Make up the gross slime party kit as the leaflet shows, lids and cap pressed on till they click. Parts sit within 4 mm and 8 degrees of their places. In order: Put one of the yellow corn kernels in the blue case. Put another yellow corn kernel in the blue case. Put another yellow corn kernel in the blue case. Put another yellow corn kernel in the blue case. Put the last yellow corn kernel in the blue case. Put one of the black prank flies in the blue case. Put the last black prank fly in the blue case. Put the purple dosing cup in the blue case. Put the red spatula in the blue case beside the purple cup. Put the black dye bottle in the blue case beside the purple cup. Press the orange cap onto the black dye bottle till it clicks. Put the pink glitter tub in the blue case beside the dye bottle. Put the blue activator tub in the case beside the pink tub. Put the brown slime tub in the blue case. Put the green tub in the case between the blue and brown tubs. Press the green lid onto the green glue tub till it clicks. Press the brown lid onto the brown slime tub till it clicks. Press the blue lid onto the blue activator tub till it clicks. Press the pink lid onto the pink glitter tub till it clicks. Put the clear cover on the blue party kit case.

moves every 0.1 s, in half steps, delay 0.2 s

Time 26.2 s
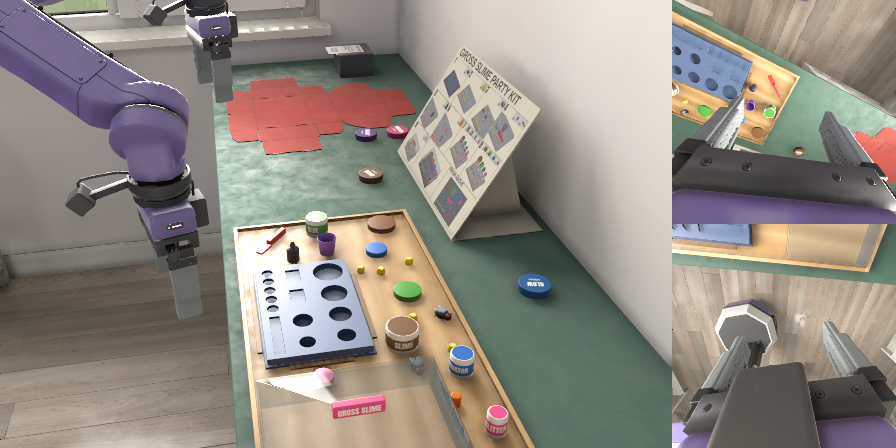C531 R448626420500600500543500410094e375537442 L446602529500600500457500590094e363563532

hold
B504500499
B513500495
B526500491
B540499486
B552499482
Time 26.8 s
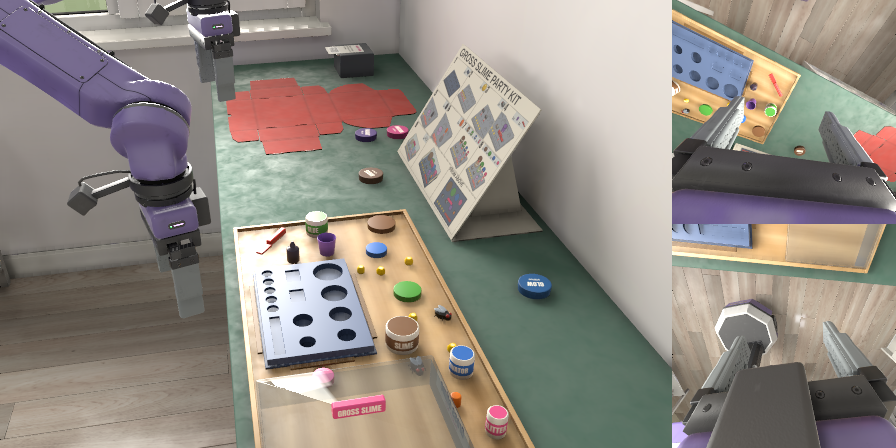C531 R452626420501600500542500409094e379537443 L452601529501600500458500591094e368563533

B561499479
R503502499 B567499478
L501500498 B570498475
B570498475
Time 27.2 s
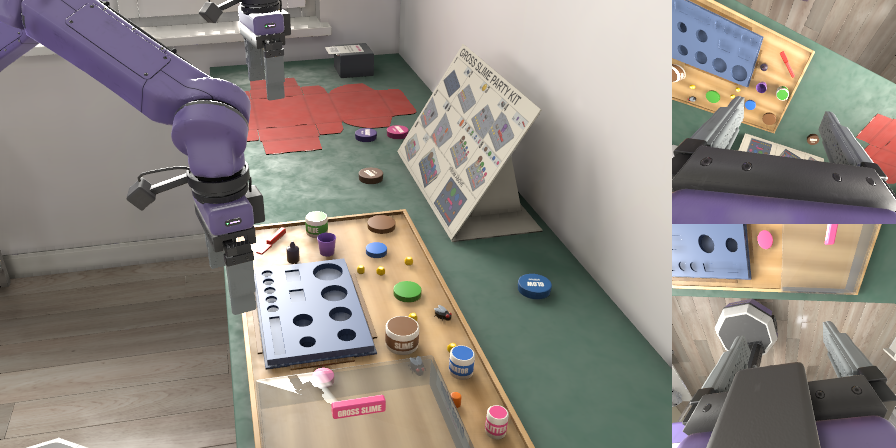C531 R470626422500600500538500407094e399537449 L475602531500600500462500593094e393563539

B566499477
B560499481
B551499482
L493496503 B540499485
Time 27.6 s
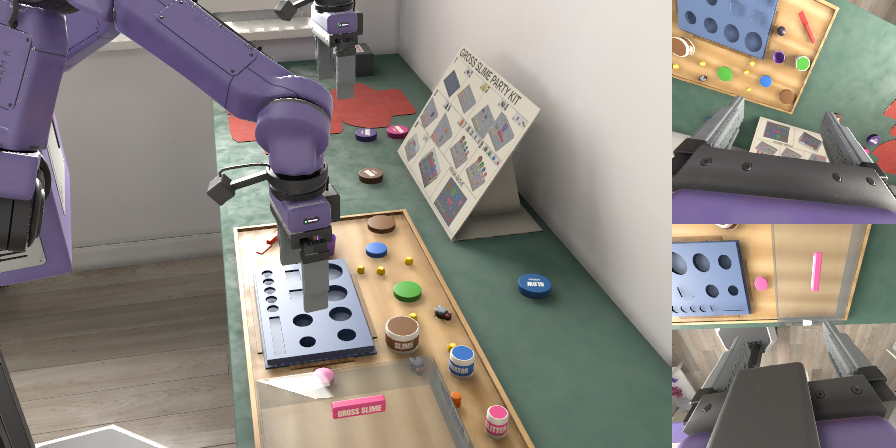C531 R492627422500600500531500405094e421537454 L503602531500600500469500595094e422564545

R496498499 B527500491
L493496500 B513500497
hold
hold
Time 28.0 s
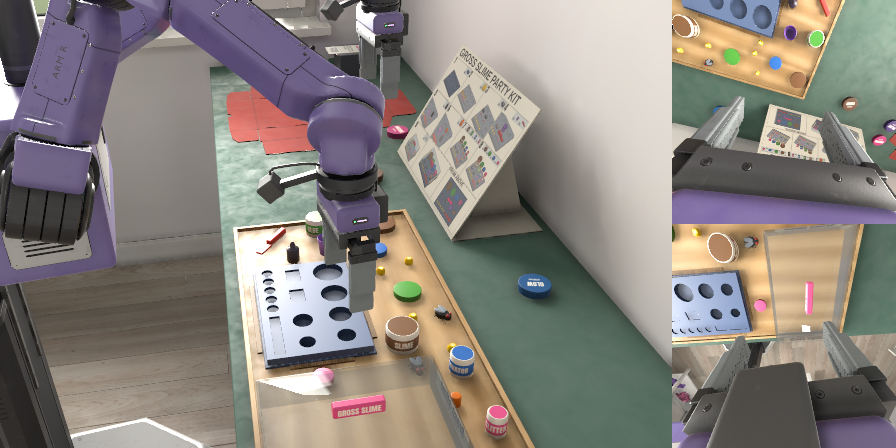C531 R502627422500600500529500404094e432537456 L516602531500600500471500596094e435563547

hold
hold
hold
hold
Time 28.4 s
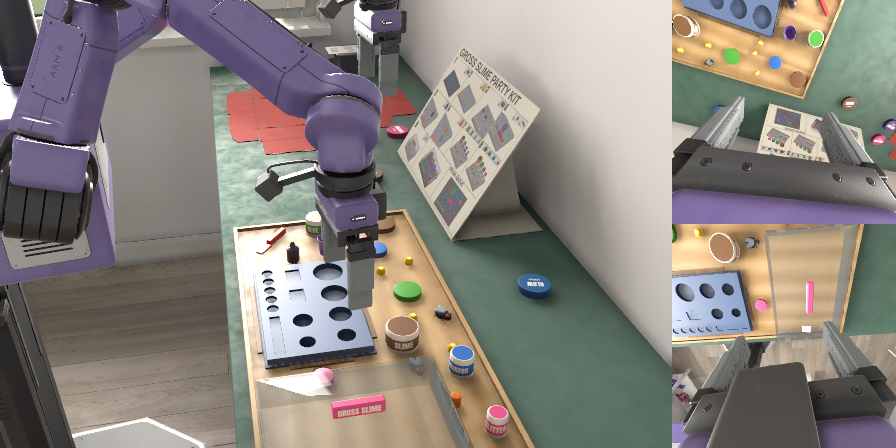C531 R500626422500600500529500404094e432537456 L515602531500600500471500596094e434563547

hold
hold
hold
hold
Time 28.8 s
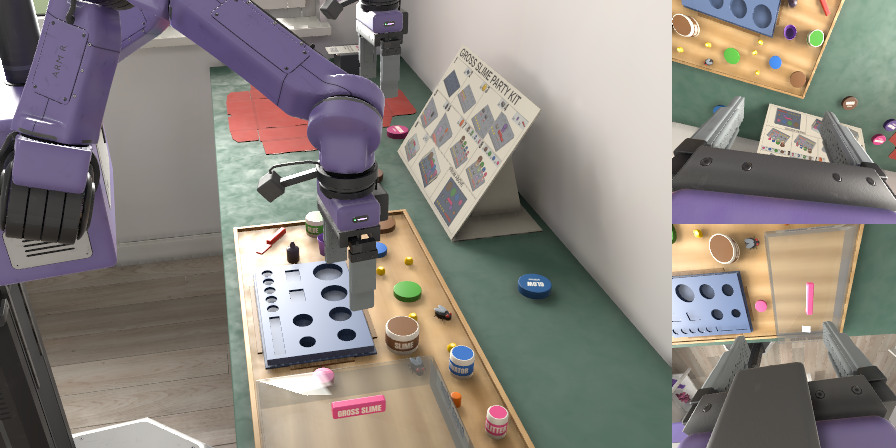C531 R500626422500600500529500404094e432537456 L515602531500600500471500596094e434563547

R517502511500484500500 L500504522500518500500
R532510524500466500500 L497512544500536500500
R557532541500442500500 L496540577500562500500
R573558552500428500460 L496570599500578500477
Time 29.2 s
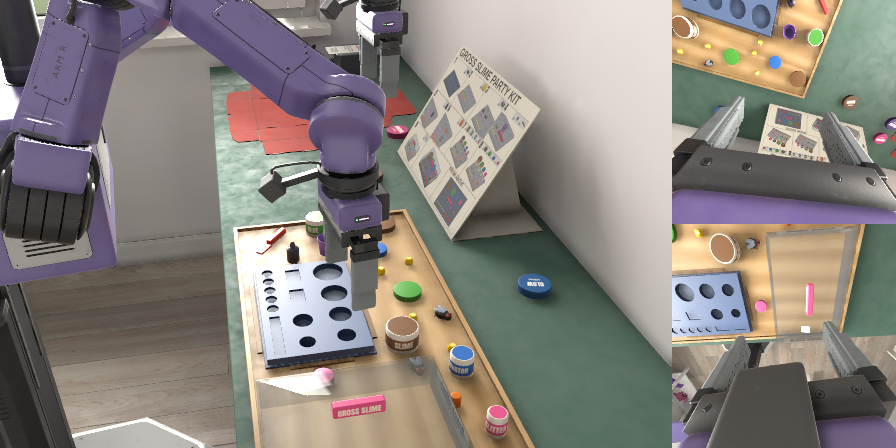C531 R503627424500600500536500407094e433537455 L515603533500600500479500598094e434562549

R583580559500416500460e579536483 L494600612500590500500
R587592561500412500460 L495614615500596500500
R587598561501412498475 L493618614500598500500
R587598561501412498500 L493618614500596500500
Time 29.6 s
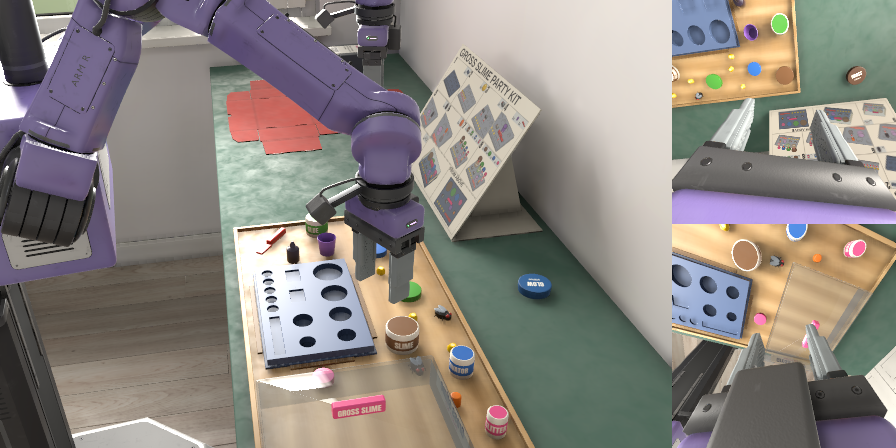C531 R515638433499600500573501431033e445542453 L514617551500600500527500596071e431559562

R587598561499412497500 L493618614500596500500
R587598561499412497500 L493620614500596500500e501558588
R584598562499414497500 L495620615501596498500e503568584
R579596558501420498500 L494616612501592498500
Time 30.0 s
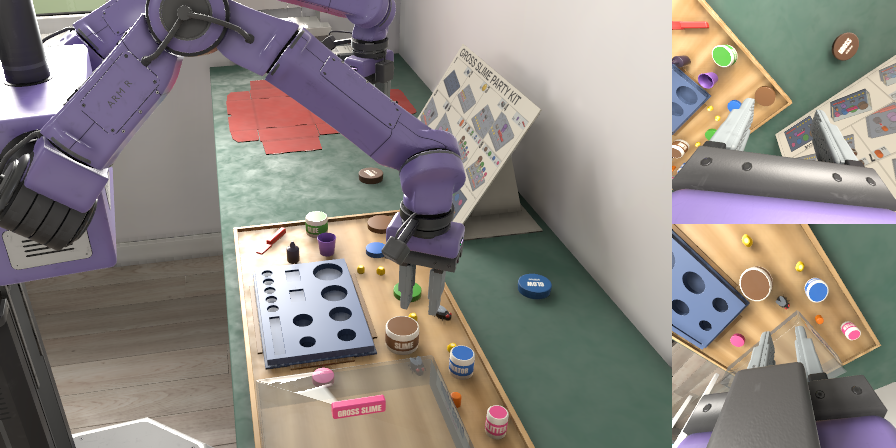C531 R530655443499600499597501476029e460554450 L513637570500600499574501567071e431566577

R560580543501440498500 L494598595501578498500
R538562526502462497500 L495574572501560498500
R518534512502482497500 L497542539501536498500
L498516518
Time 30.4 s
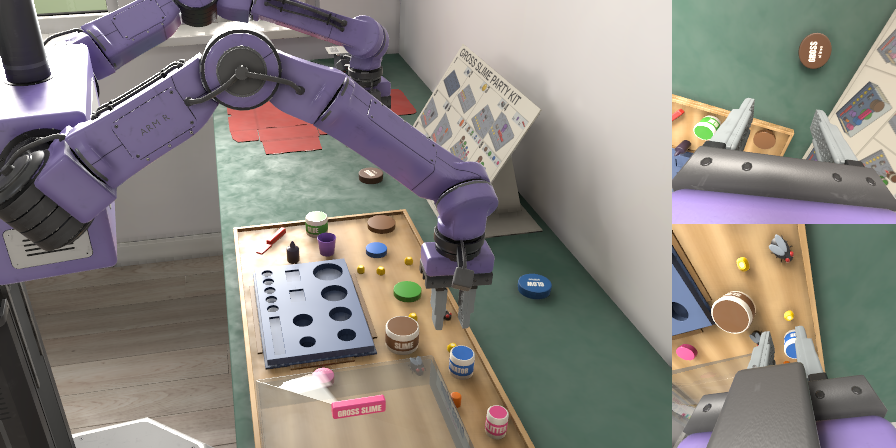C531 R541669452499600500599501514029e471568449 L512655587500600499597500525071e431577588

R502502501
R500500500
hold
R500504500
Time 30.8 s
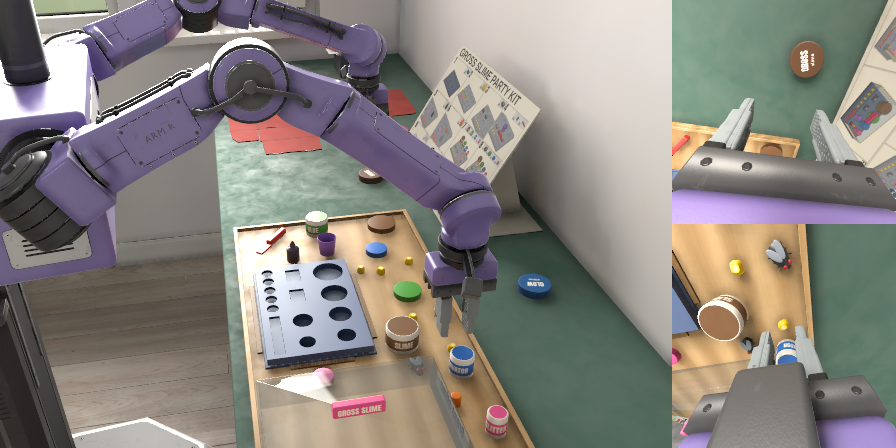C531 R541671452500600500598500518029e472569449 L512657589500600500598500518071e431579589

R500518500e503512509
R498534499
R498546499
R498546499498500499497
R500536500
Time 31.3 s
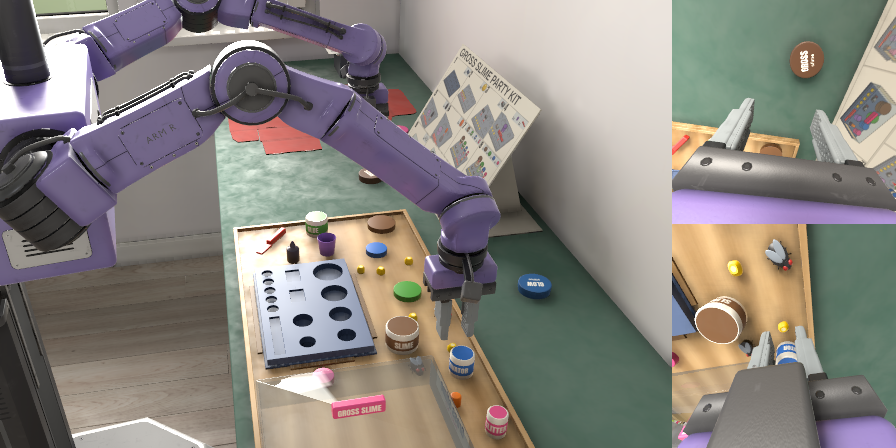C531 R541674452500600500598500518029e473572450 L512657589500600500598500518071e431579589

R500522500500500500497
R500510500
R500504500500500500497
hold
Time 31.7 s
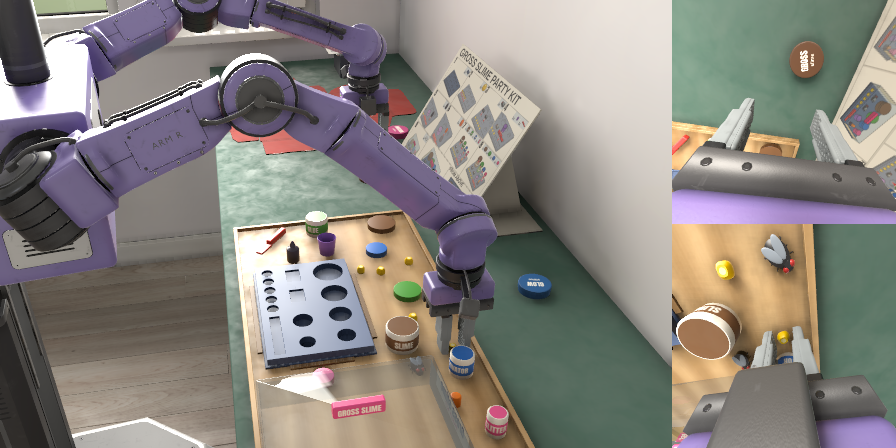C531 R541680452500600500598500518023e474575450 L512657589500600500598500518071e431579589

R500500500500500500497
R500498500500500500500
R500498500500500500497
hold
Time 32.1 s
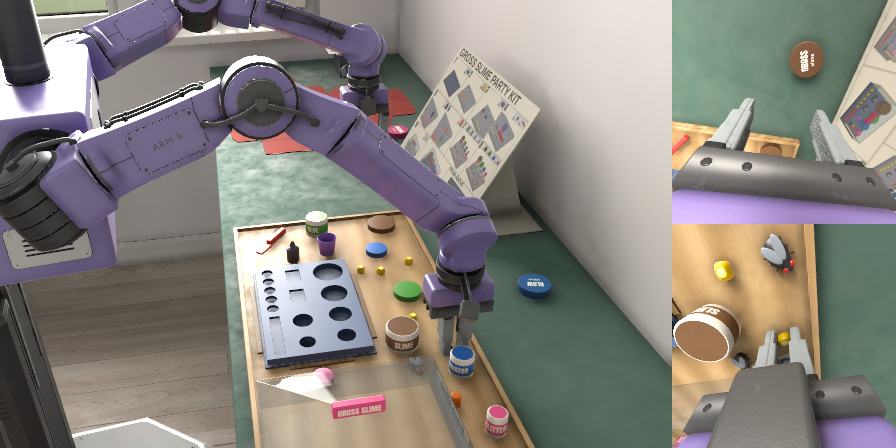C531 R541681452500600500598500518017e474575450 L512657589500600500598500518071e431579589

hold
hold
R496472502
R488444507
R458422527
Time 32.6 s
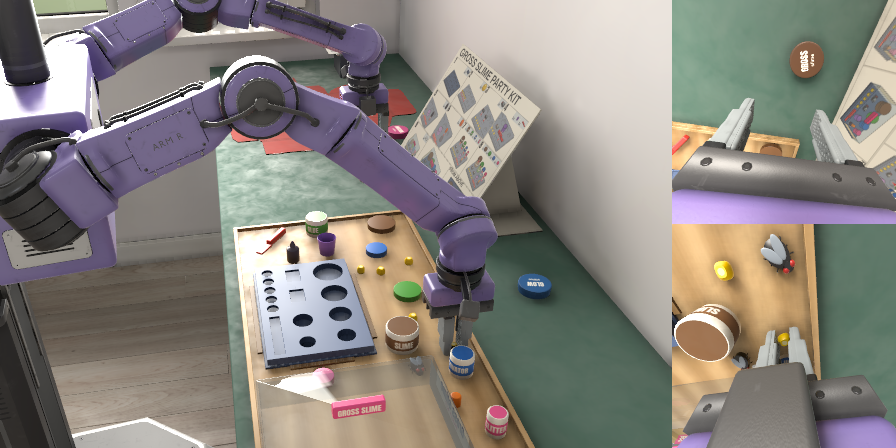C531 R541680452500600500598500518016e474575450 L512657589500600500598500518071e431579589

R422424551
R386444575
R367464589e412416561
R358484592e412430559
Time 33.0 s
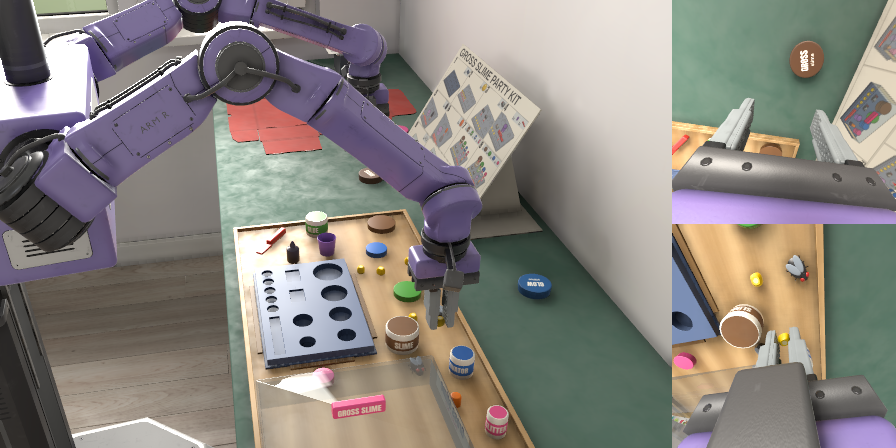C531 R531668459501600500598499518016e465561454 L512657589500600500598500518071e431579589

R357494594e420440535
R355500593e428448517
R354502594e438452502
R354502594e446460497
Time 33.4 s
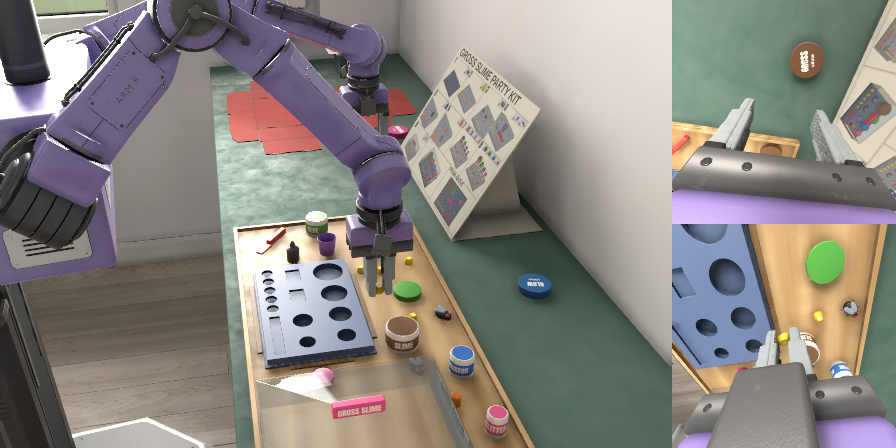C531 R504665476501600500598499517016e451550461 L512657589500600500598500518071e431579589

R356502595e455466496
R357504596e462476499
R361510594e471486507
R381528579e490502518
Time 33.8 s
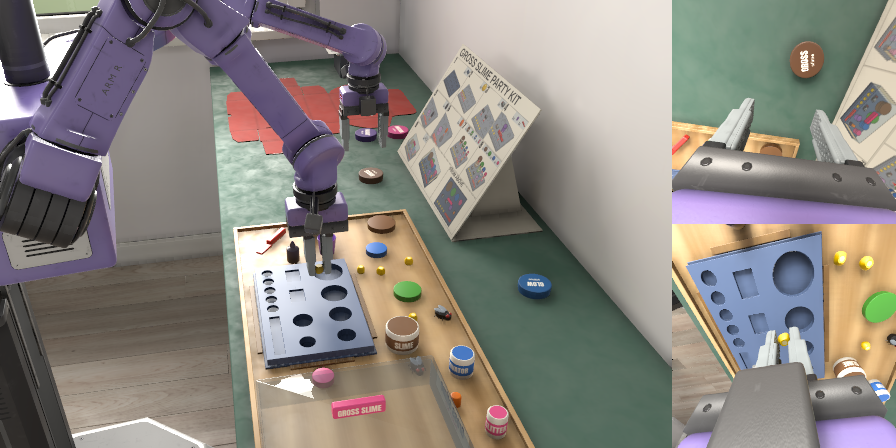C531 R483666489501600499598499518016e441543462 L512657589500600500598500518071e431579589

R408544561e506518526
R445540535e514520522
R473526518
hold
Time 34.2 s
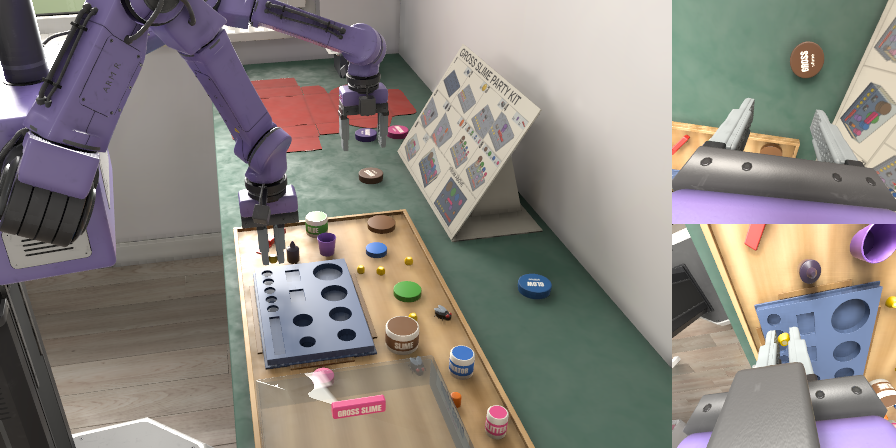C531 R466671500500600499598500518016e440545466 L511657589500600500598500518071e431579589

hold
hold
R500506500
R501512498
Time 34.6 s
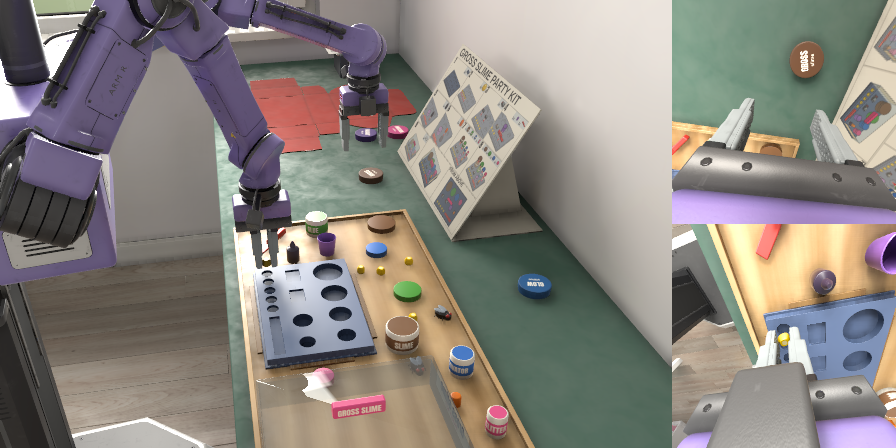C531 R465672501500600500598500518016e441545466 L512657589500600500598500518071e431579589

R499520497
R498524499
R498522499e517514504
R500516500e518512498
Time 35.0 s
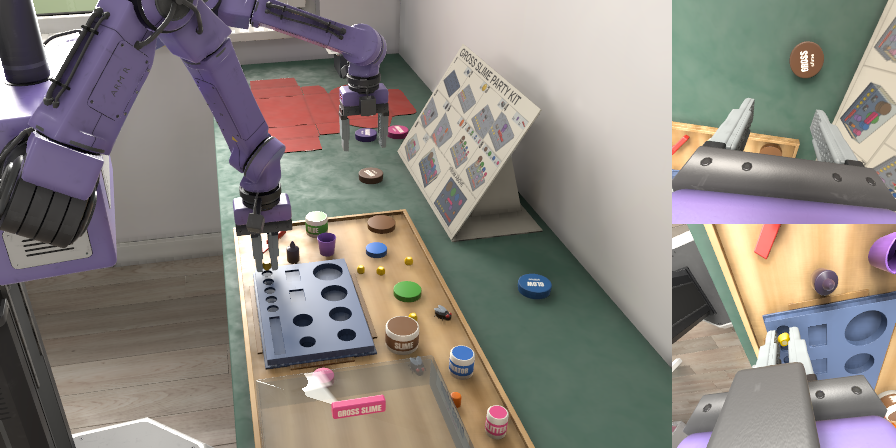C531 R465675501500600500598500518016e442547467 L512657589500600500598500518071e431579589

R502508501
R500504500500500500507
hold
hold
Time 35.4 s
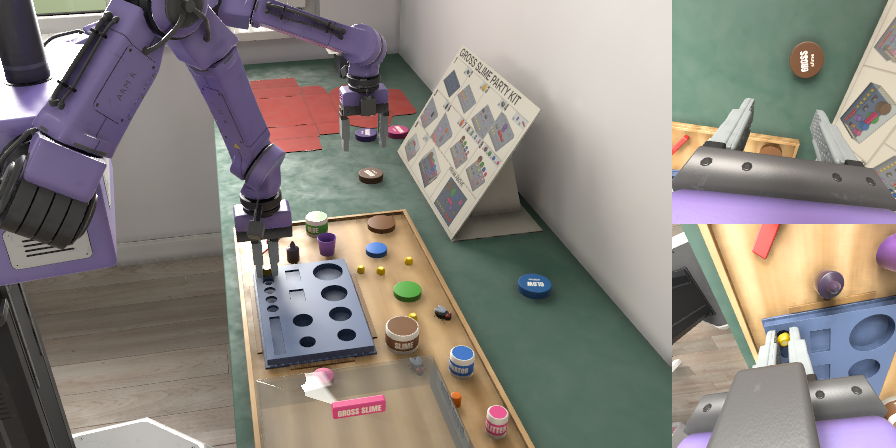C531 R465677501500600500598500518018e444548467 L512657589500600500598500518071e431579589

hold
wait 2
R500476500
R504456501500502500500
R524452504501520498500
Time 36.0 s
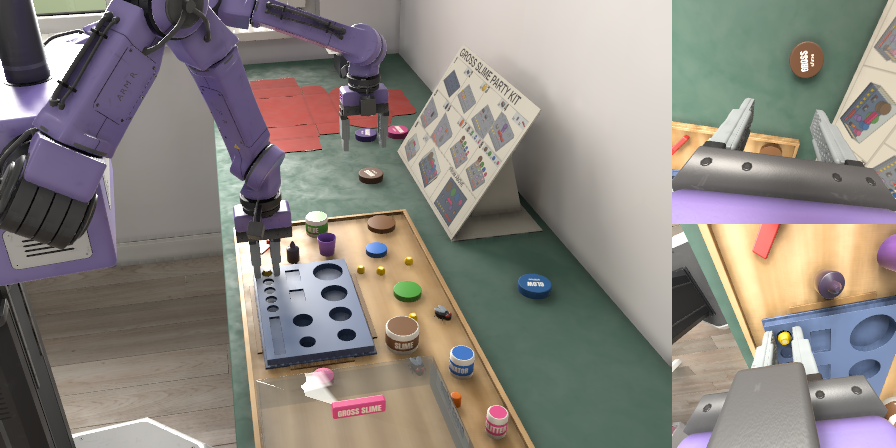C531 R465677501500600500598500518023e444548467 L512657589500600500598500518071e431579589

R547466505500542500507
R581484509500572500500
R606494514500592500500e532528510
R622500515500606500500e545538511
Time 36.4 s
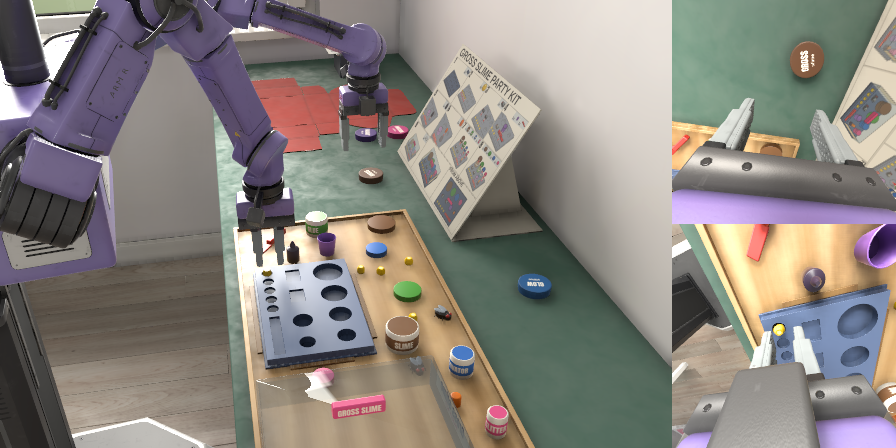C531 R470670502500600500600500504030e443546464 L511657589500600500598500518071e431579589

R627500516500610500500e554546505
R628500514500612500500e555550504
R622500513501608498500e553554504
R604502510501592498500e547550503
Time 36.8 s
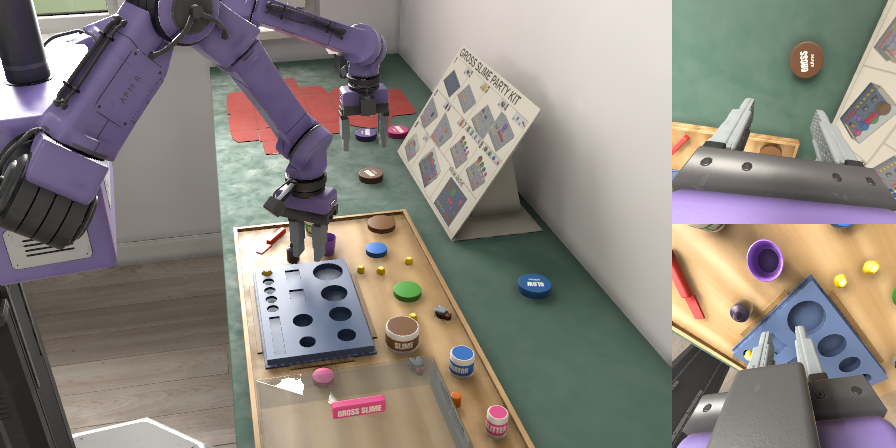C531 R492670505499600500580500440030e452553466 L512657589500600500598500518071e431579589

R578504510501568498500e533540505
R547504505501540498500
hold
L498500499
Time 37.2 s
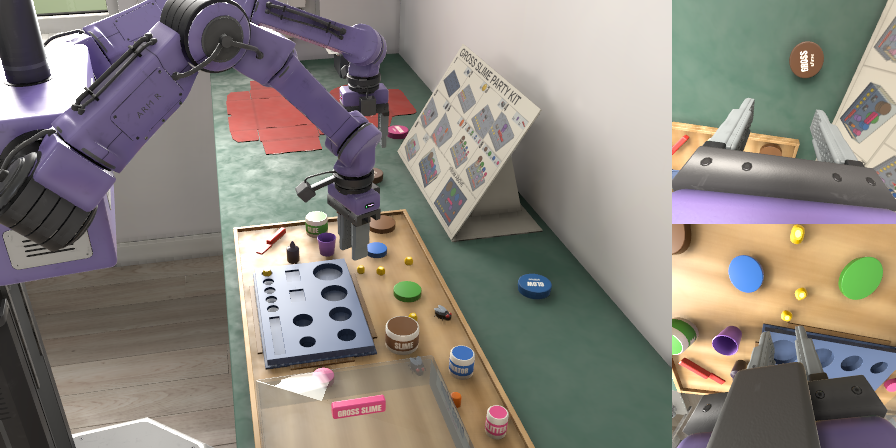C531 R507671507499600500545500411030e458561466 L512657589500600500598500518071e431579589

hold
hold
R497518501500500500500
R497538501
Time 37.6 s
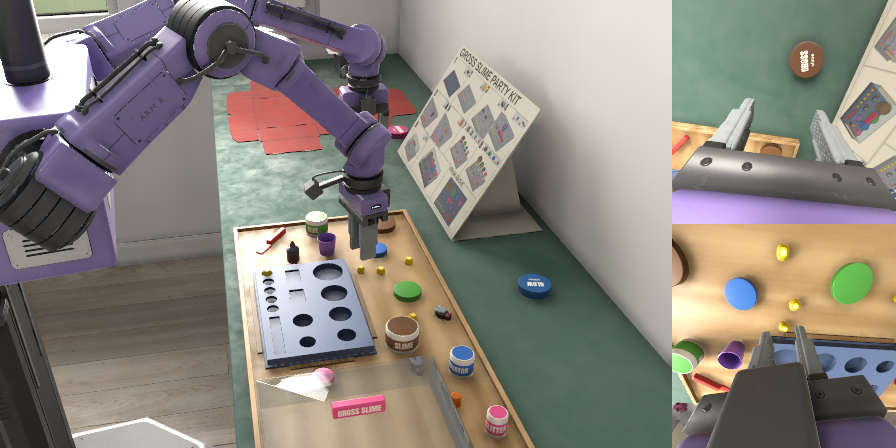C531 R508671506500600500543500410030e458561467 L512657589500600500598500518071e431579589

R497550501
R498548499500500500497e518530505
R501536498500500500496e514522500
R499522497e510514500
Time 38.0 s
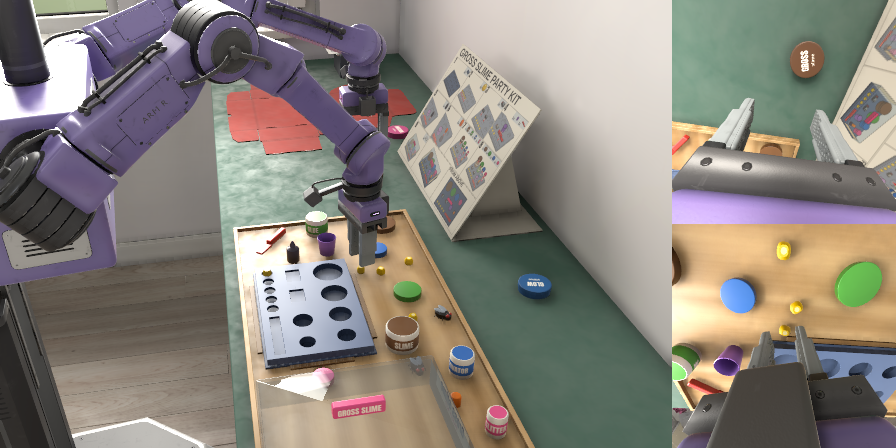C531 R508676507500600500543500410030e460565468 L512657589500600500598500518071e431579589

R500510500500500500497e504506501
Re502502501
R499500502498500499497
R500500500
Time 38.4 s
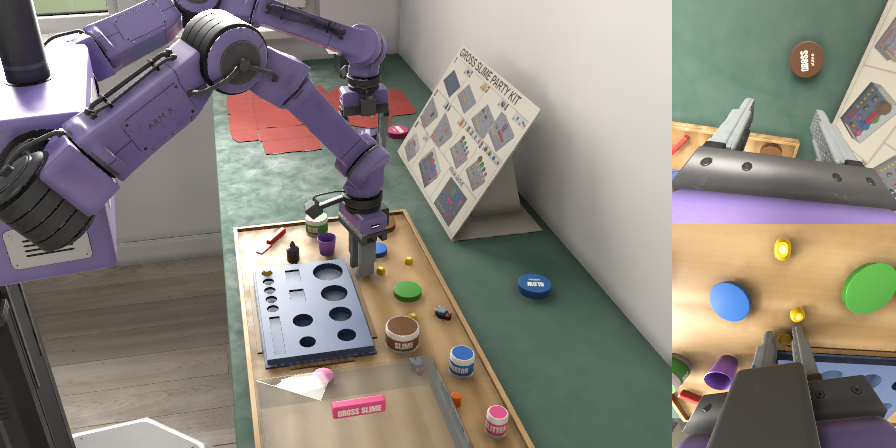C531 R508680506500600500543500410023e462567468 L512657589500600500598500518071e431579589

R500500500500500500497
hold
R500500500500500500497
hold
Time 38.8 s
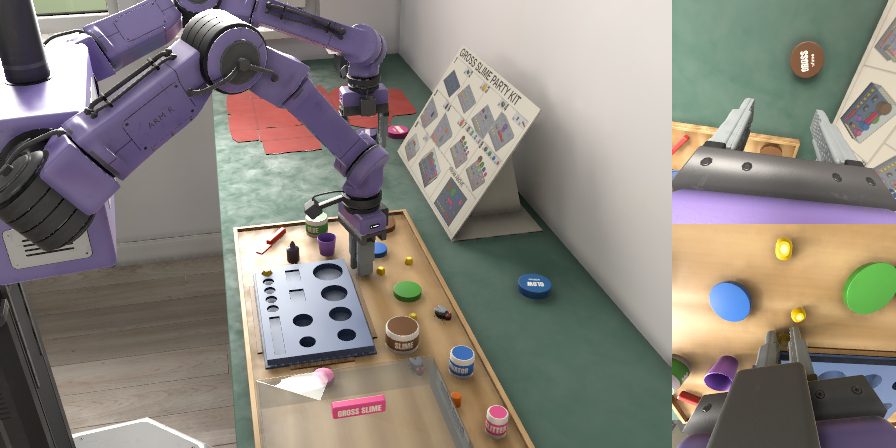C531 R508680507500600500543500410017e462567468 L512657589500600500598500518071e431579589

hold
hold
hold
R500482500
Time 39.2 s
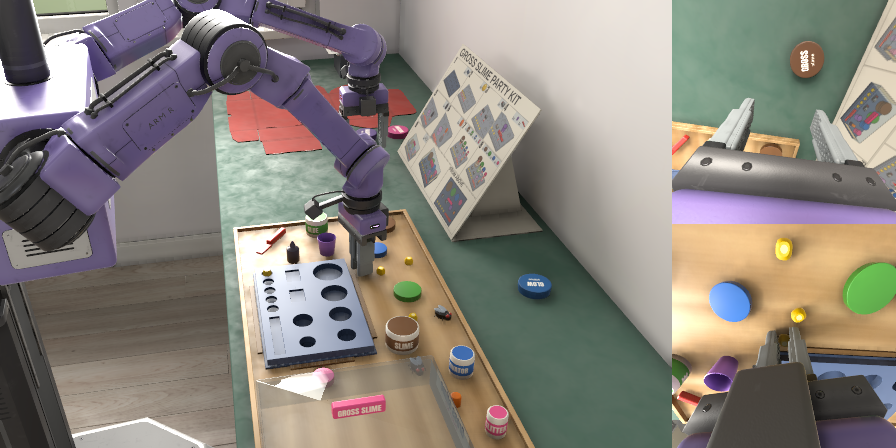C531 R508681507500600499543499410015e461567469 L512657589500600500598500518071e431579589

R497466498500496500500
R477454494500480500500
R451456486500458500500
R420468479502430501500
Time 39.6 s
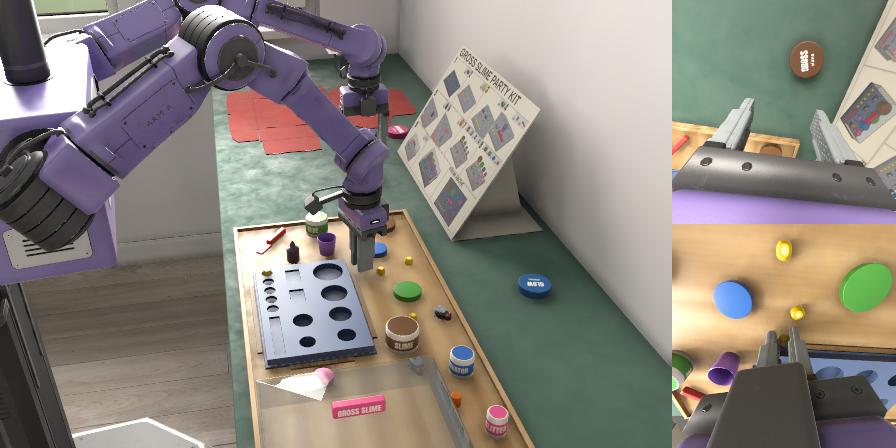C531 R507676506500600499545499411015e460564467 L512657589500600500598500518071e431579589

R395478472500408500500
R380490470500394500500
R376496469500388500500
R376500469499388502500
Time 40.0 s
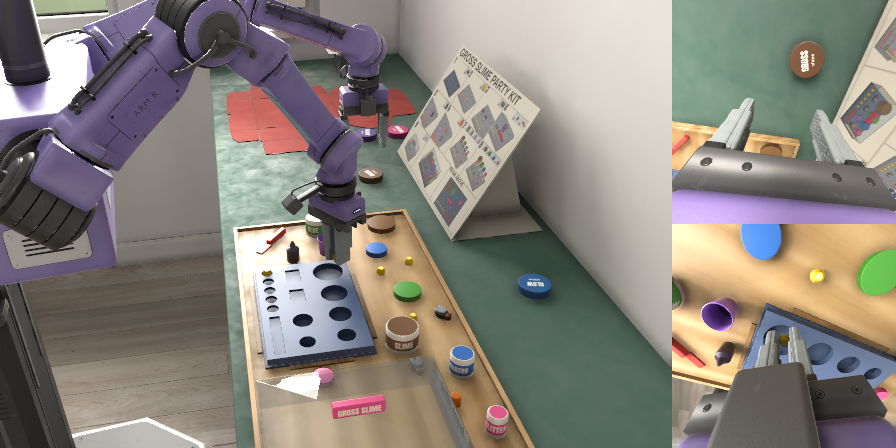C531 R492672502501600500581499441015e455553461 L512657589500600500598500518071e431579589

R379500468499392502500
R397502474499408502500
R421506480499430502500
R455506489499460502500
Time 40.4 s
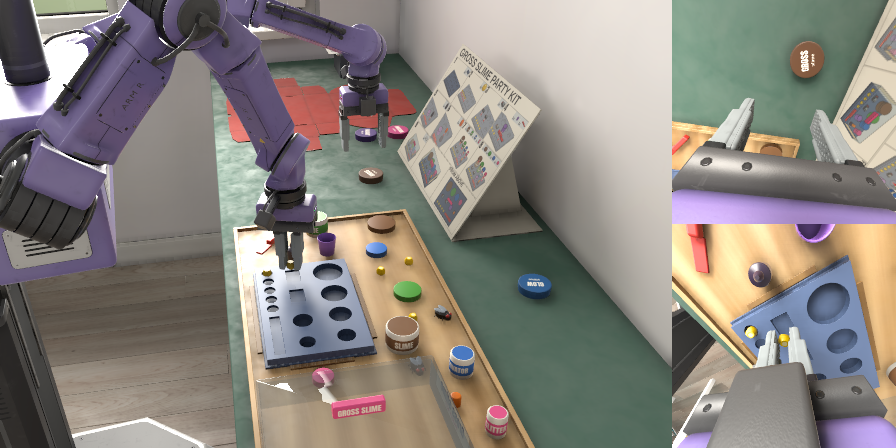C531 R472672497501600500600499500015e451547455 L512657589500600500598500518071e431579589

R480504494499482502500
hold
R498500499
hold
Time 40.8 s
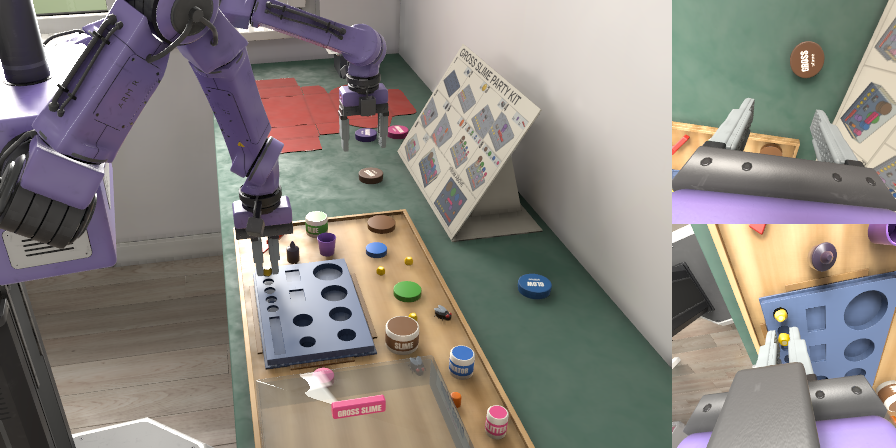C531 R466672495500600500598500518015e450546454 L512657589500600500598500518071e431579589

hold
R500500500
R500504500
R501510498
R501516498
R500522500
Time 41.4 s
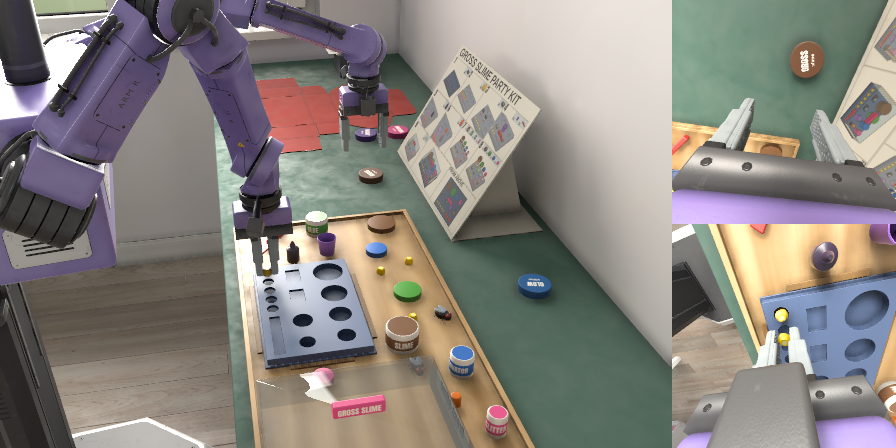C531 R466673495500600500598500518015e450546455 L512657589500600500598500518071e431579589

R500522500
R500520500
hold
R500506500
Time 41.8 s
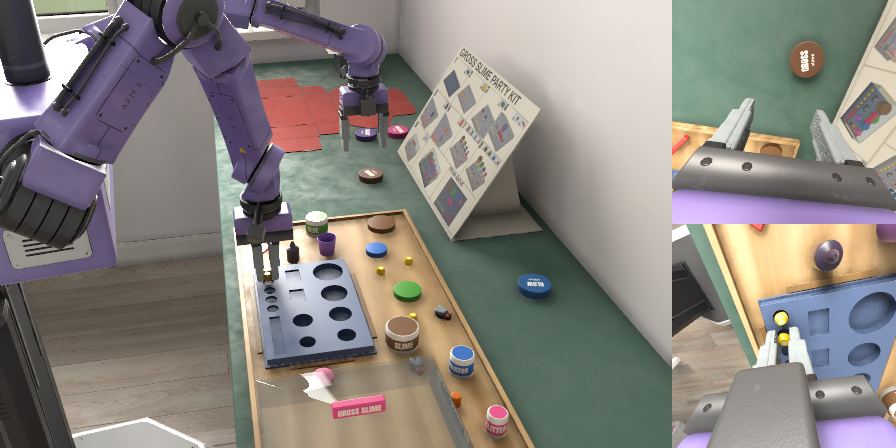C531 R466676495500600500598500518015e452548457 L512657589500600500598500518071e431579589

R500502500500500500507
hold
hold
hold
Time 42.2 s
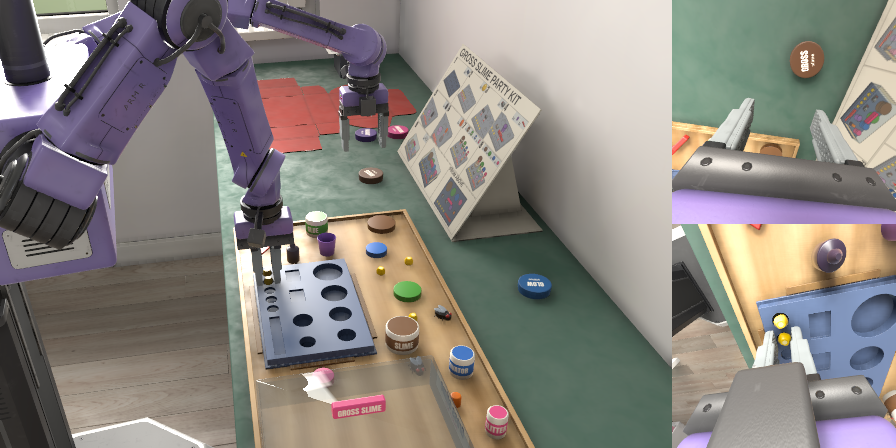C531 R466677495500600500598500518022e452549458 L512657589500600500598500518071e431579589

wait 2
R498480499
R504462501e494482467
R527454506e502486458
R558462515e521504461
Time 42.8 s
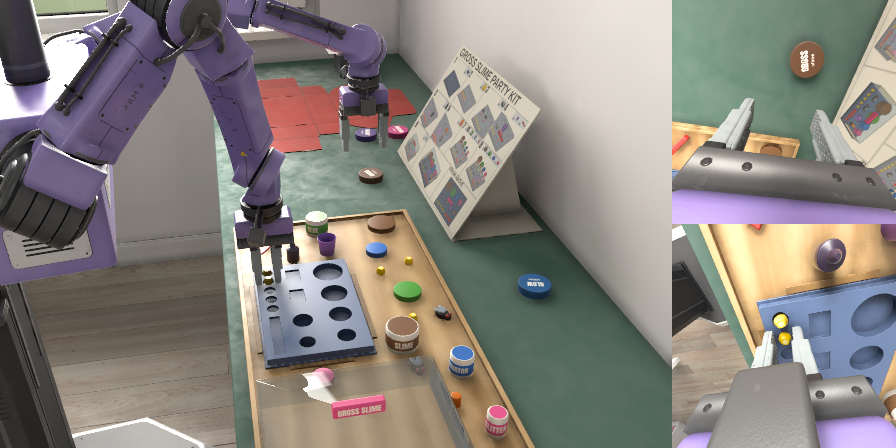C531 R466675495500600500598500518022e451547456 L512657589500600500598500518071e431579589

R597478525
R627492533500500500507
R646500538
R652502540
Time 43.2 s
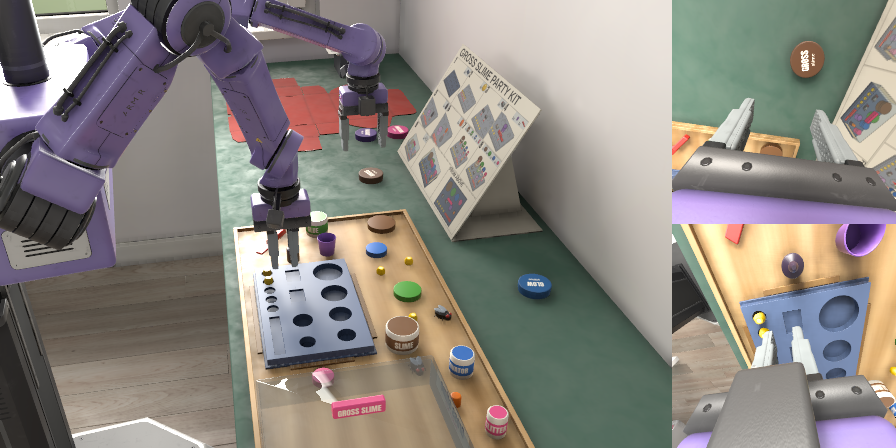C531 R479670499500600500598500518028e457550451 L511657589501600500598500518071e431579589

R652500540
R652498540
R652500540
R647500540
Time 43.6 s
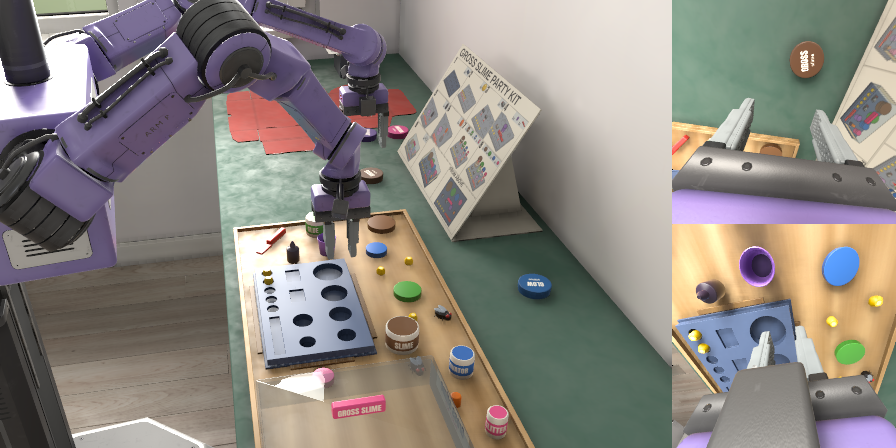C531 R505670506499600500598501518029e467563452 L512657589501600500598500518071e431579589

R625504534
R594506525
R555506515
hold
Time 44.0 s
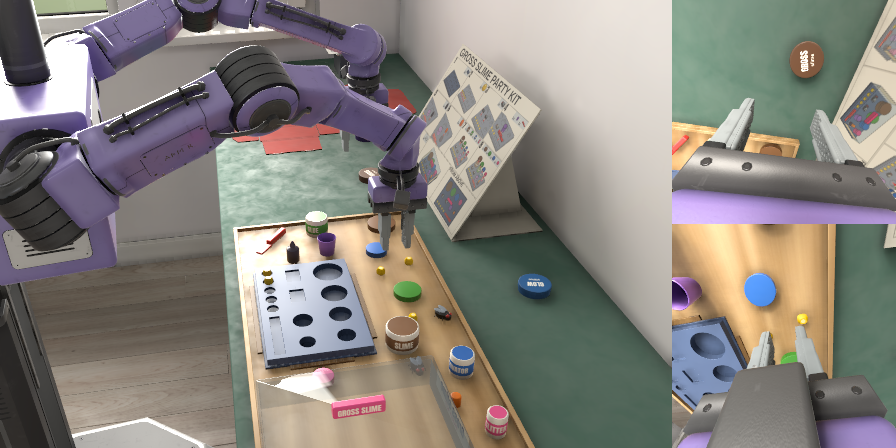C531 R527670512499600500598501518029e473580458 L512657589500600500598500518071e431579589

hold
hold
hold
R499518502
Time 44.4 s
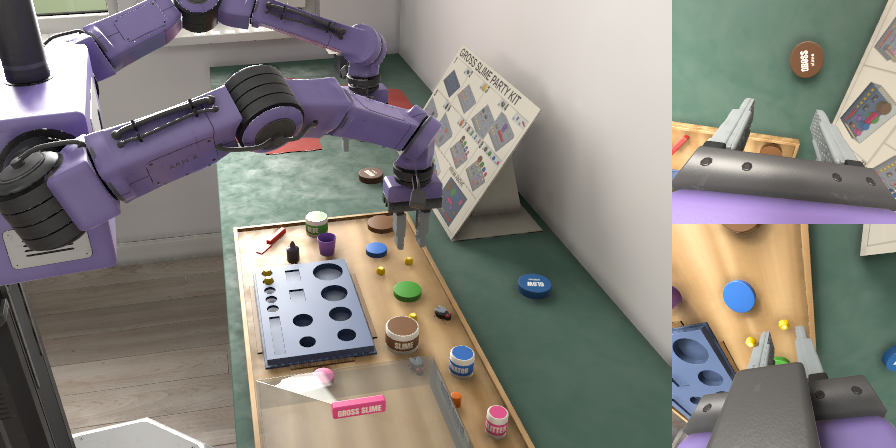C531 R530671513500600500598500518029e473583460 L512657589500600500598500518071e431579589

R499536502
R497550501
R500548500500500500497
R500536500500500500496
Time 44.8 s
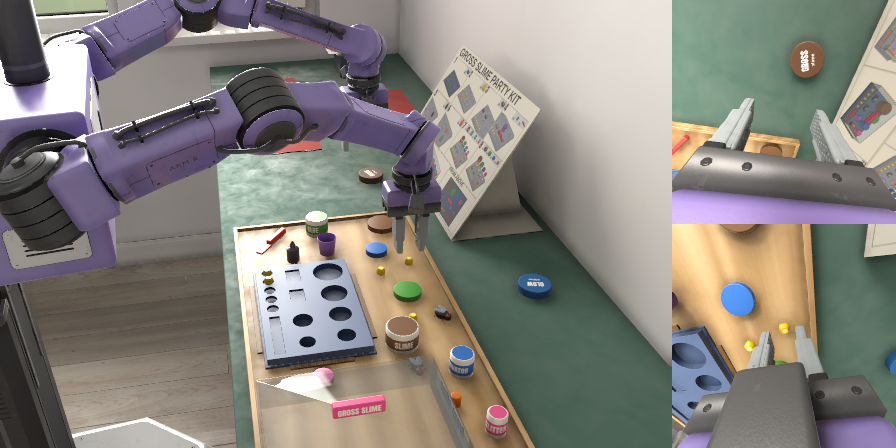C531 R530675513500600500598500518029e474586461 L512657589500600500598500518071e431579589

R500522500
R500508500501500498497
hold
R500500500500500500497
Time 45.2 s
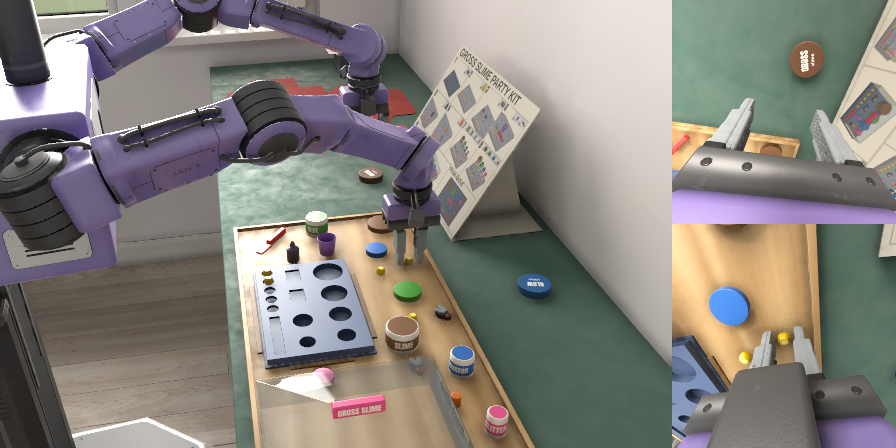C531 R530680513500600500598500518022e474589461 L512657589500600500598500518071e431579589

R500500500
R500500500500500500497
hold
R500500500500500500497
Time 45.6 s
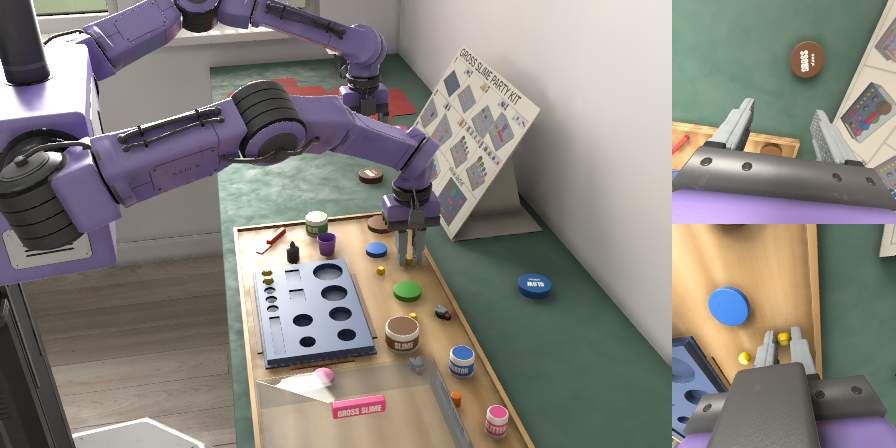C531 R530680513500600500598500518016e474589462 L512657589500600500598500518071e431579589

hold
hold
hold
hold
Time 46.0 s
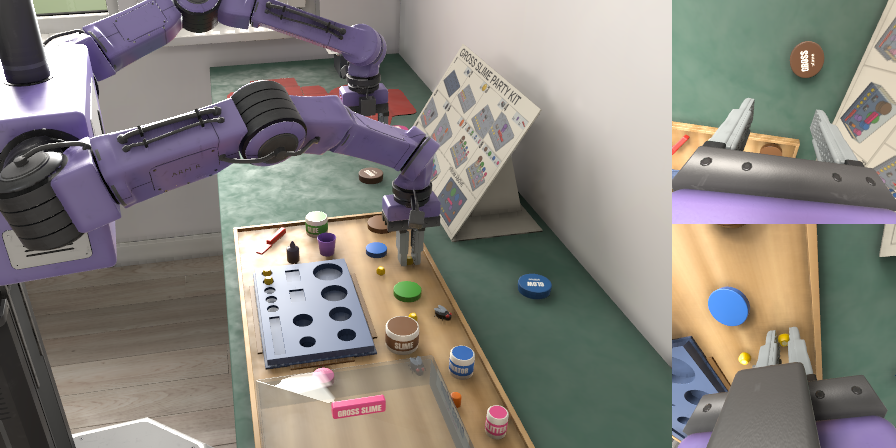C531 R530680513500600500598500518015e474589462 L512657589500600500598500518071e431579589

R496484499
R488470497
R460458485
R424458470e485400454
R389464456
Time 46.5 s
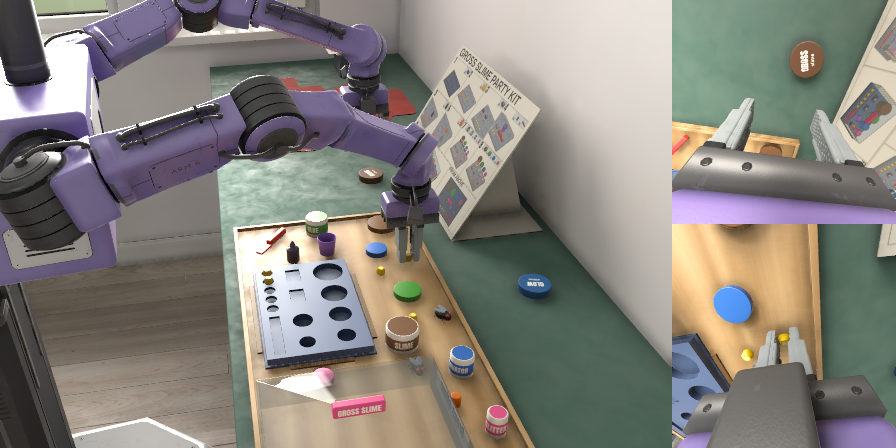C531 R528677512500600500598500518015e473584460 L512657589500600500598500518071e431579589

R370472450
R359484448
R357492447
R358498445
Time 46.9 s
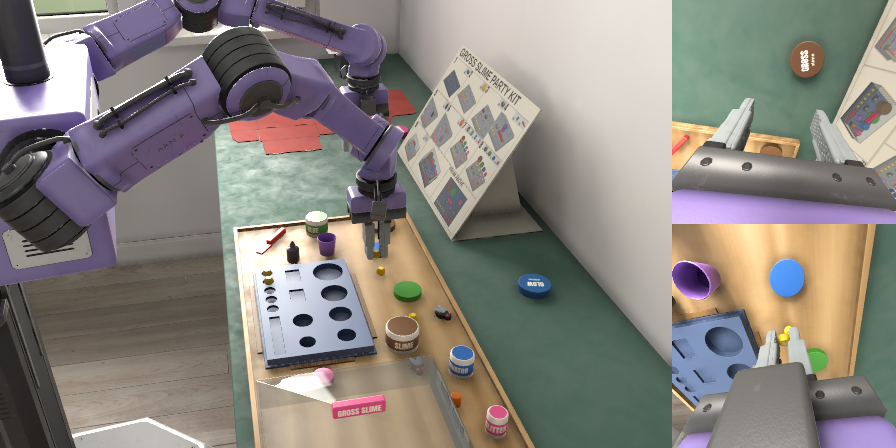C531 R508672505501600501598499518015e468565452 L512657589500600500598500518071e431579589

R358500445
R358500445
R362502447
R383504455
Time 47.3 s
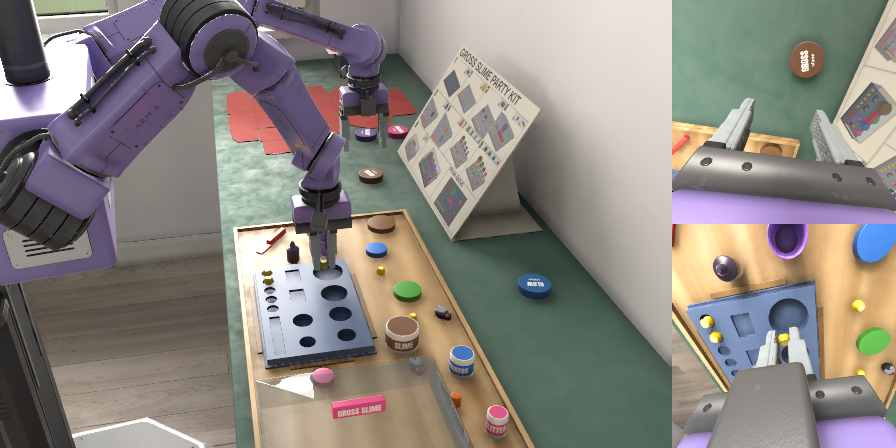C531 R485671495501600500598499518015e459551449 L512657589500600500598500518071e431579589

R411506464
R449504480
hold
R494502498
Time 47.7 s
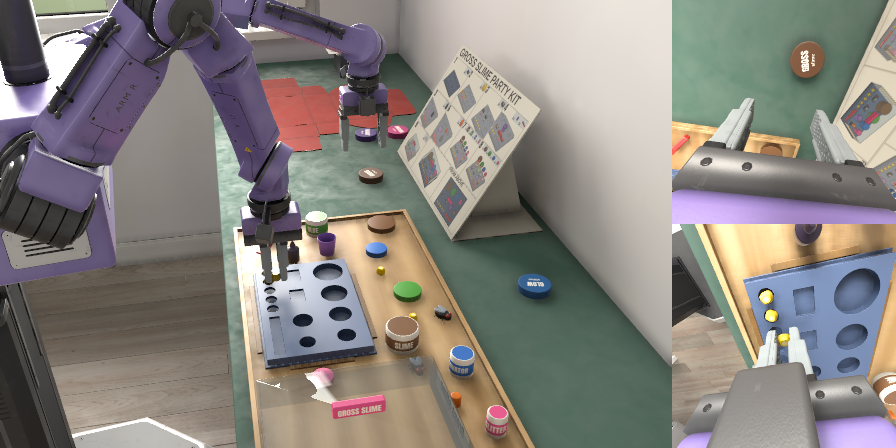C531 R468672489501600500598499518015e451545450 L511657589500600500598500518071e431579589

hold
hold
R498506499
R498514499
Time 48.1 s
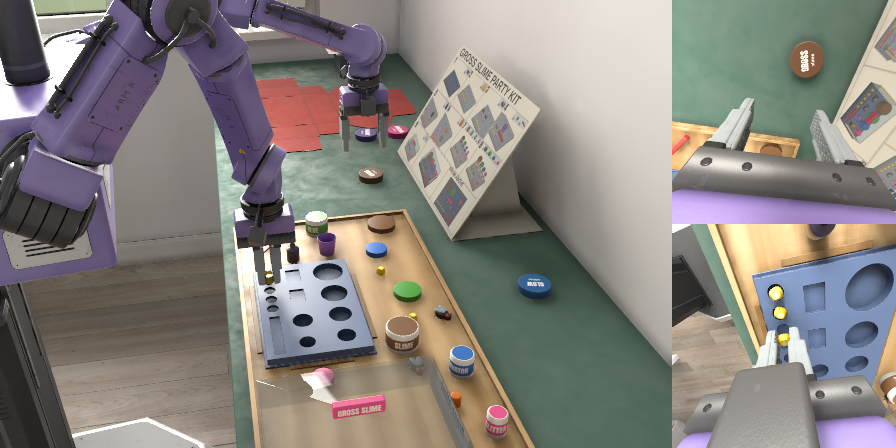C531 R467672489500600500598500518015e451545450 L512657589500600500598500518071e431579589

R498522499
R500526500
R500522500
R500516500
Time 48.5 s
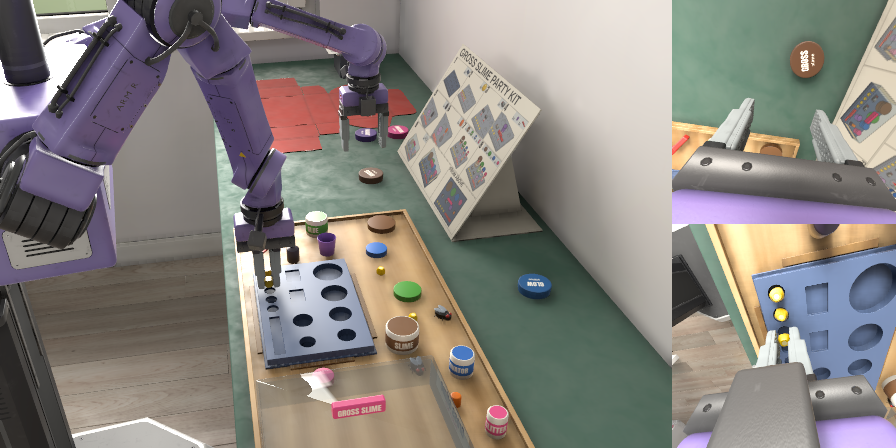C531 R467675488500600500598500518015e452546452 L512657589500600500598500518071e431579589

hold
R500502500500500500508
hold
hold
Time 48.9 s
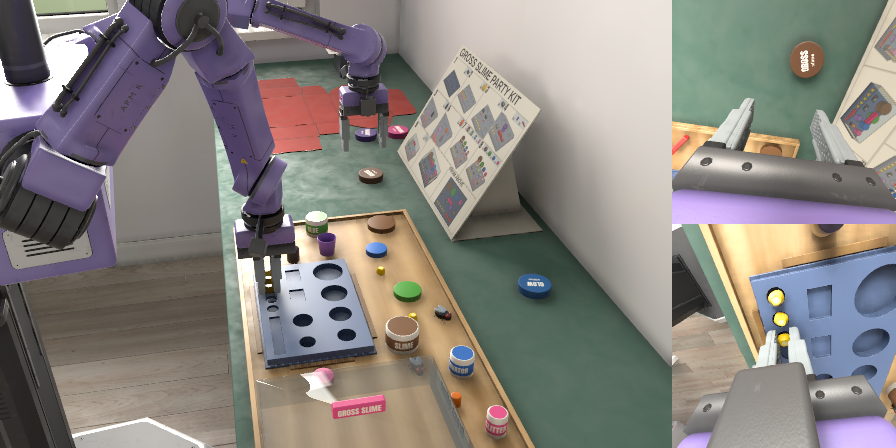C531 R467677488500600500598500518020e452547454 L512657589500600500598500518071e431579589

R500500500
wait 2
R500482500
R504464501
R526458508
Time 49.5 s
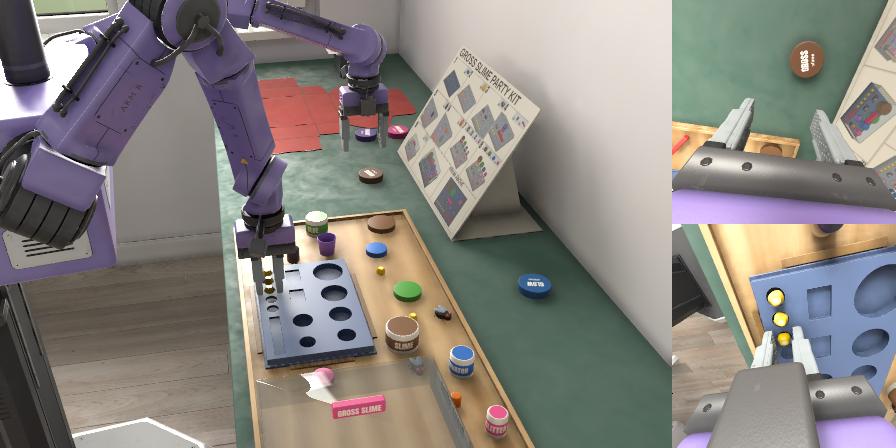C531 R467676488500600500598500518023e452547453 L512657589500600500598500518071e431579589

R555468515500500500506
R593482530e544530474
R623492540
R641498545
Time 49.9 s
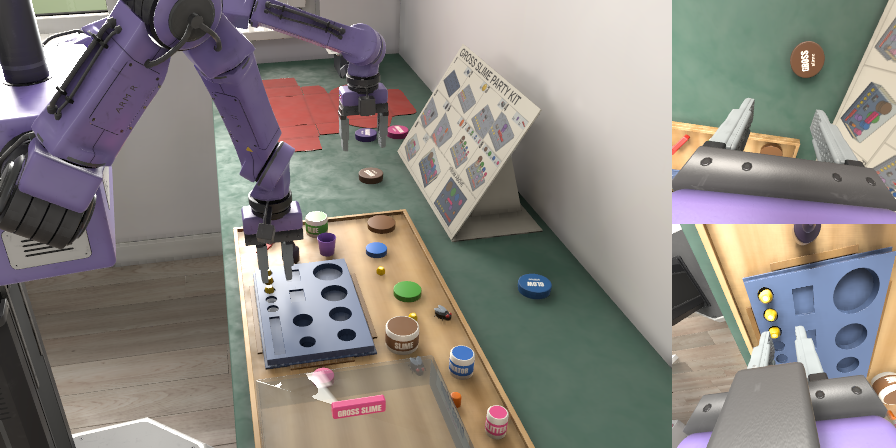C531 R474671491500600500598500518029e454547448 L511657589501600500598500518071e431579589

R646500546
R646500546
R640500547
R618500539
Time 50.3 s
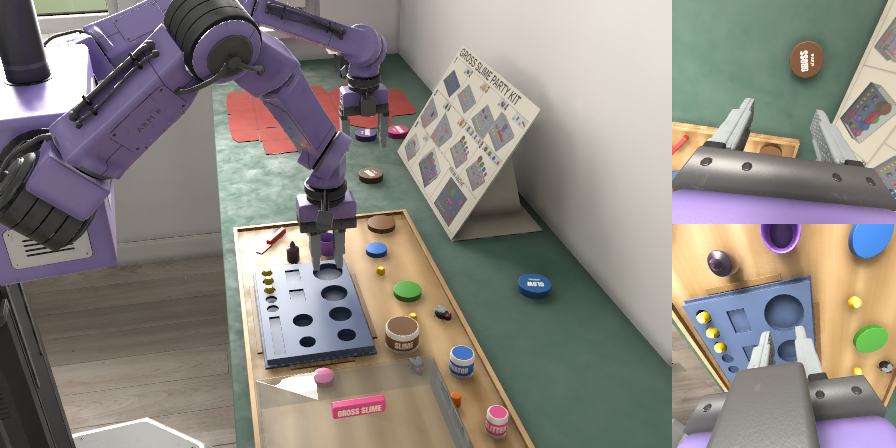C531 R498671499499600500598501518029e465558448 L512657589500600500598500518071e431579589

R589502529
R552500516
R523500509
hold
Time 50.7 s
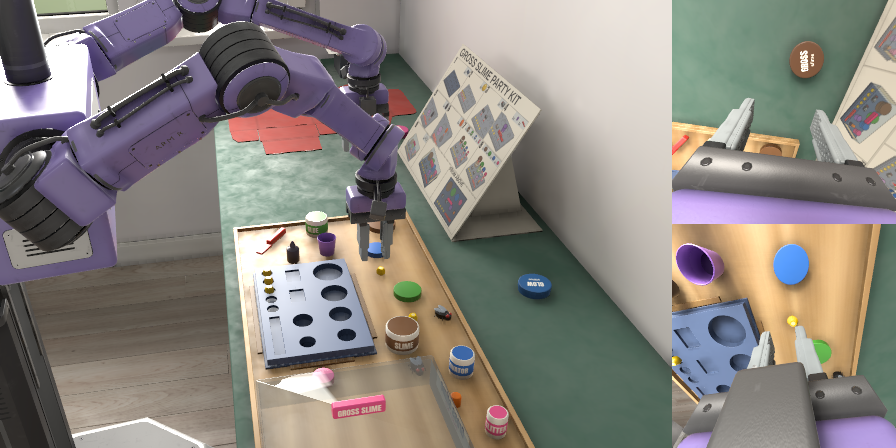C531 R515671504499600500598501518029e470569452 L512657589500600500598500518071e431579589

hold
hold
R502518501
R500536500
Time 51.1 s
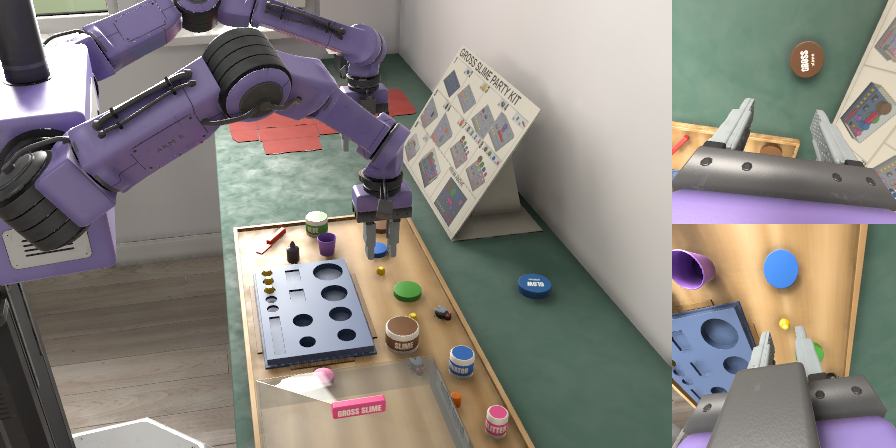C531 R516671505500600500598500518029e471569452 L512657589500600500598500518071e431579589

R500550500
R500548500501500498497
R499536502
R499522502501500498497
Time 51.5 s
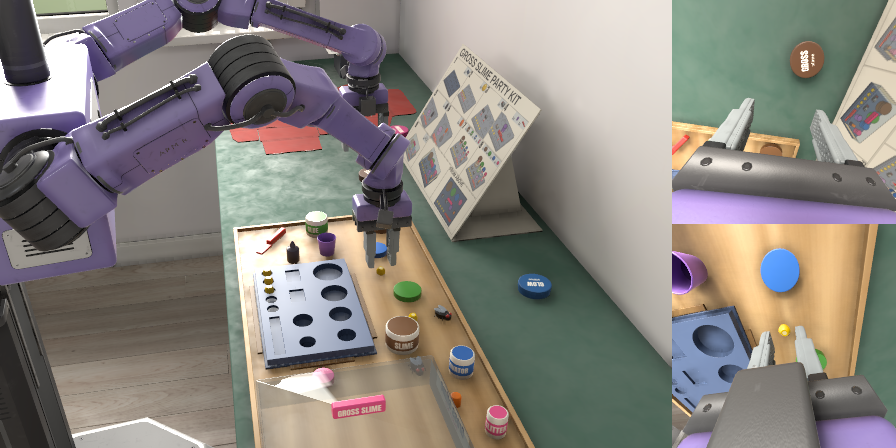C531 R516678505500600500598500518026e472573454 L512657589500600500598500518071e431579589

hold
R500502500500500500497
hold
R500500500500500500497
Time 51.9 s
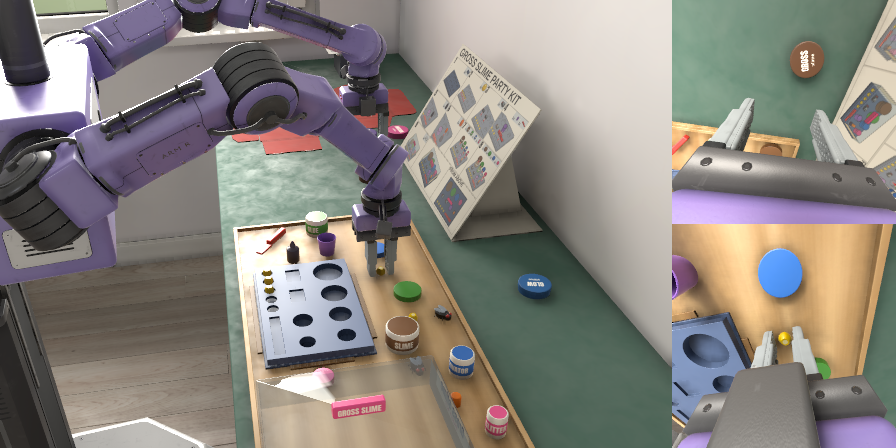C531 R516680505500600500598500518020e472574454 L512657589500600500598500518071e431579589

hold
R500500500500500500497
hold
hold
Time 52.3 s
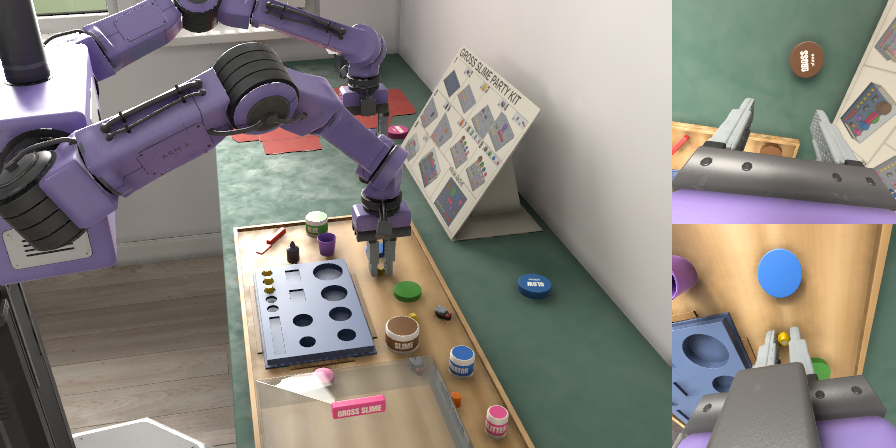C531 R516680505500600500598500518015e472574454 L512657589500600500598500518071e431579589

hold
R497484498
R489470495
R462460481
R428460468e473430465
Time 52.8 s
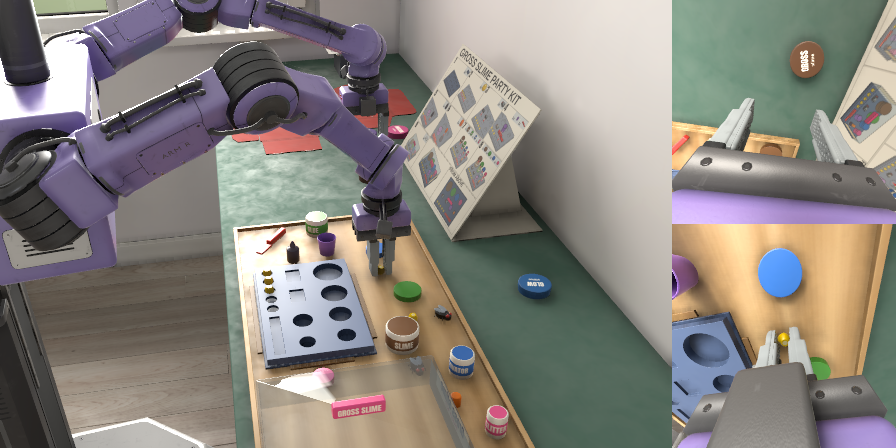C531 R516678505500600500598500518015e472573454 L512657589500600500598500518071e431579589

R396468451
R377478443
R367488439
R366496438
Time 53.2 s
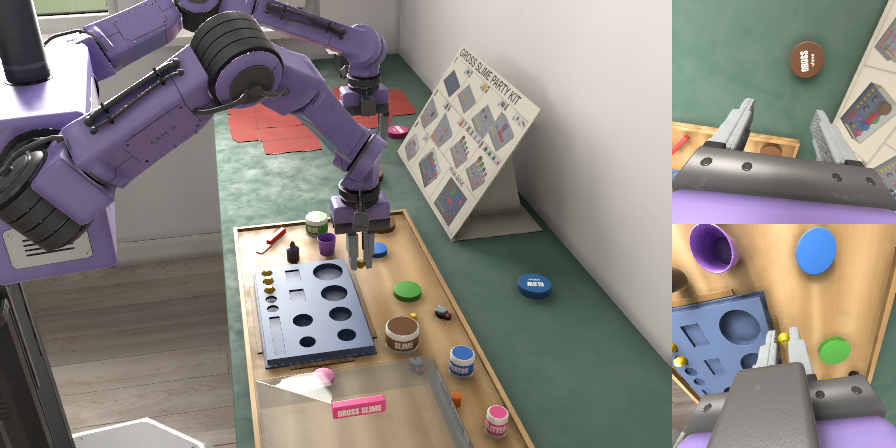C531 R499673497501600501598499518015e466560448 L512657589500600500598500518071e431579589

R366498438
R370500438
R391500447
R416500460
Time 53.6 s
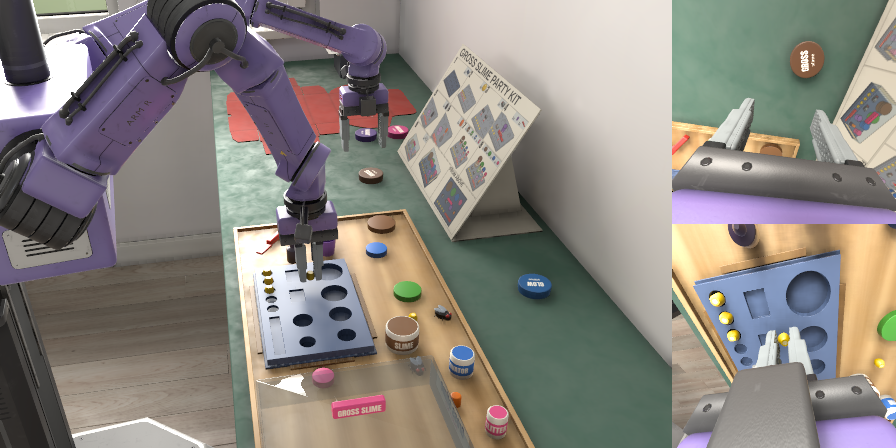C531 R479672487501600501598499518015e456548445 L512657589500600500598500518071e431579589

R451502476
R476502489
hold
hold
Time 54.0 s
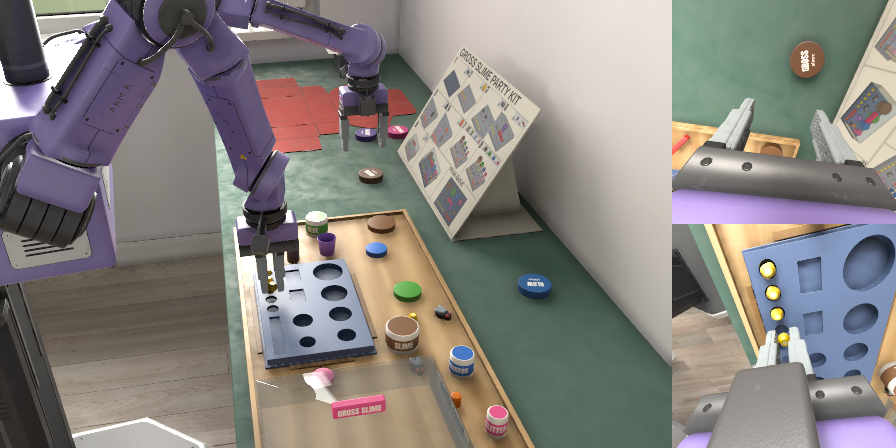C531 R469672482501600500598499518015e451544446 L511657589500600500598500518071e431579589

hold
R498506499
R498514499
R498522499
R500524500
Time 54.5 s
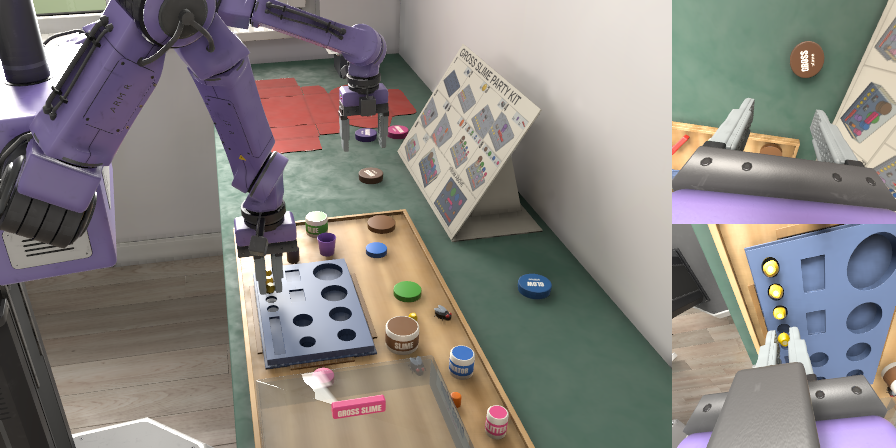C531 R468673482500600500598500518015e451544446 L512657589500600500598500518071e431579589

R500522500
R500516500
hold
R500504500500498500508
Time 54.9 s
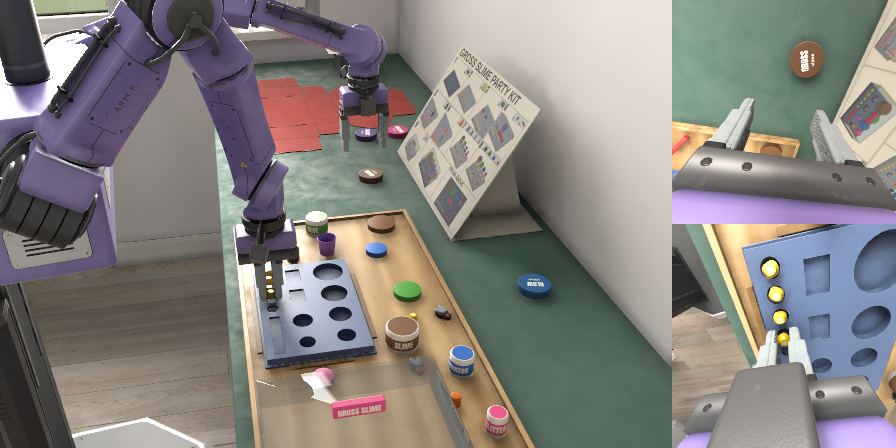C531 R468677482500600500598500518015e453546449 L512657589500600500598500518071e431579589

hold
hold
hold
hold
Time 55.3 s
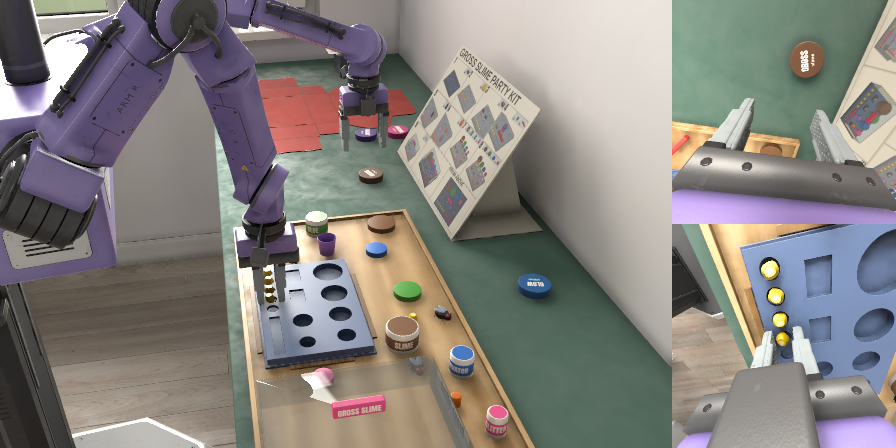C531 R468677482500600500598500518023e453546450 L512657589500600500598500518071e431579589

hold
R503472499
R511450498
R547446491
R587464482500502500506
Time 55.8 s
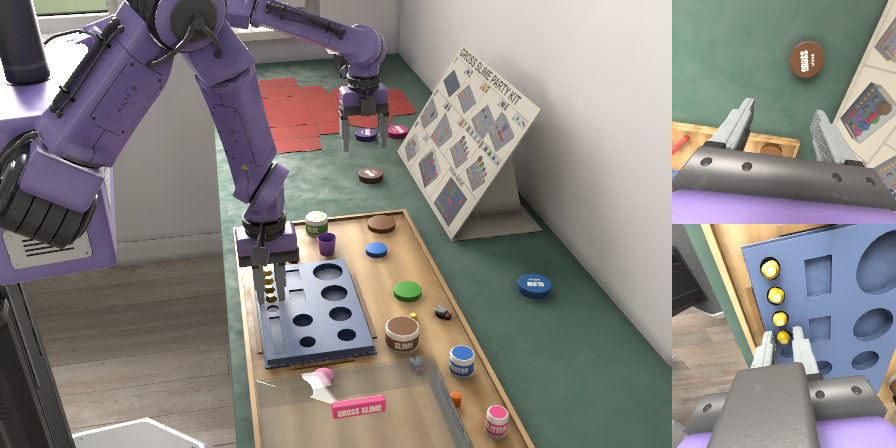C531 R469674482500600500598500519023e452545447 L512657589500600500598500518071e431579589

R629484474
R651494470
R662500468
R662500468e561568457
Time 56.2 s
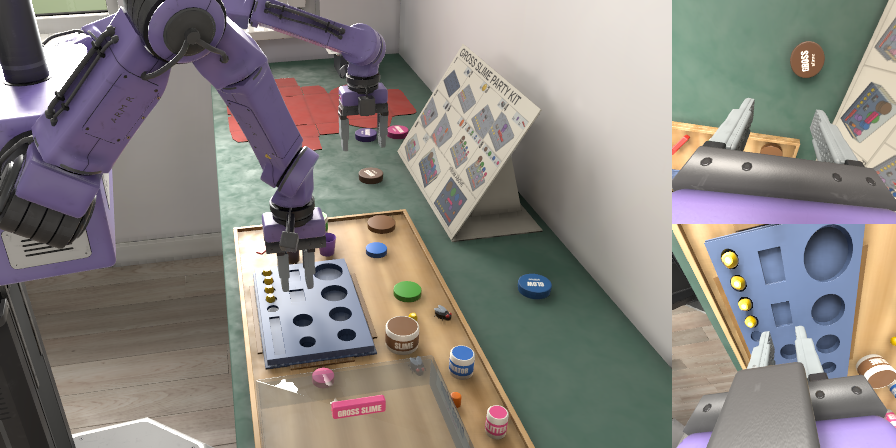C531 R490669478500600500598500518029e458548436 L512657589500600500598500518071e431579589

R662500468
R658500467
R634506473
R603510480
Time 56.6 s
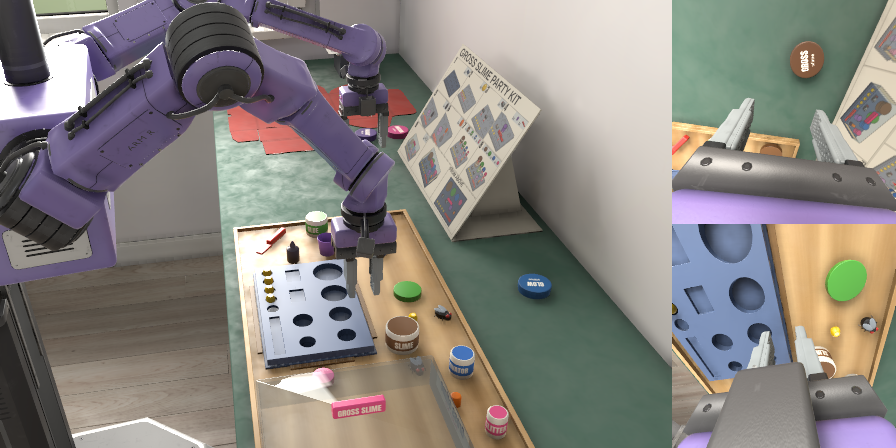C531 R517669473499600500598501518029e468560430 L512657589501600500598500518071e431579589

R560510490
hold
hold
hold
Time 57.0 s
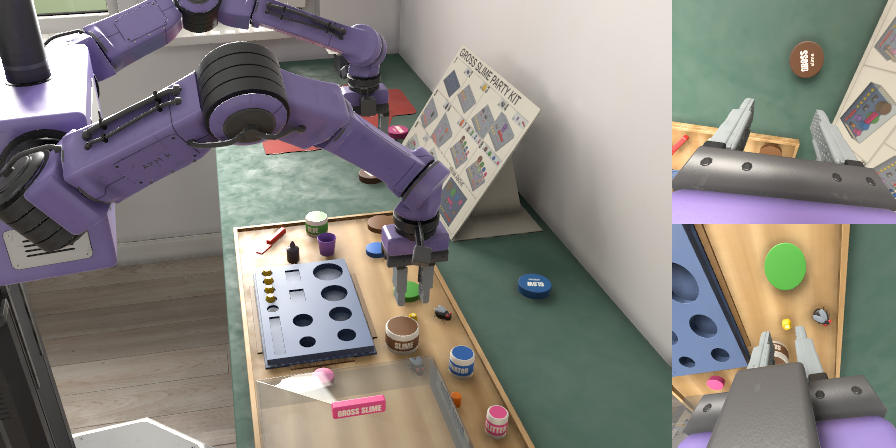C531 R527671471499600500598501518029e472567430 L512657589500600500598500518071e431579589

hold
hold
hold
R500518500
R500536500
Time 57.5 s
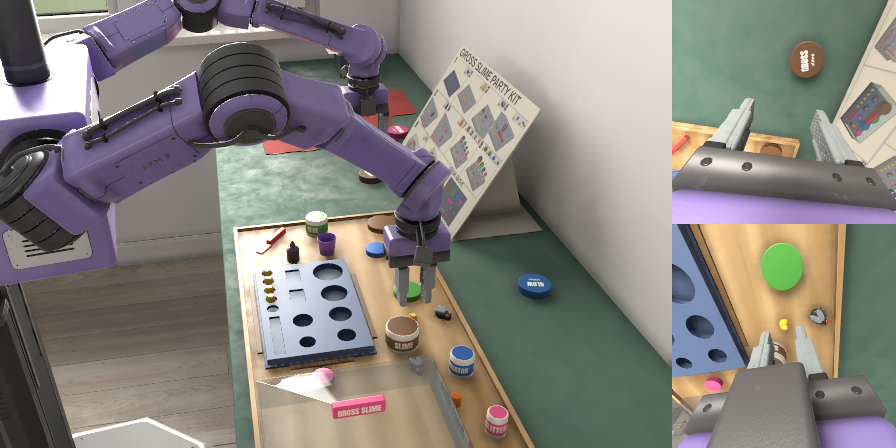C531 R528671471500600500598500518029e472567430 L512657589500600500598500518071e431579589

R500550500
R503548499500500500497
R500536500500500500496
R500522500
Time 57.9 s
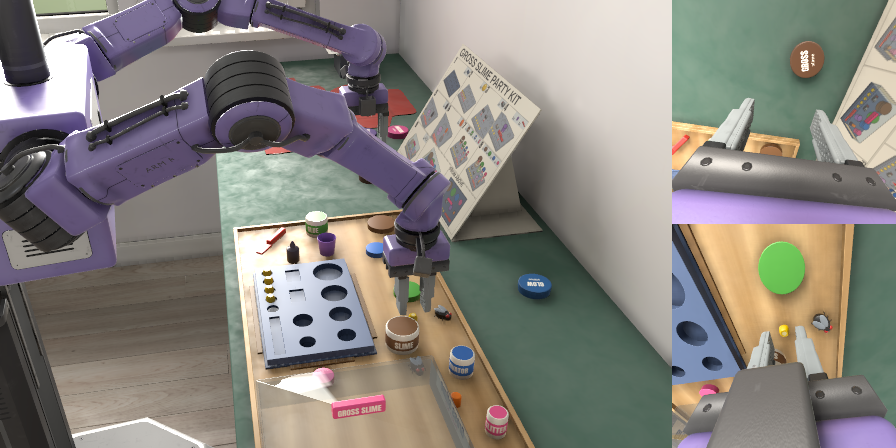C531 R528677471500600500598500518026e474571432 L512657589500600500598500518071e431579589

R500510500500500500497
hold
R500500500500500500497
hold
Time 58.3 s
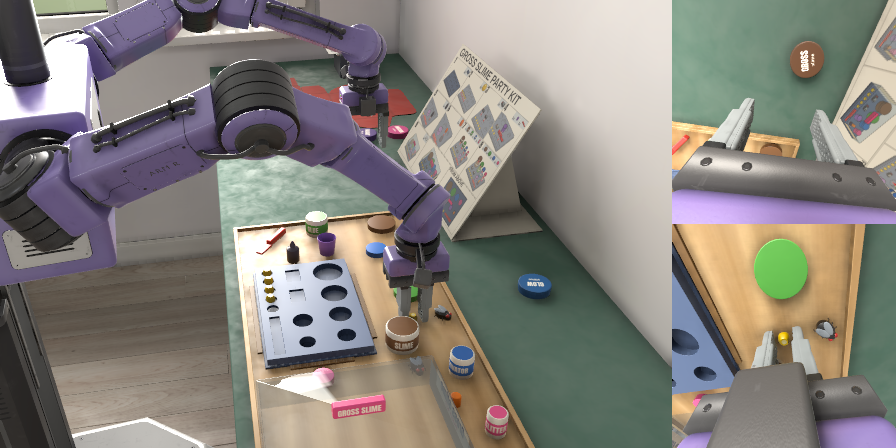C531 R528680471500600500598500518022e475573432 L512657589500600500598500518071e431579589

R498500499500500500497
hold
R500500500500500500497
hold
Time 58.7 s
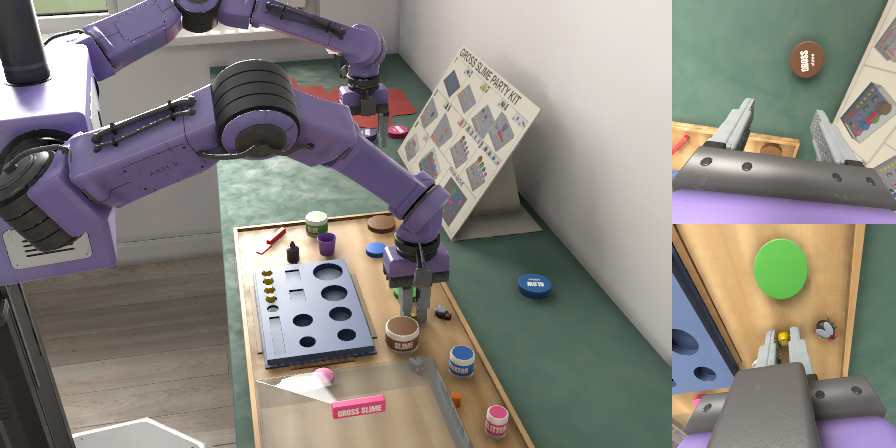C531 R528680471500600500598500518016e475573432 L512657589500600500598500518071e431579589

R500500500500500500497
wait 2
R500498500500500500496
R500498500500500500509
hold
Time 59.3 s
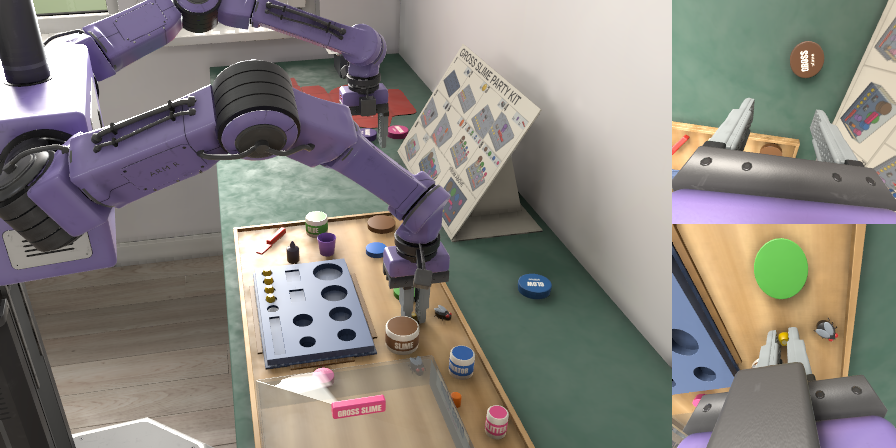C531 R528680471500600500598500518013e475573432 L512657589500600500598500518071e431579589

hold
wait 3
R497486501
R489472502
R453460505
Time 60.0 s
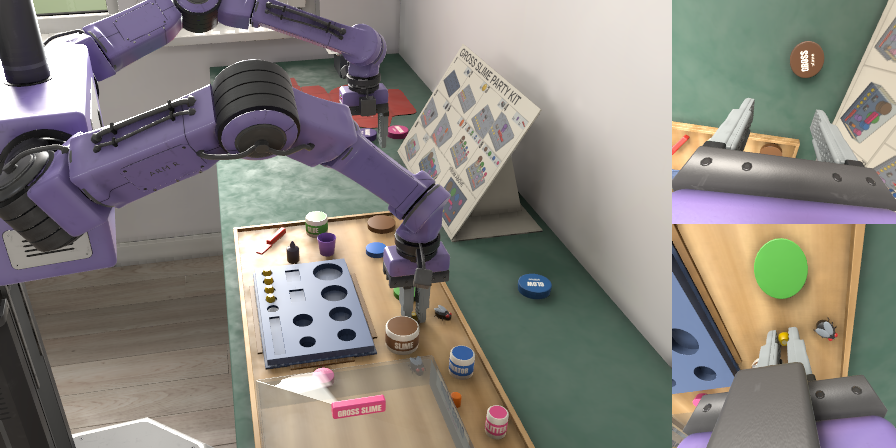C531 R528680471500600500598500518014e475573432 L512657589500600500598500518071e431579589

R412460508
R371468512
R350476514
R340488515e444426508
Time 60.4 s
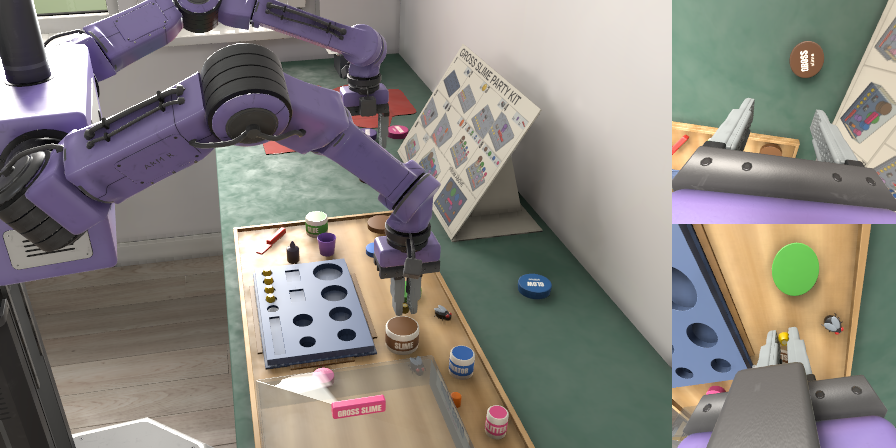C531 R519674472501600500598499518014e469562431 L512657589500600500598500518071e431579589

R338496514
R338500514
R341500513
R367500511
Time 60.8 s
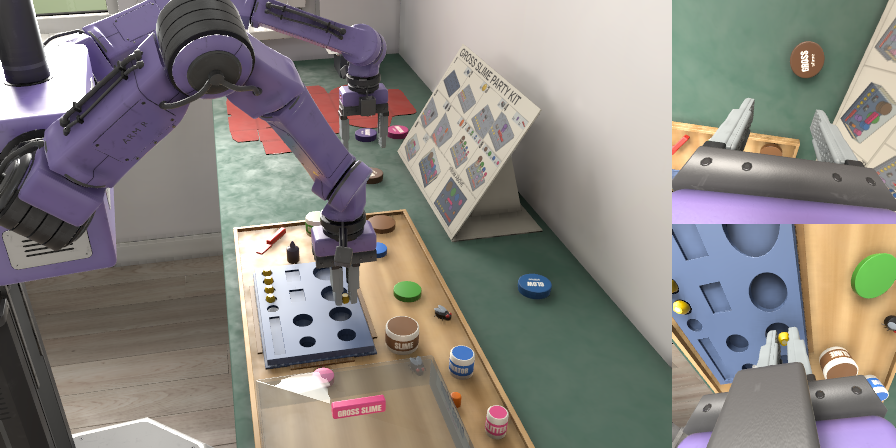C531 R493672474501600500598499518014e459550434 L512657589500600500598500518071e431579589

R398500508
R441502506
hold
hold
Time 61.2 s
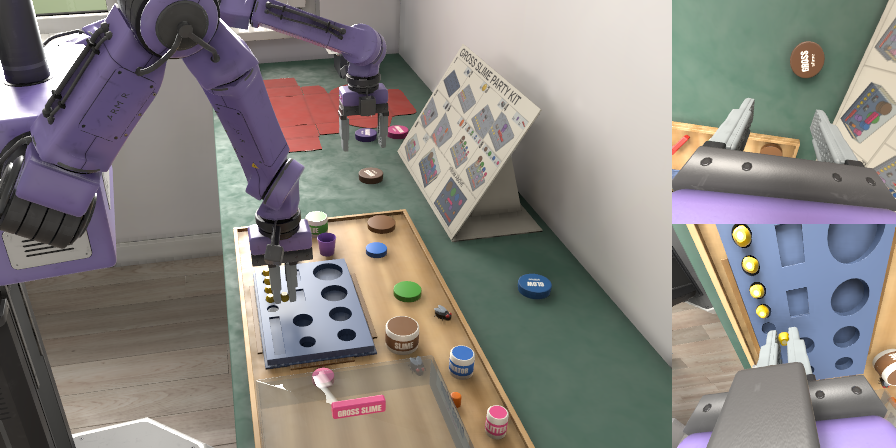C531 R472672476501600500598499518014e451543440 L511657589500600500598500518071e431579589

hold
hold
R498506499
R498514499
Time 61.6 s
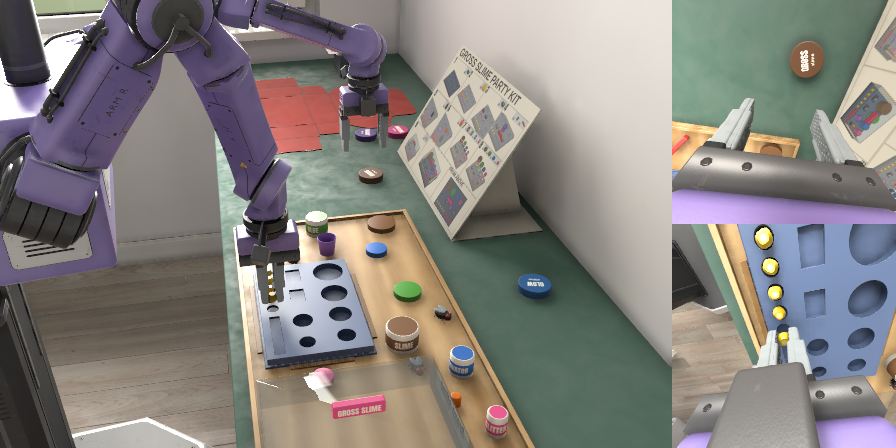C531 R470672476500600500598500518014e451543440 L512657589500600500598500518071e431579589

R498522499
R500524500
R500522500
R500516500
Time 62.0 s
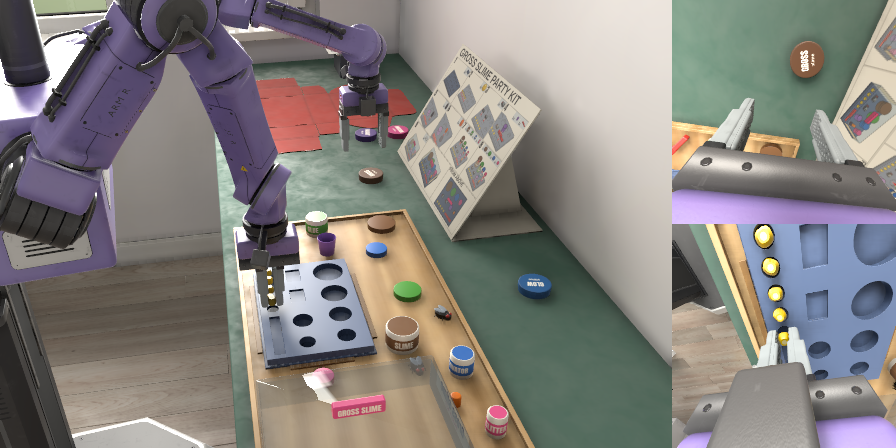C531 R469675476500600500598500518014e453545443 L512657589500600500598500518071e431579589

hold
R500504500500500500510
R500500500
hold
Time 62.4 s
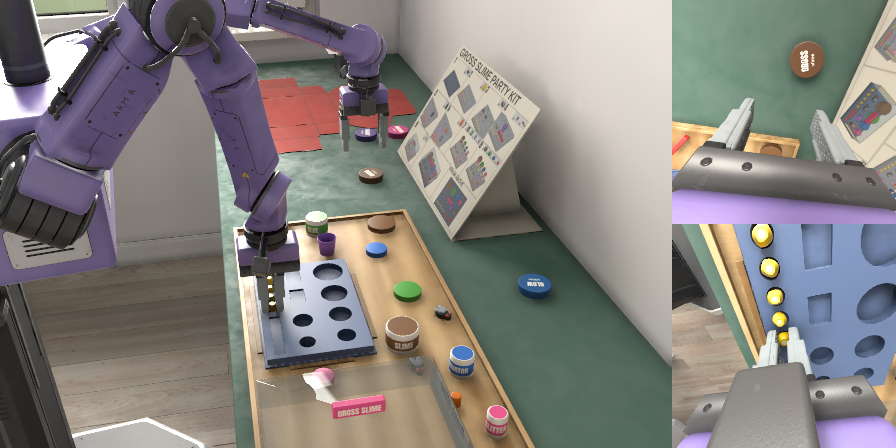C531 R469677476500600500598500518024e454546445 L512657589500600500598500518071e431579589

hold
R500486500
R501474498
R509462494
R523462484500498500500
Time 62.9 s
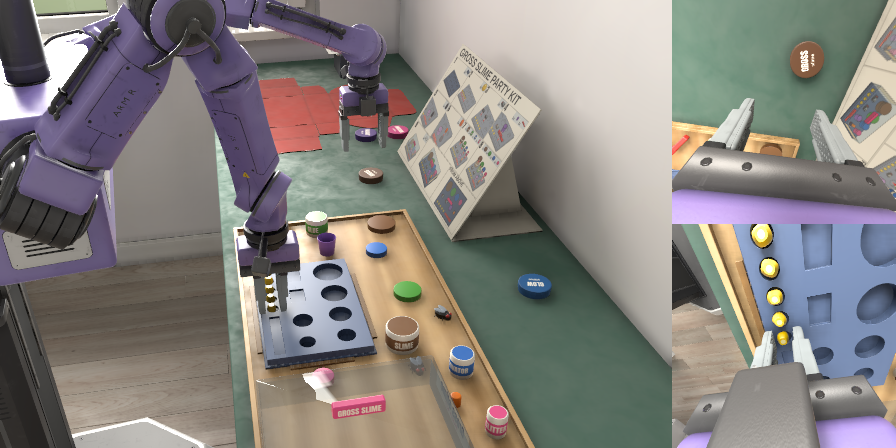C531 R470676476500600500598500518024e453545443 L512657589500600500598500518071e431579589

R562464462500496500500
R601472440500494500509
R632480423500494500500
R643488414500494500500
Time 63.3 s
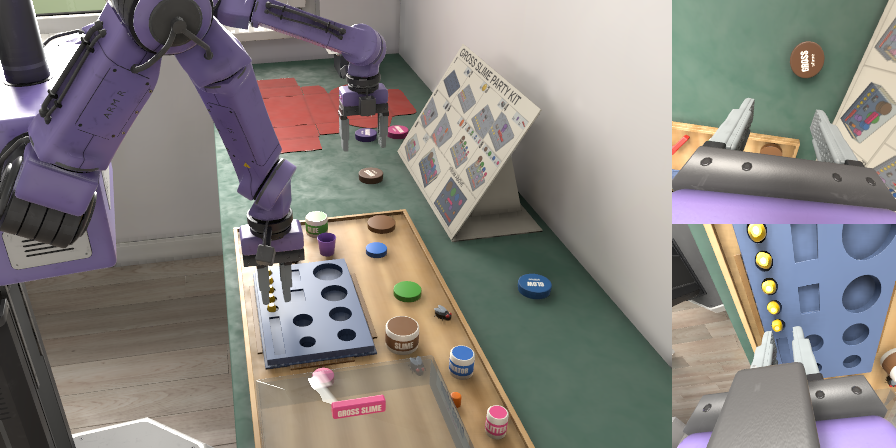C531 R475670472500600500598500519024e453544432 L511657589500600500598500518071e431579589

R646494410498494499500
R646498410498494499500
R644502412498494499500
R642504415498494499500
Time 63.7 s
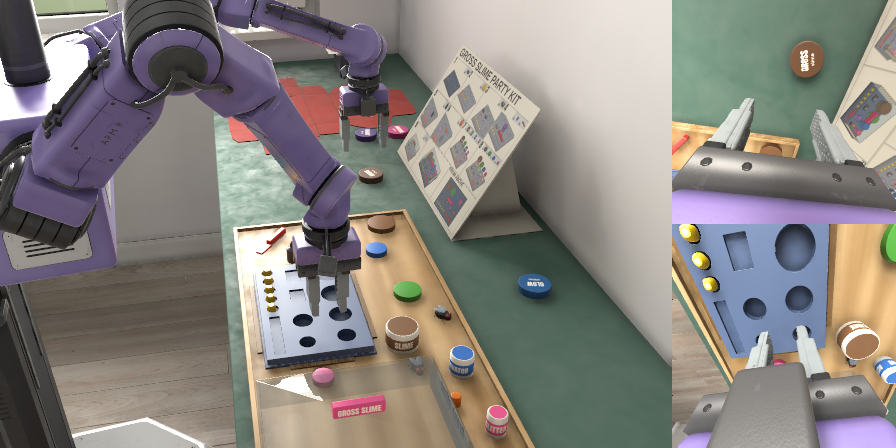C531 R499668458499600501597500523033e459552417 L512657589500600500598500518071e431579589

R622514428
R593520445499496497500
R553518468
R523510487
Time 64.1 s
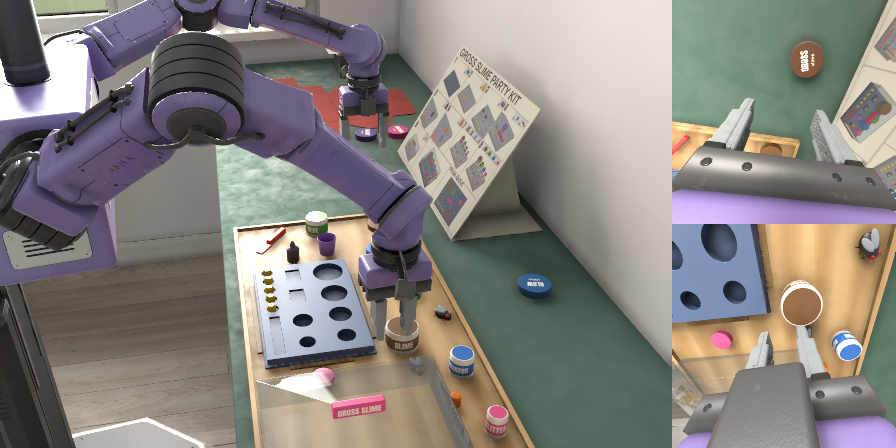C531 R523670444499600500597501526033e466563412 L512657589500600500598500518071e431579589

hold
R502500501
hold
R502504501
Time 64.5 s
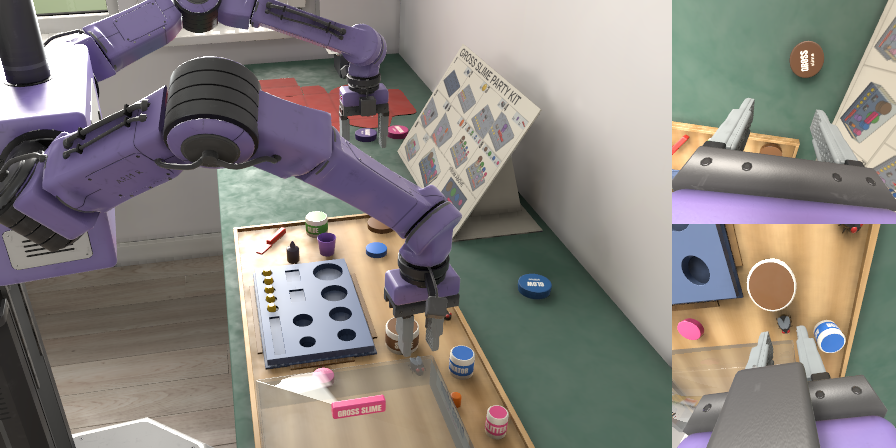C531 R526671442500600500596500527033e467565411 L512657589500600500598500518071e431579589

R500518500500498500500e507512497
R499536502500496500500e514524500
R500546500
R502548501500498500497
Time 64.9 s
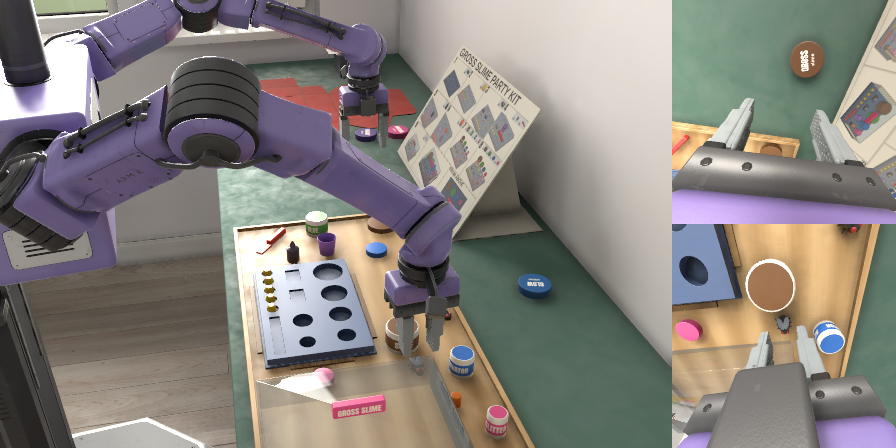C531 R527672442500600500596500527033e468567411 L512657589500600500598500518071e431579589

R502536501500500500496
R499522502
R500510500500500500497
hold
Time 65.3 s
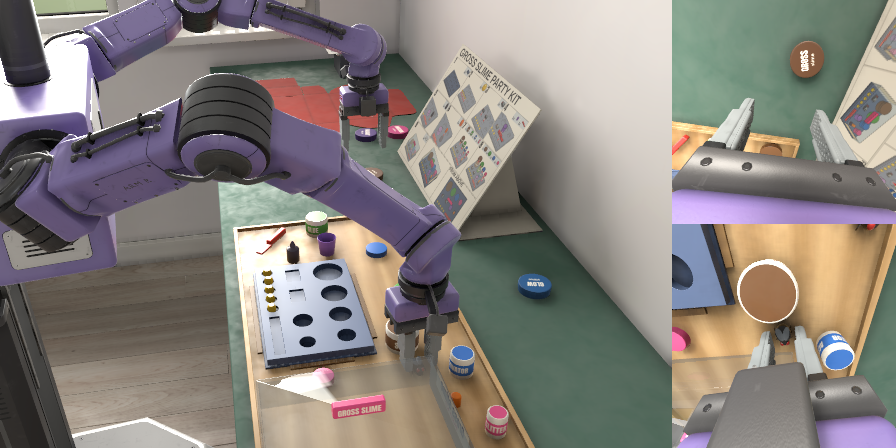C531 R527680443500600500596500528029e470570412 L512657589500600500598500518071e431579589

R500500500500500500497
hold
R498500499500500500497
R498500499
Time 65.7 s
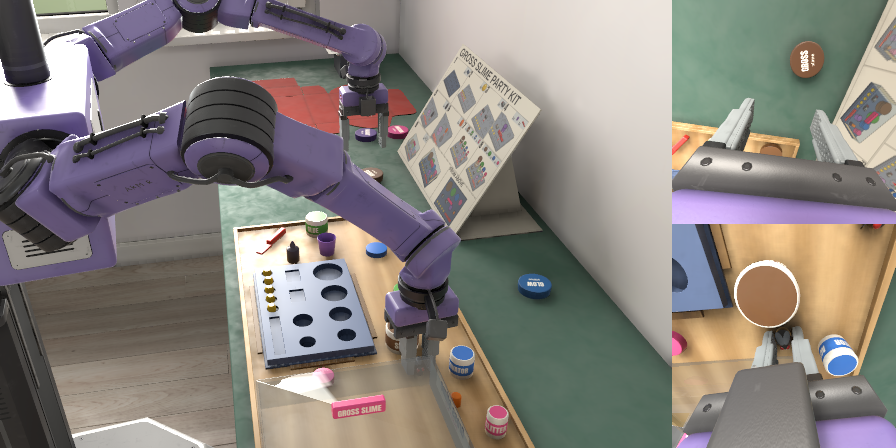C531 R527680443500600500596500528023e471571412 L512657589500600500598500518071e431579589

R498500499500500500497
R500500500
hold
hold
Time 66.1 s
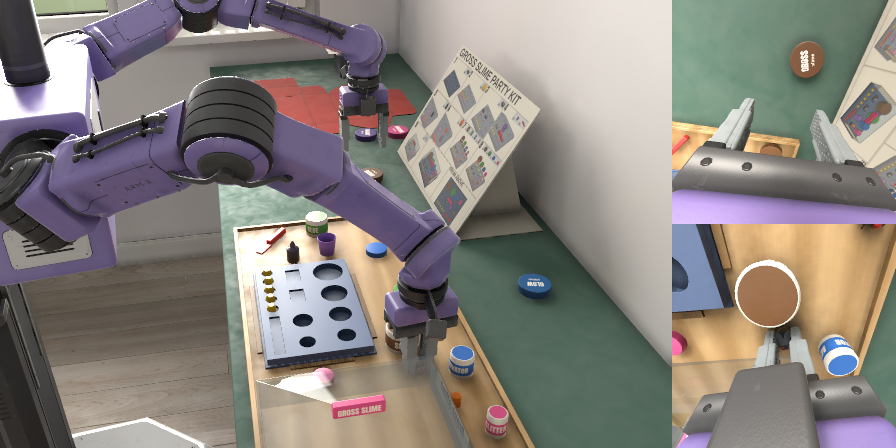C531 R527680442500600500596500528018e471571412 L512657589500600500598500518071e431579589

hold
R499464502500498500500
R494430505500490500500
R479412524500464500500
R460424545500432500500
R443454566500402500500
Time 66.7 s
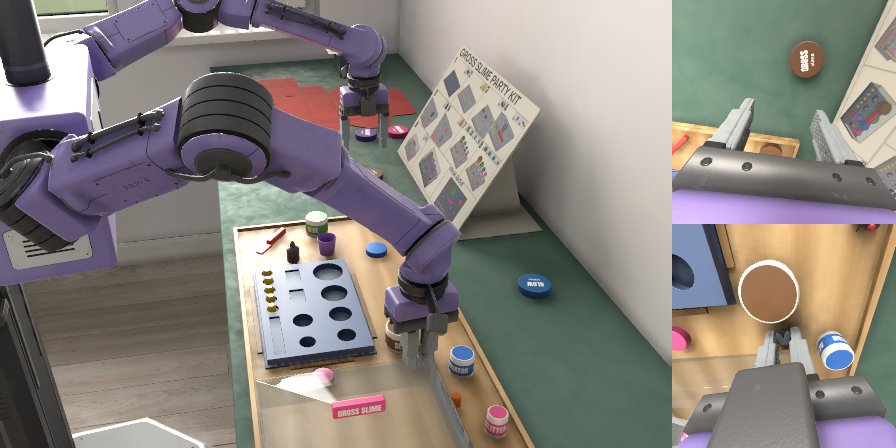C531 R526674443500600500595500531018e467566411 L512657589500600500598500518071e431579589

R437478575500386500500e490496483
R431496581500378500500e499506487
R431500581500376500500e506512492
R429500583500376500500e509512501
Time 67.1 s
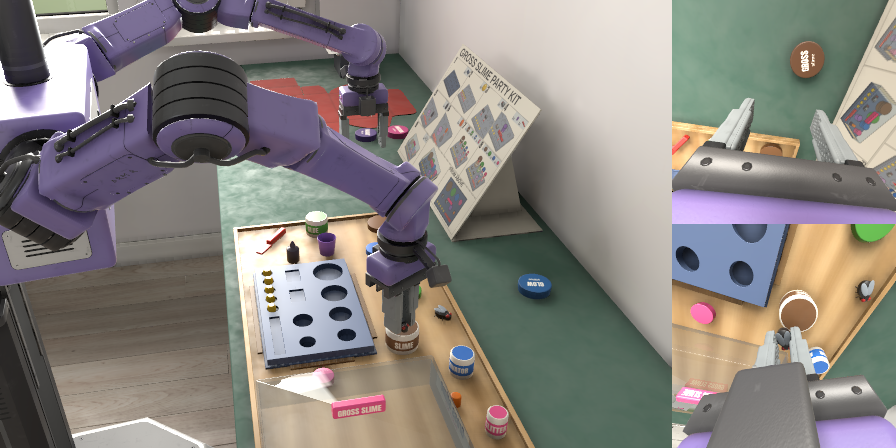C531 R517666453500600500565500576018e465563408 L512657589500600500598500518071e431579589

R429500583500376500500e513514506
R429498583500376500500e514516512
R429500583501376503500e518518517
R431500581501376503500e520520523
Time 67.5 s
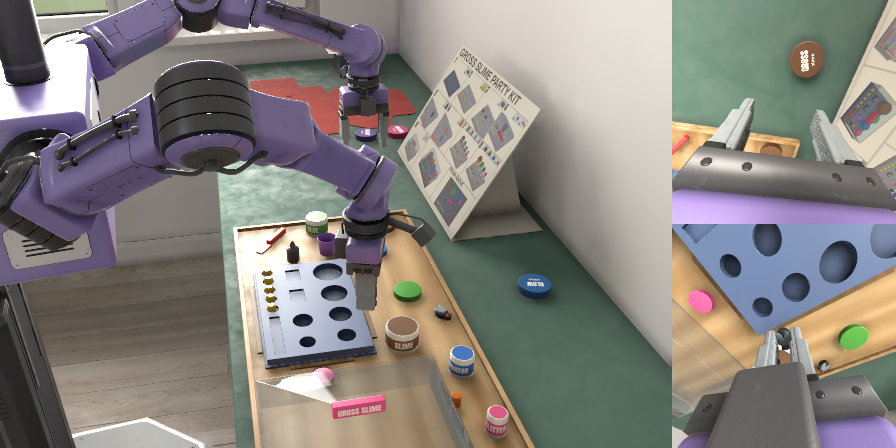C531 R504666469501600500488500599018e467565409 L512657589500600500598500518071e431579589

R431500581502376501500e523520527
R428500581502376501500e524522533
R429500583502376501500e523522537
R428502581500376500500e525524546
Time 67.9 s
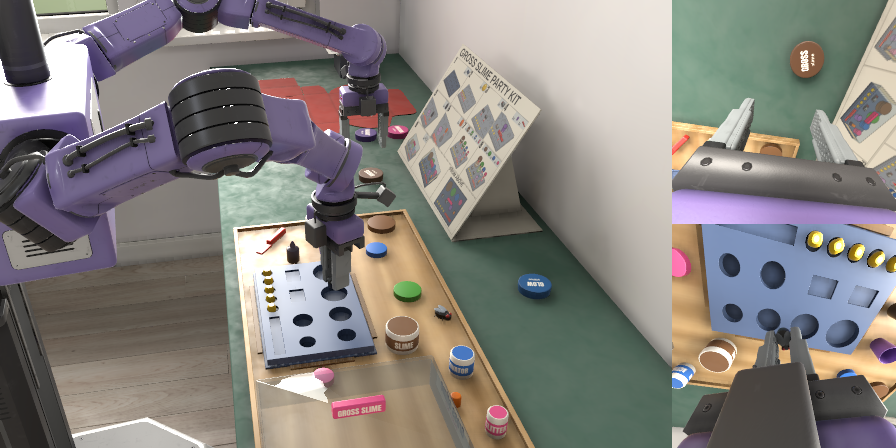C531 R493666481500600500431500572018e470568414 L512657589500600500598500518071e431579589

R432508579500380500500
R441524566502398501500
R456540550502424501500
R475538529502456501500
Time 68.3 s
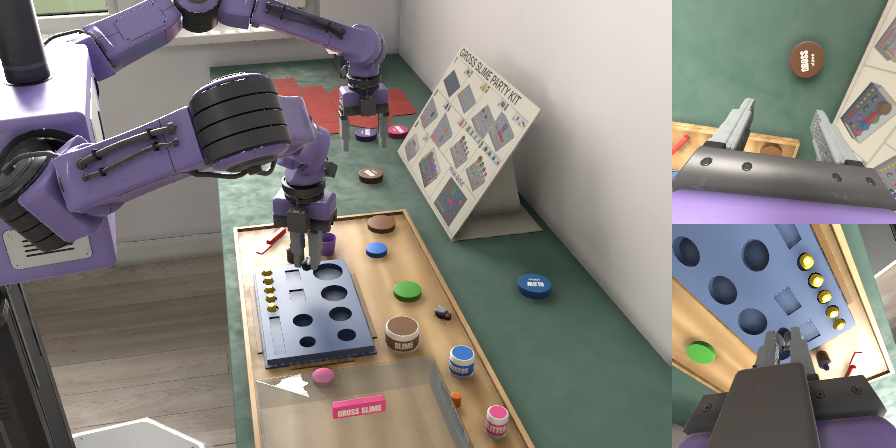C531 R481667494500600499400500509018e474573422 L512657589500600500598500518071e431579589

hold
hold
hold
hold
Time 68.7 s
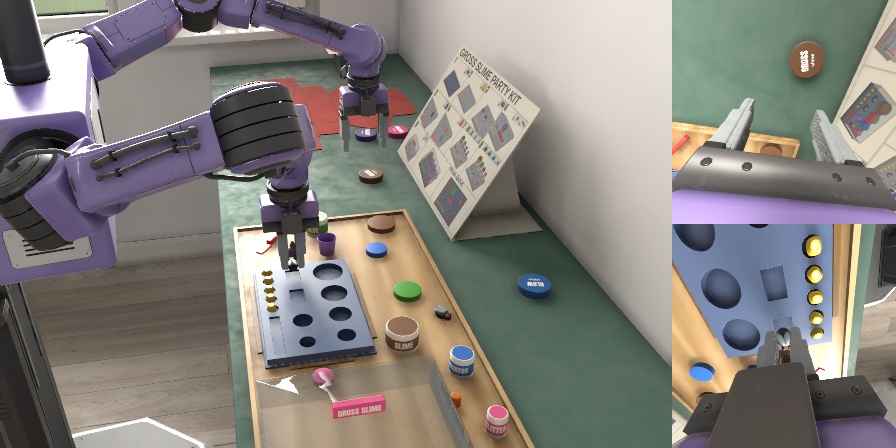C531 R477672499500600500402500482018e476576426 L512657589500600500598500518071e431579589

R501506498
R501514498
R499524497
R499526497
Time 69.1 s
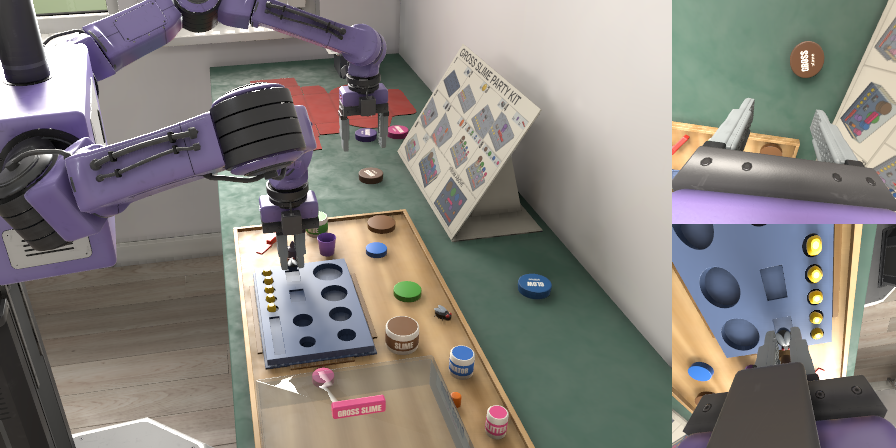C531 R477672499500600500402500482018e476577426 L512657589500600500598500518071e431579589

R501522498
R500516500
hold
R500504500500500500508
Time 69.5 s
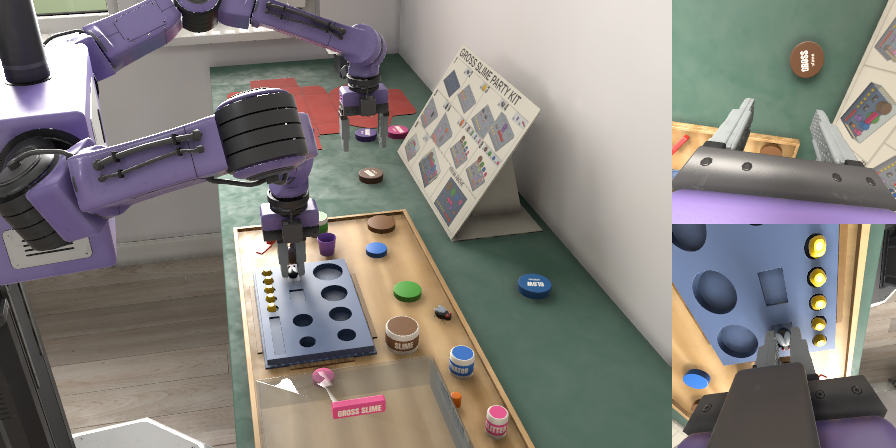C531 R477677499500600500402500483018e477578427 L512657589500600500598500518071e431579589

hold
hold
hold
hold
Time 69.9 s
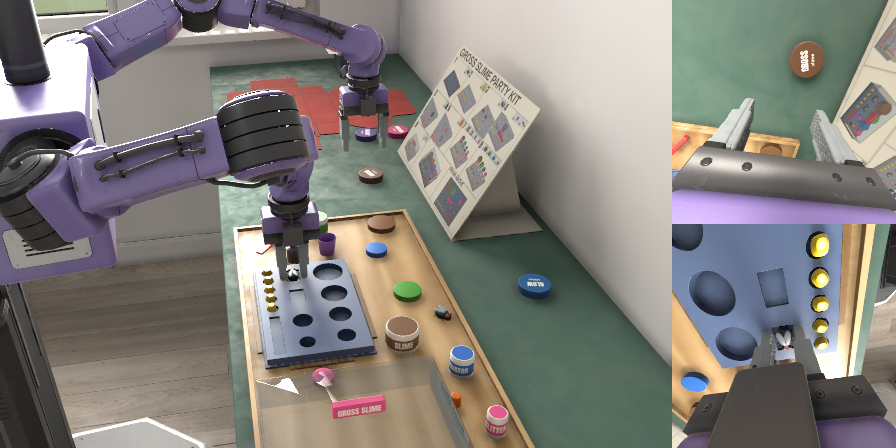C531 R477677499500600500402500483026e477579427 L512657589500600500598500518071e431579589

hold
R498480499
R501464498500504500500
R519452494501522498500e489478480
R539458485500546500500
R568474474500578500500
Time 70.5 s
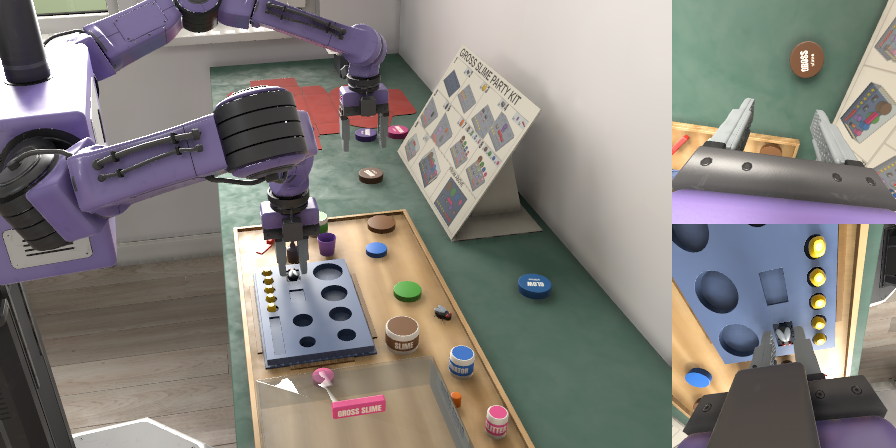C531 R477673499500600500401500485026e476576426 L512657589500600500598500518071e431579589

R587488465500602500497
R600496459500616500500
R604498457500620500500e495490494
R606498458500622500500e497494501
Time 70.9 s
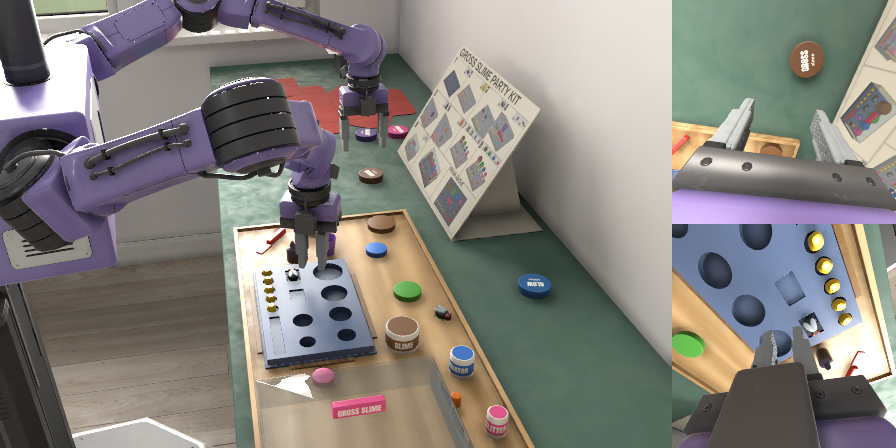C531 R490670494500600500407500537023e474573423 L512657589500600500598500518071e431579589

R606500458500622500500e499496504
R606500458498622499500e501496513
R603500459498620499500e504500519
R603500459498620499500e505504525
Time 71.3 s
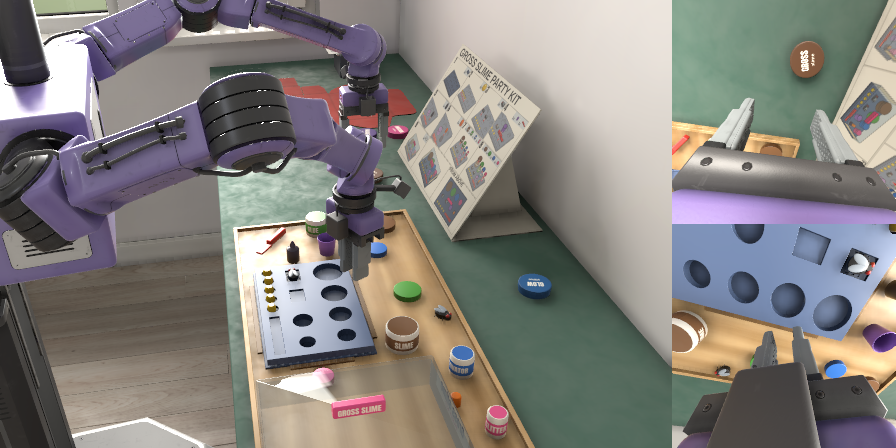C531 R508669487499600500454499589023e474572423 L512657589500600500598500518071e431579589

R603500459499620497500e507508529
R606498458499620497500e511516534
R602500460499618497500
R586504466500600500500
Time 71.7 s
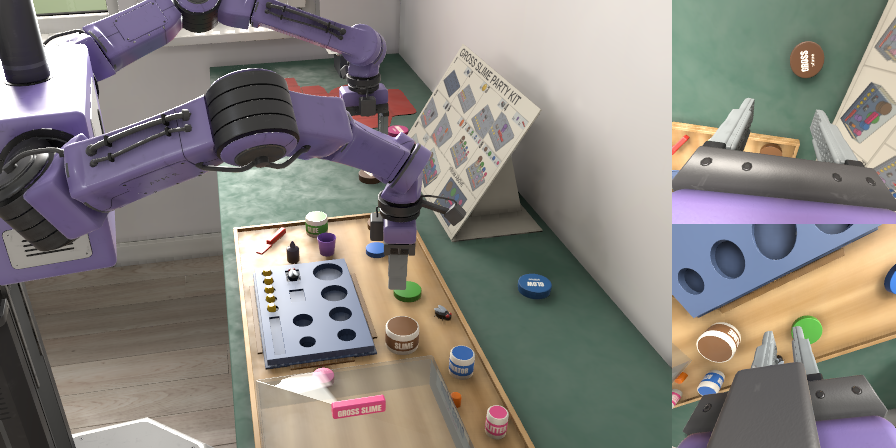C531 R526669480500600500523500597023e475573428 L512657589500600500598500518071e431579589

R564510473500576500500
R537510484500544500500
hold
hold
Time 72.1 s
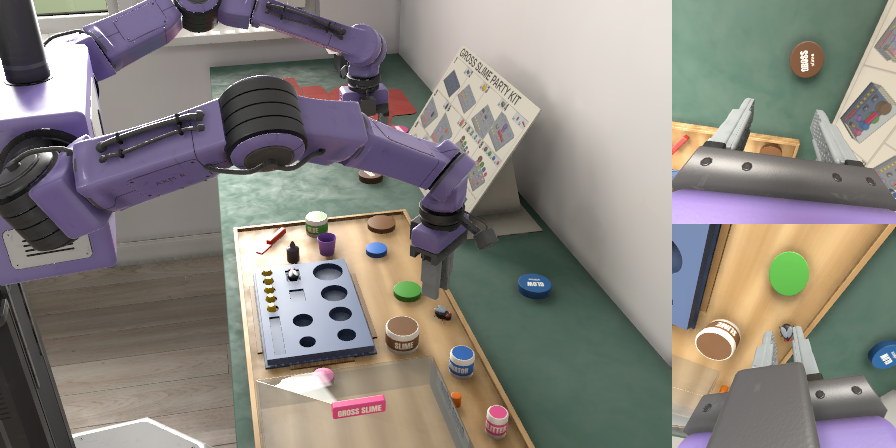C531 R538671475499600500567500574023e477578433 L512657589500600500598500518071e431579589

hold
R500518500499502497500
R500538500499504497500
R498552499
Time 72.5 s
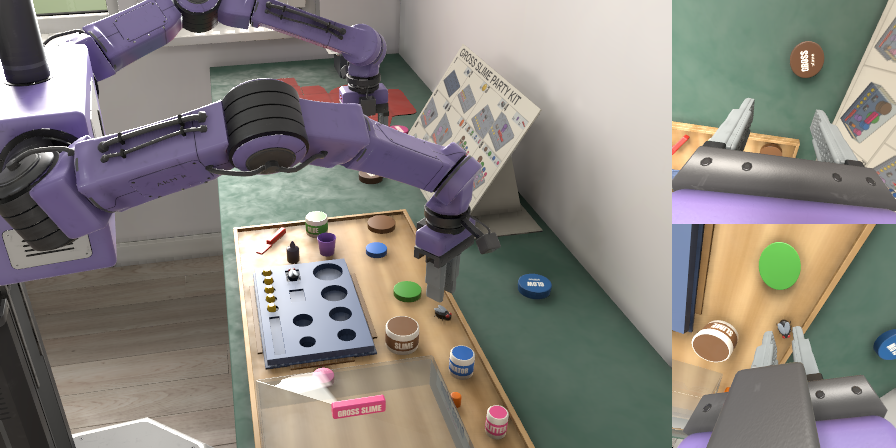C531 R539671475500600500569500572023e477578433 L512657589500600500598500518071e431579589

R500550500500502500500
R500536500
R499522502500500500497
hold
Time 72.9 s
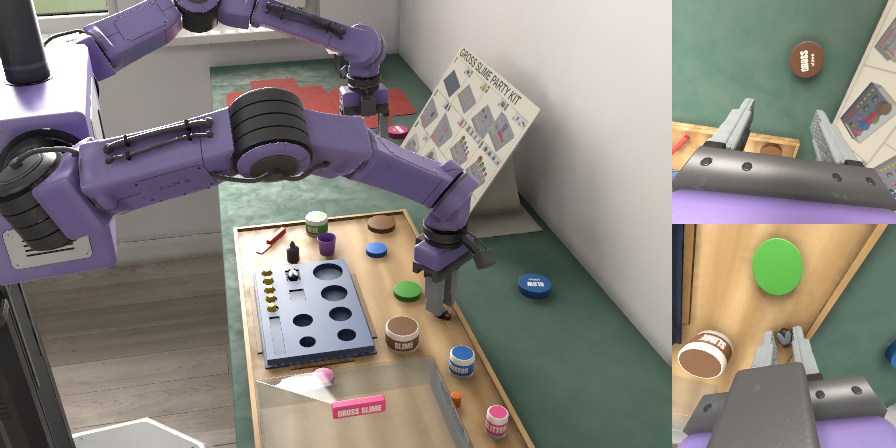C531 R539680475500600500570500571023e478583435 L512657589500600500598500518071e431579589

R497504501500500500497
hold
R500500500
hold
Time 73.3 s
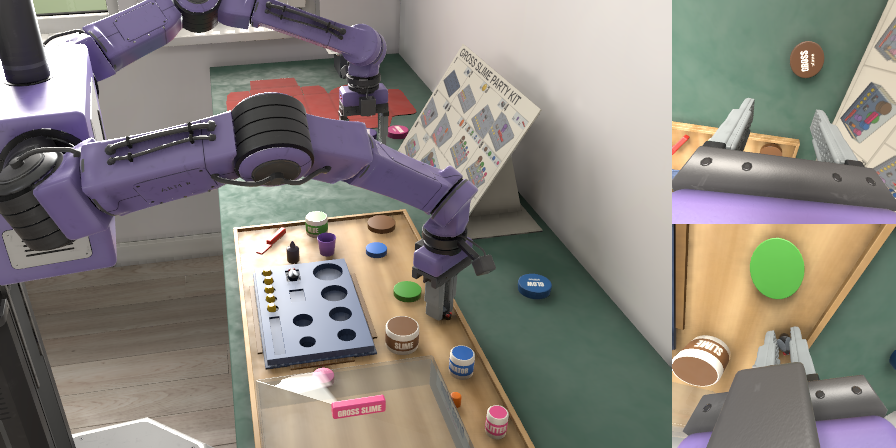C531 R539681475500600500570500571018e479583435 L512657589500600500598500518071e431579589

hold
R500500500
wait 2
R500490500
R496478499500496500500
R482468502500478500500
R461466505500454500500
R436470509500422500500
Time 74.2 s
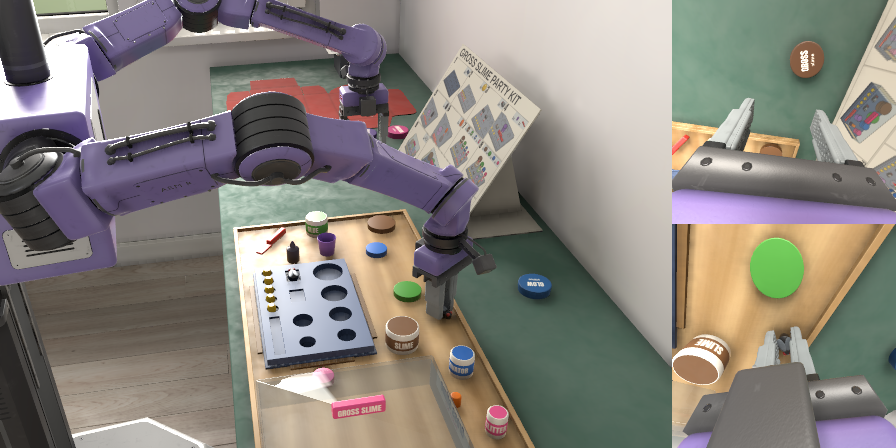C531 R539679475500600500570500572018e478581434 L512657589500600500598500518071e431579589

R417474512500398500500e482462444
R404480513500382500500
R399484514499378502500
R399490514499376502500
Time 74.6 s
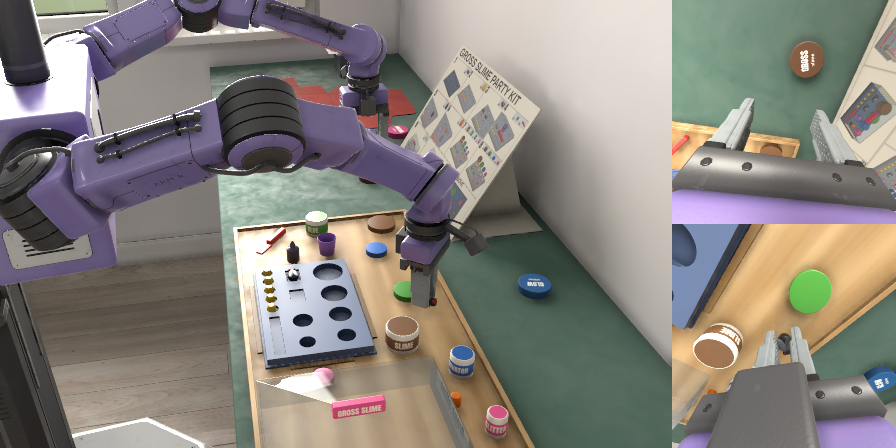C531 R528674476501600500531500595018e475574426 L512657589500600500598500518071e431579589

R399494514499376502500
R399498514501376503500
R399500514501378503500e492508456
R399502514499378502500e495514461
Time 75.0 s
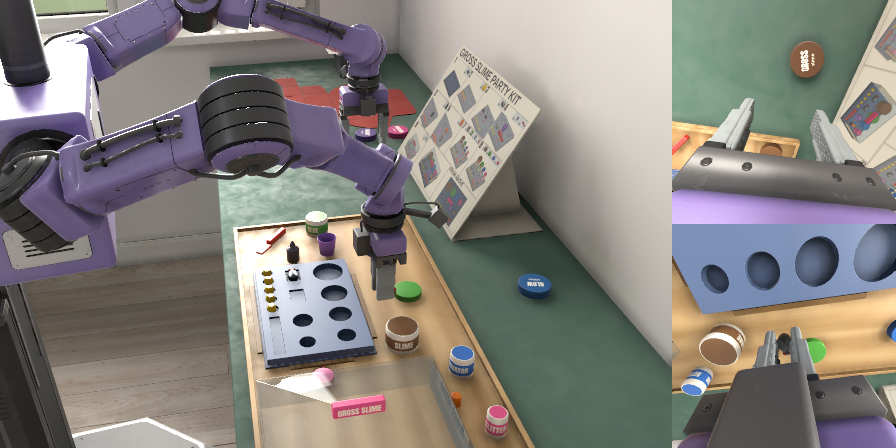C531 R511672479501600500460500592018e473572418 L512657589500600500598500518071e431579589

R399502514500378500500
R401500515500378500500
R403498514501382503500
R417500512499400502500
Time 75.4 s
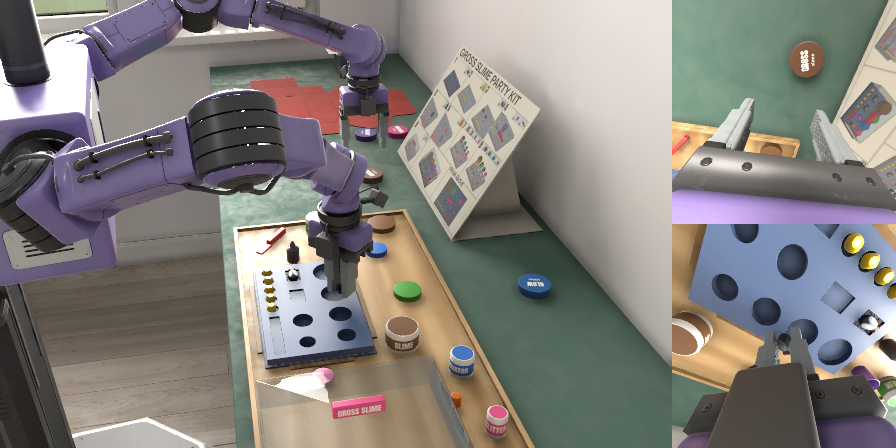C531 R494672481501600500410501543018e472574412 L512657589500600500598500518071e431579589

R438500506499424502500
R463500504500454500500
hold
hold
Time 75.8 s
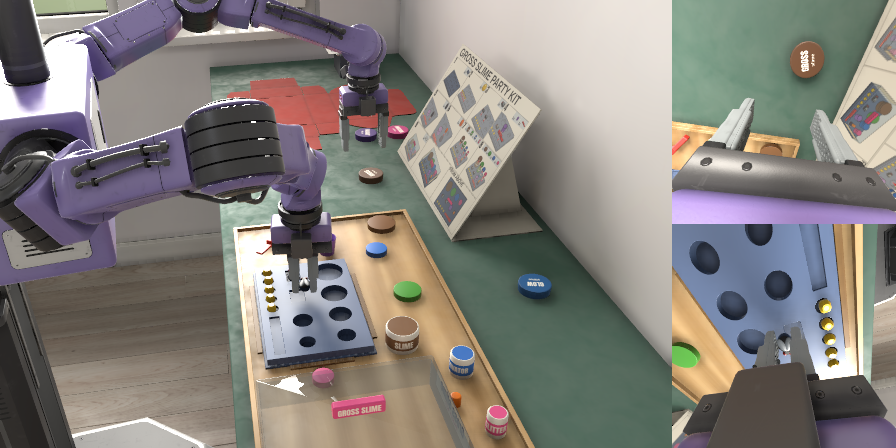C531 R481672482500600500401500487018e472575410 L512657589500600500598500518071e431579589

hold
R500508500501502503500
R500516500
R500524500
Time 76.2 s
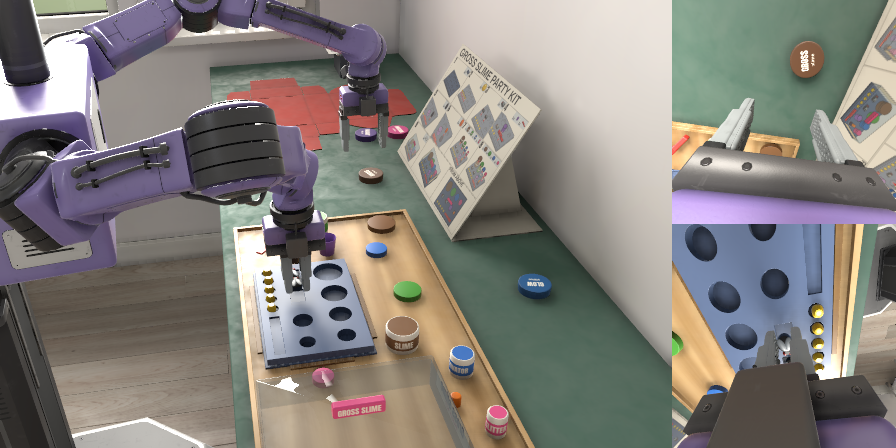C531 R480672482500600500402500482018e472575410 L512657589500600500598500518071e431579589

R500526500e508518503
R501522498
R500516500
hold
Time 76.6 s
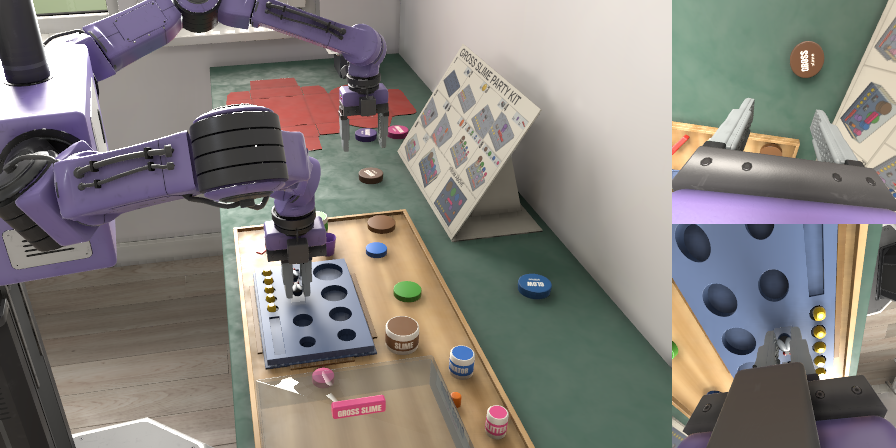C531 R480676482499600500402499482018e473578411 L512657589500600500598500518071e431579589

R500504500500502500508
hold
hold
hold
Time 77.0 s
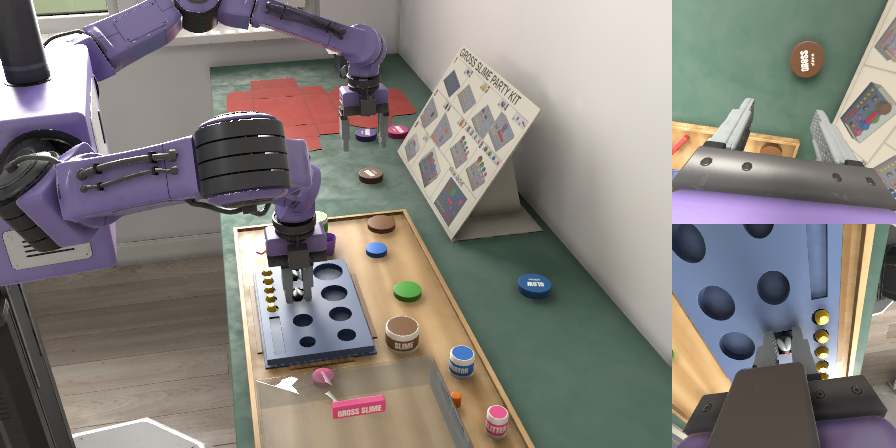C531 R480677482499600500401499483026e473578411 L512657589500600500598500518071e431579589

R500480500
R501462503500508500500
R505448518500534500500
R509448533498564499500
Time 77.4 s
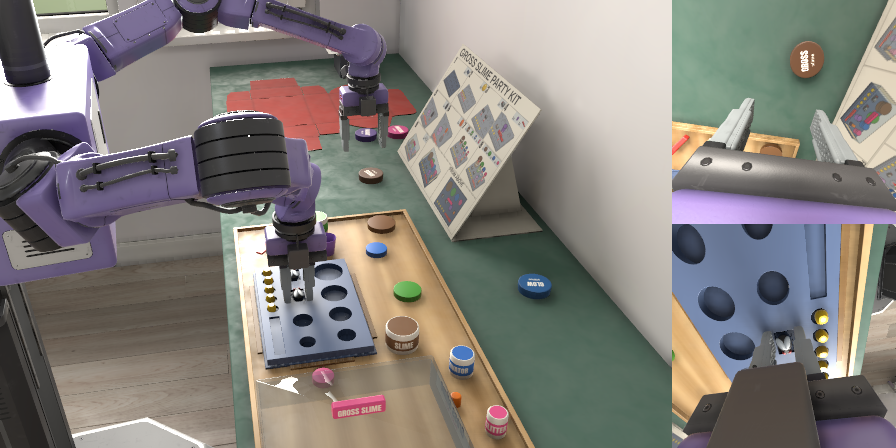C531 R480675482499600500401499484026e473577411 L512657589500600500598500518071e431579589

R513460548498592499500
R516472554500608500523e498458564
R517486557500616500500e499466572
R517494557500618500500
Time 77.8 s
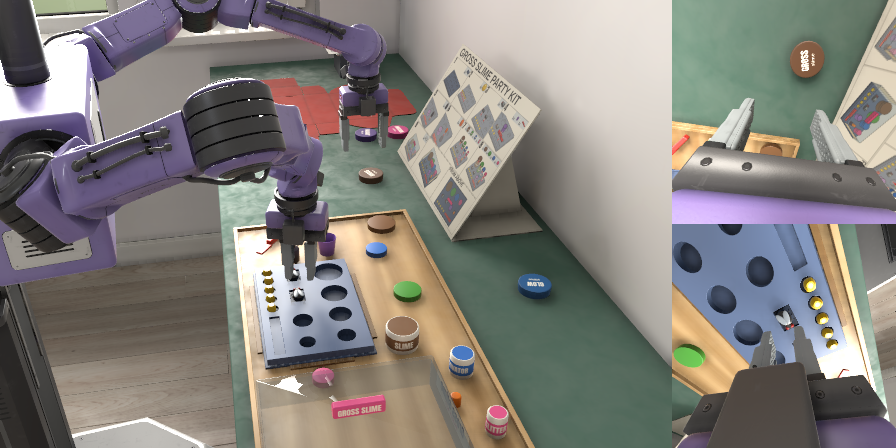C531 R482668489500600500404500529038e471569418 L512657589500600500598500518071e431579589

R517498557500618500500
R517498560501618498500
R517498560501618498500
R517500557501618498500
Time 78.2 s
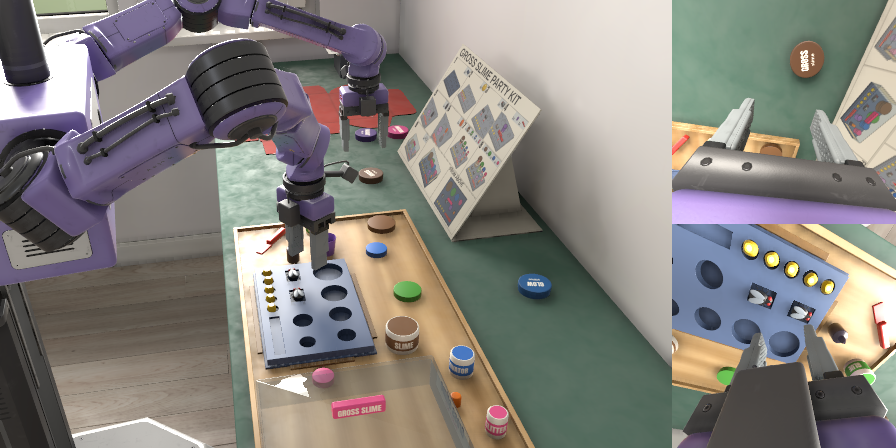C531 R484667499500600500445500583049e470564432 L512657589500600500598500518071e431579589

R517500557500618500500
R517500557500618500500e478488579
R518498558500616500500
R518498558501616498500
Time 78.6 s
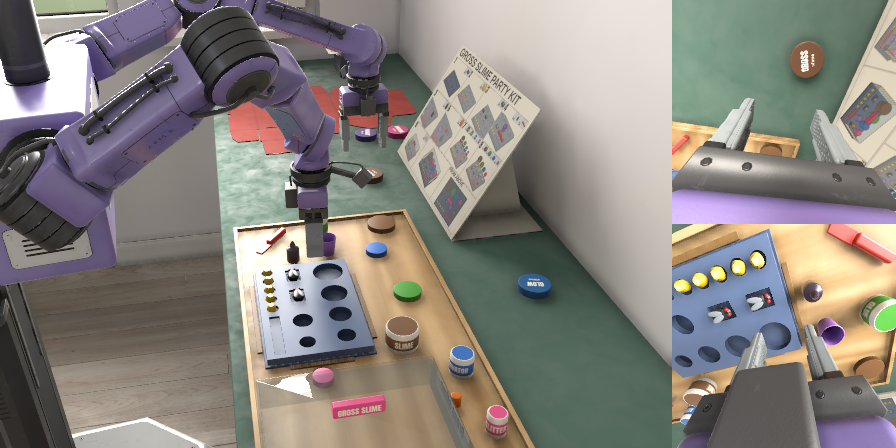C531 R488667510500600500519500598049e467560446 L512657589500600500598500518071e431579589

R518500558501616498500
R515500556501614498500
R512500547500596500500
R510498536500574500500
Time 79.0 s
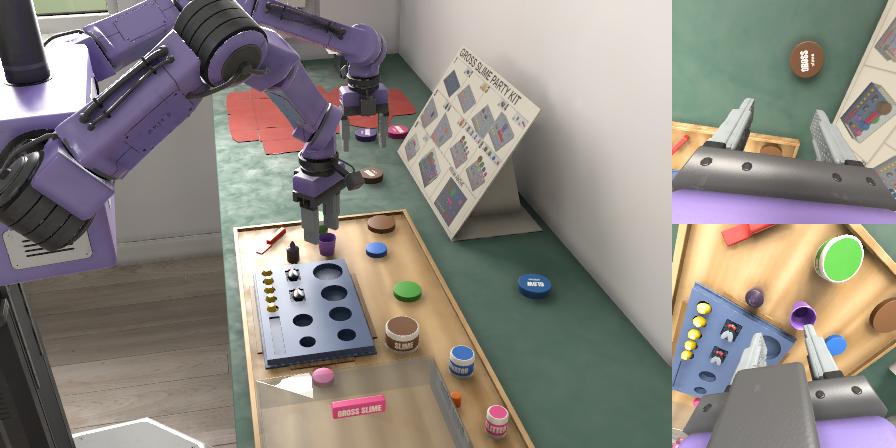C531 R490667519500600500571500570049e462560459 L512657589500600500598500518071e431579589

R505498521500544500500
R503500509
hold
hold
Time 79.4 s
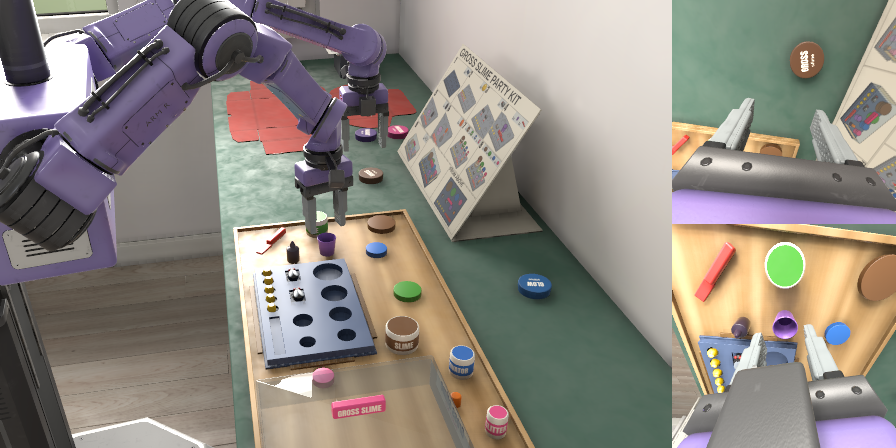C531 R491667523500600500591500542049e459560466 L512657589500600500598500518071e431579589

hold
R501518498
R503536499
R501548498
R503546499
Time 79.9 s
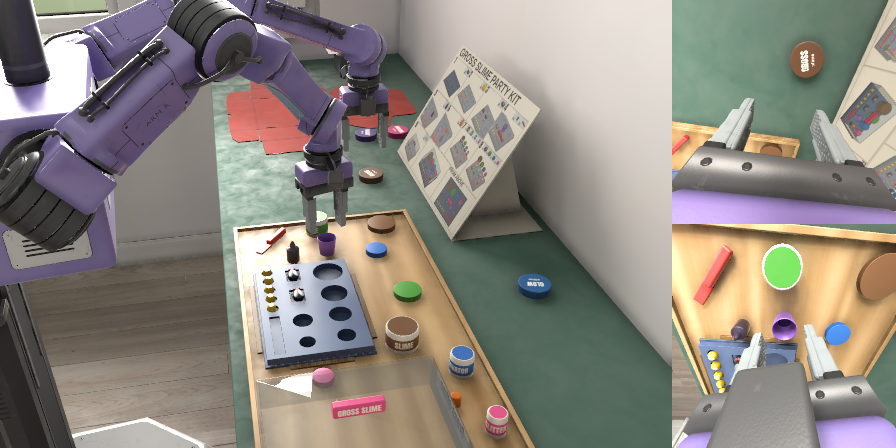C531 R492670523500600500591500542049e459562466 L511657589500600500598500518071e431579589

R500534500
R500522500
hold
R500504500500498500483
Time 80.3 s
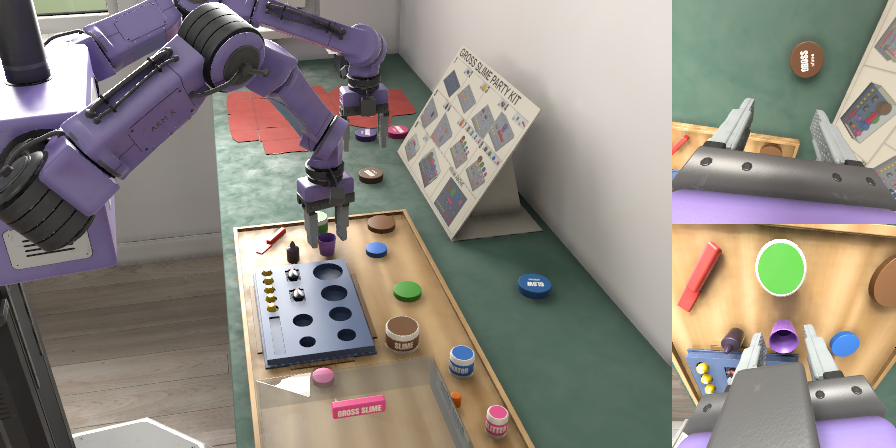C531 R492676523500600500591500542049e461566468 L512657589500600500598500518071e431579589

hold
R500500500
hold
hold
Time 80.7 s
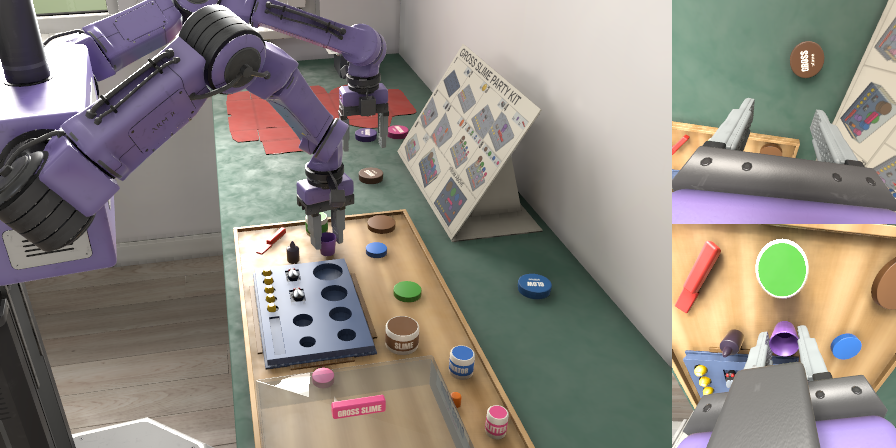C531 R492676523500600500590500543035e461566468 L512657589500600500598500518071e431579589

R500500500500500500497
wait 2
R499484497
R498468489501502498500
R493454454501508498500
R484452417500512500500
R477456378500516500500
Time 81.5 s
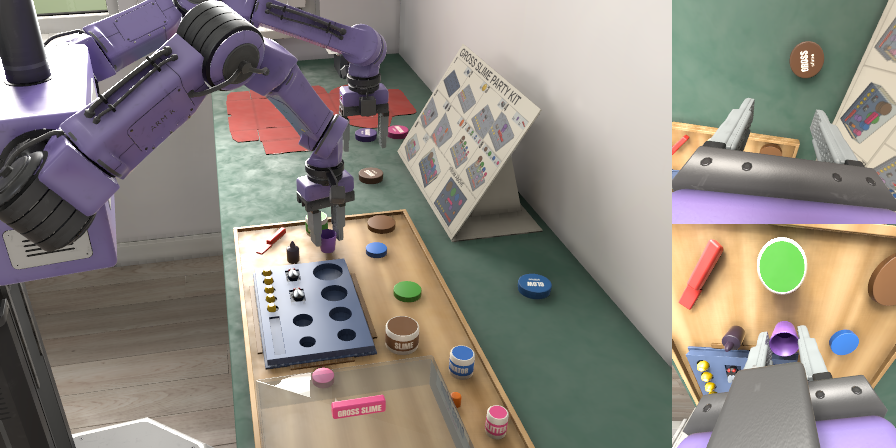C531 R492672522501600500591499542035e460562466 L512657589500600500598500518071e431579589

R473464358499518502500
R472474348499520502500
R472484346499522502500
R472498346499522502500
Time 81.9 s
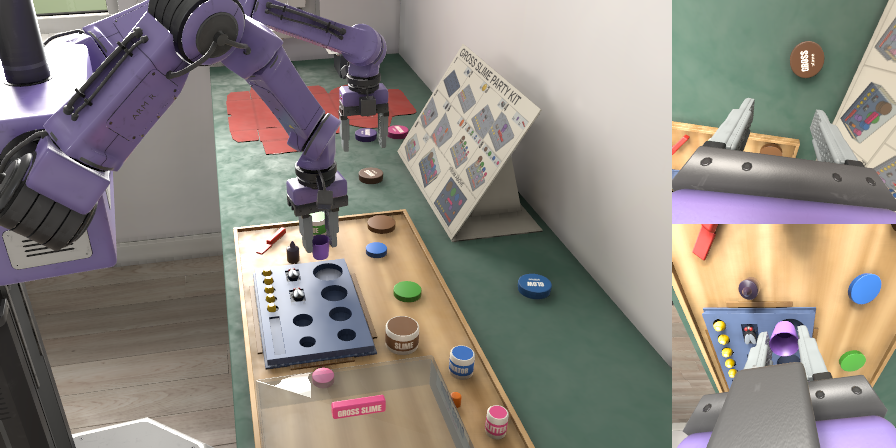C531 R488666500501600500594499533035e456550452 L512657589500600500598500518071e431579589

R471510350499520502500
R476524372499516502500
R481532403499512502500
R489526444
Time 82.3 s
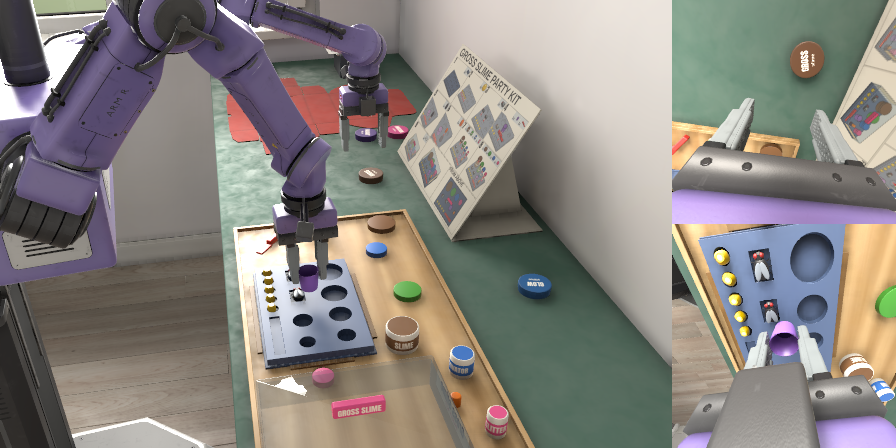C531 R484666475501600501598499522035e451543438 L512657589500600500598500518071e431579589

R494516474497504501500
hold
hold
hold
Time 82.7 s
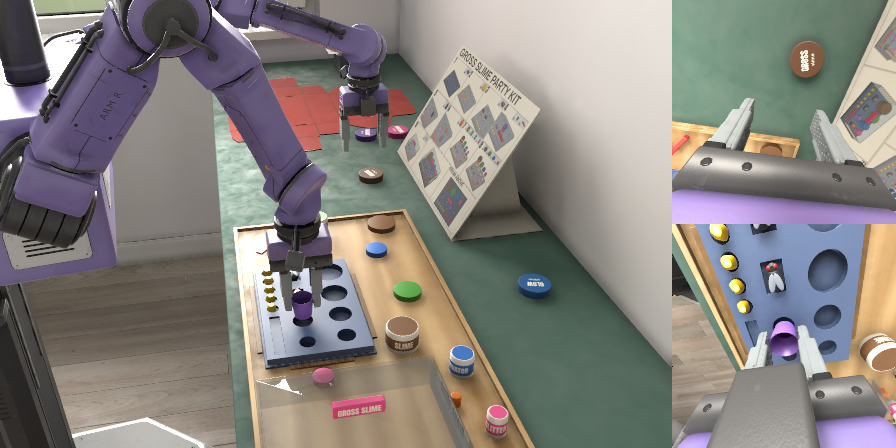C531 R482670468500600500598500518035e452543436 L512657589500600500598500518071e431579589

R501506498
R502514497
R502524497
R501526498
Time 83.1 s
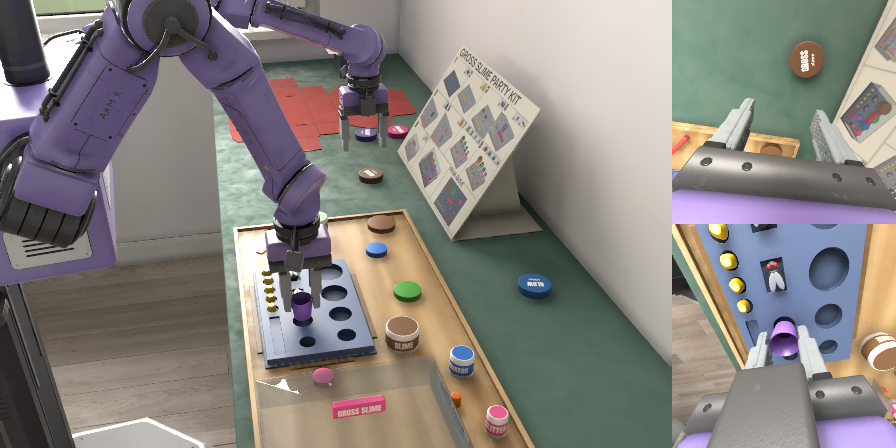C531 R482671468500600500598500518035e452544437 L512657589500600500598500518071e431579589

R500522500
R500516500
hold
R498504499500500500509
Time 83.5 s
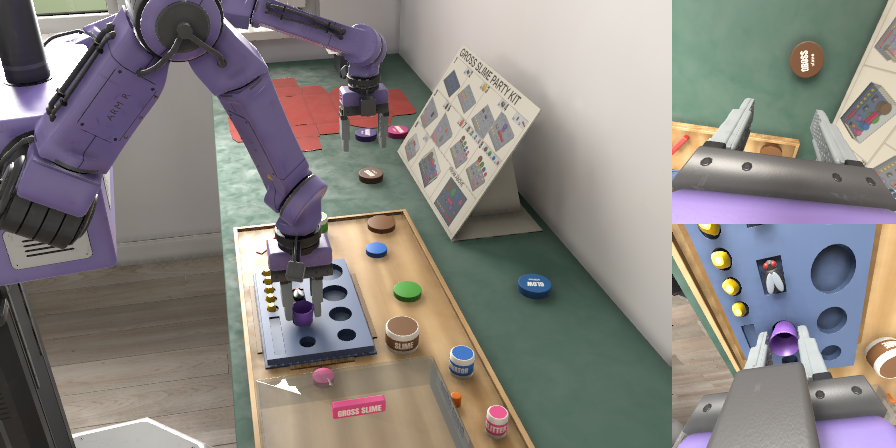C531 R483675467500600500598500518035e455546439 L512657589500600500598500518071e431579589

hold
hold
hold
hold
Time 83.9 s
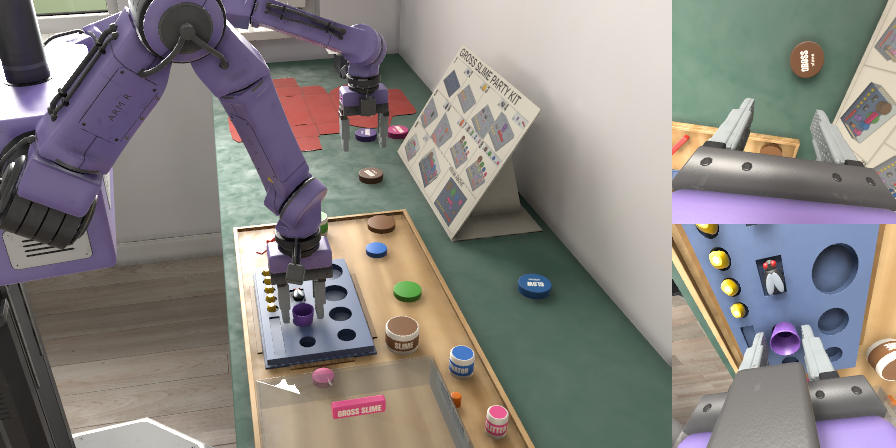C531 R482675467500600500598500518044e455546439 L512657589500600500598500518071e431579589

hold
R500472500
R498448506500502500500
R494444530501510498500
R486464560500518500500
R476486602500530500500
R472496626502536501500e490508585
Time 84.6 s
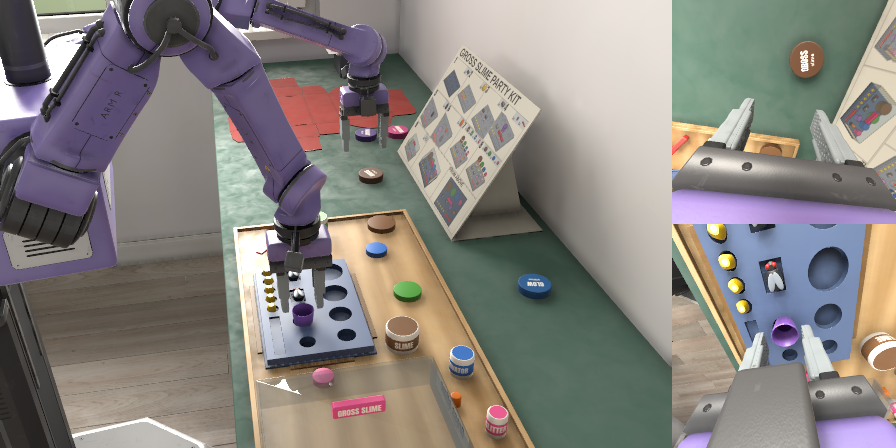C531 R482668470501600500599499515044e450542438 L512657589500600500598500518071e431579589

R476500602502528501500e509514547
R485500558502516501500e531520490
R494500515e548526443
Re554534423
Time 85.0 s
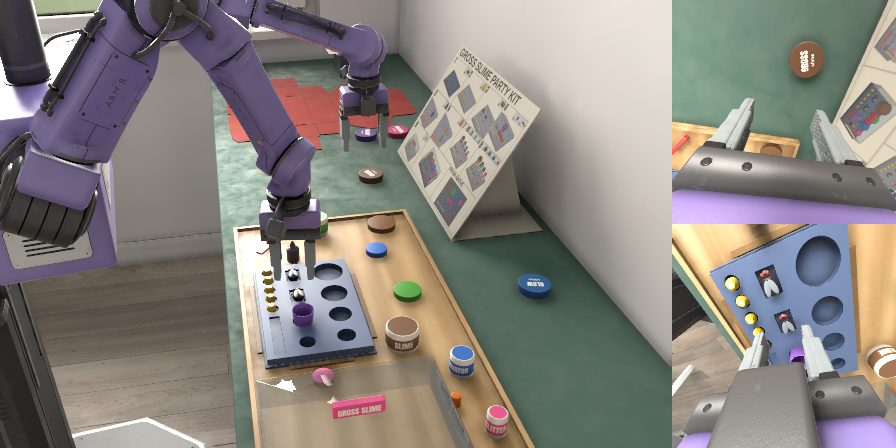C531 R478667488500600499600500498044e450544448 L512657589500600500598500518071e431579589

Re556542417
Re557552416
Re557562416
R500500500500500500482e556572417
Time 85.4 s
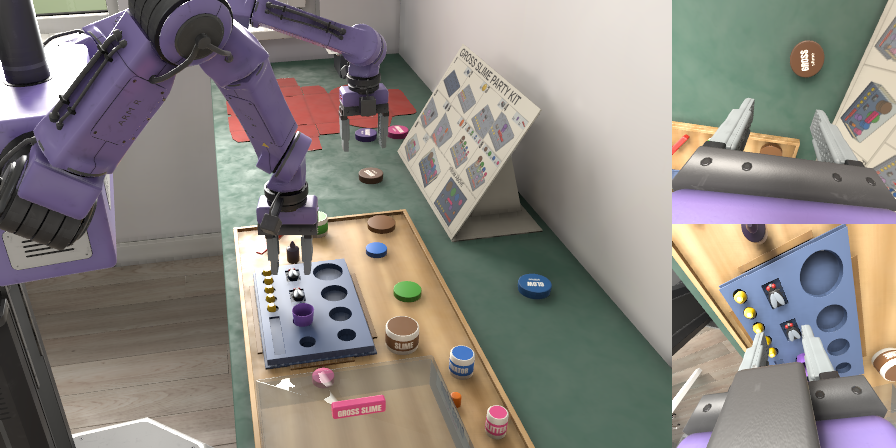C531 R477667488500600500600500497044e460550435 L512657589500600500598500518071e431579589

R496500531500510500500e546560468
R484500581500524500500e529536546
R471500632498538499500e511512616
R463500658500544500500
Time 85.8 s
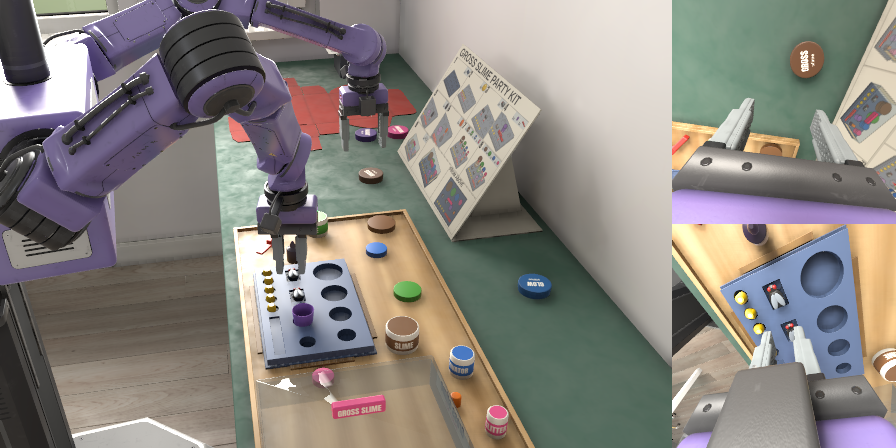C531 R477667490500600500600500494026e468560428 L512657588500600500598500518071e431579589

R461500664500546500500
R460500662503546499500
R465510641503542499500e471526628
R470522615503534499500
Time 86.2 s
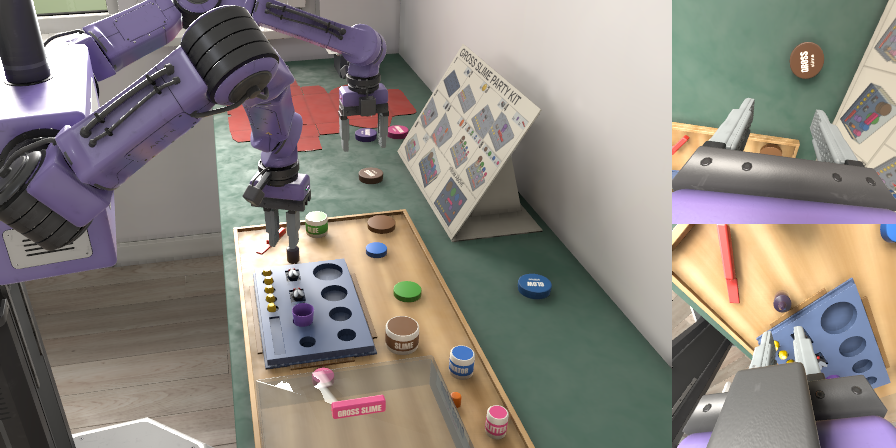C531 R471667516500600499595499470026e465561453 L511657589500600500598500518071e431579589

R482526577502522501500
R490518539
R498508513
hold
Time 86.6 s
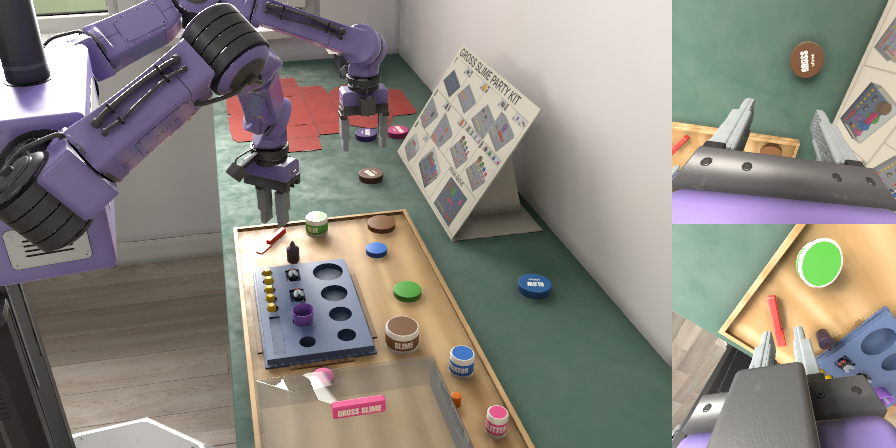C531 R466670534500600499588500452026e462566467 L512657589500600500598500518071e431579589

hold
R500504500
R499518502501502498500
R497536501
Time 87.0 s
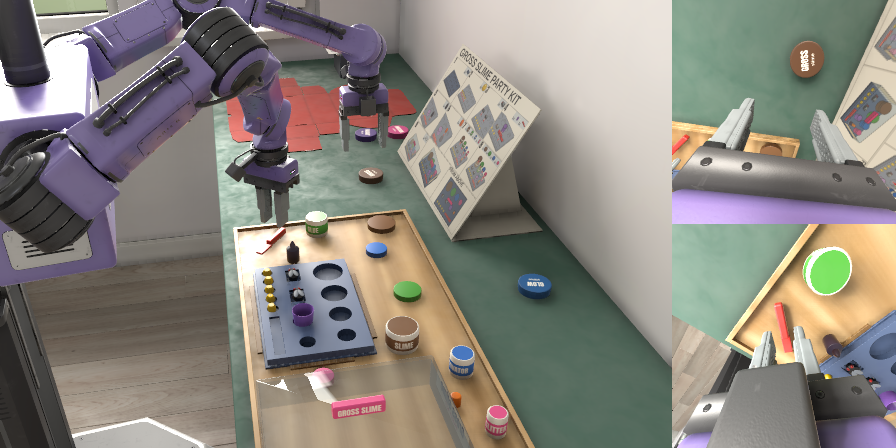C531 R466671535500600500588500452026e462567467 L512657589500600500598500518071e431579589

R497546501
R500546500500502500500
R500534500
R500522500
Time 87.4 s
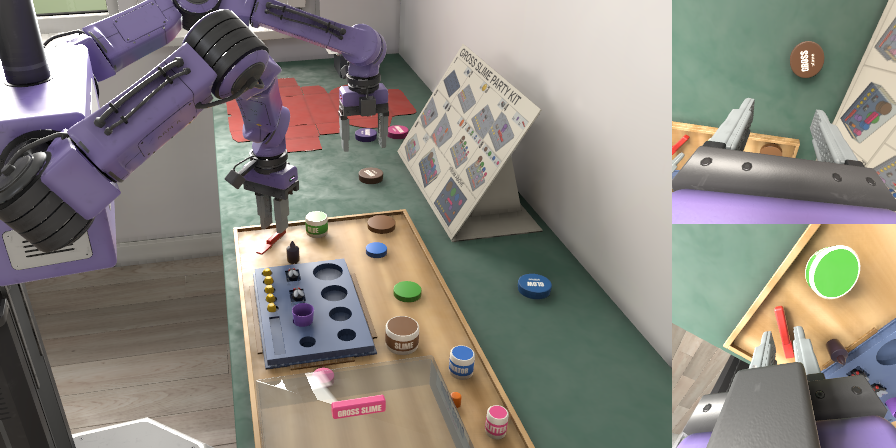C531 R466676535500600500587500451026e462569470 L512657589500600500598500518071e431579589

hold
R498504499500500500483
hold
R500500500
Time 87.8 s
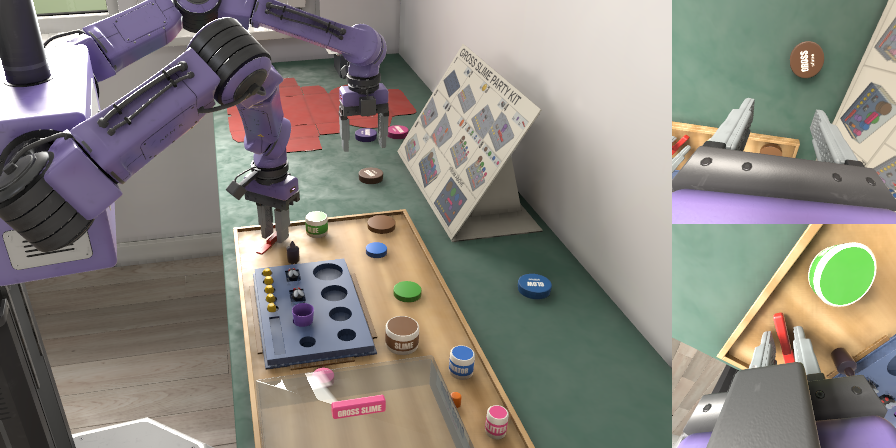C531 R466680535500600500587500450026e462571471 L512657589500600500598500518071e431579589

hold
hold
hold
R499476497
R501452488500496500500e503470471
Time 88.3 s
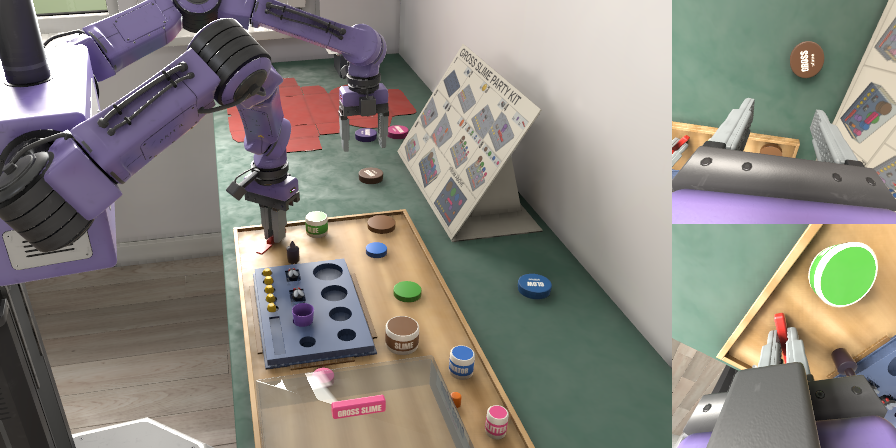C531 R466680535500600500587500450011e462571471 L512657589500600500598500518071e431579589

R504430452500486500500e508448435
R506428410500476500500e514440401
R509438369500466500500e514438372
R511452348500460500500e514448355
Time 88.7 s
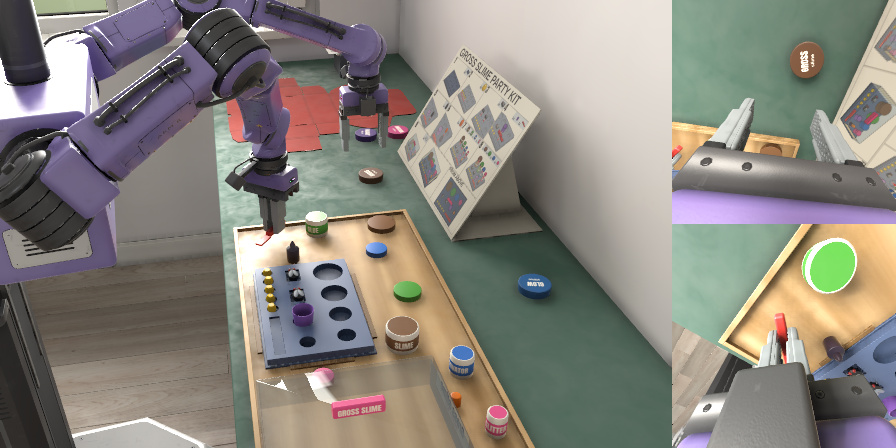C531 R467671529501600500590500456012e463564463 L511657589500600500598500518071e431579589

R511470338499456502500e510464347
R510484335497454501500e505480344
R511494334497454501500e496494338
R511500334497454501500e485508333
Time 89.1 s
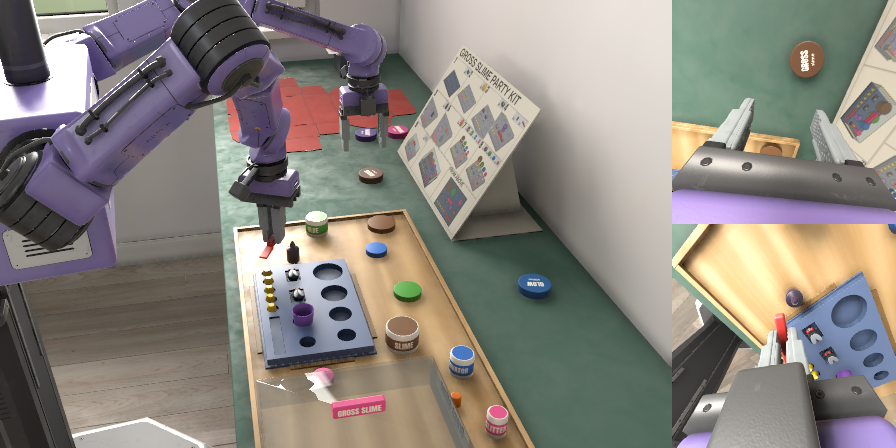C531 R469664503501600501598500478011e465557437 L512657589500600500598500518071e431579589

R510508333497456501500e474522332
R508520339497456501500e465536338
R506536364497464501500e471544369
R505548397497472501500
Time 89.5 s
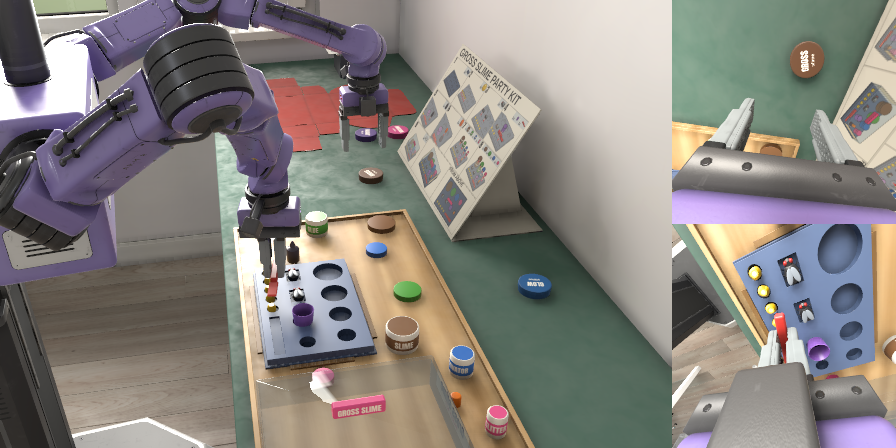C531 R471665475501600501600499505011e462559409 L512657589500600500598500518071e431579589

R502542441497484501500
R500524471
hold
hold
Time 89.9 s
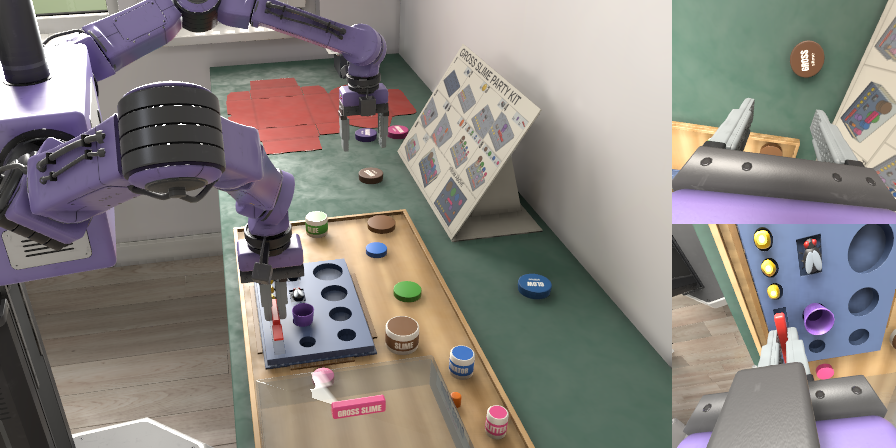C531 R472672462500600501599500517011e460565396 L512657589500600500598500518071e431579589

hold
R501508498
R501516498
R501524498
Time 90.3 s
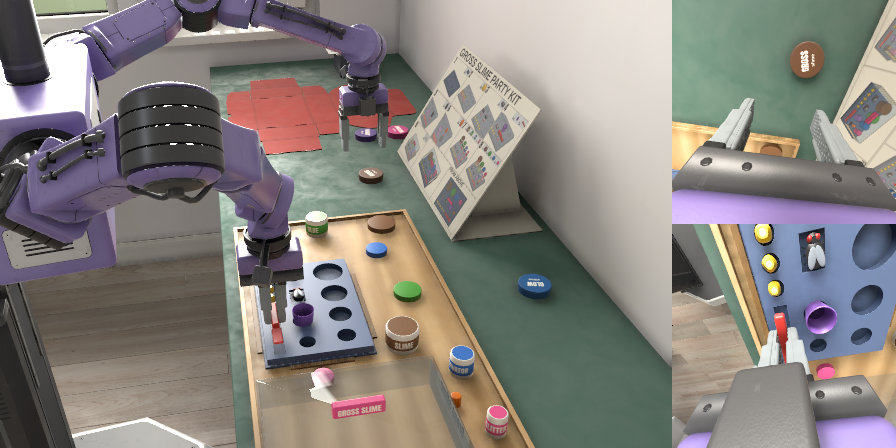C531 R472672462500600500599500517011e460565397 L512657589500600500598500518071e431579589

R500526500
R500522500
R500516500
hold
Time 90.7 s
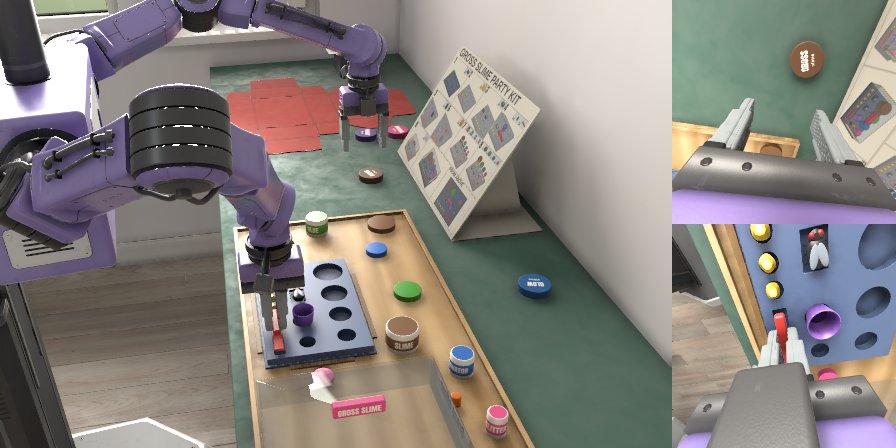C531 R472676462500600500599500517011e462567399 L512657589500600500598500518071e431579589

R501504498500498500509
hold
hold
hold
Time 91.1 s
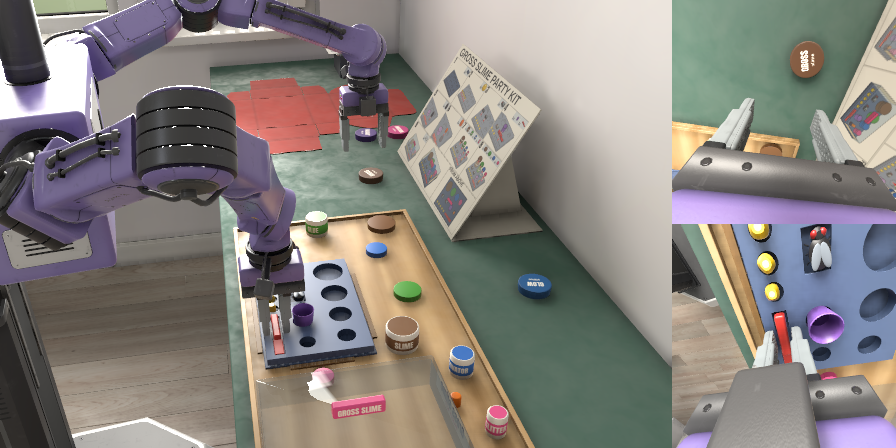C531 R472677462500600500598500518020e462567399 L512657589500600500598500518071e431579589

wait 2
R499478502
R499456504
R501442530e487474505
R504444561500500500517e505472539
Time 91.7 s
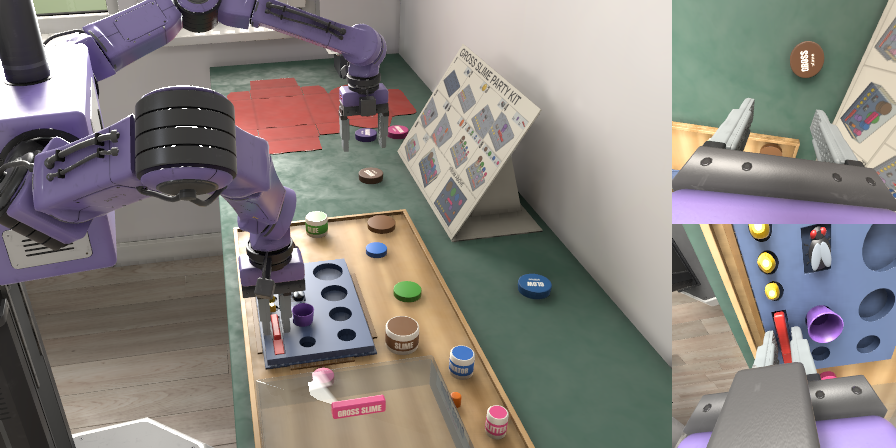C531 R472674462500600500598500518020e461566398 L512657589500600500598500518071e431579589

R510458603e531474589
R513474637e544478627
R514488657e548492646
R511496665e542506652
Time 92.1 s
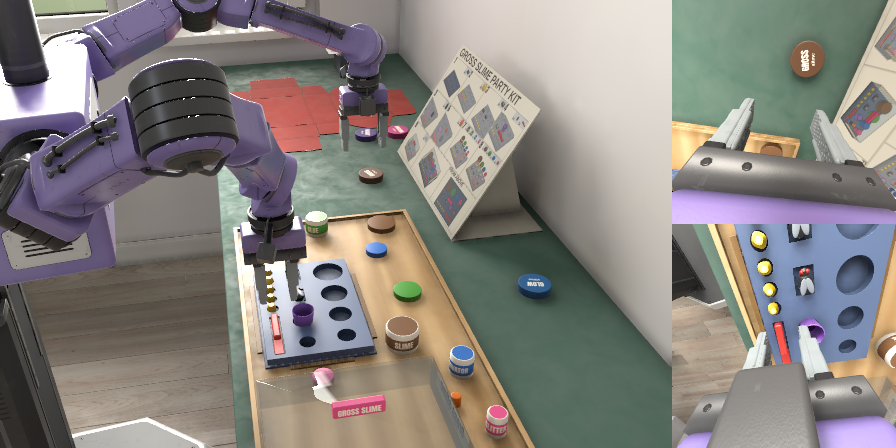C531 R473666476500600500598500518037e464561409 L512657589500600500598500518071e431579589

R511498665e532516645
R510500659e522524638
R509504637e515528614
R507506604
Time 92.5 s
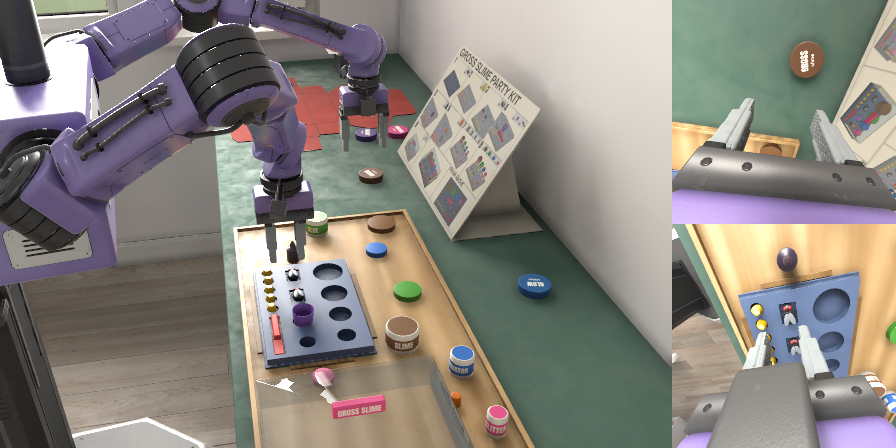C531 R475666503500600499598500518037e470563435 L512657589500600500598500518071e431579589

R504506561
hold
hold
hold
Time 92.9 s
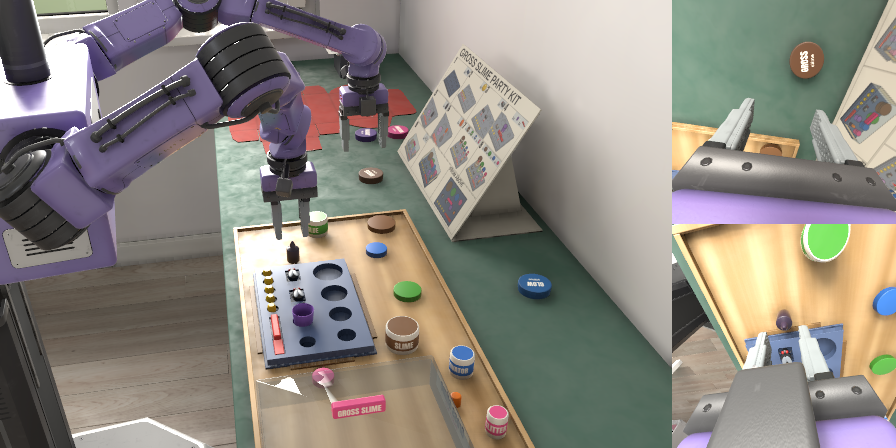C531 R476667517500600499598500518037e470566446 L512657589500600500598500518071e431579589

hold
R500522500
R500542500
R498560499
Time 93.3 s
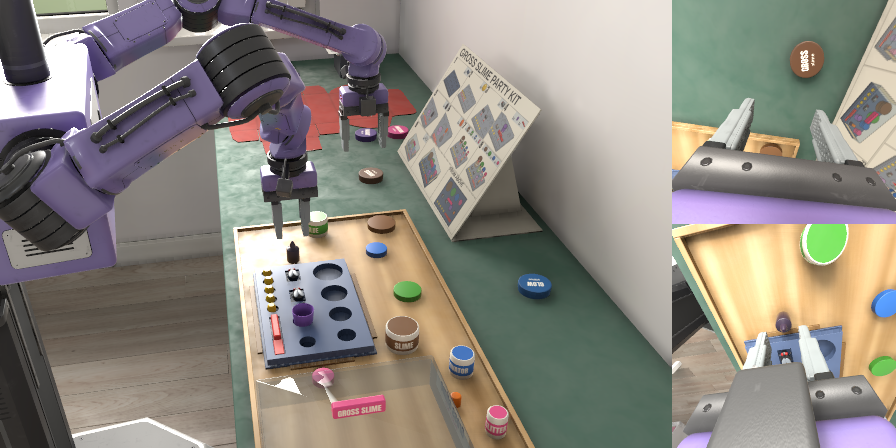C531 R476667517500600500598500518037e471566446 L512657589500600500598500518071e431579589

R500556500
R500542500
R500524500
hold
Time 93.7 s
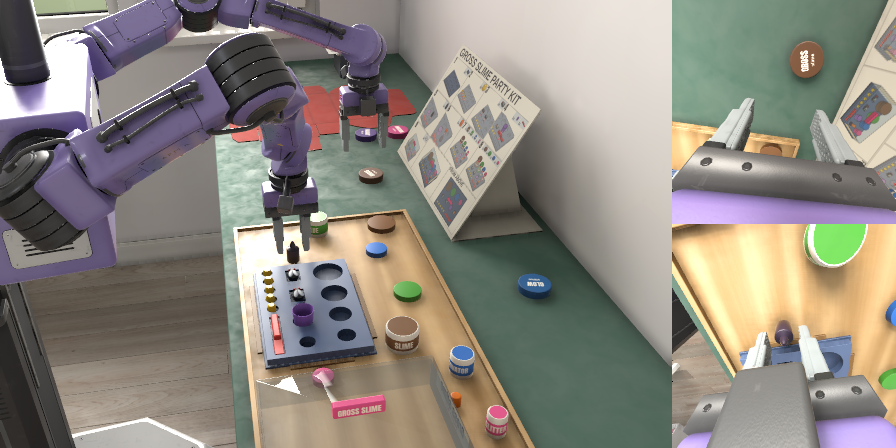C531 R476676517500600500598500518037e472571450 L512657589500600500598500518071e431579589

R500504500500500500482
hold
hold
hold
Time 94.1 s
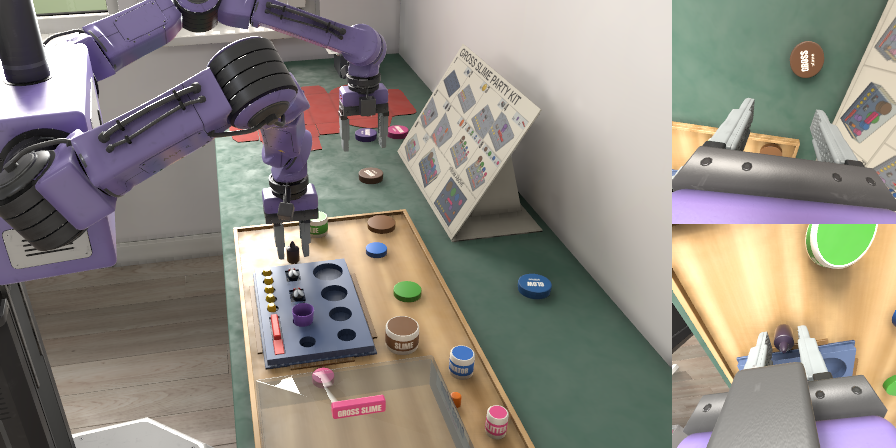C531 R476678517500600500598500518023e472571451 L512657589500600500598500518071e431579589

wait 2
R500464490e496482473
R502428475e490462450
R509408441e486446413
R511418406e482448391
R514448379e482464377
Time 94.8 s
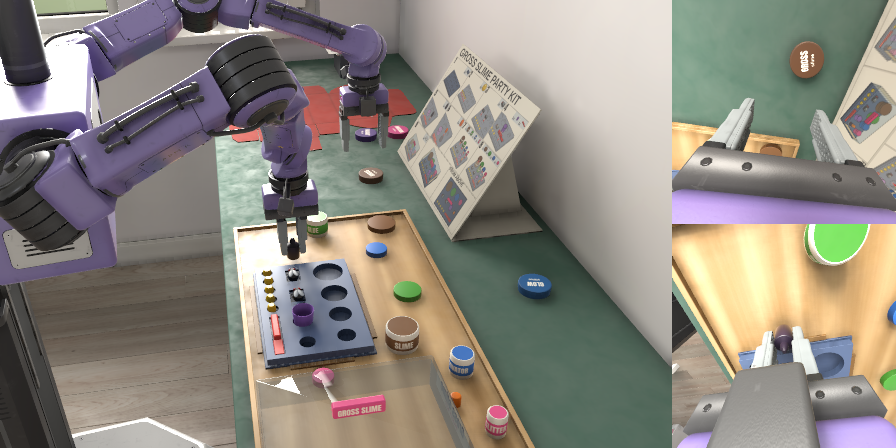C531 R476671515500600500598500518023e471566444 L512657589500600500598500518071e431579589

R517474369e482480374
R518494367e479494377
R517500369e473500376
R515500368e466510375
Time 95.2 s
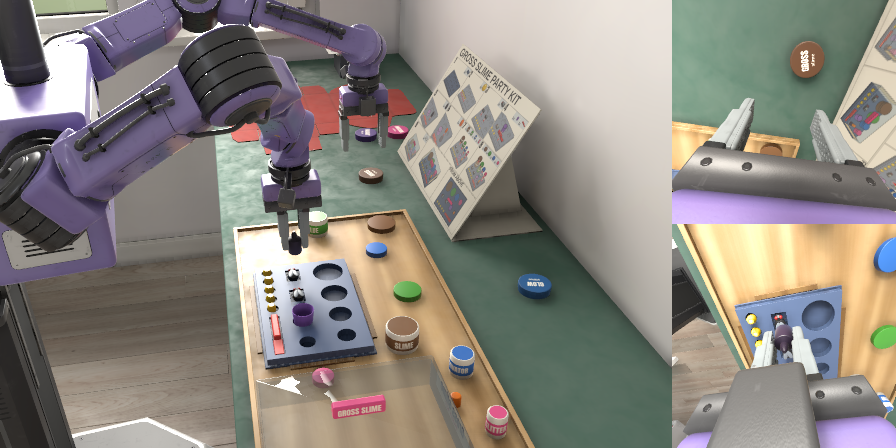C531 R479662495500600501598500518023e468562423 L512657589500600500598500518071e431579589

R516502366
R516508366
R516522370
R511542391e464546410
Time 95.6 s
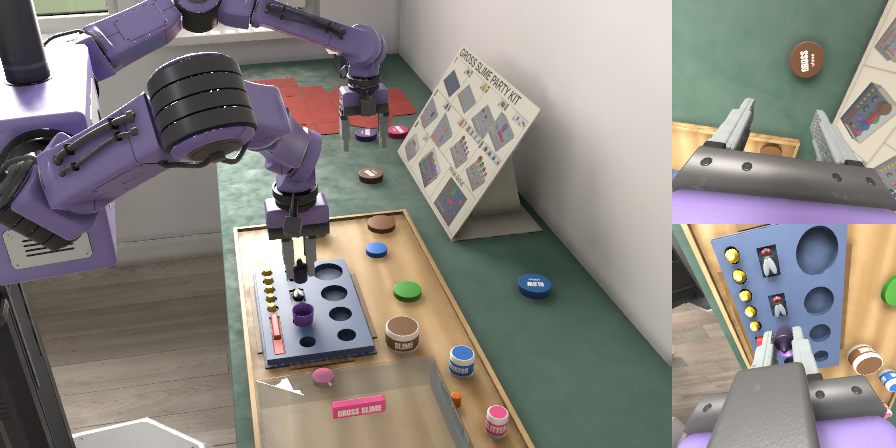C531 R482662473500600501598500518023e462564401 L512657589500600500598500518071e431579589

R508558416
R505550450
hold
hold
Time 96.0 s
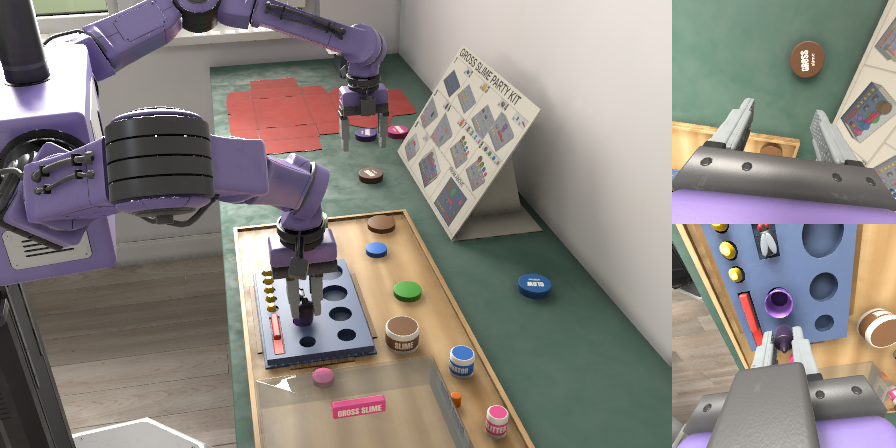C531 R485669456500600501598500518023e457571389 L511657589500600500598500518071e431579589

R498502499
hold
R500502500
R500508500
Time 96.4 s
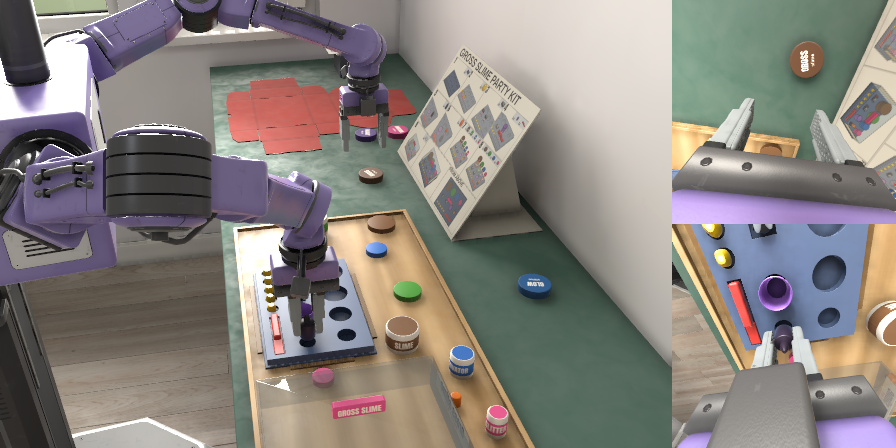C531 R485671454500600500598500518023e457572389 L512657589500600500598500518071e431579589

R500516500
R498524499
R500526500
R500522500
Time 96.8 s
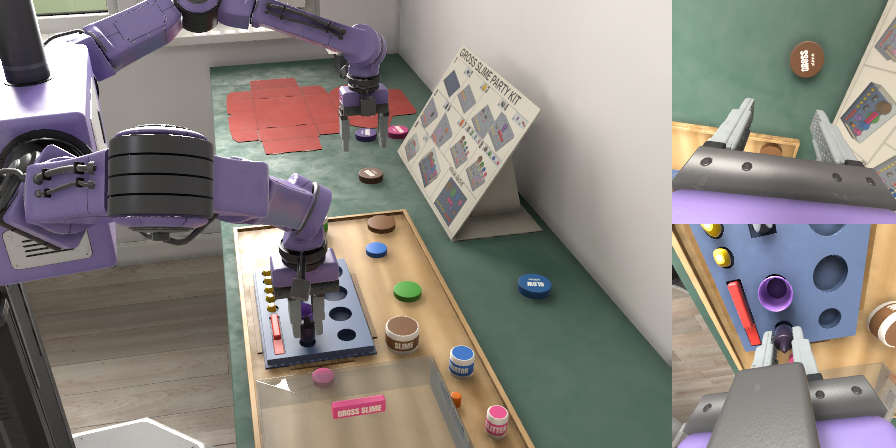C531 R485673454500600500598500518023e458572389 L512657589500600500598500518071e431579589

R500516500
hold
R500504500501500498510
R500500500500500500509
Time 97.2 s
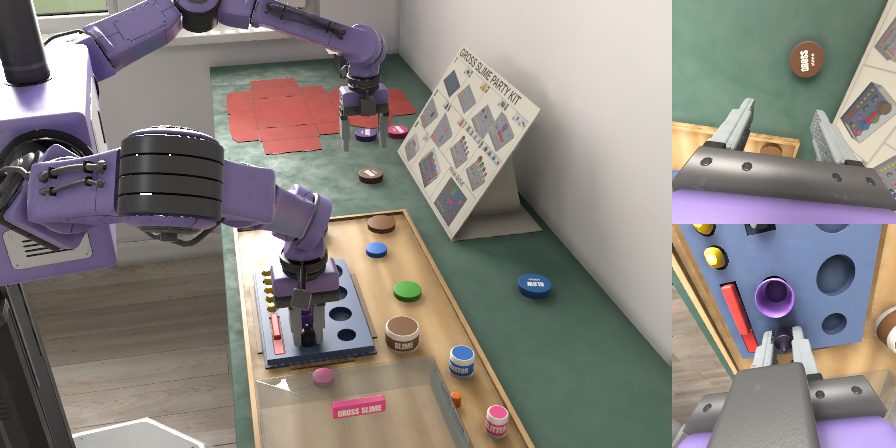C531 R485677454500600500598500518023e460573390 L512657589500600500598500518071e431579589

hold
R500500500500500500500
hold
hold
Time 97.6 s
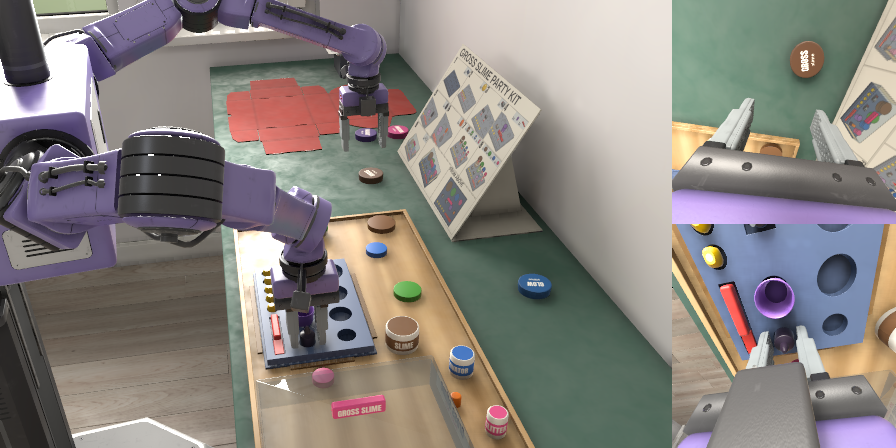C531 R485677454500600500598500518032e460573390 L512657589500600500598500518071e431579589

hold
R500458500
R500424500e466480475
R508412496500492500500
R521436487500480500500
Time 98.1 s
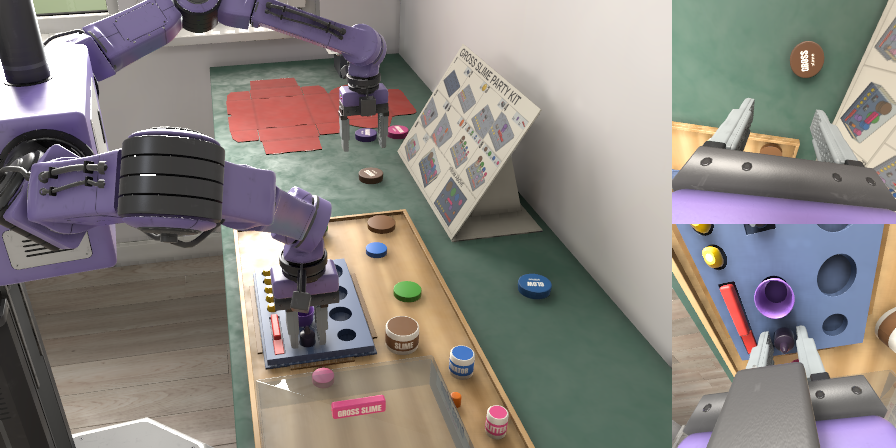C531 R485674454500600500598500518032e457572389 L512657589500600500598500518071e431579589

R557466466499450502500
R595488446499422502497
R623498429499398502500
R635500422500388500500e513550487
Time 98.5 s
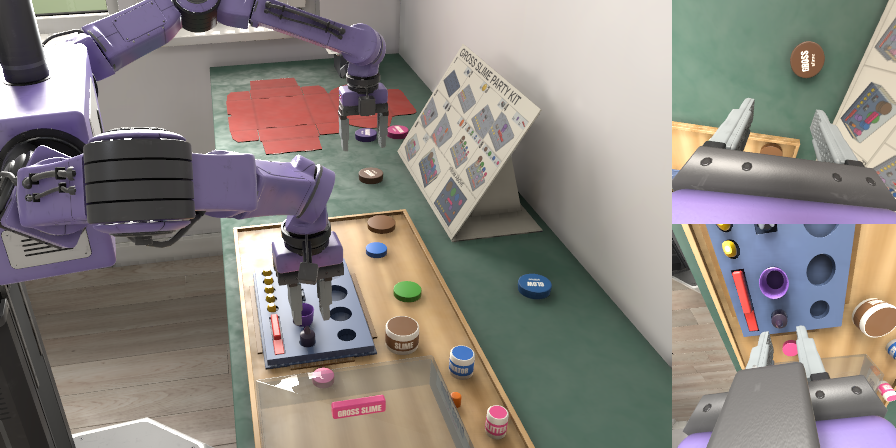C531 R490664451500600500594500534032e454573384 L511657589500600500598500518071e431579589

R636500421501384498500
R636500421499384497500
R638500422499384497500
R635500422499386497500
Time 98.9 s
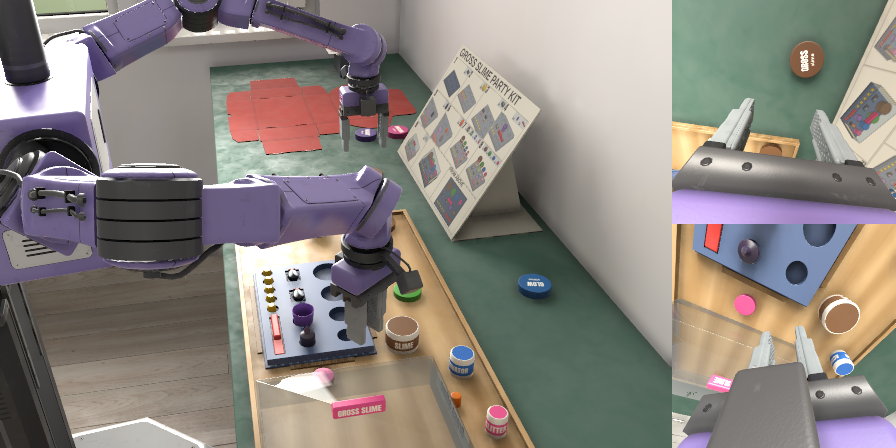C531 R512664439499600501555500584029e457581384 L512657589500600500598500518071e431579589

R614504435501404498500
R587514450499426497500
R551534472499456497500
R522548489
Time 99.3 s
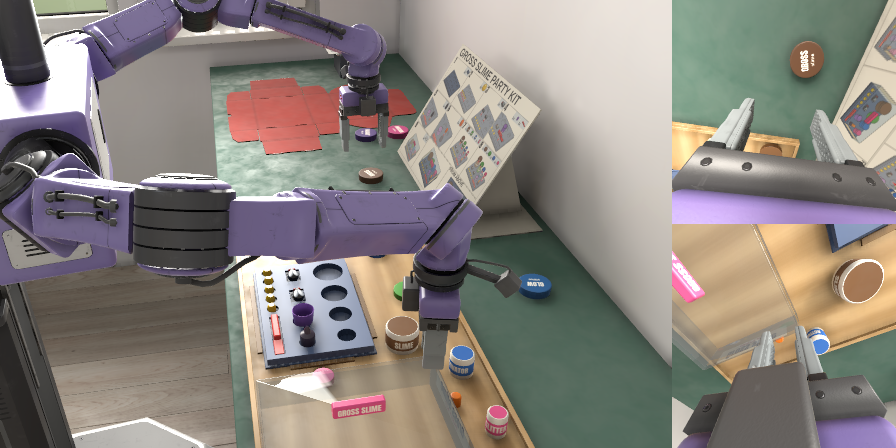C531 R534664427498600500496499600029e464585390 L512657589500600500598500518071e431579589

R506542499
hold
hold
R500502500
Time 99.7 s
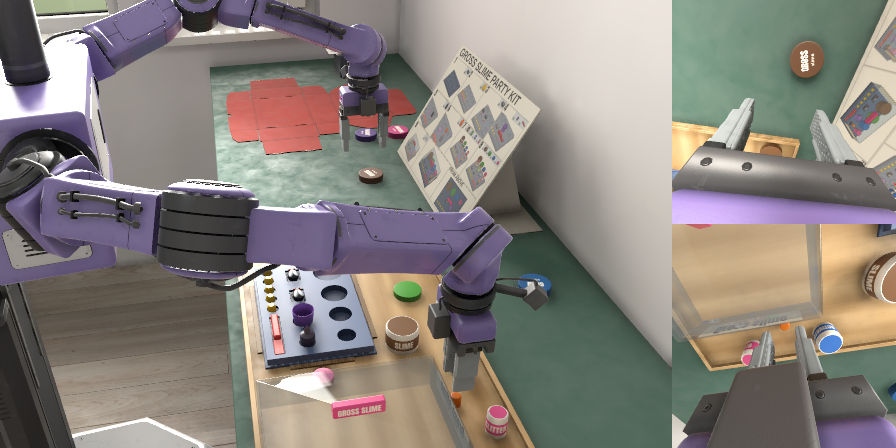C531 R538671424499600500482500598029e467588392 L512657589500600500598500518071e431579589

R500500500
R500504500
R500518500
R500534500e506522502
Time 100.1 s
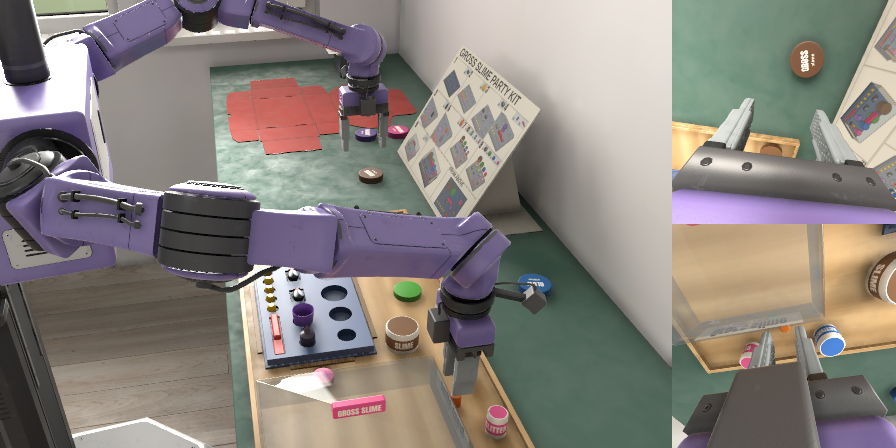C531 R538671424500600500482500598029e466588392 L512657589500600500598500518071e431579589

R500546500e507522504
R500546500e507522504
R500534500501500498500
R499520502
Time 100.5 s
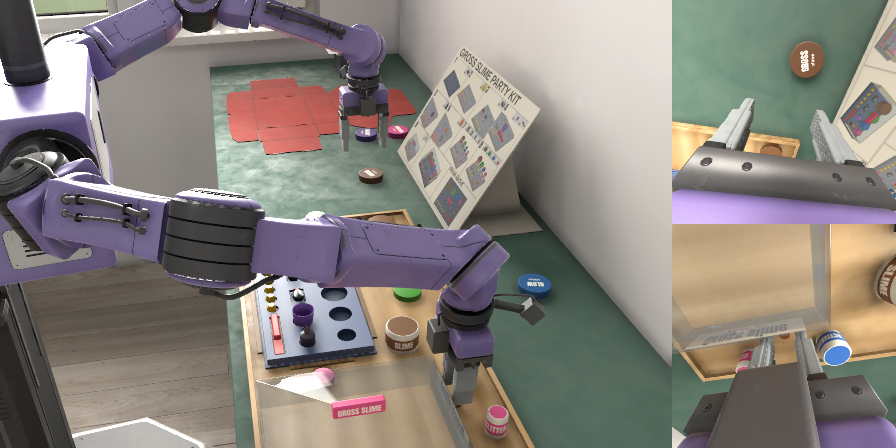C531 R538678424499600500482500598029e468591393 L512657589500600500598500518071e431579589

R501508503
R499504502500500500480
hold
R500500500
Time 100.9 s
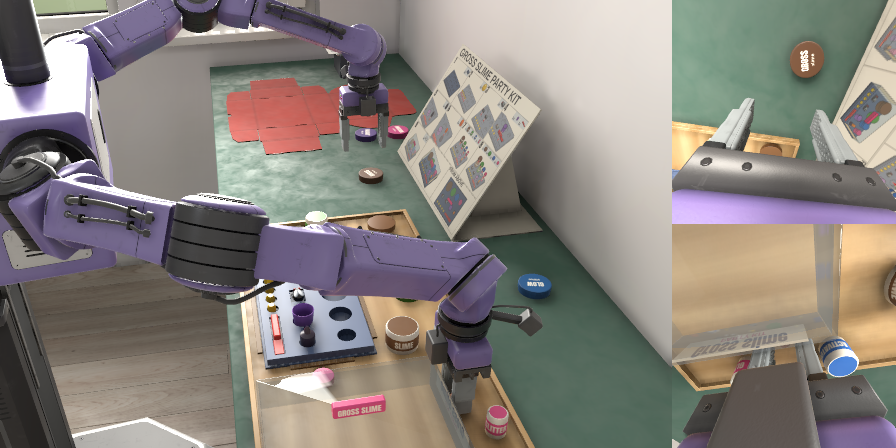C531 R538680425500600500482500598014e468592393 L512657589500600500598500518071e431579589

hold
R500498500500500500494
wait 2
R500452500
R497408501500502500500
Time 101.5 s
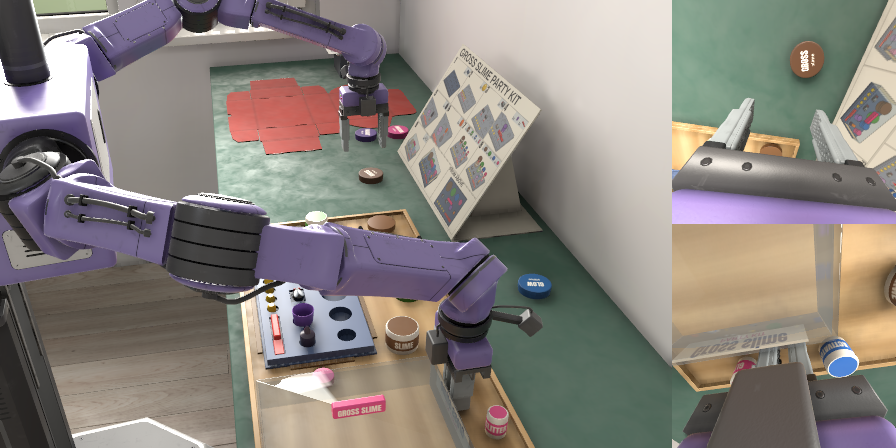C531 R538680425500600500482500598015e468592393 L512657589500600500598500518071e431579589

R491384506500508500500
R474400514500520500500
R441438533499548502500
R406470552499580502500e460472463
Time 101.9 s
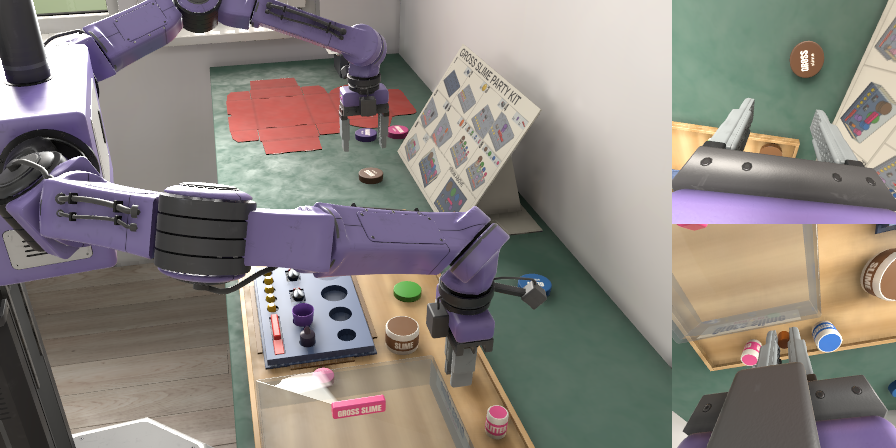C531 R537665425501600500486500599015e465586390 L511657589500600500598500518071e431579589

R378492569501604503500
R363498577502614501500
R358500580502616501500
R358502580501616503500
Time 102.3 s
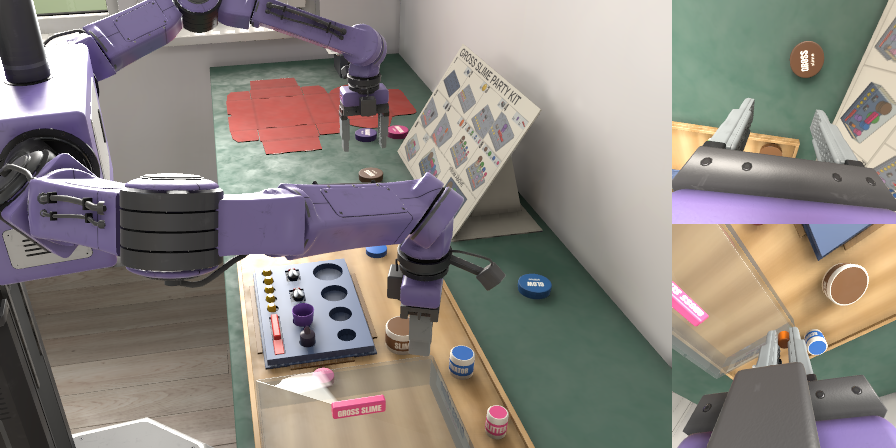C531 R520661435501600500537499593015e458581384 L512657589500600500598500518071e431579589

R358504580501618503500e482460502
R363508577501614503500e490456515
R383522566501598503500e501462523
R411536549501574503500
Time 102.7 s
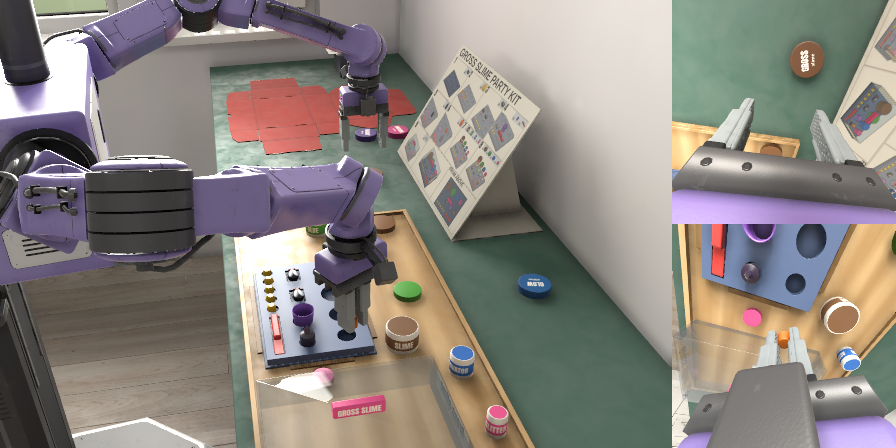C531 R497662448501600500587499549015e454574383 L512657589500600500598500518071e431579589

R447534529501544503500
hold
R491506503502506501500
hold
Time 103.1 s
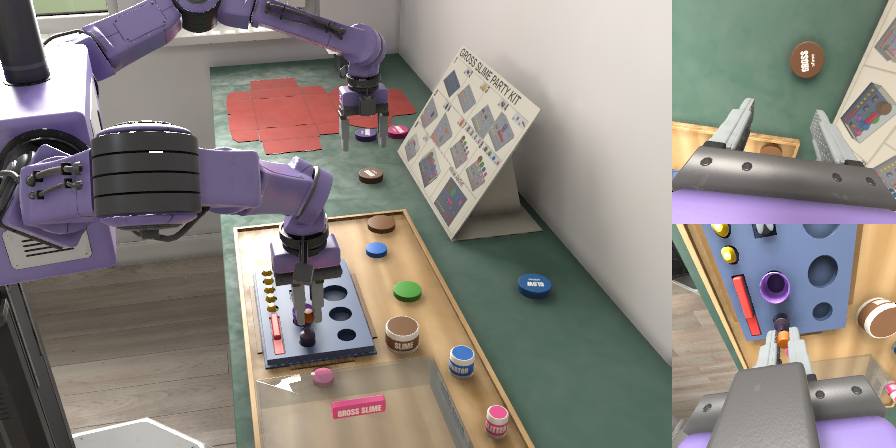C531 R485667454500600499598500518015e456570388 L512657589500600500598500518071e431579589

hold
R500500500
hold
R501504498
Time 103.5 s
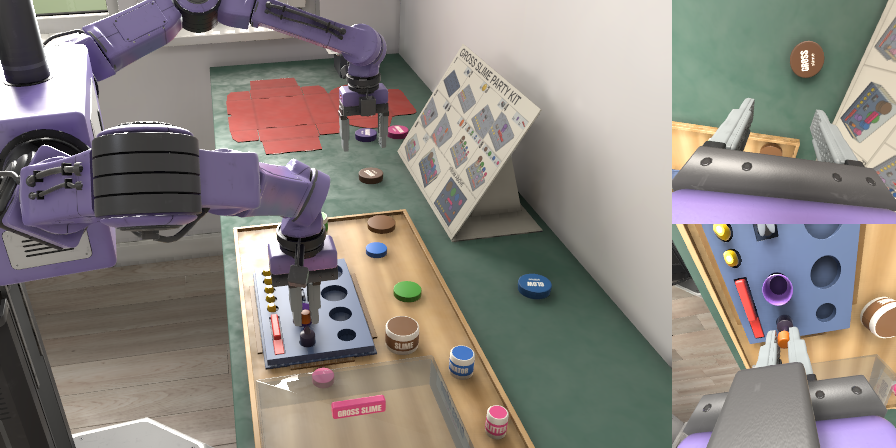C531 R485667454500600500598500518015e455571387 L512657589500600500598500518071e431579589

R501512498
R501520498
R501526498
R501530498
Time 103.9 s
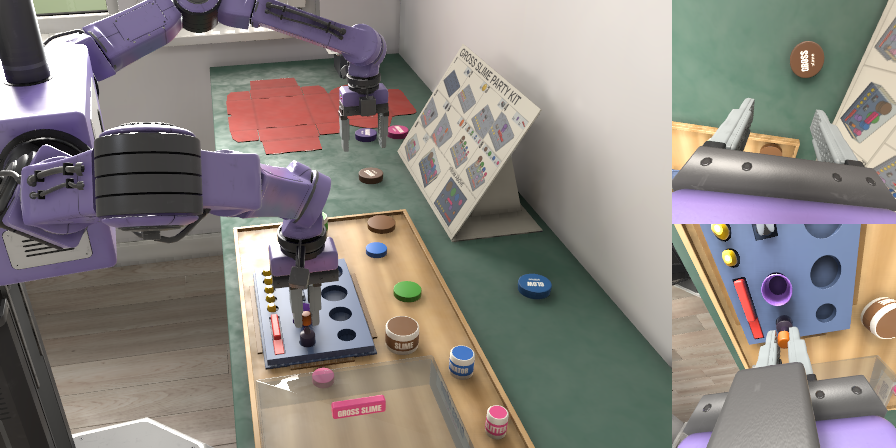C531 R485668454500600500598500518015e456571388 L512657589500600500598500518071e431579589

R500532500
R500528500
hold
R498508499
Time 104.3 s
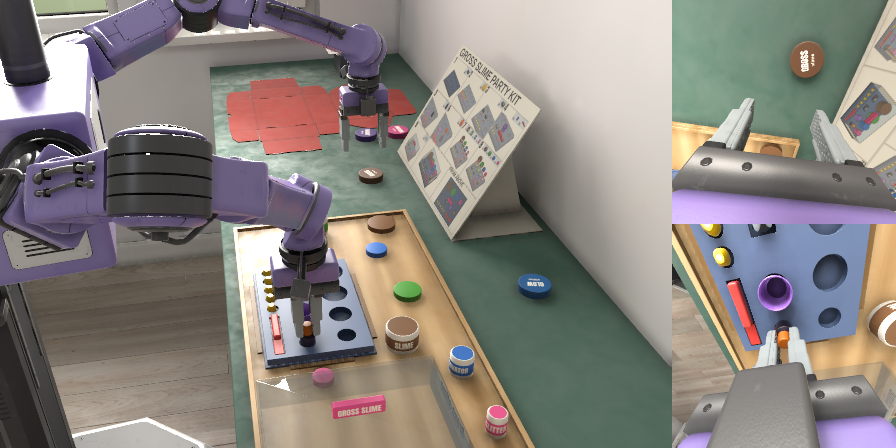C531 R485672454500600500598500518015e458572389 L511657589500600500598500518071e431579589

R500490500
R500480500
R500480500500500500500
hold
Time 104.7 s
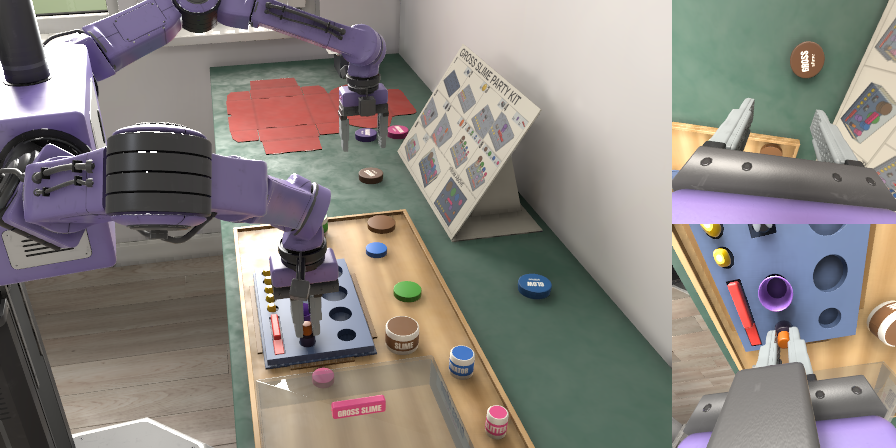C531 R485671454500600500598500518015e457571389 L512657589500600500598500518071e431579589

hold
hold
hold
R500508500e504508498
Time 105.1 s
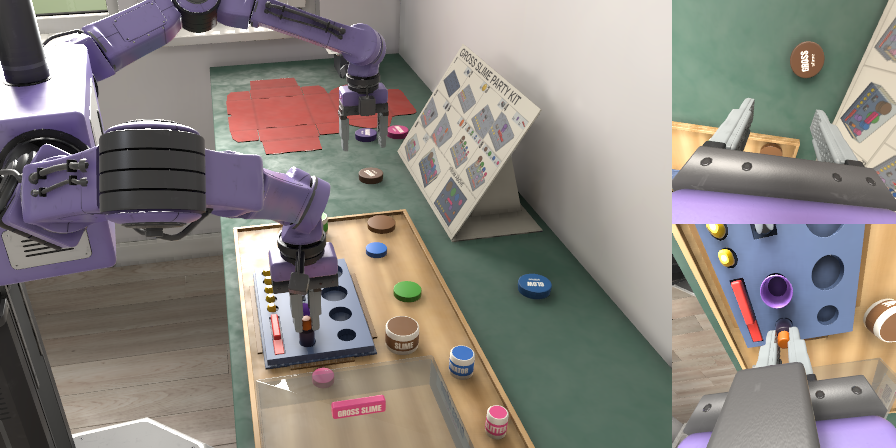C531 R485670454500600500598500518015e456571388 L512657589500600500598500518071e431579589

R500516500
R500518500
R501512498500500500510
R500504500500500500509
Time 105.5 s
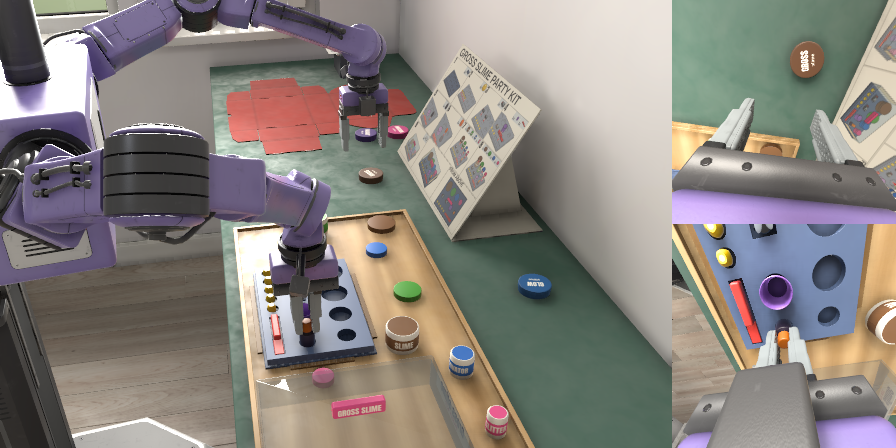C531 R485672454500600500598500518015e458572389 L511657589500600500598500518071e431579589

hold
hold
R500500500
hold
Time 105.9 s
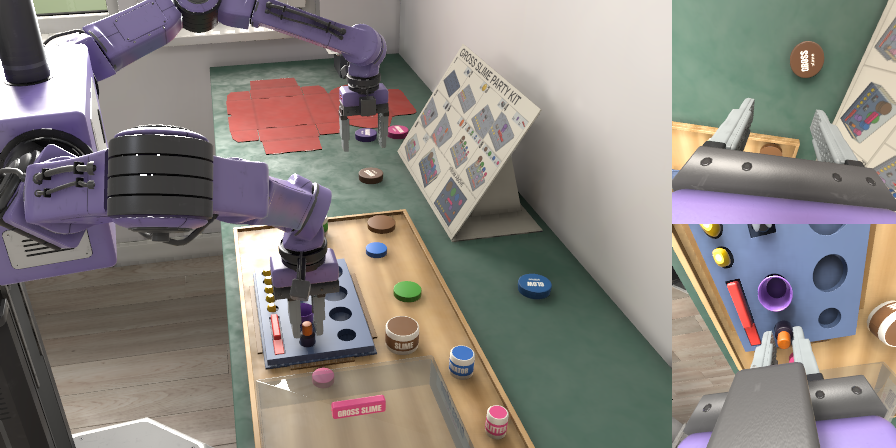C531 R485672454500600500598500518024e458572389 L512657589500600500598500518071e431579589

hold
R500472500
R502446497
R523438484
R547454467e476506474
R581478444e488522475
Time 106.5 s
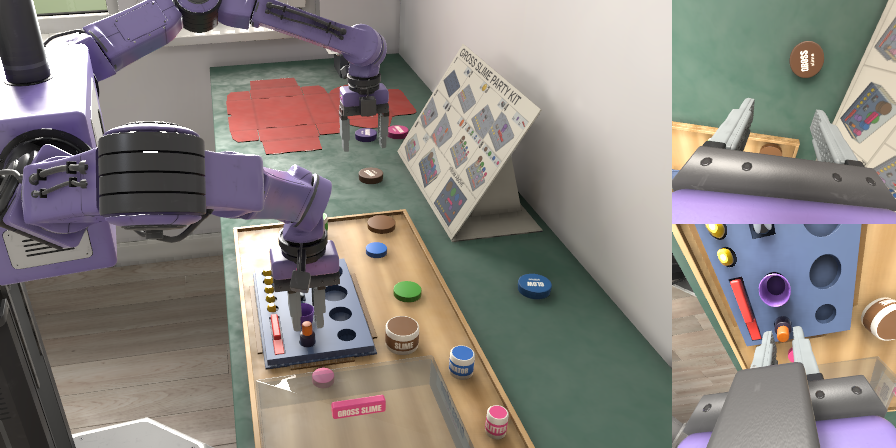C531 R486666454500600500598499518024e455570387 L512657589500600500598500518071e431579589

R607492428499500502518e498528482
R621498418e507526493
R626500414
R628500415
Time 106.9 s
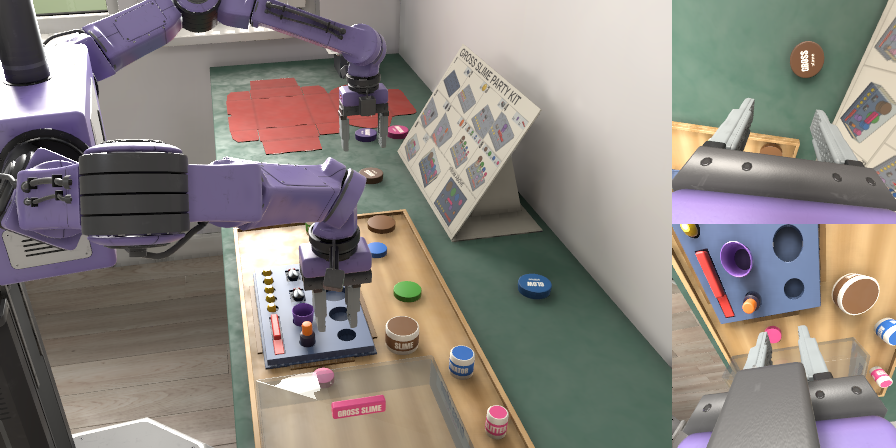C531 R502663443499600500598501518042e453574383 L512657589500600500598500518071e431579589

R629500413
R629500413
R629500413
R629500413499500497500
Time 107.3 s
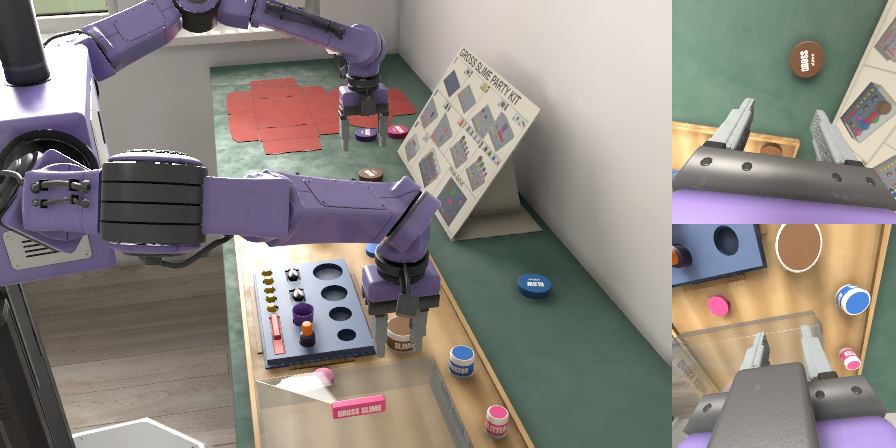C531 R526663427499600500598501518042e458577387 L512657589500600500598500518071e431579589

R624504417
R606514429
R579526447
R547526469
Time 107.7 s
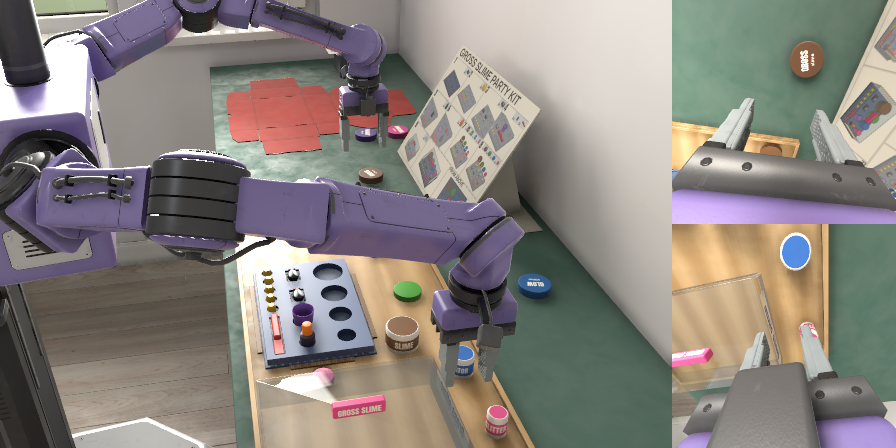C531 R544663415499600500598501518042e467582395 L512657589500600500598500518071e431579589

hold
hold
hold
hold
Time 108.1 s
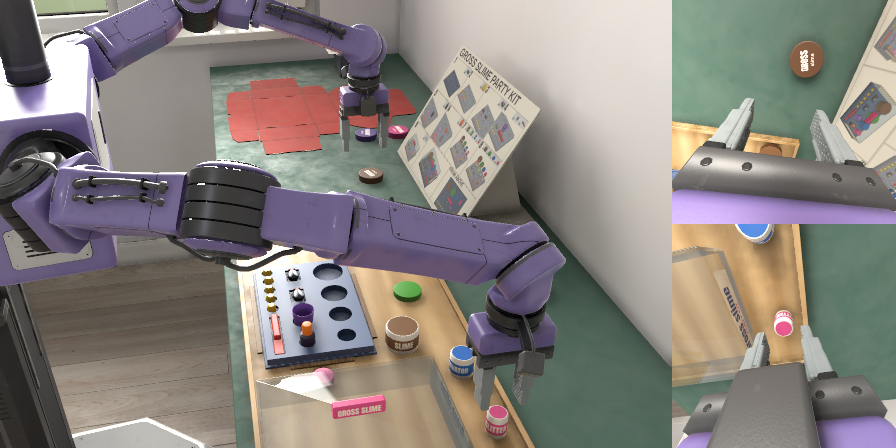C531 R550666411500600500598500518042e471586400 L512657589500600500598500518071e431579589

R500518500
R499536502
R497550501
R500548500e506526502
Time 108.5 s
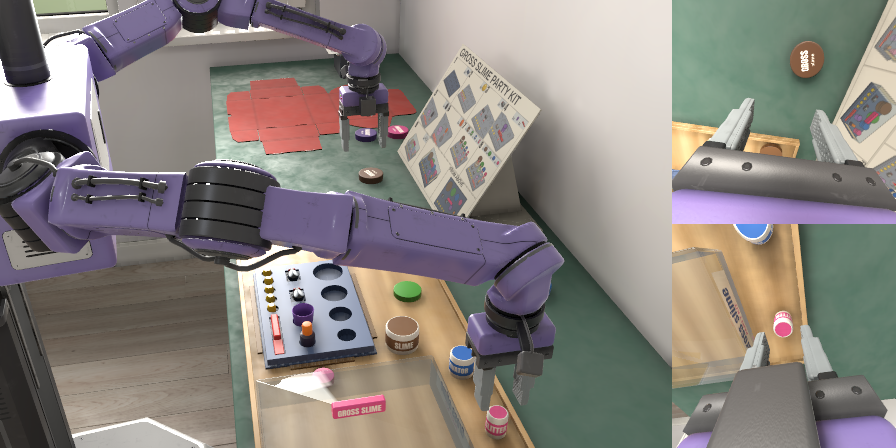C531 R550669411500600500598500518042e471587400 L512657589500600500598500518071e431579589

R500536500
R500520500
R500508500
R500502500500500500482
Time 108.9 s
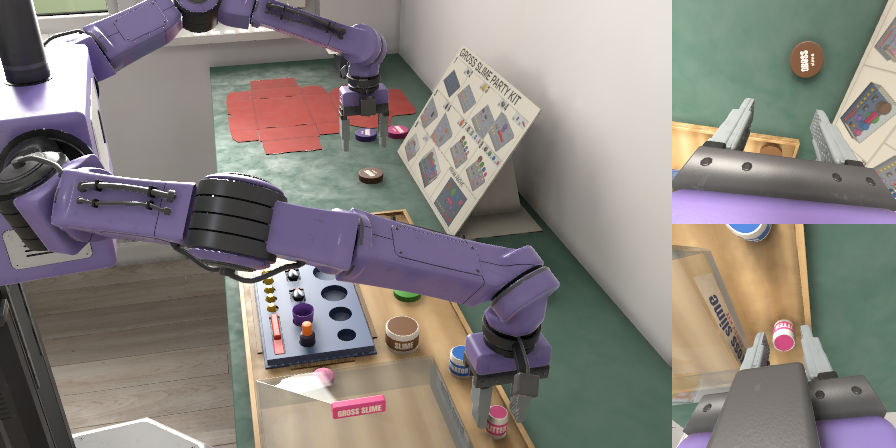C531 R550676411500600500598500518042e472591400 L512657589500600500598500518071e431579589

hold
hold
hold
hold
hold
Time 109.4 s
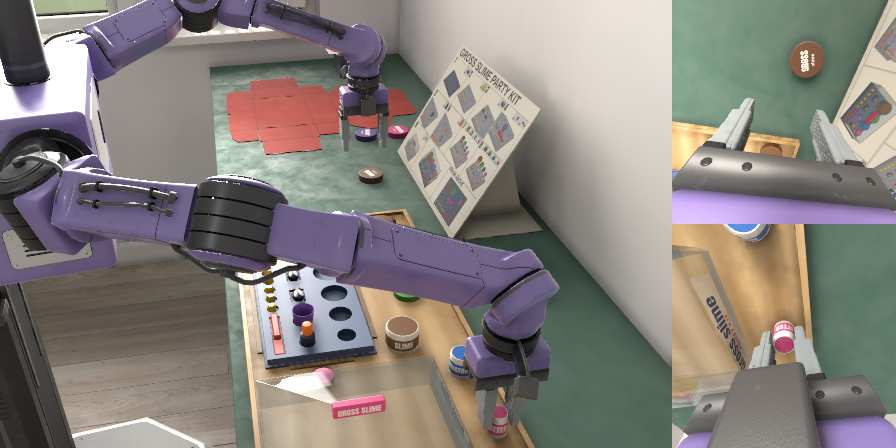C531 R550676411500600500598500518027e472591400 L512657589500600500598500518071e431579589

R496464502
R492428509
R465400534
R434400562
R405420590e445434453
R390442604e447448457
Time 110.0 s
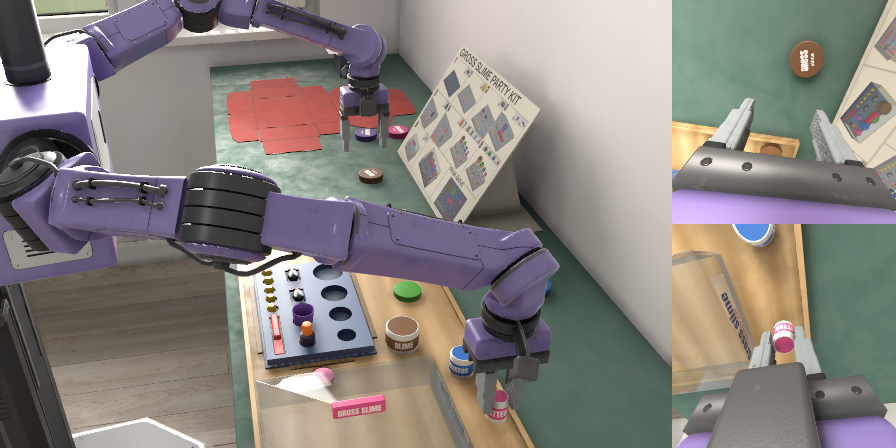C531 R546663416501600500598499518027e468582396 L512657589500600500598500518071e431579589

R383468612
R381486615
R379496614
R379504614
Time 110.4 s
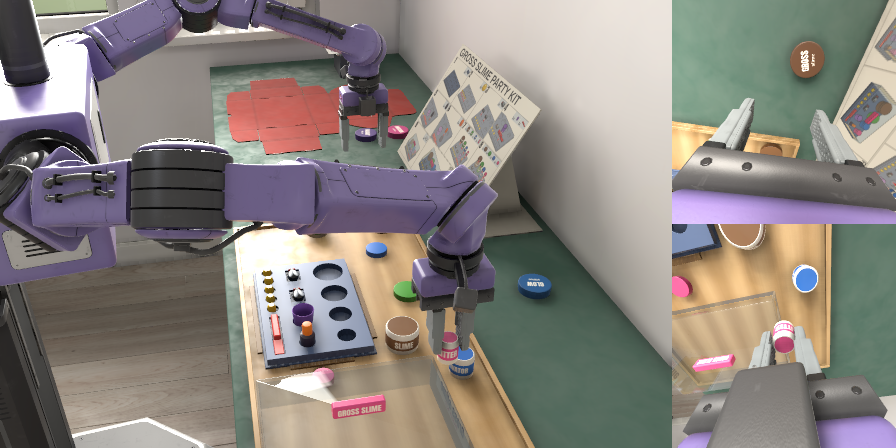C531 R529655431501600500598499518027e460574390 L512657589500600500598500518071e431579589

R383524612e499474519
R392548603e514484529
R417574579e528502534
R446582551
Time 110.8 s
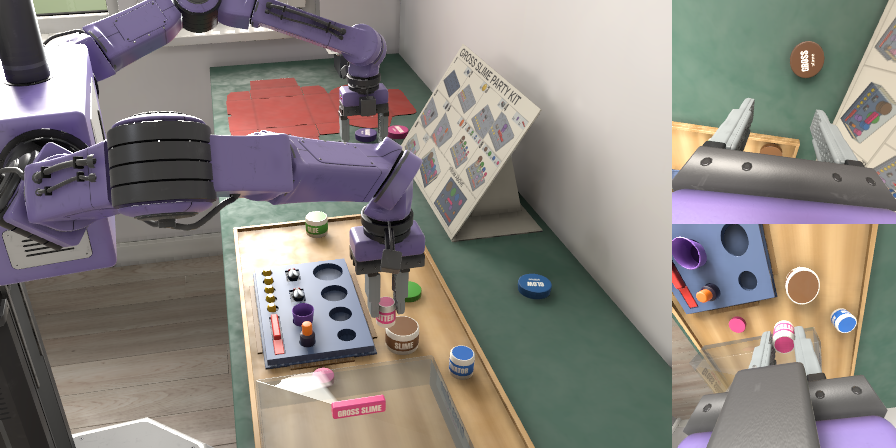C531 R510657450501600499598499518027e459569393 L511657589500600500598500518071e431579589

R473564525
hold
R496510502
R497502501
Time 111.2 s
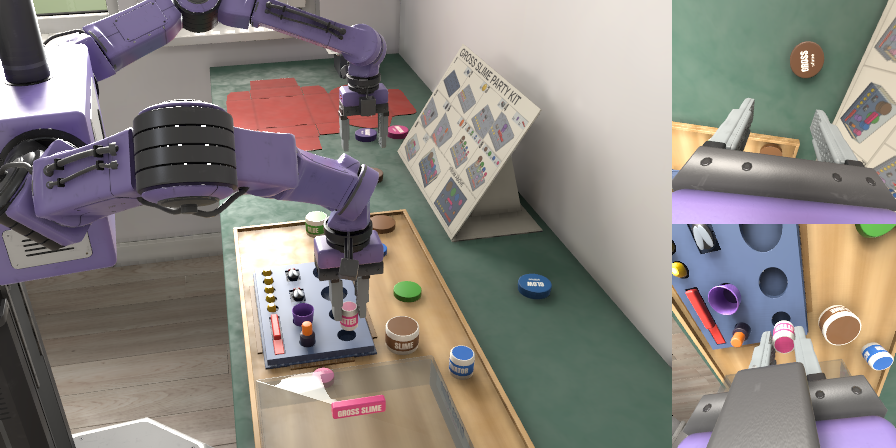C531 R501669458500600499598500518027e463570397 L512657589500600500598500518071e431579589

hold
hold
R500508500
R498516499
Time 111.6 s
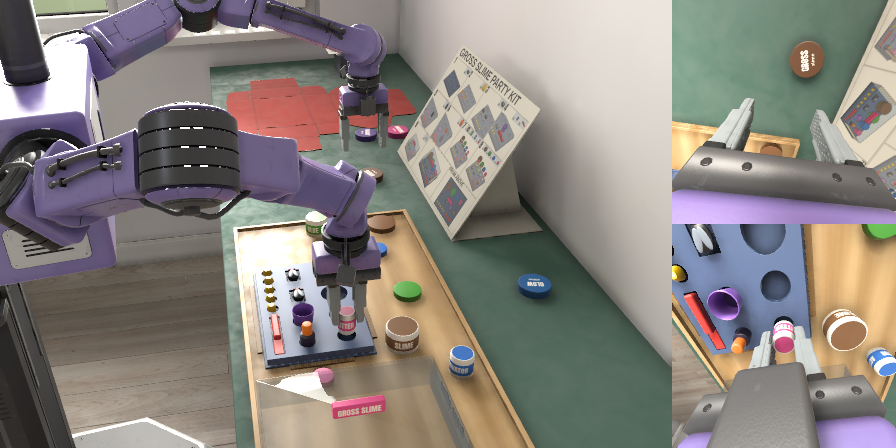C531 R500669458500600500598500518027e463570397 L512657589500600500598500518071e431579589

R498524499
R500526500
R500520500
R500514500
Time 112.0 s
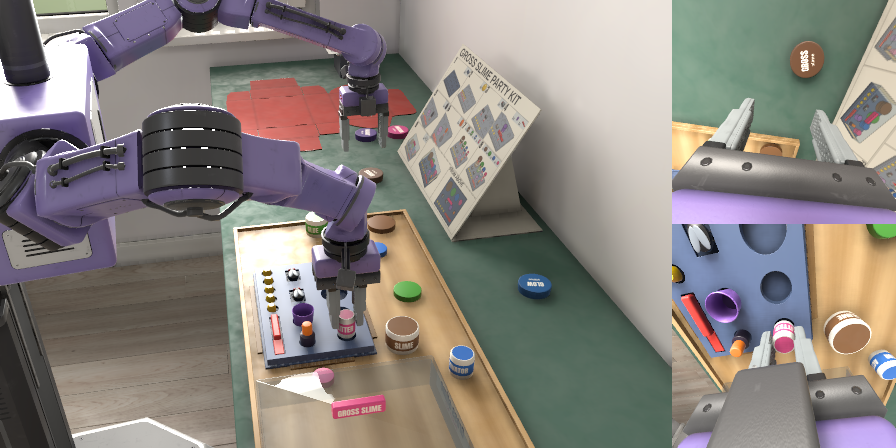C531 R500672458500600500598500518027e464571398 L512657589500600500598500518071e431579589

R500506500
R500504500501500498510
R500502500500500500509
R500500500500500500500
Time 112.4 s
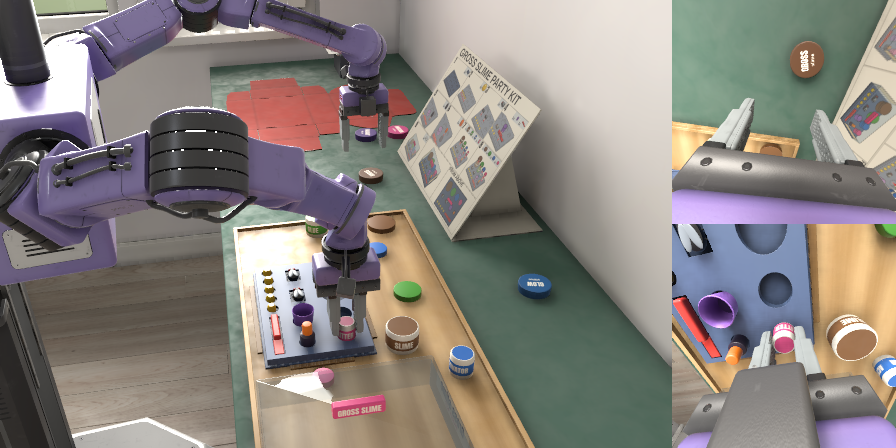C531 R500675458500600500598500518028e465572399 L512657589500600500598500518071e431579589

hold
hold
R500500500
hold
hold
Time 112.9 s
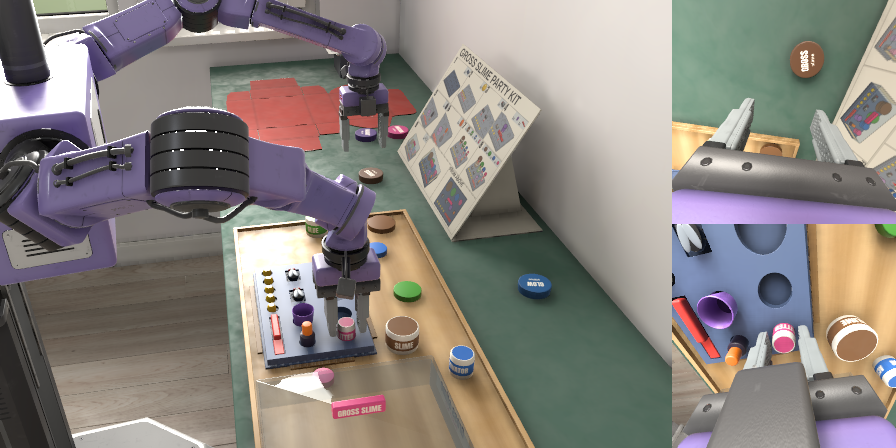C531 R500675458500600500598500518036e465572399 L512657589500600500598500518071e431579589

R503464499
R511434495e477482480
R544428482
R581452463500500500514
R620480448
R643494440
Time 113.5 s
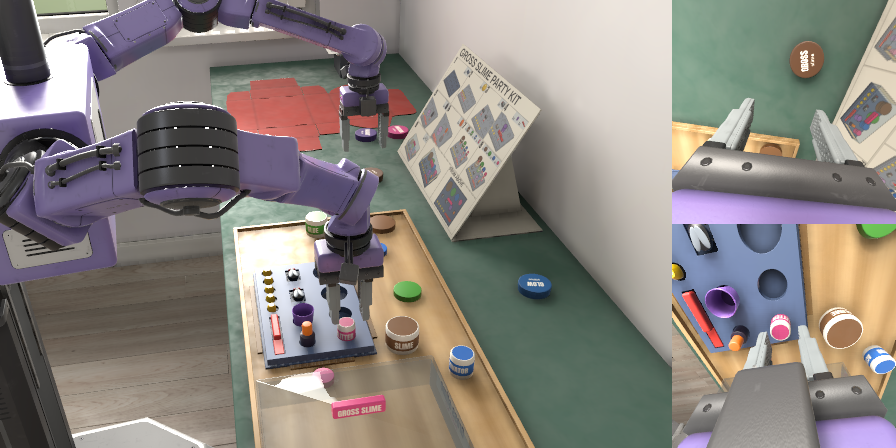C531 R504666457500600500598500518036e462570396 L511657589500600500598500518071e431579589

R649500437e537540530
R646500437e542546538
R622508448e537546537
R595516460
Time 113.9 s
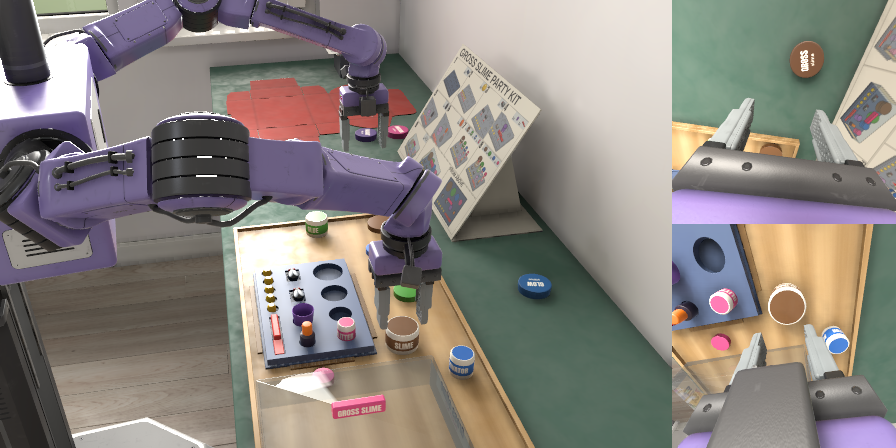C531 R527664447499600500598501518050e468576400 L512657589500600500598500518071e431579589

R555516477
R527510489
hold
hold
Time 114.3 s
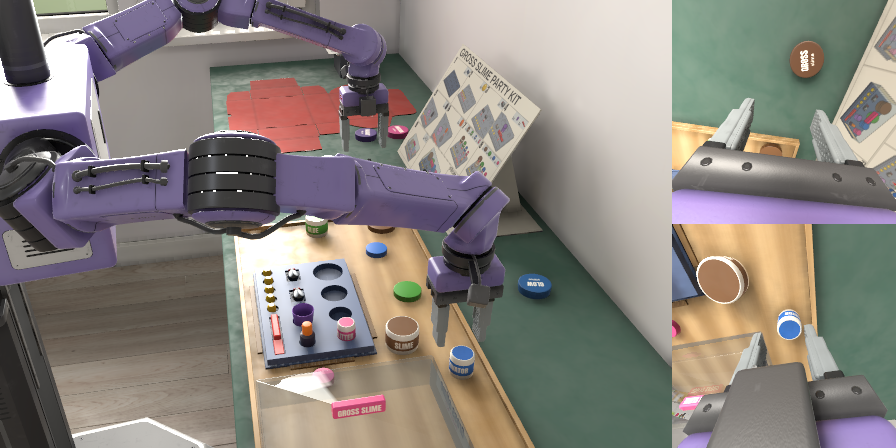C531 R542666441499600500598501518050e472582405 L512657589500600500598500518071e431579589

hold
R500518500
R500536500
R499550502
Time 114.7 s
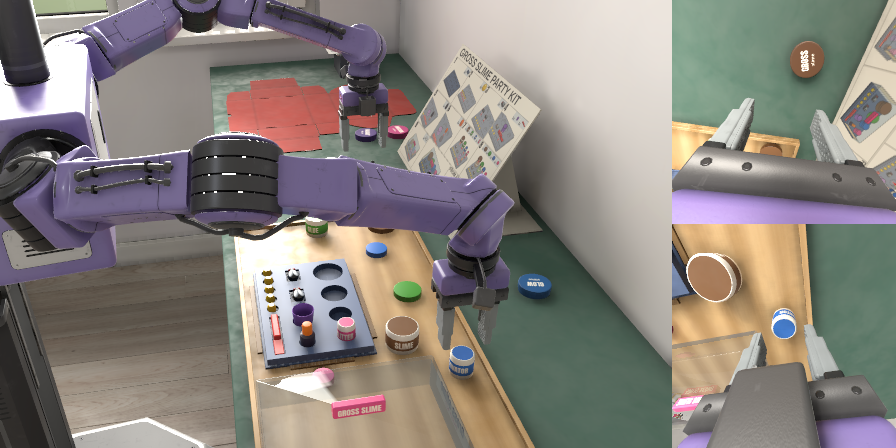C531 R543666440500600500598500518050e472582406 L512657589500600500598500518071e431579589

R500548500
R500534500
R498522499
hold
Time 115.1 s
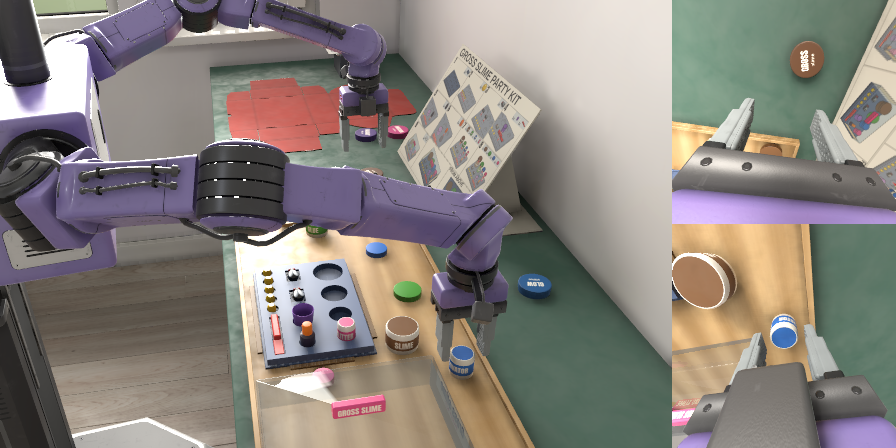C531 R543674441500600500598500518050e474585407 L512657589500600500598500518071e431579589

R499504502500500500482
hold
R500500500
hold
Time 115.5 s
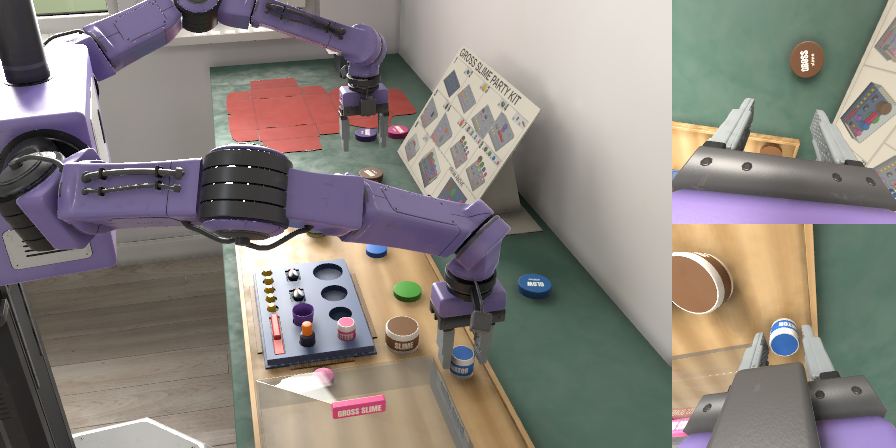C531 R543676441500600500598500518035e474586407 L512657589500600500598500518071e431579589

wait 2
R497470501
R491442506
R465420527e474452475
R431422548
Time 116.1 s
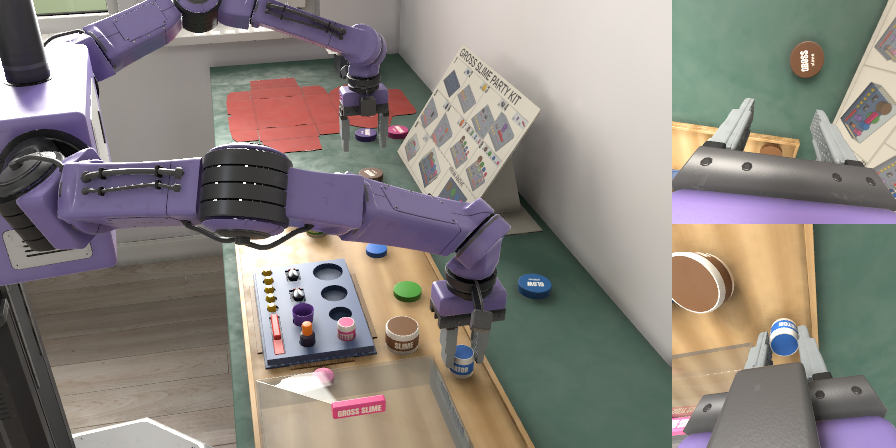C531 R542672441500600500598500518035e473583406 L512657589500600500598500518071e431579589

R402440569
R386460579
R378482587
R376494587e482460502
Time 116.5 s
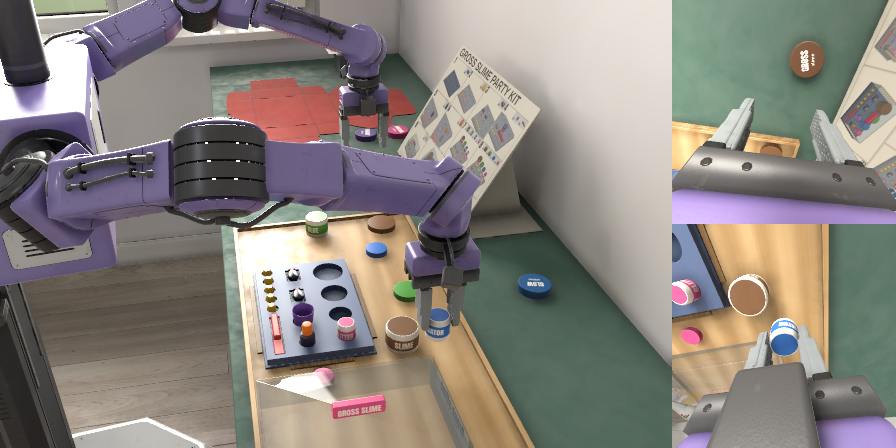C531 R526661452501600500598499518035e468574402 L512657589500600500598500518071e431579589

R376508587e489468512
R379520585e497474522
R396542572
R420556554
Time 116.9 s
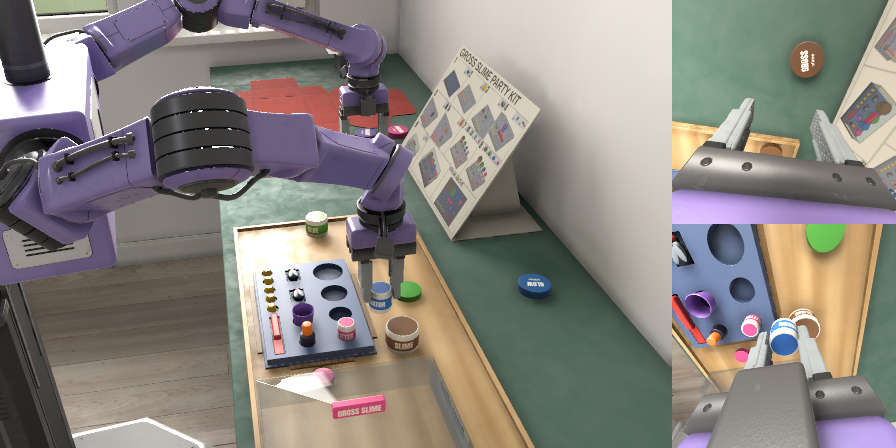C531 R508662464501600500598499518035e465567404 L512657589500600500598500518071e431579589

R451548532
R477528516
hold
hold
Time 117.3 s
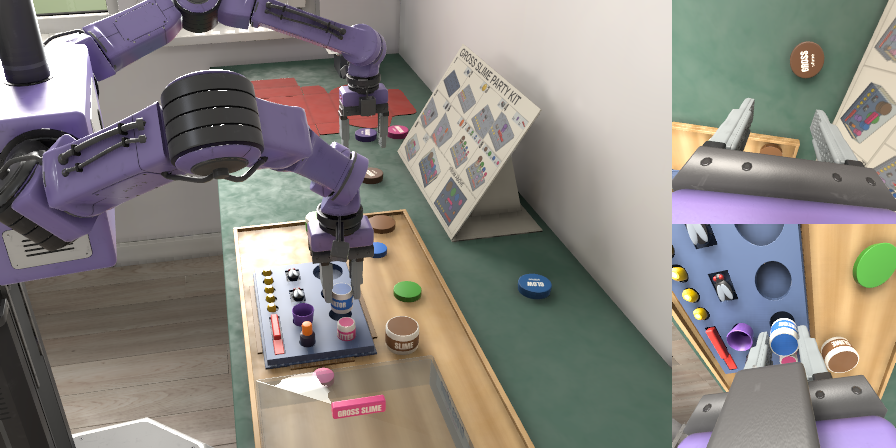C531 R498669472500600500598500518035e467567409 L512657589500600500598500518071e431579589

hold
R500508500
R501516498
R501524498
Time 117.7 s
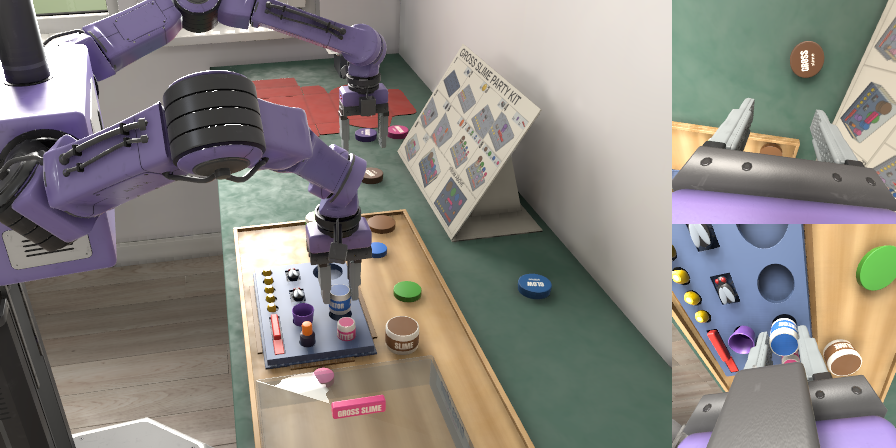C531 R498669472500600500598500518035e468567409 L512657589500600500598500518071e431579589

R501526498
R500522500
R500514500
R500508500
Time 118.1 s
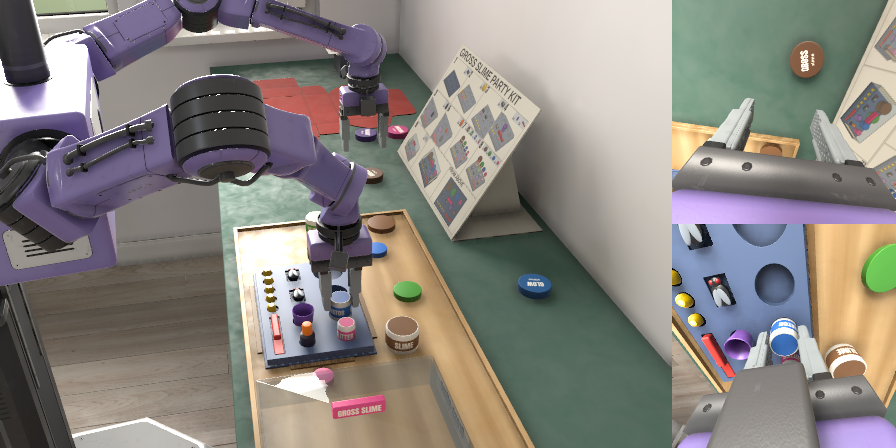C531 R498674471500600500598500518035e469569410 L512657589500600500598500518071e431579589

R500502500501500498509
hold
hold
hold
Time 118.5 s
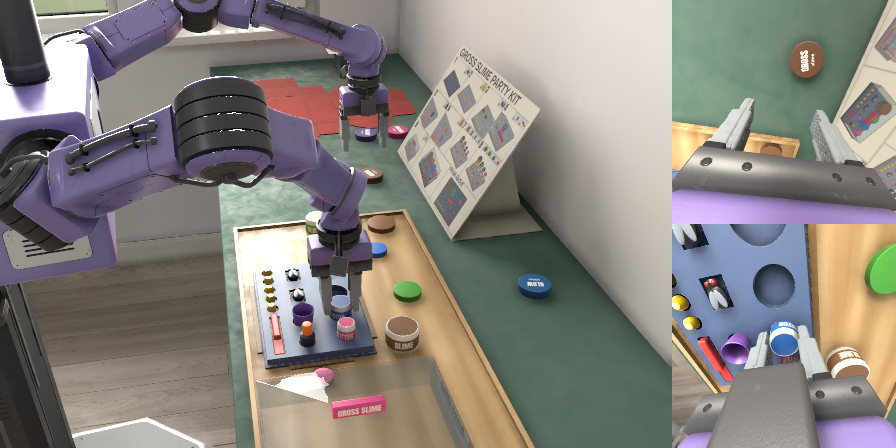C531 R498675471501600500598499518044e469569410 L512657589500600500598500518071e431579589

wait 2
R500470500e491492489
R504446498e482484480
R526442484e482488473
R552464465499500502522e491504474
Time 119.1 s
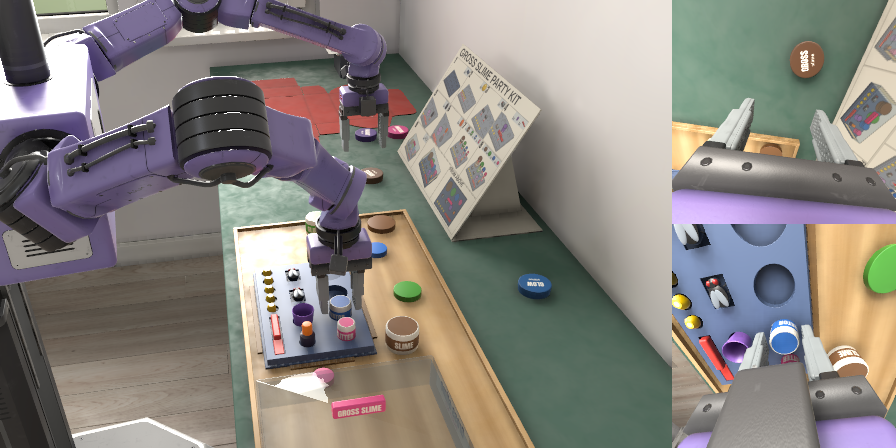C531 R498671471501600500598499518044e468568409 L512657589500600500598500518071e431579589

R590488443e502524475
R614498428e509536477
R610502430
R587500443
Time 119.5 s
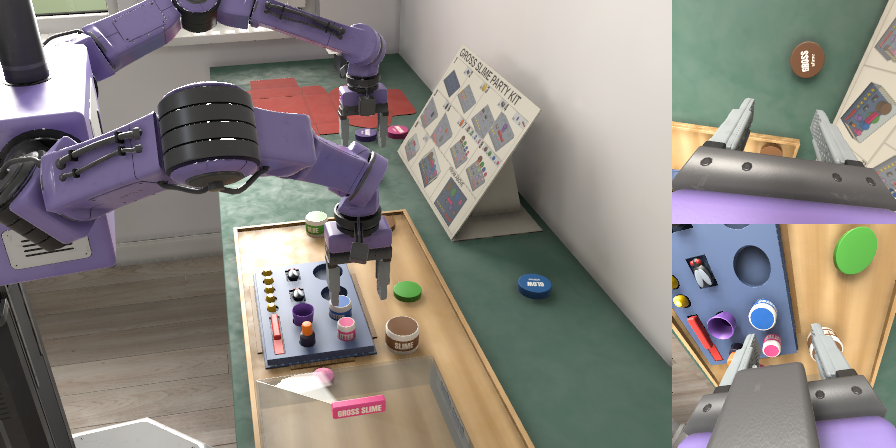C531 R510666464500600500598500518066e467570405 L512657589500600500598500518071e431579589

R550500466
R523498484
hold
hold
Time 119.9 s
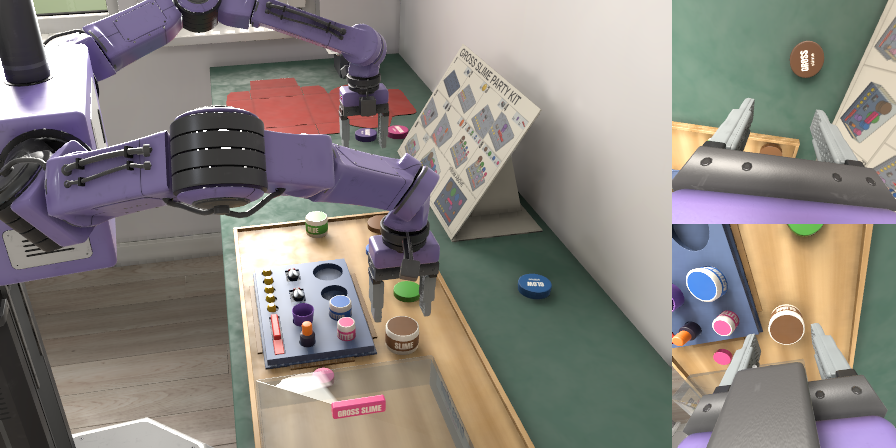C531 R522666456499600500598501518066e469574404 L512657589500600500598500518071e431579589

hold
R500518500
R502536501
R500550500
R500548500
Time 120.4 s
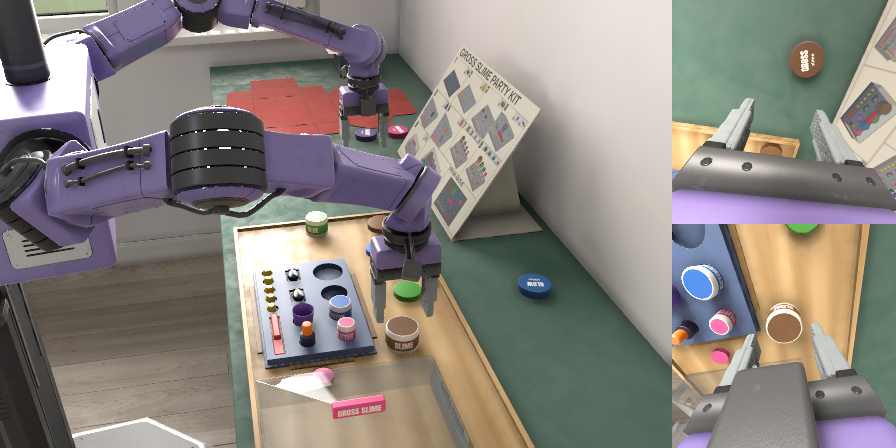C531 R522669456500600500598500518066e469575404 L511657589500600500598500518071e431579589

R499534502
R499522502501500498500
hold
R498504499501500498482
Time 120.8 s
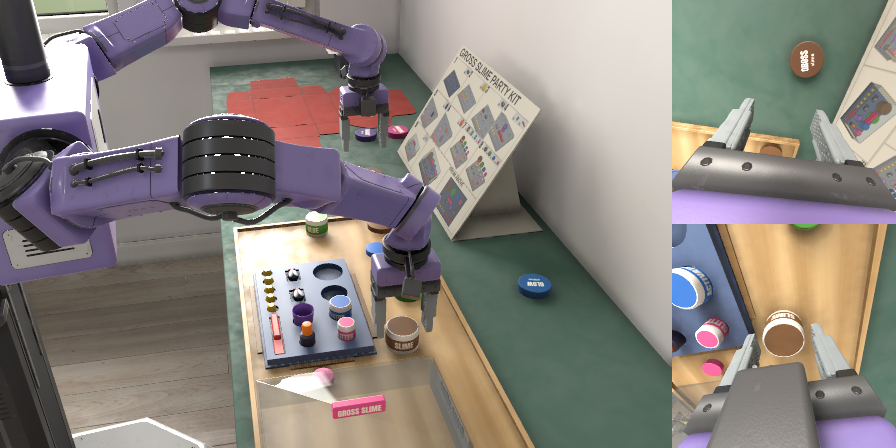C531 R522675457500600500598500518066e471577406 L512657589500600500598500518071e431579589

hold
hold
R500500500
hold
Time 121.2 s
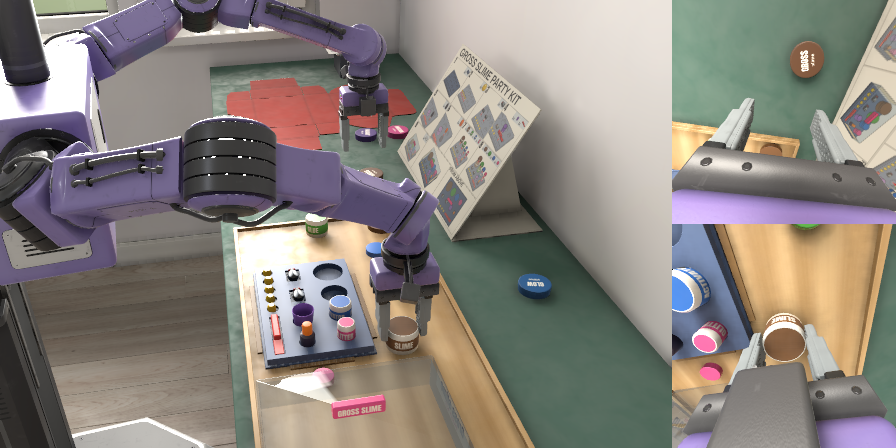C531 R522676456500600500598499518051e471577405 L512657589500600500598500518071e431579589

hold
R499478502
R493456510
R477436538e488468504
R456432569e491460520
R437440600e496456541
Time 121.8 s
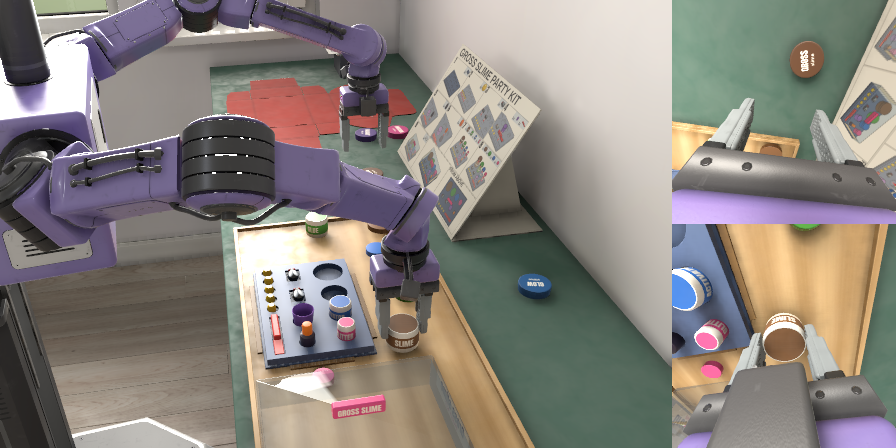C531 R521672457501600501598499518051e470574405 L512657589500600500598500518071e431579589

R426450616e501456559
R420468625e504460573
R419482626e507468582
R419506624e511480594
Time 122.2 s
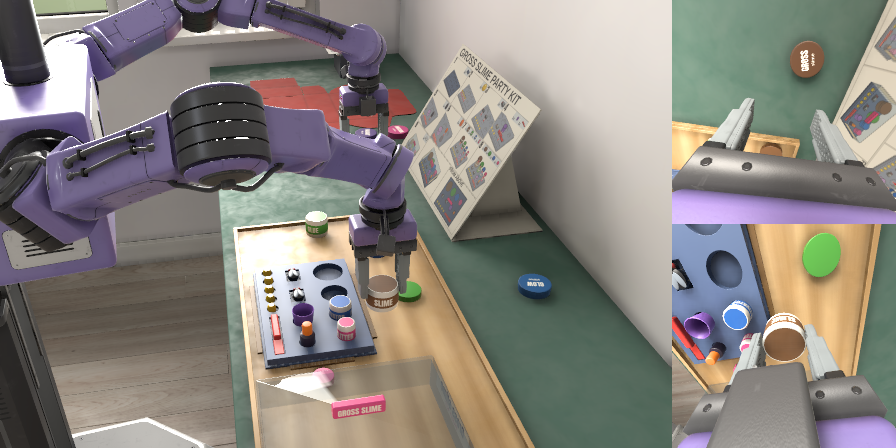C531 R511662473501600500598499518051e469567413 L512657589500600500598500518071e431579589

R421526620e513494598
R433546602e515508592
R449552579e514518575
R471538546
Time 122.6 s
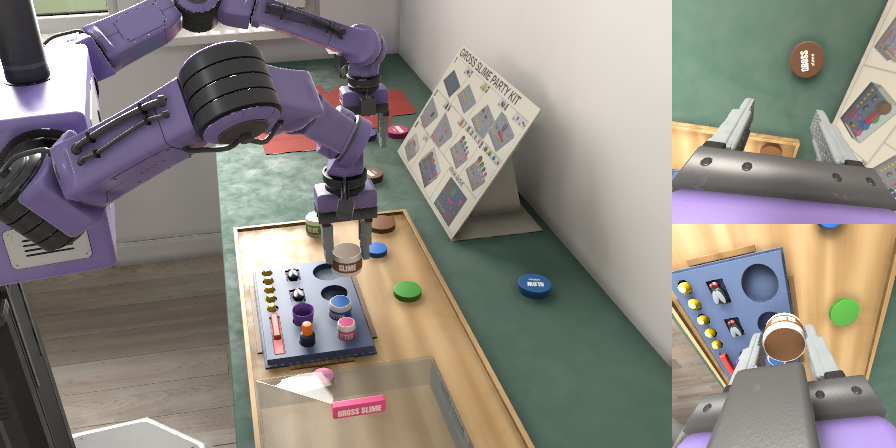C531 R497663494501600500598499518051e471565430 L512657589500600500598500518071e431579589

R488520521
hold
R500500500
hold
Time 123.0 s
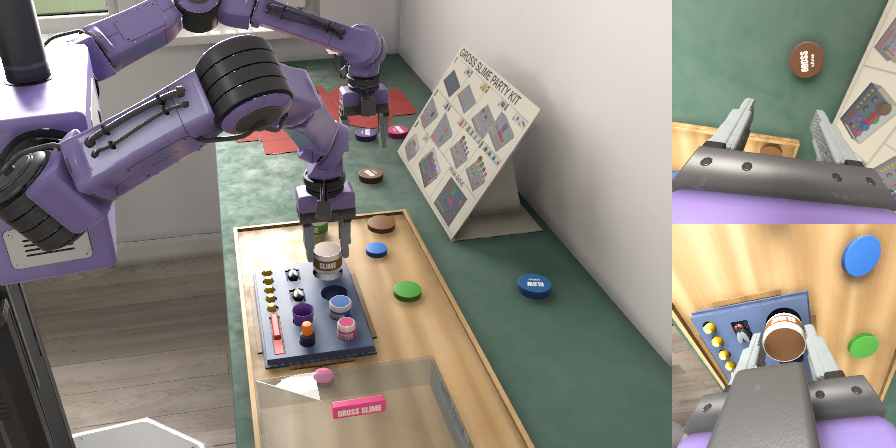C531 R492669502501600500598499518051e472567435 L512657589500600500598500518071e431579589

R500502500
R500508500
R501516498
R501522498
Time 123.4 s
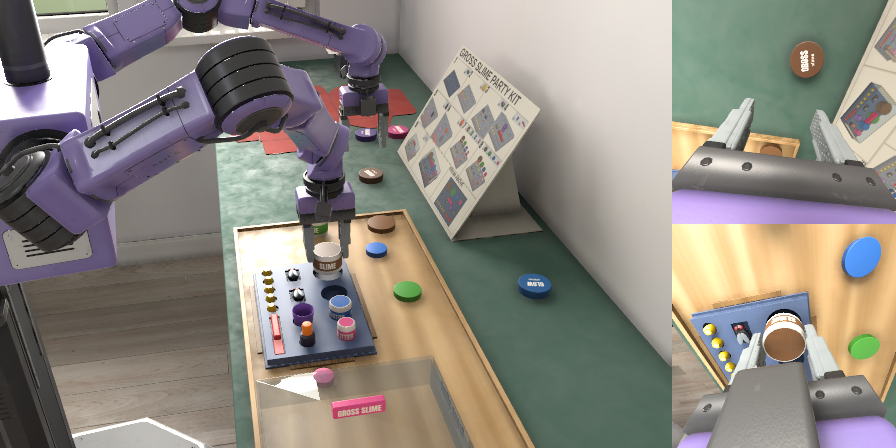C531 R492670502500600500598499518051e472567436 L512657589500600500598500518071e431579589

R500524500
R500522500
R499516502
hold
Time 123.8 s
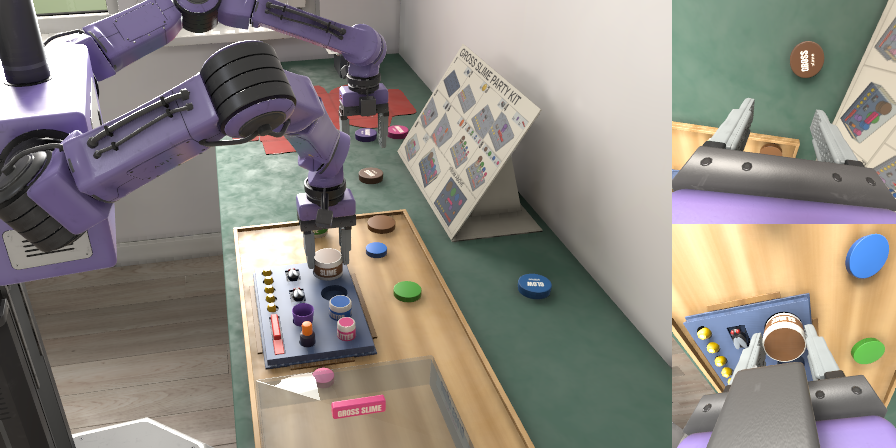C531 R492674502500600500598500518051e473569437 L512657589500600500598500518071e431579589

R500502500500500500510
R500500500499500502509
hold
R500500500
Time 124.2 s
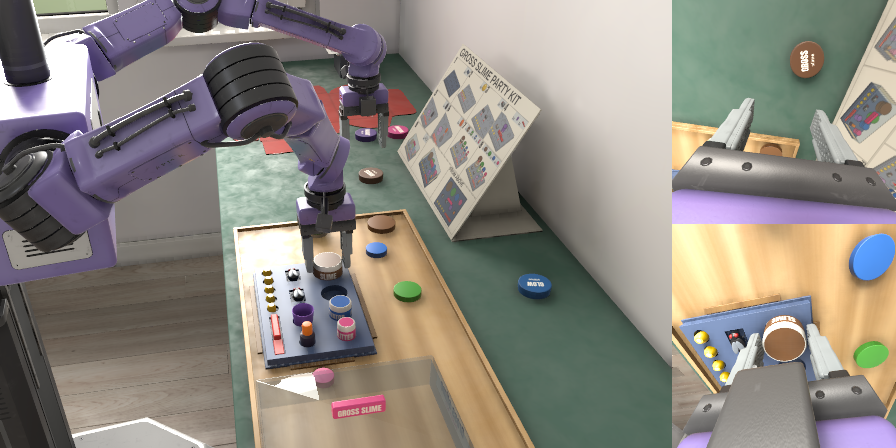C531 R492675502500600500598500518060e473569437 L512657589500600500598500518071e431579589

hold
hold
R500468500
R499442504
R495436528
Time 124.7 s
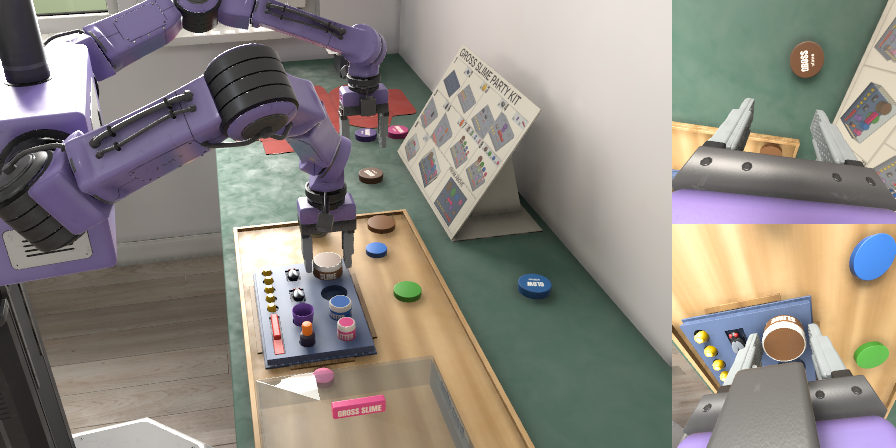C531 R492674502500600500598500518060e473569437 L512657589500600500598500518071e431579589

R490460558500500500497e492492536
R485484601500500500497e499512577
R482496633e497528604
R482498652e489536623
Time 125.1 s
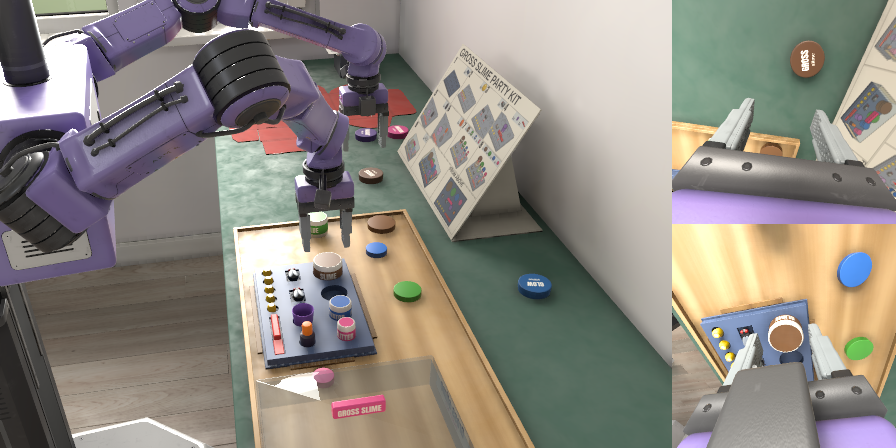C531 R491666509500600500598500518057e471566441 L511657589500600500598500518071e431579589

R479500652e482544623
R480502629e480544605
R483506600e482540580
R491506557
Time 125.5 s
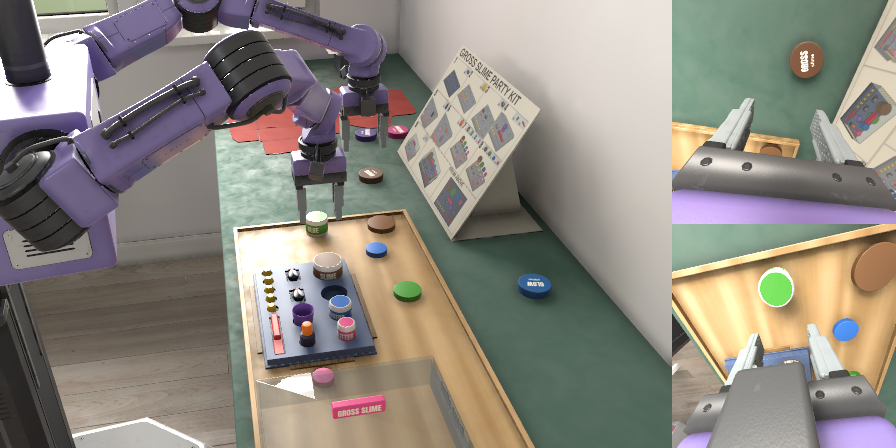C531 R488666534499600499598501518057e469573462 L512657589500600500598500518071e431579589

R496504527
hold
hold
hold
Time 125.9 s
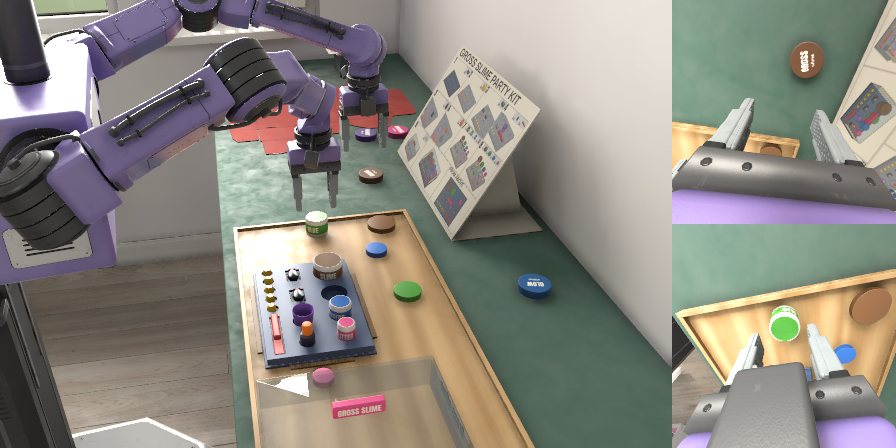C531 R486666542500600500598500518057e467576468 L512657589500600500598500518071e431579589

hold
hold
R500518500
R501536498
R500548500
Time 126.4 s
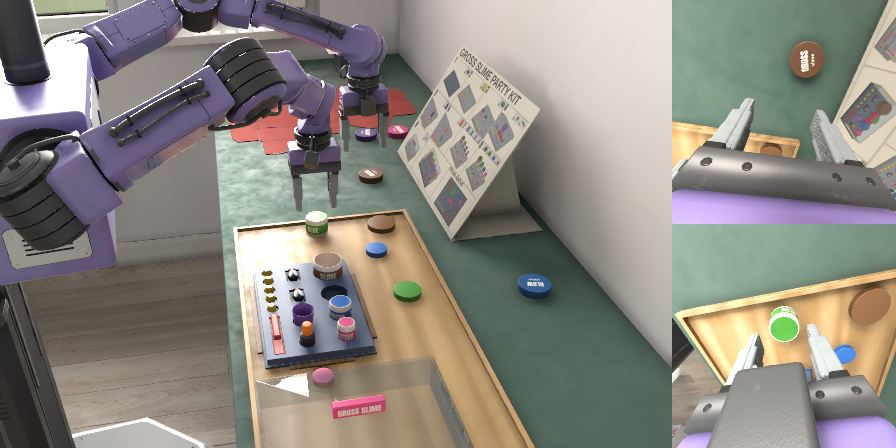C531 R486667542500600500598500518057e467577468 L512657589500600500598500518071e431579589

R500546500
R500534500
R498522499
R500510500
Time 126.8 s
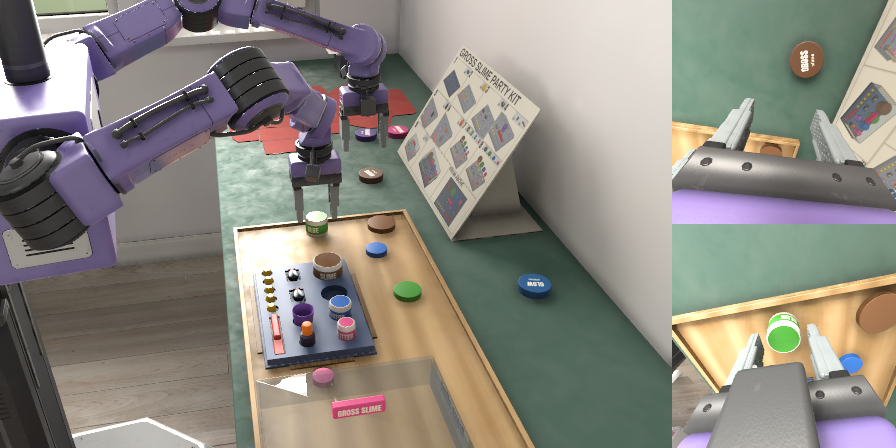C531 R486675542500600500598500518057e468581470 L512657589500600500598500518071e431579589

R500504500500500500483
hold
hold
hold
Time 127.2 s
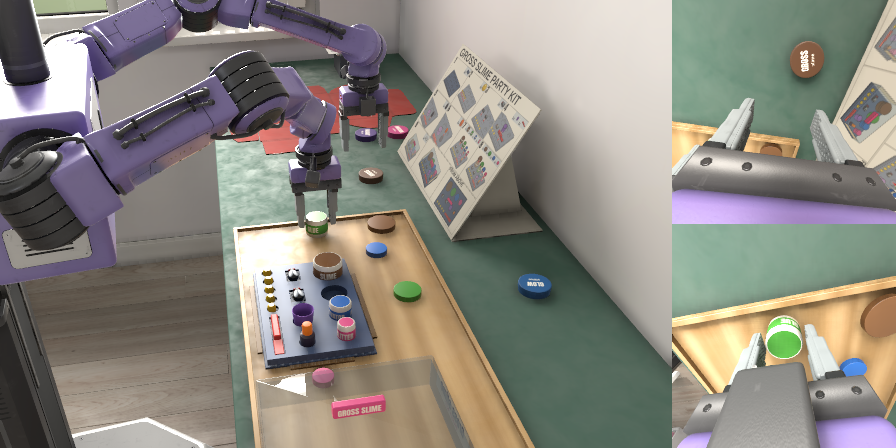C531 R486676542500600500598500518043e468581470 L512657589500600500598500518071e431579589

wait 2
R499466497
R502434487
R507410451e504434440
R512414407e511426406
R521436366e515428375
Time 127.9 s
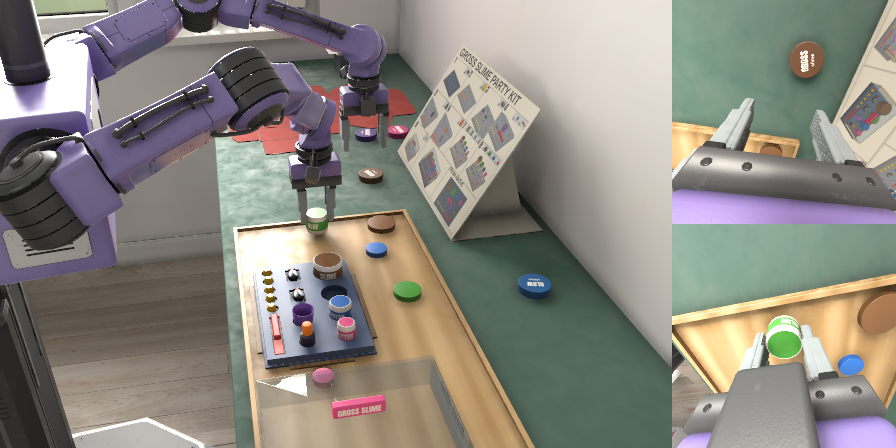C531 R487668540500600500598500518043e468576466 L512657589500600500598500518071e431579589

R524458344e512440361
R524482333e506454356
R523494332e498470356
R523510334e494484363
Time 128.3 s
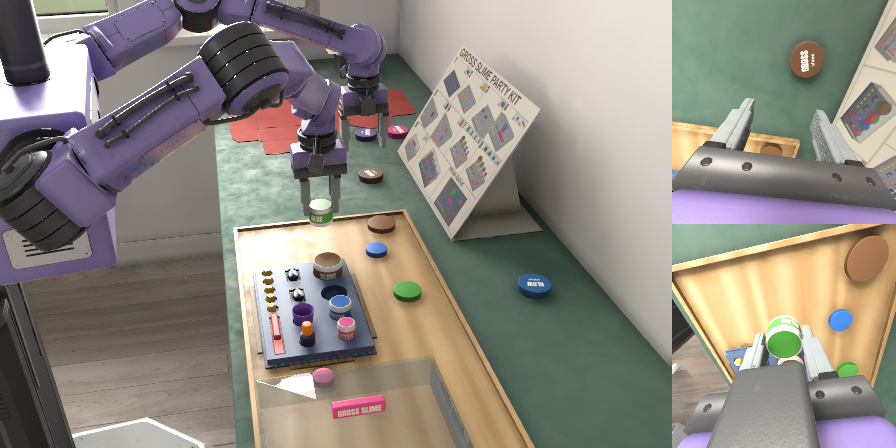C531 R490659519500600501598499518043e470565444 L512657589500600500598500518071e431579589

R521526345e493500375
R515550382e501516413
R508566424e509526455
R504556466e511524488
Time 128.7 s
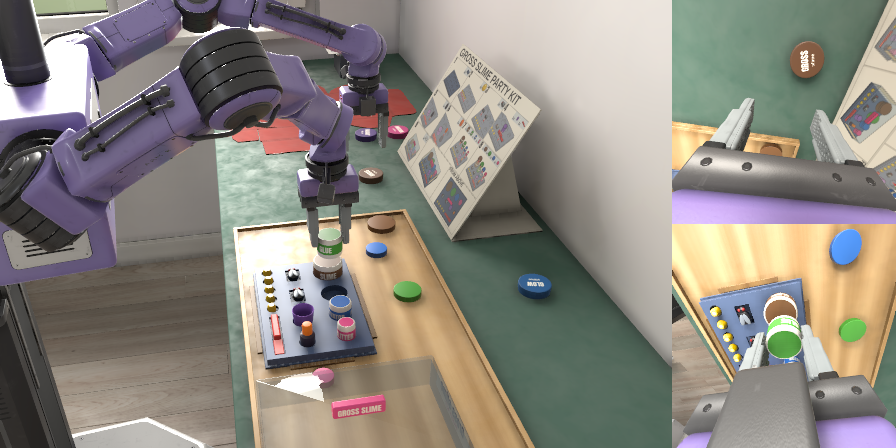C531 R494661493500600501598500518043e469564423 L512657589500600500598500518071e431579589

R502532487
hold
hold
hold
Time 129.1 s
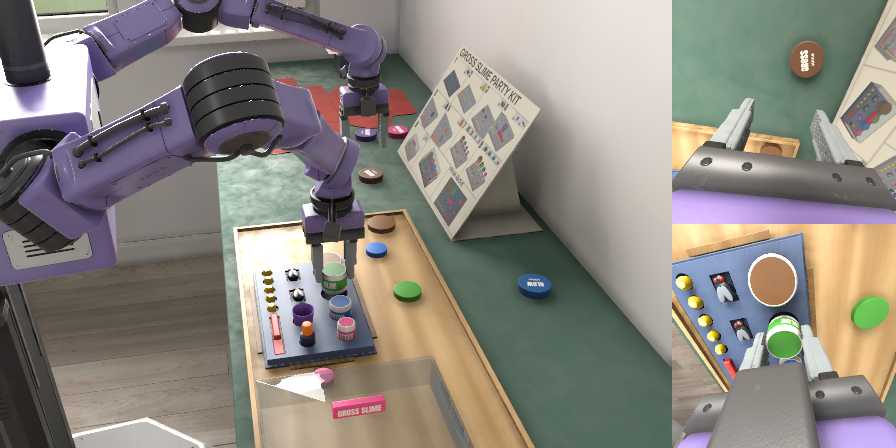C531 R495670486500600500598500518043e471567421 L512657589500600500598500518071e431579589

R498506499
R500514500
R498522499
R500526500
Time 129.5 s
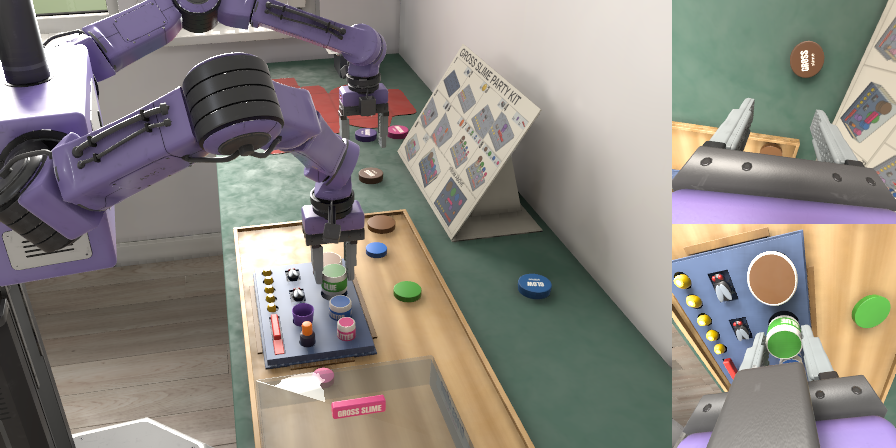C531 R495670486500600500598500518043e471567421 L512657589500600500598500518071e431579589

R500522500
R500516500
hold
R498504499501500498509
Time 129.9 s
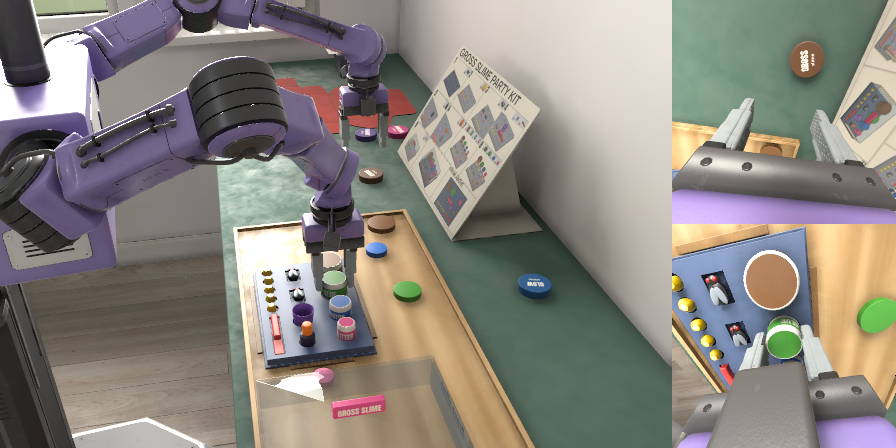C531 R495674486500600500598500518043e472569423 L512657589500600500598500518071e431579589

hold
hold
hold
hold
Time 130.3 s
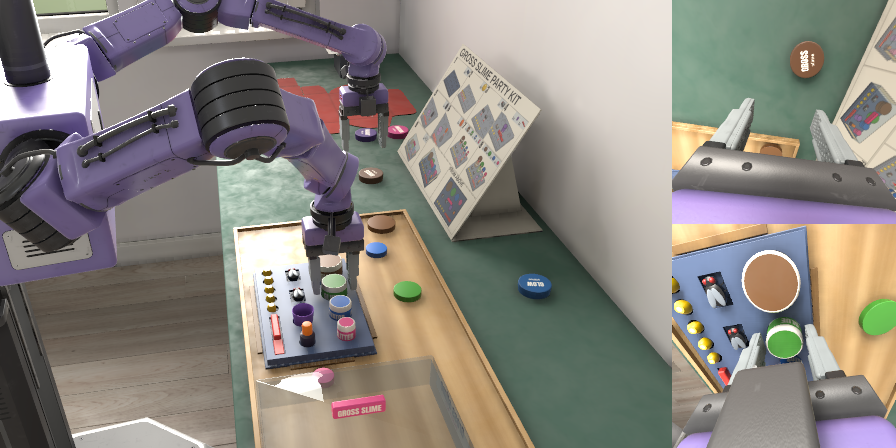C531 R495675485500600500598500518052e472569423 L512657589500600500598500518071e431579589

hold
R500472500
R502450501
R511448502
R524470504
R560490507e515522510
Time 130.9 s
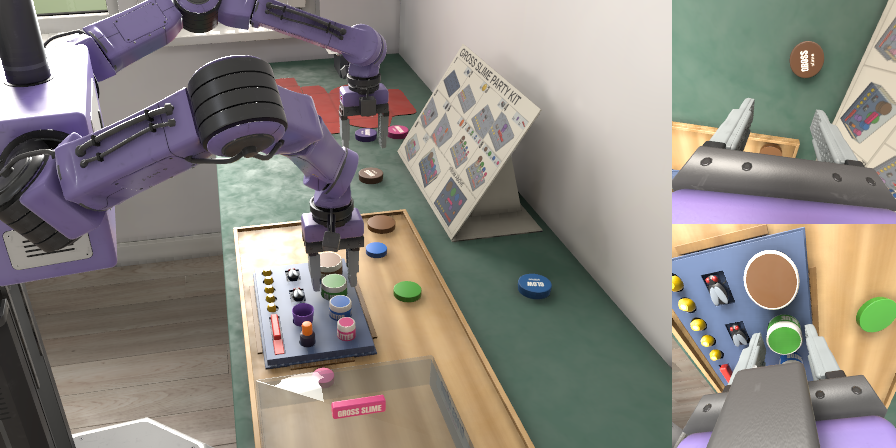C531 R495670486501600501598499518052e470566421 L512657589500600500598500518071e431579589

R600500512499500502511e526540522
R631502514e532554534
R637504516e532558546
R617514512e527558545
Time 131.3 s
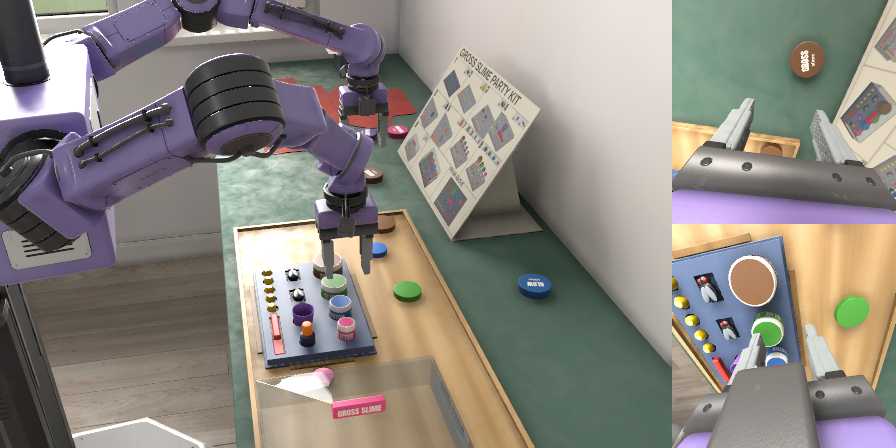C531 R506668487500600500598500518063e473571424 L511657589500600500598500518071e431579589

R590524510e522552542
R553526504e514536526
Re507518512
hold
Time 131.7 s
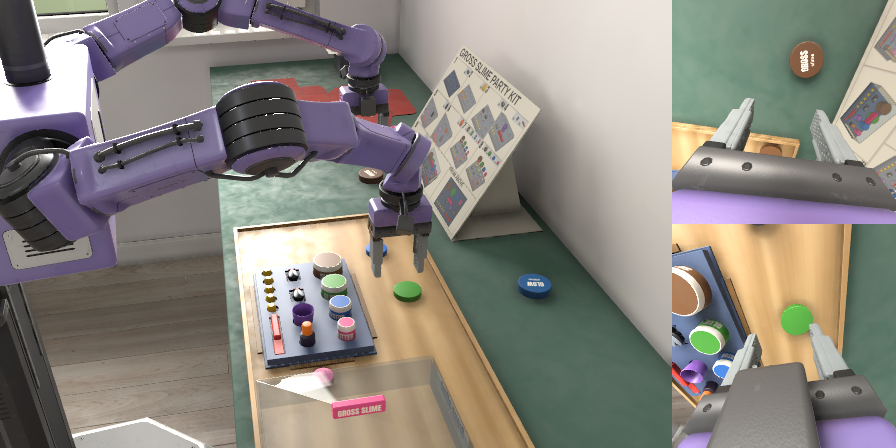C531 R525670489499600500598501518063e478580431 L512657589500600500598500518071e431579589

hold
hold
R500518500
R502536501
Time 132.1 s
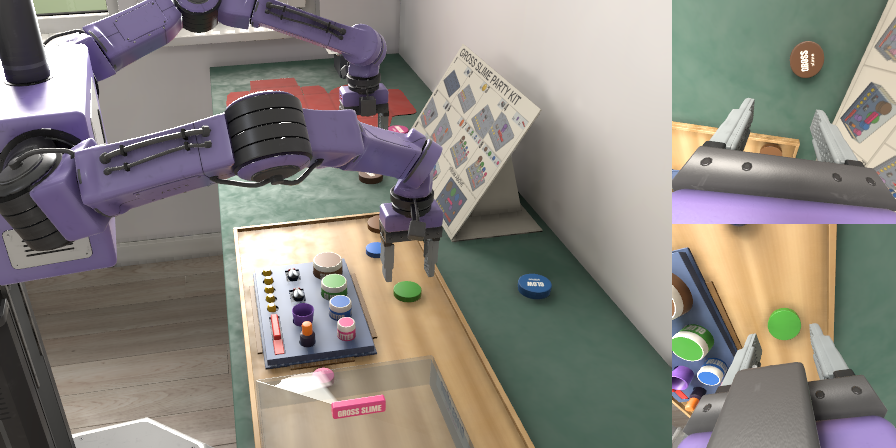C531 R527671489500600500598500518063e478581432 L512657589500600500598500518071e431579589

R499550502
R501546503
R500534500
R500520500
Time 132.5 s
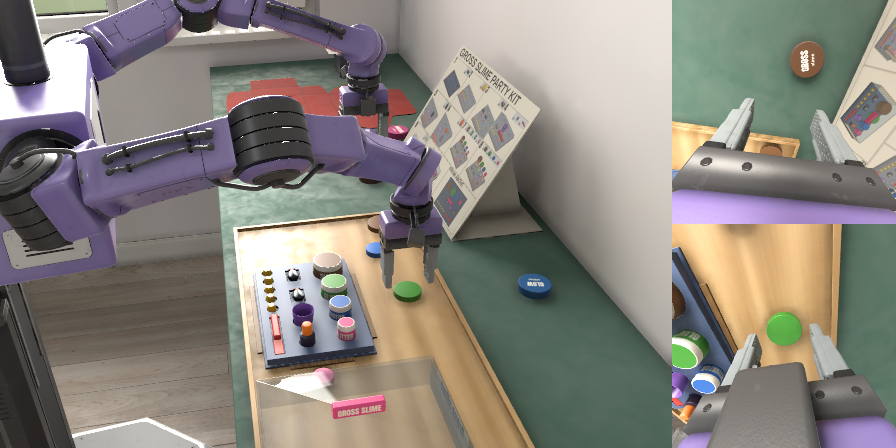C531 R527677490500600500598500518063e479584433 L512657589500600500598500518071e431579589

R498510499
R500504500501500498478
R500502500
hold
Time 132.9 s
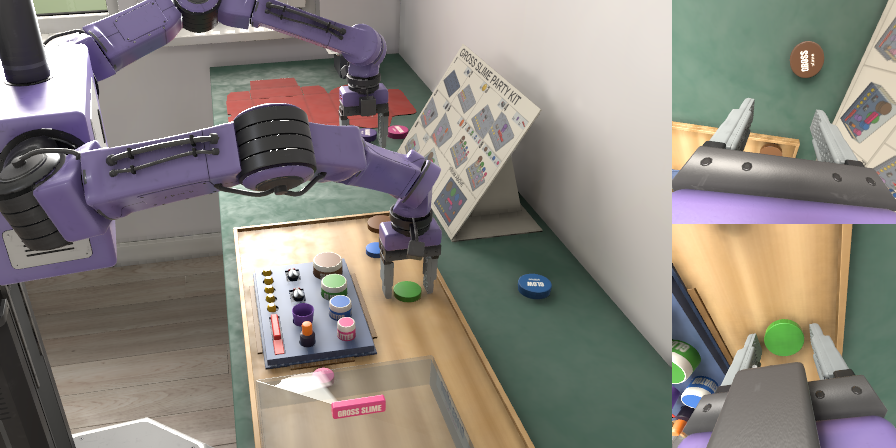C531 R527681490500600500598500518057e479585434 L512657589500600500598500518071e431579589

hold
hold
R498500499500500500492
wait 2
R500500500
hold
R498494499
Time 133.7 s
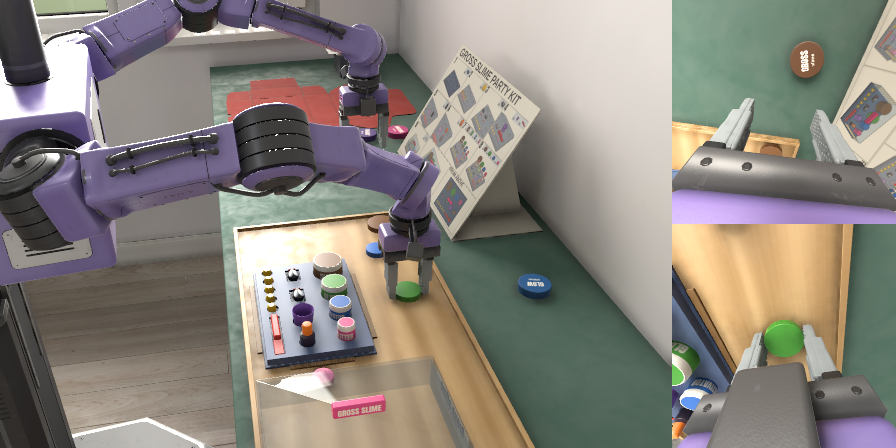C531 R527681490500600500598499518047e479585433 L512657589500600500598500518071e431579589

R488464499
R473430496e486452474
R437416493e476430457
R399428489e468424447
R369456486e464428449
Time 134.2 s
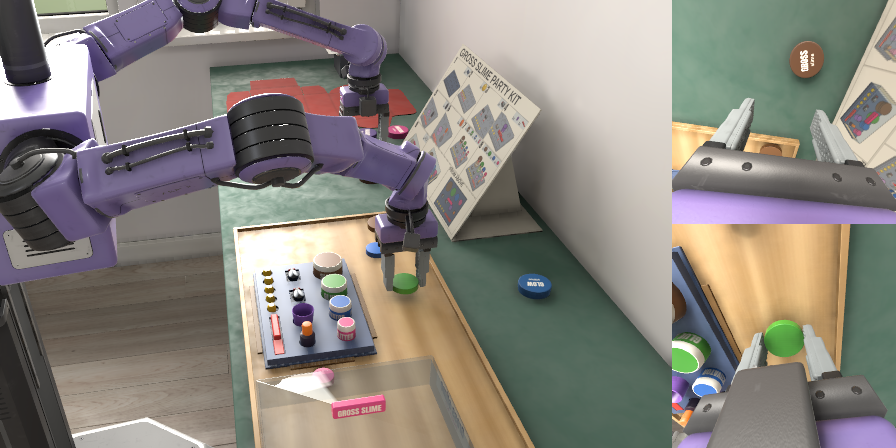C531 R523672489501600501598499518047e477579430 L512657589500600500598500518071e431579589

R363480484e466440458
R380496484e473456469
R409500489e480470479
R447500493
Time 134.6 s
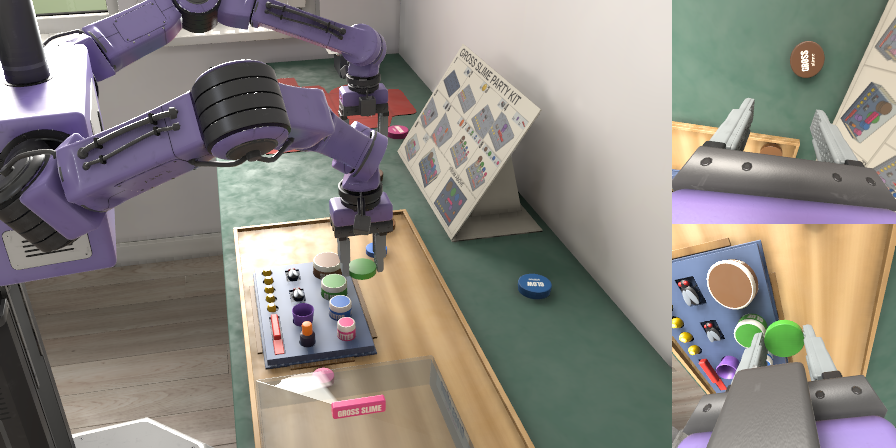C531 R502667487501600501598498518047e471567422 L511657589500600500598500518071e431579589

R475500498
hold
R497500501499500502500
hold
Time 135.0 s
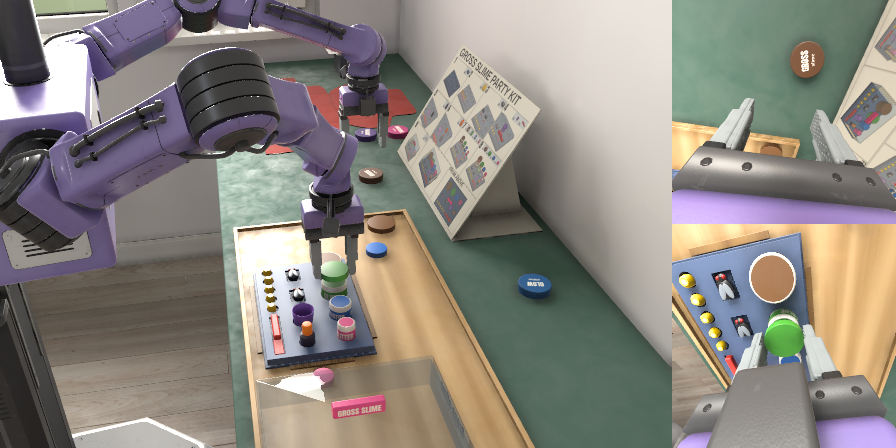C531 R495667486501600501598499518047e470565420 L512657589500600500598500518071e431579589

hold
R500510500
R501518498
R501526498
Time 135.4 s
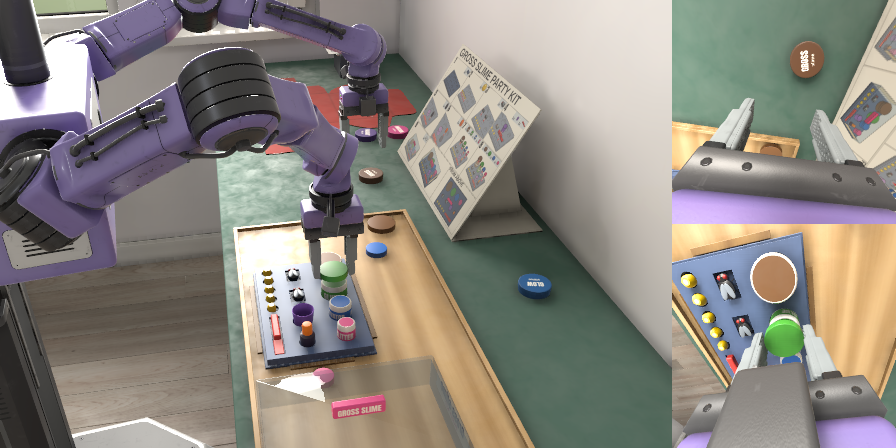C531 R495667486500600500598500518047e470565421 L512657589500600500598500518071e431579589

R500528500
R500530500
R500530500
R500522500
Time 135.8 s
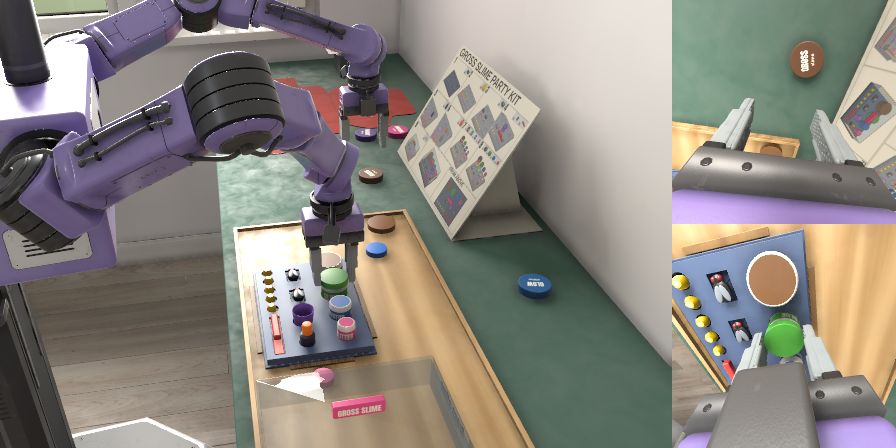C531 R495672486500600500598500518047e471567422 L512657589500600500598500518071e431579589

R500514500
R500498500
R500484500
R500480500
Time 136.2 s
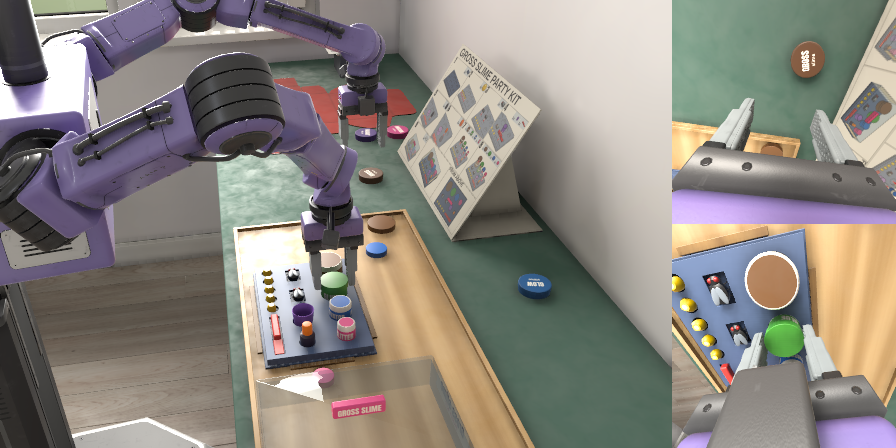C531 R495672486501600500598499518047e472567423 L511657589501600500598499518071e431579589

hold
hold
hold
hold
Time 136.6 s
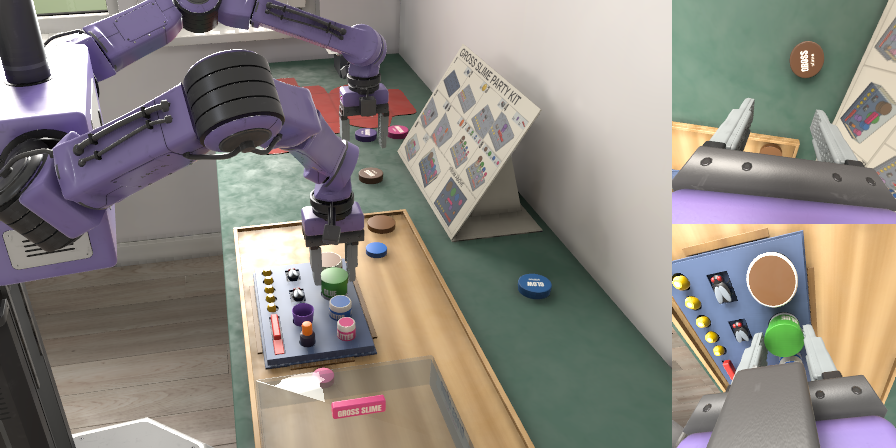C531 R495670486500600500598500518047e471566422 L511657589500600500598500518071e431579589

R501508498
R501514498e507512500
R498516499
R500510500500500500510
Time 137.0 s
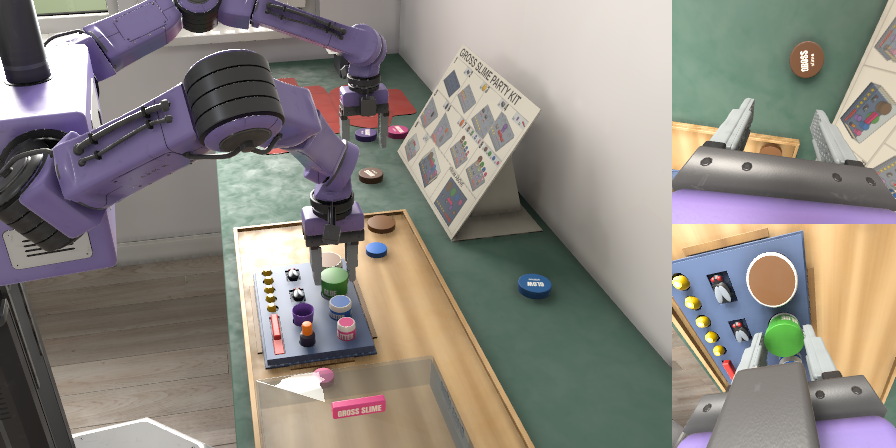C531 R495671486500600500598500518047e471567422 L512657589500600500598500518071e431579589

hold
hold
R500500500
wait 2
R503476499 L503502478
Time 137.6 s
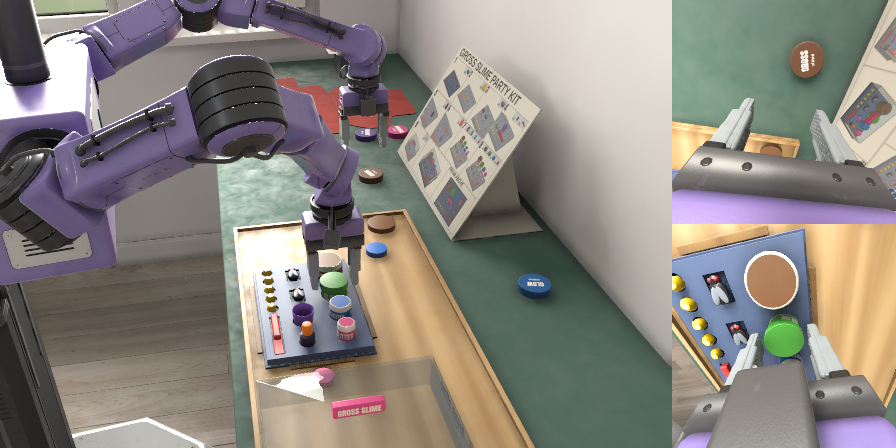C531 R495672486500600500598500518057e472568422 L512657589500600500598500518071e431579589

R509454497 L508504452
R543440486 L513516417
R581450473500500500497 L517528393
R623468461e511530483 L520544378
R642488454e522546493 L522550375
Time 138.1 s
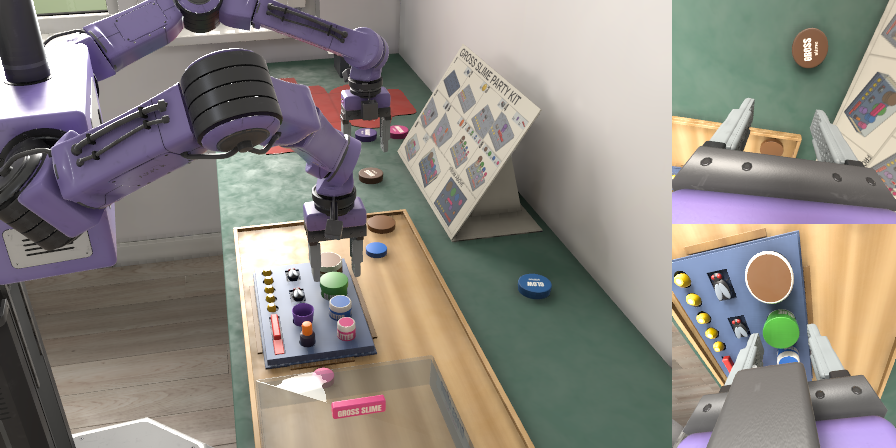C531 R499665485500600500598500518057e470566419 L513658580500600500598500518071e434579584

R652498451e527554506 L522552375
R648502453e528556519 L520550378
R623506461e526552525 L515542396500500500500
R593510469 L512530421
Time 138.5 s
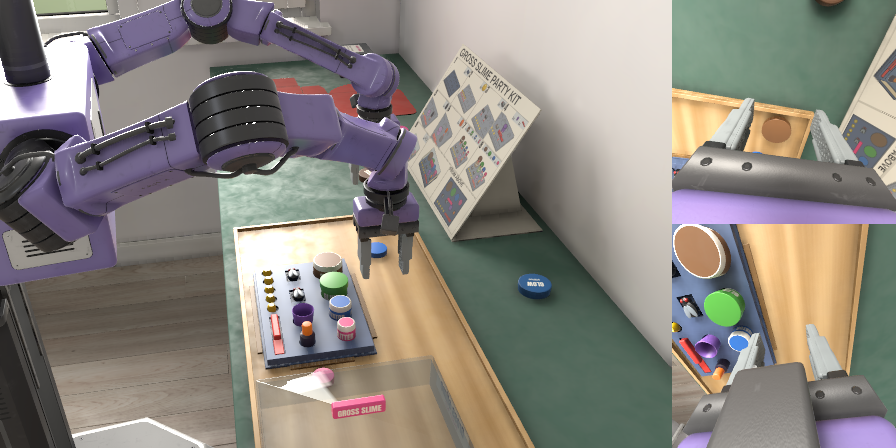C531 R522663477499600500598501518054e474574420 L517667559500600500598500518071e440583573

R554510484 L507518454
R526506494
hold
L499498502
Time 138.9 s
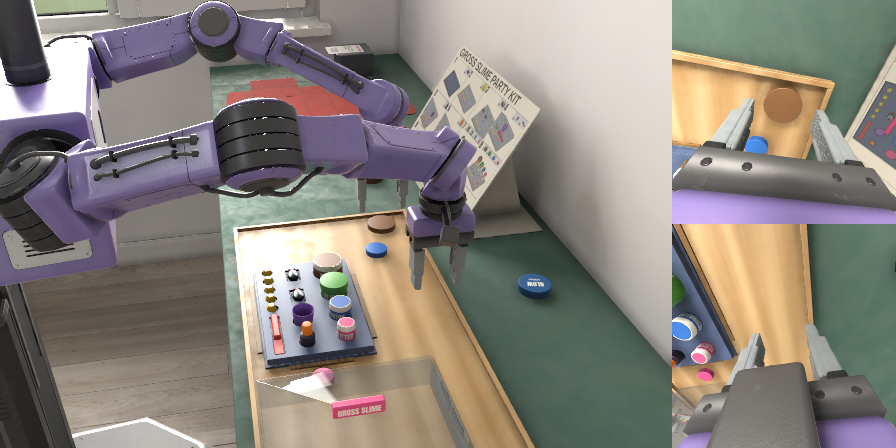C531 R538664473499600500598501518054e477580423 L519672546500600500598500518071e443587566

hold
hold
hold
L500518500
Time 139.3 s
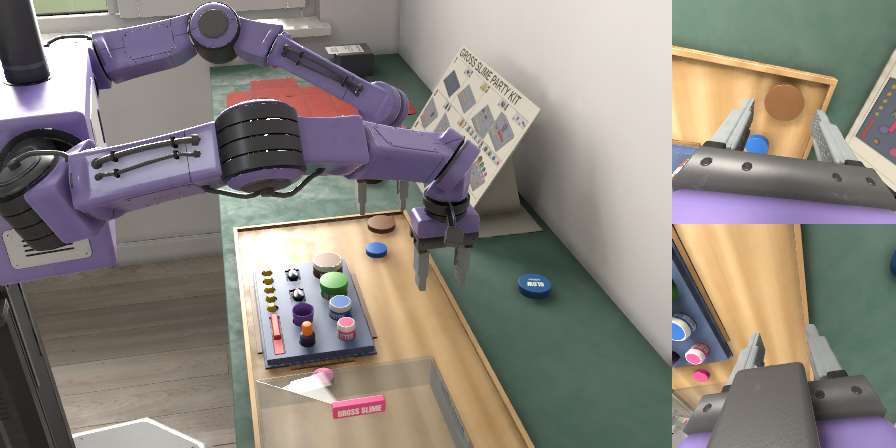C531 R538664473500600500598500518054e477580423 L519672546500600500598500518071e443587566

L500536500
L500548500
L500548500
L502534501
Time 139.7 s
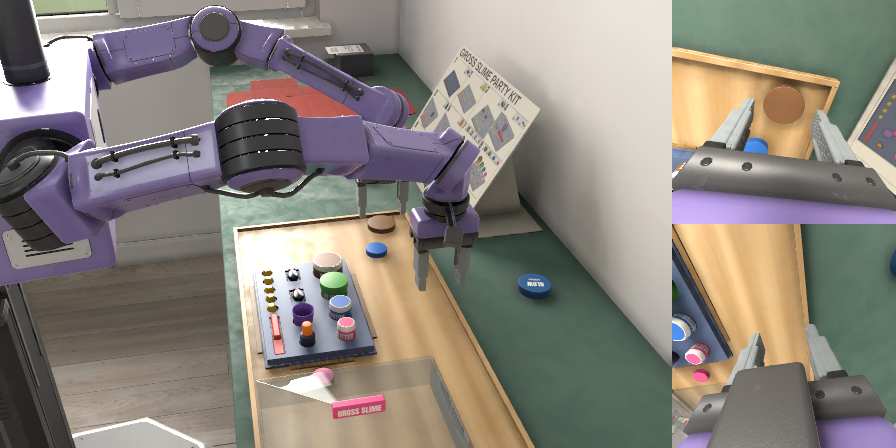C531 R538664473500600500598500518054e477580423 L519676546500600500598500518071e443590565

L500522500
hold
L500504500500500500478
hold
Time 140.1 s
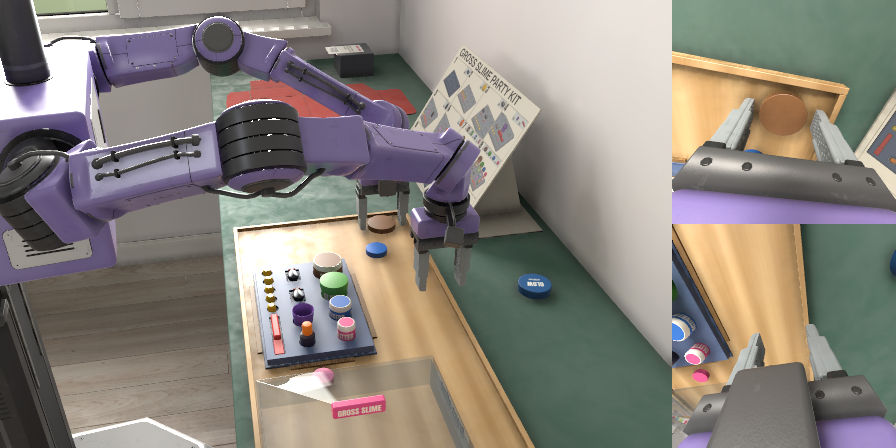C531 R538664473500600500598500518054e477580423 L519681546500600500598500518071e444593564

hold
hold
hold
L500498500500500500492
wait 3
L498486499
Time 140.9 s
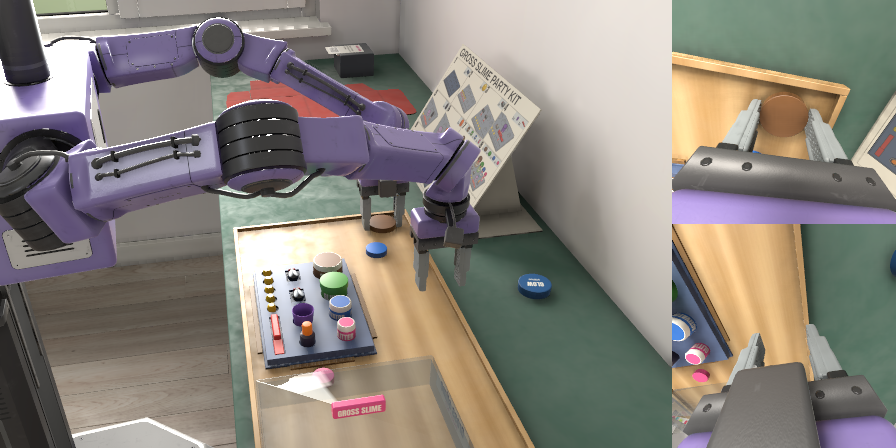C531 R538664473500600500598500518054e477580423 L519681546500600500598500518056e444594564

L494472491
L478458465
L457454432e487436501
L438454402
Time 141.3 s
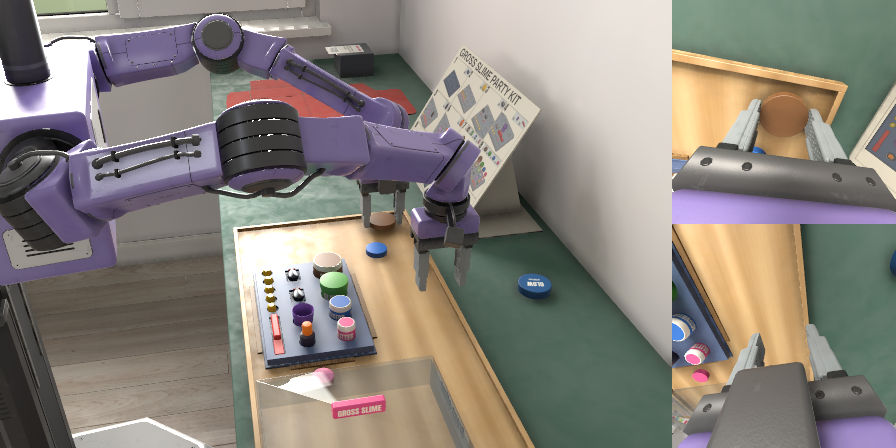C531 R538664473500600500598500518054e477580423 L518678545500600500598500518056e443590565

L429458387
L425464379
L424470376
L423476375
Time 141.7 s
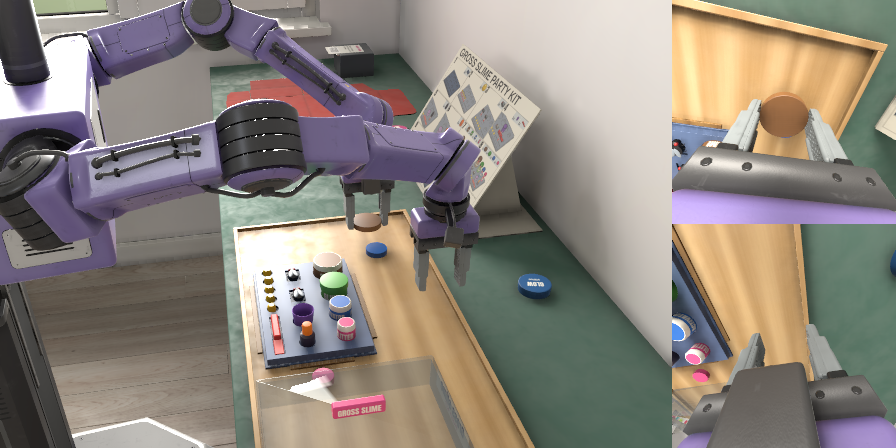C531 R538664473500600500598500518054e477580423 L508670527501600500598499518056e441578561

L425482379
L436492398
L452500424
L472502456
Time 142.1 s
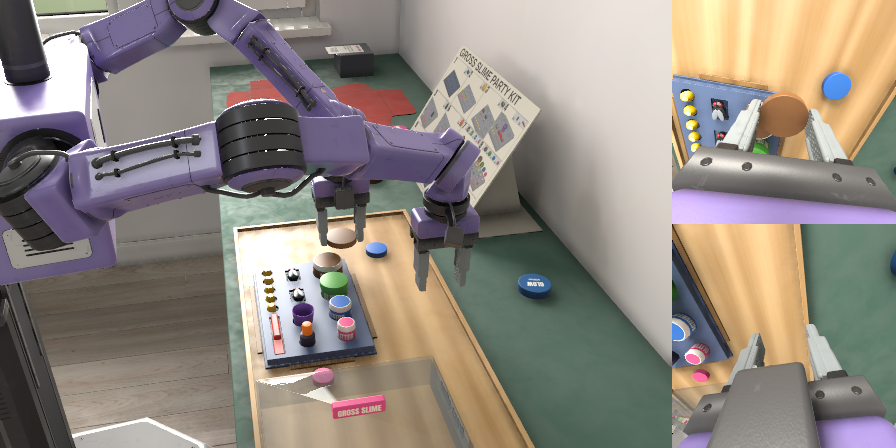C531 R538664473500600500598500518054e477580423 L496667507500600500598500518056e438570552

hold
hold
L500500500
hold
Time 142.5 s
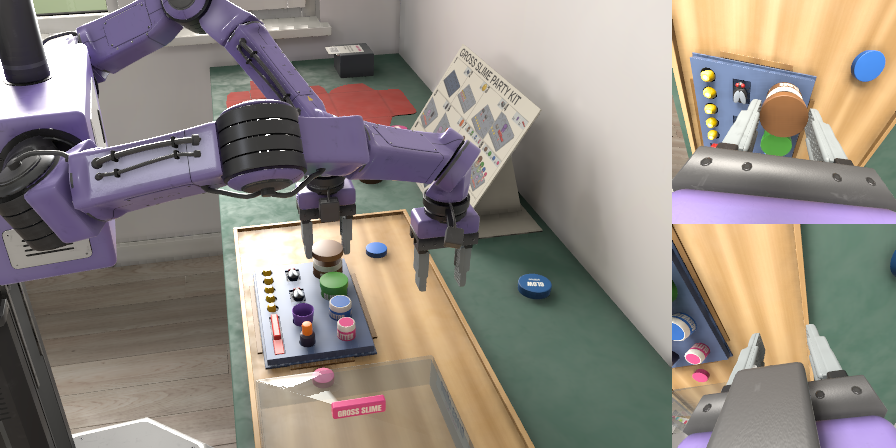C531 R538664473500600500598500518054e477580423 L492667502500600500598500518056e438569549

hold
L502508501
L501518503e507514504
L501526503
L499530502
L500530500
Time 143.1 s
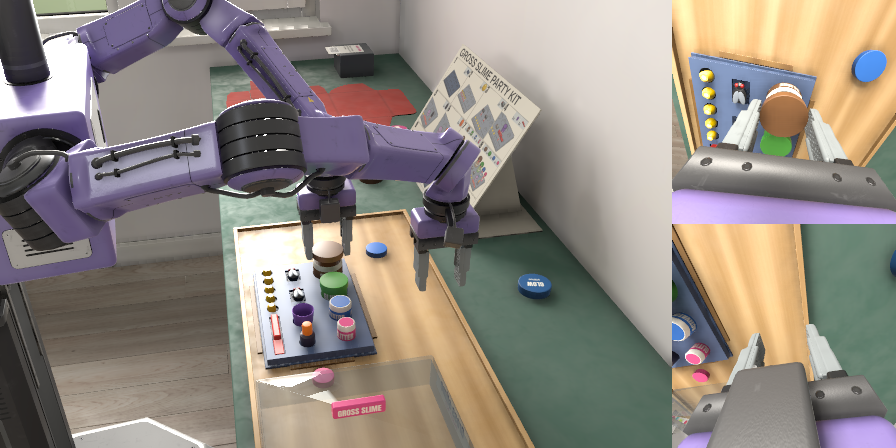C531 R538664473500600500598500518054e477580423 L492669502500600500598500518056e439571549

L500530500
L500522500
L500514500
L500498500
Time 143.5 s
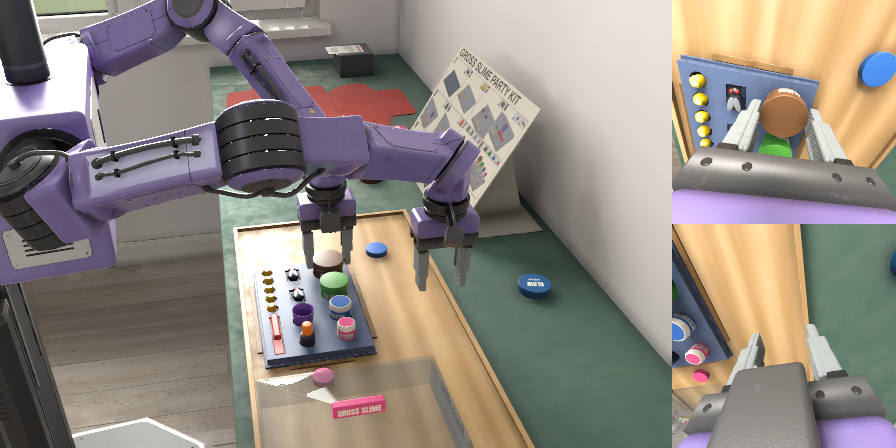C531 R538664473500600500598500518054e477580423 L492673502500600500598500518056e440573548

L500482500
L500480500
hold
L497492501
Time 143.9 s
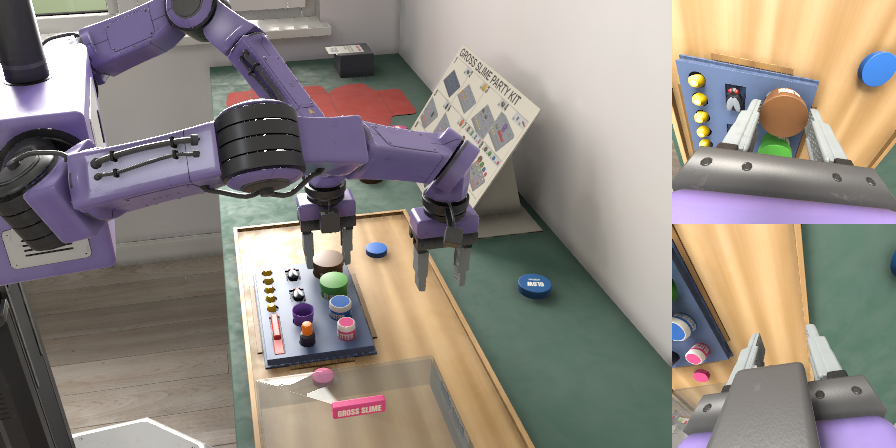C531 R538665473500600500598500518054e477580423 L493671502500600500598500518056e439572549

hold
hold
L500508500
L500514500
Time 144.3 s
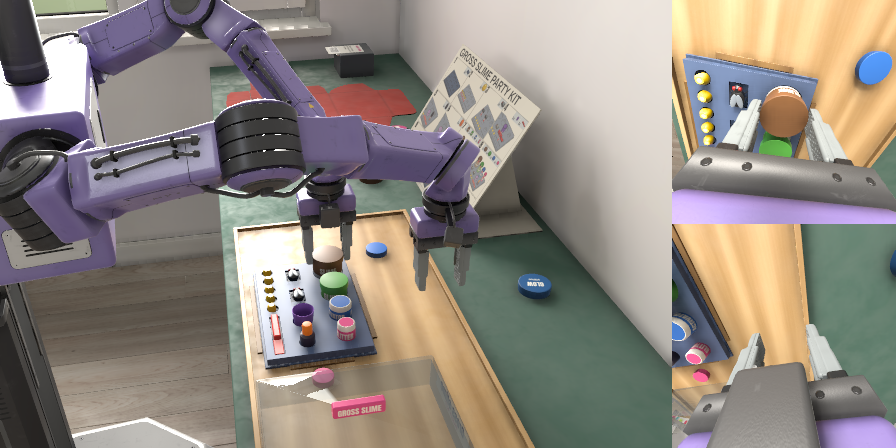C531 R538664473500600500598500518054e477580423 L492670502500600500598500518056e439571549

L500516500
L500510500500500500510
L500504500500500500509
hold
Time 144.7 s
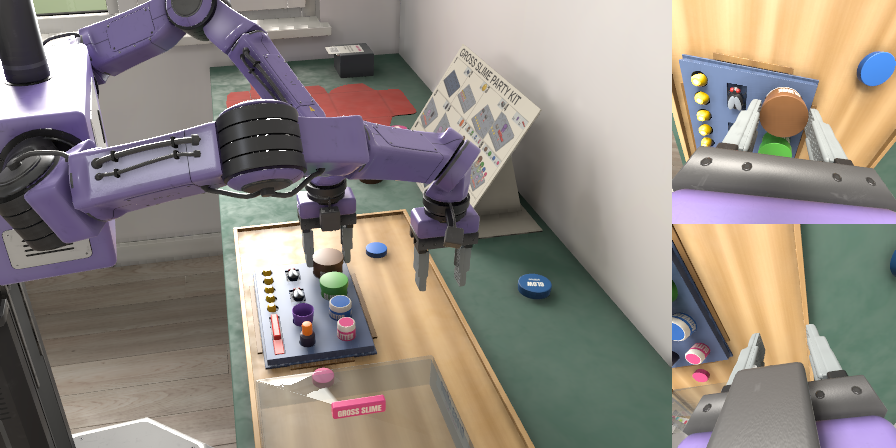C531 R538664473500600500598500518054e477580423 L493673502500600500598500518056e440572548

hold
hold
hold
R490500522 L500480500
R479502546 L497460505
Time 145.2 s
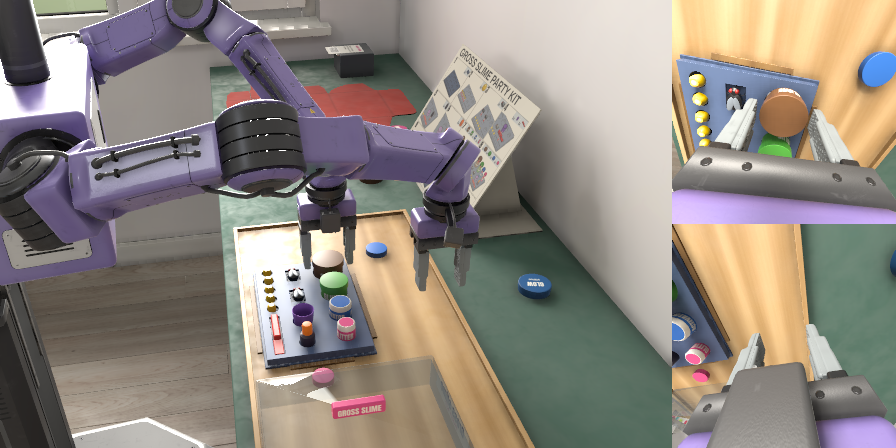C531 R538664473500600500598500518054e477580423 L493673502500600500598500518065e440572548

R465506580 L484442523
R456510601 L469438549
R450514616e503502567 L449444582
R447518621e502508572 L437450607
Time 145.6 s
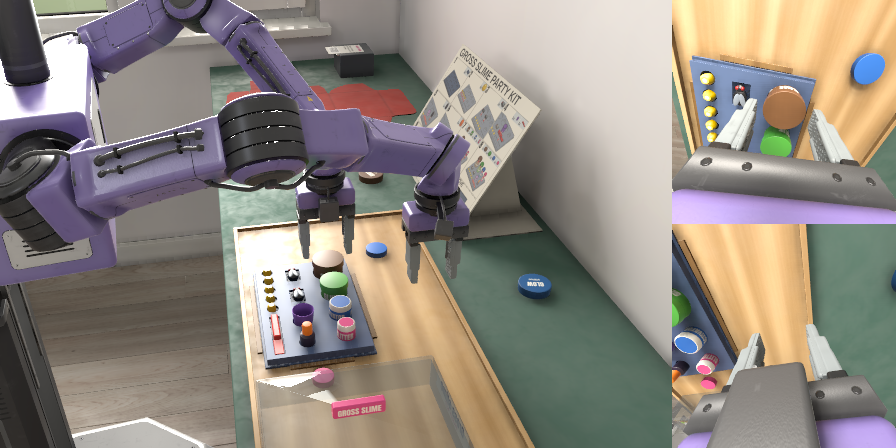C531 R533665483500600500598500518054e477579429 L491665505500600500598500518065e436566552

R447520621 L427462622
R447518621 L423472627e431446605
R446518618 L422484626e429460604
R447518617 L424492623
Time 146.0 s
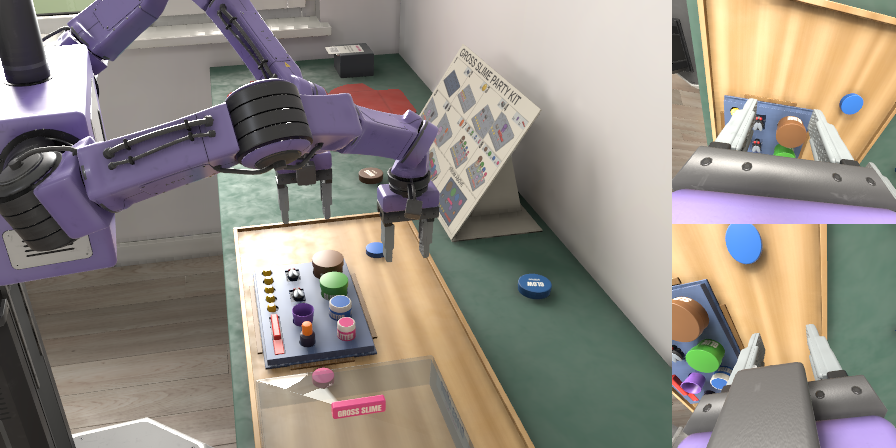C531 R524668503500600499598500518054e477580442 L479658523501600500598499518065e426554567

R457516599 L435498603
R467512574 L450500577
R482506541 L471500546
L487500520
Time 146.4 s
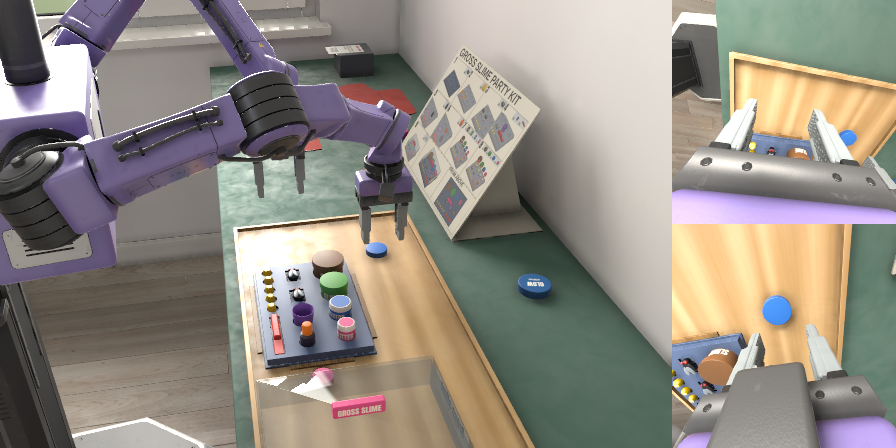C531 R516671521500600499598500518054e475583455 L468657541501600499598500518065e415550581

hold
R500500500
R500500500 L499500502500500500500
L499500502
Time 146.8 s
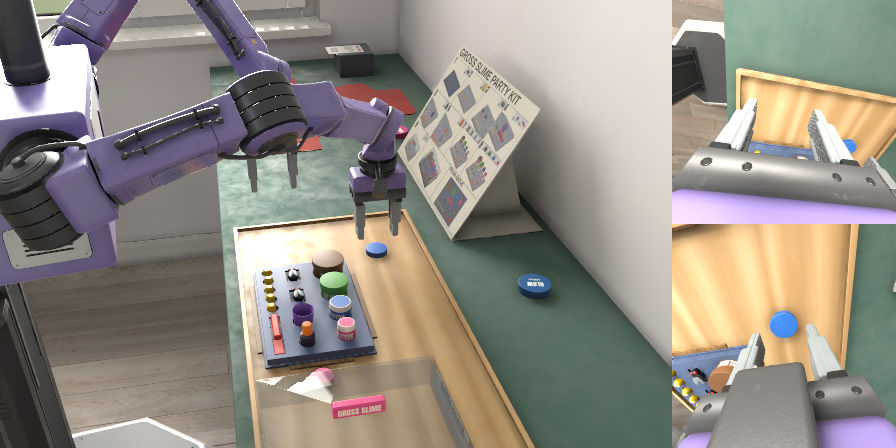C531 R515671523500600500598500518054e474584457 L466657544500600500598500518065e413550583

hold
R500502500
R500518500
R500536500
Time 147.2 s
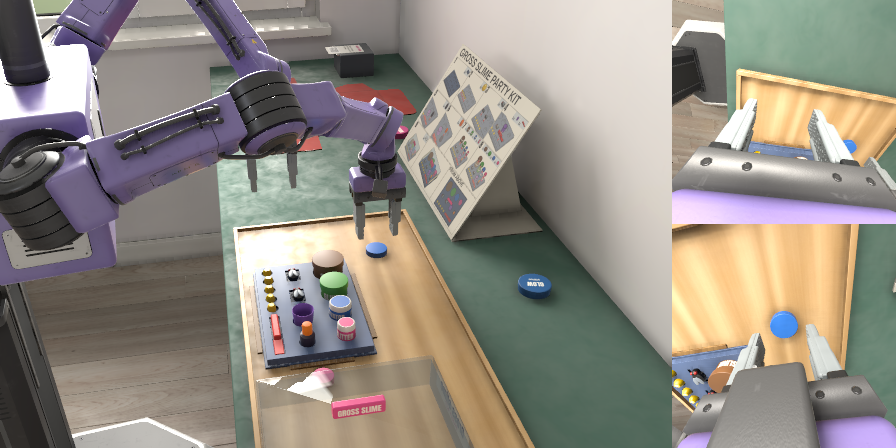C531 R515671523500600500598500518054e474584457 L466657544500600500598500518065e413550583

R498548499
R500546500
R500536500
R500522500
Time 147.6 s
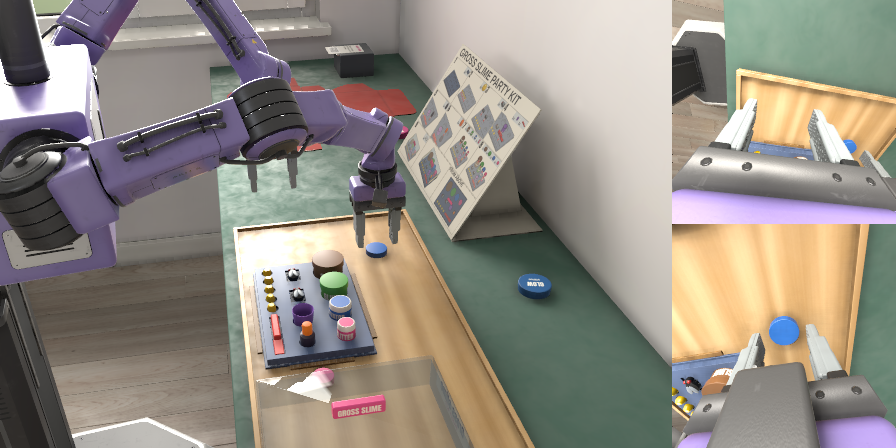C531 R515678523500600500598500518054e475587458 L466657544500600500598500518065e413550583

hold
R500502500500500500478
R500500500
hold
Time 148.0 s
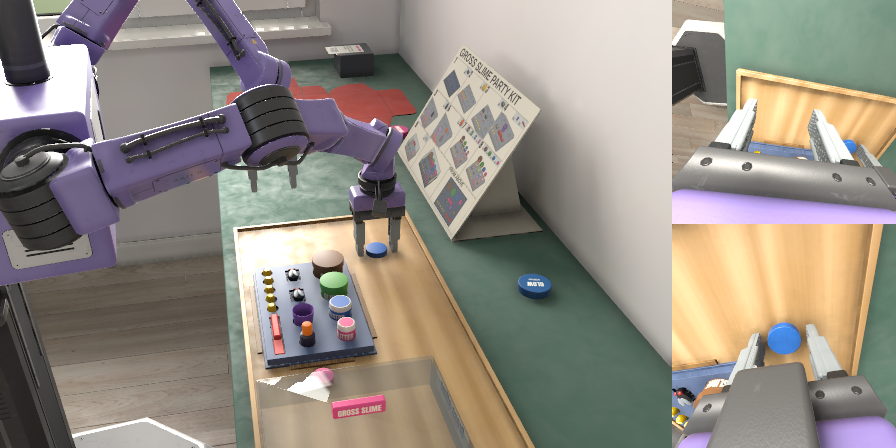C531 R515681523500600500598500518041e475589459 L466657544500600500598500518065e413550583

hold
hold
R500500500500500500492
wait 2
R499478497e501488488
R495454489e501468477
R486434459e503440446
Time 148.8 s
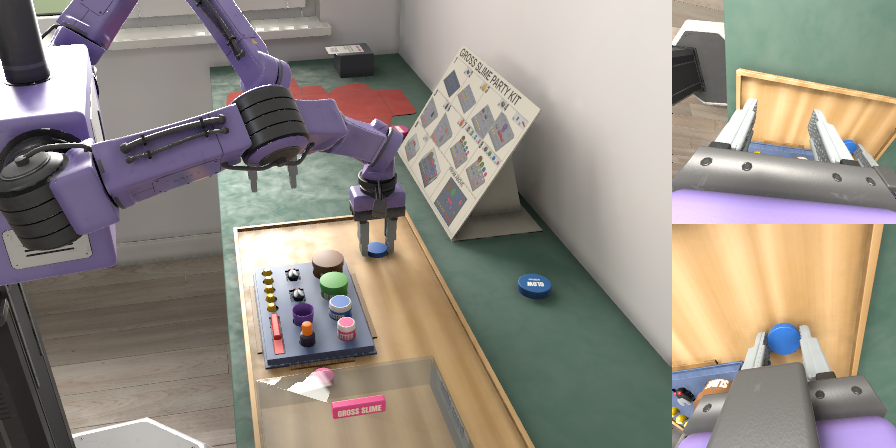C531 R515681523500600500598500518039e475589459 L466657544500600500598500518065e413550583

R472432423e500418415
R461440387e495412386
R453450366e487416373
R448466359e481432368
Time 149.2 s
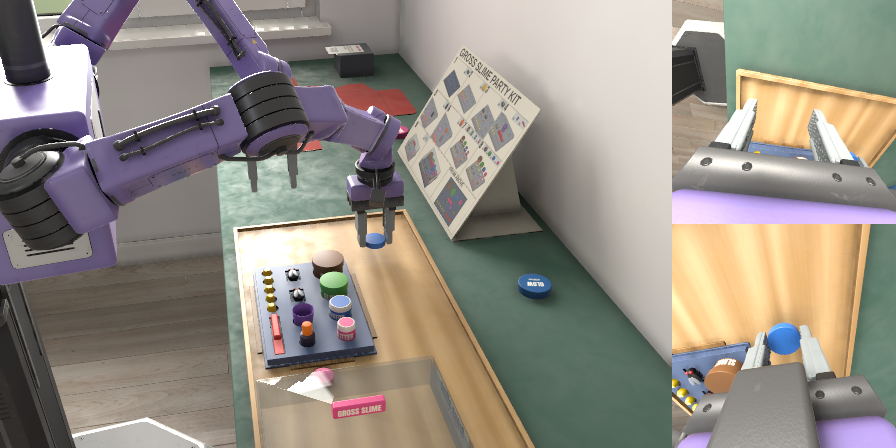C531 R513671515501600500598499518039e475577447 L466657544500600500598500518065e413550583

R448478356e472446370
R447490358e466460373
R449498361e461472379
R456508383e465486399
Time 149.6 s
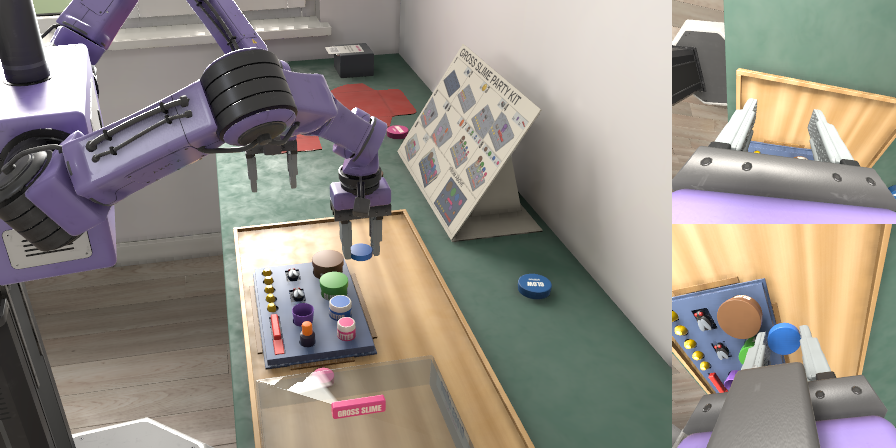C531 R505665492501600501598499518039e471566424 L466657544500600500598500518065e413550583

R467516410e476498425
R480516448
hold
R499504494
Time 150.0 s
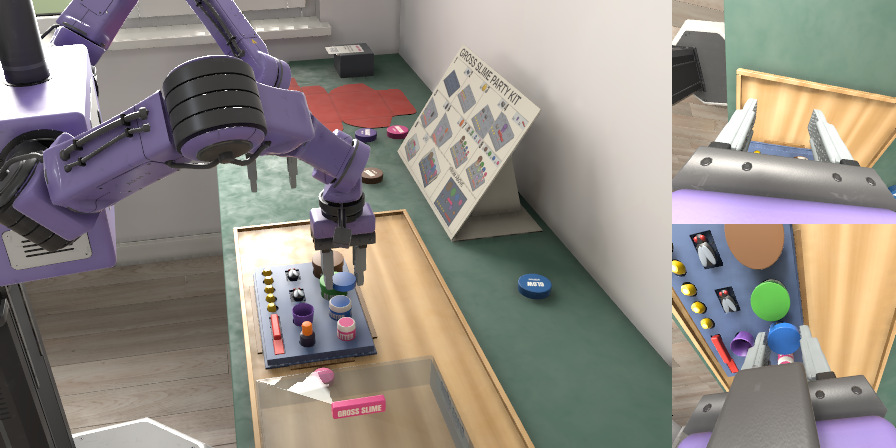C531 R498666473500600501598500518039e467565410 L466657544500600500598500518065e413550583

hold
hold
R501508498
R501516498
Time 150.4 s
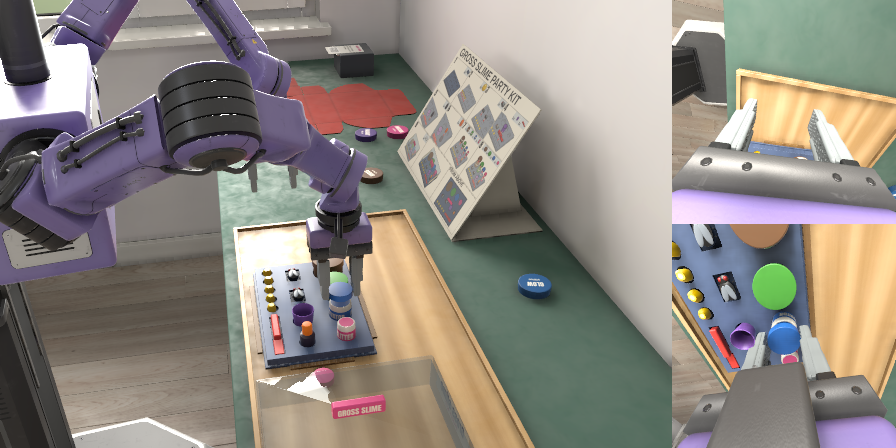C531 R498667471500600500598500518039e467565409 L466657544500600500598500518065e413550583

R501526498
R500528500
R500532500
R500530500
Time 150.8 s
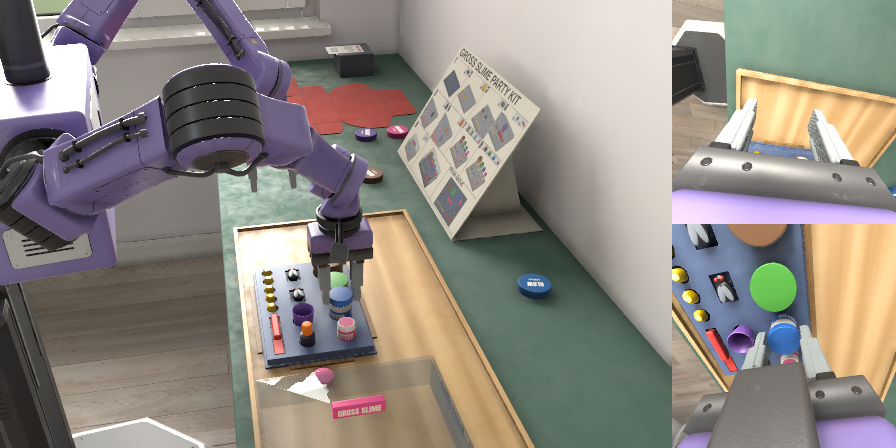C531 R498671471500600500598500518039e468566410 L466657544500600500598500518065e413550583

R498524499
R498514499
R498498499
R498484499
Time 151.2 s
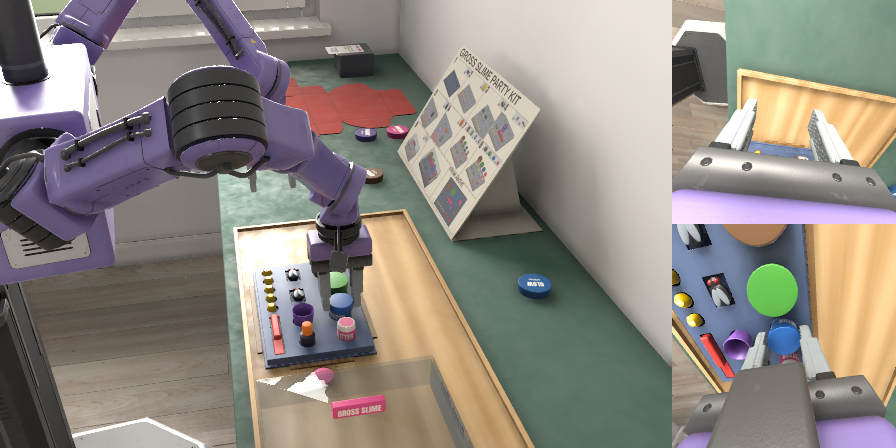C531 R498673471501600500598499518039e469567411 L466656544500600500598500518065e413550583

R498480499
hold
hold
hold
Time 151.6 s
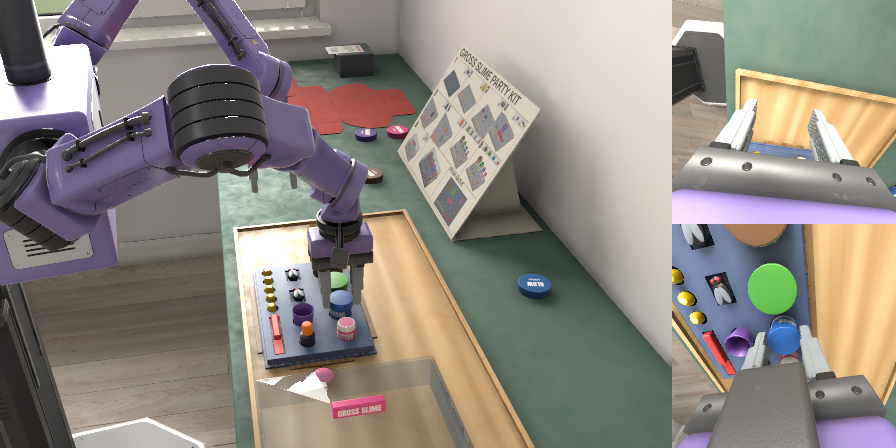C531 R498670471500600500598500518039e467566411 L466657544500600500598500518065e413550583

hold
R503508499
R502516501
R500516500
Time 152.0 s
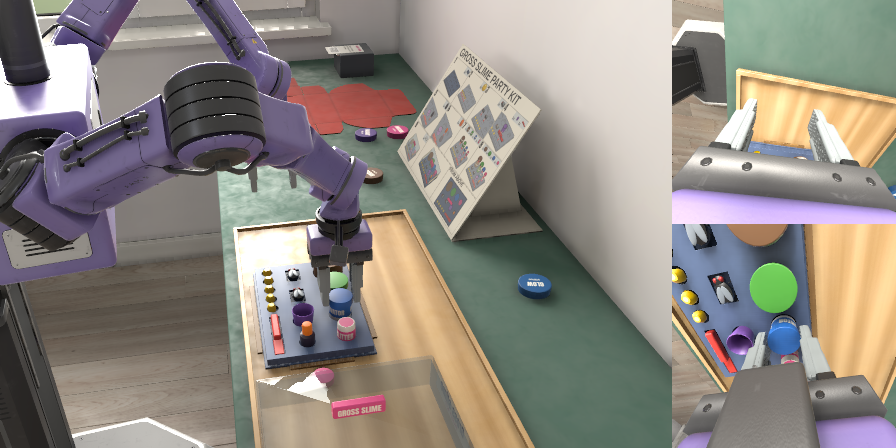C531 R498670471500600500598500518039e468566411 L466657544500600500598500518065e413550583

R500510500501502498510
R500504500
Re501506496
hold
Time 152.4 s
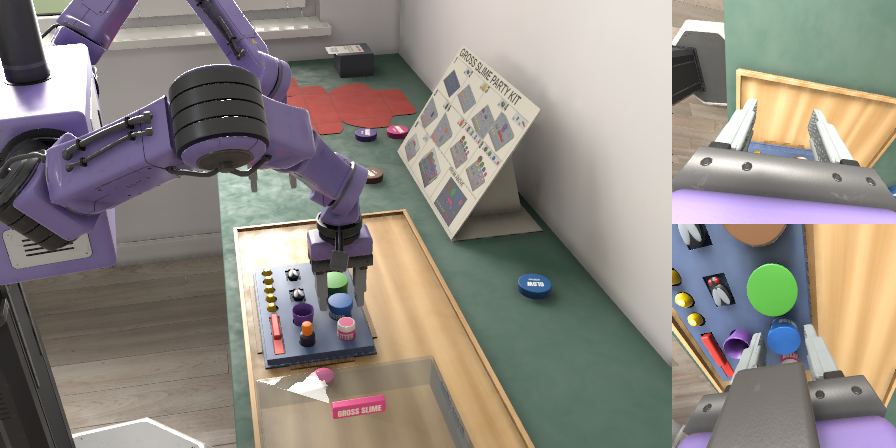C531 R498672471500600500599500517049e468566411 L466657544500600500598500518065e413550583

R500500500
hold
hold
R500480500
R498460496
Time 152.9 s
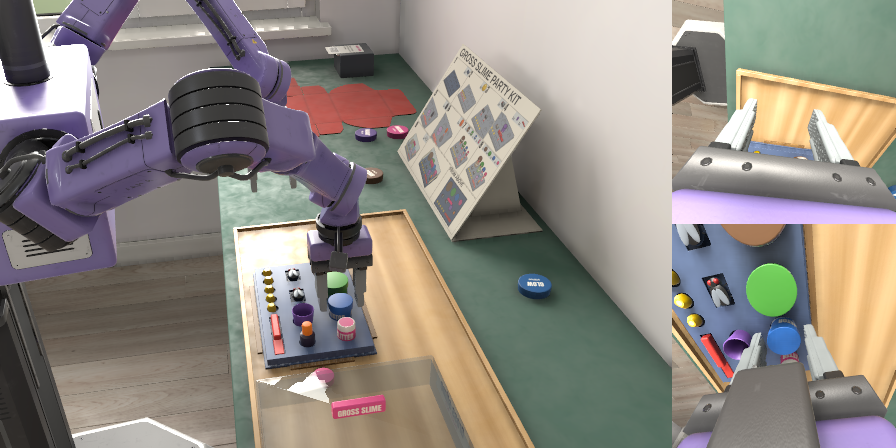C531 R498673471500600500599499517049e468567411 L466657544500600500598500518065e413550583

R494452477
R489460449500498500497
R482476413499500502500e452500414
R477490385e439514394
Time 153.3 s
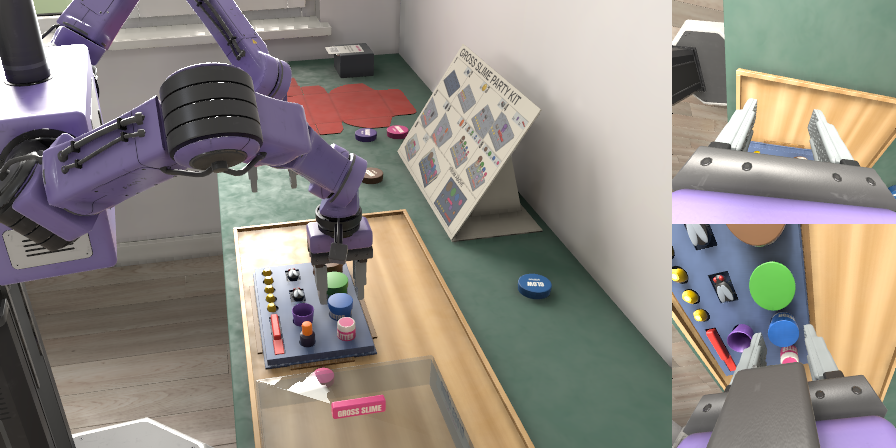C531 R498667469501600500599499517049e464564406 L466657544500600500598500518065e413550583

R472504370e430530382
R472518370e425542386
R475534391
R480544419
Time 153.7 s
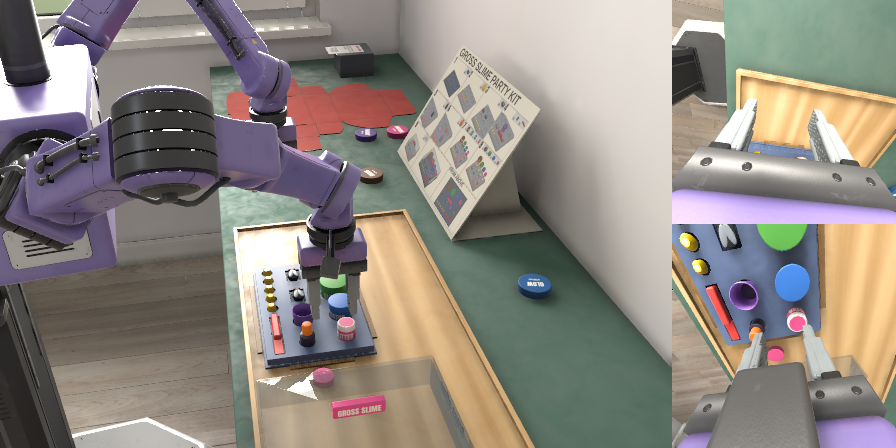C531 R494665451500600501599500517046e453568387 L466657544500600500598500518065e413550583

R487536452
R494520477
hold
hold
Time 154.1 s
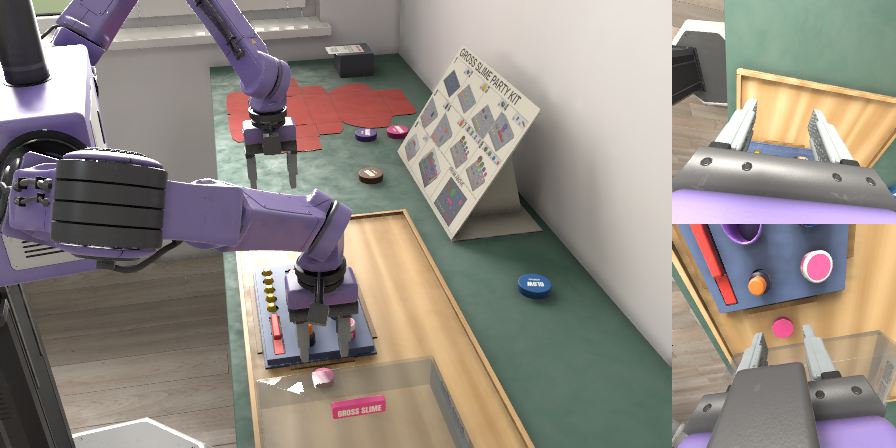C531 R491671438500600501599500517046e448574379 L466657544500600500598500518065e413550583

hold
R500518500
R500536500
R500550500
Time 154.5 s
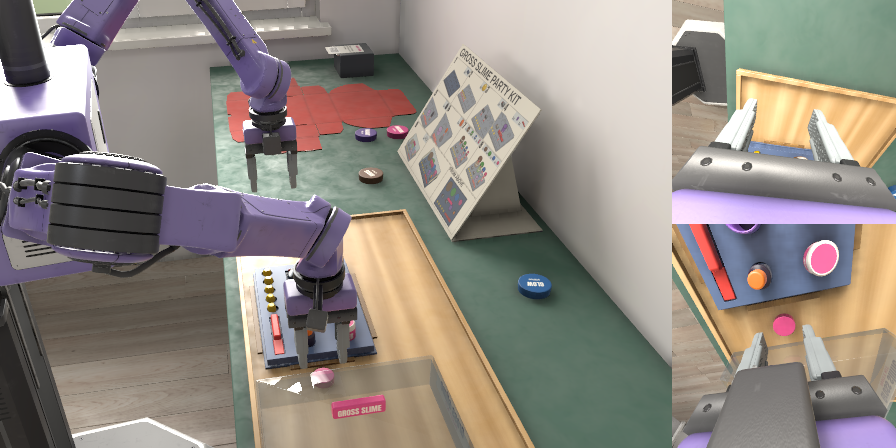C531 R491671437500600500599500517046e448574379 L466657544500600500598500518065e413550583

R500548500e519520503
R500534500e515516503
R500520500
R500508500
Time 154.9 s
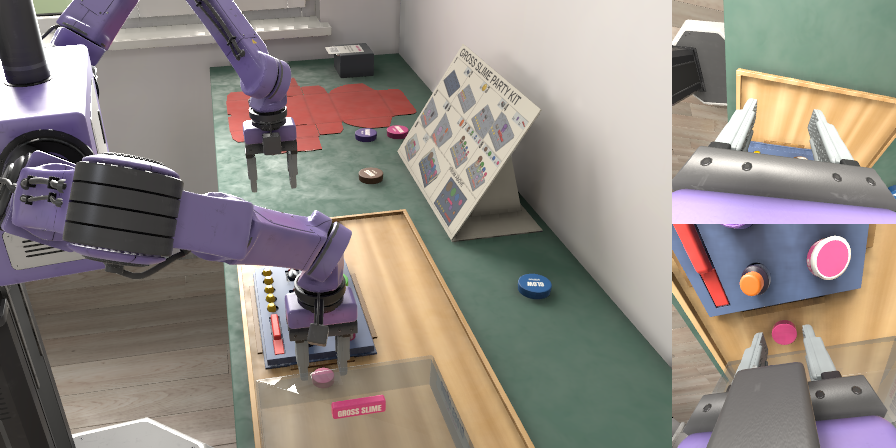C531 R491679437500600500599500517046e452577381 L466657544500600500598500518065e413550583

R500502500501500498478
hold
R500500500
hold
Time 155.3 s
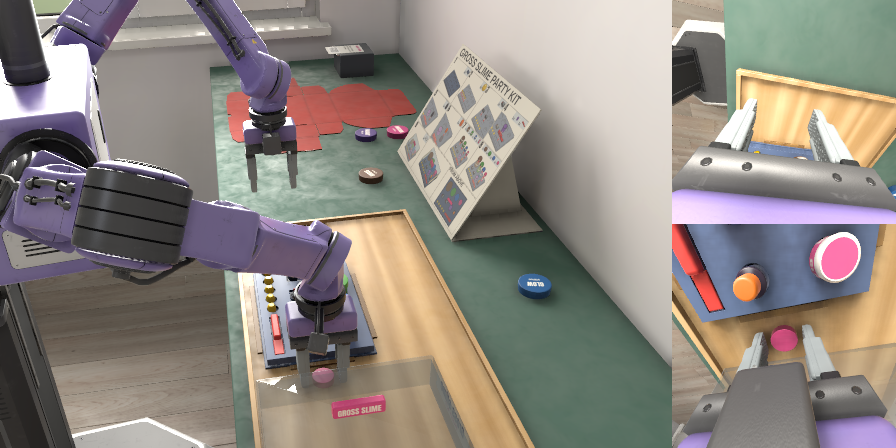C531 R491681437500600500599500517032e452577381 L466657544500600500598500518065e413550583

R500500500500498500491
hold
hold
hold
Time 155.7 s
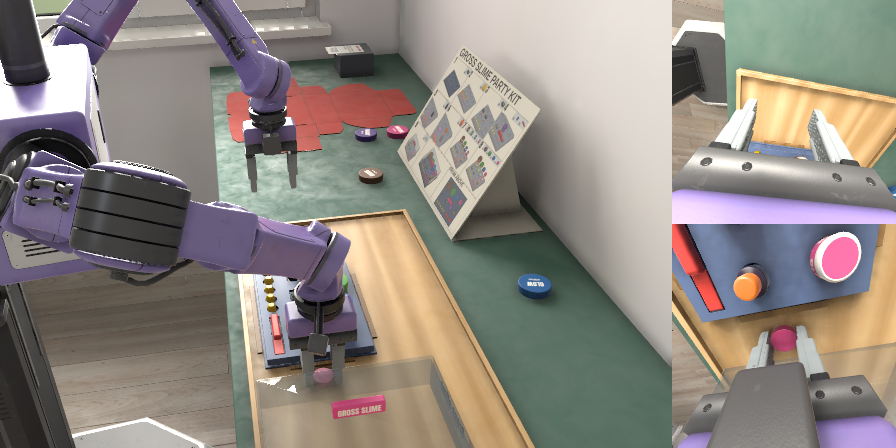C531 R491681437500600500598500518032e452577381 L466657544500600500598500518065e413550583

R502470504
R507440514
R526418554
R542424594e548446579
R552450615e570454600
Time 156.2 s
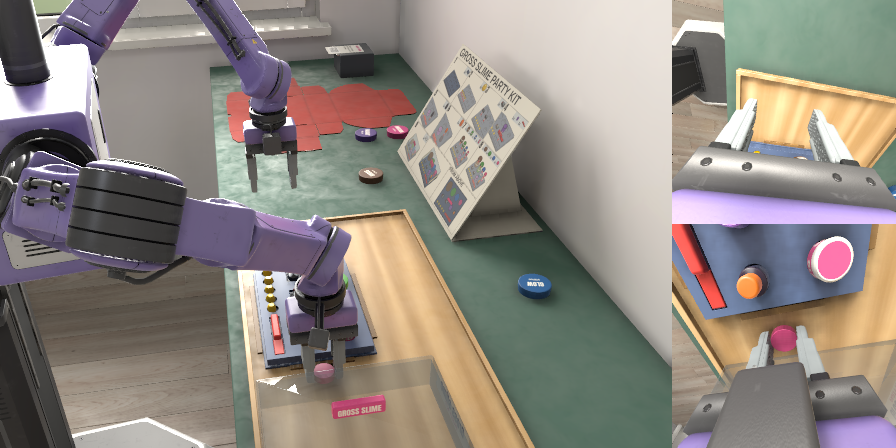C531 R492675438501600501598499518032e451573381 L466657544500600500598500518065e413550583

R545476608e564476594
R529494571e542492560
hold
hold
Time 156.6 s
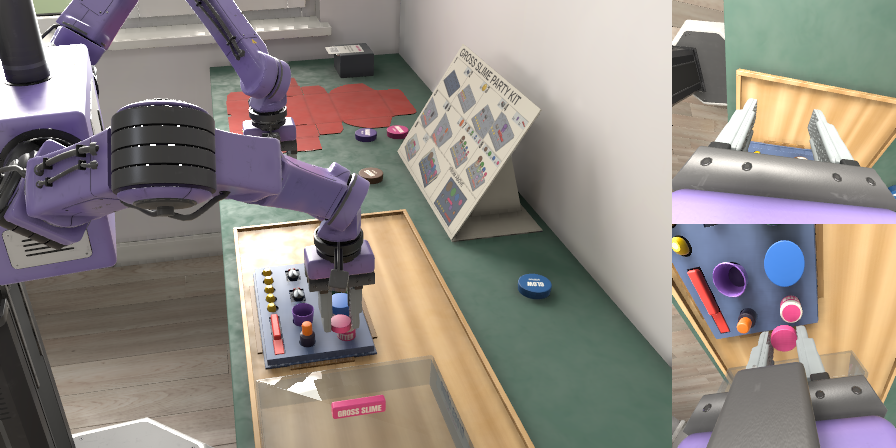C531 R499667456500600499598500518032e461567397 L466657544500600500598500518065e413550583

hold
hold
R499508502
R499518502
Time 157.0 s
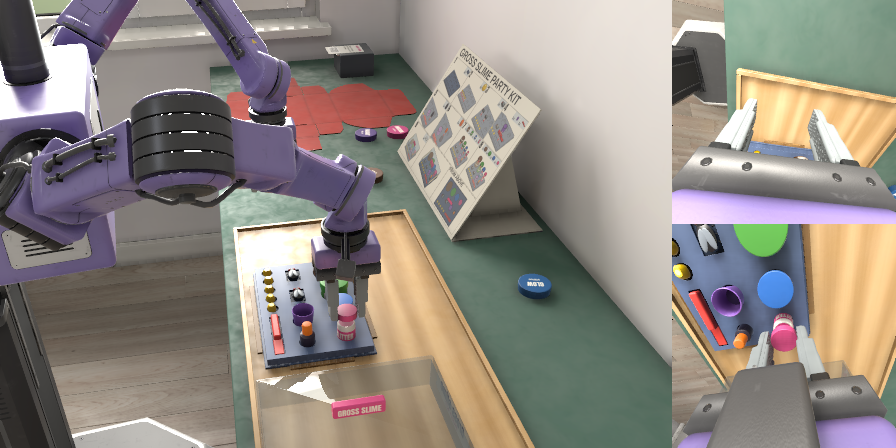C531 R500667458500600500598500518032e462567398 L466657544500600500598500518065e413550583

R498526499
R498528499
R498530499
R500530500
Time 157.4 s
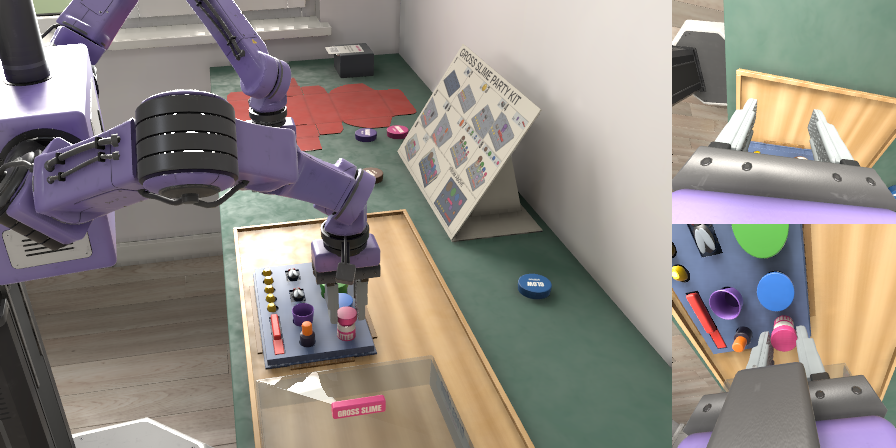C531 R500670458500600500598500518032e463568399 L466657544500600500598500518065e413550583

R500524500
R500514500
R500500500
R501484498
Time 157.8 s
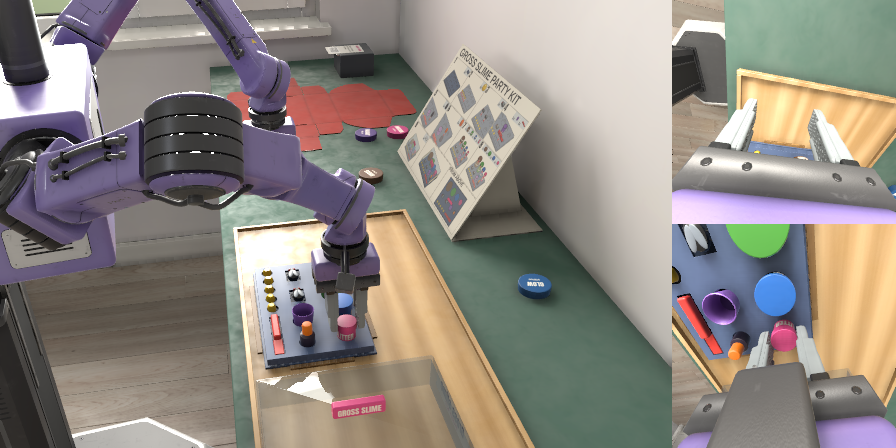C531 R500672458501600500598499518032e464569400 L466656544500600500598500518065e413550583

R500480500
R498482499
hold
hold
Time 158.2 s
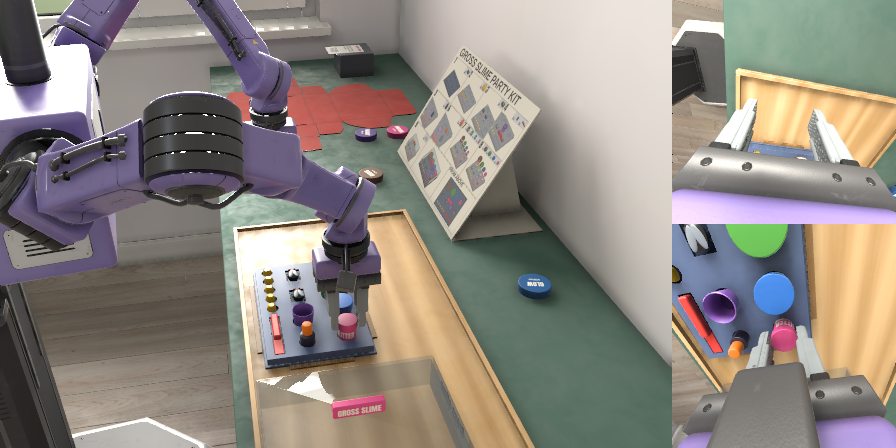C531 R500670458500600500598500518032e463568399 L466657544500600500598500518065e413550583

hold
hold
hold
hold
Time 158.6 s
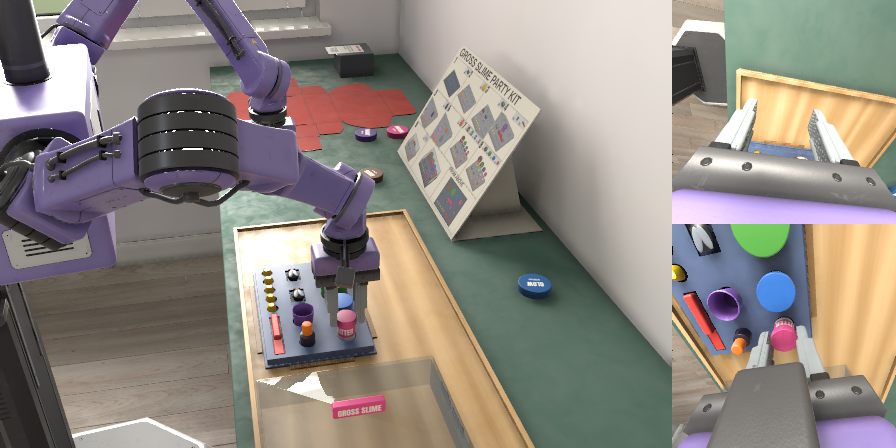C531 R500670458500600500598500518032e463568399 L466657544500600500598500518065e413550583

R500508500
R500516500
R500518500499502502500e508512503
R500510500500502500510
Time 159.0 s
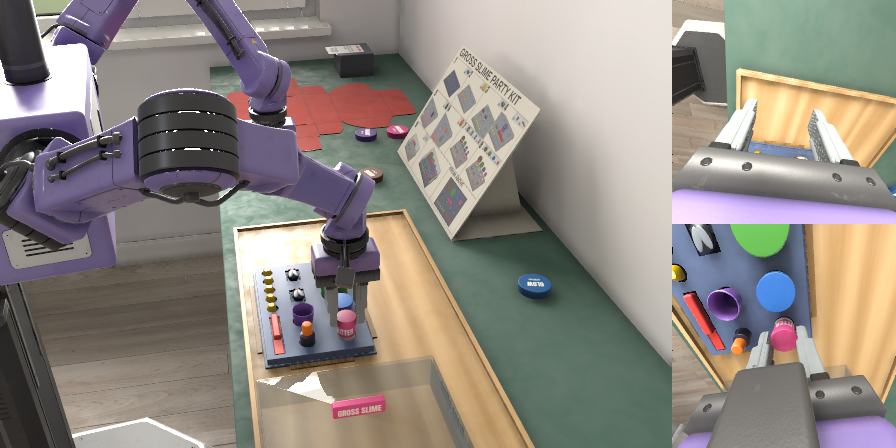C531 R500670458500600500598500518032e463568399 L466657544500600500598500518065e413550583

R499504502500502500509
hold
hold
R500500500
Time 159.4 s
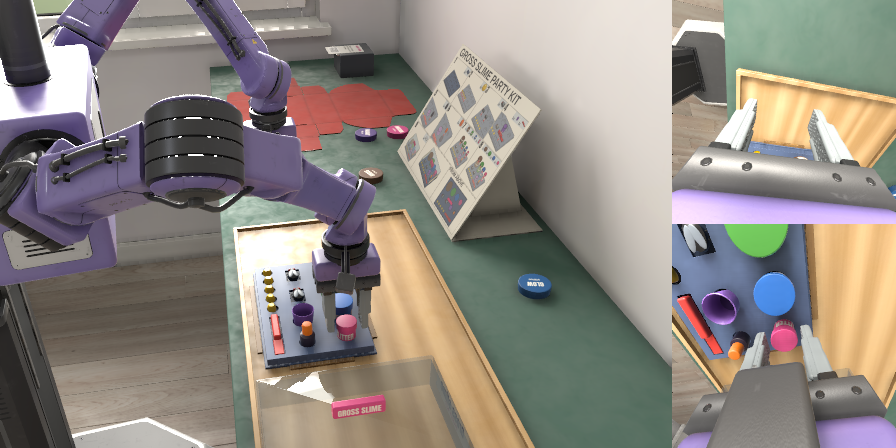C531 R500672458500600500599500517041e464569399 L466657544500600500598500518065e413550583

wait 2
R499470497500498500500
R500442490500490500500
R503422461500464500500
R503424425500432500487e438520410
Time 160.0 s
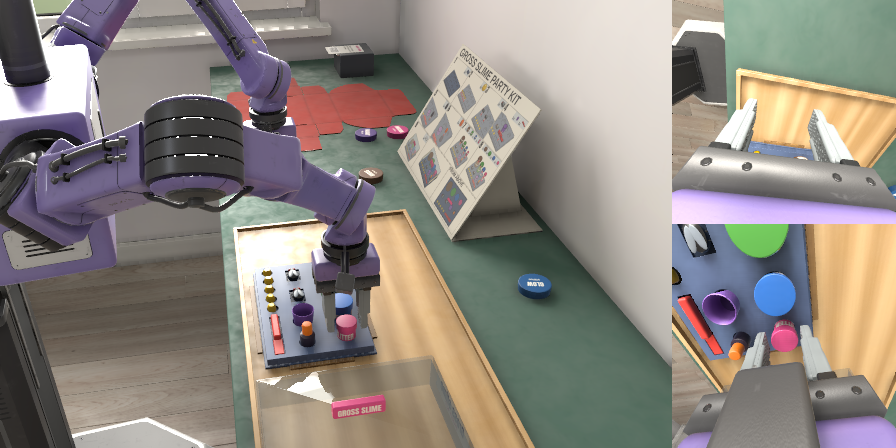C531 R500670458500600500598500517041e462568398 L466657544500600500598500518065e413550583

R506440391500402500500e426554385
R506460371499386502500e419584380
R507480362497378501500
R507494362497374501500e419636406
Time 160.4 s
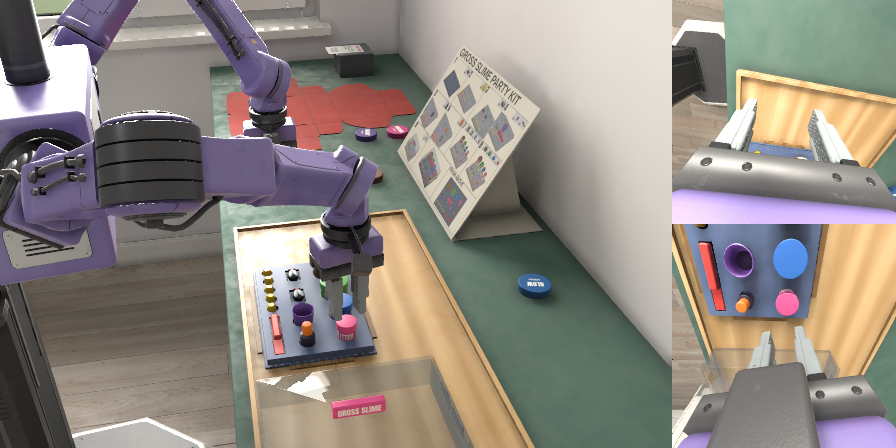C531 R501658445501600501584499554028e451574381 L466657544500600500598500518065e413550583

R508500363497374501500e421656424
R507502365497378501500e427656448
R505504382497398501500e440620471
R504502409497422501500
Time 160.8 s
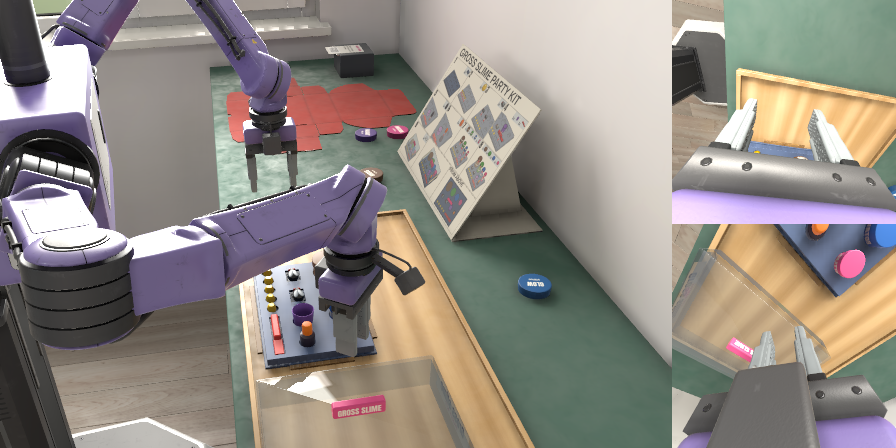C531 R503656420500600501519499598028e437599367 L466657544500600500598500518065e413550583

R501502445497452501500
hold
hold
hold
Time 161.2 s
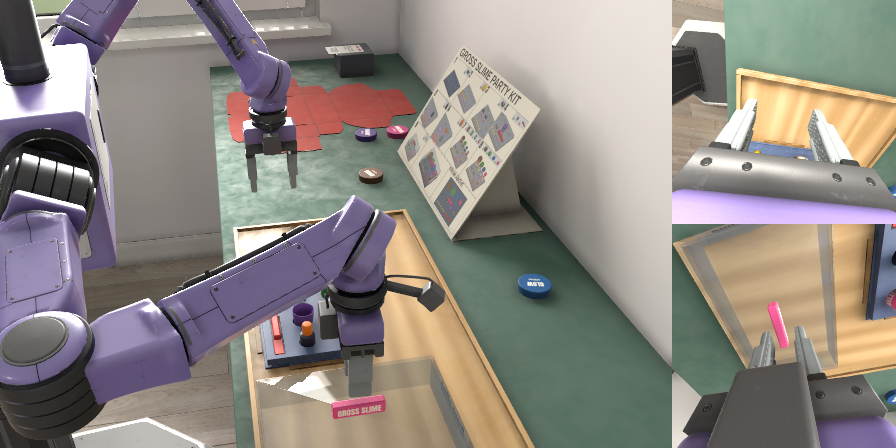C531 R503656408500600501484499599028e431610365 L466657544500600500598500518065e413550583

hold
R499518502
R501536503
R501550503
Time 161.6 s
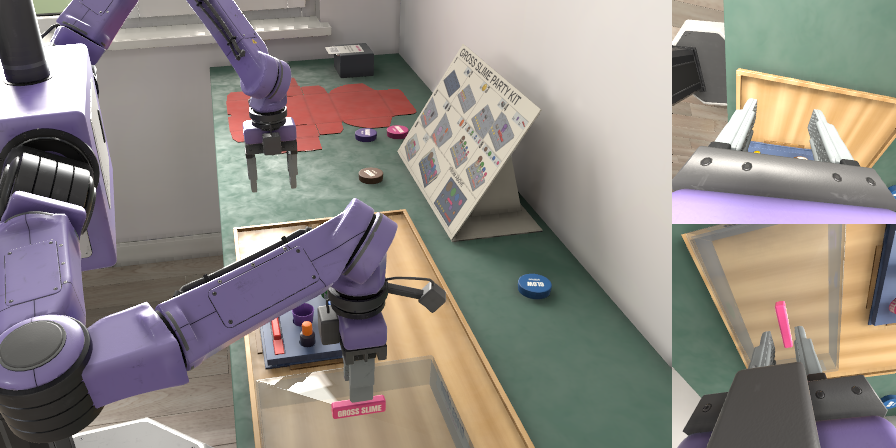C531 R503657408500600500483500598028e431610365 L466657544500600500598500518065e413550583

R502548501
R500536500
R500522500
hold
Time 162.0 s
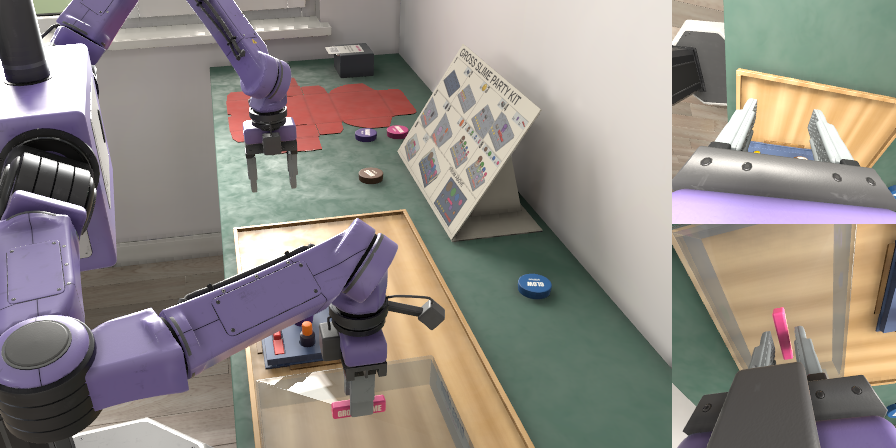C531 R503665408500600500483500598028e432610365 L466657544500600500598500518065e413550583

R500504500500500500481
hold
hold
hold
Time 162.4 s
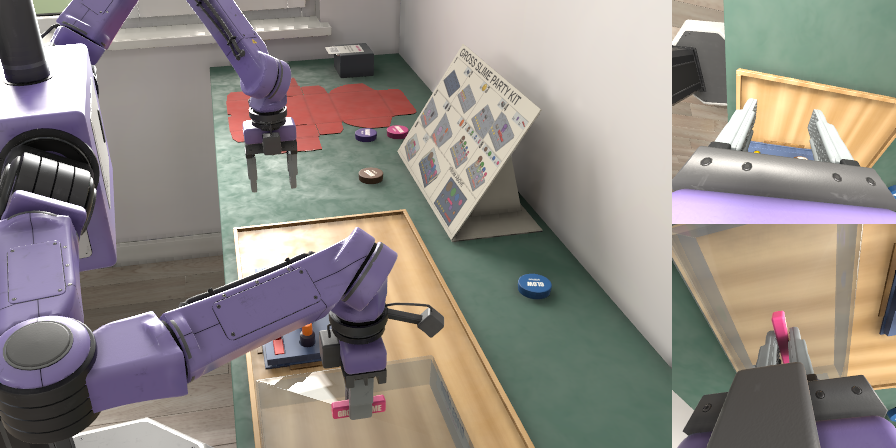C531 R503666408500600500483500598013e431610365 L466657544500600500598500518065e413550583

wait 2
R498468503500502500500
R497436512500508500500
R490410547500530500500 L500500500
R479412587500554500500
R468430626500578500500
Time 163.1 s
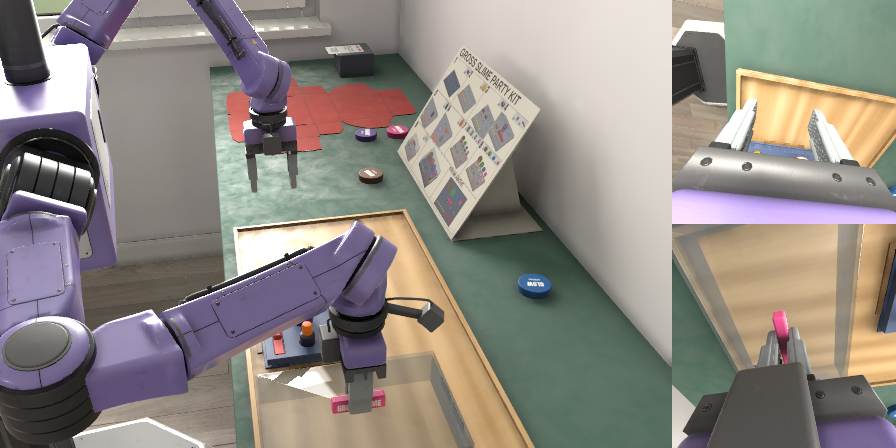C531 R503658410500600500488500599013e432608365 L466657544500600500598500518065e413550583

R463450647500590500500
R459474656502598501500
R458488658502600501500
R457496659502602501500
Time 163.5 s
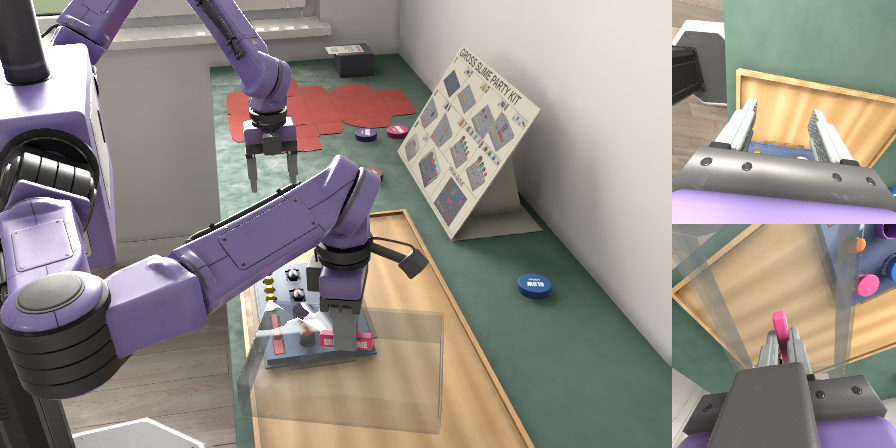C531 R498649429500600499529501596013e442589370 L466657544500600500598500518065e413550583

R459498661503602499500e573382613
R459500661503602499500e568394628
R459502656503598499500e558410636
R465512631503582499500e544430627
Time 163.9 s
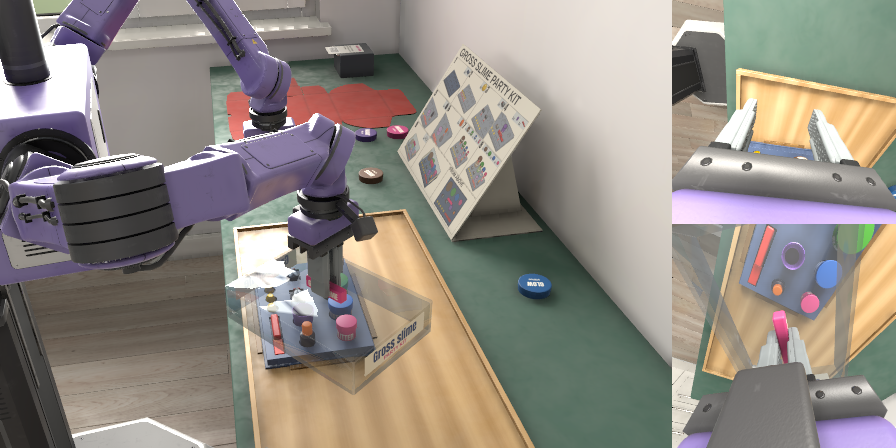C531 R491648455500600499578501563013e454568388 L466657544500600500598500518065e413550583

R473520600503562499500e532456602
R484520559503536499500
R493510529503518499500
hold
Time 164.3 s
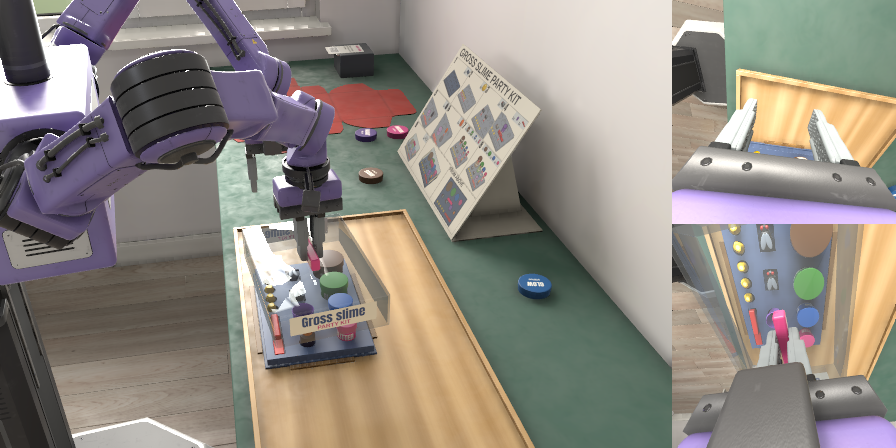C531 R485651476500600499598500522013e460558407 L466657544500600500598500518065e413550583

hold
hold
R499518502
R501536503
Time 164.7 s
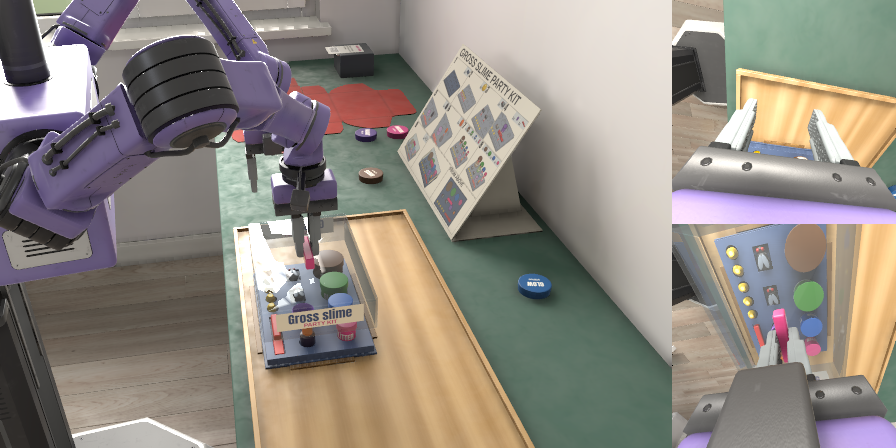C531 R485651478500600500598500518013e461558407 L466657544500600500598500518065e413550583

R499554502
R502556501
R500550500
R500540500
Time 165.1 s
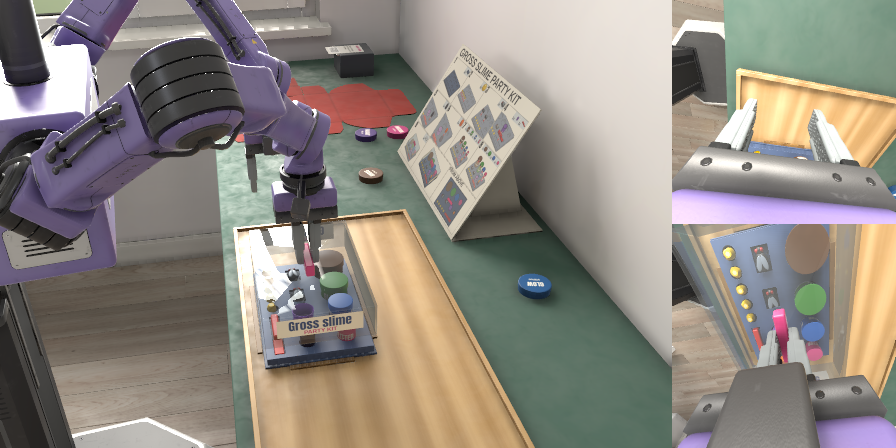C531 R485657479500600500598500518013e463560410 L466657544500600500598500518065e413550583

R500526500
R498516499
R500508500
R500508500500500500510
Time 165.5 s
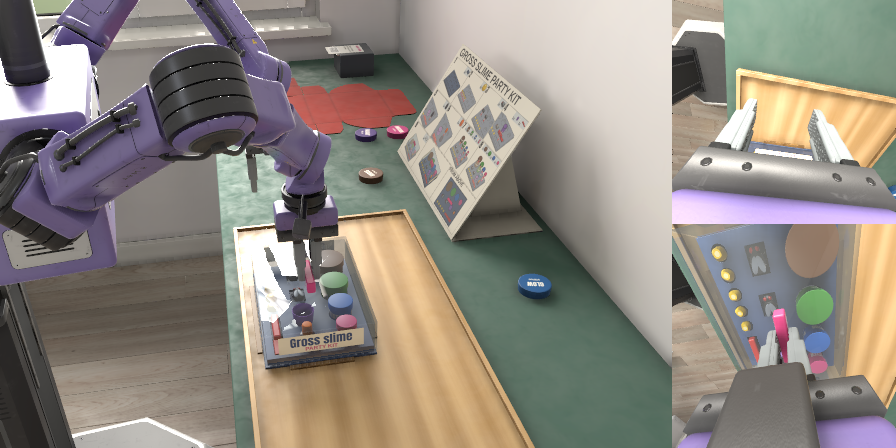C531 R485664479500600500598500518013e465562412 L466657544500600500598500518065e413550583

R500508500500500500509e505510496
Re503508495
hold
hold
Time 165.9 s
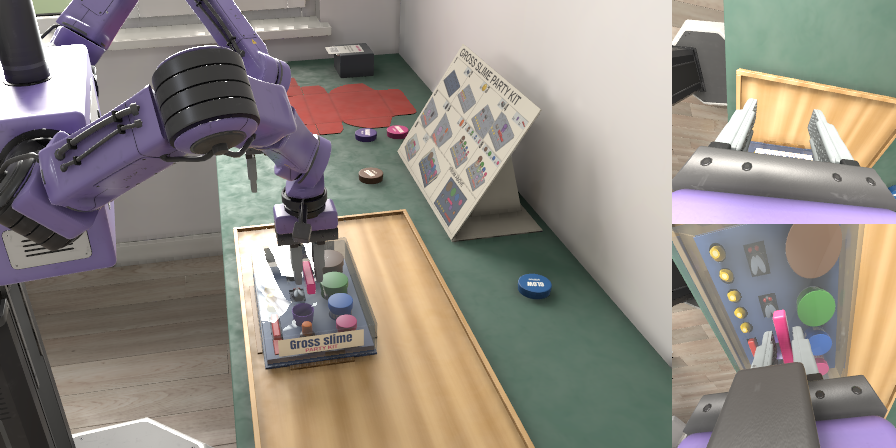C531 R485665479500600500598500518022e466563412 L466657544500600500598500518065e413550583

hold
hold
R500480500
R501456496
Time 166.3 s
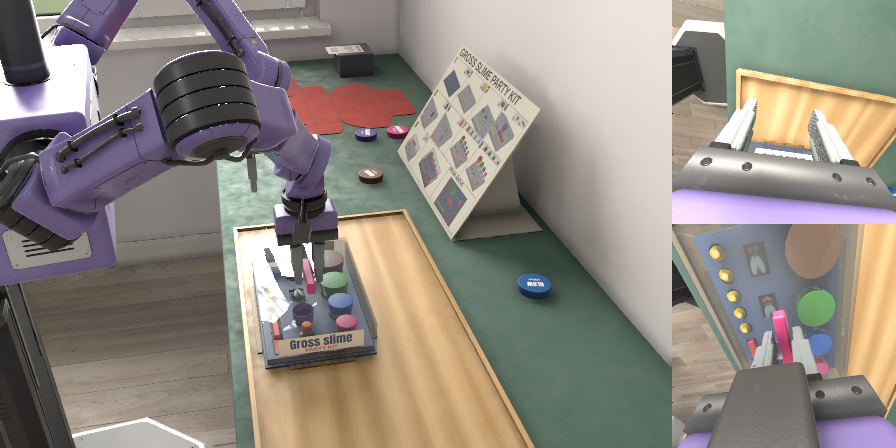C531 R485665479500600500598500518022e466563411 L466657544500600500598500518065e413550583

R507430476
R514416447500500500528
R526410409e436498398
R531412383e428514386
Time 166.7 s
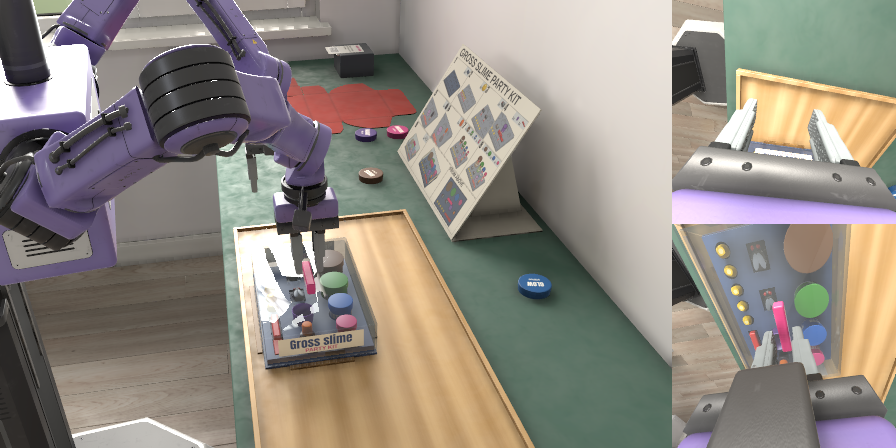C531 R486654474500600500598499518051e461560406 L466657544500600500598500518065e413550583

R530426388e434524397
R525444410
R513468449
hold
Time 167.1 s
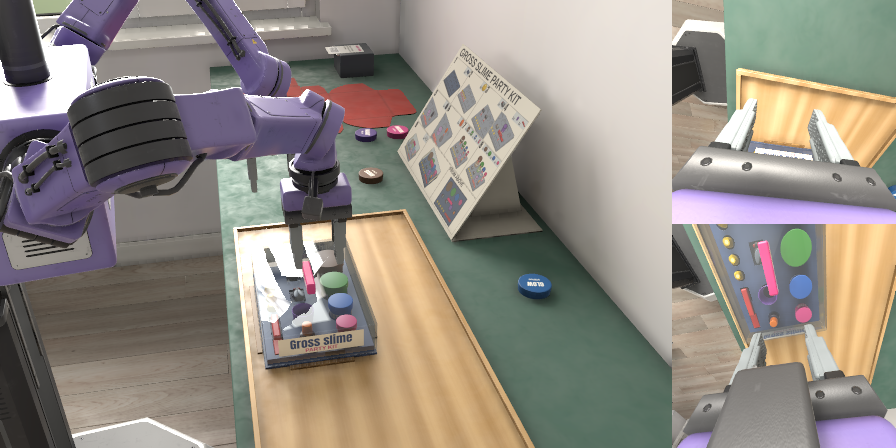C531 R491642457500600501598499518050e450563388 L466657544500600500598500518065e413550583

R502496494
hold
hold
hold
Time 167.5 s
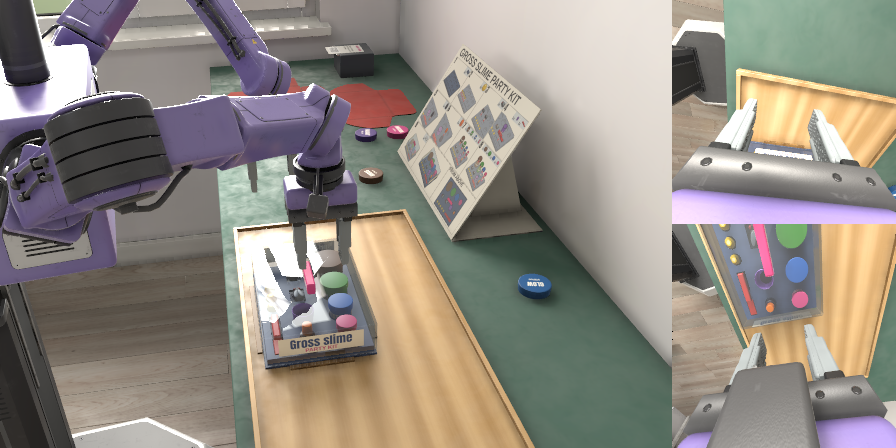C531 R492640455500600500598500518050e448563386 L466657544500600500598500518065e413550583

hold
hold
hold
hold
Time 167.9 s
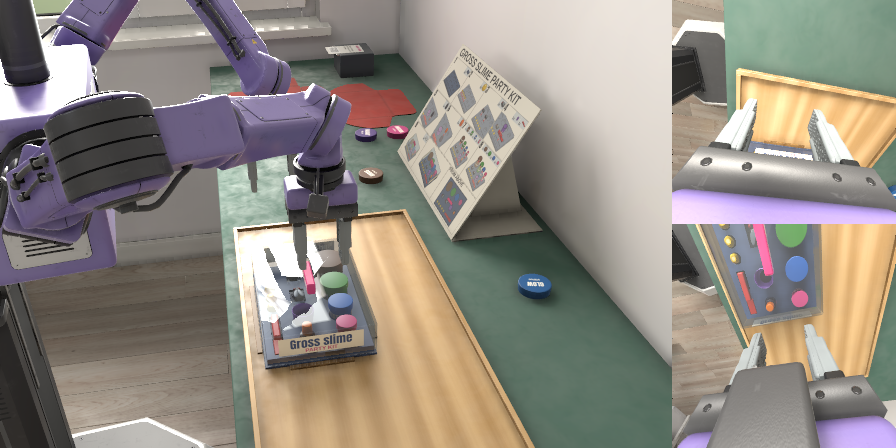C531 R492640455500600500598500518050e448563386 L466657544500600500598500518065e413550583

hold
hold
hold
hold
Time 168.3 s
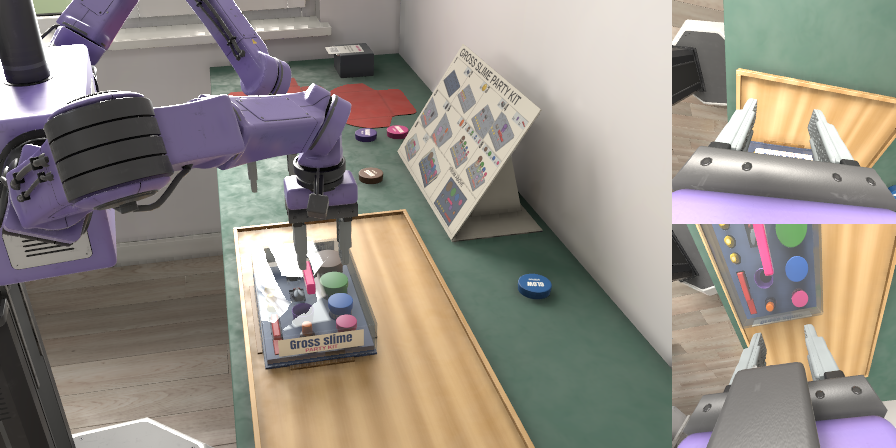C531 R492640455500600500598500518050e448563386 L466657544500600500598500518065e413550583

done
